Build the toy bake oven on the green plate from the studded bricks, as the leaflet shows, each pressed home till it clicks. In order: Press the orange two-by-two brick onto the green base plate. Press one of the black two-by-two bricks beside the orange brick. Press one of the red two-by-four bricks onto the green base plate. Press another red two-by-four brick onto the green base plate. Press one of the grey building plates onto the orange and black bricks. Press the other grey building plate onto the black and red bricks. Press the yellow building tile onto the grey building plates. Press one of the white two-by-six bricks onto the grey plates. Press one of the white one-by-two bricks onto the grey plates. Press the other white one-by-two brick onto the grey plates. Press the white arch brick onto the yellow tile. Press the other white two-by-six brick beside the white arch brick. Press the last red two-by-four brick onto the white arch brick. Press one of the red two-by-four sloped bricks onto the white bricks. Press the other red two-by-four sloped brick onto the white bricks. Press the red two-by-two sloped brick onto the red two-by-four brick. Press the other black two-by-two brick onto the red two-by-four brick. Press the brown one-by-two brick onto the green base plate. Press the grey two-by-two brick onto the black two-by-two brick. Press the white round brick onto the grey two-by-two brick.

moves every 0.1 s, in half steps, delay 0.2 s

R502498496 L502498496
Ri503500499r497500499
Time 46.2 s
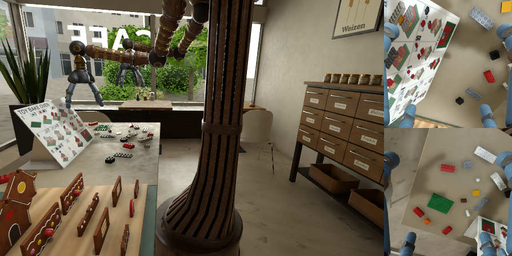C516 R381530625500600500478500402195t500390679i609500679m500609679r391500679e470466678 L347549522500600500522500598195t500610679i610500679m500390679r390500679e448484549

Ri513500494r487500494
Ri523500489r477500489
Ri526500486r474500486 L502500499
Ri522500486r478500486
R502498499i515500488r485500488
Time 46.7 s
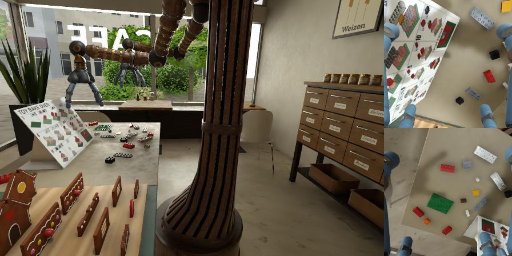C516 R381530625500600500478500402195t500390679i630500670m500609679r370500670e470466678 L347549522500600500522500598195t500610679i610500679m500390679r390500679e448484549

Ri509500492r491500492
hold
Rt500501500
R504496495t500506500m500494500 L500490493
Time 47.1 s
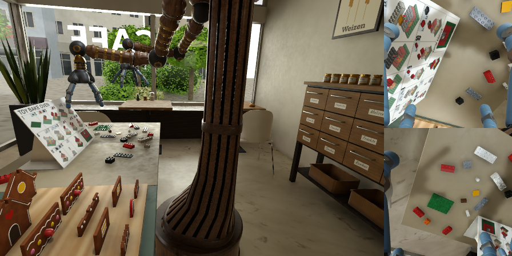C516 R381530625500600500478500402195t500390679i645500658m500609679r355500658e470466678 L347549522500600500522500598195t500610679i610500679m500390679r390500679e448484549

R508492490t500511500m500489500 L499476487
R516490481500498500500t500511500m500489500 L493460465501496502500
R526490470500494500500t500509500m500489500 L484448435500492500500
R538492458500492500500t500506500m500489500 L481448406502488499500
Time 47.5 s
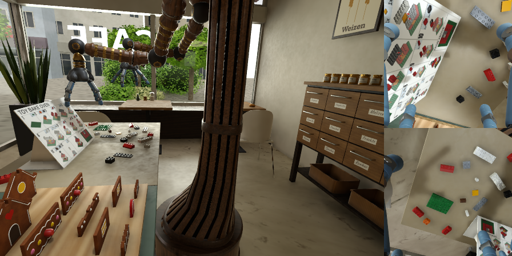C516 R382529623500600500478500402179t500401679i645500658m500599679r355500658e471466679 L346544519500600500521500598195t500610679i610500679m500390679r390500679e446483549

R548494448500490500500t500505500m500489500 L479454389502486499500
R555494444500486500500t500505500m500489500 L482462378500486500500e430484470
R556494443502484499500t500507500m500489500 L487466375498486501500e423460481
R556496443501484497500t500508500m500489500e496500498 L493472373500484500500e426460477
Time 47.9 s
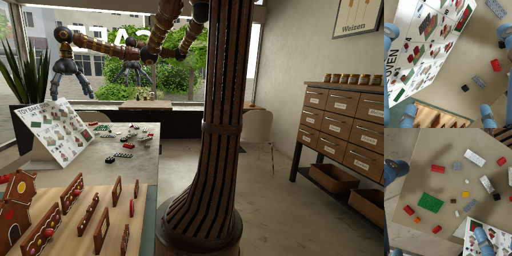C516 R392527613499600500486500401159t500408679i645500658m500587679r355500658e473468678 L342534497500600501512499599195t500610679i610500679m500390679r390500679e433480544

R556498443499484498500t500508500m500489500e486478508 L499476374500484500500e431480460
R553500445499486498500t500508500m500489500e481470511 L505480373497484499500e432472461
R550498447499488498500t500508500m500489500e484488500 L511482372498484501500e432464461
R543498455499490498500t500508500m500495500e490504492 L518484372498486501500e438480448
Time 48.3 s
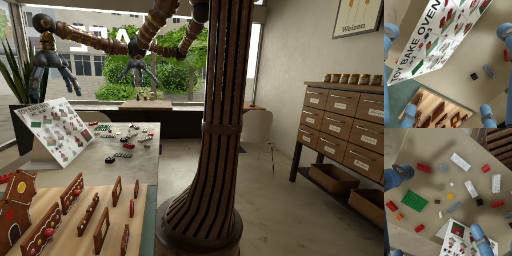C516 R404527601499600500498500400136t500418679i645500658m500574679r355500658e472465679 L341529469500600501500499600195t500610679i610500679m500390679r390500679e417473537

R536498462499494498500t500508500m500495500e492508491 L525488371497486499500e446496437
R526498473499496498500t500508500 L529488375498484501500
R516500483t500510500 L535490376498484501500e452494433
R508500490500498500500t500503499i499500501m500492499r501500501 L543494378498484501500e445472440
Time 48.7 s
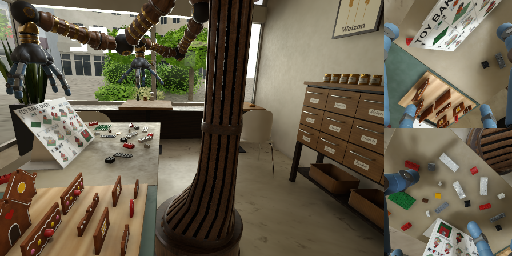C516 R411527593500600500503500400119t500428679i645500658m500567679r355500658e470466678 L345526441500600501488499599195t500610679i610500679m500390679r390500679e405470525

R504498495t500510498i497500503m500481496r503500503 L547494380500484500500e447472436
Rt500502500i501500500m500498500r499500500 L554494384499484498500e459492429
Rm500506501 L559496385497484499500e471504424
L566498388498484501500e477508423
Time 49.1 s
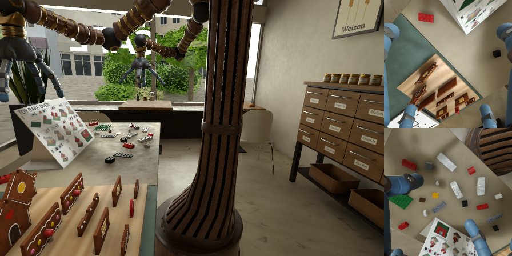C516 R412527592500600500504500400097t500437678i644500659m500554677r356500659e470467678 L355525415500600501477499597195t500610679i610500679m500390679r390500679e393466510

L572500391498484501500e479506419
L577500395499484498500e482506420
L580498400499484498500e486506419
L585498404498484501500e491506419
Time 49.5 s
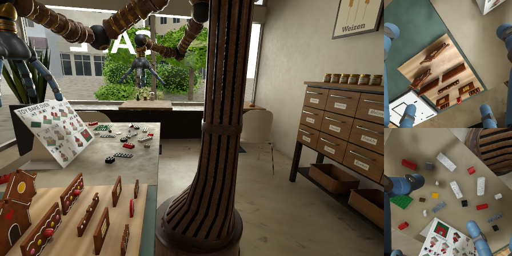C516 R412527592500600500504500400109t500435679i646500657m500564679r354500657e470467678 L369525391500600501465499594195t500610679i610500679m500390679r390500679e388467491

L591500407498484501500e496506420
L597500413497484499500e501508420
L600500418497484499500e504508421
L604498425500484500500e505504420
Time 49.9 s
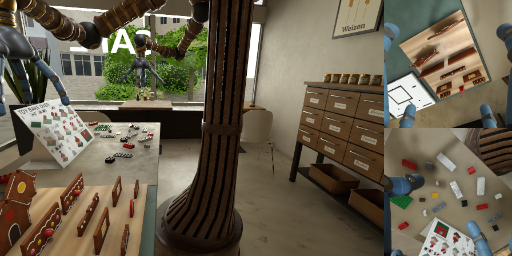C516 R412527592500600500504500400110t500435679i646500657m500565679r354500657e470466678 L388525371500600501454499589195t500610679i610500679m500390679r390500679e387468473

L607498430500484500500e494476420
L611498436497484499500e495470421
L614498441497484499500e509490422
L618498448499484498500e522506424
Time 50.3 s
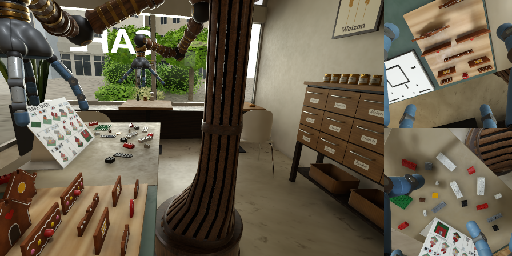C516 R412527592500600500504500400110t500435679i646500657m500565679r354500657e470467678 L411525354499600501443499582195t500610679i610500679m500390679r390500679e386465453

L621498453499484498500e526508423
L623498461499484498500e530508426
R504500502 L625498467499484498500e535510427
L626496473497484499500e539508430
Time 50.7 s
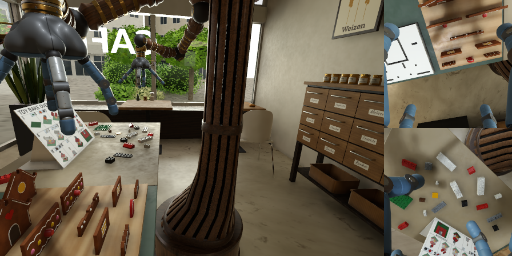C516 R412527592500600500504500400110t500435679i646500657m500565679r354500657e470467678 L437525343500600501434499575195t500610679i610500679m500390679r390500679e392466435

L628498479498482501500e542508430
L627498486500482500500e546508433
L628498491499484498500e548508436
L629498497499484498500e552508438
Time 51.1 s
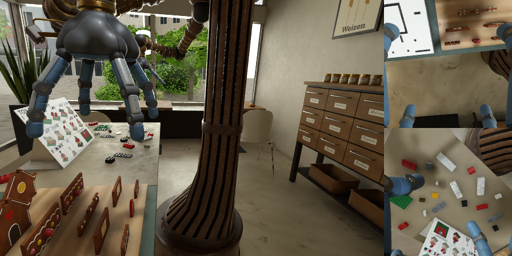C516 R412527592500600500504500400110t500435679i646500657m500565679r354500657e470466678 L465525338499600501425499566195t500610679i610500679m500390679r390500679e402468418

L630500506499484498500e551500437
L629498513499484498500e542474430
L628498518499484498500e549476433
L628496526499482498500e561494442
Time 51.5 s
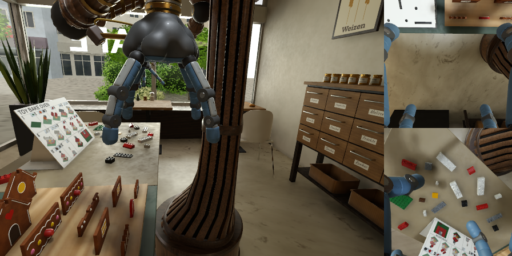C516 R412527592500600500504500400110t500435679i646500657m500565679r354500657e470467678 L493525338500600500417499556195t500610679i610500679m500390679r390500679e413466402

L627498533499482498500e568506450
L623498538499484498500e570508453
L622498543500484500500
L612500547500484500500
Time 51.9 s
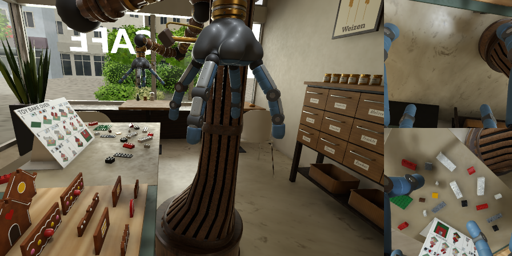C516 R412527592500600500504500400110t500435679i646500657m500565679r354500657e470467678 L520525344499600500411500545195t500610679i610500679m500390679r390500679e428466389

L597500549501486497500
L573498540501488497500
L546498526
L524500513499496498500
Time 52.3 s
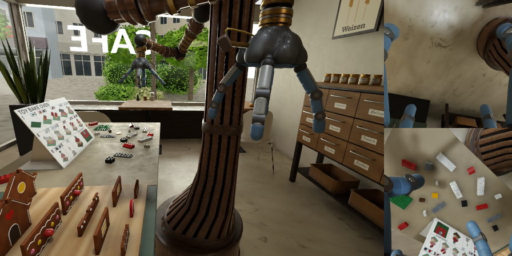C516 R412527592500600500504500400110t500435679i646500657m500565679r354500657e470467678 L541525353500600500407499536195t500610679i610500679m500390679r390500679e443468382

L510500505
hold
hold
hold
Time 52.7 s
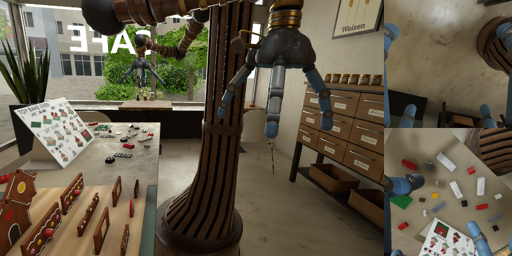C516 R412527592500600500504500400110t500435679i646500657m500565679r354500657e470467678 L544525355500600500406500534195t500610679i610500679m500390679r390500679e445468382

hold
L504498502
R505498504 L505498504
L505498504
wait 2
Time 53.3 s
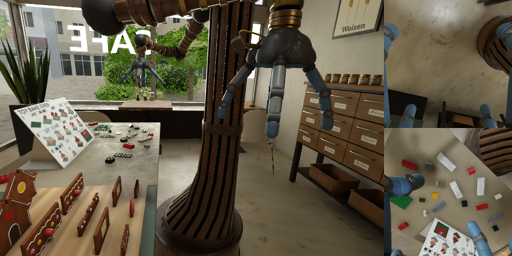C516 R412527592500600500504500400110t500435679i646500657m500565679r354500657e470466678 L544525355500600500406500534195t500610679i610500679m500390679r390500679e445468382

hold
R503498501
Re496504500 Le499496494
Re494510501 L504496502e498502492
Re494514501 Le500510493
Re491516501 Le500514493
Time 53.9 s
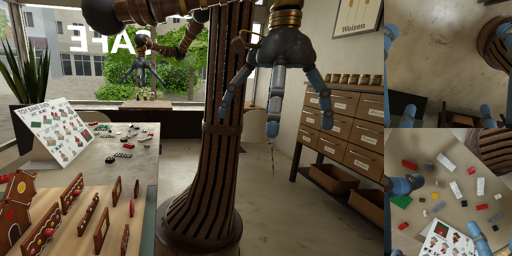C516 R412527592500600500504500400110t500435679i646500657m500565679r354500657e470467678 L544525355500600500406500534195t500610679i610500679m500390679r390500679e445468381

R504498502e489520502 Le500518493
Re488522503 Le501522490
Re485524502 L501498502501500502500e501522490
Re484524500 Le503522489
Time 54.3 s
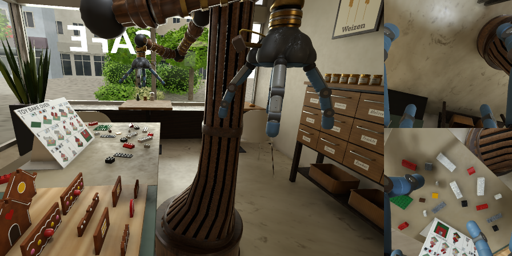C516 R412527592500600500504500400110t500435679i646500657m500565679r354500657e468472679 L544524355500600500406501534195t500610679i610500679m500390679r390500679e445472379

Re484524500 Le501522490
Re484524500 L503500501e501522490
R503500501e484522500 Le501520490
Re487518501 Le502518492
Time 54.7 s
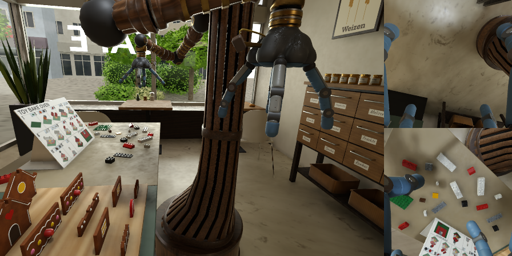C516 R412527592500600500504500400110t500435679i646500657m500565679r354500657e465477680 L544524355500600500406500534195t500610679i610500679m500390679r390500679e446477377

Re488516500 L504500502e501516495
Re490512499 Le501512495
R501502502
Re495506499 Le499506498
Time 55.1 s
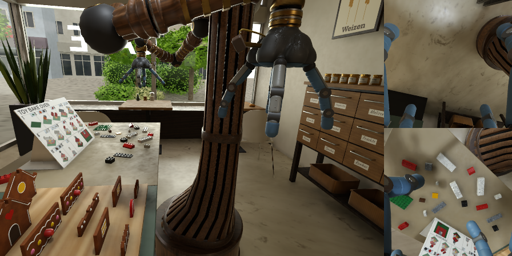C516 R412527592500600500504500400110t500435679i646500657m500565679r354500657e463481680 L544525355500600500406500534195t500610679i610500679m500390679r390500679e446481375

hold
R504500502
hold
hold
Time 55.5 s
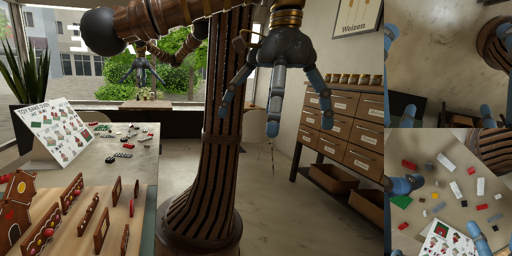C516 R412527592500600500504500400110t500435679i646500657m500565679r354500657e463481680 L544524355500600500406500534195t500610679i610500679m500390679r390500679e447481375

hold
B501498503
B504491513
B509481529
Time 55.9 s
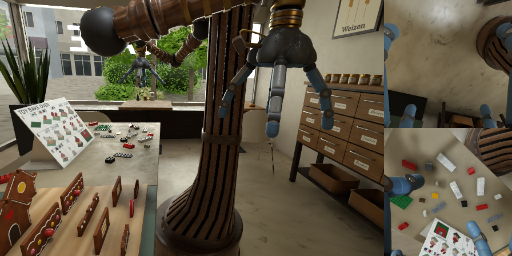C516 R412527592500600500504500400110t500435679i646500657m500565679r354500657e462481680 L544525355500600500406500534195t500610679i610500679m500390679r390500679e447481375

B515470545
B520462556
B523457563
B524456566
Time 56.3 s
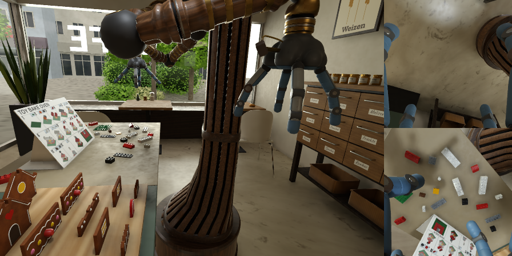C516 R401527591500600500517500401110t500435679i646500657m500565679r354500657e441481685 L562525373500600501402500522195t500610679i610500679m500390679r390500679e463481380

B523459564
B519464557
B515472545
B510482529
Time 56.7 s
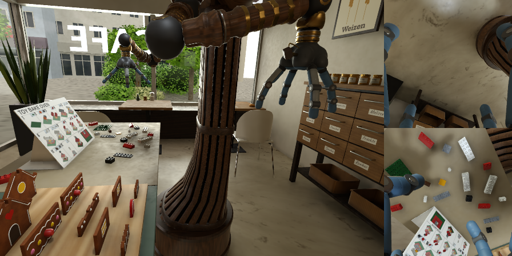C516 R384527588500600500535500406110t500435679i646500657m500565679r354500657e405481687 L583524404500600500400500503195t500610679i610500679m500390679r390500679e485481392

B504492512
hold
hold
hold
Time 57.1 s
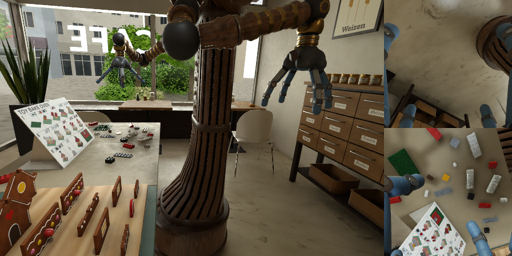C516 R380527586500600500540500408110t500435679i646500657m500565679r354500657e395481686 L588524413500600500400500498195t500610679i610500679m500390679r390500679e491481396

hold
hold
hold
hold
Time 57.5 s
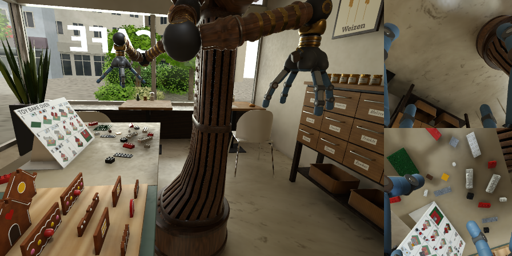C516 R380527586500600500540500408110t500435679i646500657m500565679r354500657e395481686 L589525413500600500400500498195t500610679i610500679m500390679r390500679e491481396

hold
hold
R487500506500502500500t500506500m500494500e494474509
R468500512t500511500m500489500e485442518
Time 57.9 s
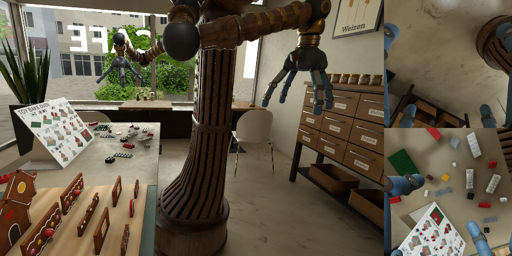C516 R380527586500600500540500408110t500435679i646500657m500565679r354500657e395481686 L589525413500600500400500498195t500610679i610500679m500390679r390500679e491481396

R440502520500506500500t500512500m500488500e481418523
R415506526500510500500t500513500m500487500e488438519
R394512529498514501500t500513500m500487500e497476507
R388518531498518501500t500513500m500487500e497496499
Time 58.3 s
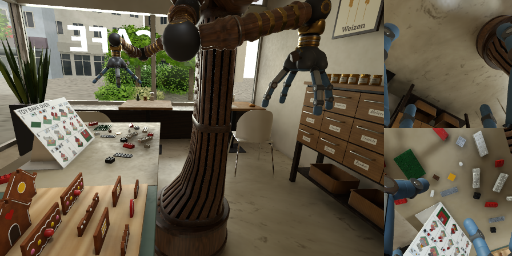C516 R367528589500600501536501407085t500448679i646500657m500553679r354500657e392468690 L588525413500600500400500498195t500610679i610500679m500390679r390500679e491481396

R388526531498520501500t500513500m500487500e493500492
R388534531499522503500t500513500m500487500
R390542531499522503500t500513500m500487500
R394548529499522503500t500513499m500487499
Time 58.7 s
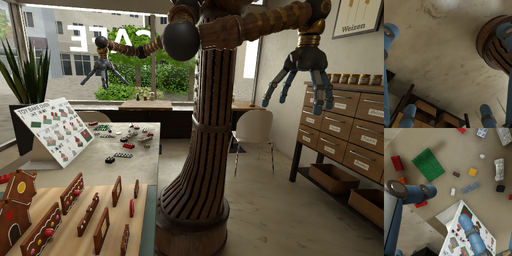C516 R342534596501600500522500402053t500465679i646500657m500538679r354500657e390468688 L588525413500600500400500498195t500610679i610500679m500390679r390500679e491481396

R398558529500524504500m500486499
R403566528500524504500t500506500m500494500
R410574524499524503500t500503500m500494500
R416582523499524503500t500503499i499500501m500496498r501500501
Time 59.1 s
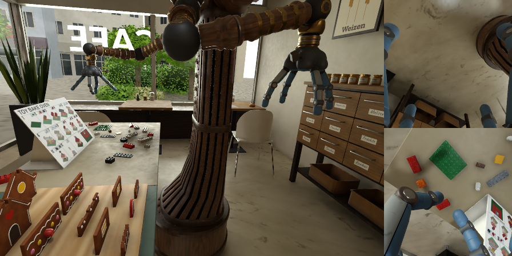C516 R319546602501600500505500400026t500478679i646500657m500523679r354500657e387473681 L588525413500600500400500498195t500610679i610500679m500390679r390500679e491481396

R424590520500522504500t500507497i496500503m500489495r504500503
R432598520500522504500t500501500i499500500m500497499r501500500
R444604515500520504500t500503499i499500501m500495498r501500501
R456608512502518503500t500497502i503500497m500504503r497500497
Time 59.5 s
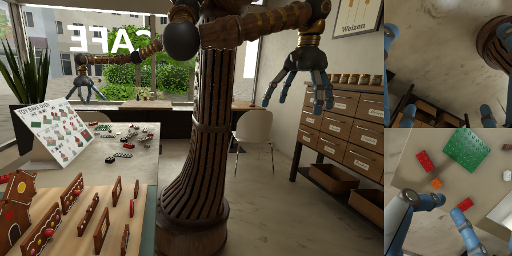C516 R302565606502600499487500401013t500483677i643500660m500516676r357500660e383480670 L588525413500600500400500498195t500610679i610500679m500390679r390500679e491481396

R472604508502514503500e495538445
R483592506500510504500m500504502e499532456
R493564504500508504500i504500496r496500496e501524471
R501538502i505500496r495500496
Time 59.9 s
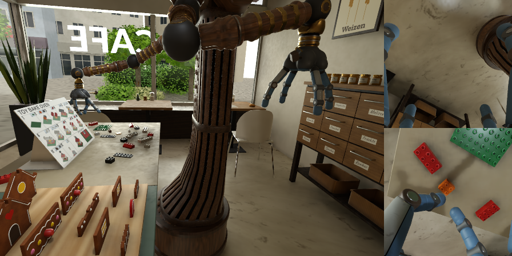C516 R294587608501600500477500403019t500480679i642500661m500519679r358500661e381488658 L588525412500600500400500498195t500610679i610500679m500390679r390500679e491481396

R503518501
R504508502i504500496r496500496
Ri501500499r499500499
hold
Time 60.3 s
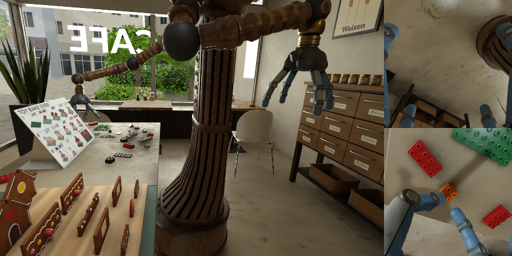C516 R294593609500600500475500403020t500480679i646500658m500520679r354500658e381491656 L589525413500600500400500498195t500610679i610500679m500390679r390500679e491481396

hold
hold
R502524499
R502544499498502501500
R503542498
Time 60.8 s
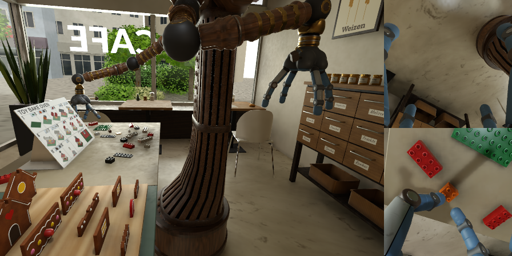C516 R294595609500600500475500403020t500480679i646500658m500520679r354500658e382492654 L589525413500600500400500498195t500610679i610500679m500390679r390500679e491481396

R501526502t500503500m500497500
R501514502t500505500m500495500
Rt500505500
R503500501t500505500m500495500
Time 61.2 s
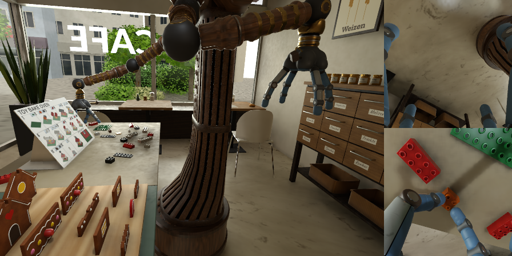C516 R294602608500600499474499403016t500482679i646500658m500518679r354500658e382495651 L588525413500600500400500498195t500610679i610500679m500390679r390500679e491481396

Rt500505500m500495500
Rt500505500m500495500
Rt500501499m500494499
Rt500503498m500497498
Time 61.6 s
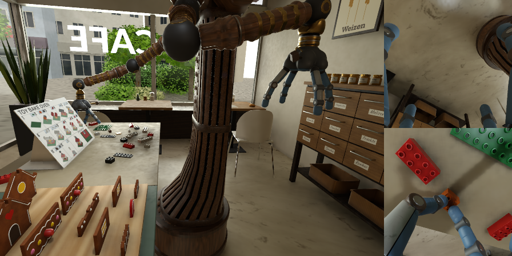C516 R294602608500600500474499403008t500487680i646500658m500514680r354500658e382495651 L589525413500600500400500498195t500610679i610500679m500390679r390500679e491481396

Rt500504497i497500503m500494496r503500503
Rt500504498i494500505r506500505
Ri494500505r506500505
R503498501r505500504
R504488502500498500500i495500504r505500504
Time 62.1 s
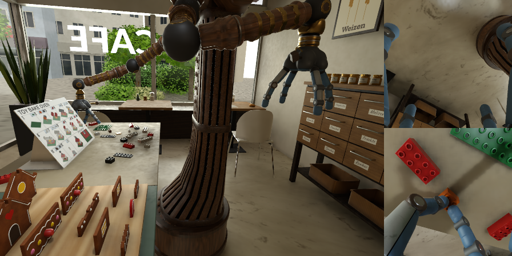C516 R294602608500600500474499403005t500488679i642500661m500513679r358500661e382495651 L588525413500600500400500498195t500610679i610500679m500390679r390500679e491481396

R511476503i494500504r506500504
R536464502500492500500e514490546
R567462499500482500500e528494570
R596466500500474500500i497500502r503500502e543504584
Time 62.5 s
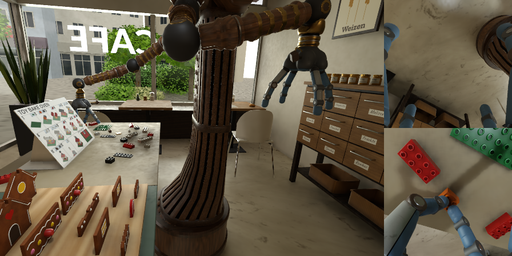C516 R296599608500600500476500403005t500488679i635500666m500513679r365500666e384494657 L588525413500600500400500498195t500610679i610500679m500390679r390500679e491481396

R614478499499468498500e551510581
R611488498499468498500e549510566
R597498498498474497500e541508548
R575510497500482496500
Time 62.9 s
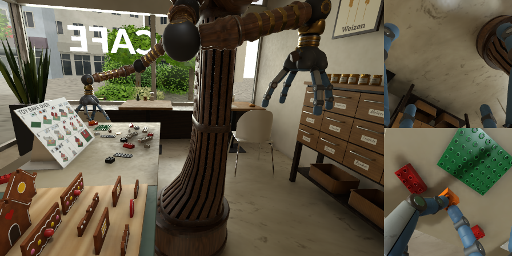C516 R317593607498600500496500400005t500488679i632500668m500513679r368500668e395495675 L589525413500600500400500498195t500610679i610500679m500390679r390500679e491481396

R553518498501488497500
R529518501499494498500
R510514501
R504510502
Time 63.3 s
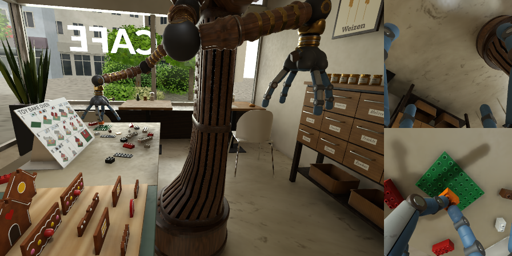C516 R331595606499600500508500400005t500488679i632500668m500513679r368500669e401497680 L588525413500600500400500498195t500610679i610500679m500390679r390500679e491481396

hold
R502500503
hold
R501500502
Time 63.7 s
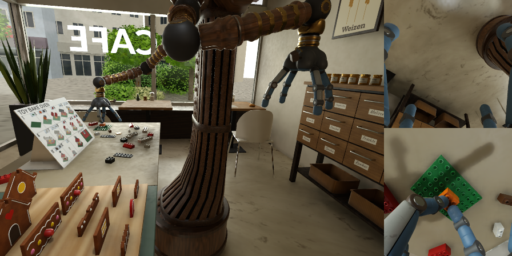C516 R331597606500600499508499400005t500488679i632500668m500513679r368500669e401498679 L588525413500600500400500498195t500610679i610500679m500390679r390500679e491481396

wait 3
R501506502502500499500
R499514503503500498500
R498512501
R500506500
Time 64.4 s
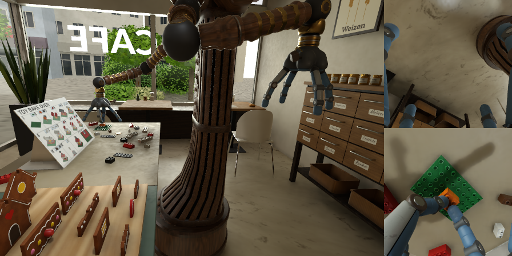C516 R331598606500600500509500400005t500488679i632500668m500513679r368500669e400498678 L589525413500600500400500498195t500610679i610500679m500390679r390500679e491481396

R503502501
R505502501
R505502504
R503502505
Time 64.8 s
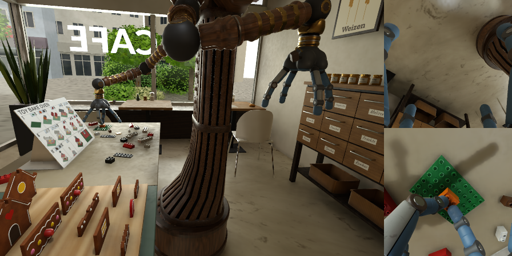C516 R331599606501600501508501400005t500488679i632500668m500513679r368500669e400499677 L588525413500600500400500498195t500610679i610500679m500390679r390500679e491481396

R500502504
R499502503
R498502501
R500502500
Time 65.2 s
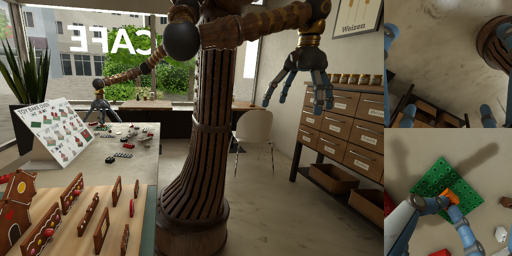C516 R331600606501600501508501400005t500488679i632500668m500513679r368500669e400499678 L589525413500600500400500498195t500610679i610500679m500390679r390500679e491481396

R500508500
R503512501
R504516502
R504520502
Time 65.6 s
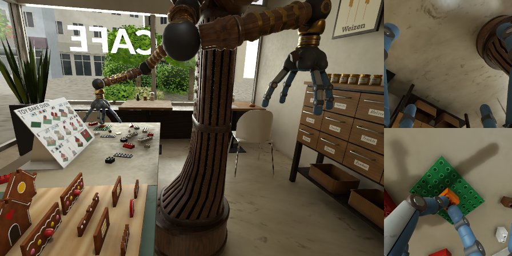C516 R331600606501600501508501400005t500488679i632500668m500513679r368500669e400499677 L589525413500600500400500498195t500610679i610500679m500390679r390500679e491481396

hold
hold
hold
R501506502t500503499i501500499m500496498r499500499
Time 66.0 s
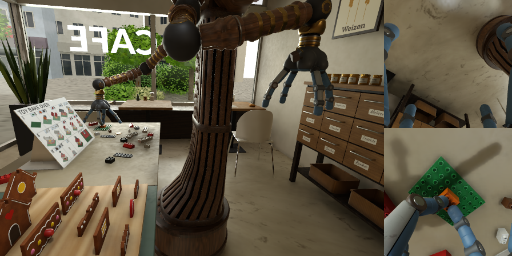C516 R331601606500600501508501400005t500488679i632500668m500513679r369500669e400500677 L589525413500600500400500498195t500610679i610500679m500390679r390500679e490481396

R501498502t500499499i507500495m500500499r493500495
R501496502t500494500i512500491m500505500r488500491
R501494502t500492500i512500491m500507500r488500491
R504490502t500493501i509500493r491500493
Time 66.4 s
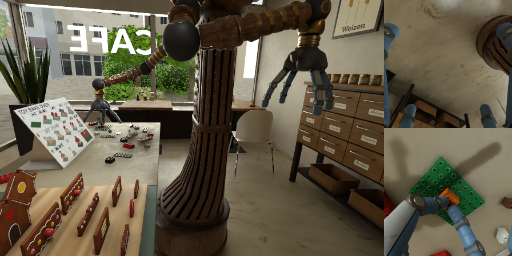C516 R331600606501600501508501400006t500488678i635500666m500513678r365500666e400499677 L588525413500600500400500498195t500610679i610500679m500390679r390500679e491481396

R505486501
R510478494t500499500
R521472480498504501500
R545470454498510501500e503502501
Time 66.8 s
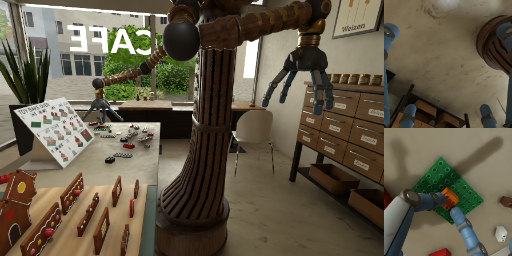C516 R332598606501600501508501400020t500480679i646500657m500520679r354500657e401499678 L589525413500600500400500498195t500610679i610500679m500390679r390500679e491481396

R568474431500516500500e503514489
R579480417500520500500e505526478
R582484415499524498500e507534470
R582488415499526498500
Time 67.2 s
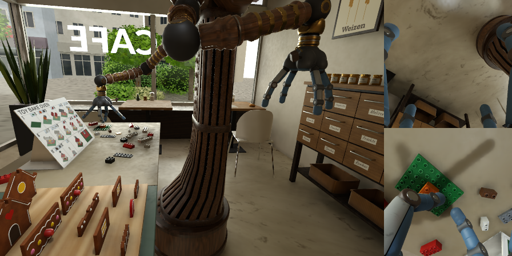C516 R343592594500600500499500400020t500480679i646500657m500520679r354500657e402502677 L588525413500600500400500498195t500610679i610500679m500390679r390500679e491481396

R582492415500526500500
R580494416500528500500
R582496415499528498500
R583498417499526498500
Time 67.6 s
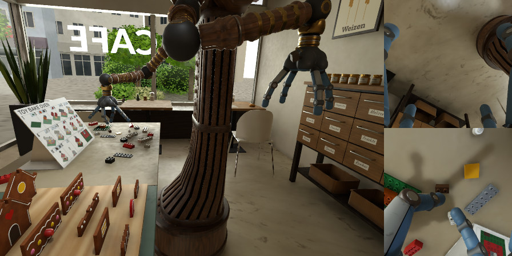C516 R360590575499600500479500402020t500480679i646500657m500520679r354500657e405511668 L588525413500600500400500498195t500610679i610500679m500390679r390500679e491481396

R582498415500526500500e510544435
R582502415500526500500e511542430
R580504416500522500500
R574508425500518500500
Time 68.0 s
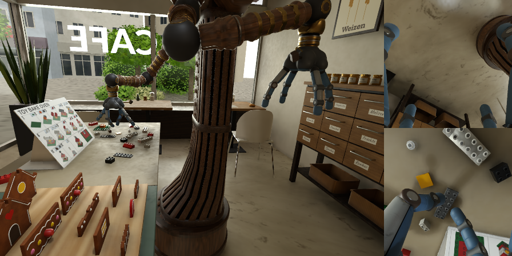C516 R378589556500600500459500409020t500480679i646500657m500520679r354500657e408521654 L589525413500600500400500498195t500610679i610500679m500390679r390500679e491481396

R563512438500514500500
R543512460
R526510477497504499500
R511506491497502499500
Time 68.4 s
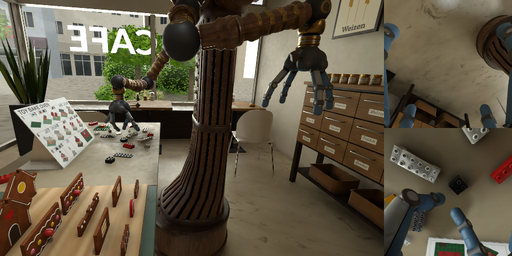C516 R392592540500600501447501415020t500480679i646500657m500520679r354500657e411528641 L588525412500600500400500498195t500610679i610500679m500390679r390500679e491481396

R504504500
hold
hold
hold
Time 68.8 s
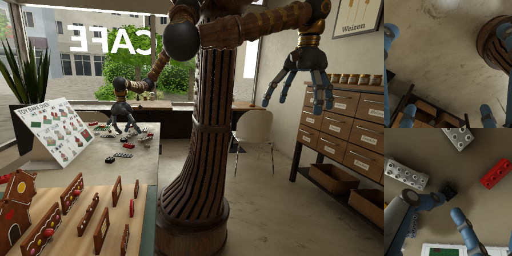C516 R394593538500600500446500416020t500480679i646500657m500520679r354500657e412529641 L588525413500600500400500498195t500610679i610500679m500390679r390500679e491481396

hold
R501522502
R504542502
R504540502
R502526503t500503500m500497500
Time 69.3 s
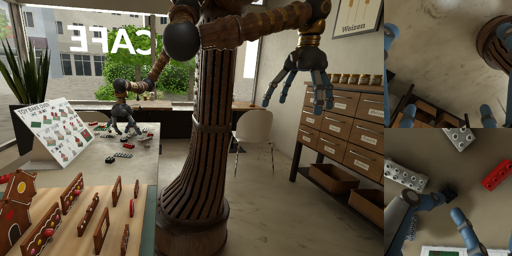C516 R394598538500600500447500415020t500480679i646500657m500520679r354500657e414530640 L588525413500600500400500498195t500610679i610500679m500390679r390500679e491481396

R501514502499502503500t500505500m500495500
R501504502t500505500
R501500502500500500500t500505500m500495500
Rt500505500m500495500
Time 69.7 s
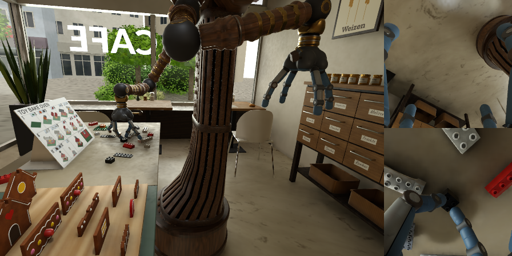C516 R395602538499600500446500416012t500484679i646500657m500516679r354500657e415531640 L588525413500600500400500498195t500610679i610500679m500390679r390500679e491481396

Rt500505500m500495500
Rt500505500m500494500
Rt500505500m500499499
Rt500503498i499500501m500494496r501500501
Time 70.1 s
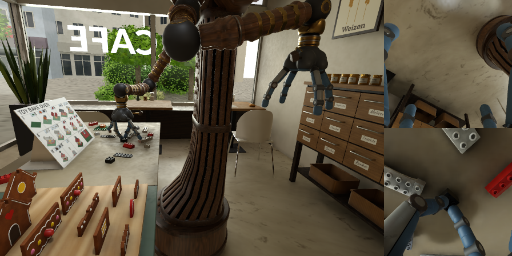C516 R394602538500600500446500416005t500489680i646500657m500513680r354500657e415530640 L588525413500600500400500498195t500610679i610500679m500390679r390500679e491481396

Rt500503497i496500504m500493496r504500504
Ri494500505r506500505
R502498503i494500505r506500505
R500490504i495500504r505500504
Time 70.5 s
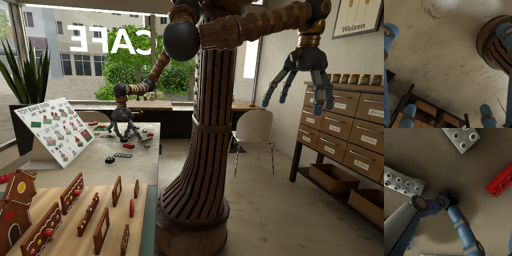C516 R394602538500600500446500416004t500489679i643500660m500513680r357500660e415530640 L588525413500600500400500498195t500610679i610500679m500390679r390500679e491481396

R494478509500498500500i495500504r505500504
R478468525500496500500
R458466542500492500500e472472535
R438468561500486500500
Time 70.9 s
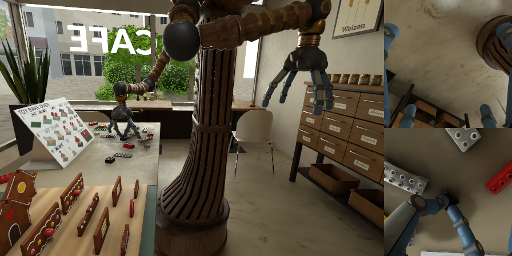C516 R392598540500600500447500415004t500488679i637500665m500513680r363500665e413529642 L589525413500600500400500498195t500610679i610500679m500390679r390500679e491481396

R423472574500482500500
R418478580500478500500
R416484581500476500500
R416486581500476500500
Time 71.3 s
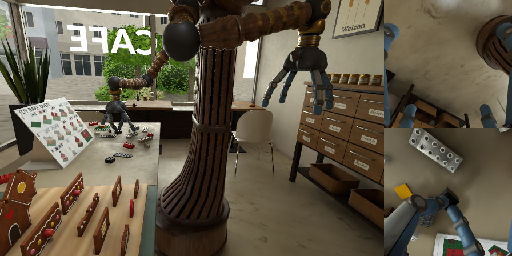C516 R377592555499600500459500409004t500488679i636500666m500512680r364500666e407520655 L588525413500600500400500498195t500610679i610500679m500390679r390500679e491481396

R416488581502476499500
R416490581502474499500
R416492581500474500500e477450544
R416494581500476500500e480450540
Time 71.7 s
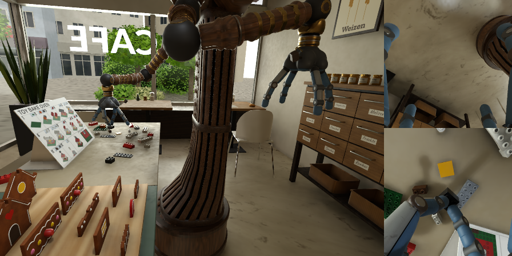C516 R358590573500600501478501402004t500488679i636500666m500512680r364500666e402510666 L588525413500600500400500498195t500610679i610500679m500390679r390500679e491481396

R416494581500476500500e483454534
R418496580498476501500e486460527
R419498579499480503500e488466523
R429500571501484502500e488472514
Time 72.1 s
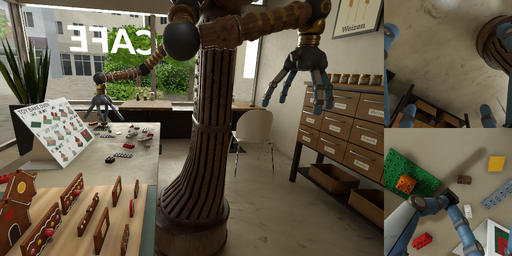C516 R339589590500600500497500400004t500488679i636500666m500512680r364500666e398500674 L588525413500600500400500498195t500610679i610500679m500390679r390500679e491481396

R438504561500488500500e488478507
R452510548501492502500
R467514534501494502500
R484512519
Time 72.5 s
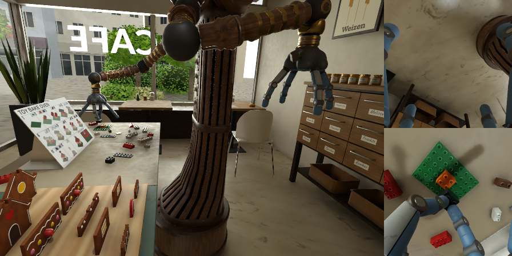C516 R325590603500600500507500400004t500488679i636500666m500512680r364500666e396495676 L588525413500600500400500498195t500610679i610500679m500390679r390500679e491481396

R496510509
R502508503
R503506501
hold
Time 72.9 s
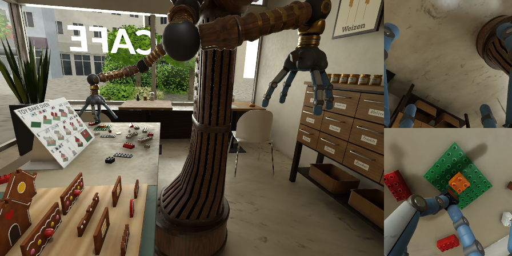C516 R323593606500600501508500400004t500488679i636500666m500512680r364500666e396495675 L588525413500600500400500498195t500610679i610500679m500390679r390500679e491481396

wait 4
R501498502
R500498500
hold
hold
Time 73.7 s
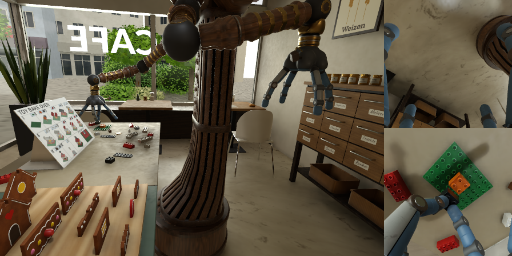C516 R323593605500600501508501400004t500488679i636500666m500512680r364500666e396495675 L588525413500600500400500498195t500610679i610500679m500390679r390500679e491481396

hold
R502512503
R502524503497498499500
R504524502
R504520502
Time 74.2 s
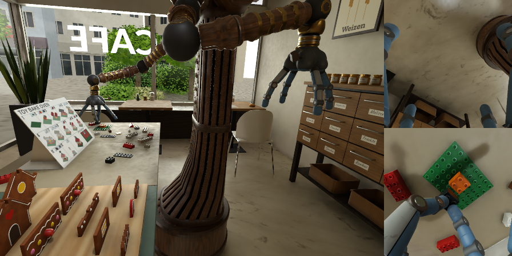C516 R323595606500600500509500400004t500488679i636500666m500512680r364500666e396497674 L588525413500600500400500498195t500610679i610500679m500390679r390500679e491481396

R503512501
R502506499
R503502501
R504500502
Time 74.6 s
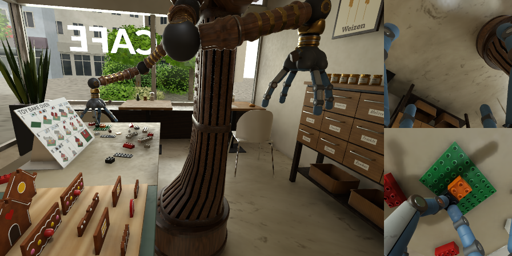C516 R323599605500600500509500400004t500488679i636500666m500512680r364500666e396498673 L588525413500600500400500498195t500610679i610500679m500390679r390500679e491481396

R503500505
hold
R500500504
R499500503
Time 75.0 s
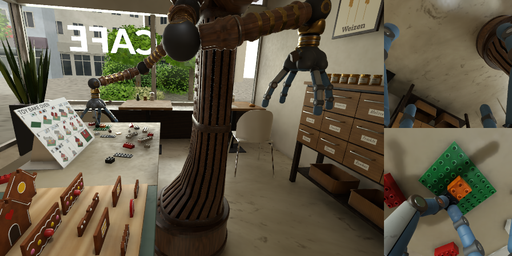C516 R323599606500600500509500400004t500489679i636500666m500513680r364500666e397498674 L588525413500600500400500498195t500610679i610500679m500390679r390500679e491481396

R498500501
R500502500
R502506499
R503512501
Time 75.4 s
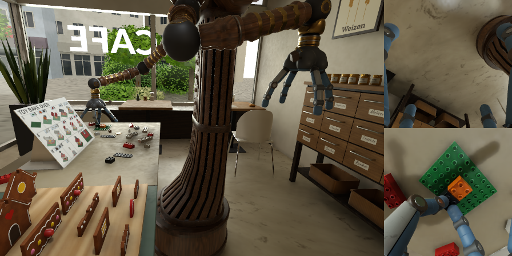C516 R323599606500600500509500400004t500488679i636500666m500512680r364500666e397498673 L588525413500600500400500498195t500610679i610500679m500390679r390500679e491481396

R504516502
R504520502
hold
hold
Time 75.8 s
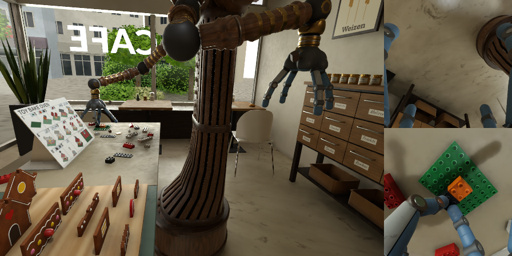C516 R323600606500600499509499400004t500488679i636500666m500512680r364500666e397499673 L589525413500600500400500498195t500610679i610500679m500390679r390500679e491481396

hold
R504506502t500503498m500496497
R504496502t500499499i504500497m500501498r496500496
R504494502t500494499i509500493m500506499r491500493e497492502
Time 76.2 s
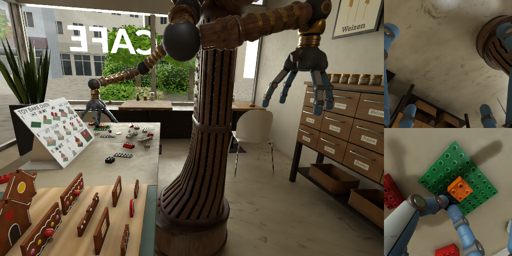C516 R323600606500600499509499400004t500488679i636500666m500512680r364500666e397499673 L589525413500600500400500498195t500610679i610500679m500390679r390500679e490481396

R503492501t500492500i510500492m500507500r490500492
R503490501m500507501
R501486502t500498501m500503501
R494476494500492500500t500494500m500506500
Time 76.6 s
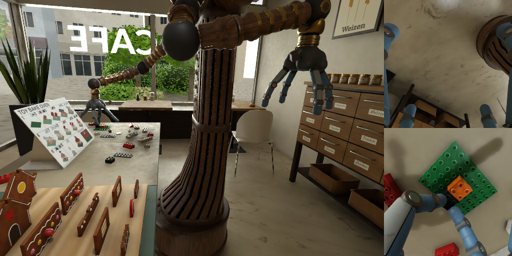C516 R323599605500600500509500400018t500481679i645500659m500518679r355500659e396498674 L588525413500600500400500498195t500610679i610500679m500390679r390500679e491481396

R485466483500480500500t500489500m500511500
R469466465500462500500t500484500m500516500
R457470449500446500500t500488500
R454478444500436500500
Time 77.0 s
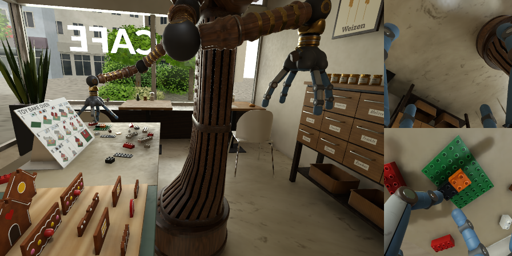C516 R319593601500600500525500403038t500470679i646500658m500528679r354500658e392494671 L589525413500600500400500498195t500610679i610500679m500390679r390500679e491481396

R455484445498434501500m500504500e449466442
R456490450499434503500
R458492450499436503500
R457496449498436501500
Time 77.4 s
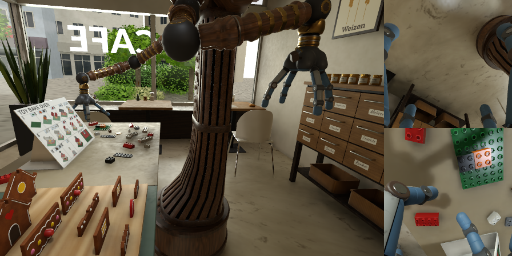C516 R309590589500600500568500427052t500464679i646500658m500536679r354500658e380487658 L588525412500600500400500498195t500610679i610500679m500390679r390500679e491481396

R455498448498436501500
R456504447499442503500
R458508450499450503500e476490414
R471512464499466503500
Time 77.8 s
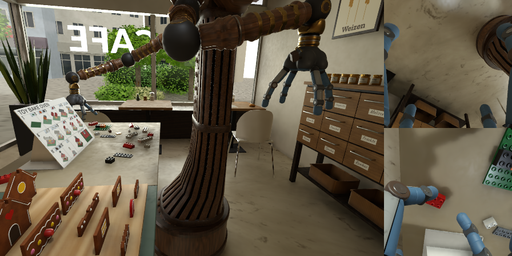C516 R299590577501600500594499466053t500464679i646500657m500536679r354500658e373484641 L588525413500600500400500498195t500610679i610500679m500390679r390500679e491481396

R483512480499482503500
R494510494499492503500
R500504500
hold
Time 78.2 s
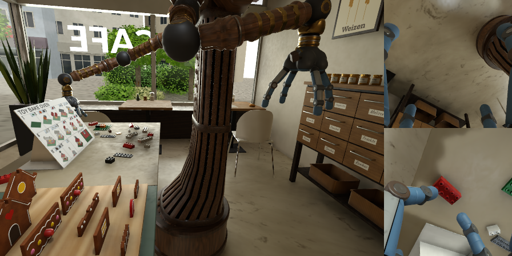C516 R294593571501600500599499484053t500464679i646500658m500536679r354500658e371484631 L588525412500600500400500498195t500610679i610500679m500390679r390500679e491481396

hold
hold
R499524503
R500546504
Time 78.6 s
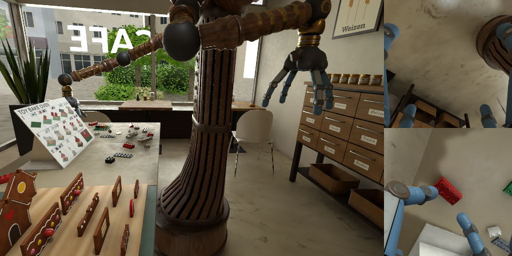C516 R294593571500600500599500484053t500464679i646500658m500536679r354500658e371484631 L588525413500600500400500498195t500610679i610500679m500390679r390500679e491481396

R502542503501500502500
R501526502501500502500t500503500m500497500
R501512502t500505500m500495500
R501504502t500505500
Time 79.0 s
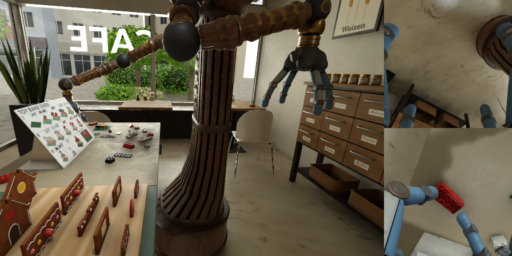C516 R294601571500600500599500484052t500464679i646500657m500536679r354500658e373488625 L588525413500600500400500498195t500610679i610500679m500390679r390500679e491481396

Rt500505500m500495500
Rt500505500m500495500
Rt500505500m500495500
Rt500505500m500498500
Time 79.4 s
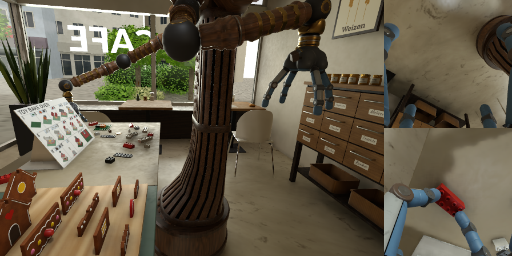C516 R294602571500600500599500484040t500471679i646500657m500531679r354500658e373488624 L588525413500600500400500498195t500610679i610500679m500390679r390500679e491481396

Rt500506500m500499499
Rt500501500m500497499
Rt500503498i498500502m500492497r501500501
Ri495500504r504500503
R504498502i494500505r505500505
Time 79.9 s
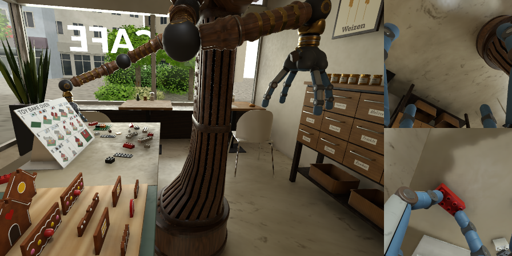C516 R293602571500600500599500484037t500474679i646500658m500531680r354500658e373488625 L588525413500600500400500498195t500610679i610500679m500390679r390500679e491481396

R504488502i495500504r505500504
R506476506500498500500i493500505r507500505
R519462516500496500500e496480547
R540454532500492500500i494500505r506500504e499476580
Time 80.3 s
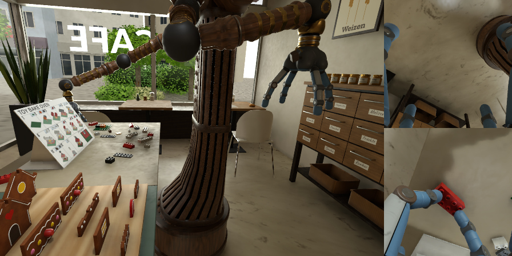C516 R294600572499600500599501485037t500473679i639500663m500530680r361500663e373487627 L588525413500600500400500498195t500610679i610500679m500390679r390500679e491481396

R562458549499486498500i495500503r505500503e512482605
R577466561499484498500e524488614
R585476568499482498500i499500500e532492611
R586484569501480497500i501500500r501500501e539494603
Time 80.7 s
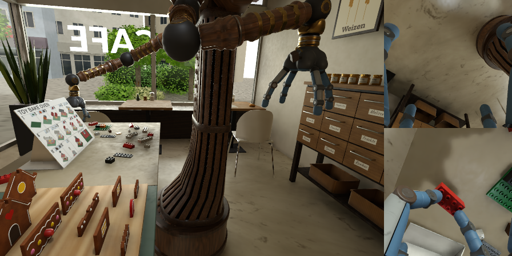C516 R306591581498600500600502493037t500473679i631500668m500530680r368500668e376483650 L588525413500600500400500498195t500610679i610500679m500390679r390500679e491481396

R579492562501482497500e537496585
R570500554500486496500e534498568
R554510542500492496500e528502546
R537518531501494497500i501500499
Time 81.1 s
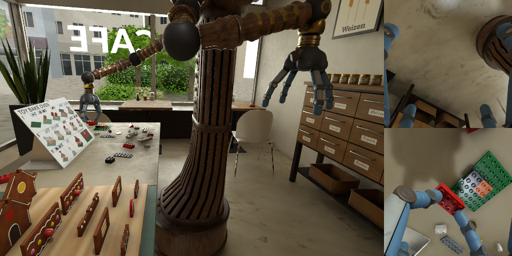C516 R323589594498600500600502506037t500473679i633500668m500530680r368500668e384482671 L589525413500600500400500498195t500610679i610500679m500390679r390500679e491481396

R522518517
R509514506
R501508502i499500500
R501504502
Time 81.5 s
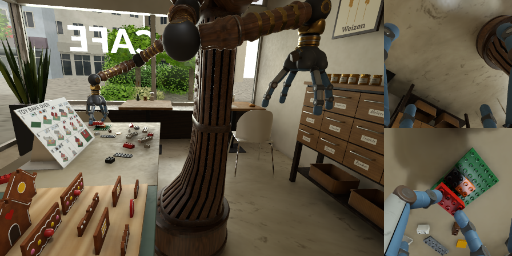C516 R328593598499600500600501509037t500473679i634500667m500530680r369500668e387483674 L588525413500600500400500498195t500610679i610500679m500390679r390500679e491481396

hold
hold
R502512503497500499500
R503524505496500500500
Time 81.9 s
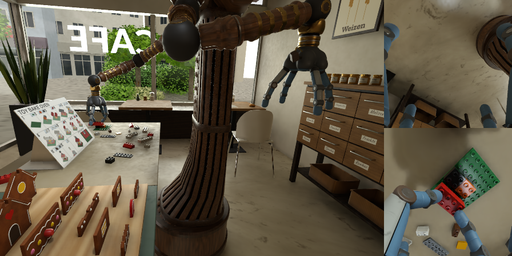C516 R328593598500600500600500509037t500473679i632500668m500530680r369500668e387484674 L588525413500600500400500498195t500610679i610500679m500390679r390500679e491481396

R503526505
R503520505498500501500
R502512503
R502506503
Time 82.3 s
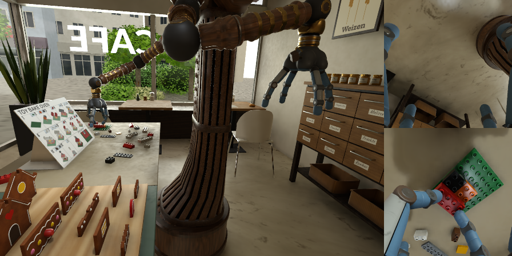C516 R328598598500600498600500509037t500473679i632500668m500530680r369500668e389487674 L588525413500600500400500498195t500610679i610500679m500390679r390500679e491481396

hold
R503502505
R500502504
hold
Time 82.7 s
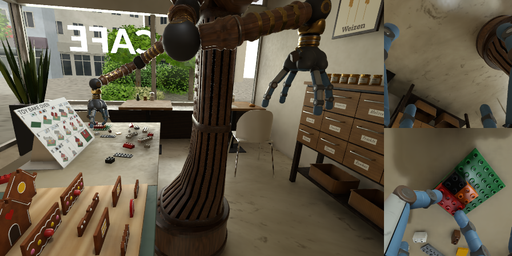C516 R328599598499600498600501509037t500473679i632500668m500530680r369500668e389487674 L589525413500600500400500498195t500610679i610500679m500390679r390500679e491481396

R498502501
R500502500
R503502501
hold
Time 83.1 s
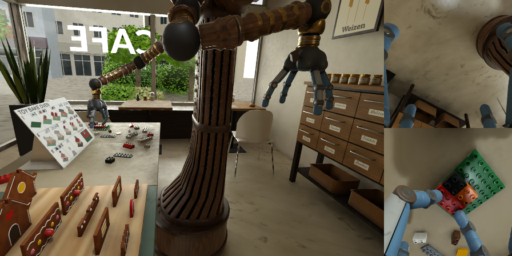C516 R328599598499600498600501509037t500473679i632500668m500530680r369500668e389487673 L588525413500600500400500498195t500610679i610500679m500390679r390500679e491481396

R504506502
R504512502
R502516503
R501520502
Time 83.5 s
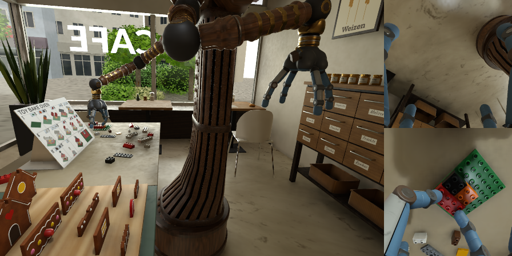C516 R328600598499600498600501509037t500473679i632500668m500529679r369500668e389488673 L589525413500600500400500498195t500610679i610500679m500390679r390500679e491481396

R503524501
R503526501
hold
hold
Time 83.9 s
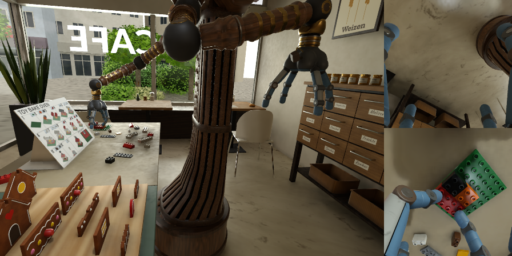C516 R328601598499600498600501509037t500473679i632500668m500530679r369500668e389488673 L589525413500600500400500498195t500610679i610500679m500390679r390500679e490481396

R504510502i500500501m500493498
R504498502t500501499i503500498m500496499r496500498
R504496502t500495499i509500494m500502499r490500493
R503494501t500492500i512500490m500506500r487500490
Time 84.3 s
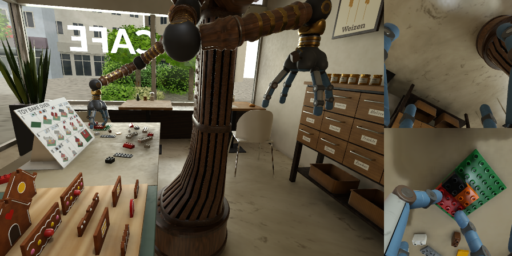C516 R328600598499600499600501509037t500473679i633500668m500530679r367500668e389488673 L588525413500600500400500498195t500610679i610500679m500390679r390500679e491481396

R503490501t500491500i511500491m500507500
R502484503500502500500
R499478505502510499500t500498500m500502500
R494472509502520499500i505500496r499500499e493484504
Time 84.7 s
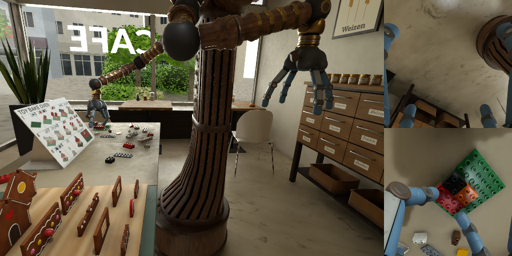C516 R328599598499600499600501509052t500464679i642500661m500536679r355500659e389487674 L589525413500600500400500498195t500610679i610500679m500390679r390500679e491481396

R485470521502538499500r499500499
R476472533500554500500i502500498
R474480534500562500500
R475486532500564500500
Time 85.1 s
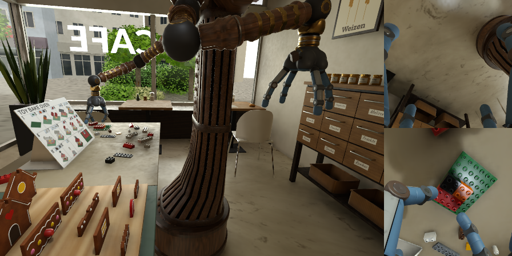C516 R324593602500600500598500481053t500464679i646500657m500536679r354500658e390486676 L588525413500600500400500498195t500610679i610500679m500390679r390500679e491481396

R475490532500564500500
R476492531500562500500e504508500
R477494528500562500500e503506498
R477494528500562500500e505510497
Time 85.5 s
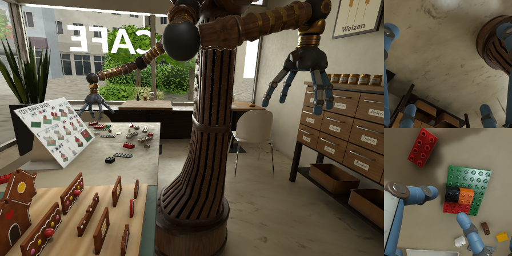C516 R319590609500600499578500437053t500464679i646500658m500536679r354500658e392488677 L588525413500600500400500498195t500610679i610500679m500390679r390500679e491481396

R478496530500562500500e507514496
R478498530500564500500e504512495
R478498530500564500500
R475498532501562502500
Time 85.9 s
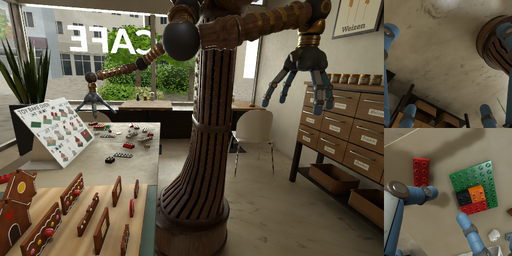C516 R314589615500600499539499408053t500464679i646500658m500536679r354500657e393491677 L588525413500600500400500498195t500610679i610500679m500390679r390500679e491481396

R473500533501562502500
R475504532500562500500
R474508534500556500500
R476512533500548500500e494504487
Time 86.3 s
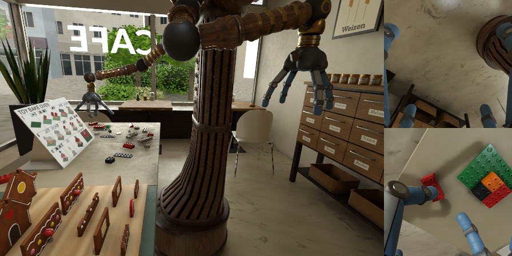C516 R308590622500600499491499400053t500464679i646500658m500536679r354500657e394494675 L588525413500600500400500498195t500610679i610500679m500390679r390500679e491481396

R484512524501534502500
R492510514501520502500
R497508507
R499504503
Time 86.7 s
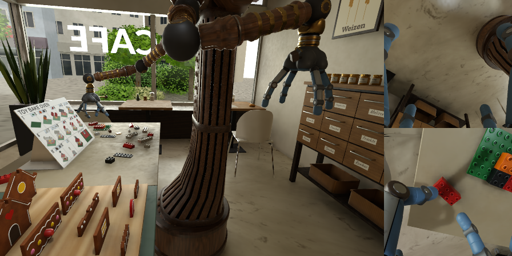C516 R304592627500600500464500407053t500464679i646500658m500536679r354500657e394495673 L588525413500600500400500498195t500610679i610500679m500390679r390500679e491481396

hold
hold
hold
R503524501
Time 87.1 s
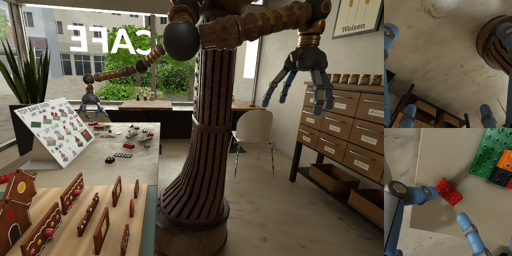C516 R303593627500600500464500407053t500464679i646500658m500536679r354500657e394495672 L588525413500600500400500498195t500610679i610500679m500390679r390500679e491481396

R503544501
R503542501
R501526502t500502500m500497500
R503514501t500505500m500495500
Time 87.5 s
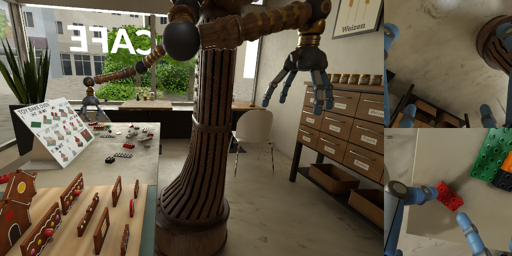C516 R303600627500600500464500407053t500464679i646500658m500536679r354500657e394498669 L588525413500600500400500498195t500610679i610500679m500390679r390500679e491481396

hold
R502500503t500505500m500495500
Rt500505500m500495500
Rt500505500m500495500
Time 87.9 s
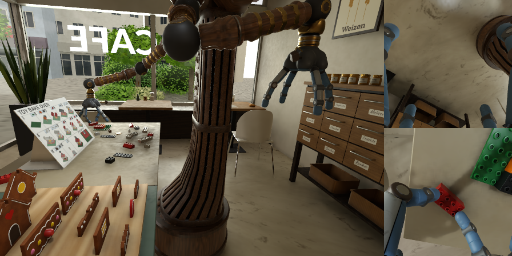C516 R304602626500600500464500407043t500469679i646500658m500531679r354500657e394499668 L588525413500600500400500498195t500610679i610500679m500390679r390500679e491481396

Rt500505500m500498500
Rt500505500m500500499
R501500502t500501500m500497499
Rt500503498i497500503m500492497r503500503
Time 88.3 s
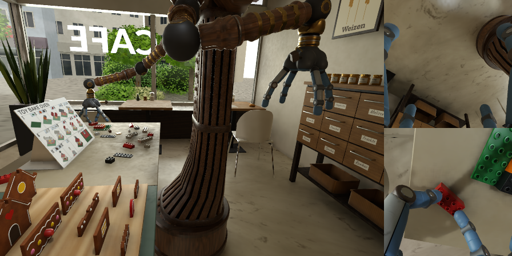C516 R304602627500600500464500407037t500474679i646500658m500531680r354500657e394499669 L588525413500600500400500498195t500610679i610500679m500390679r390500679e491481396

Ri494500505r507500506
R501498502500502500500i493500506
R502490503500504500500
R504478502500508500500i495500504r505500504
R512466497500520500500i496500503r505500504e503492517
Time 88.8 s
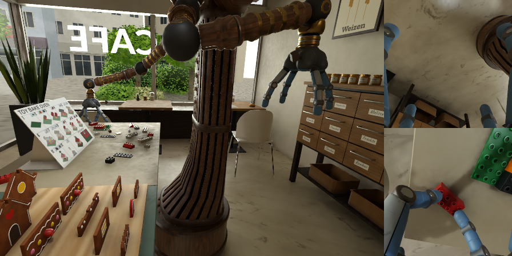C516 R304602626500600500463500407037t500473679i640500663m500529680r360500663e394499669 L588525413500600500400500498195t500610679i610500679m500390679r390500679e491481396

R521460492500534500500e511496522
R529464487500548500500i497500502e519506519
R536470483497556499500e525516515
R541476482499558498500i497500502e528522511
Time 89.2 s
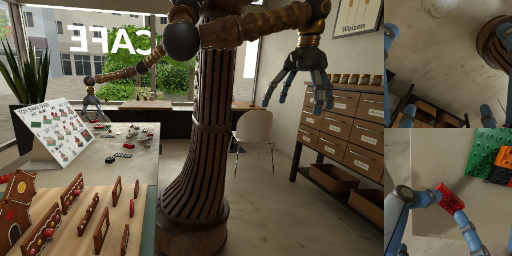C516 R306594625499600500446500416037t500472679i636500666m500529680r365500667e397499674 L588525413500600500400500498195t500610679i610500679m500390679r390500679e491481396

R544482483499560498500e529526506
R544490480499560498500e531532500
R544492480500556500500e531534498
R542496481500550500500e530534496
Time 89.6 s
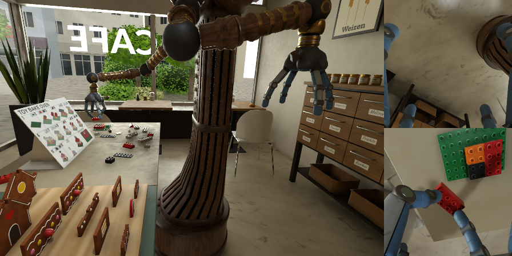C516 R315590621499600500414499449037t500472679i633500668m500529680r365500667e404504676 L588525413500600500400500498195t500610679i610500679m500390679r390500679e491481396

R541500482499544498500e526530493
R536512485499534498500
R526518489500524500500
R515518493502512499500
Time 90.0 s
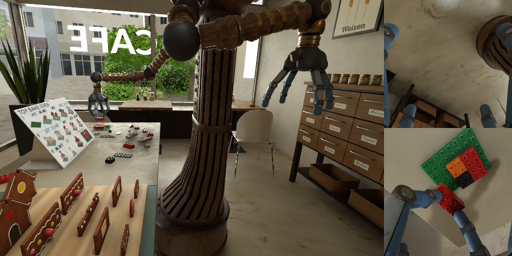C516 R324589616499600500401499483037t500472679i633500668m500529680r365500667e411512675 L589525413500600500400500498195t500610679i610500679m500390679r390500679e491481396

R504512500
R503508501499500498500
R501506502
R502502503
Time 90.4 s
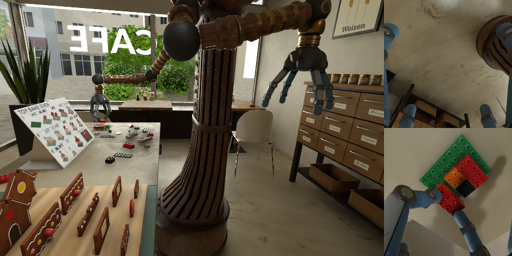C516 R326593615500600501400500491037t500472679i633500668m500529680r365500667e412514673 L588525413500600500400500498195t500610679i610500679m500390679r390500679e491481396

hold
hold
hold
R498512501501500502500
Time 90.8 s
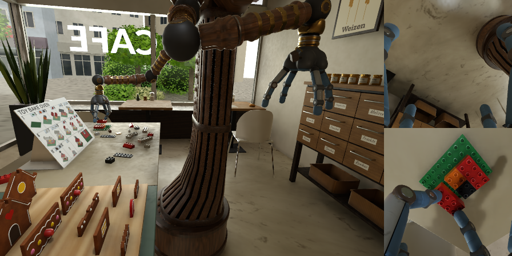C516 R327593615500600500400500491037t500472679i633500668m500529680r365500667e413514673 L588525413500600500400500498195t500610679i610500679m500390679r390500679e491481396

R497522499501498502500
R498524497
R501520497
R501514502
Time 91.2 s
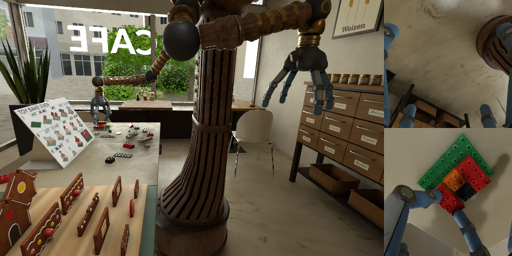C516 R326597614500600501400500490037t500472679i633500668m500529680r365500667e412515672 L588525413500600500400500498195t500610679i610500679m500390679r390500679e491481396

R499506503
hold
R502502499
hold
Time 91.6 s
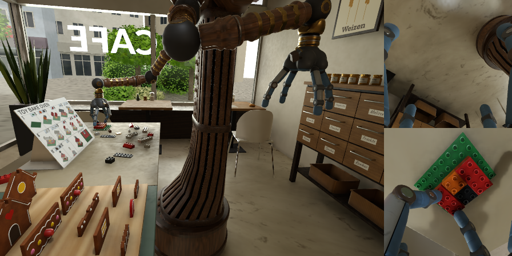C516 R326599614500600501400500490037t500472679i633500668m500529680r365500667e412515671 L589525413500600500400500498195t500610679i610500679m500390679r390500679e491481396

R504502500
R504500502
R503502505
R500502504
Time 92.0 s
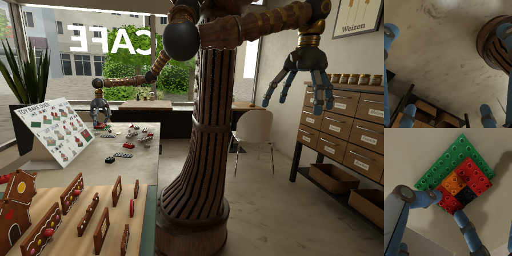C516 R326599614499600501400499490037t500472679i633500668m500529680r365500667e413516671 L588525413500600500400500498195t500610679i610500679m500390679r390500679e491481396

hold
R501506502
R501512502
R501516502
R501520502
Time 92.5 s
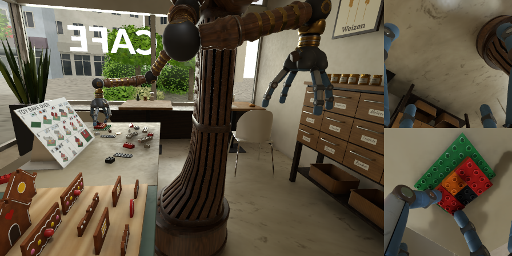C516 R326600614499600501400500490037t500472679i633500668m500529679r365500667e413516671 L589525413500600500400500498195t500610679i610500679m500390679r390500679e491481396

R501524502e498502497
R504526502
hold
hold
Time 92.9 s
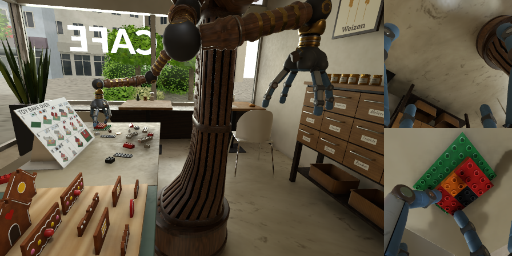C516 R326601614500600500400500490037t500472679i633500668m500529679r365500667e412515671 L589525413500600500400500498195t500610679i610500679m500390679r390500679e490481396

R501510502t500504499i499500501m500494498
R501500502t500501500i502500498m500497499r497500498
R501496502t500496500i509500493m500503500r492500494
R504494502t500492500i513500490m500507500r491500492
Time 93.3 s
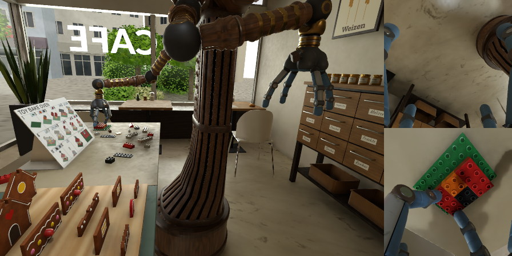C516 R326601614500600501400500490037t500472679i633500668m500529679r365500667e412516671 L589525413500600500400500498195t500610679i610500679m500390679r390500679e490481396

R504490502t500492500i511500491r494500495
R504486500t500498500m500502500r495500496
R508480490t500496500m500505500
R518476475497502499500t500491500m500509500r496500496
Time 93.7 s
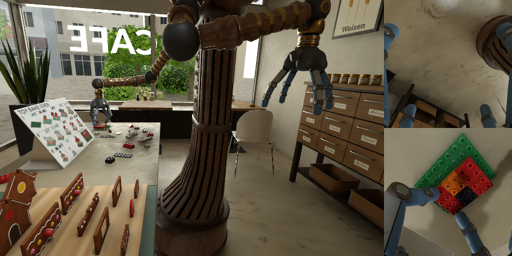C516 R326599614499600501400500490050t500465679i645500659m500535679r359500662e412515671 L588525413500600500400500498195t500610679i610500679m500390679r390500679e491481396

R536476448497504499500t500485500i503500497m500515500e504508491
R554480419500504500500t500486500i503500497m500515500r496500497e504516479
R563486403500504500500i503500497r495500496e504524467
R565492402500506500500i503500497r496500497e504526460
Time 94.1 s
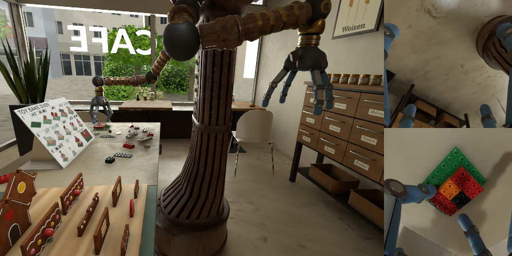C516 R331594605499600499400499492071t500454679i641500662m500545679r358500661e414518669 L588524413500600500400500498195t500610679i610500679m500390679r390500679e491481396

R565496402500508500500i503500497r499500499e503526454
R565498402499508498500i503500497e501526451
R565502402499506498500e500526446
R562504406500506500500i505500496e499524444
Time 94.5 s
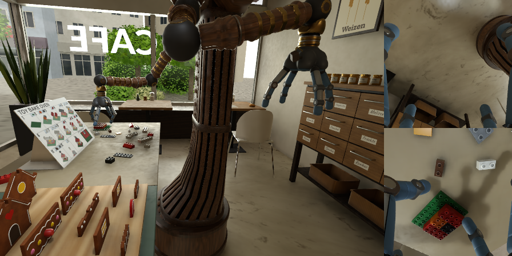C516 R345593583499600500400499498085t500448679i638500664m500552679r354500657e415523660 L589525412500600500400500498195t500610679i610500679m500390679r390500679e491481396

R558508414500504500500e501522448
R549512426e502518452
R533512450498502501500i505500496e501512467
R521510473i505500496
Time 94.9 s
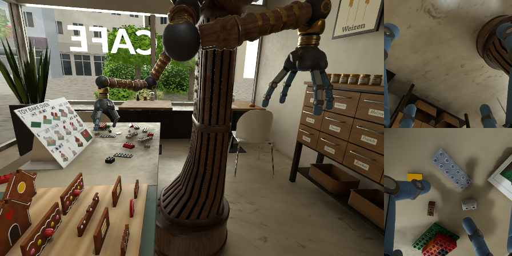C516 R358594563500600500400500502085t500448679i641500662m500552679r354500657e415528649 L588525412500600500400500498195t500610679i610500679m500390679r390500679e491481396

R509506492
R503504501
Ri502500498
hold
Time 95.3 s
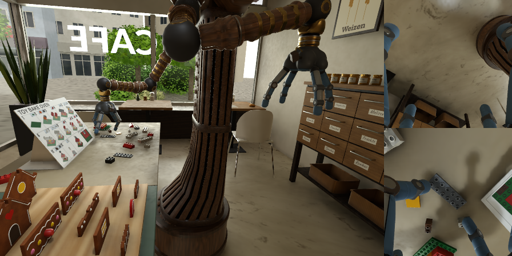C516 R361596557499600500400499502085t500448679i644500659m500552679r354500657e416529647 L588525413500600500400500498195t500610679i610500679m500390679r390500679e491481396

hold
R501522502499500498500
R501544502
R503540501
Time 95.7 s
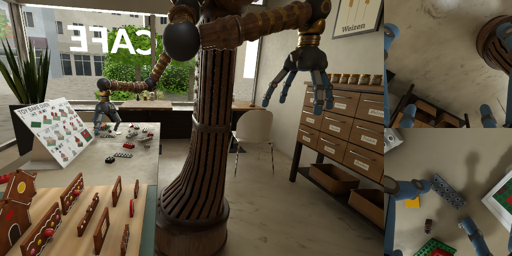C516 R361598557500600500400500502085t500448679i644500659m500552679r354500657e416530646 L589525413500600500400500498195t500610679i610500679m500390679r390500679e491481396

R503524501500500500500t500503500i502500498m500497500
R501512502t500505500m500495500
Rt500505500m500495500
R502500503t500505500m500495500
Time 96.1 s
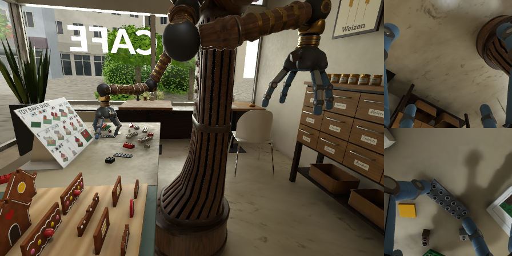C516 R361605557500600500400500502080t500450679i644500660m500550679r354500657e417531645 L588525413500600500400500498195t500610679i610500679m500390679r390500679e491481396

Rt500505500m500495500
R501500502t500505500m500495500
Rt500505500m500495500
Rt500505500m500499500
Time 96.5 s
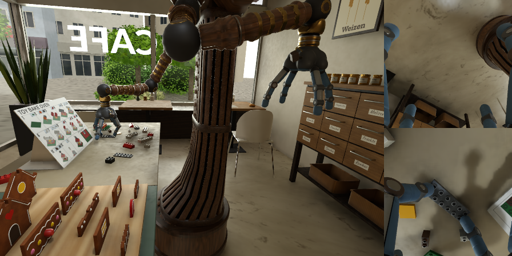C516 R361605557500600500400500502069t500456679i643500660m500545679r354500657e418531645 L588525413500600500400500498195t500610679i610500679m500390679r390500679e491481396

Rt500502499m500496499r501500501
Rt500503498i499500500m500494498r505500504
Ri498500502r506500505
R501498502i497500502r507500506
R501488502500502500500i499500501r508500506
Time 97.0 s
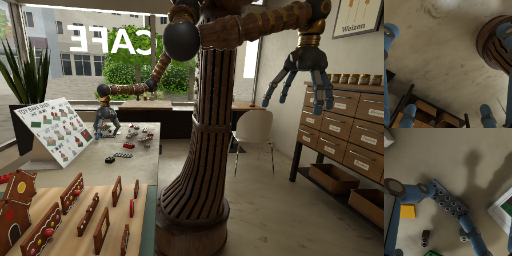C516 R361605557500600500400500502068t500457679i640500663m500545679r358500661e418531645 L588525413500600500400500498195t500610679i610500679m500390679r390500679e491481396

R502472503500504500500
R498448508500512500500e491492505
R492426514500524500500i501500499r504500503e491492508
R484408528500538500500e495494508
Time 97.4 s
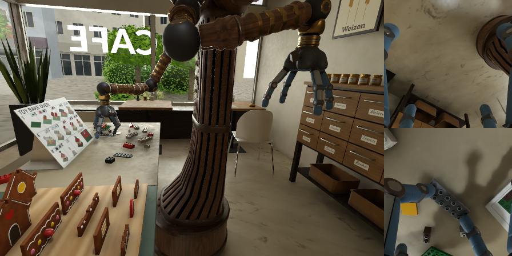C516 R361599557500600500400500507068t500457679i638500664m500545679r365500666e417531646 L588525413500600500400500498195t500610679i610500679m500390679r390500679e491481396

R476398545499548498500e498496508
R464404564499556498500i498500501e498494513
R453418577502562499500e480474536
R446438589502566499500i497500502e458448565
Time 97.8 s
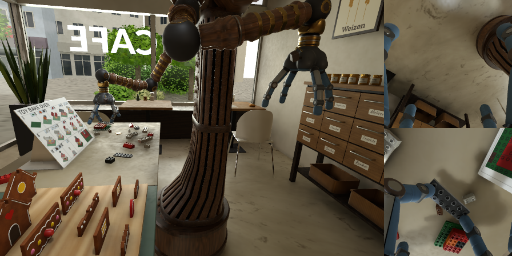C516 R355578566500600499408500540068t500457679i637500665m500545679r368500669e417530649 L588525413500600500400500498195t500610679i610500679m500390679r390500679e491481396

R442458598501568497500i496500503e454432586
R440486602499566498500e478448572
R440510602500564500500e506482541
R446540593500560500500e525510515
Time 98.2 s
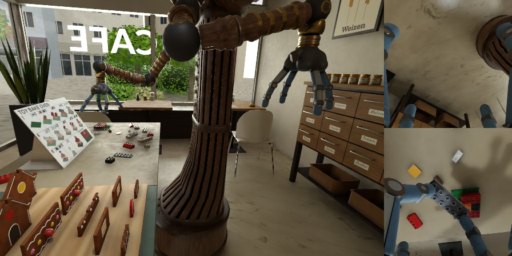C516 R343569587500600499440500580068t500457679i633500668m500544679r368500669e411518664 L588524413500600500400500498195t500610679i610500679m500390679r390500679e491481396

R454562579500556500500e529522501
R465576558500546500500e527524491
R479578538501534502500e524524486
R489570521501522502500e520520486
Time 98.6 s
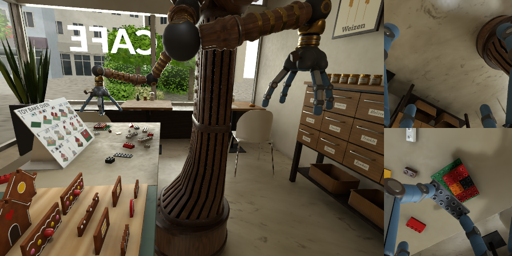C516 R333581604501600499478501597068t500457679i632500668m500544679r368500669e416522665 L589525413500600500400500498195t500610679i610500679m500390679r390500679e491481396

R496556509501514502500e515516486
R502536503e511510491
R503520501499502503500
R503510501
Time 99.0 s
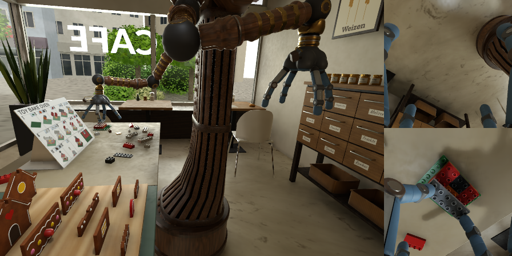C516 R331594607501600499490501599068t500457679i632500669m500544679r368500669e419525663 L588525413500600500400500498195t500610679i610500679m500390679r390500679e491481396

R501504502501500502500
hold
R501500502
hold
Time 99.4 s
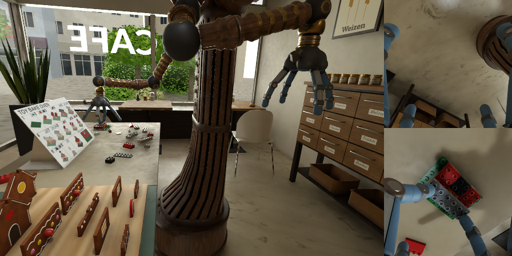C516 R331595606500600499490501600068t500457679i632500669m500544679r368500669e420526662 L588525413500600500400500498195t500610679i610500679m500390679r390500679e491481396

hold
R500506504
R500512507
R501510506
R502506503
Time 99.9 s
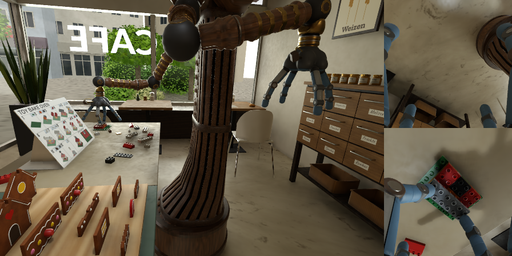C516 R331597607500600500490500600068t500457679i632500669m500544679r368500669e420526662 L588525413500600500400500498195t500610679i610500679m500390679r390500679e491481396

R501502502
R498500501
R500500500
R502500499
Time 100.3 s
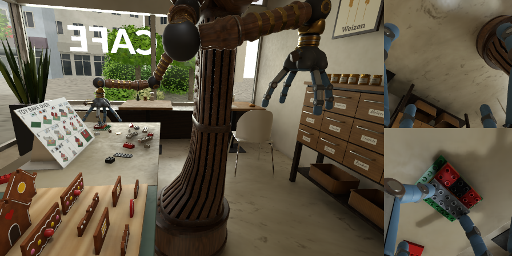C516 R331598607500600500490500600068t500457679i632500669m500544679r368500669e420526662 L588525413500600500400500498195t500610679i610500679m500390679r390500679e491481396

hold
R505500501
R505502504
hold
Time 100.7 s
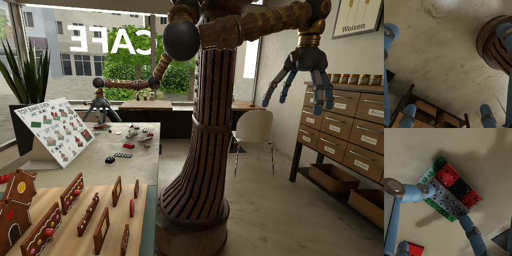C516 R331598607500600500490500600068t500457679i632500669m500544679r368500669e420526662 L588525413500600500400500498195t500610679i610500679m500390679r390500679e491481396

R500506504
R499512503
R501514502
R501520502
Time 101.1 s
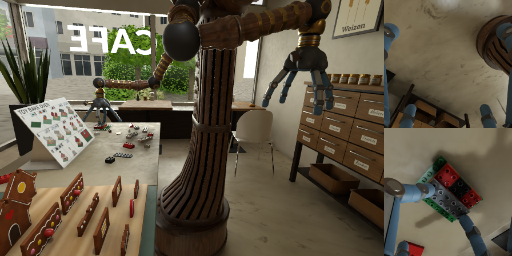C516 R331598607499600499490501600068t500456679i632500669m500544679r368500669e420526661 L589525413500600500400500498195t500610679i610500679m500390679r390500679e491481396

R501524502500500500500
R501528502
R501532502e501502497
R501532502
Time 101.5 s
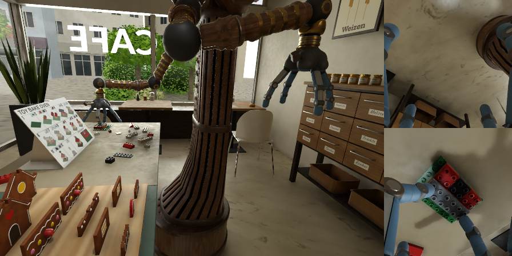C516 R331599607499600499490501599068t500456678i632500669m499544678r368500669e420526661 L589525412500600500400500498195t500610679i610500679m500390679r390500679e490481396

R501532502
hold
hold
R501514502m501495500
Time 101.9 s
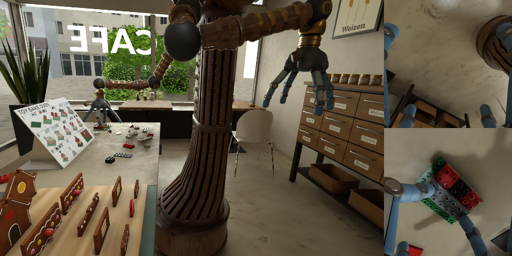C516 R331599607499600499489501599069t500456678i632500669m499544677r368500669e420526661 L589525413500600500400500498195t500610679i610500679m500390679r390500679e490481396

R501500502t500501501i503500497m501498501r497500497
R501496502t500496501i509500493m501504501r490500493
R501496502t500492501i513500490m501507501r486500489
R503492501t500491500i511500491m501508500
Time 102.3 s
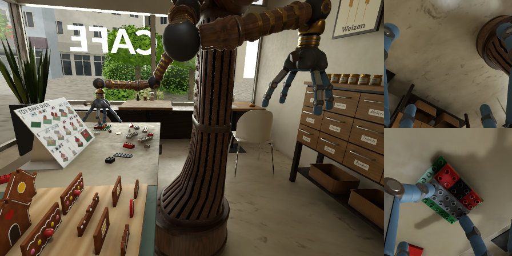C516 R331599607500600499490501599069t500456679i635500666m499544678r365500666e420526661 L588525413500600500400500498195t500610679i610500679m500390679r390500679e490481396

R504486500t500493500
R504470500500496500500t500498500r496500496
R505452497500488500500t500504500m500497500r497500497e486484515
R515424479500474500500t500510500m500491500e477476521
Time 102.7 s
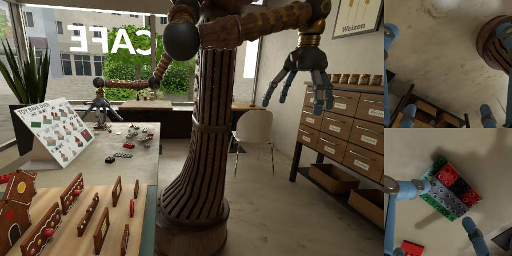C516 R331596607499600499489501599085t500447679i645500658m500552678r357500660e420526662 L589525413500600500400500498195t500610679i610500679m500390679r390500679e491481396

R531406458500462500500t500512500m500489501e473474517
R547410434502452499500t500512500m500489500e469476507
R560426417501446497500t500512500m500488500e465478496
R566450404499440498500t500512500m500487500e466482486
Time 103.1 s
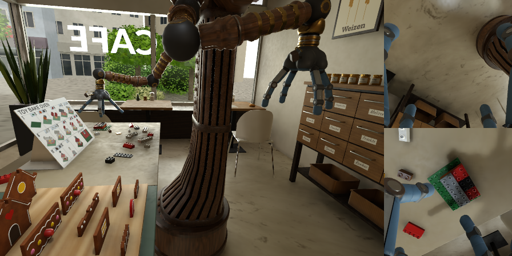C516 R337578598499600500463500593063t500459679i646500657m500542679r358500661e416521666 L588525413500600500400500498195t500610679i610500679m500390679r390500679e491481396

R571472397499434498500t500512500m500488500e463484478
R572488396501430497500t500512500m500487500e460486468
R572498398499430498500t500502499m500497499e458486462
R570504399499430498500t500504498i497500503m500494497r499500499e457484460
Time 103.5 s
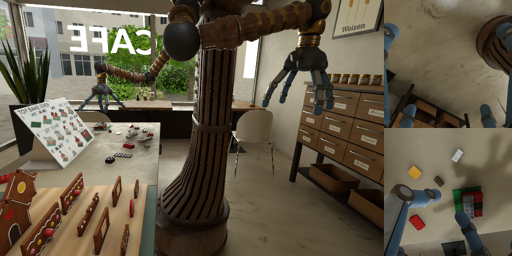C516 R351570576499600500424499565034t500474679i646500657m500528679r358500661e408518662 L589525413500600500400500498195t500610679i610500679m500390679r390500679e491481396

R566504404500430500500t500503500i501500500m500496500r496500497e454482455
R566506404499430498500t500503499i499500501m500496499r497500497e455482448
R565506407499432498500i495500504m500497499r499500499e456480443
R565508407497432499500t500501500i500500499m500499500r498500498e457480437
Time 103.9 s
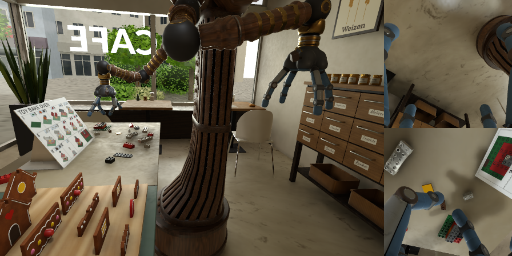C516 R366571554499600501401499516024t500478678i646500658m500523678r356500660e398514652 L588525413500600500400500498195t500610679i610500679m500390679r390500679e491481396

R565510407497430499500i501500499m500499500r499500499e458480430
R565512407497430499500t500502500i498500502m500498500r504500503e461480421
R564514405498432501500m500497499r507500506e466480413
R568518403497432499500t500500501i502500499m500500501r498500498e472480403
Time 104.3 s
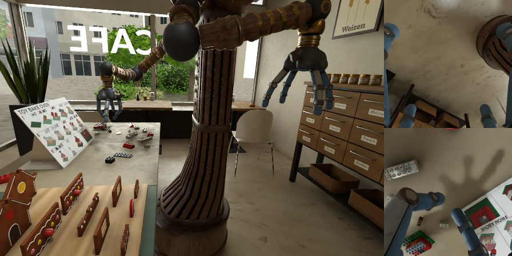C516 R379574532499600500407500464022t500479678i644500659m500521678r356500659e388509636 L588525413500600500400500498195t500610679i610500679m500390679r390500679e491481396

R570520399499432498500t500501500i503500498m500499500r497500497e477480397
R570524399497434499500t500502499i498500502m500498499r501500501e487482389
R572530398497436499500t500501500i501500499m500499500r498500498e496484388
R570538399497442499500t500499501m500501501r497500498e508488385
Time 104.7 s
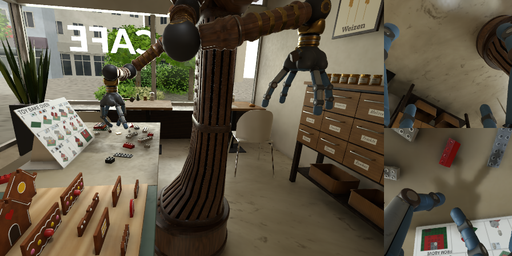C516 R394578510500600501437501422019t500481678i644500659m500519678r357500659e383504613 L588525413500600500400500498195t500610679i610500679m500390679r390500679e491481396

R566544404498448501500e519494388
R556552419497456502500i504500497e525500406
R543556436496466500500e528504427
R525544464497480499500i502500498
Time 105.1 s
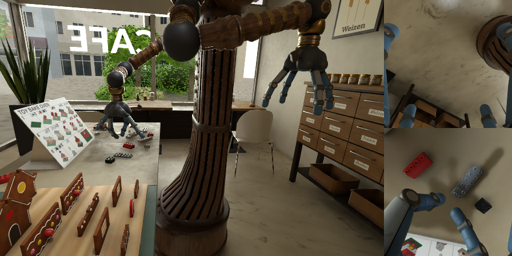C516 R408589489499600501473501404020t500480679i644500660m500520678r353500657e386502589 L588525412500600500400500498195t500610679i610500679m500390679r390500679e491481396

R511530487497490499500
R502516499496496500500
R499506503
hold
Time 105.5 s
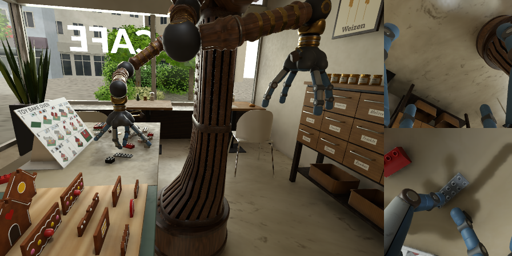C516 R411596483500600500484500401020t500480679i646500658m500520679r354500657e389503583 L588525413500600500400500498195t500610679i610500679m500390679r390500679e491481396

hold
hold
R505524501500500500500
R508544502
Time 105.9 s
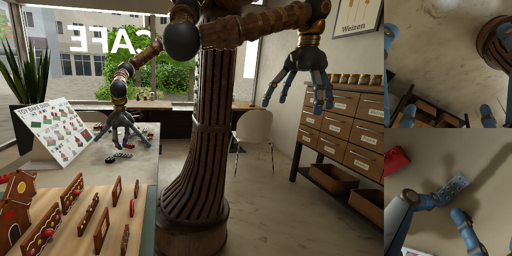C516 R411596483500600499484499401020t500480679i646500658m500520679r354500657e389504584 L588525413500600500400500498195t500610679i610500679m500390679r390500679e491481396

R507542503
R501524502t500503500m500498500
R501512502t500505500m500496500
R501504502t500505500
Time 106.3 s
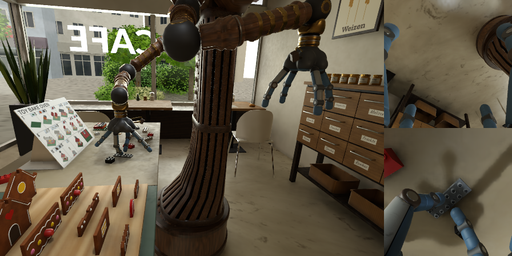C516 R412604483500600500484500401020t500480679i646500658m500520679r354500657e393507583 L588525413500600500400500498195t500610679i610500679m500390679r390500679e491481396

Rt500505500m500495500
Rt500505500m500495500
Rt500505500m500495500
Rt500505500m500495500
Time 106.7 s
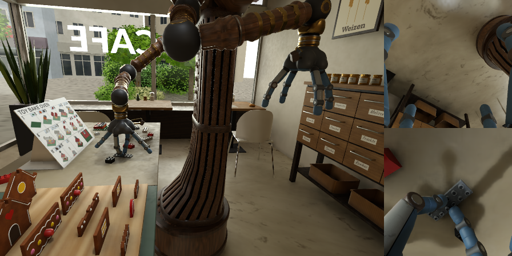C516 R412605483500600500484500401009t500487679i646500658m500515679r354500657e393507583 L588525413500600500400500498195t500610679i610500679m500390679r390500679e491481396

R502500503t500506499m500500499
Rt500502498i499500501m500495497r501500501
Rt500503497i494500505m500493496r504500503
Ri493500506r506500505
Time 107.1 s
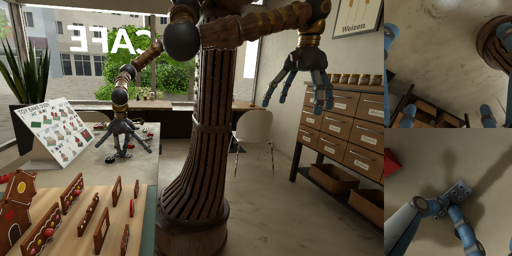C516 R412605483500600500484500401005t500490680i646500658m500516680r354500657e393507583 L588525413500600500400500498195t500610679i610500679m500390679r390500679e491481396

R501498502i493500506r506500505
R500488504i493500505r508500506
R496478512500502500500e486488504
R478470534500506500500r506500504
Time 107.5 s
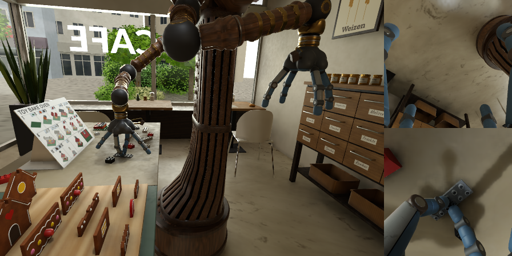C516 R412604483500600500484500401005t500489679i638500664m501514679r361500663e392507583 L588525413500600500400500498195t500610679i610500679m500390679r390500679e491481396

R460466557500512500500i497500502r504500503
R443468579500518500500i497500502r503500502
R431472595502524499500e472494596
R427478603502528499500e478494602
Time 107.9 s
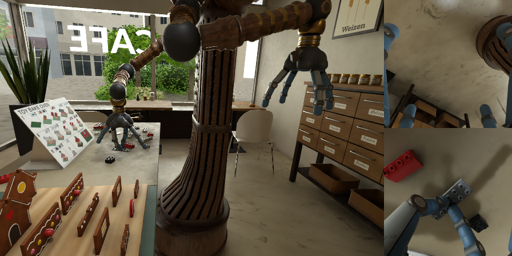C516 R404598495499600499475499403005t500489679i633500667m501514679r367500668e387506596 L588525413500600500400500498195t500610679i610500679m500390679r390500679e491481396

R426482606502530499500e486496604
R426486606502532499500e494498602
R424488607503536501500e499496599
R424490607503538501500e506496595
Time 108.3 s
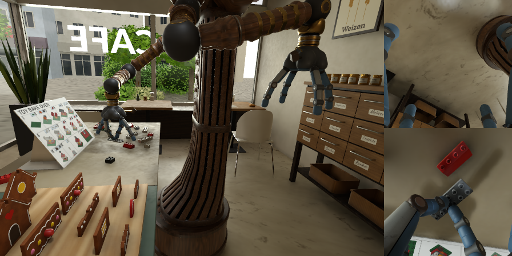C516 R388594517500600499454499411005t500489679i632500668m501514679r368500668e384505621 L588525413500600500400500498195t500610679i610500679m500390679r390500679e491481396

R426490606502538499500e511496592
R425492604502538499500e515496587
R425492604502538499500e519496582
R424494607503540501500e522494575
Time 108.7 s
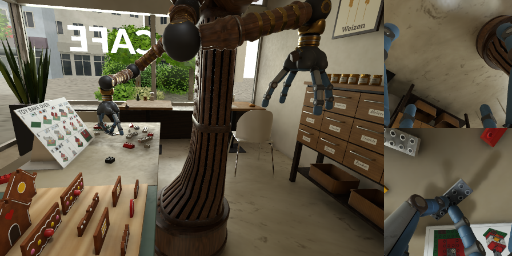C516 R371592540500600499431499428005t500489679i632500668m501514679r368500668e386505643 L588525413500600500400500498195t500610679i610500679m500390679r390500679e491481396

R424494607501540502500e524492570
R425496604500538500500e523492565
R426496606500536500500e521492558
R426498606503534501500e519490551
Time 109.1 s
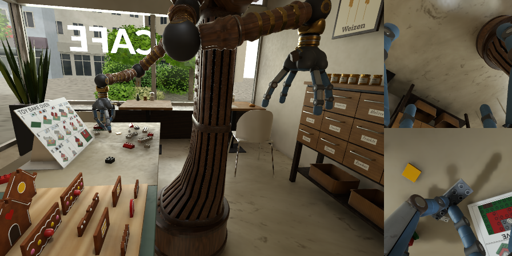C516 R354591563500600499413500452005t500489679i632500668m501514679r368500668e392503659 L588525413500600500400500498195t500610679i610500679m500390679r390500679e491481396

R425498604503532501500e519490542
R427500603500530500500e516490537
R429500599500526500500e513488534
R435502590501522502500e508490525
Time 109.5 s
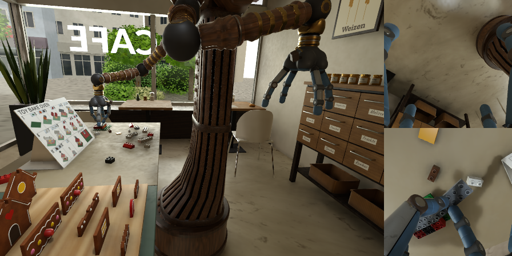C516 R338591586500600500403500475005t500489679i632500668m501514679r368500668e397501670 L588525413500600500400500498195t500610679i610500679m500390679r390500679e491481396

R447504579501518502500e504490519
R457508561501512502500
R469510545501508502500
R484514524
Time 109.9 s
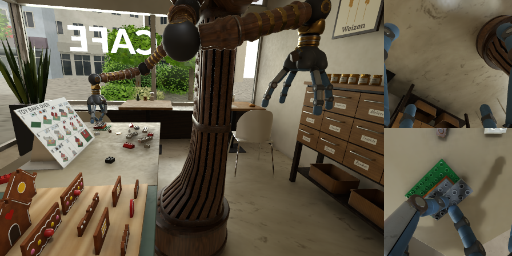C516 R325592603500600500401500488005t500489679i632500668m501514679r368500668e398499674 L588525413500600500400500498195t500610679i610500679m500390679r390500679e491481396

R496512509
R502508503
R503504501
hold
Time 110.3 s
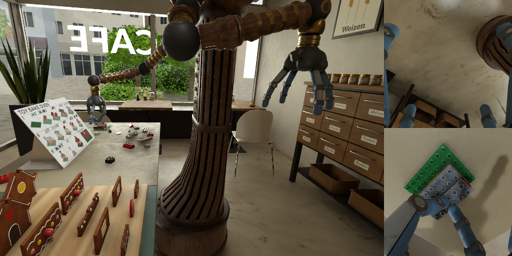C516 R323595606500600500401500490005t500489679i632500668m501514679r368500668e399500674 L588525413500600500400500498195t500610679i610500679m500390679r390500679e491481396

hold
hold
R497500502500502500500
R492500502499504498500
R497506502
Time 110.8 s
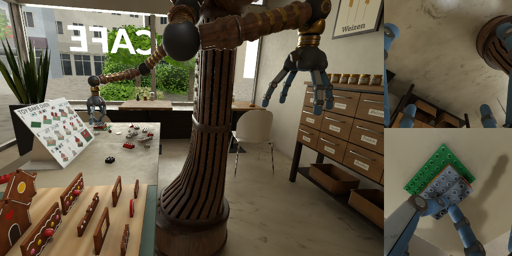C516 R323595606500600500400500490005t500489679i632500668m501514679r368500668e399500674 L588525413500600500400500498195t500610679i610500679m500390679r390500679e491481396

R502514503
R504514502
R501506502
R500502500
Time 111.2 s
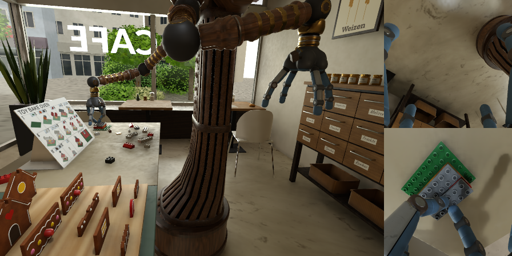C516 R322597606501600500400501491005t500489679i632500668m501514679r368500668e399501672 L588525413500600500400500498195t500610679i610500679m500390679r390500679e491481396

R502500499
R504500500
hold
R505502504
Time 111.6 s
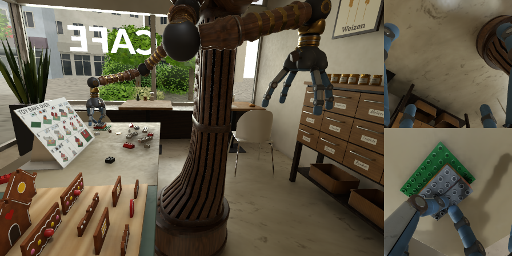C516 R323598605501600500400501492005t500489679i632500668m500514679r368500668e398502672 L588525413500600500400500498195t500610679i610500679m500390679r390500679e491481396

R503502505
R500500504
R498502504
R499506503
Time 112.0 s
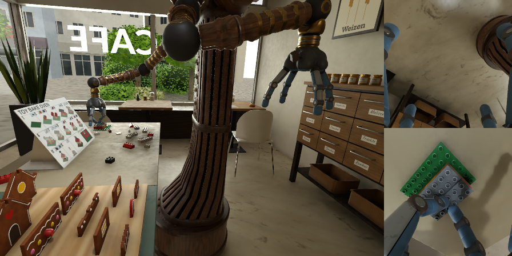C516 R323598606501600500400501491005t500489679i632500668m501514679r368500668e399502672 L589525413500600500400500498195t500610679i610500679m500390679r390500679e491481396

R501512502
R503516501
R503520501
R503524501e498502492
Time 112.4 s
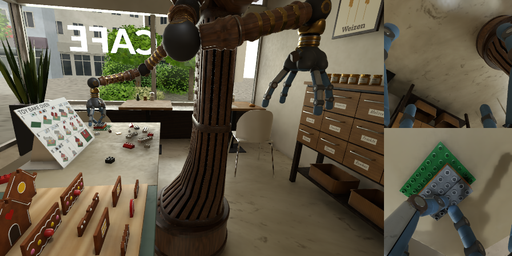C516 R322598606500600500400500492005t500489679i632500668m501513679r368500668e399502672 L589525413500600500400500498195t500610679i610500679m500390679r390500679e491481396

R503528501
R503534501
R503534501
R504534502
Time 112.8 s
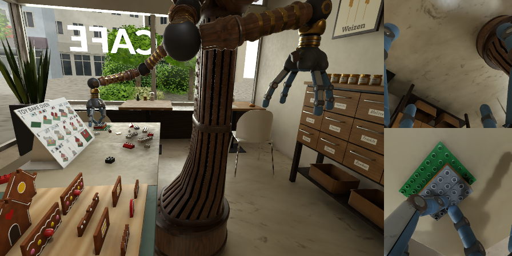C516 R322599606500600500400500492005t500488679i632500668m501513679r368500668e398501671 L589525413500600500400500498195t500610679i610500679m500390679r390500679e490481396

hold
hold
R503516501m499495498
R503500501t500501499i503500498m499498498r497500498
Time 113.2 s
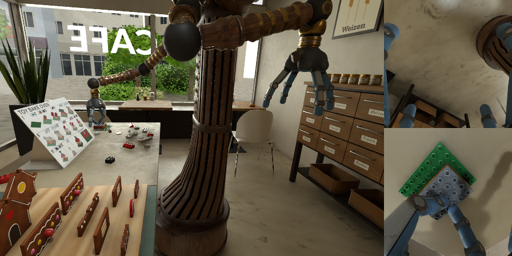C516 R322599606500600500400500491005t500489679i632500668m501513679r368500668e398502671 L589525413500600500400500498195t500610679i610500679m500390679r390500679e490481396

R503496501t500496500i510500493m500503500r490500493
R503494501t500492500i513500491m500506500r487500490
R504488502t500491500i511500491m500507500r489500491 L505500501
R504486502
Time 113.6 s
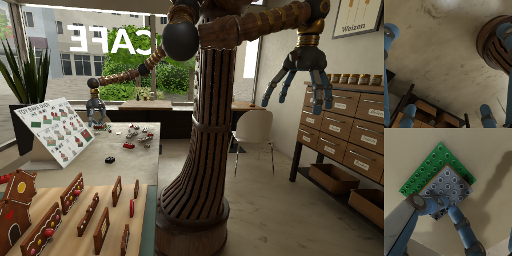C516 R322599606501600500400501491010t500485679i640500662m500515678r360500663e398502672 L588524413500600500400500498195t500610679i610500679m500390679r390500679e491481396

R501484502t500498500
R501484502498500501500i505500496m500501501
R501484502i505500496
R502486503
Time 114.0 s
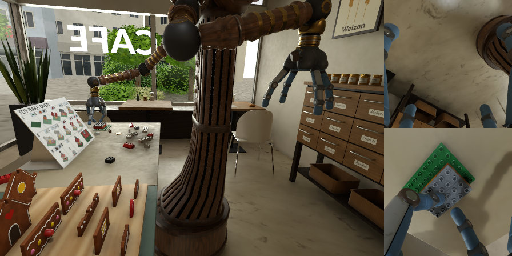C516 R323595606500600500400500491021t500480679i643500661m500520678r354500657e399501673 L589525413500600500400500498195t500610679i610500679m500390679r390500679e491481396

Ri501500499
R501496502
hold
hold
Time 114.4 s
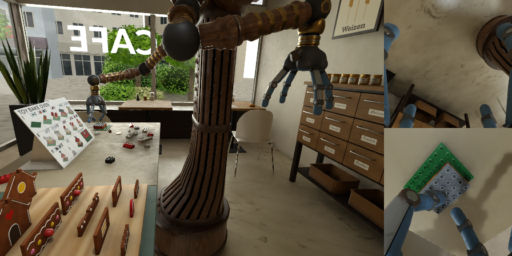C516 R323593606500600499400500492021t500480679i645500659m500520679r354500657e399500674 L588525413500600500400500498195t500610679i610500679m500390679r390500679e491481396

hold
Rt500487505m500513504
Rt500460509m500542508
Rt500435506m500562506
Rt500429497m500574497
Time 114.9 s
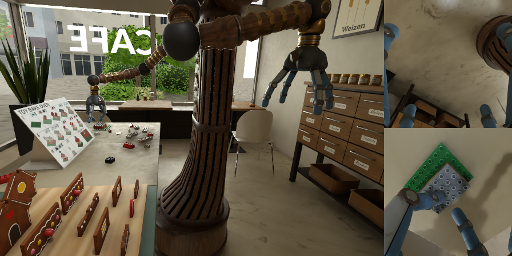C516 R323593606500600499400500492048t500465684i645500659m500533683r354500657e399500674 L588525413500600500400500498195t500610679i610500679m500390679r390500679e491481396

Rt500453494m500555492
Rt500472492
Rt500488495
Rt500493497
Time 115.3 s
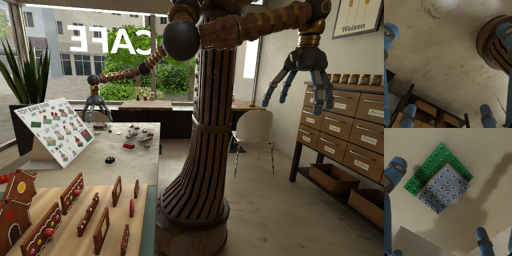C516 R323593606500600499400500492190t500396681i645500659m500605681r354500657e399500674 L588525413500600500400500498195t500610679i610500679m500390679r390500679e491481396

Rt500506500i501500499m500499499
R505500501t500520500m500493499
R511500498t500517500m500489500e498496504
R516500492t500509499m500489500
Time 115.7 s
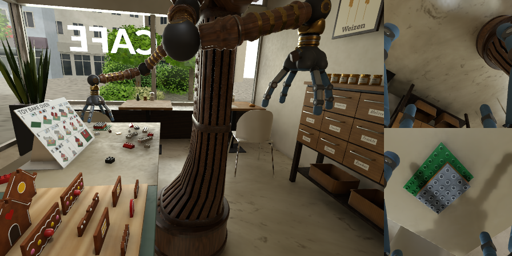C516 R323594606500600499400500492188t500398680i644500659m500606679r354500657e399500674 L588525413500600500400500498195t500610679i610500679m500390679r390500679e491481396

R523498488t500502500m500488500
R527498486500498500500t500502500m500489500
R528498485t500504500m500489500
R530500484500498500500t500506500m500489500
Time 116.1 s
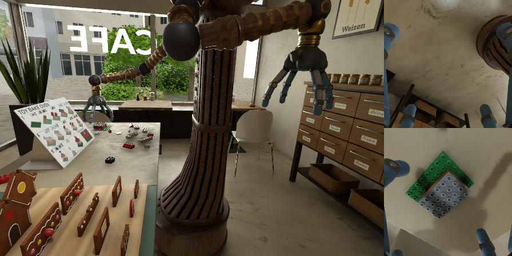C516 R327593603500600499400500491163t500408679i644500659m500591679r354500657e400501675 L588525413500600500400500498195t500610679i610500679m500390679r390500679e491481396

R530500484500498500500t500507500m500489500
R530500484500498500500t500507500m500489500
R530500484500498500500t500507500m500488500
R530500484t500507500m500488500
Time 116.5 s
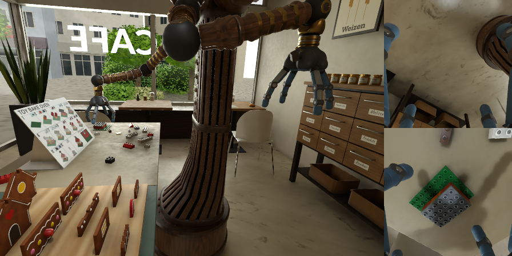C516 R333594599500600500401500489142t500416679i644500659m500578679r354500657e402503676 L588525413500600500400500498195t500610679i610500679m500390679r390500679e491481396

R530498484500498500500t500508500m500488500
R530498484500496500500t500508500m500488500e503502501
R528500485t500508500m500488500e503500501
R528500485499498498500t500509500m500488500e504504500
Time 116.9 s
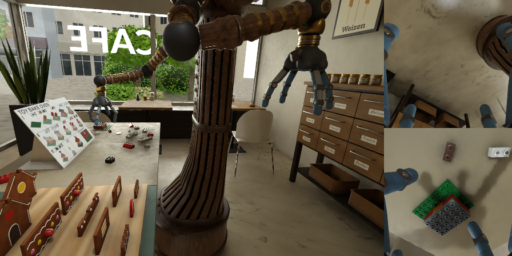C516 R340593595499600500401499487119t500426679i644500659m500564679r354500657e404504676 L588525413500600500400500498195t500610679i610500679m500390679r390500679e491481396

R530500484499498498500t500511500m500488500e504506500
R530500484500496500500t500512500m500487499
R531500486t500512500m500487494
R531500486500498500500t500512500m500488489
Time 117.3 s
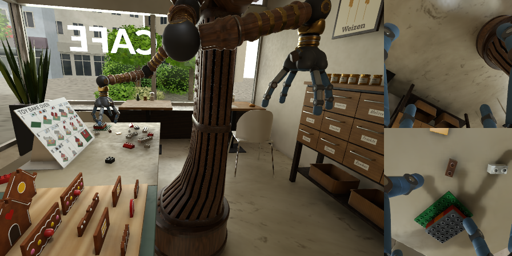C516 R346594591499600500401499485092t500438679i644500659m500550679r354500657e405505676 L588525413500600500400500498195t500610679i610500679m500390679r390500679e491481396

R530500484500498500500t500513499m500489486
R530500484499496498500t500513494m500491489
R530502484t500512490m500496494
R528502485500498500500t500510488m500497498
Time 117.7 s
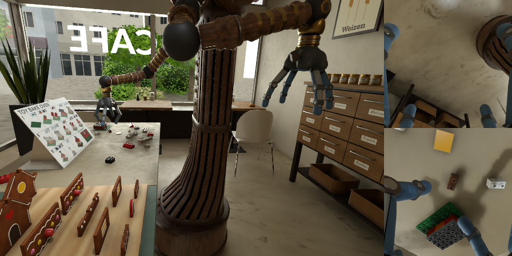C516 R352594587500600500401500483061t500454677i644500659m500535665r354500657e406507676 L588525413500600500400500498195t500610679i610500679m500390679r390500679e491481396

R530502484500498500500t500510491m500500499
R530502484500496500500t500504500i499500500m500496498r504500504
R530502484t500497503i502500498m500499500r500500501
R530502484500498500500t500499499
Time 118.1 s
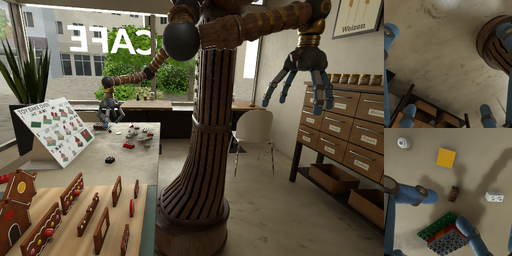C516 R358594583500600500402500481046t500467666i643500660m500532662r354500658e408509675 L588525413500600500400500498195t500610679i610500679m500390679r390500679e491481396

R528502485t500503494r499500499e500504496
R528502485500498500500t500502497i503500497m500498499r500500499
R529504487t500501498i503500497m499500500r499500499
R531506486499498498500m500498499
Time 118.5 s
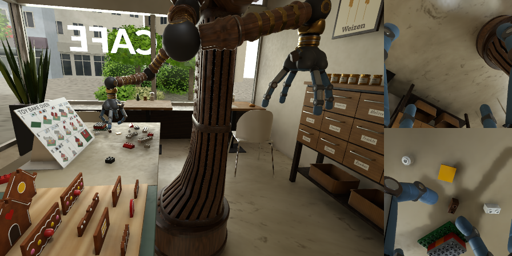C516 R364595580499600500402499480045t500467664i643500661m500531663r356500660e408510674 L588525413500600500400500498195t500610679i610500679m500390679r390500679e491481396

R528506485t500501499i501500499m500498499r500500499
R527506486500498500500i499500501r502500501
R523508488t500500499i505500496m500501501r496500497
R515506493t500501499i505500496m500502501r497500497
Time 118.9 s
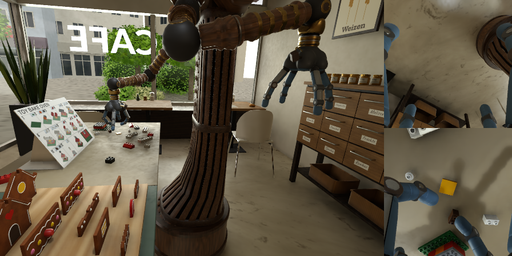C516 R371597576500600500402500479043t500467663i640500663m500529662r361500663e409513672 L588525413500600500400500498195t500610679i610500679m500390679r390500679e491481396

R506502499
R503502501i503500497r495500496
Rr495500496
hold
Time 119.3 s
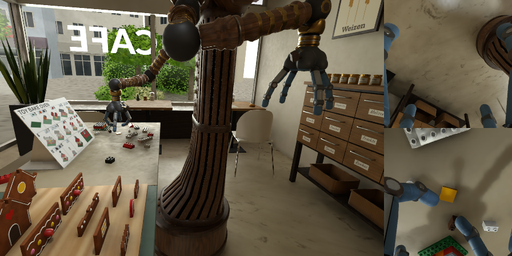C516 R372598575500600500402500479044t500468663i645500659m500531662r362500664e410514671 L588525413500600500400500498195t500610679i610500679m500390679r390500679e491481396

R501500502r495500496
hold
Rr497500497
R502502503
R502520503498498501500r497500497
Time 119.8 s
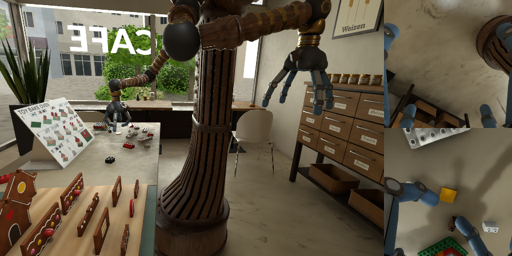C516 R372598575500600500402500479044t500468663i646500658m500531662r356500660e410514671 L588525413500600500400500498195t500610679i610500679m500390679r390500679e491481396

R501538502
R501544502
R503538501
R501530502e500504493
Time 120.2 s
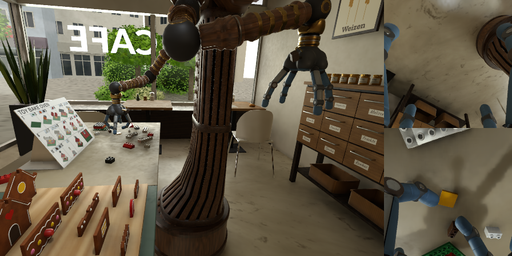C516 R372605575500600500403500478044t500468663i646500658m500531662r357500660e412516670 L588525413500600500400500498195t500610679i610500679m500390679r390500679e491481396

R501522502t500501500m500498500r497500497
R501512502t500503500m500496500
R501504502m500496500
Rt500505500m500495500r497500497
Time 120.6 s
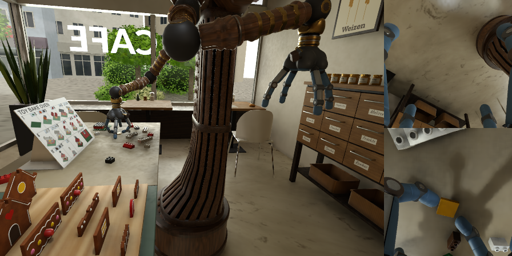C516 R372610575500600500403500478041t500469662i646500658m500530663r357500660e412516669 L588525413500600500400500498195t500610679i610500679m500390679r390500679e491481396

Rt500505500m500495500
Rm500495500
Rt500504500m500495500
R501500502t500504500m500495500
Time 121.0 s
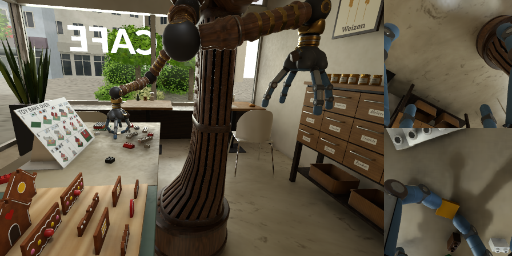C516 R372610575500600499403499478030t500475662i646500658m500524663r358500661e412517669 L588525413500600500400500498195t500610679i610500679m500390679r390500679e491481396

Rt500504500m500495500
Rt500504500m500495500
Rt500501499i498500502m500497498r497500497
R502498503t500502498i493500506m500497497r500500499
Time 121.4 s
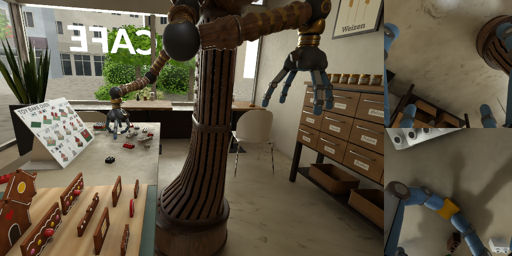C516 R372610575500600499403499478024t500477664i646500658m500521664r358500661e412517669 L588525413500600500400500498195t500610679i610500679m500390679r390500679e491481396

R502492503r502500501
R498478504i493500506r501500501
R485462514500502500500t500502498i494500505r499500499
R467452527
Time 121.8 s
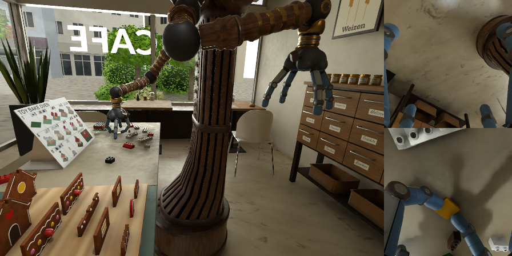C516 R372608575500600499403499478025t500477663i639500663m500521663r364500666e412516670 L588525413500600500400500498195t500610679i610500679m500390679r390500679e491481396

R444452543499504498500i498500501r499500499
R428458555499508498500i501500499r503500502e483466526
R419468563500510500500i501500499r504500503e482466525
R415476565498508501500i497500502r504500503e486470520
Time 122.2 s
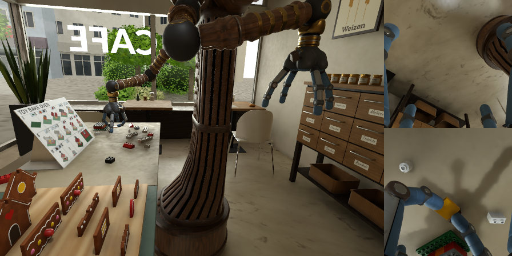C516 R361598583500600499402500481025t500477663i635500666m500521663r362500664e409510675 L588525413500600500400500498195t500610679i610500679m500390679r390500679e491481396

R415484565498508501500i497500502r504500502e486474515
R419490563500508500500
R426496556500506500500i498500501r502500501
R437500550498504501500
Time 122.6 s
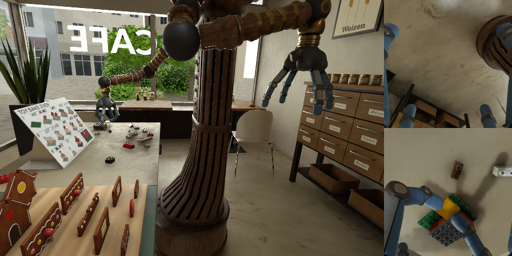C516 R342595597500600499401500488025t500477663i634500667m500521663r368500668e406504678 L588525413500600500400500498195t500610679i610500679m500390679r390500679e491481396

R453508538499504503500
R469516526
R485516514
R498512504
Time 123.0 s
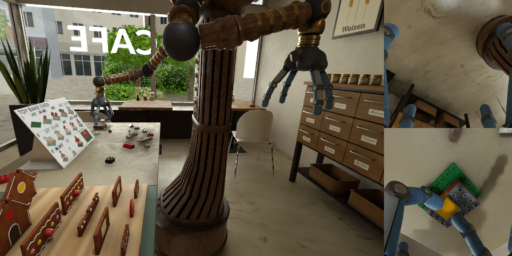C516 R331597606500600498400500490025t500477663i632500668m500521663r368500668e404503678 L588525413500600500400500498195t500610679i610500679m500390679r390500679e491481396

R503508501
R503504501
hold
hold
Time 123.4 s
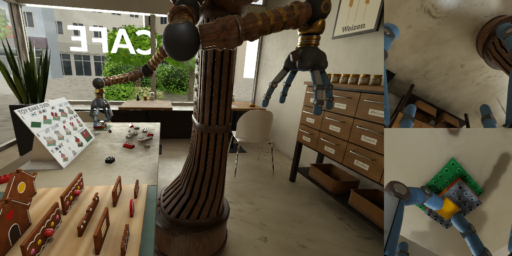C516 R331599606500600498400500490025t500477663i632500668m500521663r368500668e404504677 L588525413500600500400500498195t500610679i610500679m500390679r390500679e491481396

R500508504
R500514504e494500494
R499512503
R499506503500502500500
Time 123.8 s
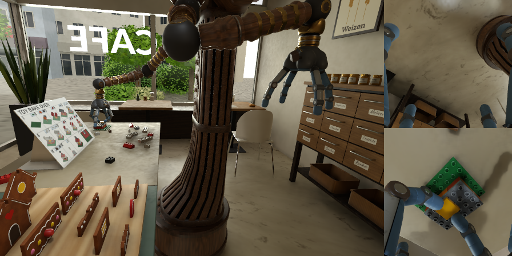C516 R330601606500600498400500490025t500477663i632500668m500521663r368500668e404504677 L588525413500600500400500498195t500610679i610500679m500390679r390500679e491481396

R501502502
R502500499
R503500501
R504500502
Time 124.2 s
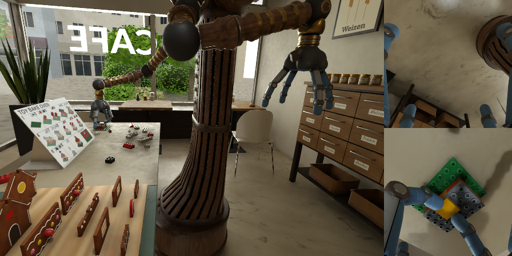C516 R330602606500600498400500491025t500477663i632500668m500521663r368500668e404504676 L588525413500600500400500498195t500610679i610500679m500390679r390500679e491481396

hold
R502500503
R500502504
hold
R501506502
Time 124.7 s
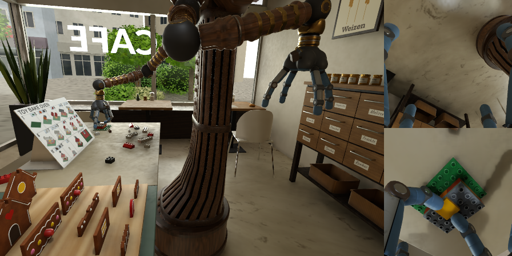C516 R330602606500600498400500491025t500477663i632500668m500521663r368500668e404504676 L588525413500600500400500498195t500610679i610500679m500390679r390500679e491481396

R501512502
R501516502
R501518502
hold
R503514501
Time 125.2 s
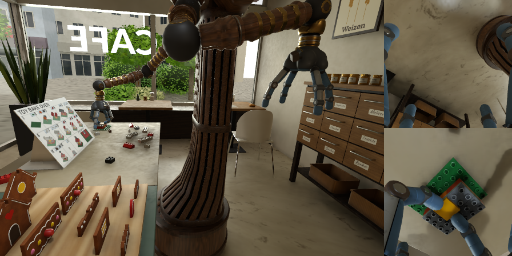C516 R330603606500600498400500491025t500476662i632500668m500521661r368500668e404505676 L589525413500600500400500498195t500610679i610500679m500390679r390500679e491481396

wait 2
R503504501t500501500m500499500
R503494501t500500501m500499500
R503492501t500499500m500501500
hold
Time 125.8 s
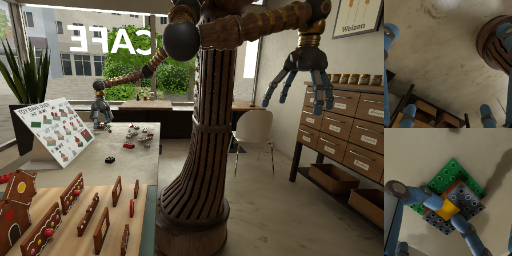C516 R330603606500600498400499491025t500476662i632500668m500521661r368500668e404505676 L588525413500600500400500498195t500610679i610500679m500390679r390500679e490481396

R504490502
R502488503t500502501i514500489m500499502r486500489
R501490502t500508501m500497502
Rt500509501
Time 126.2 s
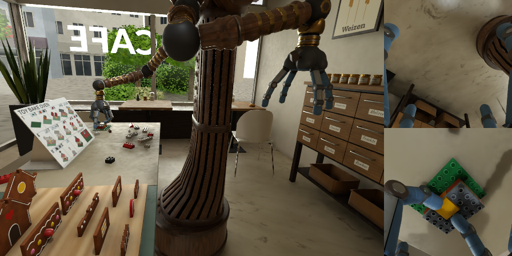C516 R331601606500600498400500491027t500475662i632500668m500522661r368500668e404504677 L588525413500600500400500498195t500610679i610500679m500390679r390500679e491481396

Rt500505500m500495500
Rt500501499m500497499r499500499
R501504502t500503497i497500503m500493496r503500503
R501508502t500501499i501500500m500499499r499500500
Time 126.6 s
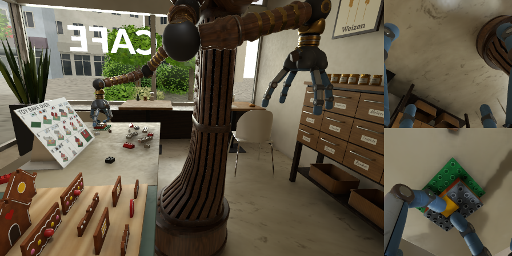C516 R330600606500600498400500491015t500483663i645500658m500518663r354500658e404504677 L588525413500600500400500498195t500610679i610500679m500390679r390500679e491481396

R501512502t500503499i498500502m500496498r502500502
R501514502t500504498i492500506m500494496r508500506
R501516502t500505497i492500506m500493495r508500506e497500495
R504520502t500503499i492500506m500496498r508500506
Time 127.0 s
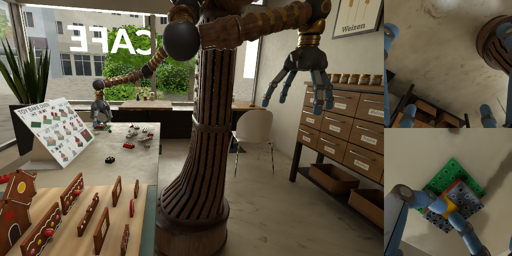C516 R330602606500600499400500491008t500486661i645500659m500514660r355500659e404505676 L588525413500600500400500498195t500610679i610500679m500390679r390500679e491481396

Rt500499502i492500506m500500501r508500506
Ri492500505m500502503r508500505
Rt500497504i492500505r508500505
R501512502i492500505r508500505
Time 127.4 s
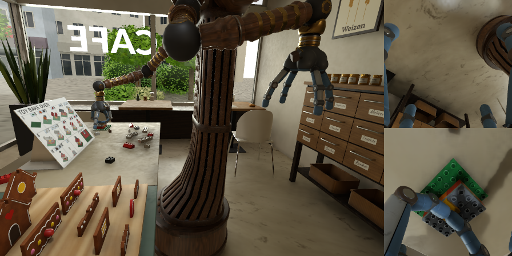C516 R330604606500600498400500491000t500491656i634500667m500508656r366500667e404505675 L589525413500600500400500498195t500610679i610500679m500390679r390500679e491481396

R501510502t500497505i492500505m500503504r508500505
R502502503i491500505r508500505
R502492503i491500504r509500504
R502486503i495500503r506500503
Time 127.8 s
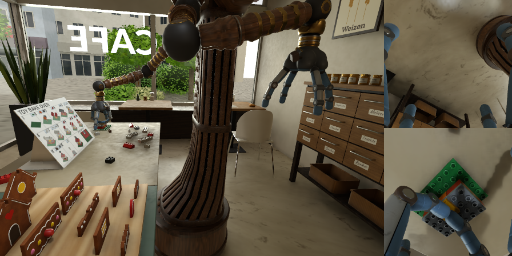C516 R330603606500600498400500491000t500491656i624500673m500508656r376500673e404505676 L589525413500600500400500498195t500610679i610500679m500390679r390500679e490481396

R503480501i501500500m500502502r501500500
R503464501t500496502i523500486m500505503r477500486
R501452502502500499500i521500487
R502466503t500497502i518500488r480500487
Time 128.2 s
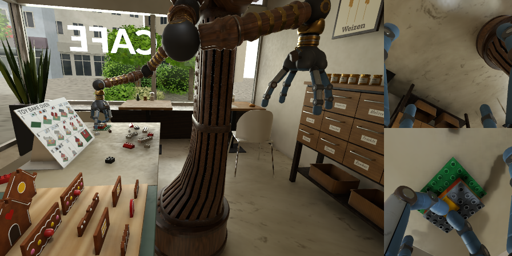C516 R330600606500600498400500491003t500488661i620500675m500511660r381500675e404503677 L588524413500600500400500498195t500610679i610500679m500390679r390500679e491481396

R501488502i511500491r489500491
Ri507500494
hold
Rt500494505m500507506
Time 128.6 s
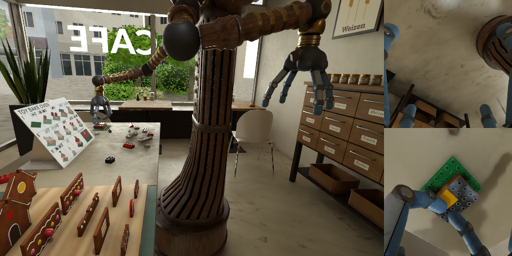C516 R330594606500600499400500491011t500485663i643500660m500515662r357500660e403502678 L588525413500600500400500498195t500610679i610500679m500390679r390500679e491481396

Rt500473515m500525514
Rt500446520m500563521
Rt500429514m500579514
Rt500441503m500560505
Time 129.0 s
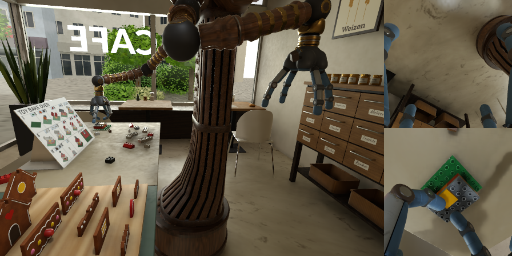C516 R330594606500600499400500491040t500469673i645500658m500529672r355500658e403502678 L588525413500600500400500498195t500610679i610500679m500390679r390500679e491481396

Rt500460496m500537495
Rt500478495m500519495
Rm500512496
Rt500498499m500504498
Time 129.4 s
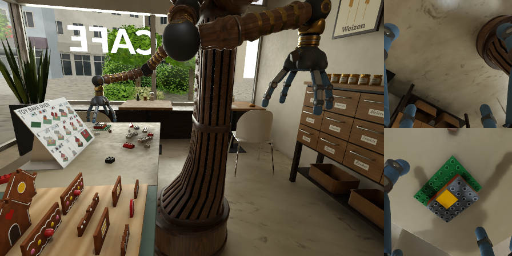C516 R330594606500600499400500491183t500398681i645500658m500600682r354500658e403502678 L588525413500600500400500498195t500610679i610500679m500390679r390500679e491481396

R509494499t500512499m500494499
R517488494501498502500t500517500m500489500
R534486482501494502500t500513499m500489499
R553486468500490500500t500506500m500489500
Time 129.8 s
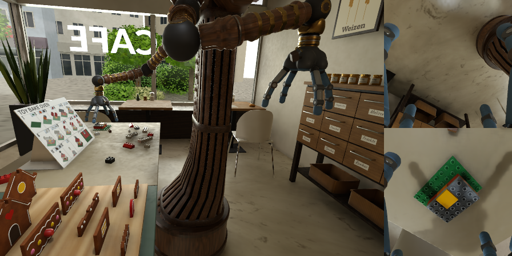C516 R331594606500600499400500491186t500399679i645500658m500604679r354500658e404502679 L588525413500600500400500498195t500610679i610500679m500390679r390500679e491481396

R568486459500486500500t500503500m500489500
R577488453500484500500t500503500m500488500e507504503
R580492451502482499500t500505500m500488500
R581494453501480497500t500507500m500488500
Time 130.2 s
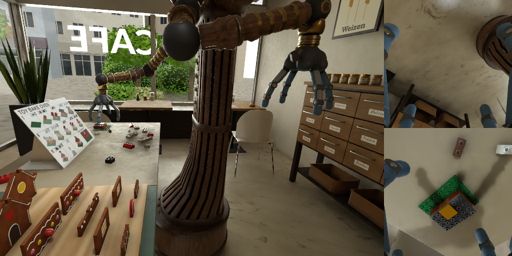C516 R343591598499600500402499482161t500409679i645500658m500590679r354500658e407503680 L588525413500600500400500498195t500610679i610500679m500390679r390500679e491481396

R580496451499478498500t500508500m500488500
R579496452499478498500t500508500m500488500
R580498451499478498500t500507500m500488500e493506485
R582500450499476498500t500507500m500488500
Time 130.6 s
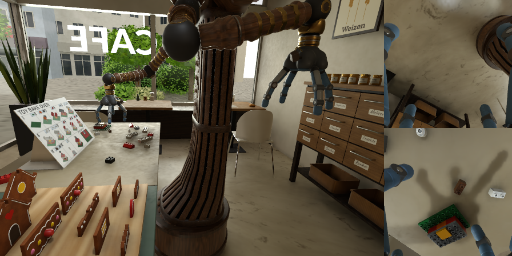C516 R361589587499600500406499467138t500417679i645500658m500575679r354500658e408505679 L588525413500600500400500498195t500610679i610500679m500390679r390500679e491481396

R580500451499474498500t500508500m500488500
R580500451500474500500t500508500m500488500
R580498451500476500500t500510500m500489500
R581498453499476498500t500511500m500495500
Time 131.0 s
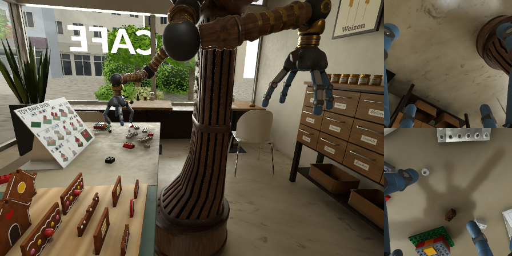C516 R378589575499600500413500450115t500427679i645500658m500561679r354500658e406507675 L588525413500600500400500498195t500610679i610500679m500390679r390500679e491481396

R581500453499476498500t500512500m500496500e483510464
R580500451500476500500t500512500
R580500451500478500500t500501499m500496499
R582502450499480498500t500501500m500499500
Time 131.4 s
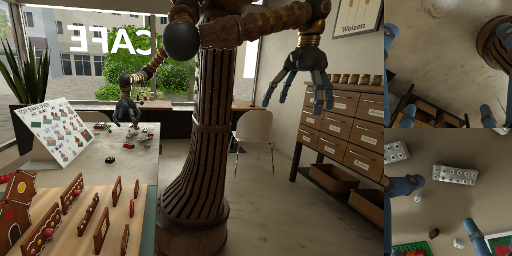C516 R396589564499600500424499435094t500440679i645500658m500554679r354500658e402510667 L588525413500600500400500498195t500610679i610500679m500390679r390500679e491481396

R580502451499482498500t500501500
R581504453500482500500t500508499i498500501m500494499r502500502
R575508457500484500500t500512497i493500506m500486496r506500505
R565510461499488498500t500502500i501500499m500501500r499500500
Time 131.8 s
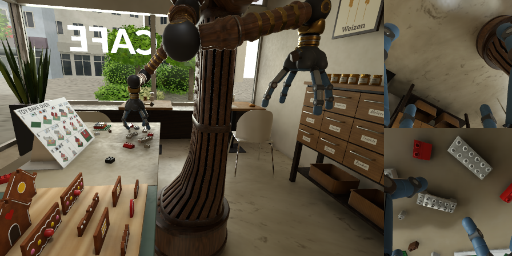C516 R413590553500600500435500424089t500444679i645500658m500552679r354500658e401515655 L588525413500600500400500498195t500610679i610500679m500390679r390500679e491481396

R546510472500492500500t500499501
R530508484500496500500
R516506495
R507504500
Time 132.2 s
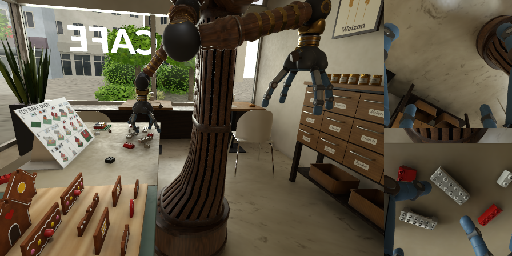C516 R425592545500600501441500419082t500448678i645500658m500550678r355500658e402520646 L588525413500600500400500498195t500610679i610500679m500390679r390500679e491481396

R501502502
hold
hold
R504522502
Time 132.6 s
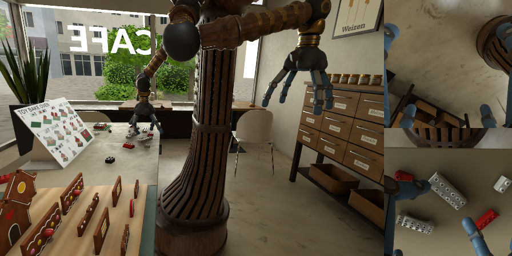C516 R426593544500600500441500419084t500448679i646500658m500552679r354500658e403520646 L588525413500600500400500498195t500610679i610500679m500390679r390500679e491481396

R505544504
R504542502497498499500
R501526502t500502500m500498500
R499512503t500505500m500495500
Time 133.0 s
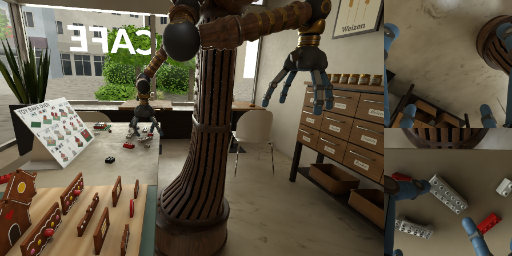C516 R427599544500600500442500419084t500448679i646500658m500552679r354500658e404521646 L588525413500600500400500498195t500610679i610500679m500390679r390500679e491481396

R501504502
Rt500505500m500496500
Rt500505500m500496500
Rm500496500
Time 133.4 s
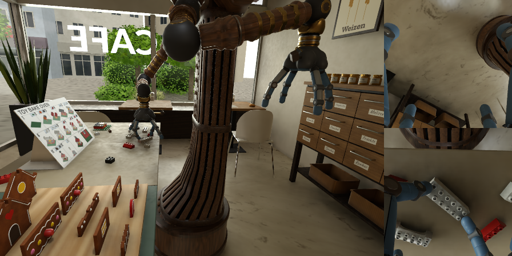C516 R427602544500600499442500419076t500453679i646500658m500548679r354500658e404521646 L588525413500600500400500498195t500610679i610500679m500390679r390500679e491481396

Rt500505500m500496500
Rt500505500m500501500
Rt500501500m500501500
Rt500502499i498500502m500495499r502500502
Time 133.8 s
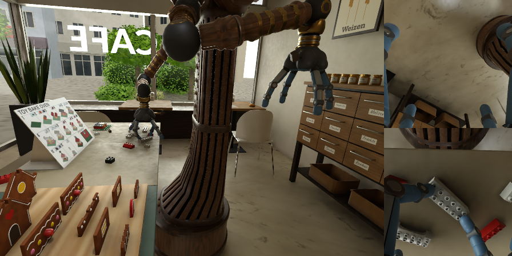C516 R427602544500600499442500418069t500457679i646500658m500545679r354500658e404521646 L588525413500600500400500498195t500610679i610500679m500390679r390500679e491481396

Ri494500505r506500505
R501498502t500502499i492500506r507500506
R500488504i492500506m500494498
R494478509i493500505r506500504
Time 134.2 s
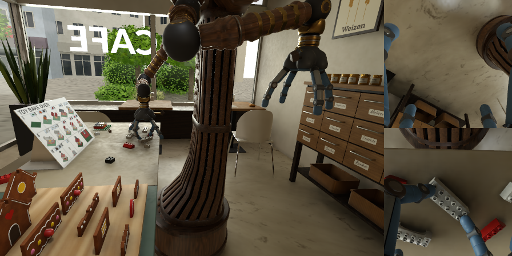C516 R427602544500600499442499419068t500457679i643500660m500546679r357500661e404521646 L588525413500600500400500498195t500610679i610500679m500390679r390500679e491481396

R470468520500496500500r505500503
R445462533501492502500i496500503r505500503
R421462548500486500500i497500503r504500503
R402470559500482500500e458428558
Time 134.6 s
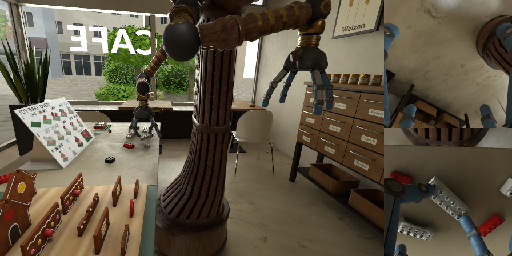C516 R422597547500600499444499417068t500457679i635500666m500545679r365500666e401517651 L589525413500600500400500498195t500610679i610500679m500390679r390500679e491481396

R394474564500480500500
R392480565500478500500
R392484565502476499500i501500499
R391484563500476500500
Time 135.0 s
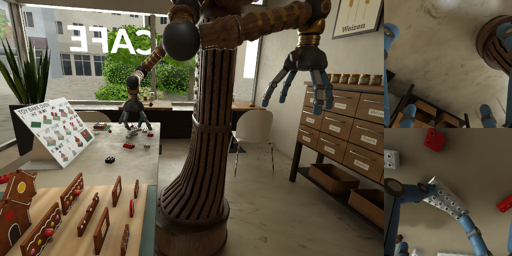C516 R401590560500600499456499410068t500457679i633500668m500545679r368500668e393501665 L588524413500600500400500498195t500610679i610500679m500390679r390500679e491481396

R391488563500474500500
R390490566500474500500i499500500
R390492566500474500500e484438531
R392492565498474501500e485442525
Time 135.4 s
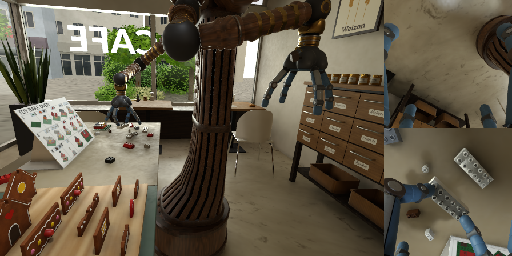C516 R377588574501600500475500403068t500457679i633500667m500545679r368500668e389486674 L588525413500600500400500498195t500610679i610500679m500390679r390500679e491481396

R390494566498476501500
R390496566500478500500
R394498564501478502500
R397498562499480503500
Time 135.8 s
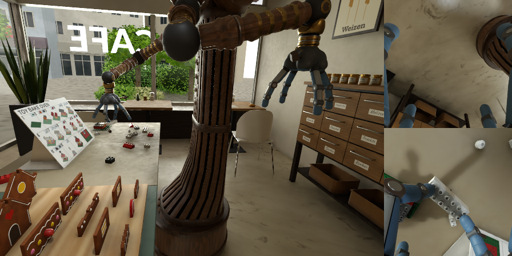C516 R352586588501600499493499400068t500457679i632500668m500545679r368500668e386475679 L588525413500600500400500498195t500610679i610500679m500390679r390500679e491481396

R406500557499484503500e491482496
R420504549501488502500e486484488
R438510537501492502500
R457512529501494502500
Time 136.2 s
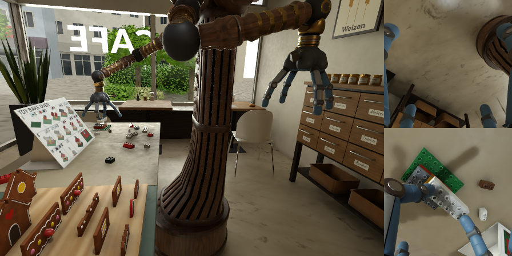C516 R331587601501600499508499400068t500457679i632500668m500545679r368500668e384471678 L588524413500600500400500498195t500610679i610500679m500390679r390500679e491481396

R479514515
R494512506
R501508502
R503504501
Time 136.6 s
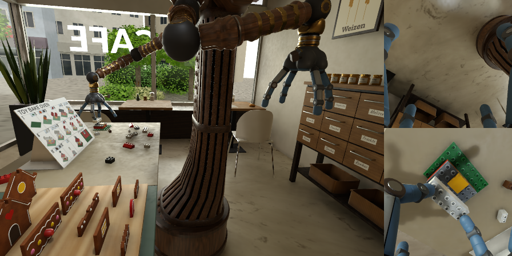C516 R322590605501600500512499401068t500457679i632500668m500545679r368500668e383473676 L588525413500600500400500498195t500610679i610500679m500390679r390500679e491481396

R504502502
hold
hold
R501500502
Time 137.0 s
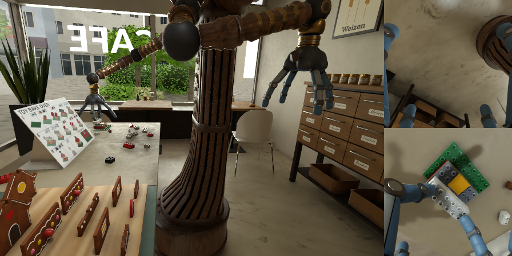C516 R322591605501600500511500401068t500457679i632500668m500545679r368500668e384473676 L588525413500600500400500498195t500610679i610500679m500390679r390500679e491481396

hold
R503504501
R504510502
R504510502
R503506501
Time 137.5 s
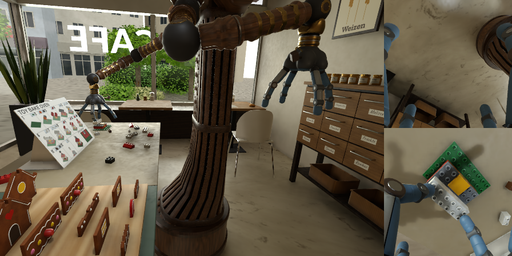C516 R323592605501600500511500401068t500457679i632500668m500545679r368500668e384474675 L588525413500600500400500498195t500610679i610500679m500390679r390500679e491481396

hold
R504500502
hold
R503500505
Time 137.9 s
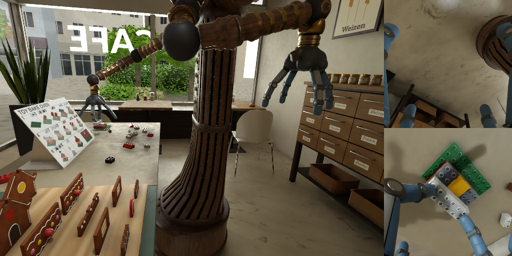C516 R323593605501600500511500401068t500457679i632500668m500545679r368500668e384475675 L588525413500600500400500498195t500610679i610500679m500390679r390500679e491481396

R500500504
R499502503
hold
R500502500
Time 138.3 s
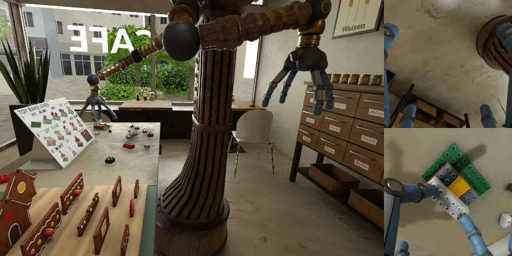C516 R323593606501600500511500401068t500457679i632500668m501545679r368500668e384475675 L588525413500600500400500498195t500610679i610500679m500390679r390500679e491481396

R502506499
R503512501
R504516502
R504518502
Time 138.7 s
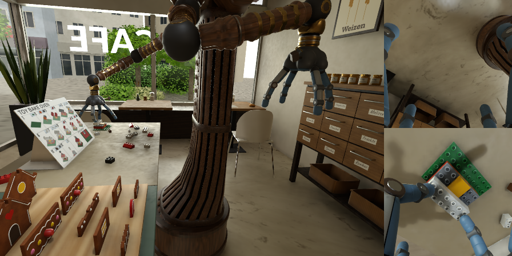C516 R323593605501600500511500401069t500456679i632500668m501545678r368500668e384475675 L588525413500600500400500498195t500610679i610500679m500390679r390500679e491481396

R504524502
R501528502
R504532502
R504534502
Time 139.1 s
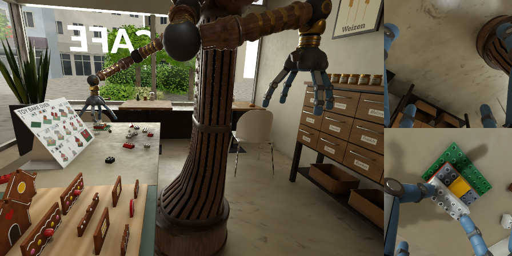C516 R323594605500600500511500401069t500456678i632500668m501545677r368500668e384476674 L589525413500600500400500498195t500610679i610500679m500390679r390500679e490481396

R504532502
hold
hold
R504516502t500503500m499495500e502504499
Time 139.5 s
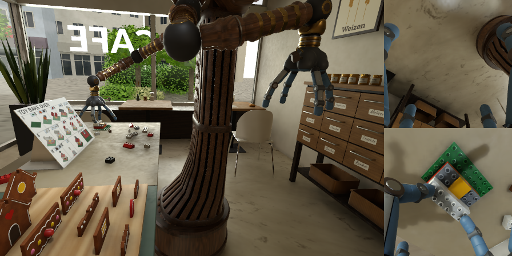C516 R323595606500600501511501401069t500457678i632500668m501546677r368500668e384476674 L589525413500600500400500498195t500610679i610500679m500390679r390500679e490481396

R504502502t500500501i503500498m499497501r497500498e499494503
R503498501t500495501i509500494m499503501r490500493
R503496501t500492501i511500492m500506501r487500490
R504492502t500491500i511500492m500507500r489500491
R505488501498500501500t500492500i507500494m500505500
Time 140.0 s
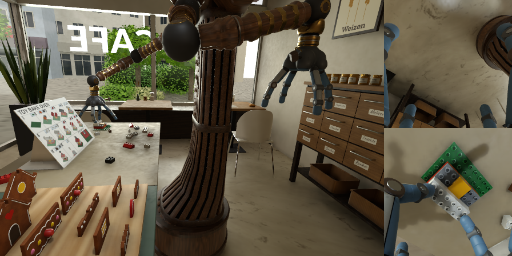C516 R322594605501600500511500401071t500456678i637500665m500546678r362500664e384475675 L588524413500600500400500498195t500610679i610500679m500390679r390500679e491481396

R515482491t500497500
R531476479498502501500t500503500m500497500
R560478457500504500500t500510500m500491500
R587484436500506500500t500512500m500489500e497500495
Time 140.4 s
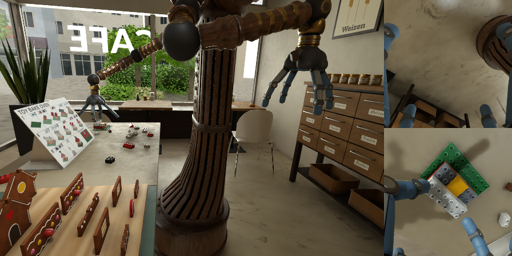C516 R325591604500600500511500401085t500447679i646500658m500552679r356500660e384474677 L588524413500600500400500498195t500610679i610500679m500390679r390500679e491481396

R602492422500508500500t500512500m500489500e494508487
R604494421500508500500t500512500m500488500e495518480
R604498421499510498500t500512500m500488500e495528473
R602498425499510498500t500512500m500488500e495530468
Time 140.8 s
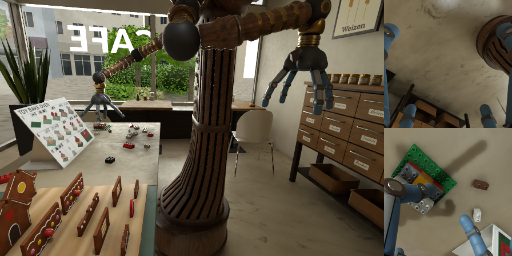C516 R343588589499600500505500400060t500461679i646500657m500540679r356500660e384475675 L589525413500600500400500498195t500610679i610500679m500390679r390500679e491481396

R603500424499510498500e492534460
R603500424499512498500t500503499i497500503m500495498r499500499
R603500424499512498500t500502500i500500501m500498500r498500498
R602498422500512500500t500501500m500499500
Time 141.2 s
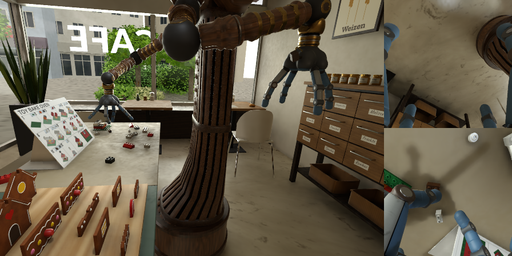C516 R366588571500600499497499400035t500474679i646500657m500528679r356500660e383483667 L588525413500600500400500498195t500610679i610500679m500390679r390500679e491481396

R602500422500510500500t500503499i499500501m500496499r499500499
R603502424500510500500t500502500i501500499m500499500r497500497
R603504424499512498500t500501500i501500499m500499500e504552421
R603504424499512498500t500502499i498500501m500498499r499500499e507552414
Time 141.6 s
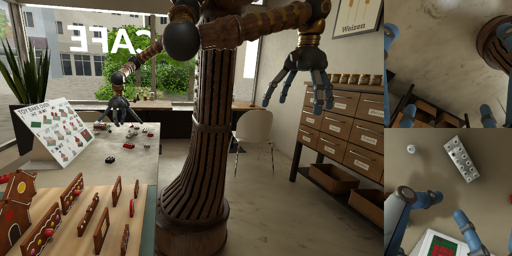C516 R388588554500600500488500401030t500476678i645500659m500525678r358500661e383494653 L588525413500600500400500498195t500610679i610500679m500390679r390500679e491481396

R603506424500510500500t500499500i501500499m500501500r496500496e513554410
R603508424500510500500t500502499i500500499m500497499r498500498e522556405
R602512422500510500500i500500499r500500499e528554404
R601514423498508501500i499500501r501500501e534552405
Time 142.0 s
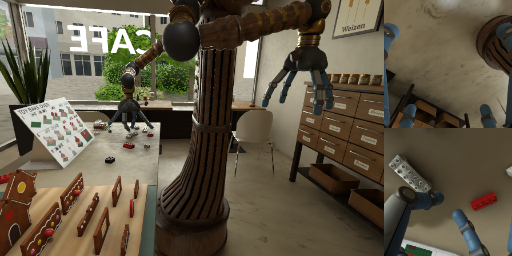C516 R410589536500600500479500402028t500477678i641500662m500525678r359500662e386506634 L588524413500600500400500498195t500610679i610500679m500390679r390500679e491481396

R591518434497506499500i499500500r501500501e535546416
R577520446497504499500t500498501i508500493m500502501r492500493
R550518463t500501500i505500495m500499500r495500495
R528514481498502501500t500501500i499500501r498500498
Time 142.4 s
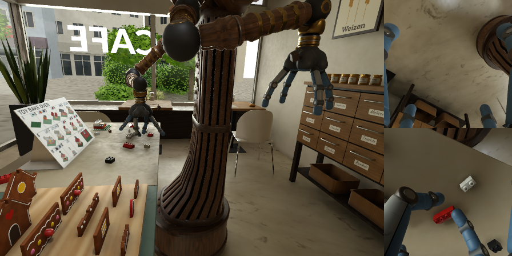C516 R431593520500600500473500404024t500478677i638500664m500522677r361500664e393516615 L588525412500600500400500498195t500610679i610500679m500390679r390500679e491481396

R512510493i493500506r502500501
R504504500t500499501i503500497m500501501r494500495
Rt500497501i506500495r494500495
Rr495500496
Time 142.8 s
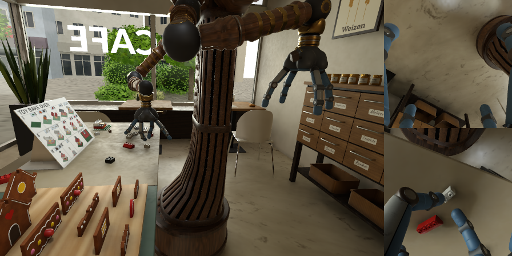C516 R436596516500600500472500404023t500479678i639500664m500522677r363500665e395518612 L588525413500600500400500498195t500610679i610500679m500390679r390500679e491481396

R501500502m500501501r495500496
hold
R502504503
R502524503
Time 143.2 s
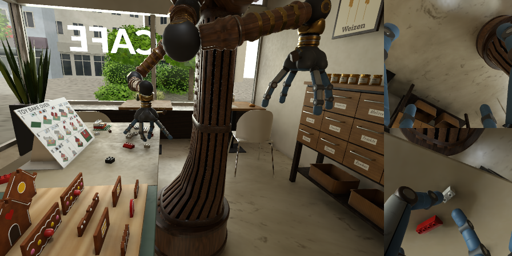C516 R436596516500600500472499404028t500476679i646500657m500523679r356500660e395518612 L588525413500600500400500498195t500610679i610500679m500390679r390500679e491481396

R501544502502500499500
R501542502
R501526502t500502500m500497500
R501512502t500504500m500495500
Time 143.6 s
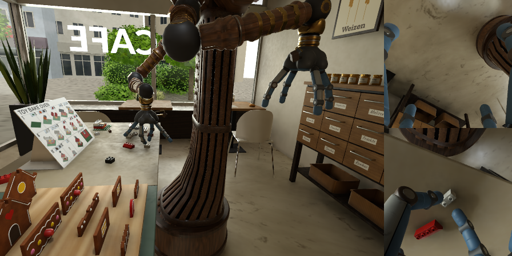C516 R436602516500600501472501404028t500476679i646500658m500524679r356500659e397520612 L588525413500600500400500498195t500610679i610500679m500390679r390500679e491481396

R501504502t500504500m500495500
Rt500504500m500494500
Rt500504500m500494499
Rt500504500m500494499
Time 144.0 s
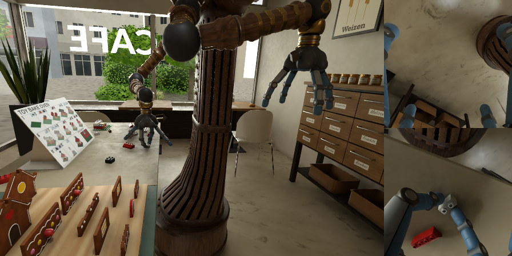C516 R436605516500600501472501404020t500480679i646500658m500519679r356500659e398521612 L588525413500600500400500498195t500610679i610500679m500390679r390500679e491481396

Rt500504500m500494499
Rt500503499m500496498
Rt500510494i497500503m500485491r501500501
Rt500517489i493500506m500475483r505500504
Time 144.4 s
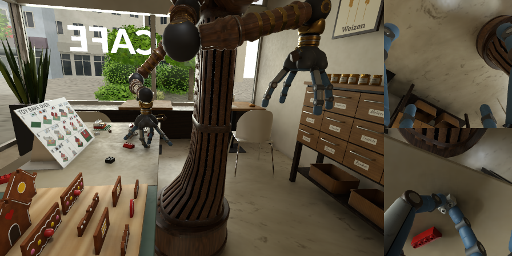C516 R436605516500600500472500404012t500483679i646500658m500515679r356500659e398521612 L588525413500600500400500498195t500610679i610500679m500390679r390500679e491481396

R500488504t500519488i491500508m500473481r509500507
R494476509i492500507m500472481r509500507
R476464522500498500500i492500506r508500506e476478519
R454458537500496500500i492500506m500473482r508500505e464466538
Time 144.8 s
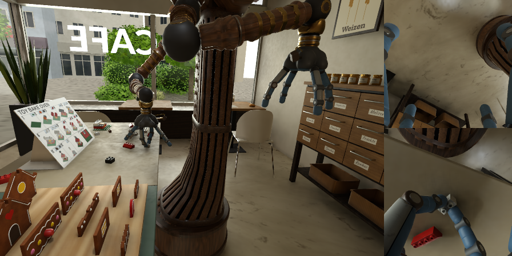C516 R436603516500600500472500404009t500485678i639500663m500513678r362500665e397520613 L588525413500600500400500498195t500610679i610500679m500390679r390500679e491481396

R431458556500494500500i494500504r508500505e459458560
R413464569500492500500i495500504r507500504e458452577
R406468576502492499500i497500502r508500504e461446582
R404474577502490499500e465444582
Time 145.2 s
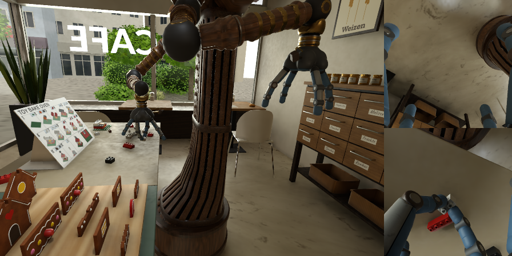C516 R424595525500600500476500403009t500485678i631500670m500513678r372500671e389511626 L588525413500600500400500498195t500610679i610500679m500390679r390500679e491481396

R404480577502488499500r506500503e471444580
R404482577502488499500r506500503e478444579
R402484578502488499500e484442575
R402488578500488500500e489442570
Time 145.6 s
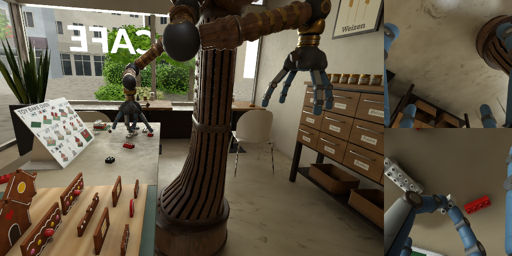C516 R403590542501600500484500401009t500485678i626500673m500513678r379500675e383499645 L588525413500600500400500498195t500610679i610500679m500390679r390500679e491481396

R402490578500490500500
R402490578503490501500
R401492576501488502500
R401494576500488500500
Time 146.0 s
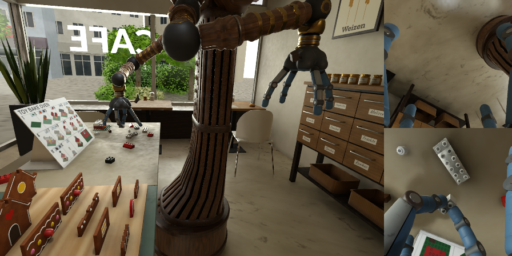C516 R381587559501600500492500400009t500485678i626500673m500513678r383500677e381487660 L588525413500600500400500498195t500610679i610500679m500390679r390500679e491481396

R402494578500488500500e500454542
R402494578501490502500e499456538
R404498577501490502500e502466531
R407500575500492500500e503474524
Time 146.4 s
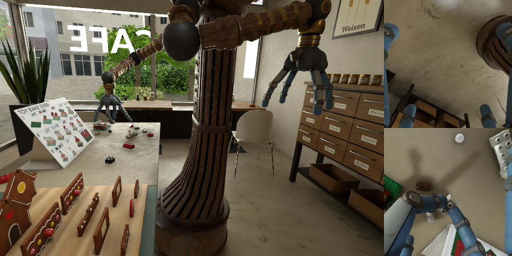C516 R359586575501600501502501400009t500485678i626500673m500513678r383500677e382477671 L588525413500600500400500498195t500610679i610500679m500390679r390500679e491481396

R417500567500494500500
R427502558501494502500
R445508545
R461514533501498502500
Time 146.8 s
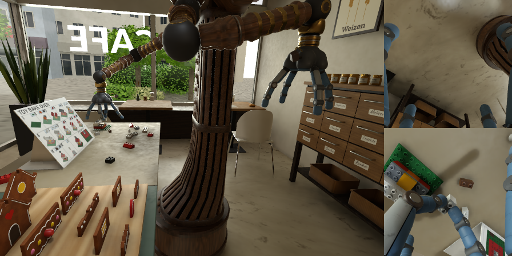C516 R340586591502600501508501400009t500485678i626500673m500513678r383500677e383473675 L588525413500600500400500498195t500610679i610500679m500390679r390500679e491481396

R481516519
R497512507
R503508501
R503504501
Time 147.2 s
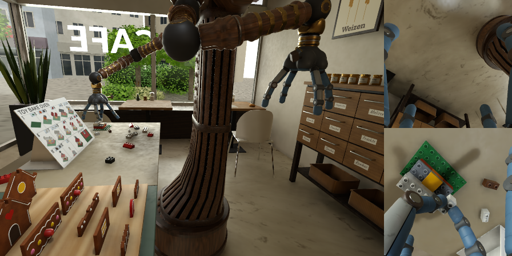C516 R332590597501600501510501400009t500485678i626500673m500513678r383500677e383474674 L588525413500600500400500498195t500610679i610500679m500390679r390500679e491481396

R501502502498500501500
hold
hold
hold
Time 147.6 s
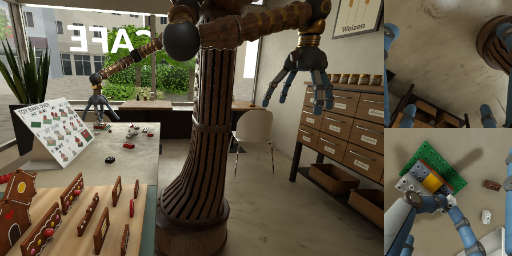C516 R332591596501600501510501400009t500485678i626500673m500513678r383500677e383475675 L588525413500600500400500498195t500610679i610500679m500390679r390500679e491481396

R502510503
R502522503e499510491
R501524502e497508488
R497520502
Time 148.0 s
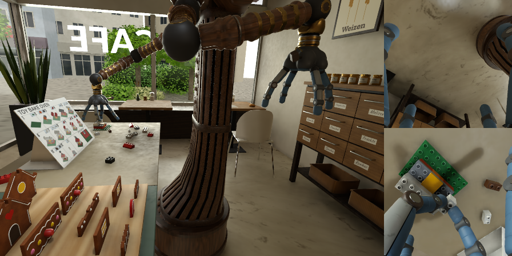C516 R332592596501600501510501400009t500485678i626500673m500513678r383500677e383476674 L588525413500600500400500498195t500610679i610500679m500390679r390500679e491481396

R498514501
R501506502
R504500502
R504500502
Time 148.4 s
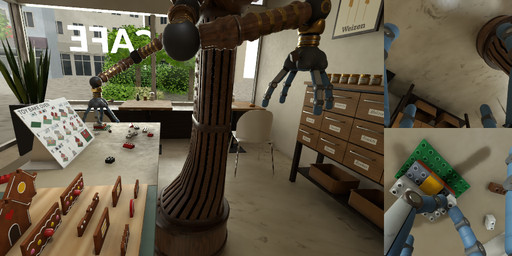C516 R332596596501600501510501400009t500485678i626500673m500513678r383500677e383477672 L588525413500600500400500498195t500610679i610500679m500390679r390500679e491481396

R502500503
R500500504
R500502504
R499502503
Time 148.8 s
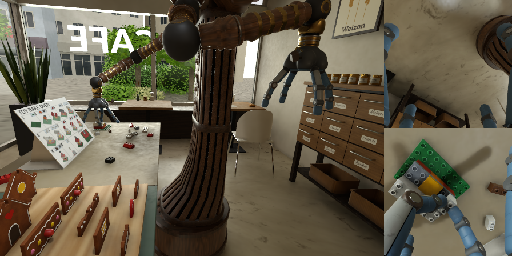C516 R332596596501600501510501400009t500485678i626500673m500513678r383500677e383477673 L588525413500600500400500498195t500610679i610500679m500390679r390500679e491481396

hold
R500502500
R503506501
R504510502
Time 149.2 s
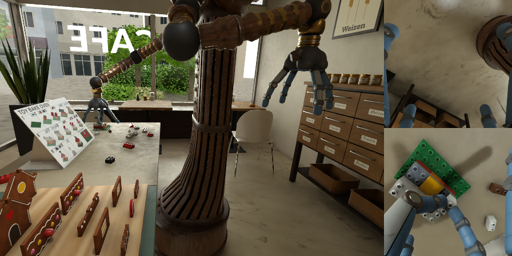C516 R332597597501600501510501400009t500485678i626500673m500513678r383500677e383477672 L588525413500600500400500498195t500610679i610500679m500390679r390500679e491481396

R504514502
R501514502
hold
hold
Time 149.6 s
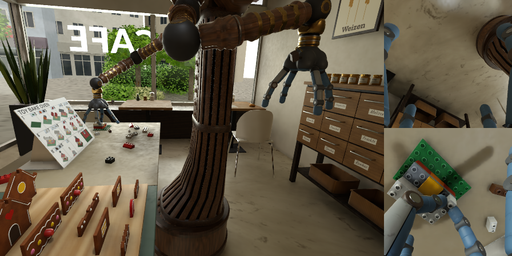C516 R332598597501600501510501400009t500485678i626500673m500513678r383500677e384478672 L589525413500600500400500498195t500610679i610500679m500390679r390500679e491481396

hold
R503506501t500509495i501500499m500486492
R504498502t500499500i501500500m500499500
R504496502m500501500
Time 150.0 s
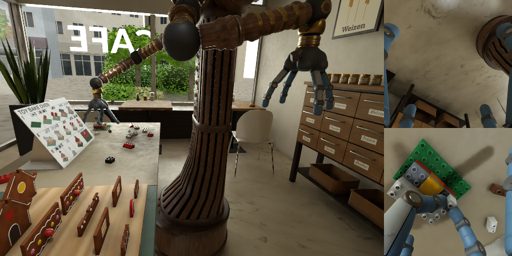C516 R332598597501600501510501400009t500485678i626500673m500513678r383500677e383478672 L589525413500600500400500498195t500610679i610500679m500390679r390500679e490481396

R501496502t500499500i502500499m500501500
R501492502t500499499m500502499
R503486501t500498499i501500500m500503499r498500499
R503474498498498501500t500493500i508500494m500508500r487500493
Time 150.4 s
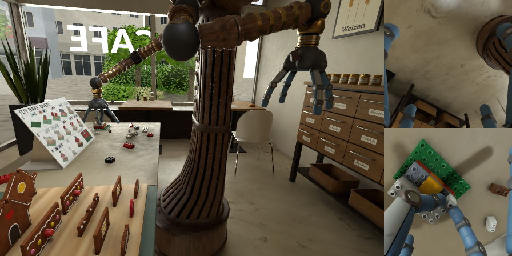C516 R332597597501600501510501400014t500482678i627500673m500516679r383500677e384478672 L588525413500600500400500498195t500610679i610500679m500390679r390500679e491481396

R504464491498494501500t500494501i508500494r483500490
R514466457498478501500t500496501i515500489r483500490e479478480
R523476418500460500500i515500489r484500489e464480452
R530492398500448500500i511500491r487500490e459494429
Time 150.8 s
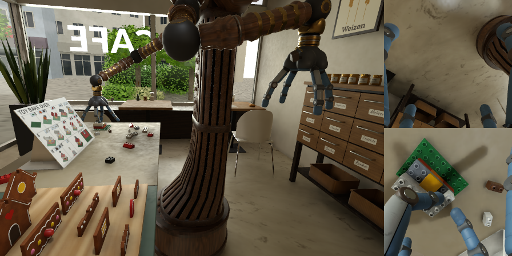C516 R332591595500600500514500401026t500476678i629500671m500522678r371500670e382474672 L588525413500600500400500498195t500610679i610500679m500390679r390500679e491481396

R530510398500444500500e465504423
R526524412499452498500i505500495r495500495e473514425
R521532431499462498500e483520433
R515528458498476501500
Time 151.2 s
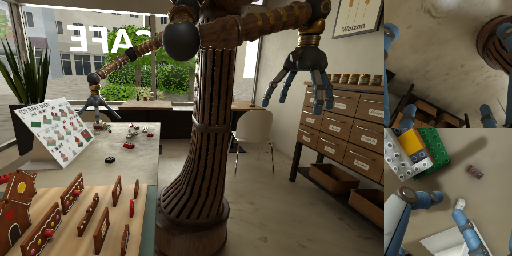C516 R338591573500600500550500414028t500476679i641500661m500524678r356500659e374474656 L588525412500600500400500498195t500610679i610500679m500390679r390500679e491481396

R509520483498488501500r499500499
R505514497498496501500
hold
R501500502
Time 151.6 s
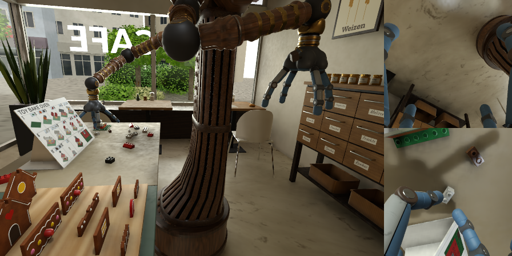C516 R340597564501600500564500423028t500476679i645500658m500524678r355500657e373477650 L588525413500600500400500498195t500610679i610500679m500390679r390500679e491481396

hold
hold
R499522503
R498544504
R499540503
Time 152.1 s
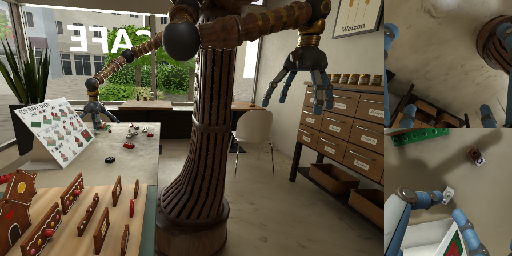C516 R340598564500600500563500423028t500476679i646500657m500524678r355500657e374479650 L588525413500600500400500498195t500610679i610500679m500390679r390500679e491481396

R501524502t500502500m500498500
R501512502t500505500m500496500
R503506501
Rt500505500m500496500
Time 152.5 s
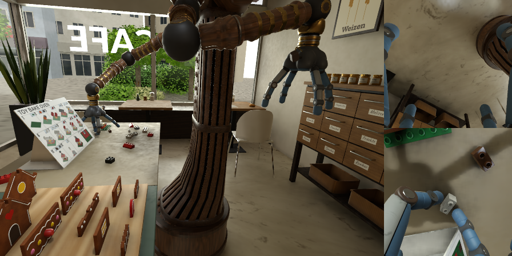C516 R340606565500600500563500423027t500477679i646500657m500523679r355500657e375483648 L588525413500600500400500498195t500610679i610500679m500390679r390500679e491481396

Rt500505500m500496500
Rt500505500m500496500
Rt500505500m500495500
Rt500501500m500499500
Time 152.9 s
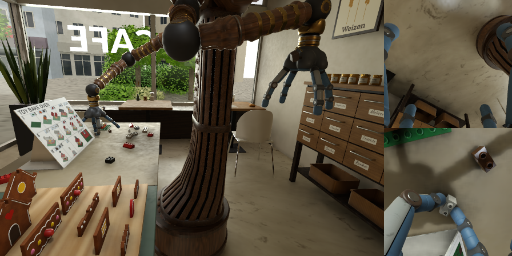C516 R340606564500600500563500423016t500483679i646500657m500518679r355500657e375483648 L588525413500600500400500498195t500610679i610500679m500390679r390500679e491481396

Rt500502498i497500503m500495497r501500502
Ri496500504r503500503
Rt500505498i494500505m500494497r506500505
Ri492500506r508500506
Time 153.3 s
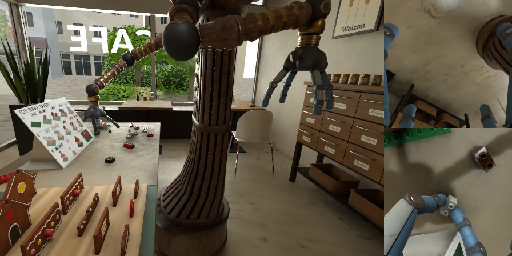C516 R340606564500600500563500423013t500484679i645500658m500517679r354500658e375483648 L588525413500600500400500498195t500610679i610500679m500390679r390500679e491481396

R504496502500506500500i492500506r508500506
R508492505500512500500i493500505e498498501
R512494509500522500500i495500504r505500504e500498507
R514498512500530500500r504500503
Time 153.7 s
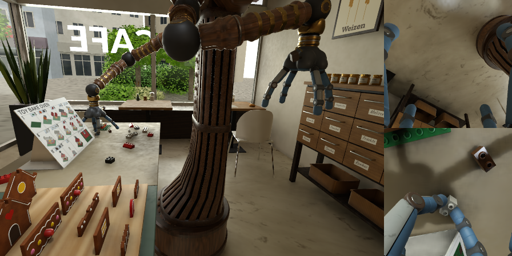C516 R340606564500600500561500421012t500485679i636500665m500517679r363500664e375483648 L588525413500600500400500498195t500610679i610500679m500390679r390500679e491481396

R517500513500536500500
R517498513500538500500
R516498511500538500500
R513498511500534500500
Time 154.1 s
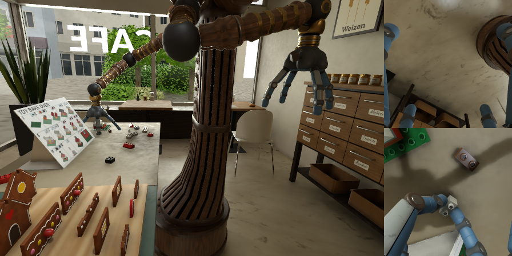C516 R343606567500600500540500409012t500485679i632500668m500517679r367500668e377485652 L588525413500600500400500498195t500610679i610500679m500390679r390500679e491481396

R512502509500524500500
R510506508500516500500t500503498m501496498
R506504506500510500500t500501499m500499499
Rt500499500m500501500
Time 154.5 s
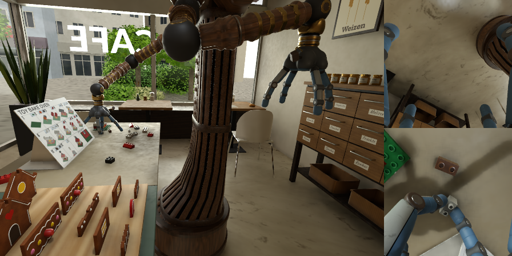C516 R346606568500600500519500402012t500485679i632500668m500517679r368500668e380488655 L588525413500600500400500498195t500610679i610500679m500390679r390500679e491481396

Rt500499500m500501500
Rt500498500m500502500
Rt500497500m500502500
Rt500493500i502500498m500506500r498500498
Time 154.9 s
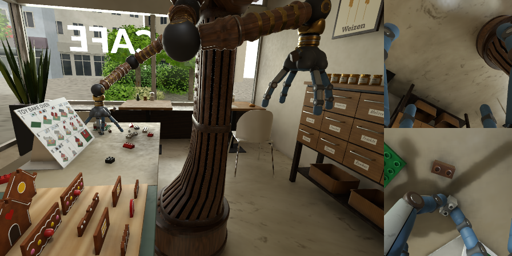C516 R346606569500600500516500401015t500484679i632500668m500519679r368500668e380488655 L588525413500600500400500498195t500610679i610500679m500390679r390500679e491481396

Rt500493500i508500494r492500494
Ri511500492m500504500r490500492
Ri510500492r491500493
Ri506500495r493500495
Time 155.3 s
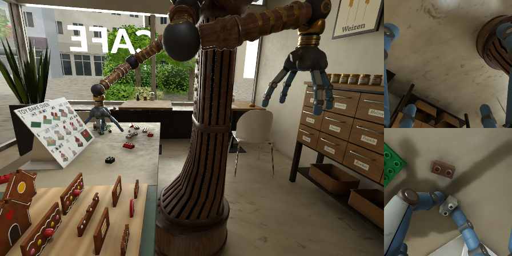C516 R346606569500600500516500401028t500477679i639500664m500524679r362500663e380488655 L588525413500600500400500498195t500610679i610500679m500390679r390500679e491481396

R501498502i502500498
R501496502i505500496r498500498
R501490502
R501482502r499500499e493486500
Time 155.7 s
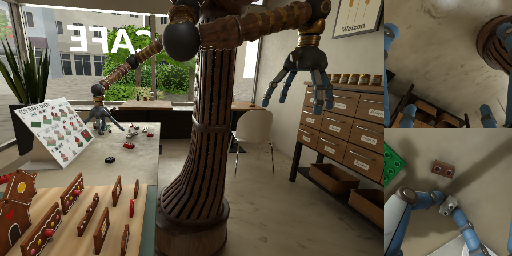C516 R346606569500600500516500401029t500476679i642500661m500524679r354500658e380488655 L588525413500600500400500498195t500610679i610500679m500390679r390500679e491481396

R503470501r495500496e490478503
R503462501r495500496
R502474503
hold
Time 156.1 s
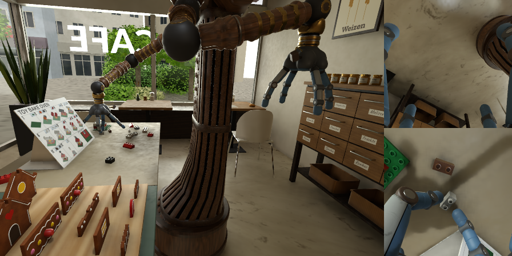C516 R346600568500600500516500401029t500476679i646500657m500524679r354500658e379484657 L588525413500600500400500498195t500610679i610500679m500390679r390500679e491481396

hold
hold
R501496502500496500500
R501492502500492500500
R501488502500486500500
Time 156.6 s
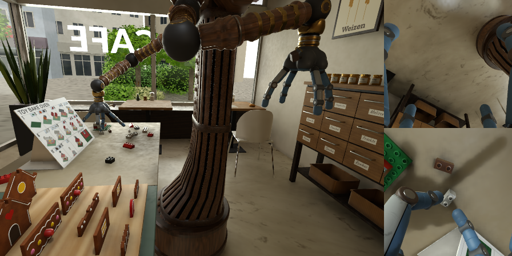C516 R346599569500600500517500401029t500476679i646500657m500524679r355500659e378484657 L588525413500600500400500498195t500610679i610500679m500390679r390500679e491481396

R503488501500484500500
R503488501500486500500
R503488501500490500500
hold
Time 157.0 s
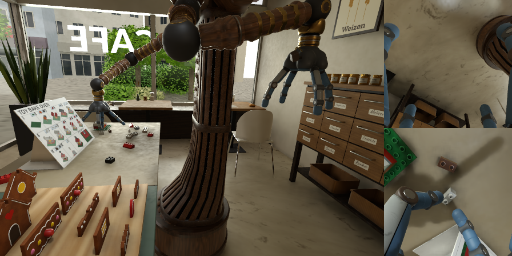C516 R346597568500600500526500404029t500476679i646500657m500524679r355500659e377481657 L588525413500600500400500498195t500610679i610500679m500390679r390500679e491481396

R501500502
hold
hold
hold
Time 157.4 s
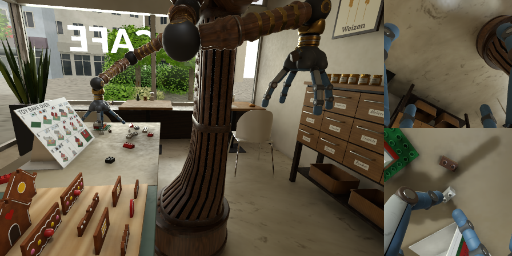C516 R346596568500600500529500404029t500476679i646500657m500524679r355500659e377481657 L588525413500600500400500498195t500610679i610500679m500390679r390500679e491481396

R501522502
R501544502498500501500
R504540502
R502524503t500503500m500497500
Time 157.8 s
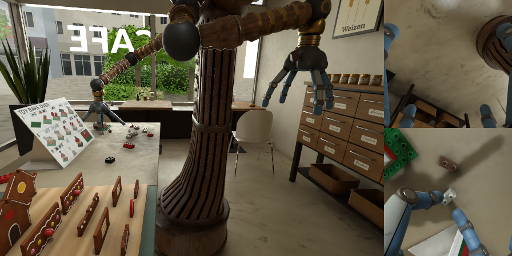C516 R346601568500600500530500404029t500476679i646500657m500524679r355500659e378484656 L588525413500600500400500498195t500610679i610500679m500390679r390500679e491481396

R499512503t500506500m500495500
R501506502m500495500e496498493
Rt500506500m500494500
Rt500506500m500494500
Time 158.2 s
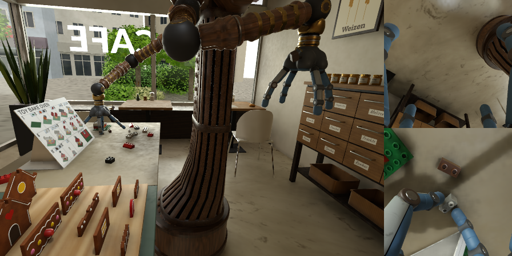C516 R346605568500600500529500404020t500481679i646500657m500521679r355500659e379486655 L588525413500600500400500498195t500610679i610500679m500390679r390500679e491481396

Rt500506500m500494500
Rm500494499
Rt500507495i498500502m500488493r501500500
Rt500514490i494500505m500478485r504500503
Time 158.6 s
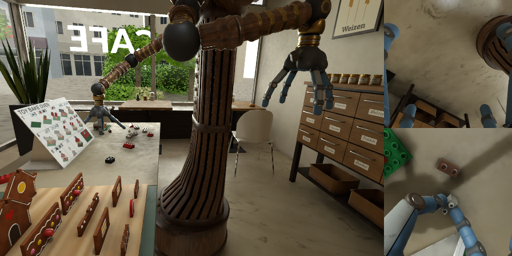C516 R346605568500600500529500404012t500485680i646500657m500517680r355500659e378485655 L588525413500600500400500498195t500610679i610500679m500390679r390500679e491481396

R501498502t500520486i493500506m500470479r507500506
R502488503i492500506m500472481r507500505
R501476506i492500506r506500504
R495460519500502500500i492500506r505500504
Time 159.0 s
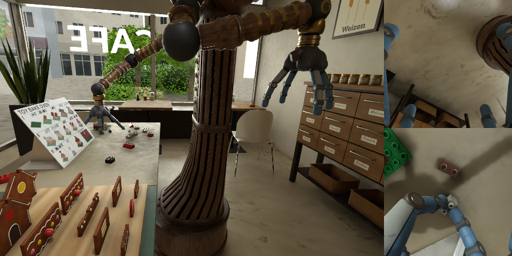C516 R346604568500600500529500404009t500486678i640500663m500515678r364500666e378485656 L588525413500600500400500498195t500610679i610500679m500390679r390500679e491481396

R489446537500504500500i492500505r508500505
R481442561500508500500i492500505r508500505
R473448584500510500500i492500505r505500503e513458564
R470458598499512498500i492500505r505500502e520460568
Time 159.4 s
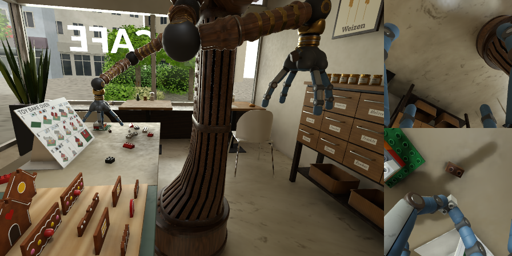C516 R344594576499600500526500403009t500486678i630500670m500515678r373500672e379479664 L588525413500600500400500498195t500610679i610500679m500390679r390500679e491481396

R466468602499512498500i491500505r504500502e526468566
R466480602500512500500e529478560
R468488601500512500500r505500502e529482552
R470492593500510500500i496500501
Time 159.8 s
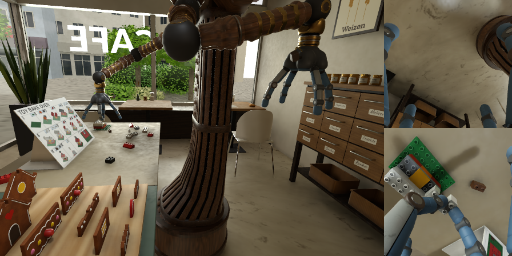C516 R337587597499600499517499402009t500486678i620500675m500515678r378500674e385471679 L588525413500600500400500498195t500610679i610500679m500390679r390500679e491481396

R475498578502508499500
R481510558i497500501r503500501
R489518539500502500500
R495518522
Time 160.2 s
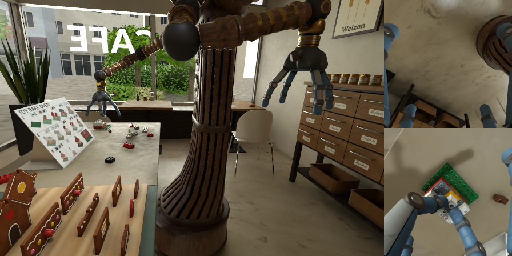C516 R331587614500600500512500401009t500486678i616500676m500515678r383500676e390470687 L588525413500600500400500498195t500610679i610500679m500390679r390500679e491481396

R501512509
R501506502
R503504501
hold
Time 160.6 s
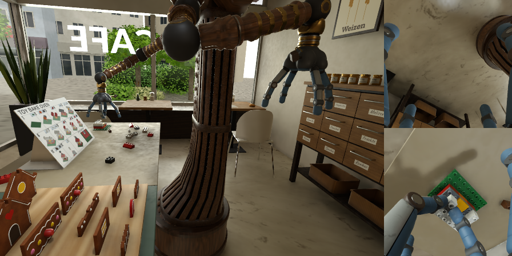C516 R330590617500600499511499401009t500486678i615500677m500515678r384500677e392472687 L588525413500600500400500498195t500610679i610500679m500390679r390500679e491481396

hold
hold
R499512503
R499524503e497510490
R499526503
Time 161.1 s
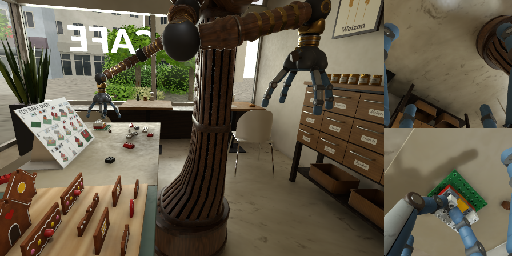C516 R330590617500600500511500401009t500486678i615500677m500515678r384500677e392472687 L588525413500600500400500498195t500610679i610500679m500390679r390500679e491481396

R498520501
R500512500
R500506500
R501502502
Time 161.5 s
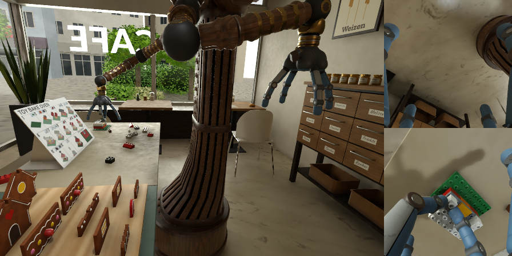C516 R330596617500600500511500401009t500486678i615500677m500515678r384500677e391475685 L588525413500600500400500498195t500610679i610500679m500390679r390500679e491481396

hold
R502500503
R503500505
R500500504
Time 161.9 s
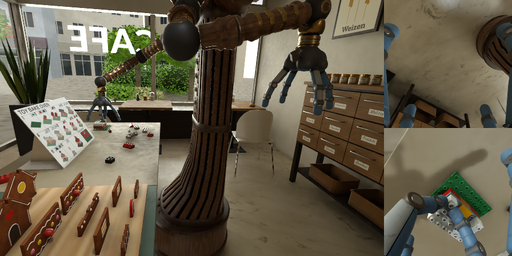C516 R330596617500600500511500401009t500486678i615500677m500515678r384500677e391475685 L588525413500600500400500498195t500610679i610500679m500390679r390500679e491481396

hold
R500500500
R500502500
R500506500
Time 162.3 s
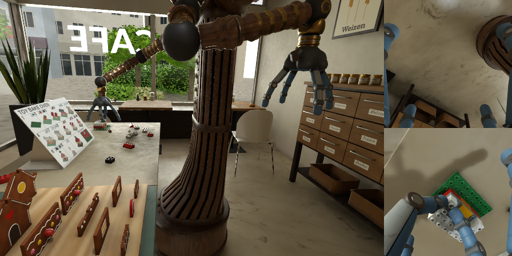C516 R329597617500600500511500401009t500486678i615500677m500515678r384500677e391475685 L588525413500600500400500498195t500610679i610500679m500390679r390500679e491481396

R503510501
R504512502
R504514502
hold
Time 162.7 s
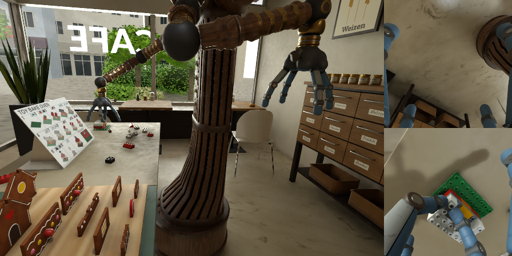C516 R329598617500600500511500401009t500486678i615500677m500515678r384500677e391476684 L589525413500600500400500498195t500610679i610500679m500390679r390500679e491481396

hold
R503512501
hold
R503510501t500514492m500479487
R503504501t500505497m500492496
R503498501t500499500m500501500
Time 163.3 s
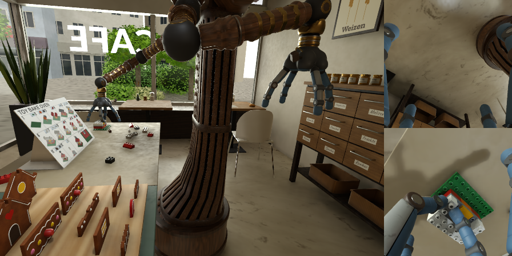C516 R329598617499600500511500401009t500486678i615500677m500515678r384500677e391476684 L589525413500600500400500498195t500610679i610500679m500390679r390500679e491481396

R503496501t500499500m500501500
R504496502t500499500m500501500
R504492502t500498499m500502499
R503486501t500499499m500501499
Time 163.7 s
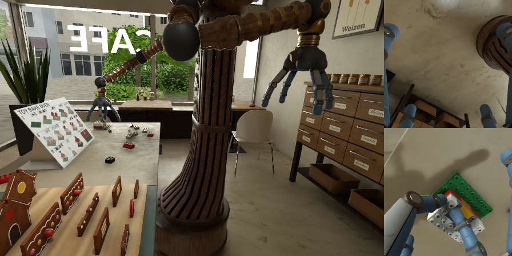C516 R329597617500600500511500401014t500484679i615500677m500517679r384500677e391476685 L588524413500600500400500498195t500610679i610500679m500390679r390500679e491481396

R504474500500502500500t500492499i510500495m500507499r490500495e495482503
R514466492t500487501i520500489m500512501r483500491
R544468469500506500500t500483501i520500488m500517501r483500490
R575478446500510500500t500482501i519500487m500519501r484500489
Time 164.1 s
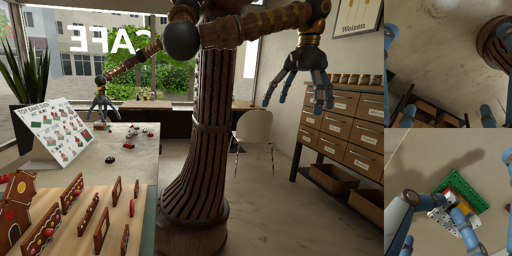C516 R331592616500600500510500401026t500477678i624500673m500523678r376500673e391472686 L588524413500600500400500498195t500610679i610500679m500390679r390500679e491481396

R591486434500512500500t500482500i513500491m500520500r487500490e501508497
R593492430499512498500t500482500i509500493m500519500r488500491
R596498430499514498500i505500496
R594500431499516498500
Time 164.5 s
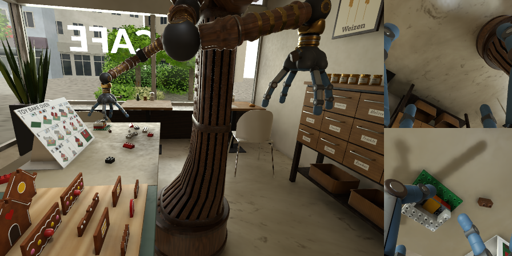C516 R348589602499600500502500400071t500454679i643500660m500545679r358500661e392474687 L589525413500600500400500498195t500610679i610500679m500390679r390500679e491481396

R592500432501516497500
R592500432502516499500e495538468
R594502431500518500500e497544464
R594502431499516498500e500550461
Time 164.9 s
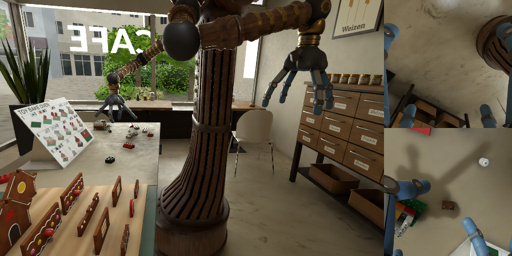C516 R369589587499600500489500401085t500448679i646500658m500552679r354500658e392482682 L588524413500600500400500498195t500610679i610500679m500390679r390500679e491481396

R593504430499514498500e500554453
R590508432500514500500
R582512439500512500500
R571512448500508500500
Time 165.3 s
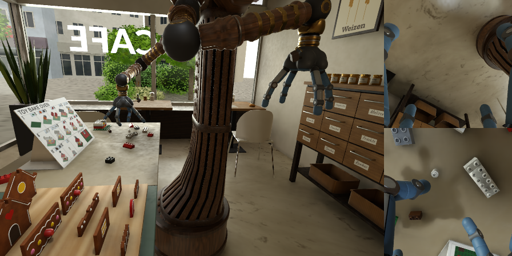C516 R388590571500600500477500403085t500448679i646500658m500552679r354500658e392494672 L588525413500600500400500498195t500610679i610500679m500390679r390500679e491481396

R549512466
R529510482499502498500
R513506494
R504504500
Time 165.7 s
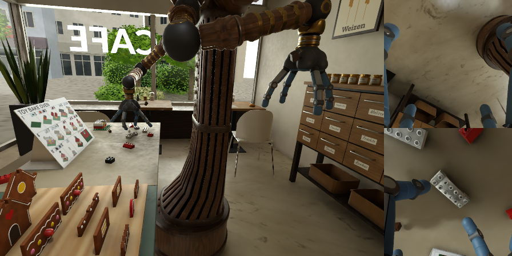C516 R399593562500600501472501404085t500448679i646500658m500552679r354500658e394502664 L588525412500600500400500498195t500610679i610500679m500390679r390500679e491481396

R501502502
hold
hold
R502522503498500501500
R504544502
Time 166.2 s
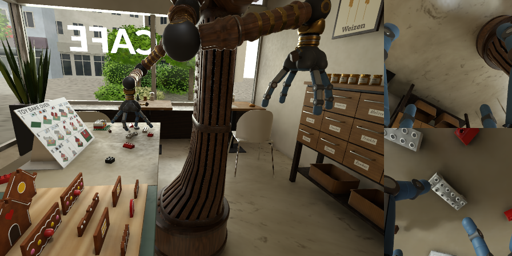C516 R400593562500600500472500404085t500448679i646500658m500552679r354500658e394502664 L588525413500600500400500498195t500610679i610500679m500390679r390500679e491481396

R502542503
R501526502t500503500m500497500
R501512502t500505500m500495500
R501504502t500505500
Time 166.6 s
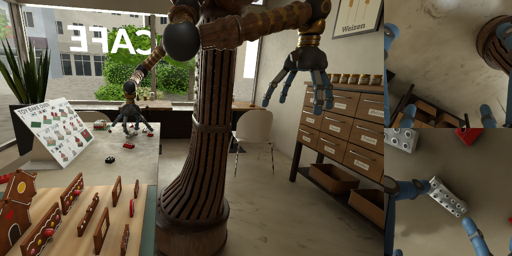C516 R400601562500600500472500404085t500448679i646500658m500552679r354500658e396505663 L588525413500600500400500498195t500610679i610500679m500390679r390500679e491481396

Rt500505500m500495500
Rt500505500m500495500
Rt500505500m500495500
Rt500505500m500495500
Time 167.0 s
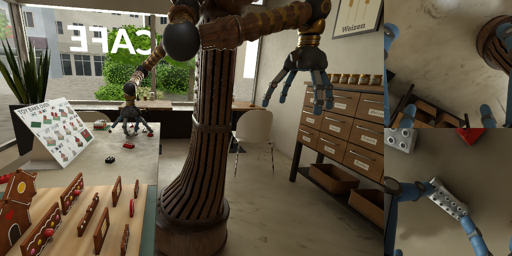C516 R400602562500600500472500404073t500454679i646500658m500547679r354500658e396505663 L588525413500600500400500498195t500610679i610500679m500390679r390500679e491481396

Rt500505500m500500499
Rt500505500m500501500
Rt500503498i498500501m500494498r501500501
Ri495500504r506500505
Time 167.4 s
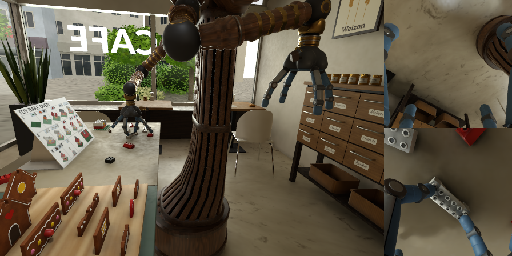C516 R400602562500600500472500404068t500459679i646500658m500547679r354500658e396505663 L588525413500600500400500498195t500610679i610500679m500390679r390500679e491481396

Ri493500506r508500506
R501488502t500503499i494500505r508500506
R499476505500498500500i493500506r507500505
R482460516500496500500i494500504r505500504
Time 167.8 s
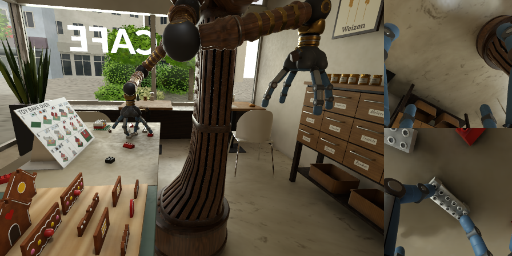C516 R400601562500600500472500404068t500458678i640500663m500545679r362500663e396505664 L588525413500600500400500498195t500610679i610500679m500390679r390500679e491481396

R463448527500494500500
R437446543500490500500r503500503
R418452554500486500500i498500501e477430544
R407462563500484500500e480426545
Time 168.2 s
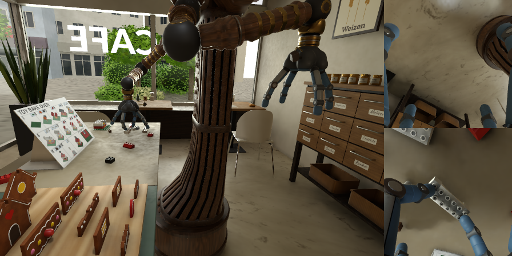C516 R392591567500600499477499403068t500458679i634500667m500545679r366500667e393497670 L588525413500600500400500498195t500610679i610500679m500390679r390500679e491481396

R404468562500484500500r500500499e485432542
R404474565500484500500e491440536
R401480564500482500500e494444532
R402486566500482500500i499500501r501500500e494450525
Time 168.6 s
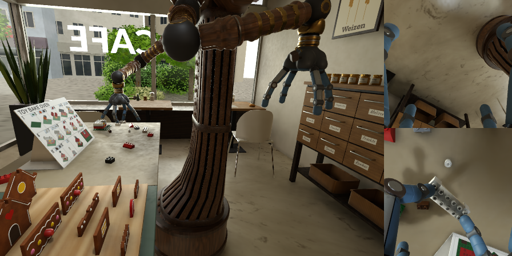C516 R371584581500600500490500401068t500458679i632500668m500545679r368500668e390482679 L588525413500600500400500498195t500610679i610500679m500390679r390500679e491481396

R401488564500484500500e494454520
R403490563500486500500
R407494563501486502500
R416498558499488503500
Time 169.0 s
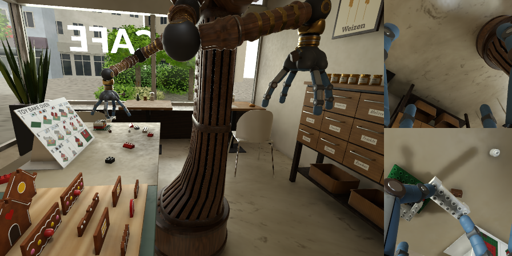C516 R349581595501600500503500400068t500458679i632500669m500545679r369500668e389472683 L588525413500600500400500498195t500610679i610500679m500390679r390500679e491481396

R428500551499492503500
R446508538500494500500
R462516525
R480516514
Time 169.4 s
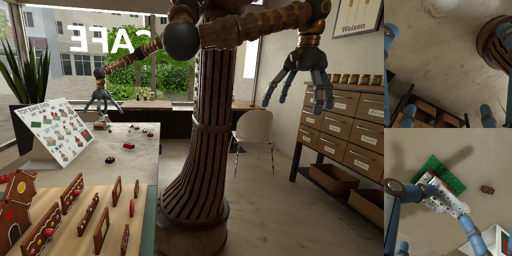C516 R333582606501600499510499401068t500458679i631500669m500545679r369500668e388470684 L588525413500600500400500498195t500610679i610500679m500390679r390500679e491481396

R494512506e497502495
R501508502
R501504502499500503500
hold
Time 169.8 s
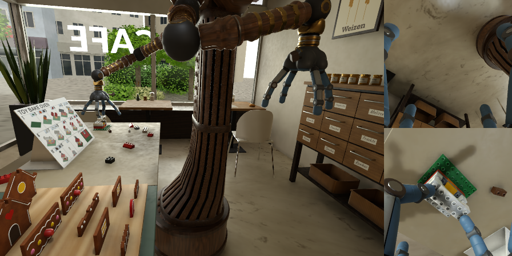C516 R330585607501600500510500401068t500458679i631500669m500545679r369500668e387471683 L588525413500600500400500498195t500610679i610500679m500390679r390500679e491481396

hold
hold
R505506501502498499500
R507512500504498500500
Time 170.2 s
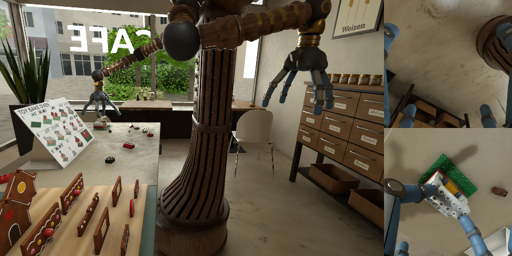C516 R330586607500600499510499401068t500458679i631500669m500545679r369500668e388471683 L588525413500600500400500498195t500610679i610500679m500390679r390500679e491481396

R503510498
R500506500
hold
R504502502
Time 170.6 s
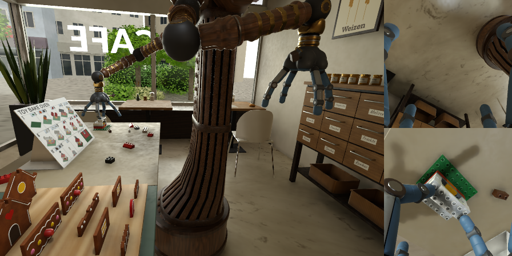C516 R330588607500600501511501401068t500458679i631500669m500545679r369500668e387472681 L588525413500600500400500498195t500610679i610500679m500390679r390500679e491481396

R505500504
R503500505
R499500505
R497500502
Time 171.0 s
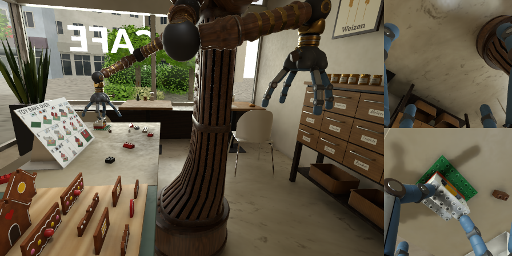C516 R331588607500600501511501401068t500457679i631500669m500545679r369500668e387472682 L588525413500600500400500498195t500610679i610500679m500390679r390500679e491481396

hold
R502502499
R503506501
R504510502
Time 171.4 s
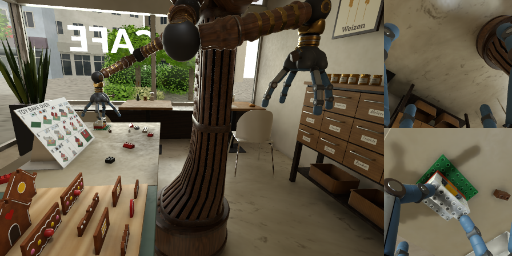C516 R330588607500600501511501401068t500457679i631500669m500545679r369500668e387472681 L588525413500600500400500498195t500610679i610500679m500390679r390500679e491481396

R504516502
R504518502
R504514502
hold
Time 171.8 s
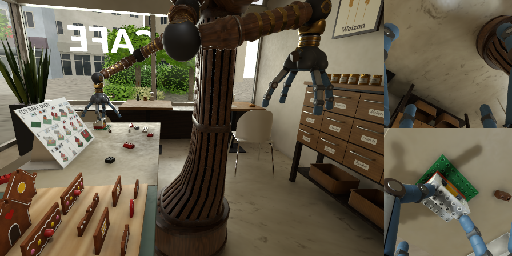C516 R330589607500600501511501401068t500457679i631500669m500545678r369500668e387473681 L589525413500600500400500498195t500610679i610500679m500390679r390500679e491481396

hold
R504506502t500503499i502500499m500496499r498500500
R504498502t500498500i507500495m501500500r494500497
R504496502t500493500i512500491m500505500r488500491
R504494502t500491500i512500490m500507500r488500490
R504490502i509500493
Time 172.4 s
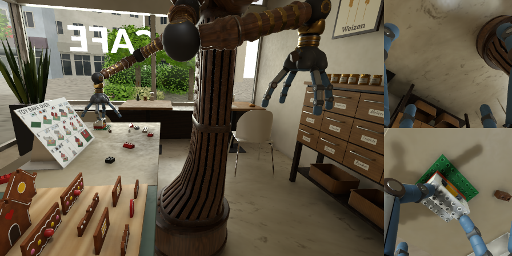C516 R330589607500600501511501401069t500456679i635500666m500545678r365500666e387473681 L588525413500600500400500498195t500610679i610500679m500390679r390500679e491481396

R505486501499502498500
R514480501497510499500e504490511
R528476500498522501500e509488518
R553480498499540503500
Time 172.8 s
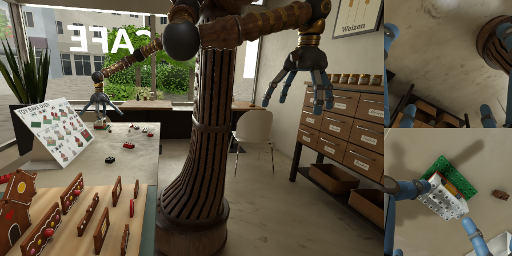C516 R331587607501600501510501400084t500448679i646500657m500551678r354500658e388472683 L589525413500600500400500498195t500610679i610500679m500390679r390500679e491481396

R572486496500556500500
R579490495500564500500
R571494494500566500500
R564498494499566498500e536536518
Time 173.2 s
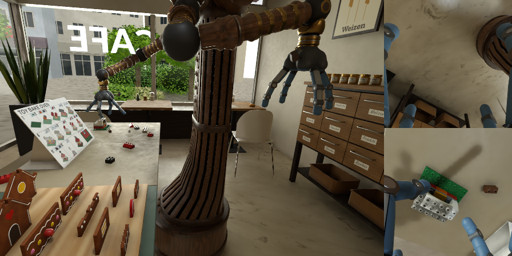C516 R343583606500600500476500403084t500448679i646500657m500552678r354500657e395475690 L588525413500600500400500498195t500610679i610500679m500390679r390500679e491481396

R560500494499566498500e537538515
R559502497500566500500e541542513
R558502495500566500500
R556500496499566498500
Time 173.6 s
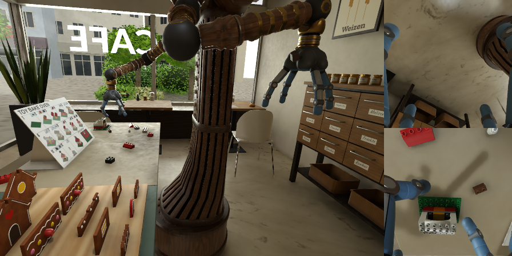C516 R357583604499600500431500427084t500448679i646500657m500552678r354500657e404483694 L588525413500600500400500498195t500610679i610500679m500390679r390500679e491481396

R555502497499566498500
R553502496502566499500
R553502496502566499500e548552499
R553504496500566500500e553550498
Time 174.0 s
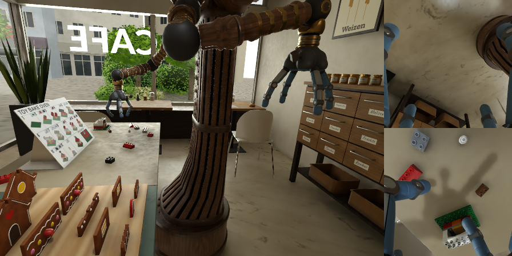C516 R369583603500600500404500471084t500448679i646500657m500552678r354500657e416496695 L588525413500600500400500498195t500610679i610500679m500390679r390500679e491481396

R552504497500564500500
R553504496500564500500
R553504496500566500500
R555506497500566500500
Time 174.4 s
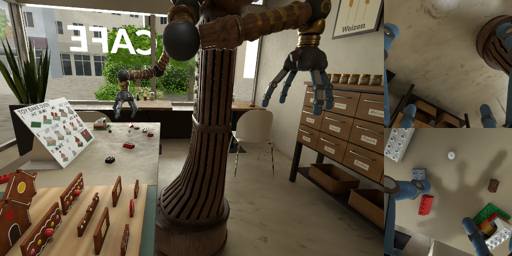C516 R380584602500600500402500520084t500448679i646500657m500552678r354500657e429507694 L588525413500600500400500498195t500610679i610500679m500390679r390500679e491481396

R558508495501566497500
R560508494502566499500
R560508494500566500500e556526492
R565510496500566500500e524496513
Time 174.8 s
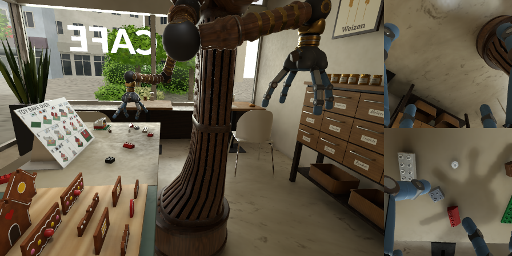C516 R392585600500600500425500566084t500448679i646500657m500552678r354500657e446519690 L588525413500600500400500498195t500610679i610500679m500390679r390500679e490481396

R568514496502564499500e518490517
R566520497502558499500e520492514
R561522496499550498500e528500508
R545522496499536498500e531508500
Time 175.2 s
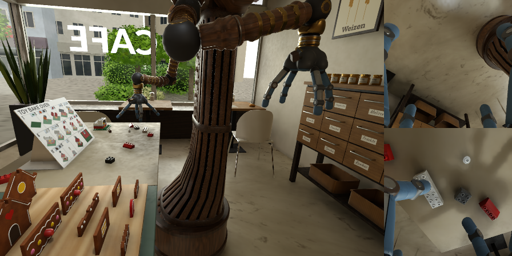C516 R406588599499600501466499594084t500448679i646500657m500552678r354500657e453518693 L588525413500600500400500498195t500610679i610500679m500390679r390500679e490481396

R527518498499520498500
R512512500500508500500
R504506502500502500500
R499502503
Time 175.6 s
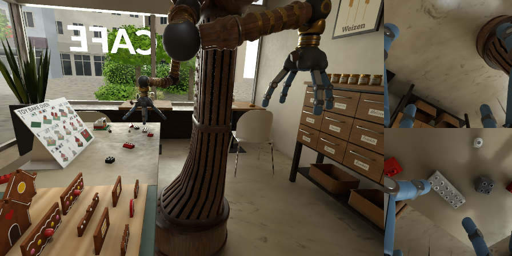C516 R415592598500600500489500599084t500448679i646500657m500552678r354500657e458520692 L589525413500600500400500498195t500610679i610500679m500390679r390500679e490481396

hold
hold
hold
R498524501
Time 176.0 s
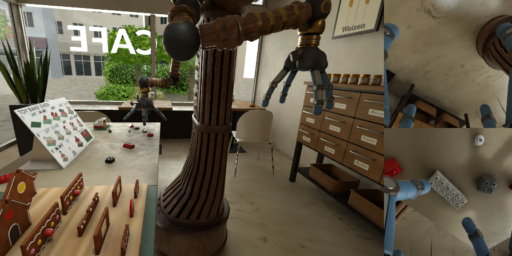C516 R415593598500600500489500599084t500448679i646500657m500552678r354500657e458520692 L588525413500600500400500498195t500610679i610500679m500390679r390500679e490481396

R496546498498502501500
R497544499
R501528502t500502500m500498500
R501514502t500505500m500496500
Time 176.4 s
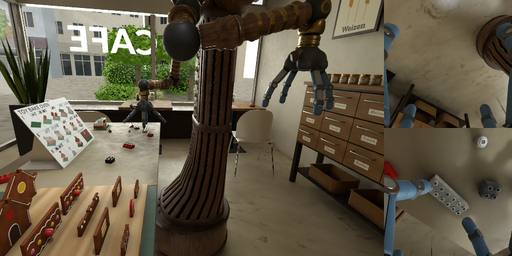C516 R414600597500600500490500599084t500448679i646500657m500552678r354500657e458521691 L589525413500600500400500498195t500610679i610500679m500390679r390500679e490481396

R499504503500500500500
Rt500504500m500496500
R501500502t500504500m500496500
Rt500504500m500496500
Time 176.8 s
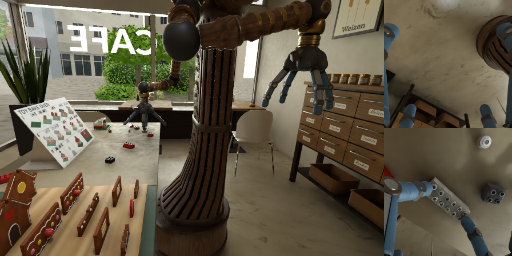C516 R414602597500600500490500599075t500453679i646500657m500548678r354500657e458521691 L589525413500600500400500498195t500610679i610500679m500390679r390500679e490481396

Rt500504500m500496500
Rt500505500m500501500
hold
Rt500505500
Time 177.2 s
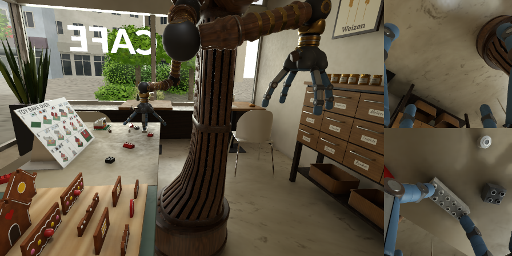C516 R414602597500600500490500599068t500457679i646500657m500545679r354500657e458521691 L589525413500600500400500498195t500610679i610500679m500390679r390500679e490481396

Rt500505500
Rt500501500m500499500
Rt500502499i498500502m500494499r504500503
R499494503i495500504r506500505
R499484503i494500505r507500506
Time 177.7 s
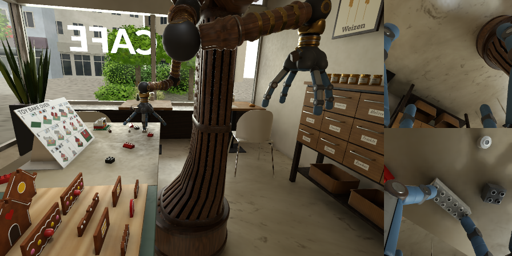C516 R414602597500600500490500599068t500461679i646500658m500548679r354500657e458521691 L589525413500600500400500498195t500610679i610500679m500390679r390500679e490481396

R490468503i495500504r505500504
R473452505i494500505r506500505
R448444506i494500505r507500505
R419446509
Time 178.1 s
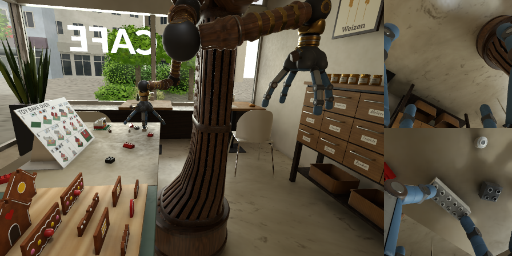C516 R412597598500600500490500599068t500460679i640500663m500547679r361500663e457521691 L589525413500600500400500498195t500610679i610500679m500390679r390500679e490481396

R399454510i499500501r504500503
R391462510i502500499e444508473
R390468511e438502474
R390474511e435498474
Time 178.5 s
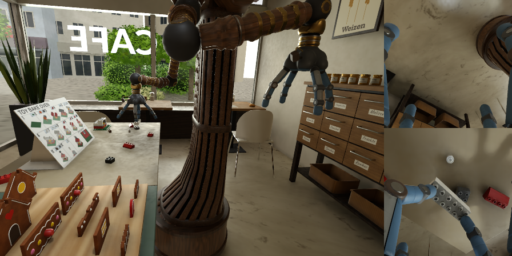C516 R394586599500600500490500599068t500460679i636500666m500547679r367500668e448522686 L589525413500600500400500498195t500610679i610500679m500390679r390500679e490481396

R388478512499498503500e432492476
R386482513e431486479
R386486513e428478481
R386488513e427474479
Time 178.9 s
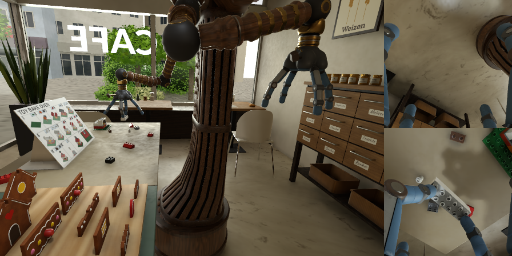C516 R369580602501600500489501599068t500460679i635500666m500547679r368500668e432521681 L588525413500600500400500498195t500610679i610500679m500390679r390500679e490481396

R387492514e427470479
R389494513e427466479
R395496512e433466478
R407500512e442470477
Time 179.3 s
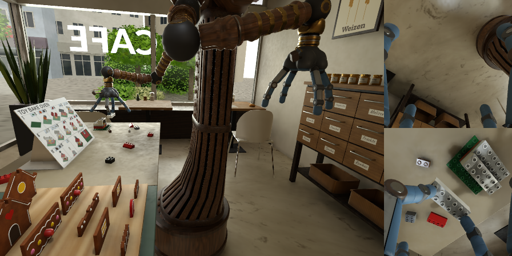C516 R344578604501600500489500599068t500460679i635500667m500547679r368500668e416514676 L588525413500600500400500498195t500610679i610500679m500390679r390500679e491481396

R426506509e455476480
R445514510
R466516509
R487514506
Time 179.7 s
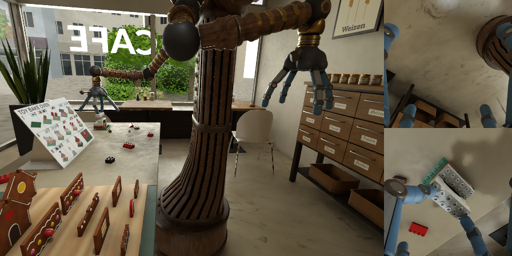C516 R325579605501600499489501599068t500460679i635500667m500547679r368500668e405509671 L588525413500600500400500498195t500610679i610500679m500390679r390500679e491481396

R499512503
R502508503
R502504503
hold
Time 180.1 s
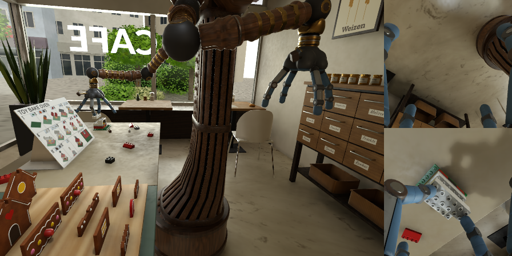C516 R322582606500600499489501599068t500460679i635500667m500547679r368500668e405509670 L588525413500600500400500498195t500610679i610500679m500390679r390500679e491481396

hold
hold
R500510504500498500500
R500522504502498499500
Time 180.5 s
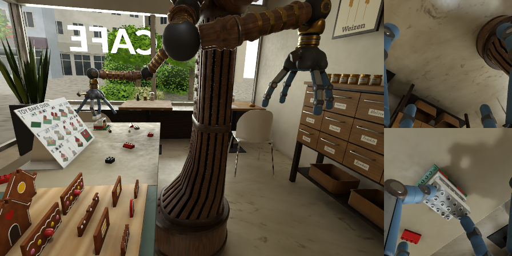C516 R322582606500600500489500599068t500460679i635500667m500547679r368500668e405510670 L588525413500600500400500498195t500610679i610500679m500390679r390500679e491481396

R504524502
R505520501
R505514501
R504506502
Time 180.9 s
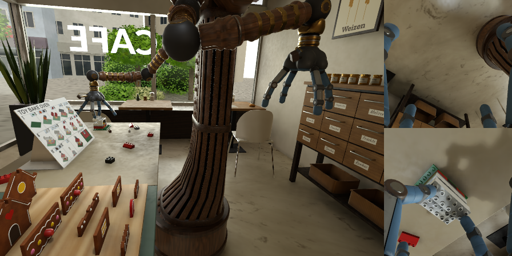C516 R322587606500600500488500599068t500460679i635500667m500547679r368500668e405511669 L588525413500600500400500498195t500610679i610500679m500390679r390500679e491481396

R502502503
R499502503
R500502500
hold
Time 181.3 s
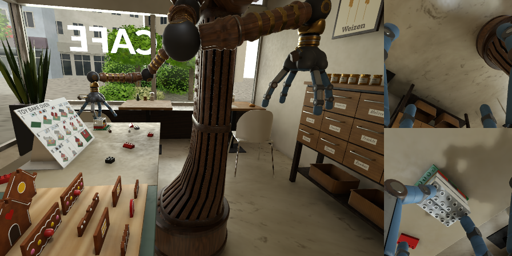C516 R322588606500600500488500599068t500460679i635500667m500547679r368500668e406511669 L589525413500600500400500498195t500610679i610500679m500390679r390500679e491481396

R502502499
R503502501
R504502502
hold
R502508503e496496500
R501512502
R501516502
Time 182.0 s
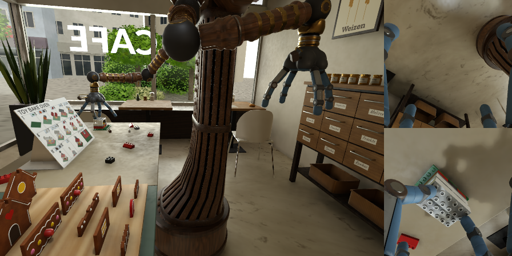C516 R322588606500600500488500599068t500460679i635500667m500548679r368500668e405511669 L588525413500600500400500498195t500610679i610500679m500390679r390500679e491481396

R501522502
R501526502
R501530502
R501536502
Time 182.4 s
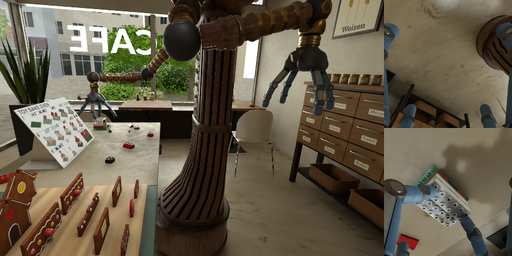C516 R322589606500600500488500599068t500460678i635500667m499548678r368500668e405511669 L589525413500600500400500498195t500610679i610500679m500390679r390500679e490481396

R502540503
R502540503
hold
hold
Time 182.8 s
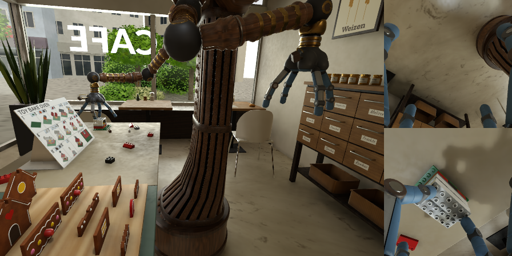C516 R322589606499600500488500599069t500460678i635500667m499548678r368500668e405511668 L589525412500600500400500498195t500610679i610500679m500390679r390500679e490481396

R501520502
R501502502
R503494501e497494502
R503492501
R503492501
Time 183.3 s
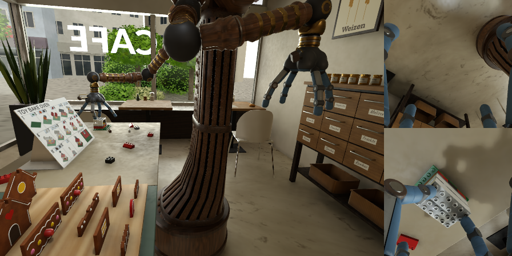C516 R322588606500600500488500599068t500460679i635500667m499548679r368500668e405511669 L588525413500600500400500498195t500610679i610500679m500390679r390500679e490481396

hold
R504498502
hold
hold
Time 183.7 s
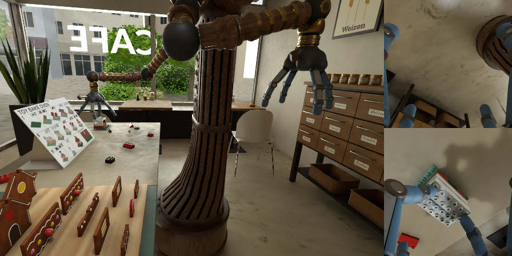C516 R322587606500600500488500599068t500459679i635500667m500547679r368500668e405511669 L589525413500600500400500498195t500610679i610500679m500390679r390500679e491481396

hold
hold
R503502501499500498500
R503504501
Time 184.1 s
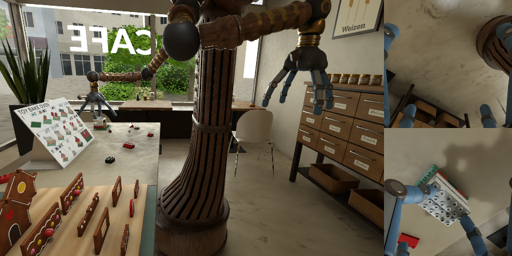C516 R322588606500600500488500599068t500459679i635500667m500547679r368500668e405511669 L588524413500600500400500498195t500610679i610500679m500390679r390500679e491481396

R502504503
hold
R499502503
R500502500
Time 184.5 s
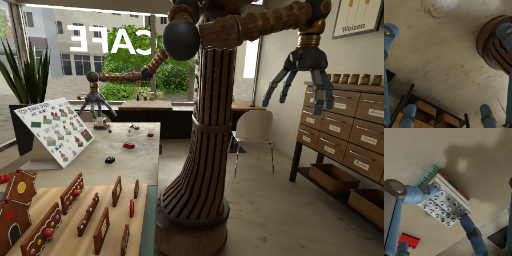C516 R322588606501600500488500599068t500459679i635500667m500547679r368500668e405511669 L588525413500600500400500498195t500610679i610500679m500390679r390500679e491481396

R502502499
hold
R503502501
R504502502
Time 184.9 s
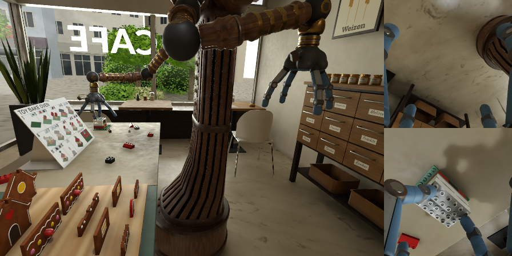C516 R322588606501600500488500599068t500460679i635500667m500547679r368500668e405511669 L588525413500600500400500498195t500610679i610500679m500390679r390500679e491481396

R502504503
R502508503
R501512502
R501518502
R501522502
R503526501
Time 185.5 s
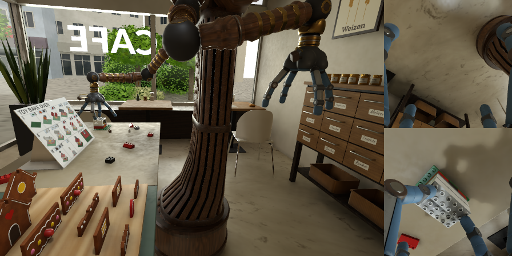C516 R322589606501600500488500599068t500460679i635500667m499547679r368500668e405511668 L589525413500600500400500498195t500610679i610500679m500390679r390500679e491481396

R503530501
R502534503
R502538503
hold
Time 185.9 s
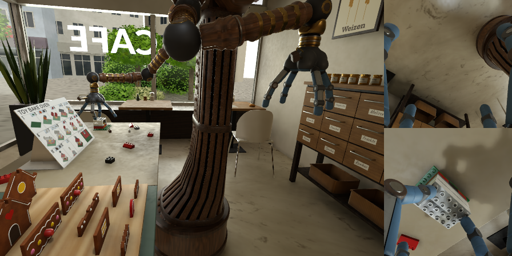C516 R322590606501600500488500599068t500460678i635500667m499548678r368500668e405511668 L589525413500600500400500498195t500610679i610500679m500390679r390500679e490481396

hold
hold
R502516503i503500498e501502502
R502500503t500499500i505500496m501497500r497500498e499496505
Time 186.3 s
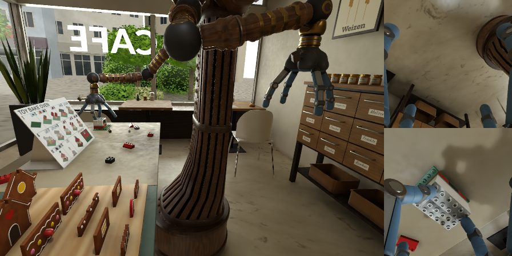C516 R322590606500600500488500599068t500460678i635500667m499548678r368500668e405512668 L589525413500600500400500498195t500610679i610500679m500390679r390500679e490481396

R501496502t500493500i508500493m501501500r491500493
R503494501t500489500m501504500r487500490
R504490500t500489501i507500494m501505501r489500491
R505484501498498501500m500504501
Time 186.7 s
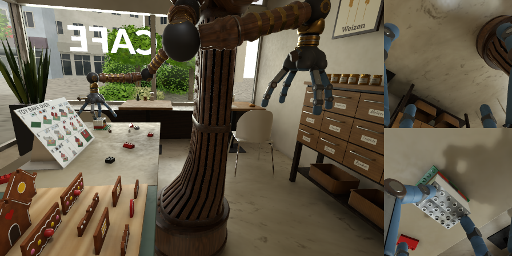C516 R322589606501600500488500599071t500457678i641500662m500547678r363500665e405511669 L588524413500600500400500498195t500610679i610500679m500390679r390500679e491481396

R504470500499492503500
R508456493499484503500t500503500m500497500
R521438473500466500500t500509500m500491500e483472515
R537426452500446500500t500512500m500488500e473462514
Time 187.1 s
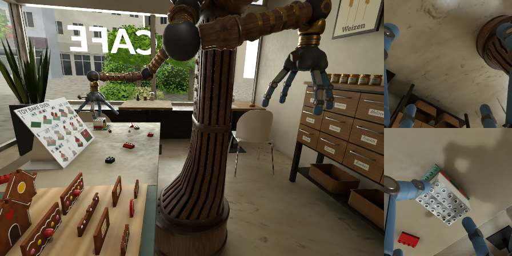C516 R323584605500600500484500599084t500448679i647500657m500552679r355500658e405510670 L589525413500600500400500498195t500610679i610500679m500390679r390500679e491481396

R547432439500436500500t500512500m500488500e471464506
R551448434499434498500t500503499i499500501m500496499r501500501e470470497
R551462434501432497500t500503499i496500504m500494498r506500505e468472489
R548470436499432498500t500500501i499500500m500499500r499500500e466472486
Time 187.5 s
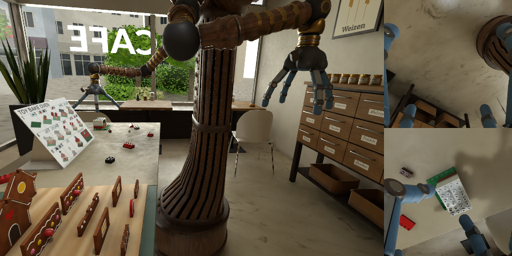C516 R331570594499600500446500584059t500461679i647500657m500540679r354500658e400502673 L588525413500600500400500498195t500610679i610500679m500390679r390500679e491481396

R546478437499432498500t500504499i499500501m500495499r501500501e466474483
R548482436499434498500t500503499i497500502r504500503e466476478
R548484436499434498500t500502500i502500498m500499501r498500498e466476474
R549488438500434500500t500501500i500500499m500499500r499500499e466476471
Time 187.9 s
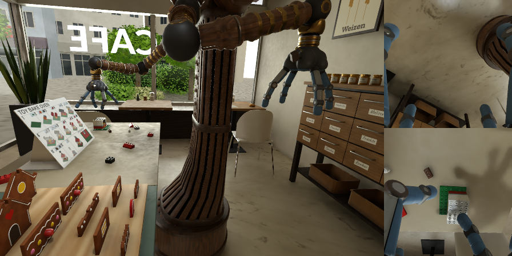C516 R341564580500600500411500546054t500463678i645500659m500536678r356500659e393497670 L588525413500600500400500498195t500610679i610500679m500390679r390500679e491481396

R550490435500434500500t500501500i497500502m500498500r502500502e468478466
R550492432499434498500t500500501i502500499m500501500r498500498e466480460
R553496428499434498500t500499501e465480453
R556498426497434499500m500502501e465482446
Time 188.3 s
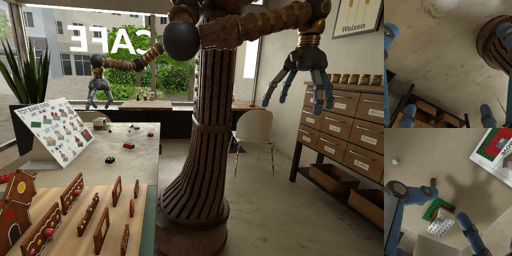C516 R351562565500600500400500497050t500465678i642500660m500534678r357500660e385491662 L588524413500600500400500498195t500610679i610500679m500390679r390500679e491481396

R560498422497436499500e467484438
R561498419500442500500e469490430
R548498436500460500500i501500499e477494439
R532500460497478499500e488498461
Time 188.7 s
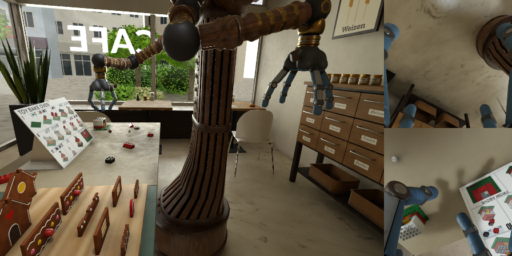C516 R363561547500600500414500449053t500464679i645500658m500536679r355500657e378488649 L588524413500600500400500498195t500610679i610500679m500390679r390500679e491481396

R516498483497492499500
hold
hold
hold
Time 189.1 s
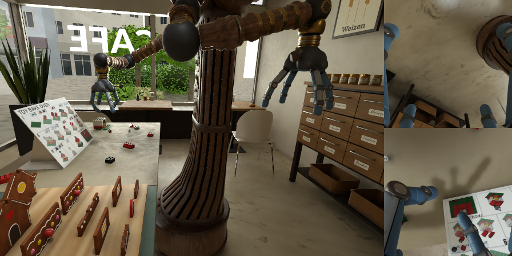C516 R369561539500600500423500437053t500464679i645500659m500536679r354500657e376487644 L588525412500600500400500498195t500610679i610500679m500390679r390500679e491481396

R501500502500500500500 B500500501
B503504508
B508511520
B514518535
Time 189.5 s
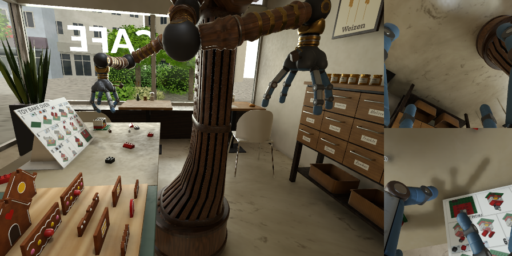C516 R369561539500600500423500437053t500464679i645500659m500536679r354500657e375487642 L589524413500600500400500497195t500610679i610500679m500390679r390500679e492481395

B519525547
B522531558
B525535566
B526538571
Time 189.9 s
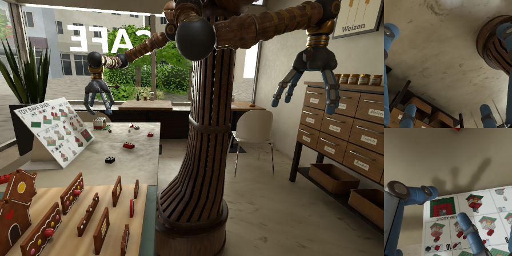C516 R367562514500600499431500428053t500464679i645500659m500536679r354500657e359487613 L600524415500600500401500486195t500610679i610500679m500390679r390500679e509481384

B527539572
B526537571
B524534566
B521530558
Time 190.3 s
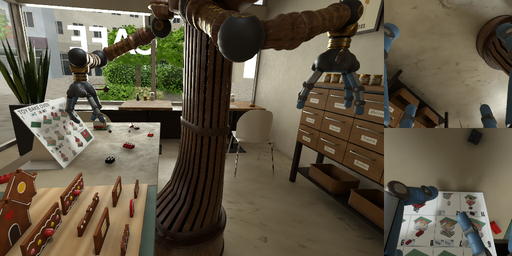C516 R373562467500600500448500415053t500464679i645500659m500536679r354500657e343487562 L622525420500600500406500465195t500610679i610500679m500390679r390500679e539481371

B518524547
B513518535
B507510520
hold
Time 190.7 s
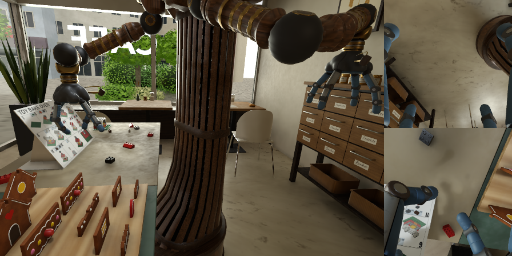C516 R383562434500600500462500407053t500464679i645500659m500536679r354500657e339487527 L637525428500600500413500450195t500610679i610500679m500390679r390500679e561481367

hold
hold
hold
hold
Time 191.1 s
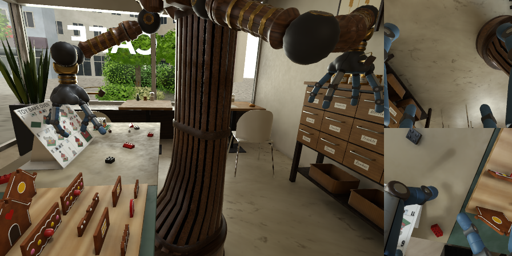C516 R385561431500600500464500407053t500464679i645500659m500536679r354500657e339487525 L638524431500600500415500448195t500610679i610500679m500390679r390500679e563481367

hold
hold
hold
hold
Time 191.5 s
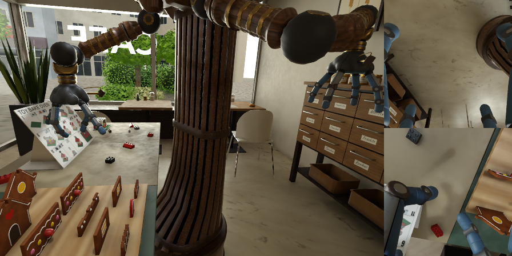C516 R385562430500600500464500407053t500464679i645500659m500536679r354500657e339487524 L639525429500600500415500448195t500610679i610500679m500390679r390500679e562481366

hold
R489500493500496500500
R473500479500490500500
R451500462500482500500
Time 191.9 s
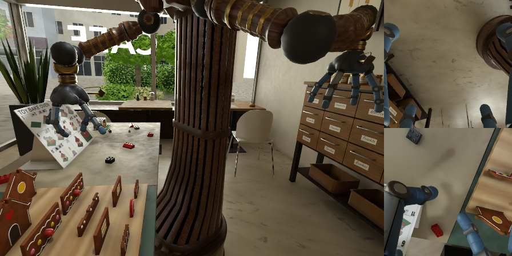C516 R385562430500600500465500406053t500464679i645500659m500536679r354500657e339487524 L638524430500600500415500448195t500610679i610500679m500390679r390500679e562481366

R427502448500478500500e495470468
R404502446e494468471
R391500451498504501500e498478478
R385504464498524501500e501490486
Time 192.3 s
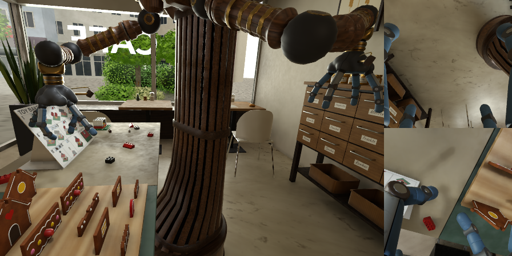C516 R372562421501600501477501403053t500464679i645500659m500536679r354500657e338482518 L638525430500600500415500448195t500610679i610500679m500390679r390500679e562481366

R381508474498538501500e501496490
R380518484497548502500e504504491
R383532491498554504500e508510490
R397554499499548503500e515520486
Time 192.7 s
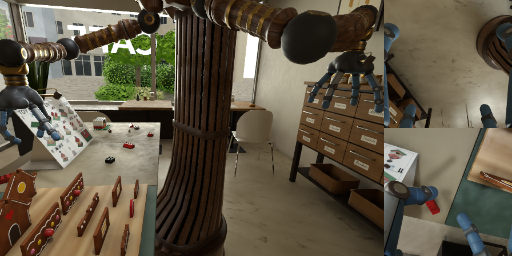C516 R346564413501600501458501409053t500464679i645500659m500536679r354500657e338480516 L638525430500600500415500448195t500610679i610500679m500390679r390500679e562481366

R416574504499536503500e520528483
R441582507498520504500e521530485
R460580510498506504500e522530487
R476568510497498502500e519526489
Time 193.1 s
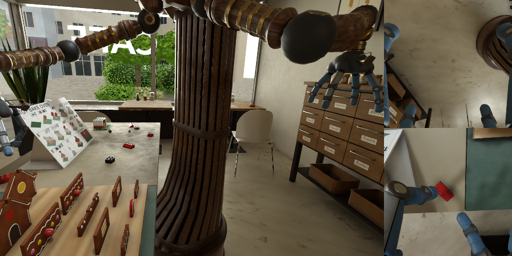C516 R325577412501600501432501426053t500464679i645500659m500536679r354500657e342485512 L638525430500600500415500448195t500610679i610500679m500390679r390500679e562481367

R485554509498496501500
R491536508499496503500
R496518505
R498508504
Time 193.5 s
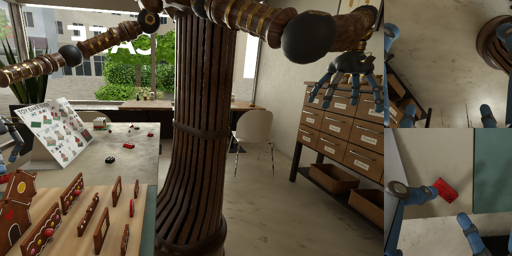C516 R320591413501600500433501426053t500464679i644500659m500536679r354500657e345490510 L638525430500600500415500448195t500610679i610500679m500390679r390500679e562481367

hold
hold
hold
R501524506500498500500
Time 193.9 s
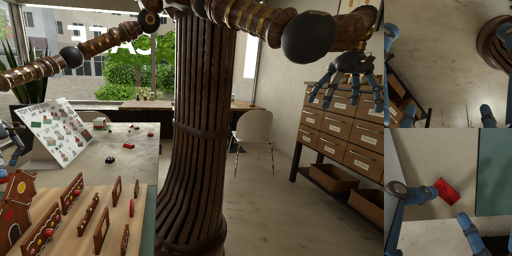C516 R319593414500600500434500425053t500464679i644500659m500536679r354500657e346490510 L638525430500600500415500448195t500610679i610500679m500390679r390500679e562481367

R502544511
R502542508
R500524504498500501500t500503500m500497500
R499512503t500505500m500495500
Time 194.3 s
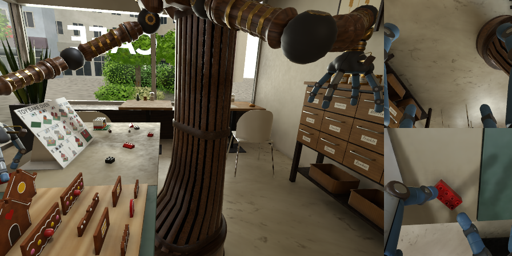C516 R320599415500600500434501424053t500464679i644500659m500536679r354500657e348493508 L638525430500600500415500448195t500610679i610500679m500390679r390500679e562481367

R502504503t500505500m500495500
R502500503t500505500m500494500
Rt500505500m500494500
Rt500505500m500494500
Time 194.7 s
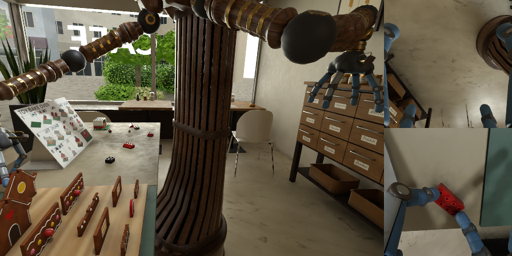C516 R320602415500600500434500424044t500468679i644500659m500532679r354500657e349494508 L638525430500600500415500448195t500610679i610500679m500390679r390500679e562481367

Rt500506500m500498500
Rt500506500m500499499
Rt500503498i501500499m500494497r500500501
Rt500503497i498500501m500491496r503500503
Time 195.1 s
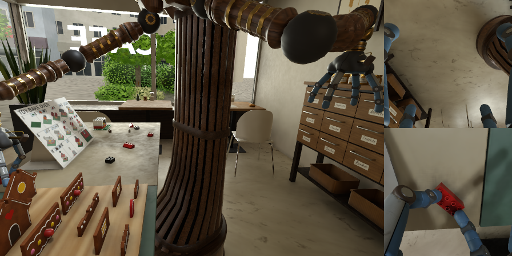C516 R319602415500600500434500424038t500473680i644500659m500530680r354500657e349494508 L638525430500600500415500448195t500610679i610500679m500390679r390500679e562481366

Ri496500503r506500505
R501498502i496500503r508500506
R502490503r508500506
R503476501
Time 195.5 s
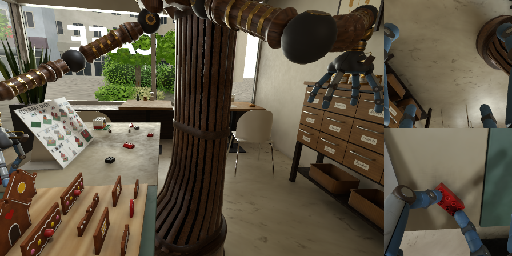C516 R319602415500600500434500424038t500472679i638500665m500530680r358500661e349494508 L638525430500600500415500448195t500610679i610500679m500390679r390500679e562481366

R508452493500506500500i503500498r505500504e486478499
R514432485500510500500r505500504e482468497
R524410481500512500500e480464498
R535396481500514500500e479462501
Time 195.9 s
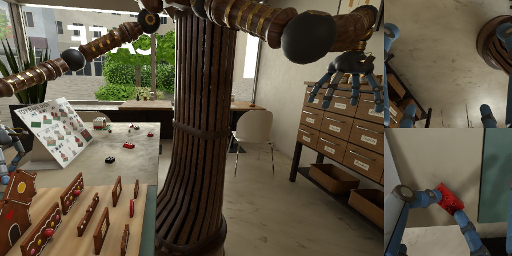C516 R321595413500600500432499426038t500472679i635500667m500529680r365500666e346490510 L638525430500600500415500448195t500610679i610500679m500390679r390500679e562481367

R550390482499504498500e479462501
R566396486501490497500e482464497
R589420493502470499500e489474493
R608450500502454499500e496484493
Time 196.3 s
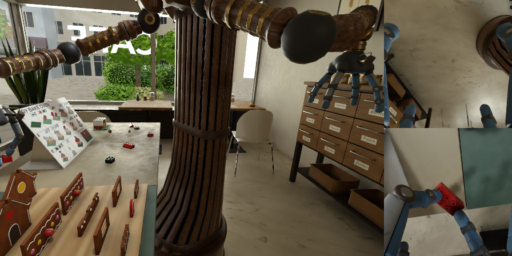C516 R330573408499600499429499430038t500472679i637500665m500529680r368500669e341482512 L638525430500600500415500448195t500610679i610500679m500390679r390500679e562481367

R619478512502452499500e501498497
R622494524502460499500e503508501
R623504540501476497500e504520511
R614504553501494497500e505526520
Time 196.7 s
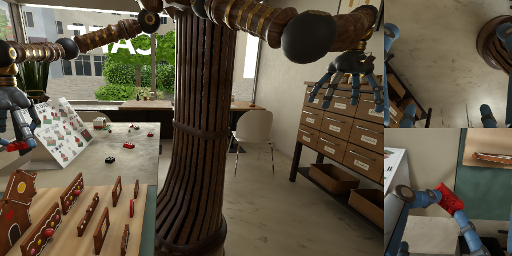C516 R353563409499600499453499412038t500472679i637500665m500529680r368500669e340481513 L638525430500600500415500448195t500610679i610500679m500390679r390500679e562481366

R597504560501510497500e506530525
R578502563501520497500e506530529
R549500550501520497500
R528502535502516499500
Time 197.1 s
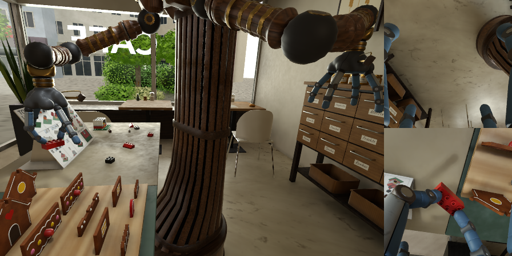C516 R376564420499600499454498411038t500472679i637500665m500529680r368500669e340487519 L638525430500600500415500448195t500610679i610500679m500390679r390500679e562481366

R513502518
hold
R501498502501500497500
hold
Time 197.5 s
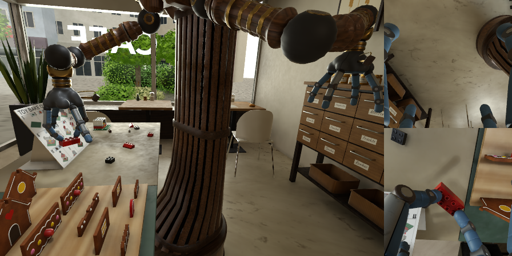C516 R382564426499600499446499416038t500472679i637500665m500529680r368500669e341490522 L638525430500600500415500448195t500610679i610500679m500390679r390500679e562481366

hold
B496498493
B489494479
B481489464
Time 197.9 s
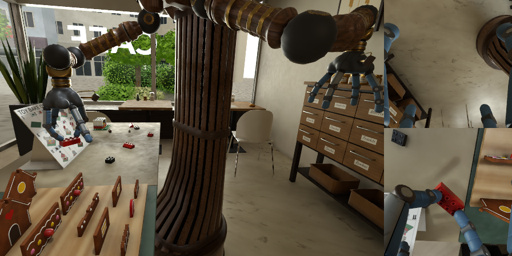C516 R382564426500600500446500416038t500472679i637500665m500529680r368500669e341490524 L638525430500600500414500448195t500610679i610500679m500390679r390500679e562481367

B475486453
B469483443
B465481434
B462480429
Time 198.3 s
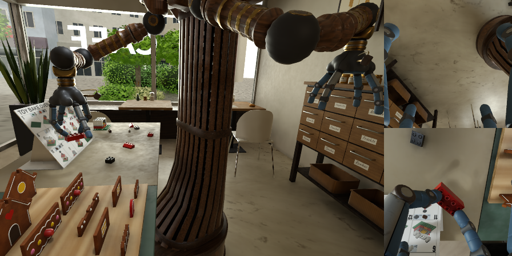C516 R376564448500600500436500423038t500472679i637500665m500529680r368500669e348490555 L631524422500600500409500459195t500610679i610500679m500390679r390500679e546481369

B461480428
B462480430
B465482434
B470484442
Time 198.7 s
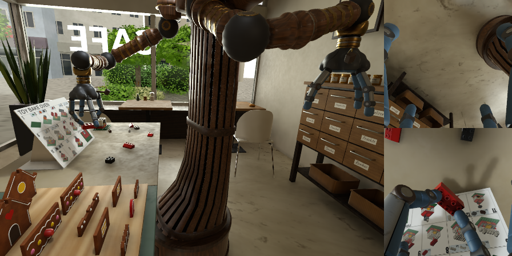C516 R373564491500600500421500438038t500472679i637500665m500529680r368500669e369490601 L616524411500600500402500479195t500610679i610500679m500390679r390500679e521481377

B476486453
B482490466
B490494480
hold
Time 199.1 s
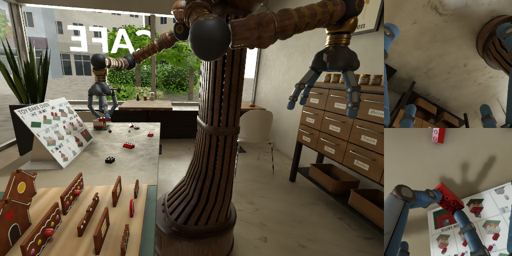C516 R376564523500600499412500452038t500472679i637500665m500529680r368500669e388490629 L604525404500600500400500495195t500610679i610500679m500390679r390500679e505481385

hold
hold
hold
hold
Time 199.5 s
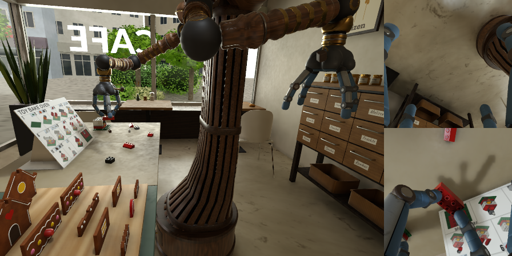C516 R377565527500600500411500454038t500472679i637500665m500529680r368500669e389490631 L601525403500600500400500497195t500610679i610500679m500390679r390500679e504481386

hold
hold
hold
hold
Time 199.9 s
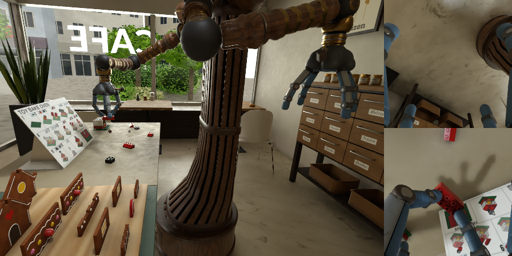C516 R377564527500600499411500454038t500472679i637500665m500529680r368500669e389490631 L602525404500600500400500497195t500610679i610500679m500390679r390500679e504481386

R499490505
R494482518
R476482542500504500500
R459486567500506500500 L503498505
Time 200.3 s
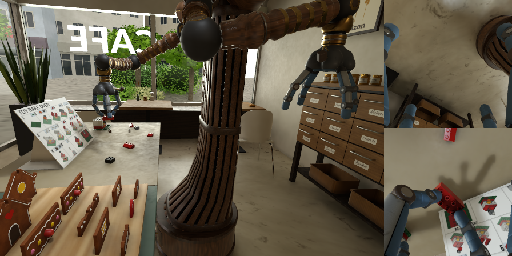C516 R376563528500600500411500454038t500472679i637500665m500529680r368500669e389489633 L602525403500600500400500497195t500610679i610500679m500390679r390500679e504481386

R444492590500508500500e514484569
R435498605500512500500e519482577
R432502611502514499500e524488574
R432506611502516499500e525490569
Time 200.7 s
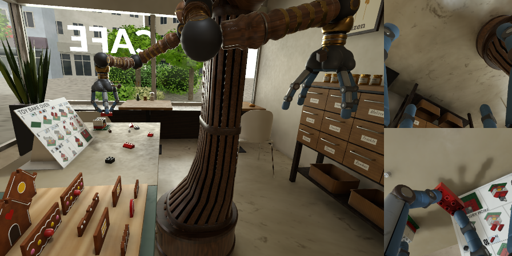C516 R366561543500600500409500458038t500472679i637500665m500529680r368500669e393486647 L602524404500600500400500497195t500610679i610500679m500390679r390500679e504481386

R430508612500516500500e527490563
R430512612501516502500e527490556
R431514610503518501500e524490548
R431518610502518499500e522492540
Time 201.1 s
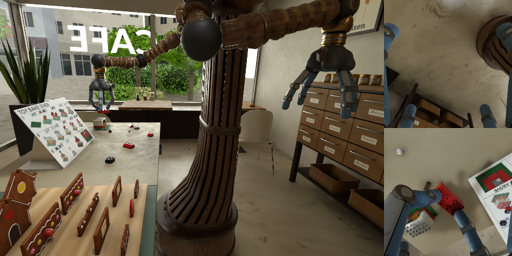C516 R351563568501600499405500469038t500472679i637500665m500529680r368500669e399484662 L602524403500600500400500497195t500610679i610500679m500390679r390500679e504481386

R432524609500516500500e521496534
R437530604501512502500e518500526
R444534590501510502500e513504513
R453538573501508502500e508506505
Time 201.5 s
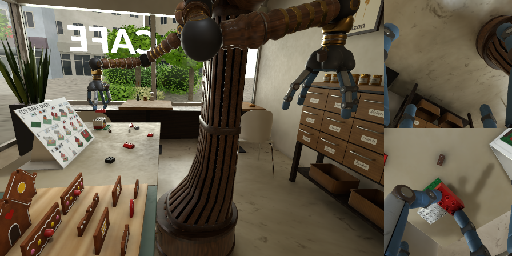C516 R336568591501600500402501481038t500472679i637500665m500529680r368500669e404483670 L602525403500600500400500497195t500610679i610500679m500390679r390500679e504481386

R468542552501506502500e505512497
R484542531501504502500e503514493
R495530515
R500518504
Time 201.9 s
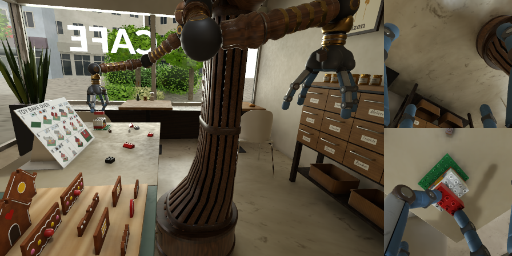C516 R327577606502600500401502487038t500472679i637500665m500529680r368500669e405485670 L602524403500600500400500497195t500610679i610500679m500390679r390500679e504481386

R503510501
R501506502
hold
hold
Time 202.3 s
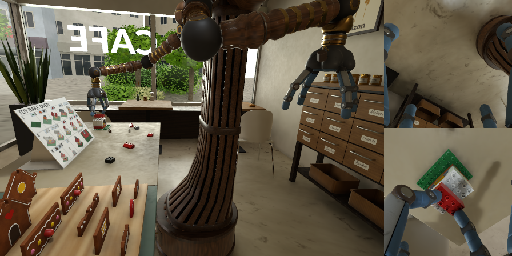C516 R326581607501600500401501487038t500472679i637500665m500529680r368500669e406487669 L602525403500600500400500497195t500610679i610500679m500390679r390500679e504481386

hold
R501506502
R499510503
R499510503500502500500
R499506503
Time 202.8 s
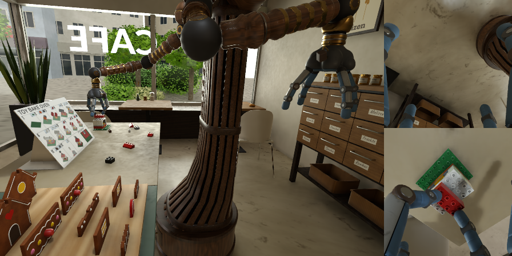C516 R326582607501600501401501487038t500472679i637500665m500529680r368500669e406488669 L602525403500600500400500497195t500610679i610500679m500390679r390500679e504481386

hold
R502500499
R504500500
hold
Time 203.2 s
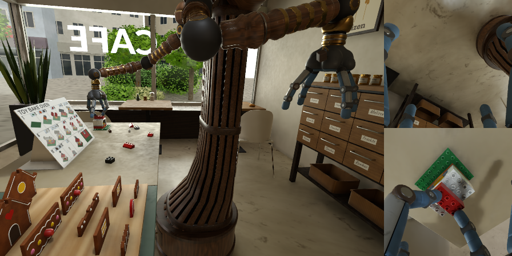C516 R326583607501600501401501488038t500472679i637500665m500529680r368500669e406488668 L602525403500600500400500497195t500610679i610500679m500390679r390500679e504481386

R504500502
R503500505
R500500504
R499502503
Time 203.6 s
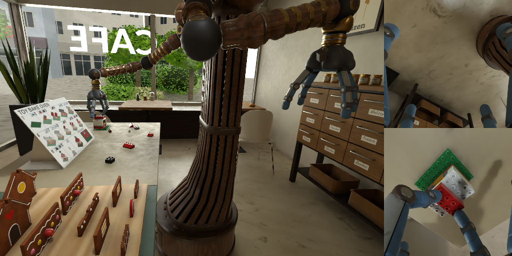C516 R326583607501600501401501488038t500472679i637500665m500529680r368500669e406488668 L602525403500600500400500497195t500610679i610500679m500390679r390500679e504481386

R501506502
R501510502
R501514502
R503518501
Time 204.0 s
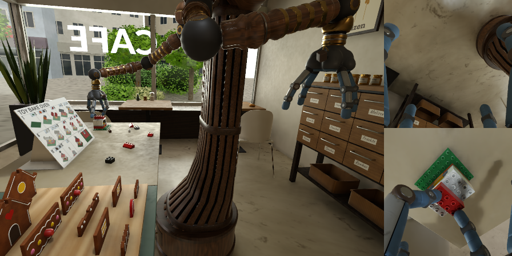C516 R326584607501600501401501488038t500472679i637500665m501529679r368500669e406488668 L602525403500600500400500497195t500610679i610500679m500390679r390500679e504481386

R503522501
R503526501
R503522501
R503522501
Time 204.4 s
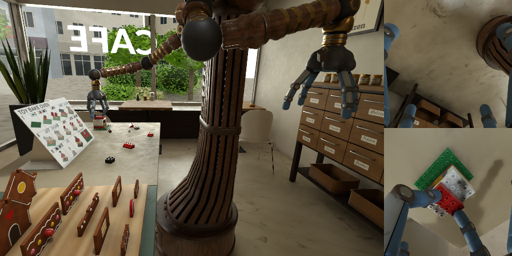C516 R326585607501600501401501488038t500471679i637500665m500528679r368500669e406489667 L602525403500600500400500497195t500610679i610500679m500390679r390500679e504481386

hold
hold
R503510501t500505499i501500499m500495499r499500499
R504498502t500500499i504500496m500500499r493500495
R503496501t500495499i505500496m500506500r488500491
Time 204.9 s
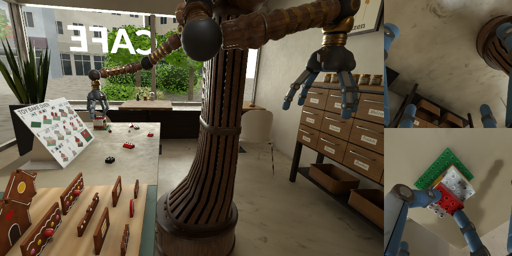C516 R326585607501600501401501488038t500471679i637500665m500528678r368500669e405489667 L602525403500600500400500497195t500610679i610500679m500390679r390500679e504481386

R503494501t500493500i506500495m500508500r487500490
R504490500t500493501e498490504
R505486501t500497500i505500496m500504500
R514480492498500501500t500494500i505500496m500506500
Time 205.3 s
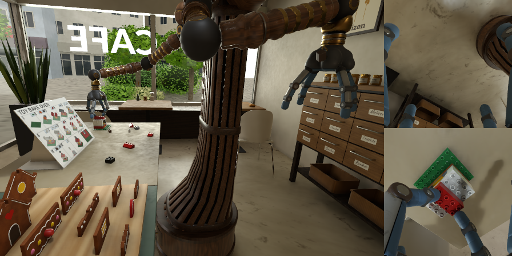C516 R326584607501600501401501488048t500466679i640500663m500534679r356500660e406488668 L602524403500600500400500497195t500610679i610500679m500390679r390500679e504481386

R525474476497502502500t500490500i505500496m500511500
R549478449499508503500t500489500i503500497m500511500
R572484426500510500500e506514494
R584492412500512500500e502520485
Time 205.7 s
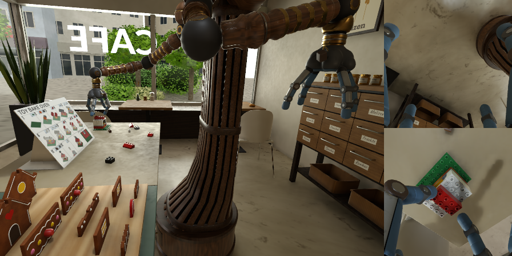C516 R330579602500600500401500490065t500457679i644500659m500542679r354500658e407489670 L602524403500600500400500497195t500610679i610500679m500390679r390500679e504481386

R587498408500516500500e502528476
R589502407499518498500e502536468
R587502408499518498500e501538462
R585506409499518498500e499538456
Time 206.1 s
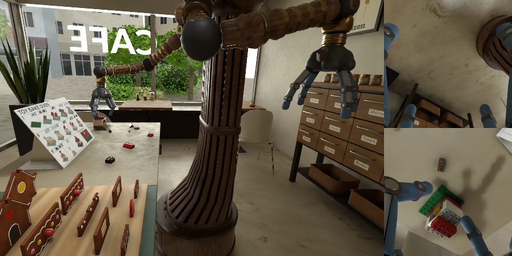C516 R347578583499600500400499501075t500452679i646500658m500547679r354500658e408494666 L602525403500600500400500497195t500610679i610500679m500390679r390500679e504481386

R587508408499518498500e501540451
R586508411499518498500e502544445
R586510411500520500500e502544441
R586512411500520500500e503544435
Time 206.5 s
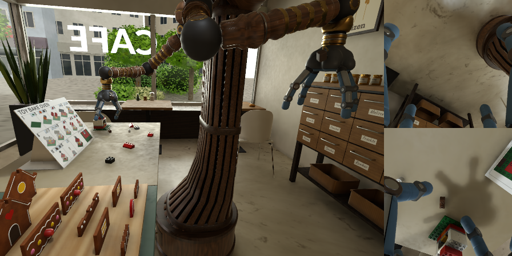C516 R366579562499600500401499515075t500452679i646500658m500547679r354500658e409503656 L602524403500600500400500497195t500610679i610500679m500390679r390500679e504481386

R586514411500518500500e507546430
R585518409497518499500e509546427
R585522409497518499500e512544423
R584526412500516500500e516542418
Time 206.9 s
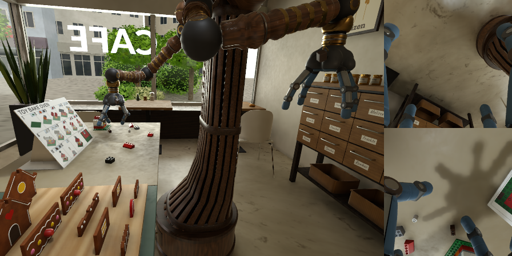C516 R384582541500600500405500530076t500452679i646500658m500547679r354500658e410513641 L602525403500600500400500497195t500610679i610500679m500390679r390500679e504481386

R582530415500514500500e521540419
R572538426498510501500e523534430
R558542442498508501500e521528443
R538534463
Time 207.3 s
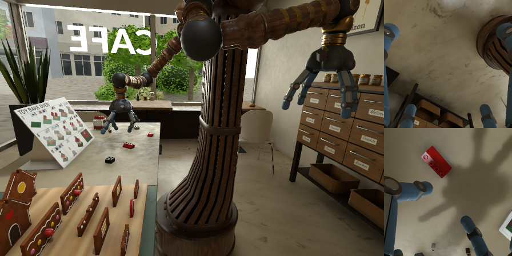C516 R402589522500600501409500541076t500452679i646500658m500547679r354500658e414522624 L602525403500600500400500497195t500610679i610500679m500390679r390500679e504481386

R517524482498502501500
R507514496
hold
R499500503
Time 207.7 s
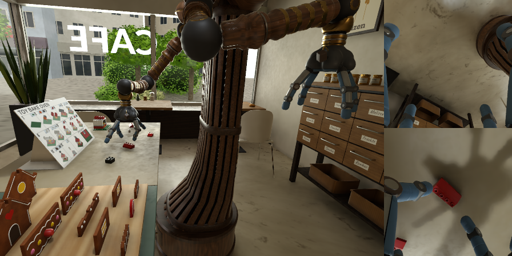C516 R409596514500600501410499544076t500452679i646500658m500547679r354500658e417525618 L602525403500600500400500497195t500610679i610500679m500390679r390500679e504481386

hold
hold
hold
R505522504497500499500
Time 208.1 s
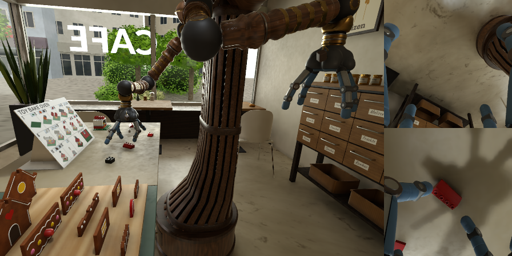C516 R409596514500600500410499544076t500452679i646500658m500547679r354500658e417525618 L602525403500600500400500497195t500610679i610500679m500390679r390500679e504481386

R506544506
R504540507e509506499
R502526503t500503500m500498500
R501512502t500505500m500496500
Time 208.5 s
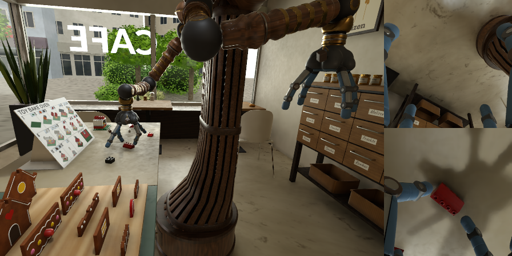C516 R409603515500600499410500544076t500452679i646500658m500547679r354500658e419526619 L602524403500600500400500497195t500610679i610500679m500390679r390500679e504481386

R501504502m500496500
R501500502t500505500m500496500
Rt500505500m500496500
Rt500505500m500496500
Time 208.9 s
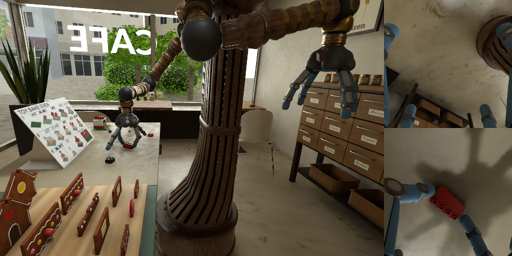C516 R409605515500600499410500544066t500457679i646500658m500543679r354500658e419527619 L602525403500600500400500497195t500610679i610500679m500390679r390500679e504481386

Rt500505500m500496500
Rt500504498m500495498
Rt500512494i495500505m500481492r503500503
R501498502t500521490i492500506m500468485r507500506
R500488504t500524488i492500506m500465482r509500508
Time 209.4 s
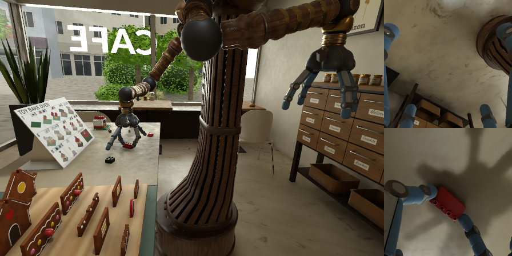C516 R409605515500600499410500544060t500462679i646500658m500541679r354500658e419527619 L602525403500600500400500497195t500610679i610500679m500390679r390500679e504481386

R498472508t500523489i492500506r508500507
R484454519500496500500i492500506r508500506
R470440535500494500500t500523489i492500505r508500506e471474529
R447436555500490500500i492500505m500466483r506500504
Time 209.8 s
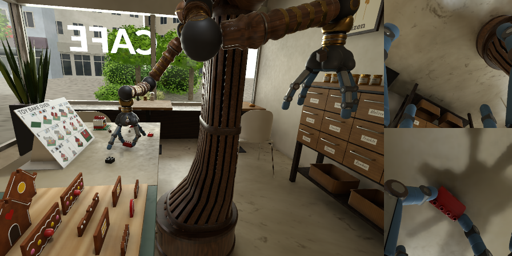C516 R409601516500600499410500544057t500463678i636500665m500539678r363500665e418526621 L602525403500600500400500497195t500610679i610500679m500390679r390500679e504481386

R429440576500486500500i492500505r505500504
R419450586502484499500i492500505r503500502e470454570
R414460589502482499500i491500505r502500501e470450570
R412466590500482500500i492500504r501500500e476450568
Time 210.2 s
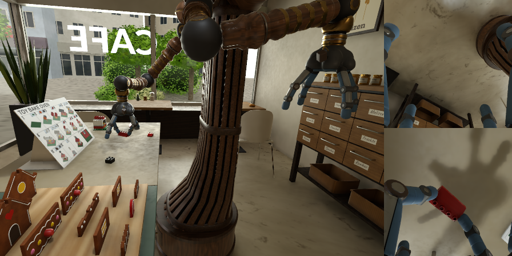C516 R396588529499600499407500536057t500463678i627500672m500539678r370500670e412517635 L602524403500600500400500497195t500610679i610500679m500390679r390500679e504481386

R413470592500482500500e482450567
R413474592502480499500i496500502e485450560
R413480592502480499500e486452555
R411484593500480500500e490452553
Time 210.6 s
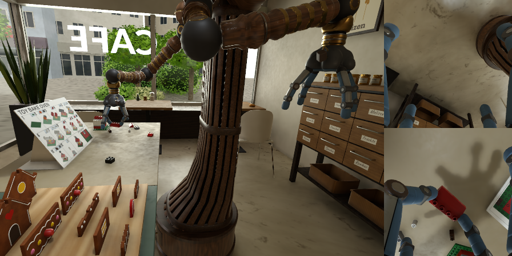C516 R377581548500600499402500522057t500463678i618500676m500539678r377500675e408506651 L602524403500600500400500497195t500610679i610500679m500390679r390500679e504481386

R411486593500480500500e491454547
R411488593500482500500e493456542
R411490593500482500500e493460535
R410492592501484502500e493464527
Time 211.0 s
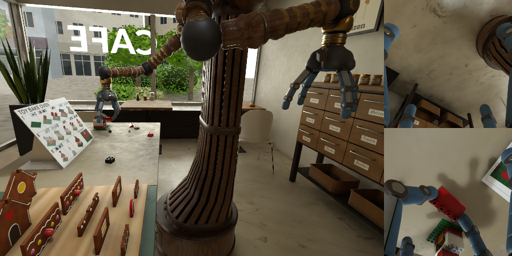C516 R357578569500600499400500506057t500463678i616500677m500539678r378500675e407496662 L602525403500600500400500497195t500610679i610500679m500390679r390500679e504481386

R416496588501486502500e492466521
R425498580500488500500
R435500570501490502500
R450508553499494503500
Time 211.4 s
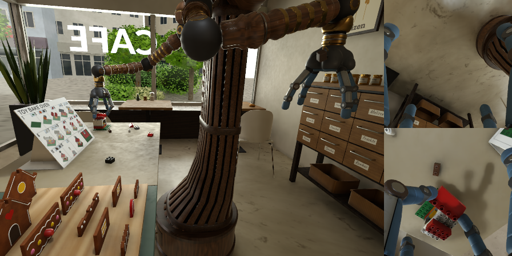C516 R338577588501600499400501494057t500463678i616500677m500539678r378500675e405489667 L602524403500600500400500497195t500610679i610500679m500390679r390500679e504481386

R465516540501496502500
R483516522
R495512508
R501508502
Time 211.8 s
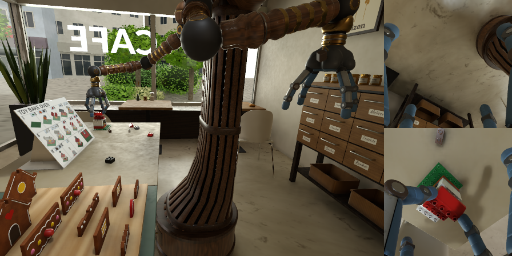C516 R328579599501600499401501489057t500463678i616500677m500539678r378500675e404488667 L602524403500600500400500497195t500610679i610500679m500390679r390500679e504481386

R503506501
hold
hold
R502498503498500501500
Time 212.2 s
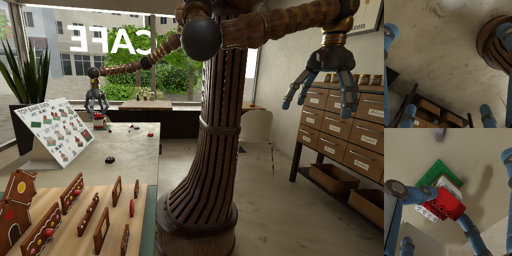C516 R328581599500600499401500489057t500463678i616500677m500539678r378500675e405489666 L602525403500600500400500497195t500610679i610500679m500390679r390500679e504481386

hold
hold
R501510502500498500500e493498492
R500522500e494502490
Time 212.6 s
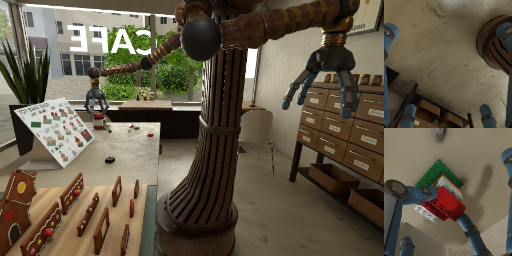C516 R328581599500600499401500489057t500463678i616500677m500539678r378500675e405489667 L602525403500600500400500497195t500610679i610500679m500390679r390500679e504481386

R501524502
R503520505500500500500
R500512507
hold
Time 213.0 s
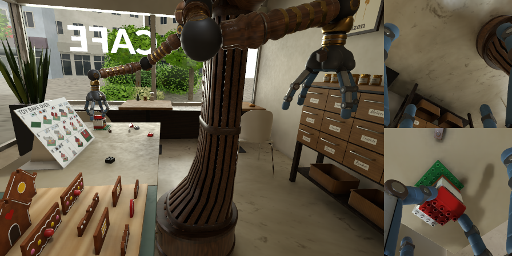C516 R328586599500600499401500488057t500463678i616500677m500539678r378500675e405490665 L602525403500600500400500497195t500610679i610500679m500390679r390500679e504481386

R500500500
R502500499
R503500501
R504500502
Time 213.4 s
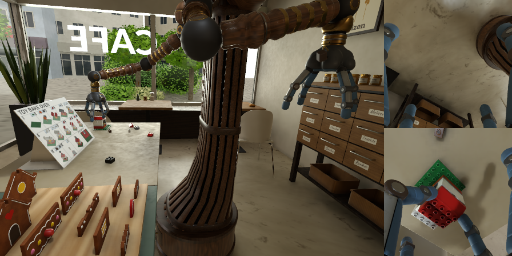C516 R327587599500600499401500488057t500463678i616500677m500539678r378500675e405491665 L602525403500600500400500497195t500610679i610500679m500390679r390500679e504481386

hold
R503502505
R500502504
R499502503
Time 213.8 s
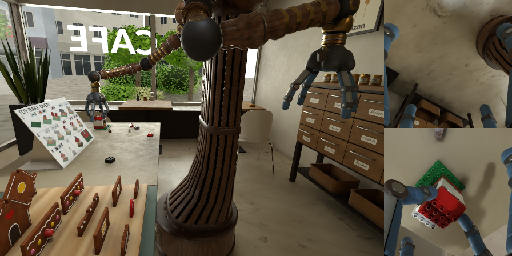C516 R328587599500600499401500488057t500463678i616500677m500539678r378500675e405491665 L602525403500600500400500497195t500610679i610500679m500390679r390500679e504481386

R501508502
R501514502
R501518502
R501524502
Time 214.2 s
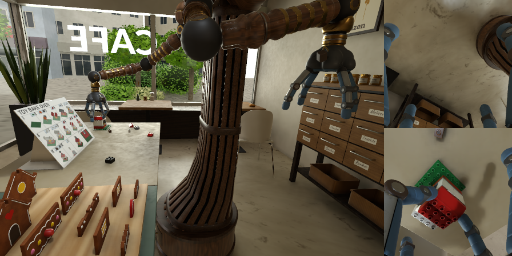C516 R327587599500600499401500488056t500463678i616500677m500539677r378500675e405491665 L602525403500600500400500497195t500610679i610500679m500390679r390500679e504481386

R501528502
R501528502
hold
hold
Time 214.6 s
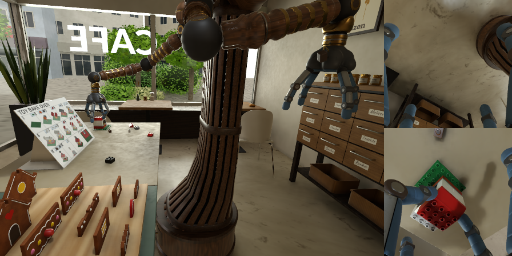C516 R327589599500600499401500488056t500462677i616500677m500538677r378500675e405492664 L602525403500600500400500497195t500610679i610500679m500390679r390500679e504481386

hold
R504514502t500512496m500483494r496500498
R504502502t500501500m500500501r499500500
R503500501t500499500
R503498501t500499500m500501500
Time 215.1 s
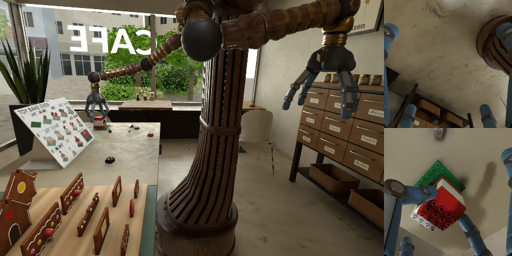C516 R327588599500600499401500488058t500461678i616500677m500539677r376500674e405492664 L602525403500600500400500497195t500610679i610500679m500390679r390500679e504481386

R504494502t500499499m500501499
R504486502t500498499i502500499m500502499r497500498e495488503
R507472503500496500500t500494500i516500492m500506500r491500494
R514460508501488502500t500494501i517500491m500507501r486500491
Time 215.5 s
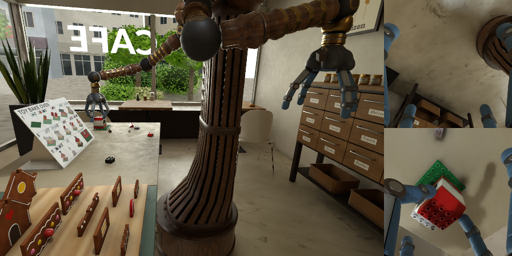C516 R327587599500600499401500488063t500459677i616500677m500541677r379500676e405491665 L602524403500600500400500497195t500610679i610500679m500390679r390500679e504481386

R543464525500468500500t500495501i517500490r480500485
R572476538500446500500i510500492m500503501r484500488e537476564
R581488542500434500500i509500493r491500493e539474565
R578498540499430498500r493500495e536476555
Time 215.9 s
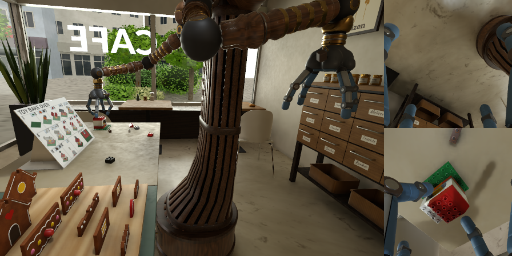C516 R336580603499600500406499465075t500453678i636500666m500548678r365500667e410486675 L602524403500600500400500497195t500610679i610500679m500390679r390500679e504481386

R568506536501430497500i506500495e531476547
R564508532501432497500i506500495e528474542
R562510533501432497500r493500494e525472538
R562512533499432498500i505500496e527472537
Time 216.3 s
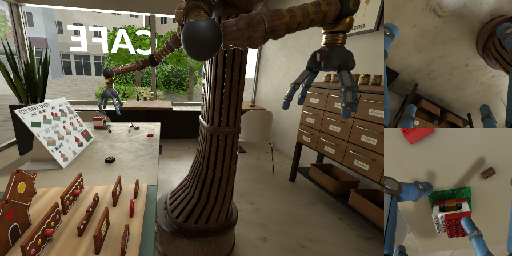C516 R352580611499600500437500422076t500453678i638500664m500548678r360500662e418481686 L602524404500600500400500497195t500610679i610500679m500390679r390500679e504481386

R562514533499432498500i505500496e525472534
R564518532499432498500i505500496e523472530
R565524533500432500500i504500496e522470529
R565530533500434500500
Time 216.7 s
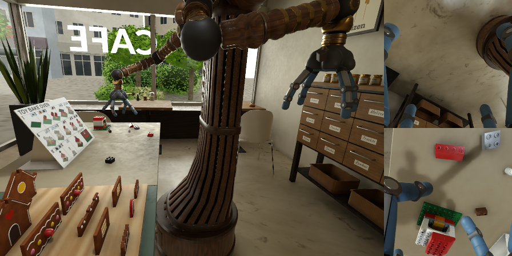C516 R365584617500600500485500401076t500453678i643500660m500548678r354500658e424474694 L602524404500600500400500497195t500610679i610500679m500390679r390500679e504481386

R560538529499440498500
R552544527499450498500
R535540516499464498500
R517530509500480500500
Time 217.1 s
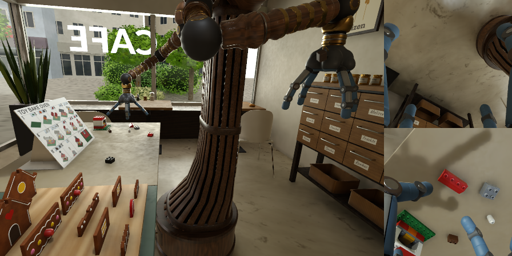C516 R378592624500600500530500405076t500453678i646500658m500548678r354500658e429470699 L602524404500600500400500497195t500610679i610500679m500390679r390500679e504481386

R507516503500492500500
R503506501
hold
hold
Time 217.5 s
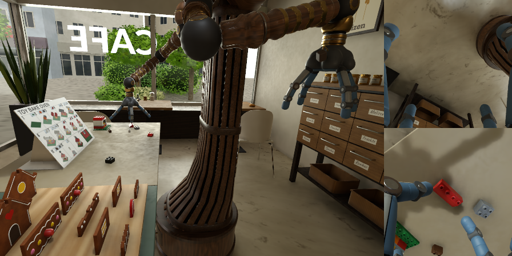C516 R380597625500600499540499408076t500453678i646500657m500548678r354500658e429471699 L602524404500600500400500497195t500610679i610500679m500390679r390500679e504481386

R501500502
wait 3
R503522501
R504542502
R504540502501500502500
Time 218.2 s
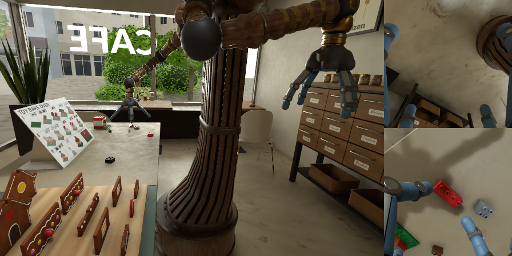C516 R380597625500600500539500408076t500453678i646500657m500548678r354500658e429473698 L602524404500600500400500497195t500610679i610500679m500390679r390500679e504481386

R501524502t500501501m500499501
R503512501t500504501m500496501
R501504502
Rt500505500m500495500
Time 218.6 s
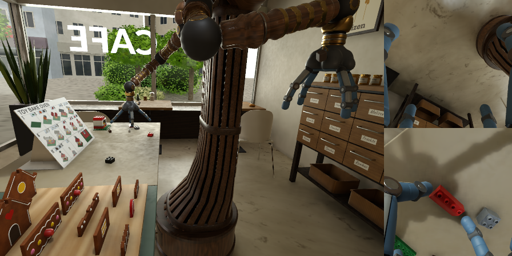C516 R380605625500600500539500408075t500453679i646500657m500548679r354500658e429477697 L602524404500600500400500497195t500610679i610500679m500390679r390500679e504481386

R501500502t500506500m500494500
Rt500506500m500494500
Rt500506500m500494500
Rt500504498i500500501m500493497
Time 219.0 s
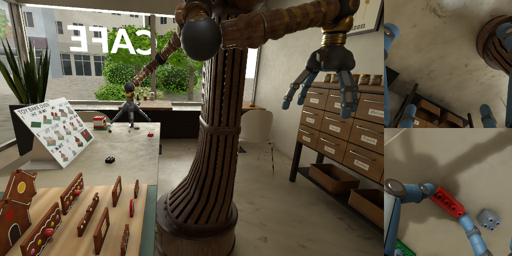C516 R380605625500600500539500408063t500460679i646500657m500542679r354500658e429477697 L602524404500600500400500497195t500610679i610500679m500390679r390500679e504481386

Rt500514494i495500505m500480491r503500503
R501498502500502500500t500522489i493500506m500467483r507500506
R501488502t500525487i491500508m500464481r509500508
R500476500500506500500t500525487i491500507r508500507
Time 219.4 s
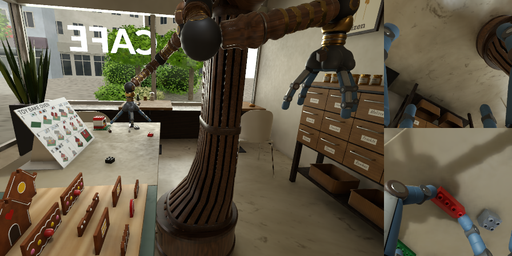C516 R380605625500600500539500408057t500462679i643500661m500539678r357500660e429477697 L602524404500600500400500497195t500610679i610500679m500390679r390500679e504481386

R490456499500520500500t500525488i492500506r508500506
R479440496500534500500i492500506r508500506
R465438496500548500500i492500505m499464482r506500504e497490502
R453442491500558500500r505500503e490498495
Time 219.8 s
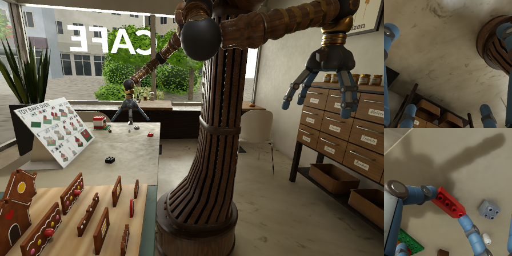C516 R377596624499600500525500403057t500463678i633500668m501539678r367500668e430474698 L602524404500600500400500497195t500610679i610500679m500390679r390500679e504481386

R445450491499562498500i498500501r502500502
R444460489500562500500i496500502r504500502
R443468490500560500500i495500503r505500503
R443472490500560500500
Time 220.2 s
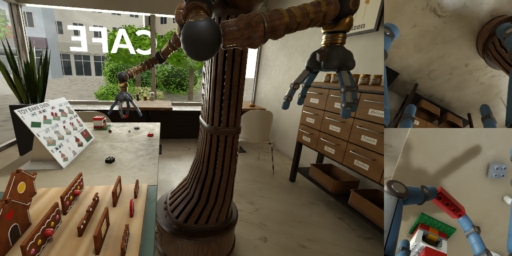C516 R366585622500600500479500402057t500463678i627500672m500539678r372500671e428476696 L602524404500600500400500497195t500610679i610500679m500390679r390500679e504481386

R443476490500562500500i496500502m500464482r505500502e475518473
R442480489501562502500e474516472
R440484490501560502500e471518468
R437484489501560502500i498500501r505500502e469518465
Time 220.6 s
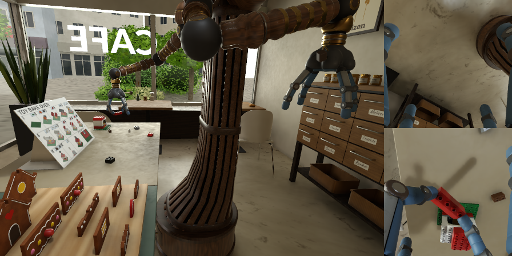C516 R353580620501600500436501423057t500463678i621500675m500539678r379500675e423480691 L602524404500600500400500497195t500610679i610500679m500390679r390500679e504481386

R434486488501560502500e467516461
R432490488501558502500e466514460
R431492490499552503500e462510457
R435496490499546503500e464508459
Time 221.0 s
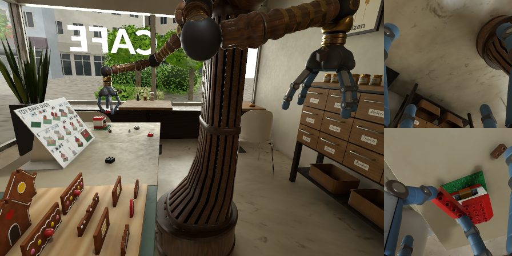C516 R338577617501600501409501459057t500463678i620500676m500539678r383500676e415483682 L602524403500600500400500497195t500610679i610500679m500390679r390500679e504481386

R449506493501534502500
R466516495501522502500
R483516499499510503500
R496514500
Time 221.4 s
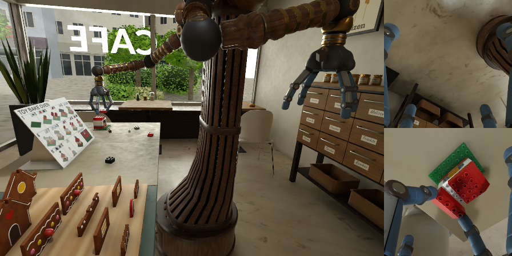C516 R326579615501600500401501486057t500463678i619500676m500539678r383500676e409485674 L602524403500600500400500497195t500610679i610500679m500390679r390500679e504481386

R501508502
R502504503
R502502503
hold
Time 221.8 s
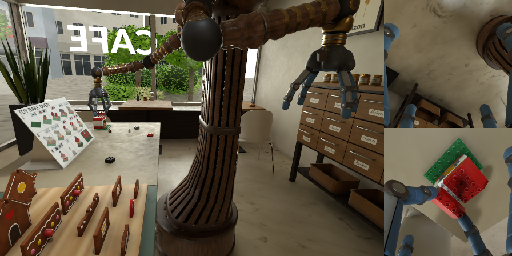C516 R326581615501600500401501487057t500463678i619500676m500539678r383500676e409487673 L602525404500600500400500497195t500610679i610500679m500390679r390500679e504481386

hold
hold
R501510502
R502522499497502499500
R502526496
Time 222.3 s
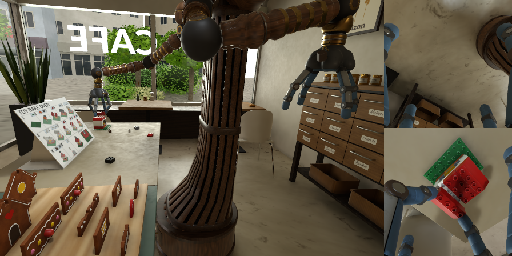C516 R326581615500600500401500487057t500463678i619500676m500539678r383500676e409487673 L602525403500600500400500497195t500610679i610500679m500390679r390500679e504481386

R502520499
R503512501
R501506502
R500502500
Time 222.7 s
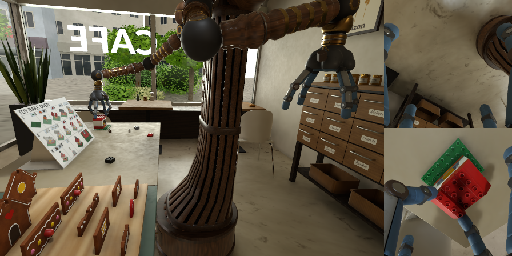C516 R326586614501600499401501487057t500463678i619500676m500539678r383500676e409490671 L602524403500600500400500497195t500610679i610500679m500390679r390500679e504481386

R502500499
R503500501i498500500m501464482r501500501
R504500502
hold
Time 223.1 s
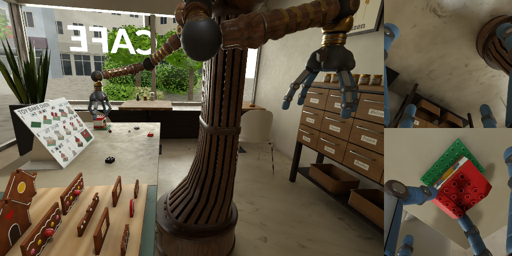C516 R326587614501600499401501487057t500463678i619500676m500539678r383500676e409490671 L602525403500600500400500497195t500610679i610500679m500390679r390500679e504481386

R502500503i498500501
hold
R499502503
R501506502
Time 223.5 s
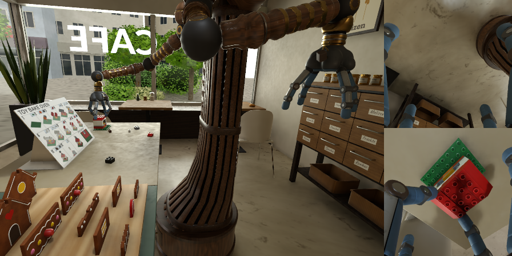C516 R326587614501600499401501487057t500463678i617500676m501539678r384500677e409490671 L602525403500600500400500497195t500610679i610500679m500390679r390500679e504481386

R501512502
R501518502e496500493
R503522501
R502528503
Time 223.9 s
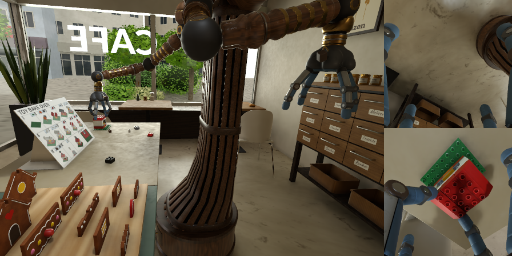C516 R326588614501600499401500487056t500463678i615500677m501539678r384500677e409490671 L602525403500600500400500497195t500610679i610500679m500390679r390500679e504481386

R502532503
hold
hold
hold
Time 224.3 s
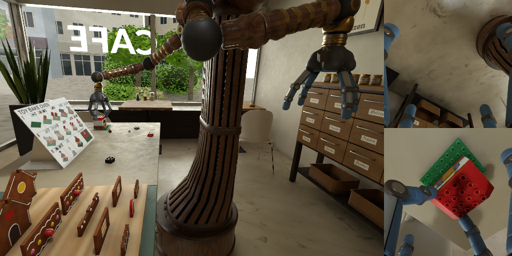C516 R326589614501600499401500488056t500463678i615500677m501539677r384500677e409490670 L602525403500600500400500497195t500610679i610500679m500390679r390500679e504481386

R503512501t500513495m499481493
R503500501t500501500m500499500
R503498501t500499500m500501500
R504496502t500499500
R504492502t500499499m500501500
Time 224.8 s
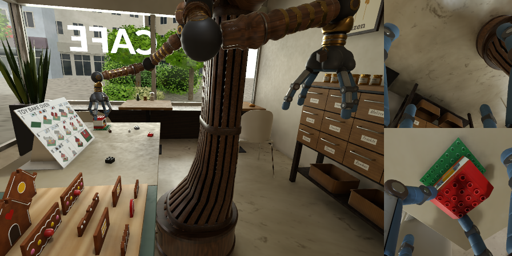C516 R326588614501600499401501487059t500461678i615500677m501540678r384500677e409490671 L602524404500600500400500497195t500610679i610500679m500390679r390500679e504481386

R504486502t500498500m500502500
R506472499t500493500i513500494m500506500r488500493
R516462495501500502500t500501501i531500480m499502501r470500480
R550466482501504502500t500508501i528500481m499502501e516492526
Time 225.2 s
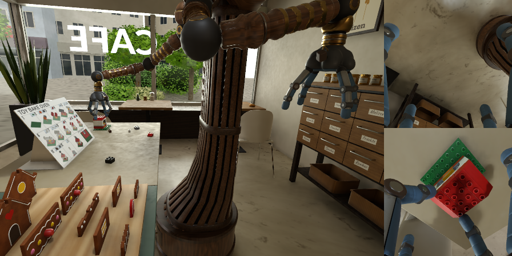C516 R326586614501600499401501487063t500459678i616500677m501542678r384500677e409489672 L602524403500600500400500497195t500610679i610500679m500390679r390500679e504481386

R587476466500506500500t500511500m499501500e531504532
R606486459500506500500t500502499i506500495m500494499r494500495e538516528
R611494456500508500500t500508496i497500502m500481494r503500503e541524522
R612502453501510497500t500503500i501500499m500495500r499500499e539530514
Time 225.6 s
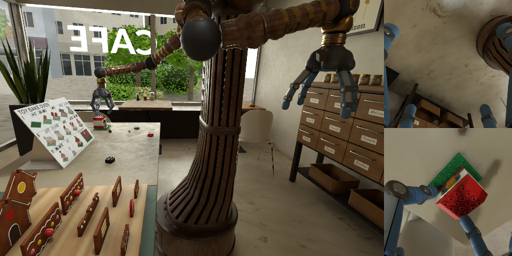C516 R339579608499600500400499490060t500465679i645500659m500545679r355500658e416490679 L602524403500600500400500497195t500610679i610500679m500390679r390500679e504481386

R610506454500512496500t500502501i501500499m500495501e537534508
R610506454499512498500t500499502e536534506
R610506454499512498500m500498501e536534502
R611508456501512497500m500496500e536536497
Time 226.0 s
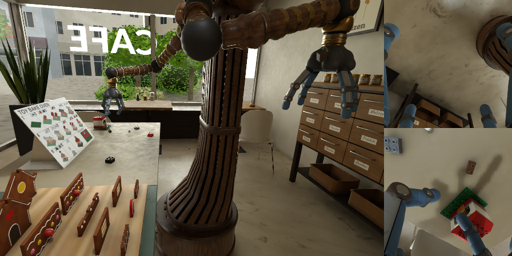C516 R363580598499600500400499499048t500468678i645500658m500536678r355500658e425496682 L602525403500600500400500497195t500610679i610500679m500390679r390500679e504481386

R611510456501512497500t500508497i496500503m500489496r503500503e534538494
R610514454499510498500t500501500i499500500m500499500r499500500e533540489
R607514456499510498500t500503499i499500501m500495498r501500501e534540487
R609516455499512498500t500496502i503500498m500503502r499500499e531540481
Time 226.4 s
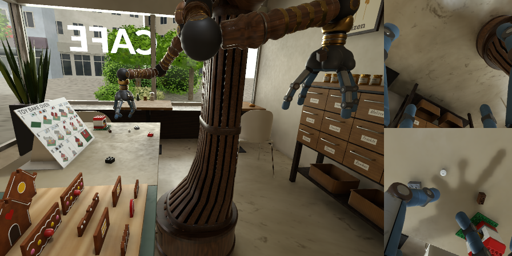C516 R387581588499600500400499508038t500471677i644500659m500529677r355500658e434505681 L602525403500600500400500497195t500610679i610500679m500390679r390500679e504481386

R609520455501512497500
R607526456501510497500m500503502
R603532459500508500500
R590536464500506500500
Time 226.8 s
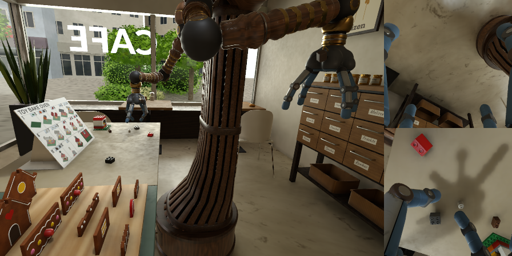C516 R410586577500600500401500517042t500469679i647500657m500531678r354500658e441514677 L602525403500600500400500497195t500610679i610500679m500390679r390500679e504481386

R574538472499504498500
R546532484499504498500
R524524493
R509514499
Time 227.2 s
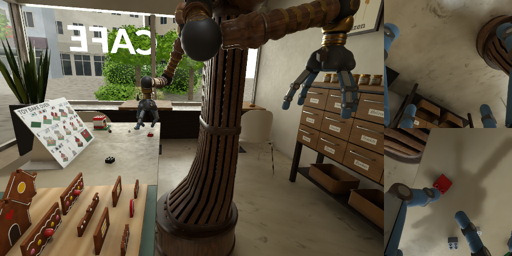C516 R428594569500600500402500521043t500468679i647500657m500532679r354500658e445520672 L602525403500600500400500497195t500610679i610500679m500390679r390500679e504481386

R503508501
hold
hold
hold
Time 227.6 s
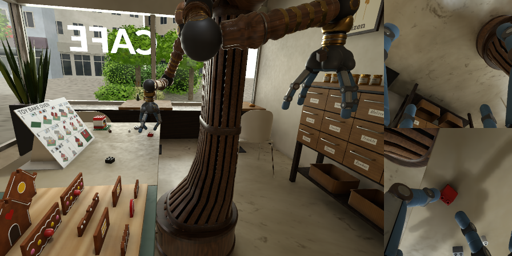C516 R430597569500600500402500522043t500468679i646500657m500532679r354500658e446521672 L602524403500600500400500497195t500610679i610500679m500390679r390500679e504481386

R500522504
R500542507
R501540506
R502526503t500503500m500497500
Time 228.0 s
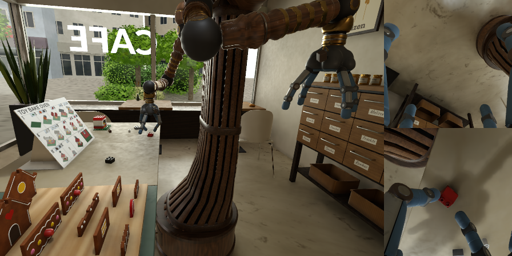C516 R429601569500600500402500522043t500468679i647500657m500532679r354500658e446521672 L602525403500600500400500497195t500610679i610500679m500390679r390500679e504481386

R501512502t500505500m500495500
R503504501t500506500m500495500
Rt500505500m500495500
R501500502t500505500m500495500
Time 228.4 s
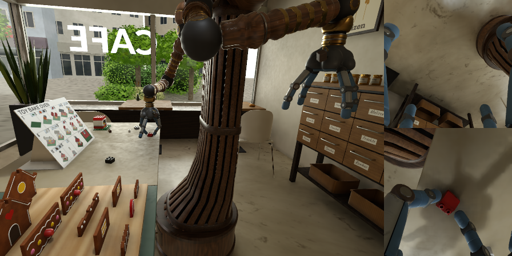C516 R430605569500600500402500522035t500473679i646500657m500528679r354500658e447521671 L602525403500600500400500497195t500610679i610500679m500390679r390500679e504481386

Rt500505500m500495500
Rt500503500m500494500
Rt500509495i498500502m500487493r503500502
Rt500518489i494500505m500474484r507500506
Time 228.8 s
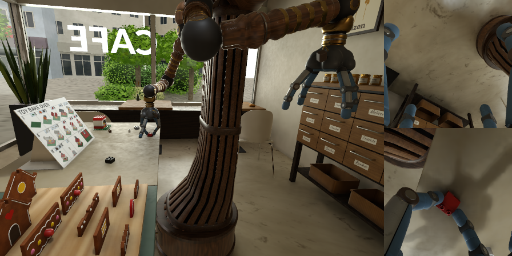C516 R430605569500600500402500522028t500477680i646500657m500525680r354500658e447521671 L602525403500600500400500497195t500610679i610500679m500390679r390500679e504481386

R501498502500498500500t500525484i491500508m500465475r508500506
R501488502t500524485i492500507r508500506
R498474504500496500500t500524485i492500506m500465477r508500506
R482456509500488500500i492500506m500466477r508500505
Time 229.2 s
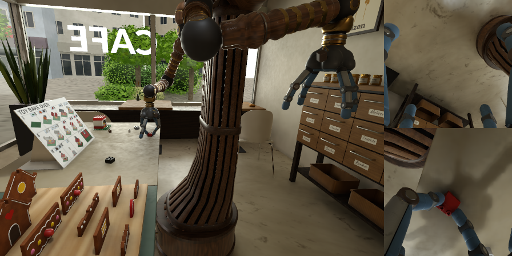C516 R430604569500600500402500521025t500478678i639500664m500523678r362500664e446521672 L602525403500600500400500497195t500610679i610500679m500390679r390500679e504481386

R464440515500478500500i493500505r508500505
R438434526500464500500r508500505
R416438535500454500500r508500505
R400446539500446500500i501500499r507500504
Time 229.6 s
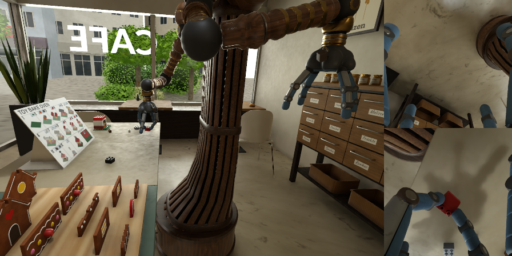C516 R422592572500600500400500504025t500478678i628500672m500523678r371500670e439514675 L602525403500600500400500497195t500610679i610500679m500390679r390500679e504481386

R394456541500440500500r508500504
R394462541500436500500r508500504
R394468541498434501500e434400519
R397474541498434501500
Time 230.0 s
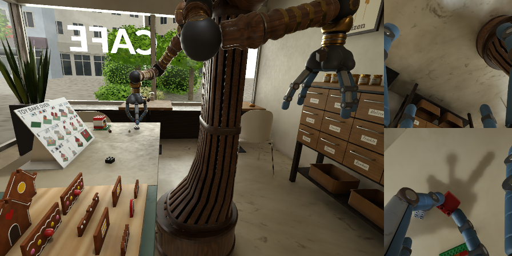C516 R399582581500600500408500460025t500478678i625500674m500523678r381500675e423495681 L602524403500600500400500497195t500610679i610500679m500390679r390500679e504481386

R398478540500436500500
R398482540500436500500
R395484543498434501500
R391486545498434501500
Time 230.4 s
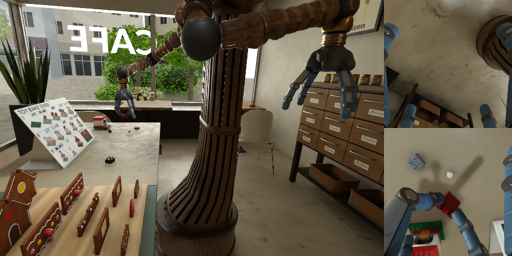C516 R376577589500600500439500421025t500478678i624500674m500523678r384500677e411476682 L602525403500600500400500497195t500610679i610500679m500390679r390500679e504481386

R389488544499436503500e463444485
R389492544499442503500e464454480
R392494542501446502500
R404496539501456502500
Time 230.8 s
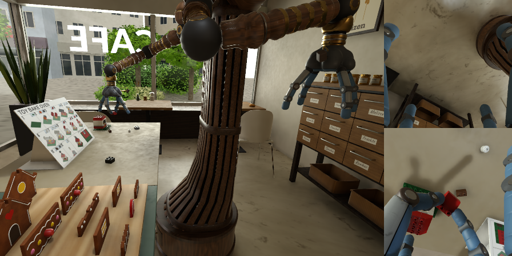C516 R351575599500600500482500402025t500478678i624500674m500523678r384500677e403464680 L602525403500600500400500497195t500610679i610500679m500390679r390500679e504481386

R417500534499466503500
R437508527499476503500
R458516519499486503500
R478518511501492502500e491504485
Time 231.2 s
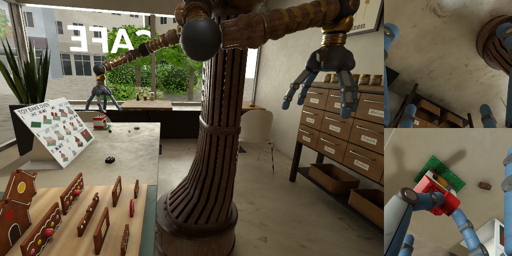C516 R333575606501600500510500401025t500478678i624500674m500523678r384500677e399463675 L602524403500600500400500497195t500610679i610500679m500390679r390500679e504481386

R496514505501498502500
R502508503
R504504502
hold
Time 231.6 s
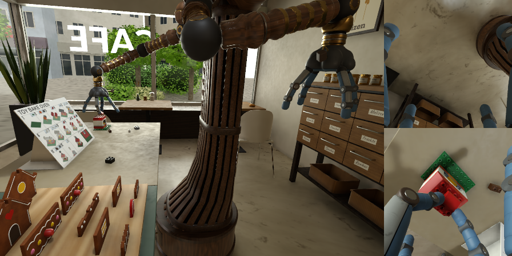C516 R330579607500600500513500401025t500478678i624500674m500523678r384500677e398464673 L602525403500600500400500497195t500610679i610500679m500390679r390500679e504481386

hold
R505500504
R506502506
R503508505
R502516503
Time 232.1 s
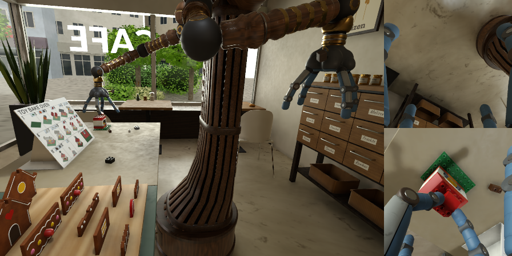C516 R330579607500600500513500401025t500478678i624500674m500523678r384500677e398464673 L602525403500600500400500497195t500610679i610500679m500390679r390500679e504481386

R501514502
R500508500
R503502501
hold
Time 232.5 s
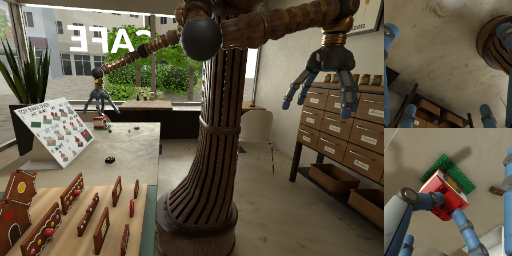C516 R330582607500600500513500401025t500478678i624500674m500523678r384500677e398466672 L602524403500600500400500497195t500610679i610500679m500390679r390500679e504481386

R504500502
R502500503
R500500504
hold
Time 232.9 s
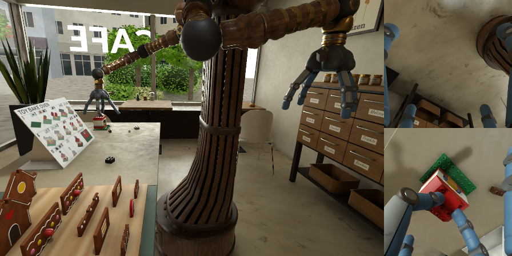C516 R330582607500600500513500401025t500478678i624500674m500523678r384500677e398466673 L602525403500600500400500497195t500610679i610500679m500390679r390500679e504481386

R500500500
R500502500
R501508502
R504514502
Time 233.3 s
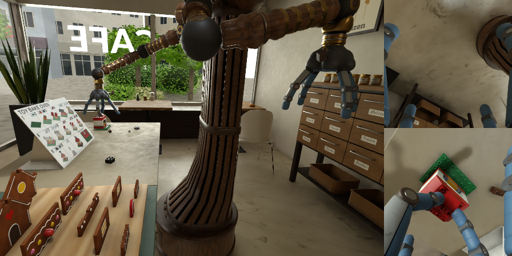C516 R330582607500600500513500401025t500478678i624500674m500523678r384500677e398466672 L602525403500600500400500497195t500610679i610500679m500390679r390500679e504481386

R504520502
R502522503
R504520502
R503520501500500500500
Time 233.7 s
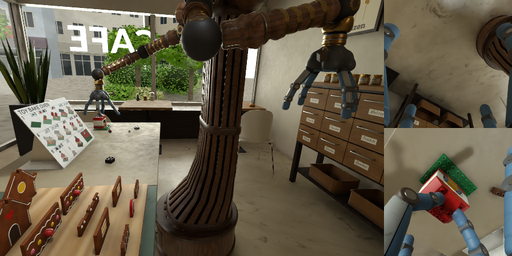C516 R330583608499600500513500401024t500479678i624500674m500523678r384500677e398467672 L602525403500600500400500497195t500610679i610500679m500390679r390500679e504481386

hold
hold
R504508502t500518490i504500498m500473485
R504498502t500506497i501500499m500490496
R503496501t500499500i499500500m501500500
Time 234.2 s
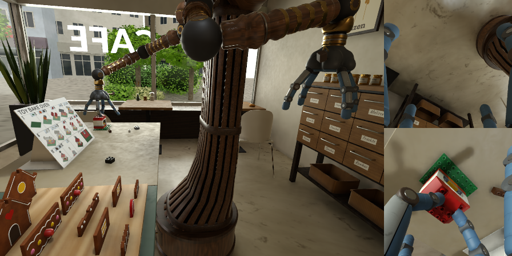C516 R330583608499600500513500401024t500479678i625500674m500523678r384500677e398467672 L602525403500600500400500497195t500610679i610500679m500390679r390500679e504481386

R503496501i499500501m500501500
R502492503t500499499m500502499
R502486503t500499499m500502499e496486500
R503470501t500494499i505500497m500505499r492500496
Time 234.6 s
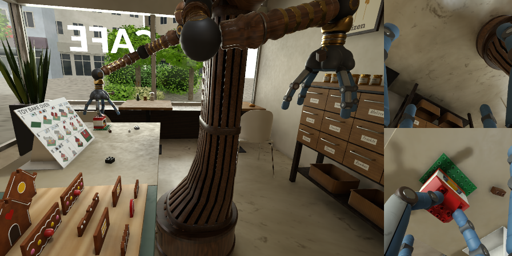C516 R330582607500600500513500401030t500476678i625500673m500526679r384500677e399467673 L602524403500600500400500497195t500610679i610500679m500390679r390500679e504481386

R506454494t500500501i521500484m500499501r470500481
R517434474499502498500
R532426448499504498500t500502501m500497501e489462497
R545446419500506500500t500504500m500495500e478472478
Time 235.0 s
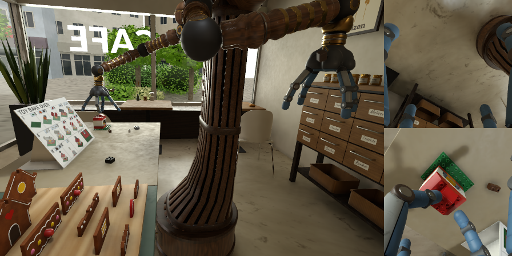C516 R332573605500600500512500401032t500475678i640500663m500527679r360500663e398461675 L602524403500600500400500497195t500610679i610500679m500390679r390500679e504481386

R552476401500506500500t500504500m500495500e472494461
R556496391499506498500t500506498i499500500m500491496r501500500e469512449
R556498391499506498500t500501500i500500499m500498500r500500499e468514442
R560500394500506500500t500504498i499500500m500493497r501500500e467516438
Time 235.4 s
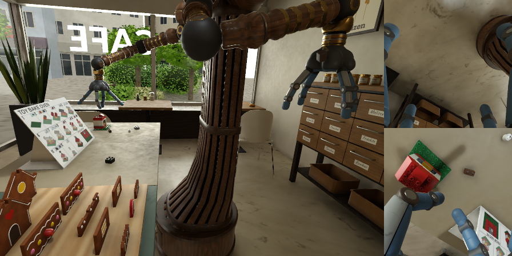C516 R342565584499600500507500400022t500479678i645500658m500521678r355500658e393458668 L602524403500600500400500497195t500610679i610500679m500390679r390500679e504481386

R560500394500506500500t500509496i495500504m500487494r505500504e470520434
R558498395499508498500t500500501i501500500m500499500r499500500e471522429
R557498393499508498500t500502499i499500502m500496498r501500502e472518426
R559500392500508500500t500494504i503500497m500509505r497500497e473518421
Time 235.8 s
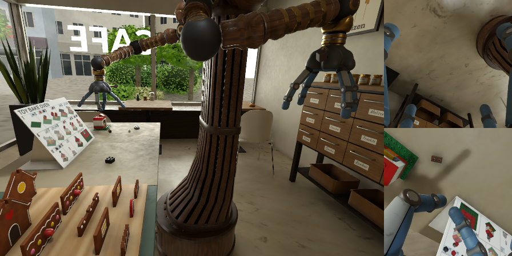C516 R354565560500600500502500400006t500486675i643500660m500511674r357500660e386461654 L602524403500600500400500497195t500610679i610500679m500390679r390500679e504481386

R558500395500508500500t500496502e476522414
R555500394498508501500t500496502i502500498r498500498e481520414
R557502393498508501500e484522407
R558504395497508499500e489524404
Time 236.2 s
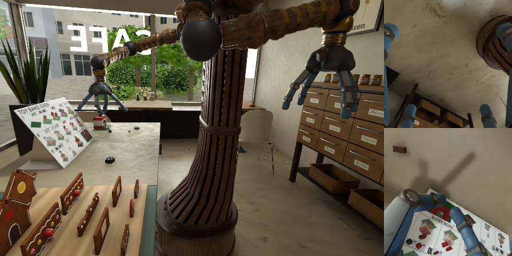C516 R366566536499600500495500400019t500480679i645500658m500519679r355500658e381465635 L602525403500600500400500497195t500610679i610500679m500390679r390500679e504481386

R558506395499508498500e494524401
R556510396500508500500e499524393
R558516395498506501500e504524395
R556520396498506501500e511526395
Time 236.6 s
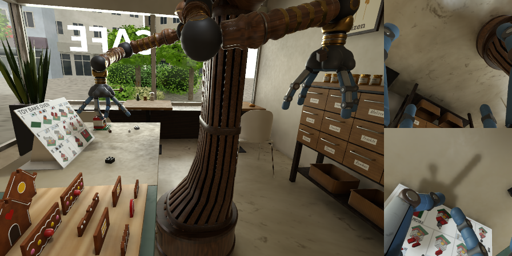C516 R378567512500600501488501401020t500480679i646500657m500520679r354500657e379470613 L602525403500600500400500497195t500610679i610500679m500390679r390500679e504481386

R555522397498508501500e518526394
R556528399498508501500e525526394
R557536400498506501500e532528394
R553544402497504502500e538528397
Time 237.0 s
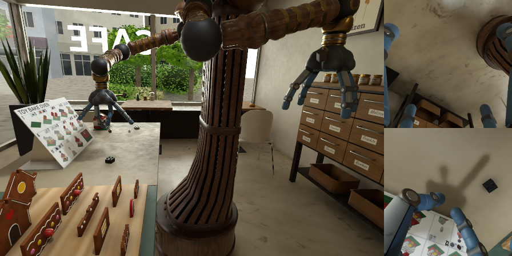C516 R390573489500600501483501402020t500480679i646500657m500520679r354500657e382476590 L602525403500600500400500497195t500610679i610500679m500390679r390500679e504481386

R550554409497504502500
R540560427498504501500
R529562447498504501500
R516548472
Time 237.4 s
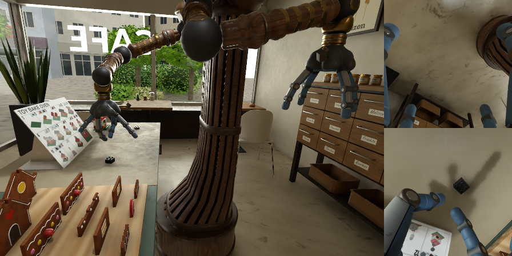C516 R400585469500600501479501402020t500480679i646500657m500520679r354500657e392483568 L602525403500600500400500497195t500610679i610500679m500390679r390500679e504481386

R506532491
R500516500
R499506503e502498496
hold
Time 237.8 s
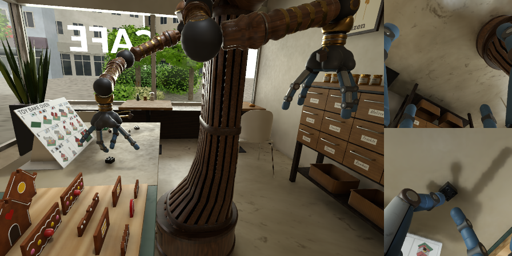C516 R402593465500600501478501402020t500480679i646500657m500520679r354500657e396487563 L602524403500600500400500497195t500610679i610500679m500390679r390500679e504481386

R501498502498500501500
hold
hold
R502522503499500498500
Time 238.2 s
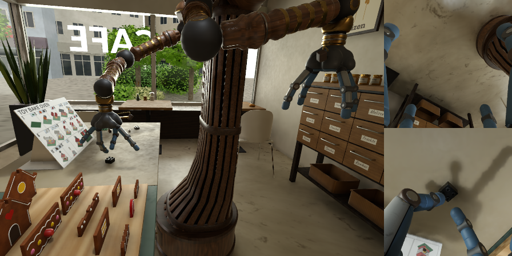C516 R402593465500600500478500402020t500480679i646500657m500520679r354500657e396487563 L602525403500600500400500497195t500610679i610500679m500390679r390500679e504481386

R502542503
R504540502
R501524502t500503500m500497500
R501512502t500505500m500495500
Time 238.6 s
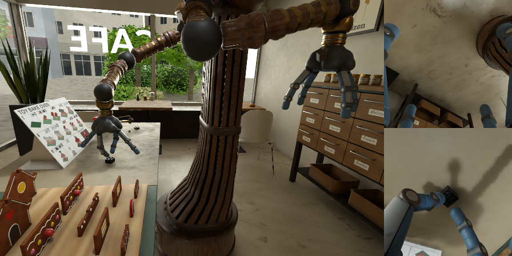C516 R402600465501600500478500402020t500480679i646500657m500520679r354500657e399491562 L602524403500600500400500497195t500610679i610500679m500390679r390500679e504481386

R501504502t500505500m500495500
Rt500505500m500494500
Rt500505500m500494500
R502498503t500505500m500494500
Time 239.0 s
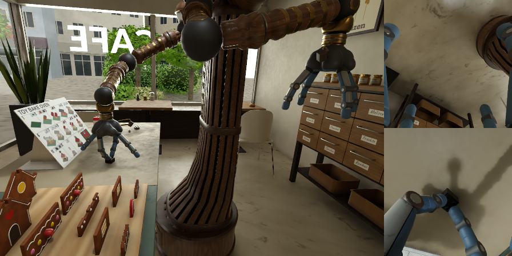C516 R402602465500600500478500402010t500485679i646500657m500515679r354500657e400492562 L602525403500600500400500497195t500610679i610500679m500390679r390500679e504481386

Rt500505500m500493499
Rt500502500m500497499
Rt500503497i497500503m500493495r503500503
Rt500503497i493500506m500493495r507500506
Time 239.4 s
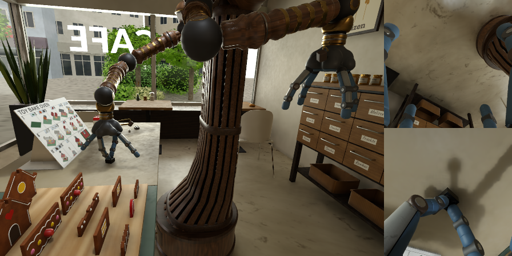C516 R402602465500600500478500402004t500489680i646500657m500512681r354500657e399492562 L602525403500600500400500497195t500610679i610500679m500390679r390500679e504481386

hold
R502498503
R502488503i495500504r505500504
R500472504i494500504r506500504e490484499
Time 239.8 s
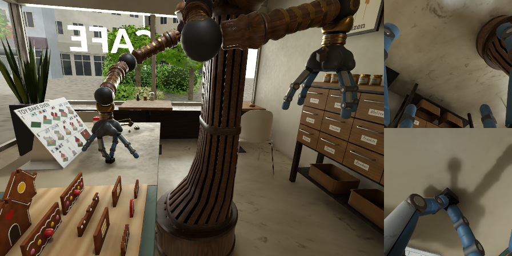C516 R402602465500600500478500402005t500488679i640500663m500512680r360500663e399492562 L602525403500600500400500497195t500610679i610500679m500390679r390500679e504481386

R495448510e477470512
R487428522500498500500e468466524
R477416544500496500500i498500502r503500502e458462546
R466412563500496500500e451458567
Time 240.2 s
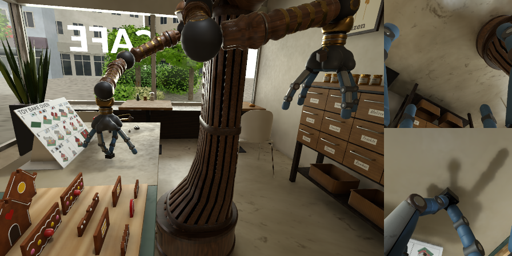C516 R401592467500600499479499402005t500488679i634500667m500512680r366500667e394486566 L602525403500600500400500497195t500610679i610500679m500390679r390500679e504481386

R456416578502494499500e453458577
R452426587501494497500i500500499e457460584
R449438594501494497500e463462590
R445446599502494499500e471466592
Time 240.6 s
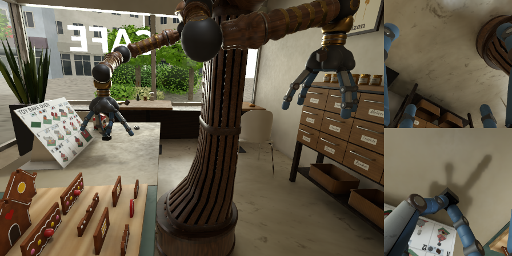C516 R392574483500600498483498402005t500488679i632500669m500512680r369500669e384477585 L602524404500600500400500497195t500610679i610500679m500390679r390500679e504481386

R444452601502492499500i499500500e479470592
R444458604502492499500e483468592
R442464605502492499500e489468593
R442468605502492499500e495470592
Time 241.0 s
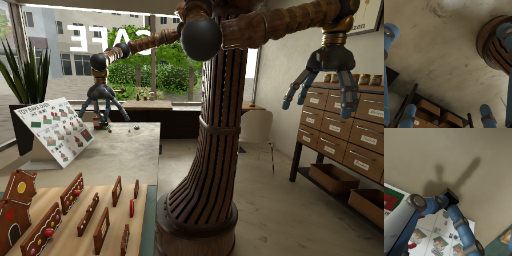C516 R380564504500600498488498401005t500488679i632500668m500512680r369500669e378470607 L602525403500600500400500497195t500610679i610500679m500390679r390500679e504481386

R440472606502492499500e500472589
R440476606502492499500e505474590
R441478608502492499500e510474585
R441482608502492499500e514476581
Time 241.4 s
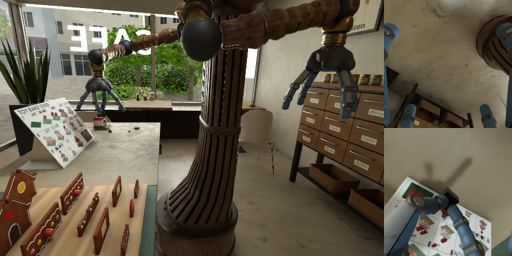C516 R367557527500600499495499400005t500488679i631500668m500512680r369500669e379464629 L602525403500600500400500497195t500610679i610500679m500390679r390500679e504481386

R441486608502492499500e518478580
R441488608500492500500e520478576
R440490606501494502500e522482568
R440492606503494501500e524484563
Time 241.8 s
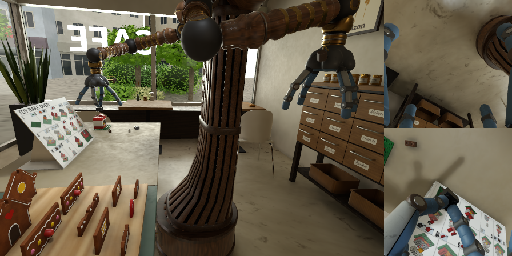C516 R354554550501600499501499400005t500488679i631500668m500512680r369500669e383458649 L602525403500600500400500497195t500610679i610500679m500390679r390500679e504481386

R441498608502494499500e525484560
R440502609500494500500e526492554
R440508606500494500500e527498549
R440516606501494502500e525502541
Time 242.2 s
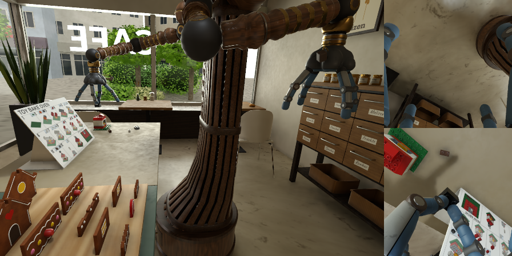C516 R341554574501600499506499400005t500488679i631500668m500512680r369500669e389456663 L602525403500600500400500497195t500610679i610500679m500390679r390500679e504481386

R444526604501494502500e519504531
R447534598501494502500e516510523
R456542582e513520513
R467548565501498502500e510528505
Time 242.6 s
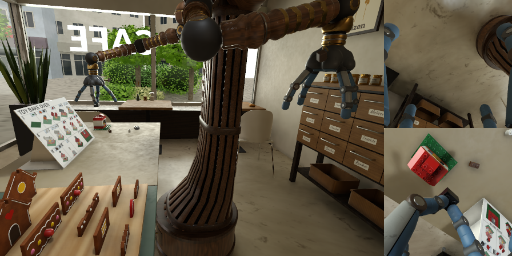C516 R328559596501600499511499401005t500488679i631500668m500512680r369500669e394457670 L602524404500600500400500497195t500610679i610500679m500390679r390500679e504481386

R478550541e504528495
R490546522501498502500
R498532508
R501518502
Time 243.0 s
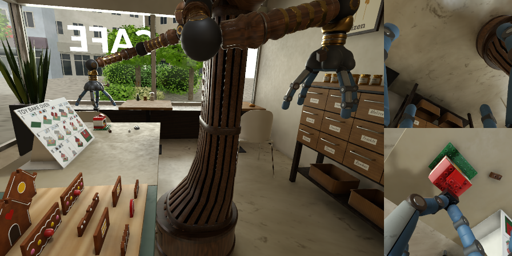C516 R322570606501600500513499401005t500488679i631500668m500512680r369500669e396463670 L602524404500600500400500497195t500610679i610500679m500390679r390500679e504481386

R501506502
R502504503
hold
hold
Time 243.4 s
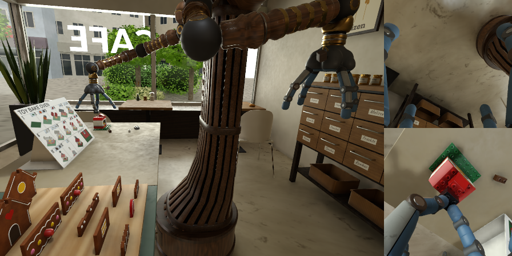C516 R322573606501600500513500401005t500488679i631500668m500512680r369500669e396464670 L602525403500600500400500497195t500610679i610500679m500390679r390500679e504481386

hold
R502508499
R501516497
R502520499
R504518502500498500500
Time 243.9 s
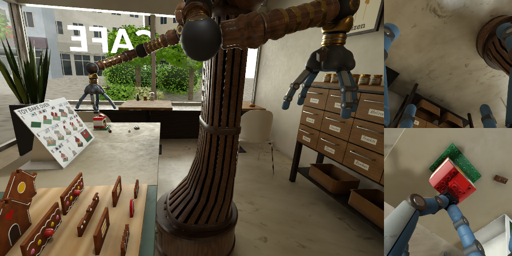C516 R322574606501600500513500401005t500488679i631500668m500512680r369500669e396466669 L602525403500600500400500497195t500610679i610500679m500390679r390500679e504481386

R504512502
R503506501500500500500
R503502501
R504502502
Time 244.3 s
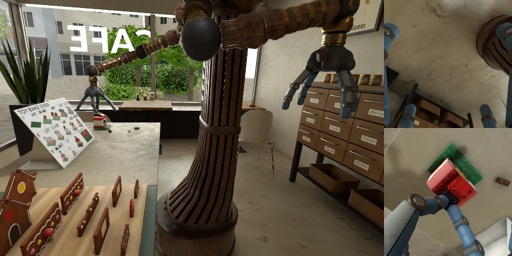C516 R322578606501600500514500401005t500488679i631500668m500512680r369500669e396468668 L602524403500600500400500497195t500610679i610500679m500390679r390500679e504481386

hold
R502500503
R500500504
R499500503
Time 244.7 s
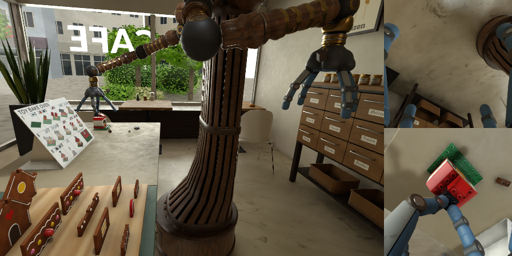C516 R323578606501600500514500401005t500488679i631500668m500512680r369500669e396468668 L602525403500600500400500497195t500610679i610500679m500390679r390500679e504481386

R500500500
hold
R503506501
R504512502
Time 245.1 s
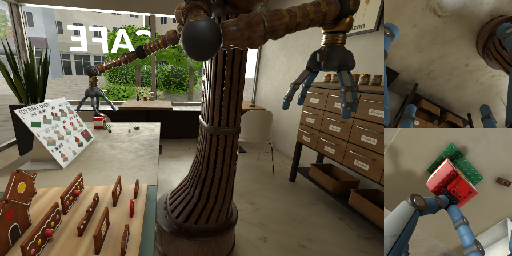C516 R322579606501600500514500401005t500488679i631500668m500512680r369500669e396468668 L602525403500600500400500497195t500610679i610500679m500390679r390500679e504481386

R504516502
R504518502e494506490
R504514502
hold
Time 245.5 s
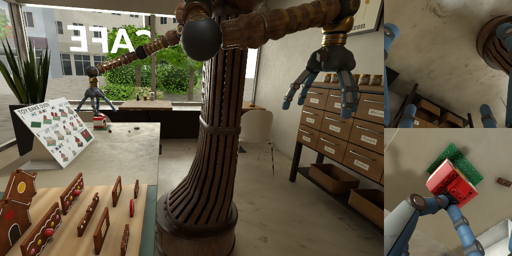C516 R322580606501600500513500401005t500487679i631500668m500512679r369500669e395468667 L602525403500600500400500497195t500610679i610500679m500390679r390500679e504481386

hold
R502506503t500503498i502500500m500495497r498500499
R504500502t500499499i506500497m500500499r493500495
R504498502t500494499i512500491m500506499r488500491
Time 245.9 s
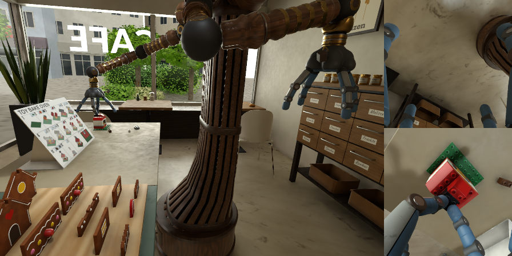C516 R322580606501600500514500401005t500487679i632500668m500512679r368500668e395468667 L602525403500600500400500497195t500610679i610500679m500390679r390500679e504481386

R503496501t500493500i512500490m500508500r487500490
R503490501t500492501m500508501
R504484502t500497501m500504501
R509476499498498501500t500494500m500507500
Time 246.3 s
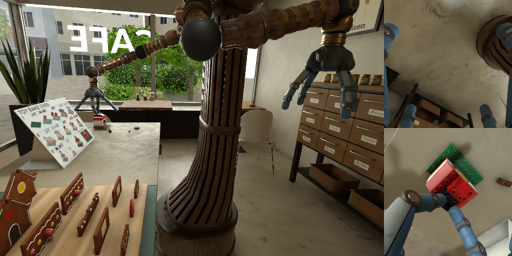C516 R322579606501600500514500401018t500481679i645500659m500518679r355500658e395468668 L602524403500600500400500497195t500610679i610500679m500390679r390500679e504481386

R520470490498496501500t500490500m500511500
R549478468498490501500
R575494450500484500500e502490508
R589516442500478500500
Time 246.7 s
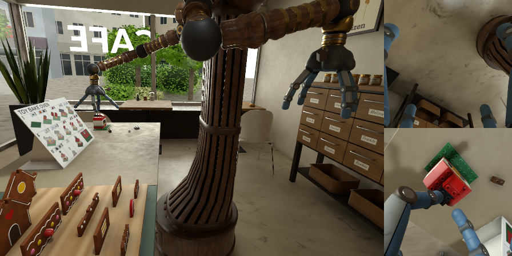C516 R328574602500600499517499402037t500471679i646500657m500527679r353500657e397465671 L602524403500600500400500497195t500610679i610500679m500390679r390500679e504481386

R588530440500476500500
R582548443499476498500
R572562449499476498500e494532475
R555570464500480500500
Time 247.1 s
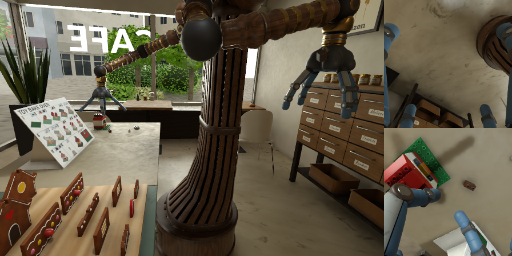C516 R346580589500600500534500406041t500470679i646500657m500530679r354500657e397468670 L602525403500600500400500497195t500610679i610500679m500390679r390500679e504481386

R538568477500484500500
R522552489
R510530497497496499500
R502514503
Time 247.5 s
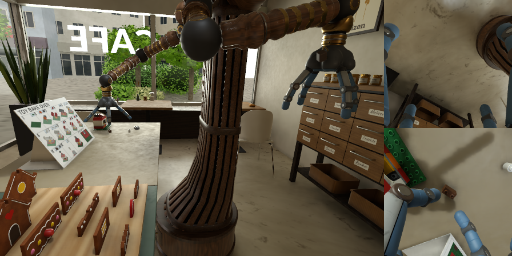C516 R355594582500600500545500411041t500470679i646500657m500530679r354500657e397476665 L602525403500600500400500497195t500610679i610500679m500390679r390500679e504481386

R502506503
hold
hold
R502522503497500511500
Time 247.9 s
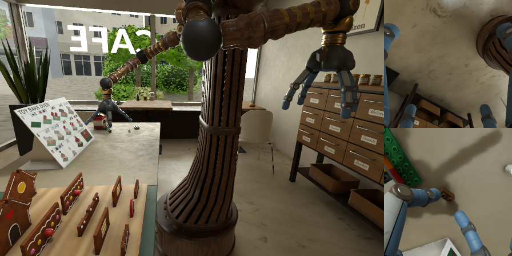C516 R355597583500600499546499411041t500470679i646500657m500530679r354500657e398477665 L602524403500600500400500497195t500610679i610500679m500390679r390500679e504481386

R500542504494500520500
R502540503493500516500
R504526502t500503500m500497500
R501512502t500505500m500494500
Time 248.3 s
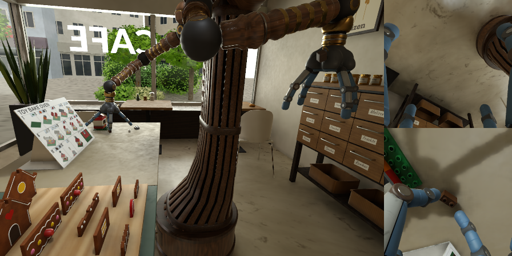C516 R355603583491600496546501411041t500469679i646500657m500530679r354500657e401482667 L602525403500600500400500497195t500610679i610500679m500390679r390500679e504481386

R501506502t500505500
Rt500505500m500494500
Rt500505500m500494500
Rt500501500m500497500
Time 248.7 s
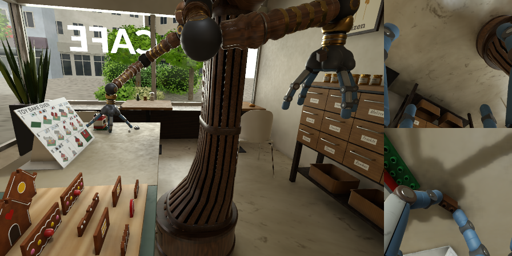C516 R354605583491599496546501411031t500475679i646500657m500525679r354500657e402483667 L602525403500600500400500497195t500610679i610500679m500390679r390500679e504481386

Rt500501499i498500502m500497498r502500501
Ri496500504r503500502
Ri495500505r503500502
Ri495500504r504500503
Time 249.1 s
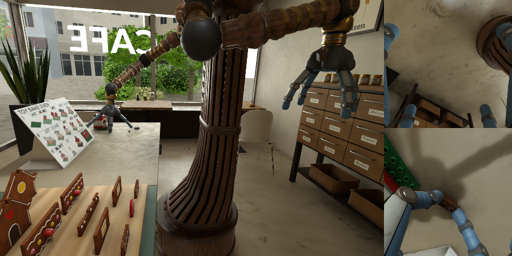C516 R355605583490599496546501411029t500475679i645500658m500524679r356500659e402483667 L602525403500600500400500497195t500610679i610500679m500390679r390500679e504481386

Rt500502499i499500501
R501496502
R501486502500502500500i499500500r502500502
R501472506500504500500i499500500e495480508
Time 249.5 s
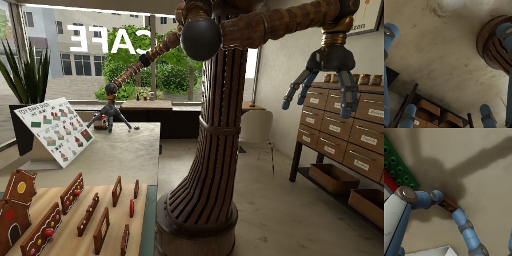C516 R354605583491599496546501411029t500475679i642500661m500524679r359500662e402483667 L602525403500600500400500497195t500610679i610500679m500390679r390500679e504481386

R494450520500510500500
R485432537501520502500i499500501
R473430563501530502500
R462436591500538500500
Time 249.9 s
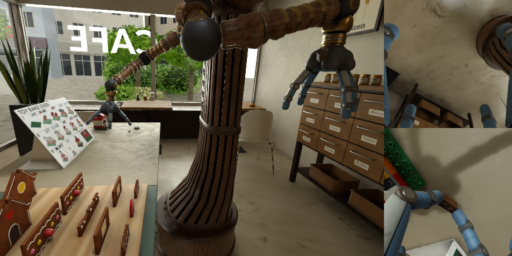C516 R353595587489599497538501408029t500475679i641500662m500524679r361500663e402477672 L602525403500600500400500497195t500610679i610500679m500390679r390500679e504481386

R453450608500542500500e529468552
R451470609501540502500e525474541
R462504588503530501500
R473530563503518501500
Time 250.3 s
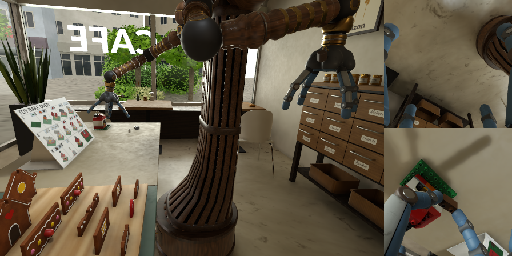C516 R343584608488599501509502400029t500475679i639500663m500524679r361500663e409471683 L602524404500600500400500497195t500610679i610500679m500390679r390500679e504481386

R486548532503508501500
R497550511
R503538501501500502500
R503520501
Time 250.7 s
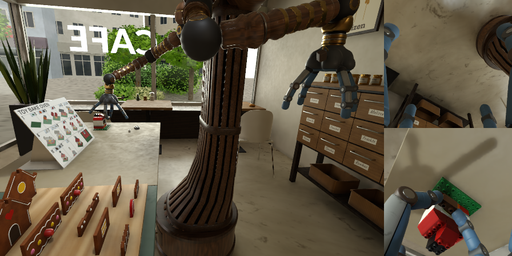C516 R339593617489599503500503400029t500475679i639500663m500524679r361500663e411476683 L602524404500600500400500497195t500610679i610500679m500390679r390500679e504481386

R503510501
hold
R500502500
hold
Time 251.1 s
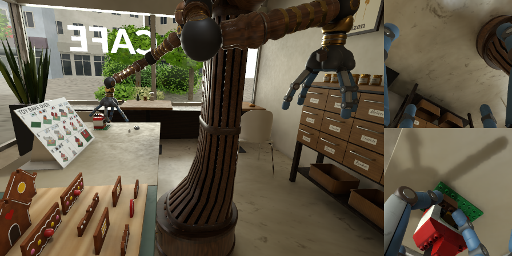C516 R340596617488599503500503400029t500475679i639500663m500524679r361500663e411478682 L602525403500600500400500497195t500610679i610500679m500390679r390500679e504481386

hold
hold
R503510501
R504520502
R503524501
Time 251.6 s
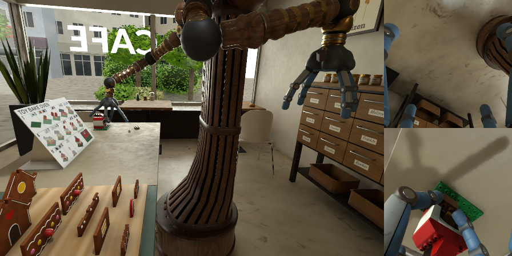C516 R339597617488599503500504400029t500475679i639500663m500524679r361500663e411478681 L602524403500600500400500497195t500610679i610500679m500390679r390500679e504481386

R501520502
R501514502e496504493
R502508503
R504502502
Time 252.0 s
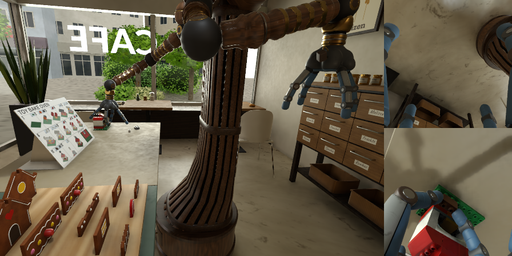C516 R339602616488599503500503400029t500475679i639500663m500524679r361500663e411481680 L602524403500600500400500497195t500610679i610500679m500390679r390500679e504481386

hold
hold
hold
R499500503
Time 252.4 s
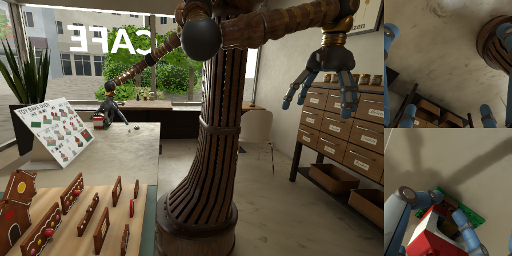C516 R340602617488599503500504400029t500475679i639500663m500524679r361500663e411481680 L602525403500600500400500497195t500610679i610500679m500390679r390500679e504481386

hold
hold
R500498500
R500500500
R503502501
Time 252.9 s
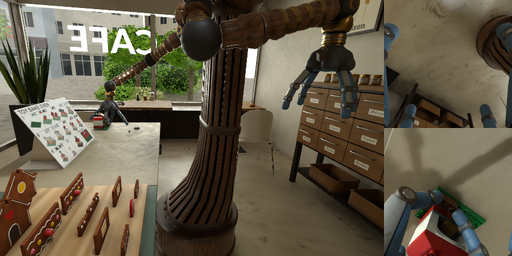C516 R339603616488599503500503400029t500475679i639500663m500524679r361500663e411481680 L602524403500600500400500497195t500610679i610500679m500390679r390500679e504481386

R504502502
hold
hold
Rm500499499
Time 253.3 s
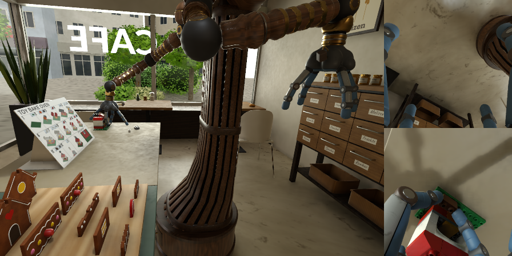C516 R340603616488599503500504400029t500475679i639500663m500524679r361500663e411481679 L602525403500600500400500497195t500610679i610500679m500390679r390500679e504481386

R501498502t500501500m500499500
Rt500499500m500501500
Rt500498500m500501500
Rt500498500m500502500
Rt500497500m500503500
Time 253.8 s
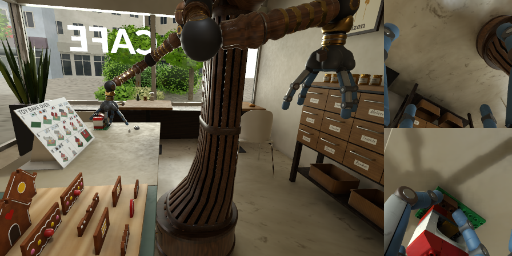C516 R339603616488599503500503400032t500473679i639500663m500525679r361500663e411481679 L602525403500600500400500497195t500610679i610500679m500390679r390500679e504481386

Rt500496500i501500499m500505500r499500499
Rt500497500i504500497r496500497
Rt500499500i505500496r495500496
Ri505500496m500501500r495500496
Ri503500497
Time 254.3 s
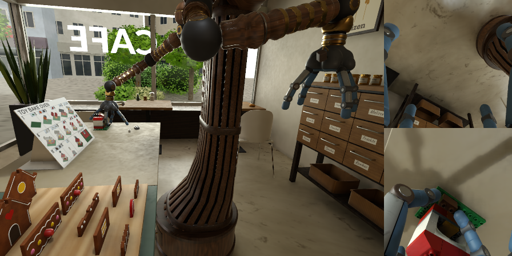C516 R339603616488599503500504400040t500470679i642500661m500530679r357500660e411481679 L602524403500600500400500497195t500610679i610500679m500390679r390500679e504481386

R501498502r498500498
R501496502
R501488502i504500496
R504480502t500504500i504500496m500497500
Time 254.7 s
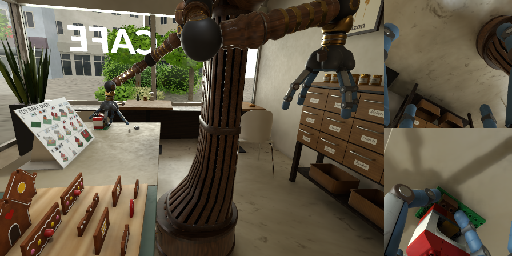C516 R339603616488599503500504400040t500470679i642500661m500530679r355500658e411481680 L602524403500600500400500497195t500610679i610500679m500390679r390500679e504481386

R504476502t500506500m500494500
R505476501t500506500
R504482502t500506500m500494500
Rt500506500m500494500
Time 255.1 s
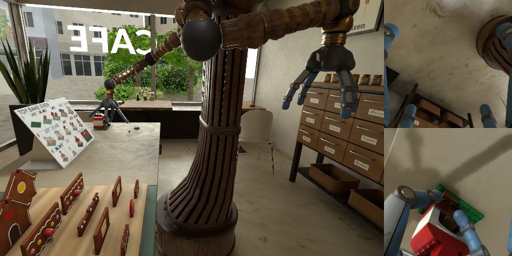C516 R340598617488599503500504400031t500475679i641500662m500526679r354500658e411478681 L602525403500600500400500497195t500610679i610500679m500390679r390500679e504481386

Rt500506500m500494500
R500500500t500506499m500494499
Rt500506499m500494499
R501500502t500506500m500494500
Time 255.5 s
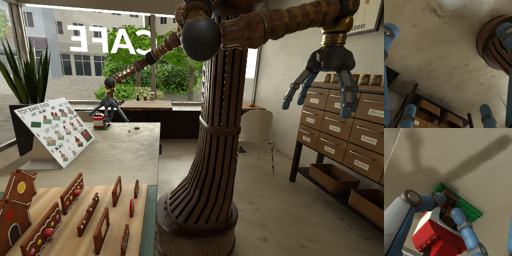C516 R340597617488599503500503400017t500483679i641500662m500519679r354500658e411478682 L602524403500600500400500497195t500610679i610500679m500390679r390500679e504481386

Rm500495500
R503502501t500505500m500495500
R503502501t500505500m500494500
R501502502t500505500m500494500
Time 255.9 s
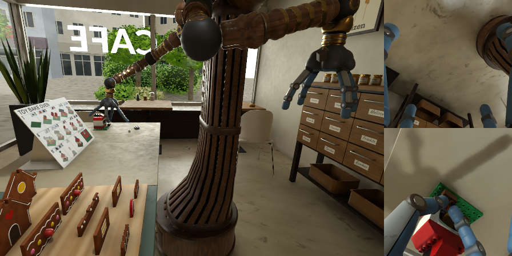C516 R340597617488599503500503400005t500489679i641500662m500513679r354500658e411478682 L602524403500600500400500497195t500610679i610500679m500390679r390500679e504481386

R501504502m500494500
R503508501t500503498i503500497m500495497r502500502
R503510501t500504498i502500498m500495497r504500504
R502514503i502500498r504500504
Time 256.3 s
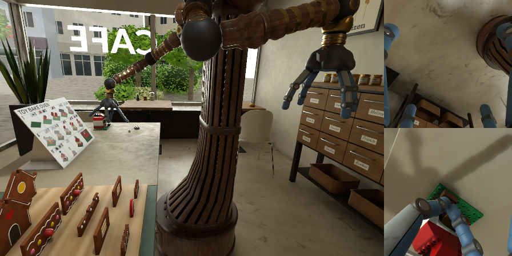C516 R340598616488599503500503400000t500492680i641500662m500509680r355500658e411479681 L602524403500600500400500497195t500610679i610500679m500390679r390500679e504481386

R502518503i502500498m500495498r505500504
R502520503i502500498r502500501
R502520503i502500498
Rr503500502
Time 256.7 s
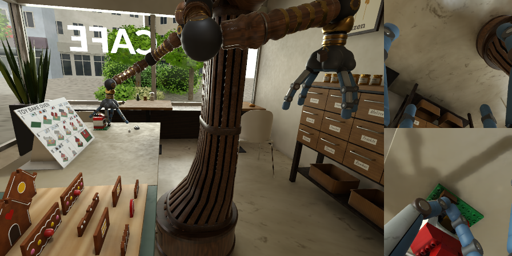C516 R340599616488599503500503400000t500493680i638500664m500507679r360500663e411480681 L602525403500600500400500497195t500610679i610500679m500390679r390500679e504481386

hold
hold
R505506504e497496499
R505492504
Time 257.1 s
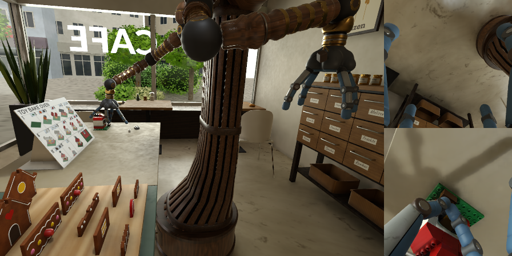C516 R339599616488599503500503400000t500493680i636500666m500507679r362500664e411480680 L602525403500600500400500497195t500610679i610500679m500390679r390500679e504481386

R504484502m501496498
R502476503499500498500i505500496m500496498
R502464503497500488500t500500499m500499498r498500499
R499450503494500478500t500492499i505500496m500506499r494500495
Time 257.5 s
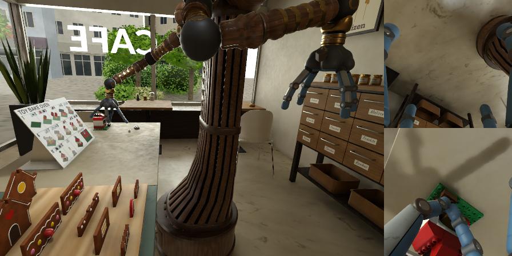C516 R340597617489599503500503400000t500493680i636500666m500509680r363500665e411477682 L601524404500600500400500497195t500610679i610500679m500390679r390500679e504481386

R500420500494500483500t500493497i505500496m500511499r492500493e481454504
R507400500498504492500t500489500i505500496m500511500e494440520
R545414496499514498500i505500496e517454536
R583444490499528498500i505500496e534478540
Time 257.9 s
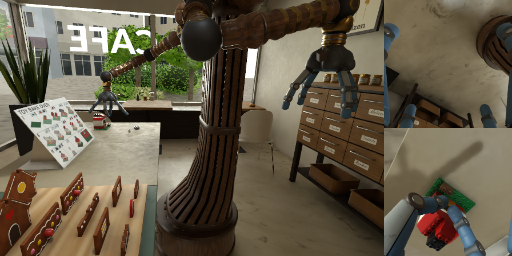C516 R340581617499600500499500400012t500485677i641500662m500516678r356500659e409468684 L602524403500600500400500497195t500610679i610500679m500390679r390500679e504481386

R609476488499540498500e545504540
R619500484499550498500e552524536
R621518483499556498500i502500498
R619526484501558497500
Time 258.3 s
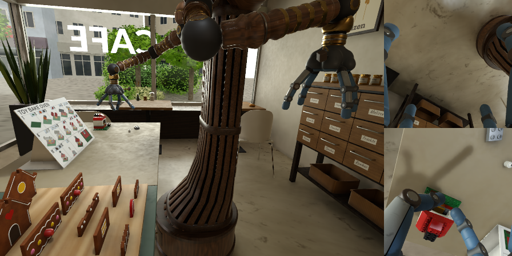C516 R362574613499600500471500404020t500480679i644500659m500520679r354500657e419467693 L602525404500600500400500497195t500610679i610500679m500390679r390500679e504481386

R616536484499556498500
R610546485499552498500
R591556487499542498500
R567560490499532498500i503500497
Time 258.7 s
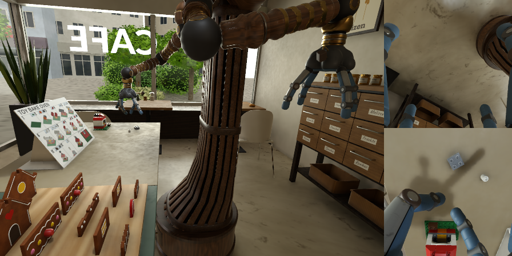C516 R386582609499600500434499425020t500480679i644500660m500520679r354500657e434481698 L602524403500600500400500497195t500610679i610500679m500390679r390500679e504481386

R539548495501520497500
R516532500502510499500
R505516501
R501508502
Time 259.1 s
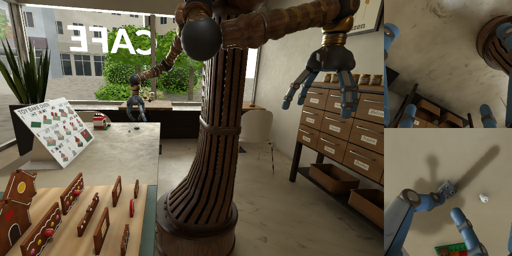C516 R396592608500600500422500437021t500480679i644500660m500520679r354500657e441491696 L602524404500600500400500497195t500610679i610500679m500390679r390500679e504481386

R501502502
hold
hold
hold
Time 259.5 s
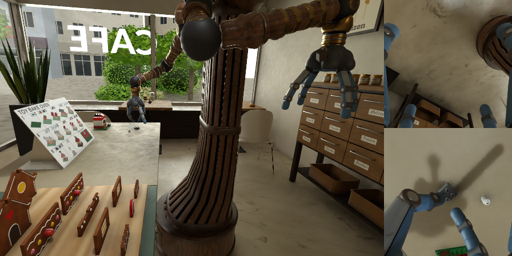C516 R396593608500600500422500437021t500480679i644500660m500520679r354500657e442492696 L602525403500600500400500497195t500610679i610500679m500390679r390500679e504481386

R499522503e498504497
R499544503497500499500e500512493
R501540502
R504526502t500503500i502500498m500497500
R503512501t500505500m500495500
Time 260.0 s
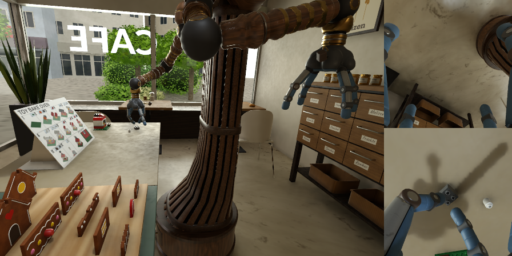C516 R396599608500600500422500437020t500480679i644500660m500520679r354500657e441494695 L602525403500600500400500497195t500610679i610500679m500390679r390500679e504481386

R503504501t500505500
R501502502t500506500i503500497m500495500
Rt500506500m500495500
Rt500506500m500495500
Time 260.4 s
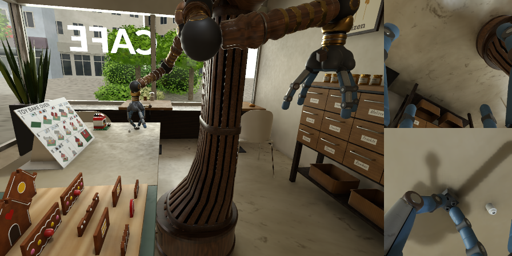C516 R396602608500600499422500437012t500485679i643500661m500516679r354500657e442495694 L602525403500600500400500497195t500610679i610500679m500390679r390500679e504481386

R501498502t500506499m500499499
Rt500503498m500496497r500500501
Rt500503497i501500499m500494496r503500503
Ri499500501r506500505
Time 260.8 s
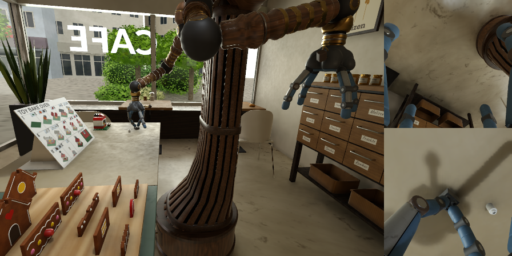C516 R396602608500600499422500437005t500490680i642500661m500515680r354500657e442495694 L602524403500600500400500497195t500610679i610500679m500390679r390500679e504481386

Ri498500502r508500506
R501498502i498500501r508500506
R501488502
R499474503500502500500i499500501r505500504
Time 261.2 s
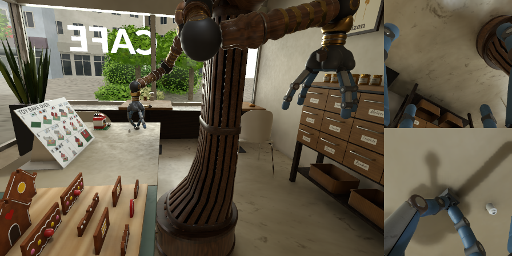C516 R396602608500600499422500437005t500489679i640500663m500514679r361500663e442495694 L602524403500600500400500497195t500610679i610500679m500390679r390500679e504481386

R492454502500506500500i495500504r505500504
R479436501500508500500
R454422502500514500500i498500501
R431420502500518500500
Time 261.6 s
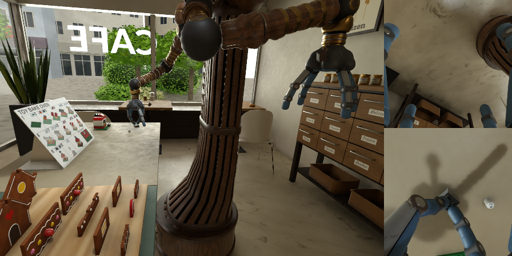C516 R394594608500600499420500440005t500489679i637500665m500514679r367500667e441491696 L602524403500600500400500497195t500610679i610500679m500390679r390500679e504481386

R413428499499520498500i500500499
R403438498499522498500i497500502e445480479
R396448498500524500500e441482472
R392458500501526502500e443486467
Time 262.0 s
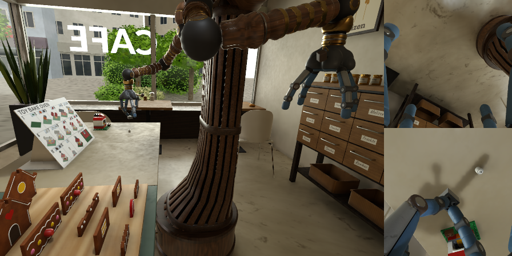C516 R378578608500600499413500451005t500489679i635500666m500514679r368500669e432487693 L602525403500600500400500497195t500610679i610500679m500390679r390500679e504481386

R390466499501526502500e442490462
R388472500500524500500e440488459
R388480500498522501500e439488453
R391486501499520503500e443488452
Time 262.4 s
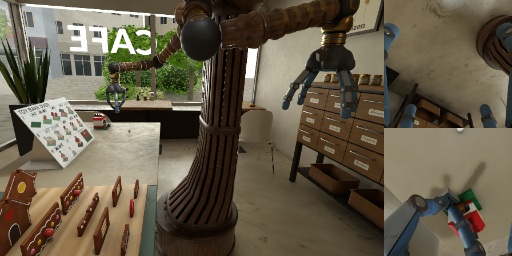C516 R354569607501600499405501469005t500489679i632500668m500514679r368500669e419484685 L602525404500600500400500497195t500610679i610500679m500390679r390500679e504481386

R401492499500516504500e450490453
R417498499500512504500e457492456
R438508502499508503500
R459518501499506503500
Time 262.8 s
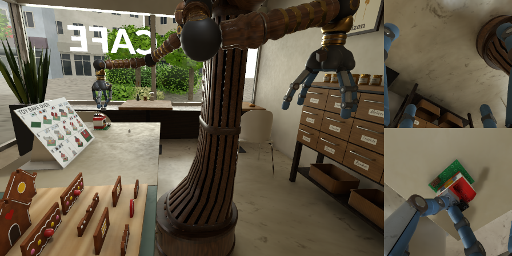C516 R331567607501600499402501483005t500489679i632500668m500514679r368500669e407481675 L602524403500600500400500497195t500610679i610500679m500390679r390500679e504481386

R480518502
R495514503
R500508504
R504506502
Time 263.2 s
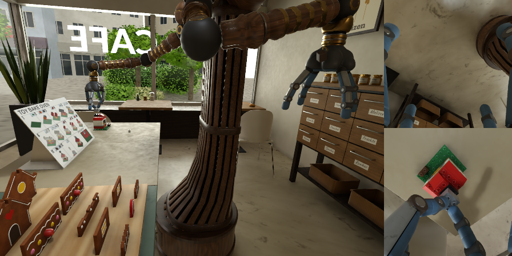C516 R323570607501600498401501486005t500489679i632500668m500514679r368500669e404483671 L602525403500600500400500497195t500610679i610500679m500390679r390500679e504481386

R504502502501500502500
R501500502
hold
hold
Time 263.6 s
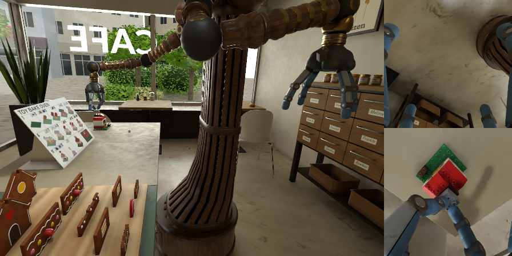C516 R323571607500600499401500486005t500489679i632500668m500514679r368500669e404483671 L602525403500600500400500497195t500610679i610500679m500390679r390500679e504481386

R503506501
R502514499503498501500
R500512500
R500506500
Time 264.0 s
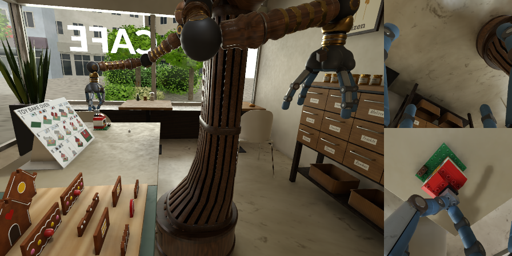C516 R323572607500600499401500486005t500489679i632500668m500514679r368500669e404484670 L602525403500600500400500497195t500610679i610500679m500390679r390500679e504481386

hold
R503500501
R503500501
R504500502
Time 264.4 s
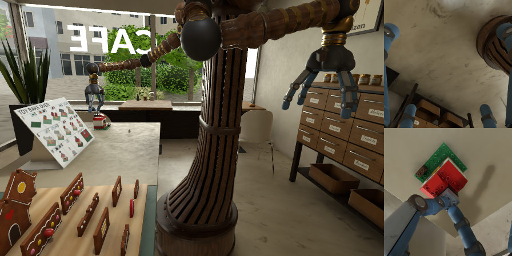C516 R322574606500600500401500485005t500489679i632500668m500514679r368500669e404484669 L602525403500600500400500497195t500610679i610500679m500390679r390500679e504481386

hold
R503502505
R500502504
R499502503
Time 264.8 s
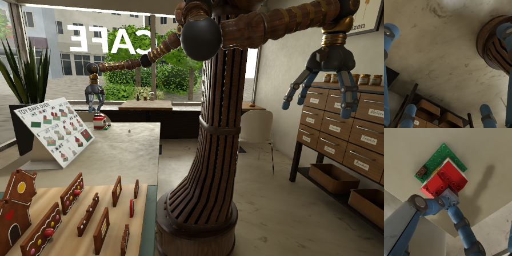C516 R323574606499600500401500485005t500489679i632500668m500514679r368500669e404484669 L602525403500600500400500497195t500610679i610500679m500390679r390500679e504481386

R501506502
R501512502
R501516502
R501520502
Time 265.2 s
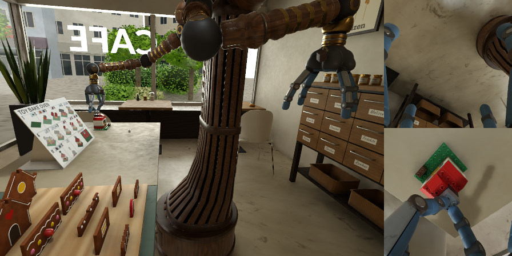C516 R323574606500600500401500485005t500489679i632500668m500514679r368500669e404485669 L602525403500600500400500497195t500610679i610500679m500390679r390500679e504481386

hold
hold
hold
R502506503e495496499
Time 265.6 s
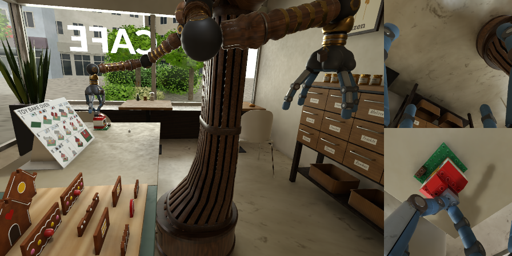C516 R322575606499600500401499485005t500489679i632500668m500514679r368500669e404485668 L602525403500600500400500497195t500610679i610500679m500390679r390500679e504481386

R502498503t500501499i503500498m500497498r496500497
R501494502t500495500i509500493m500502499r490500493
R501492502t500491500i513500490m500506500r487500490
R504490502500500500500t500491500i511500491r489500491
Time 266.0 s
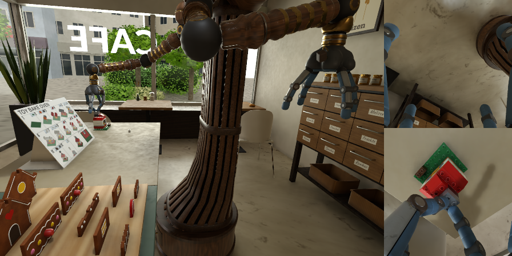C516 R322575606500600500401500485005t500489679i633500668m500514679r367500667e404484669 L602525403500600500400500497195t500610679i610500679m500390679r390500679e504481386

R505486501t500497500m500503501r495500495
R513478499t500495500m500506500r497500497
R527470495497500499500m500505500r496500497
R561476484499498498500
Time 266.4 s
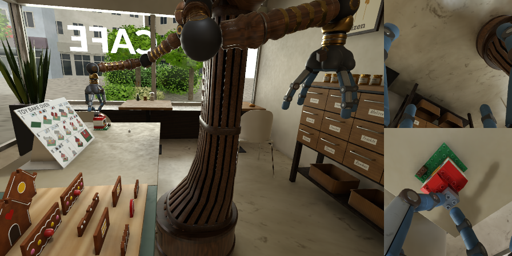C516 R323572606500600500401500485018t500481679i645500658m500519679r357500660e404483670 L602525403500600500400500497195t500610679i610500679m500390679r390500679e504481386

R594490474499496498500r497500497e531508532
R612502469500494500500e539516533
R615510470500494500500e541522529
R614518468499494498500e538528521
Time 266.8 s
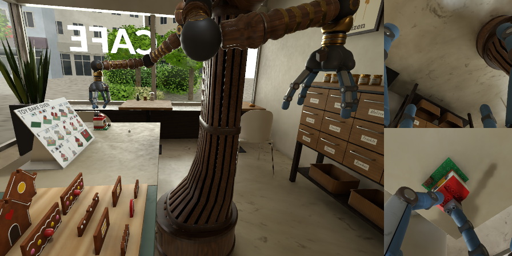C516 R338569602499600500401499483027t500477679i646500658m500524679r354500657e411485678 L602524403500600500400500497195t500610679i610500679m500390679r390500679e504481386

R611526468498494497500e537530515
R610534469501494497500e536534509
R608542470501494497500e534534505
R602554471499494498500e533538501
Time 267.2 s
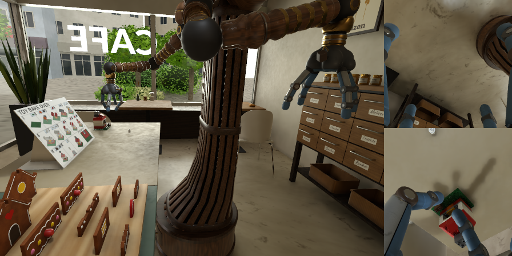C516 R362573594499600500402499479027t500477679i646500658m500524679r354500657e420491682 L602524403500600500400500497195t500610679i610500679m500390679r390500679e504481386

R592562475499494498500e533540496
R575570481499496498500e527538491
R551570488
R527552495499498498500
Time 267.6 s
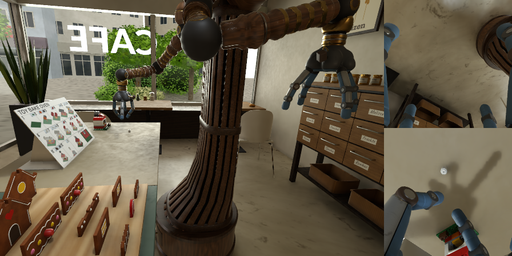C516 R383585588500600500403500475027t500477679i646500658m500524679r354500657e427500681 L602525403500600500400500497195t500610679i610500679m500390679r390500679e504481386

R511532498
R504516502
R503506501
hold
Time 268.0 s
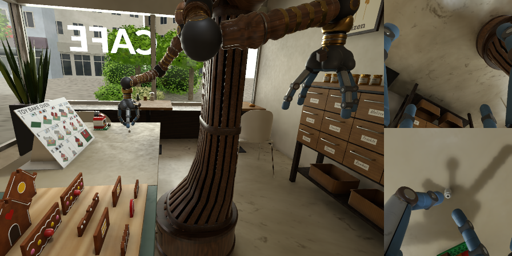C516 R388596586500600500404500474027t500477679i646500658m500524679r354500657e429503680 L602524403500600500400500497195t500610679i610500679m500390679r390500679e504481386

hold
hold
R499524503501500502500
R499546503
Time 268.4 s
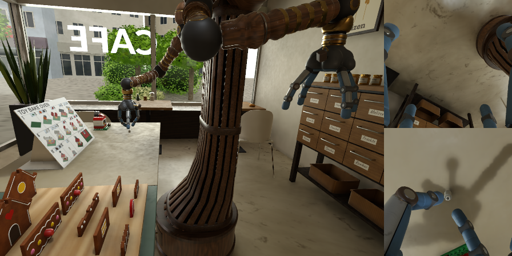C516 R388596586500600499404500474027t500477679i646500658m500524679r354500657e430503680 L602525403500600500400500497195t500610679i610500679m500390679r390500679e504481386

R501542502
R501526502t500502500m500497500
R501512502t500504500m500495500
R502504503t500504500
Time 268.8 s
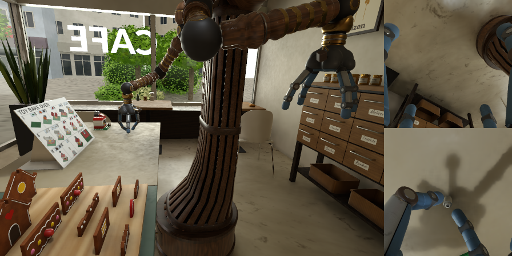C516 R388605586500600500404500474027t500477679i646500658m500523679r354500657e430506677 L602524403500600500400500497195t500610679i610500679m500390679r390500679e504481386

Rt500504500m500495500
R501500502t500504500m500495500
Rt500504500m500495500
Rt500504500m500494500
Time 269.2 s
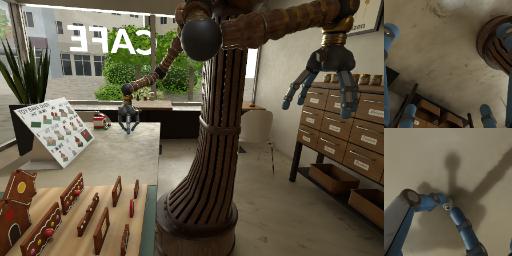C516 R388605586500600500404500474016t500482679i646500658m500518679r354500657e431507677 L602525403500600500400500497195t500610679i610500679m500390679r390500679e504481386

Rt500501500m500498499
Rt500507496i497500503m500488493r503500503
R501498502t500515490i493500506m500478485r507500506
R501488502t500520487i492500506m500472480r507500506
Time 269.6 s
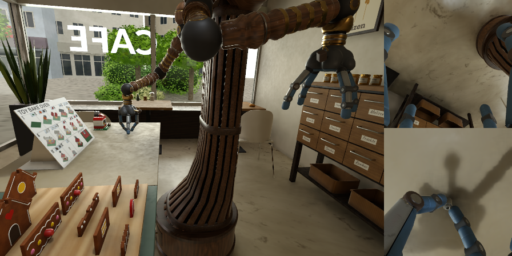C516 R388605586500600500404500474012t500484679i645500658m500515679r354500658e431507677 L602525403500600500400500497195t500610679i610500679m500390679r390500679e504481386

R499472503i492500506m500473481r508500506
R491446505i492500506r508500506
R479424508500502500500i492500505m500473482r508500506e478466513
R455410515502504499500i492500505r508500505
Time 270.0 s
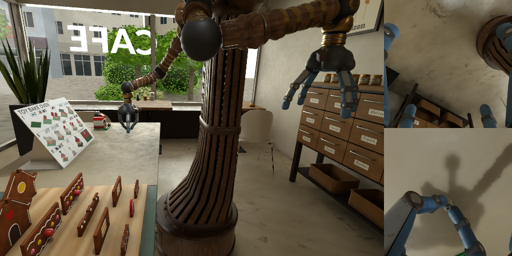C516 R387599586499600500404499474009t500485678i636500665m500514678r363500665e430505679 L602525403500600500400500497195t500610679i610500679m500390679r390500679e504481386

R432404522501506497500i492500505r508500505
R413412527499506498500i492500505r508500505
R399424530500506500500i492500505r508500505e457452498
R388438535502506499500i491500504r508500504e450452491
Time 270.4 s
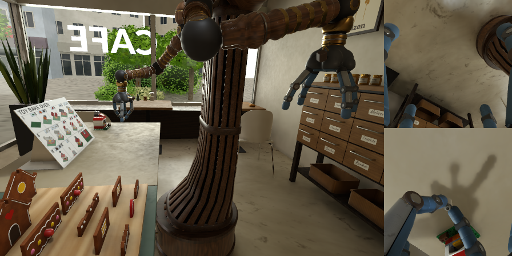C516 R373579590500600500403500477009t500485678i626500672m500514678r373500671e423495681 L602525403500600500400500497195t500610679i610500679m500390679r390500679e504481386

R383450535500508500500i492500504e450458483
R382460534500508500500e453464480
R383470535500506500500r504500502e453466472
R394480534500504500500e458472469
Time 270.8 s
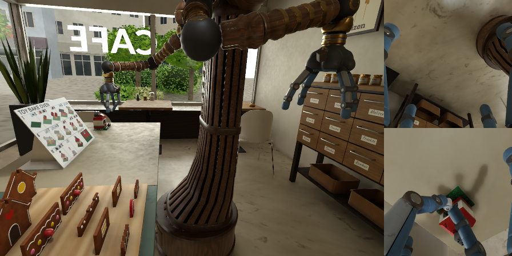C516 R348568598501600501401502483009t500485678i617500676m500514678r381500676e412486678 L602525403500600500400500497195t500610679i610500679m500390679r390500679e504481386

R408490530501504502500e464478471
R434504521
R455516515
R478518511
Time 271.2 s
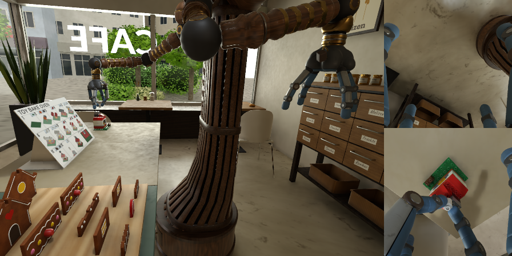C516 R328566604503600501401503486009t500485678i616500677m500514678r384500677e404481671 L602525403500600500400500497195t500610679i610500679m500390679r390500679e504481386

R494514506
R501510502
R503506501
hold
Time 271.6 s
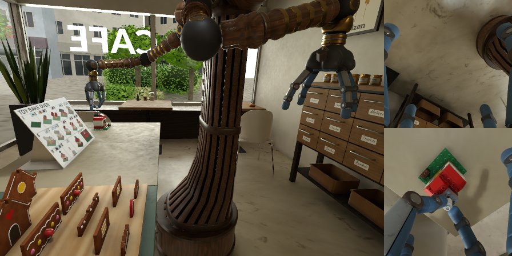C516 R324569605502600501401502485009t500485678i616500677m500514678r384500677e403482670 L602525403500600500400500497195t500610679i610500679m500390679r390500679e504481386

hold
R502510503500502500500
R502520503
R501516502
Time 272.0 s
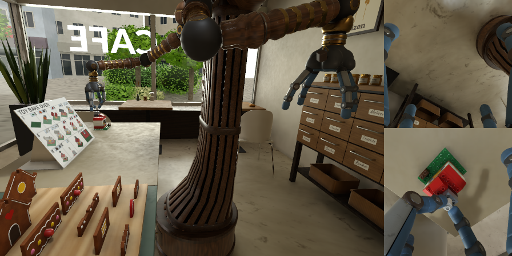C516 R324570605502600501401502486009t500485678i616500677m500514678r384500677e403483669 L602525403500600500400500497195t500610679i610500679m500390679r390500679e504481386

R499506503
R501502502
hold
R504502500
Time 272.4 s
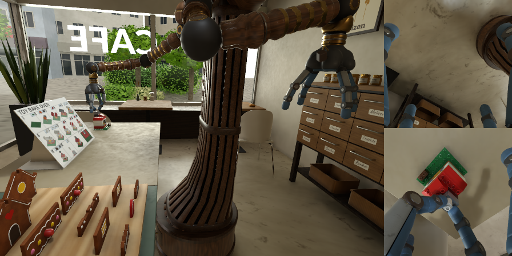C516 R324573605502600501401502486009t500485678i616500677m500514678r384500677e403484669 L602525403500600500400500497195t500610679i610500679m500390679r390500679e504481386

R505502501
hold
R503500505
R500500504
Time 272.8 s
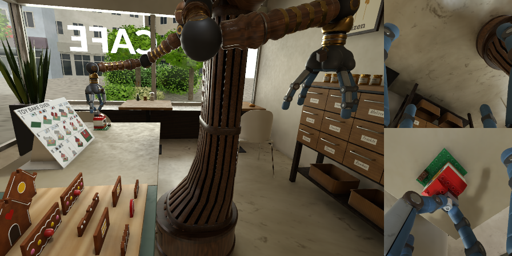C516 R325573605502600501401502486009t500485678i616500677m500514678r384500677e404484669 L602525403500600500400500497195t500610679i610500679m500390679r390500679e504481386

R499502503
R499506503
R501510502
R501512502
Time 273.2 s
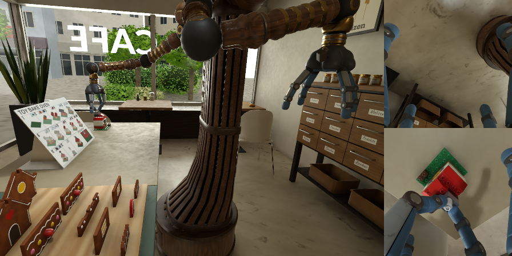C516 R325573605502600501401502486009t500485678i616500677m500514678r384500677e404484668 L602525403500600500400500497195t500610679i610500679m500390679r390500679e504481386

R501512502
R501514502
hold
hold
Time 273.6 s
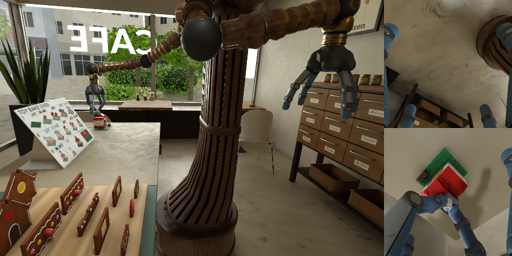C516 R325574605502600501401502486009t500485678i616500677m500514678r384500677e404485668 L602525403500600500400500497195t500610679i610500679m500390679r390500679e504481386

R501504502t500510495m500486493e498496501
R501496502t500501500m500499500e498490504
R501496502t500499500m500501500
R502494503t500499499m500501499
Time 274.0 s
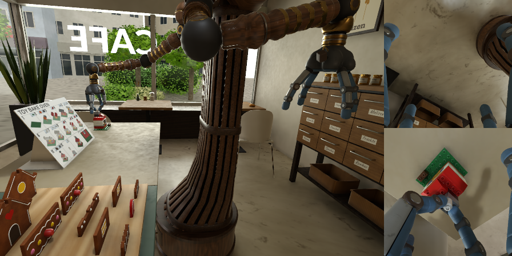C516 R325574605502600501401502486010t500484678i616500677m500514679r384500677e403484668 L602525403500600500400500497195t500610679i610500679m500390679r390500679e504481386

R504492502t500498499m500502499
R503484501t500502499m500498499
R501468502498500504500t500496500i502500499m500504500r498500499
R505450501t500490500i515500492m500511500r484500491
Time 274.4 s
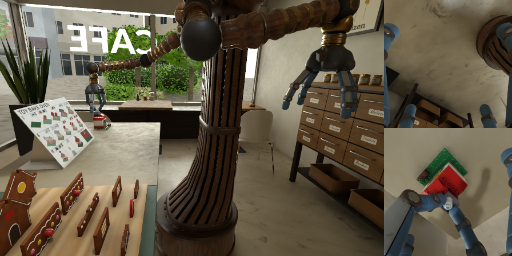C516 R325572605502600501401502486014t500482678i616500677m500516678r384500677e403483669 L602524403500600500400500497195t500610679i610500679m500390679r390500679e504481386

R524422497497500502500t500483501i517500491m500517501r481500489e508474528
R546400491t500481501i520500488m500520501r481500488e510464536
R577406484500500500500t500487501i516500489m500515501r485500489e517468539
R600428477i513500490r488500491e523486535
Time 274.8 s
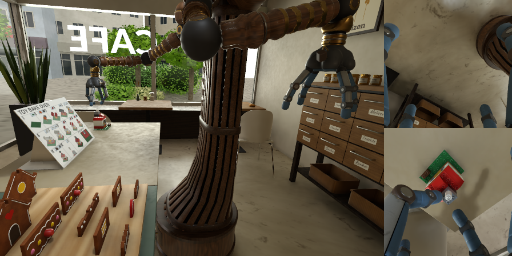C516 R329556603499600499401499486044t500467679i632500668m500530678r367500668e406478676 L602524403500600500400500497195t500610679i610500679m500390679r390500679e504481386

R604454475i508500493r491500493e525498529
R595476475e521506520
R571492483i502500498e515508510
R543498490i504500496
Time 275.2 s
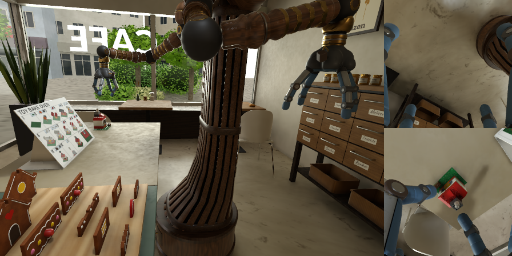C516 R350544597498600500401498486059t500460679i643500660m500539679r355500658e412476683 L602525403500600500400500497195t500610679i610500679m500390679r390500679e504481386

R521500497
hold
hold
hold
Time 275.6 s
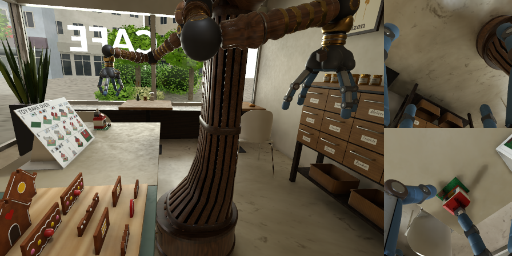C516 R356544596499600500401499486059t500460679i643500660m500539679r355500658e413477684 L602525403500600500400500497195t500610679i610500679m500390679r390500679e504481386

hold
hold
hold
hold
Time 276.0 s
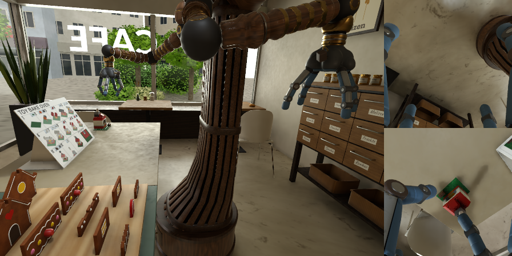C516 R356544596500600500401500486059t500460679i643500660m500539679r355500658e413477684 L602525403500600500400500497195t500610679i610500679m500390679r390500679e504481386

hold
hold
hold
hold
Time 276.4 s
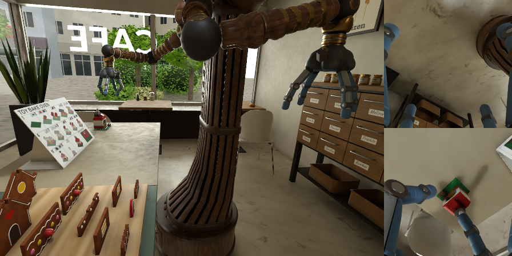C516 R356544596500600500401500486059t500460679i643500660m500539679r355500658e413477684 L602525403500600500400500497195t500610679i610500679m500390679r390500679e504481386

done
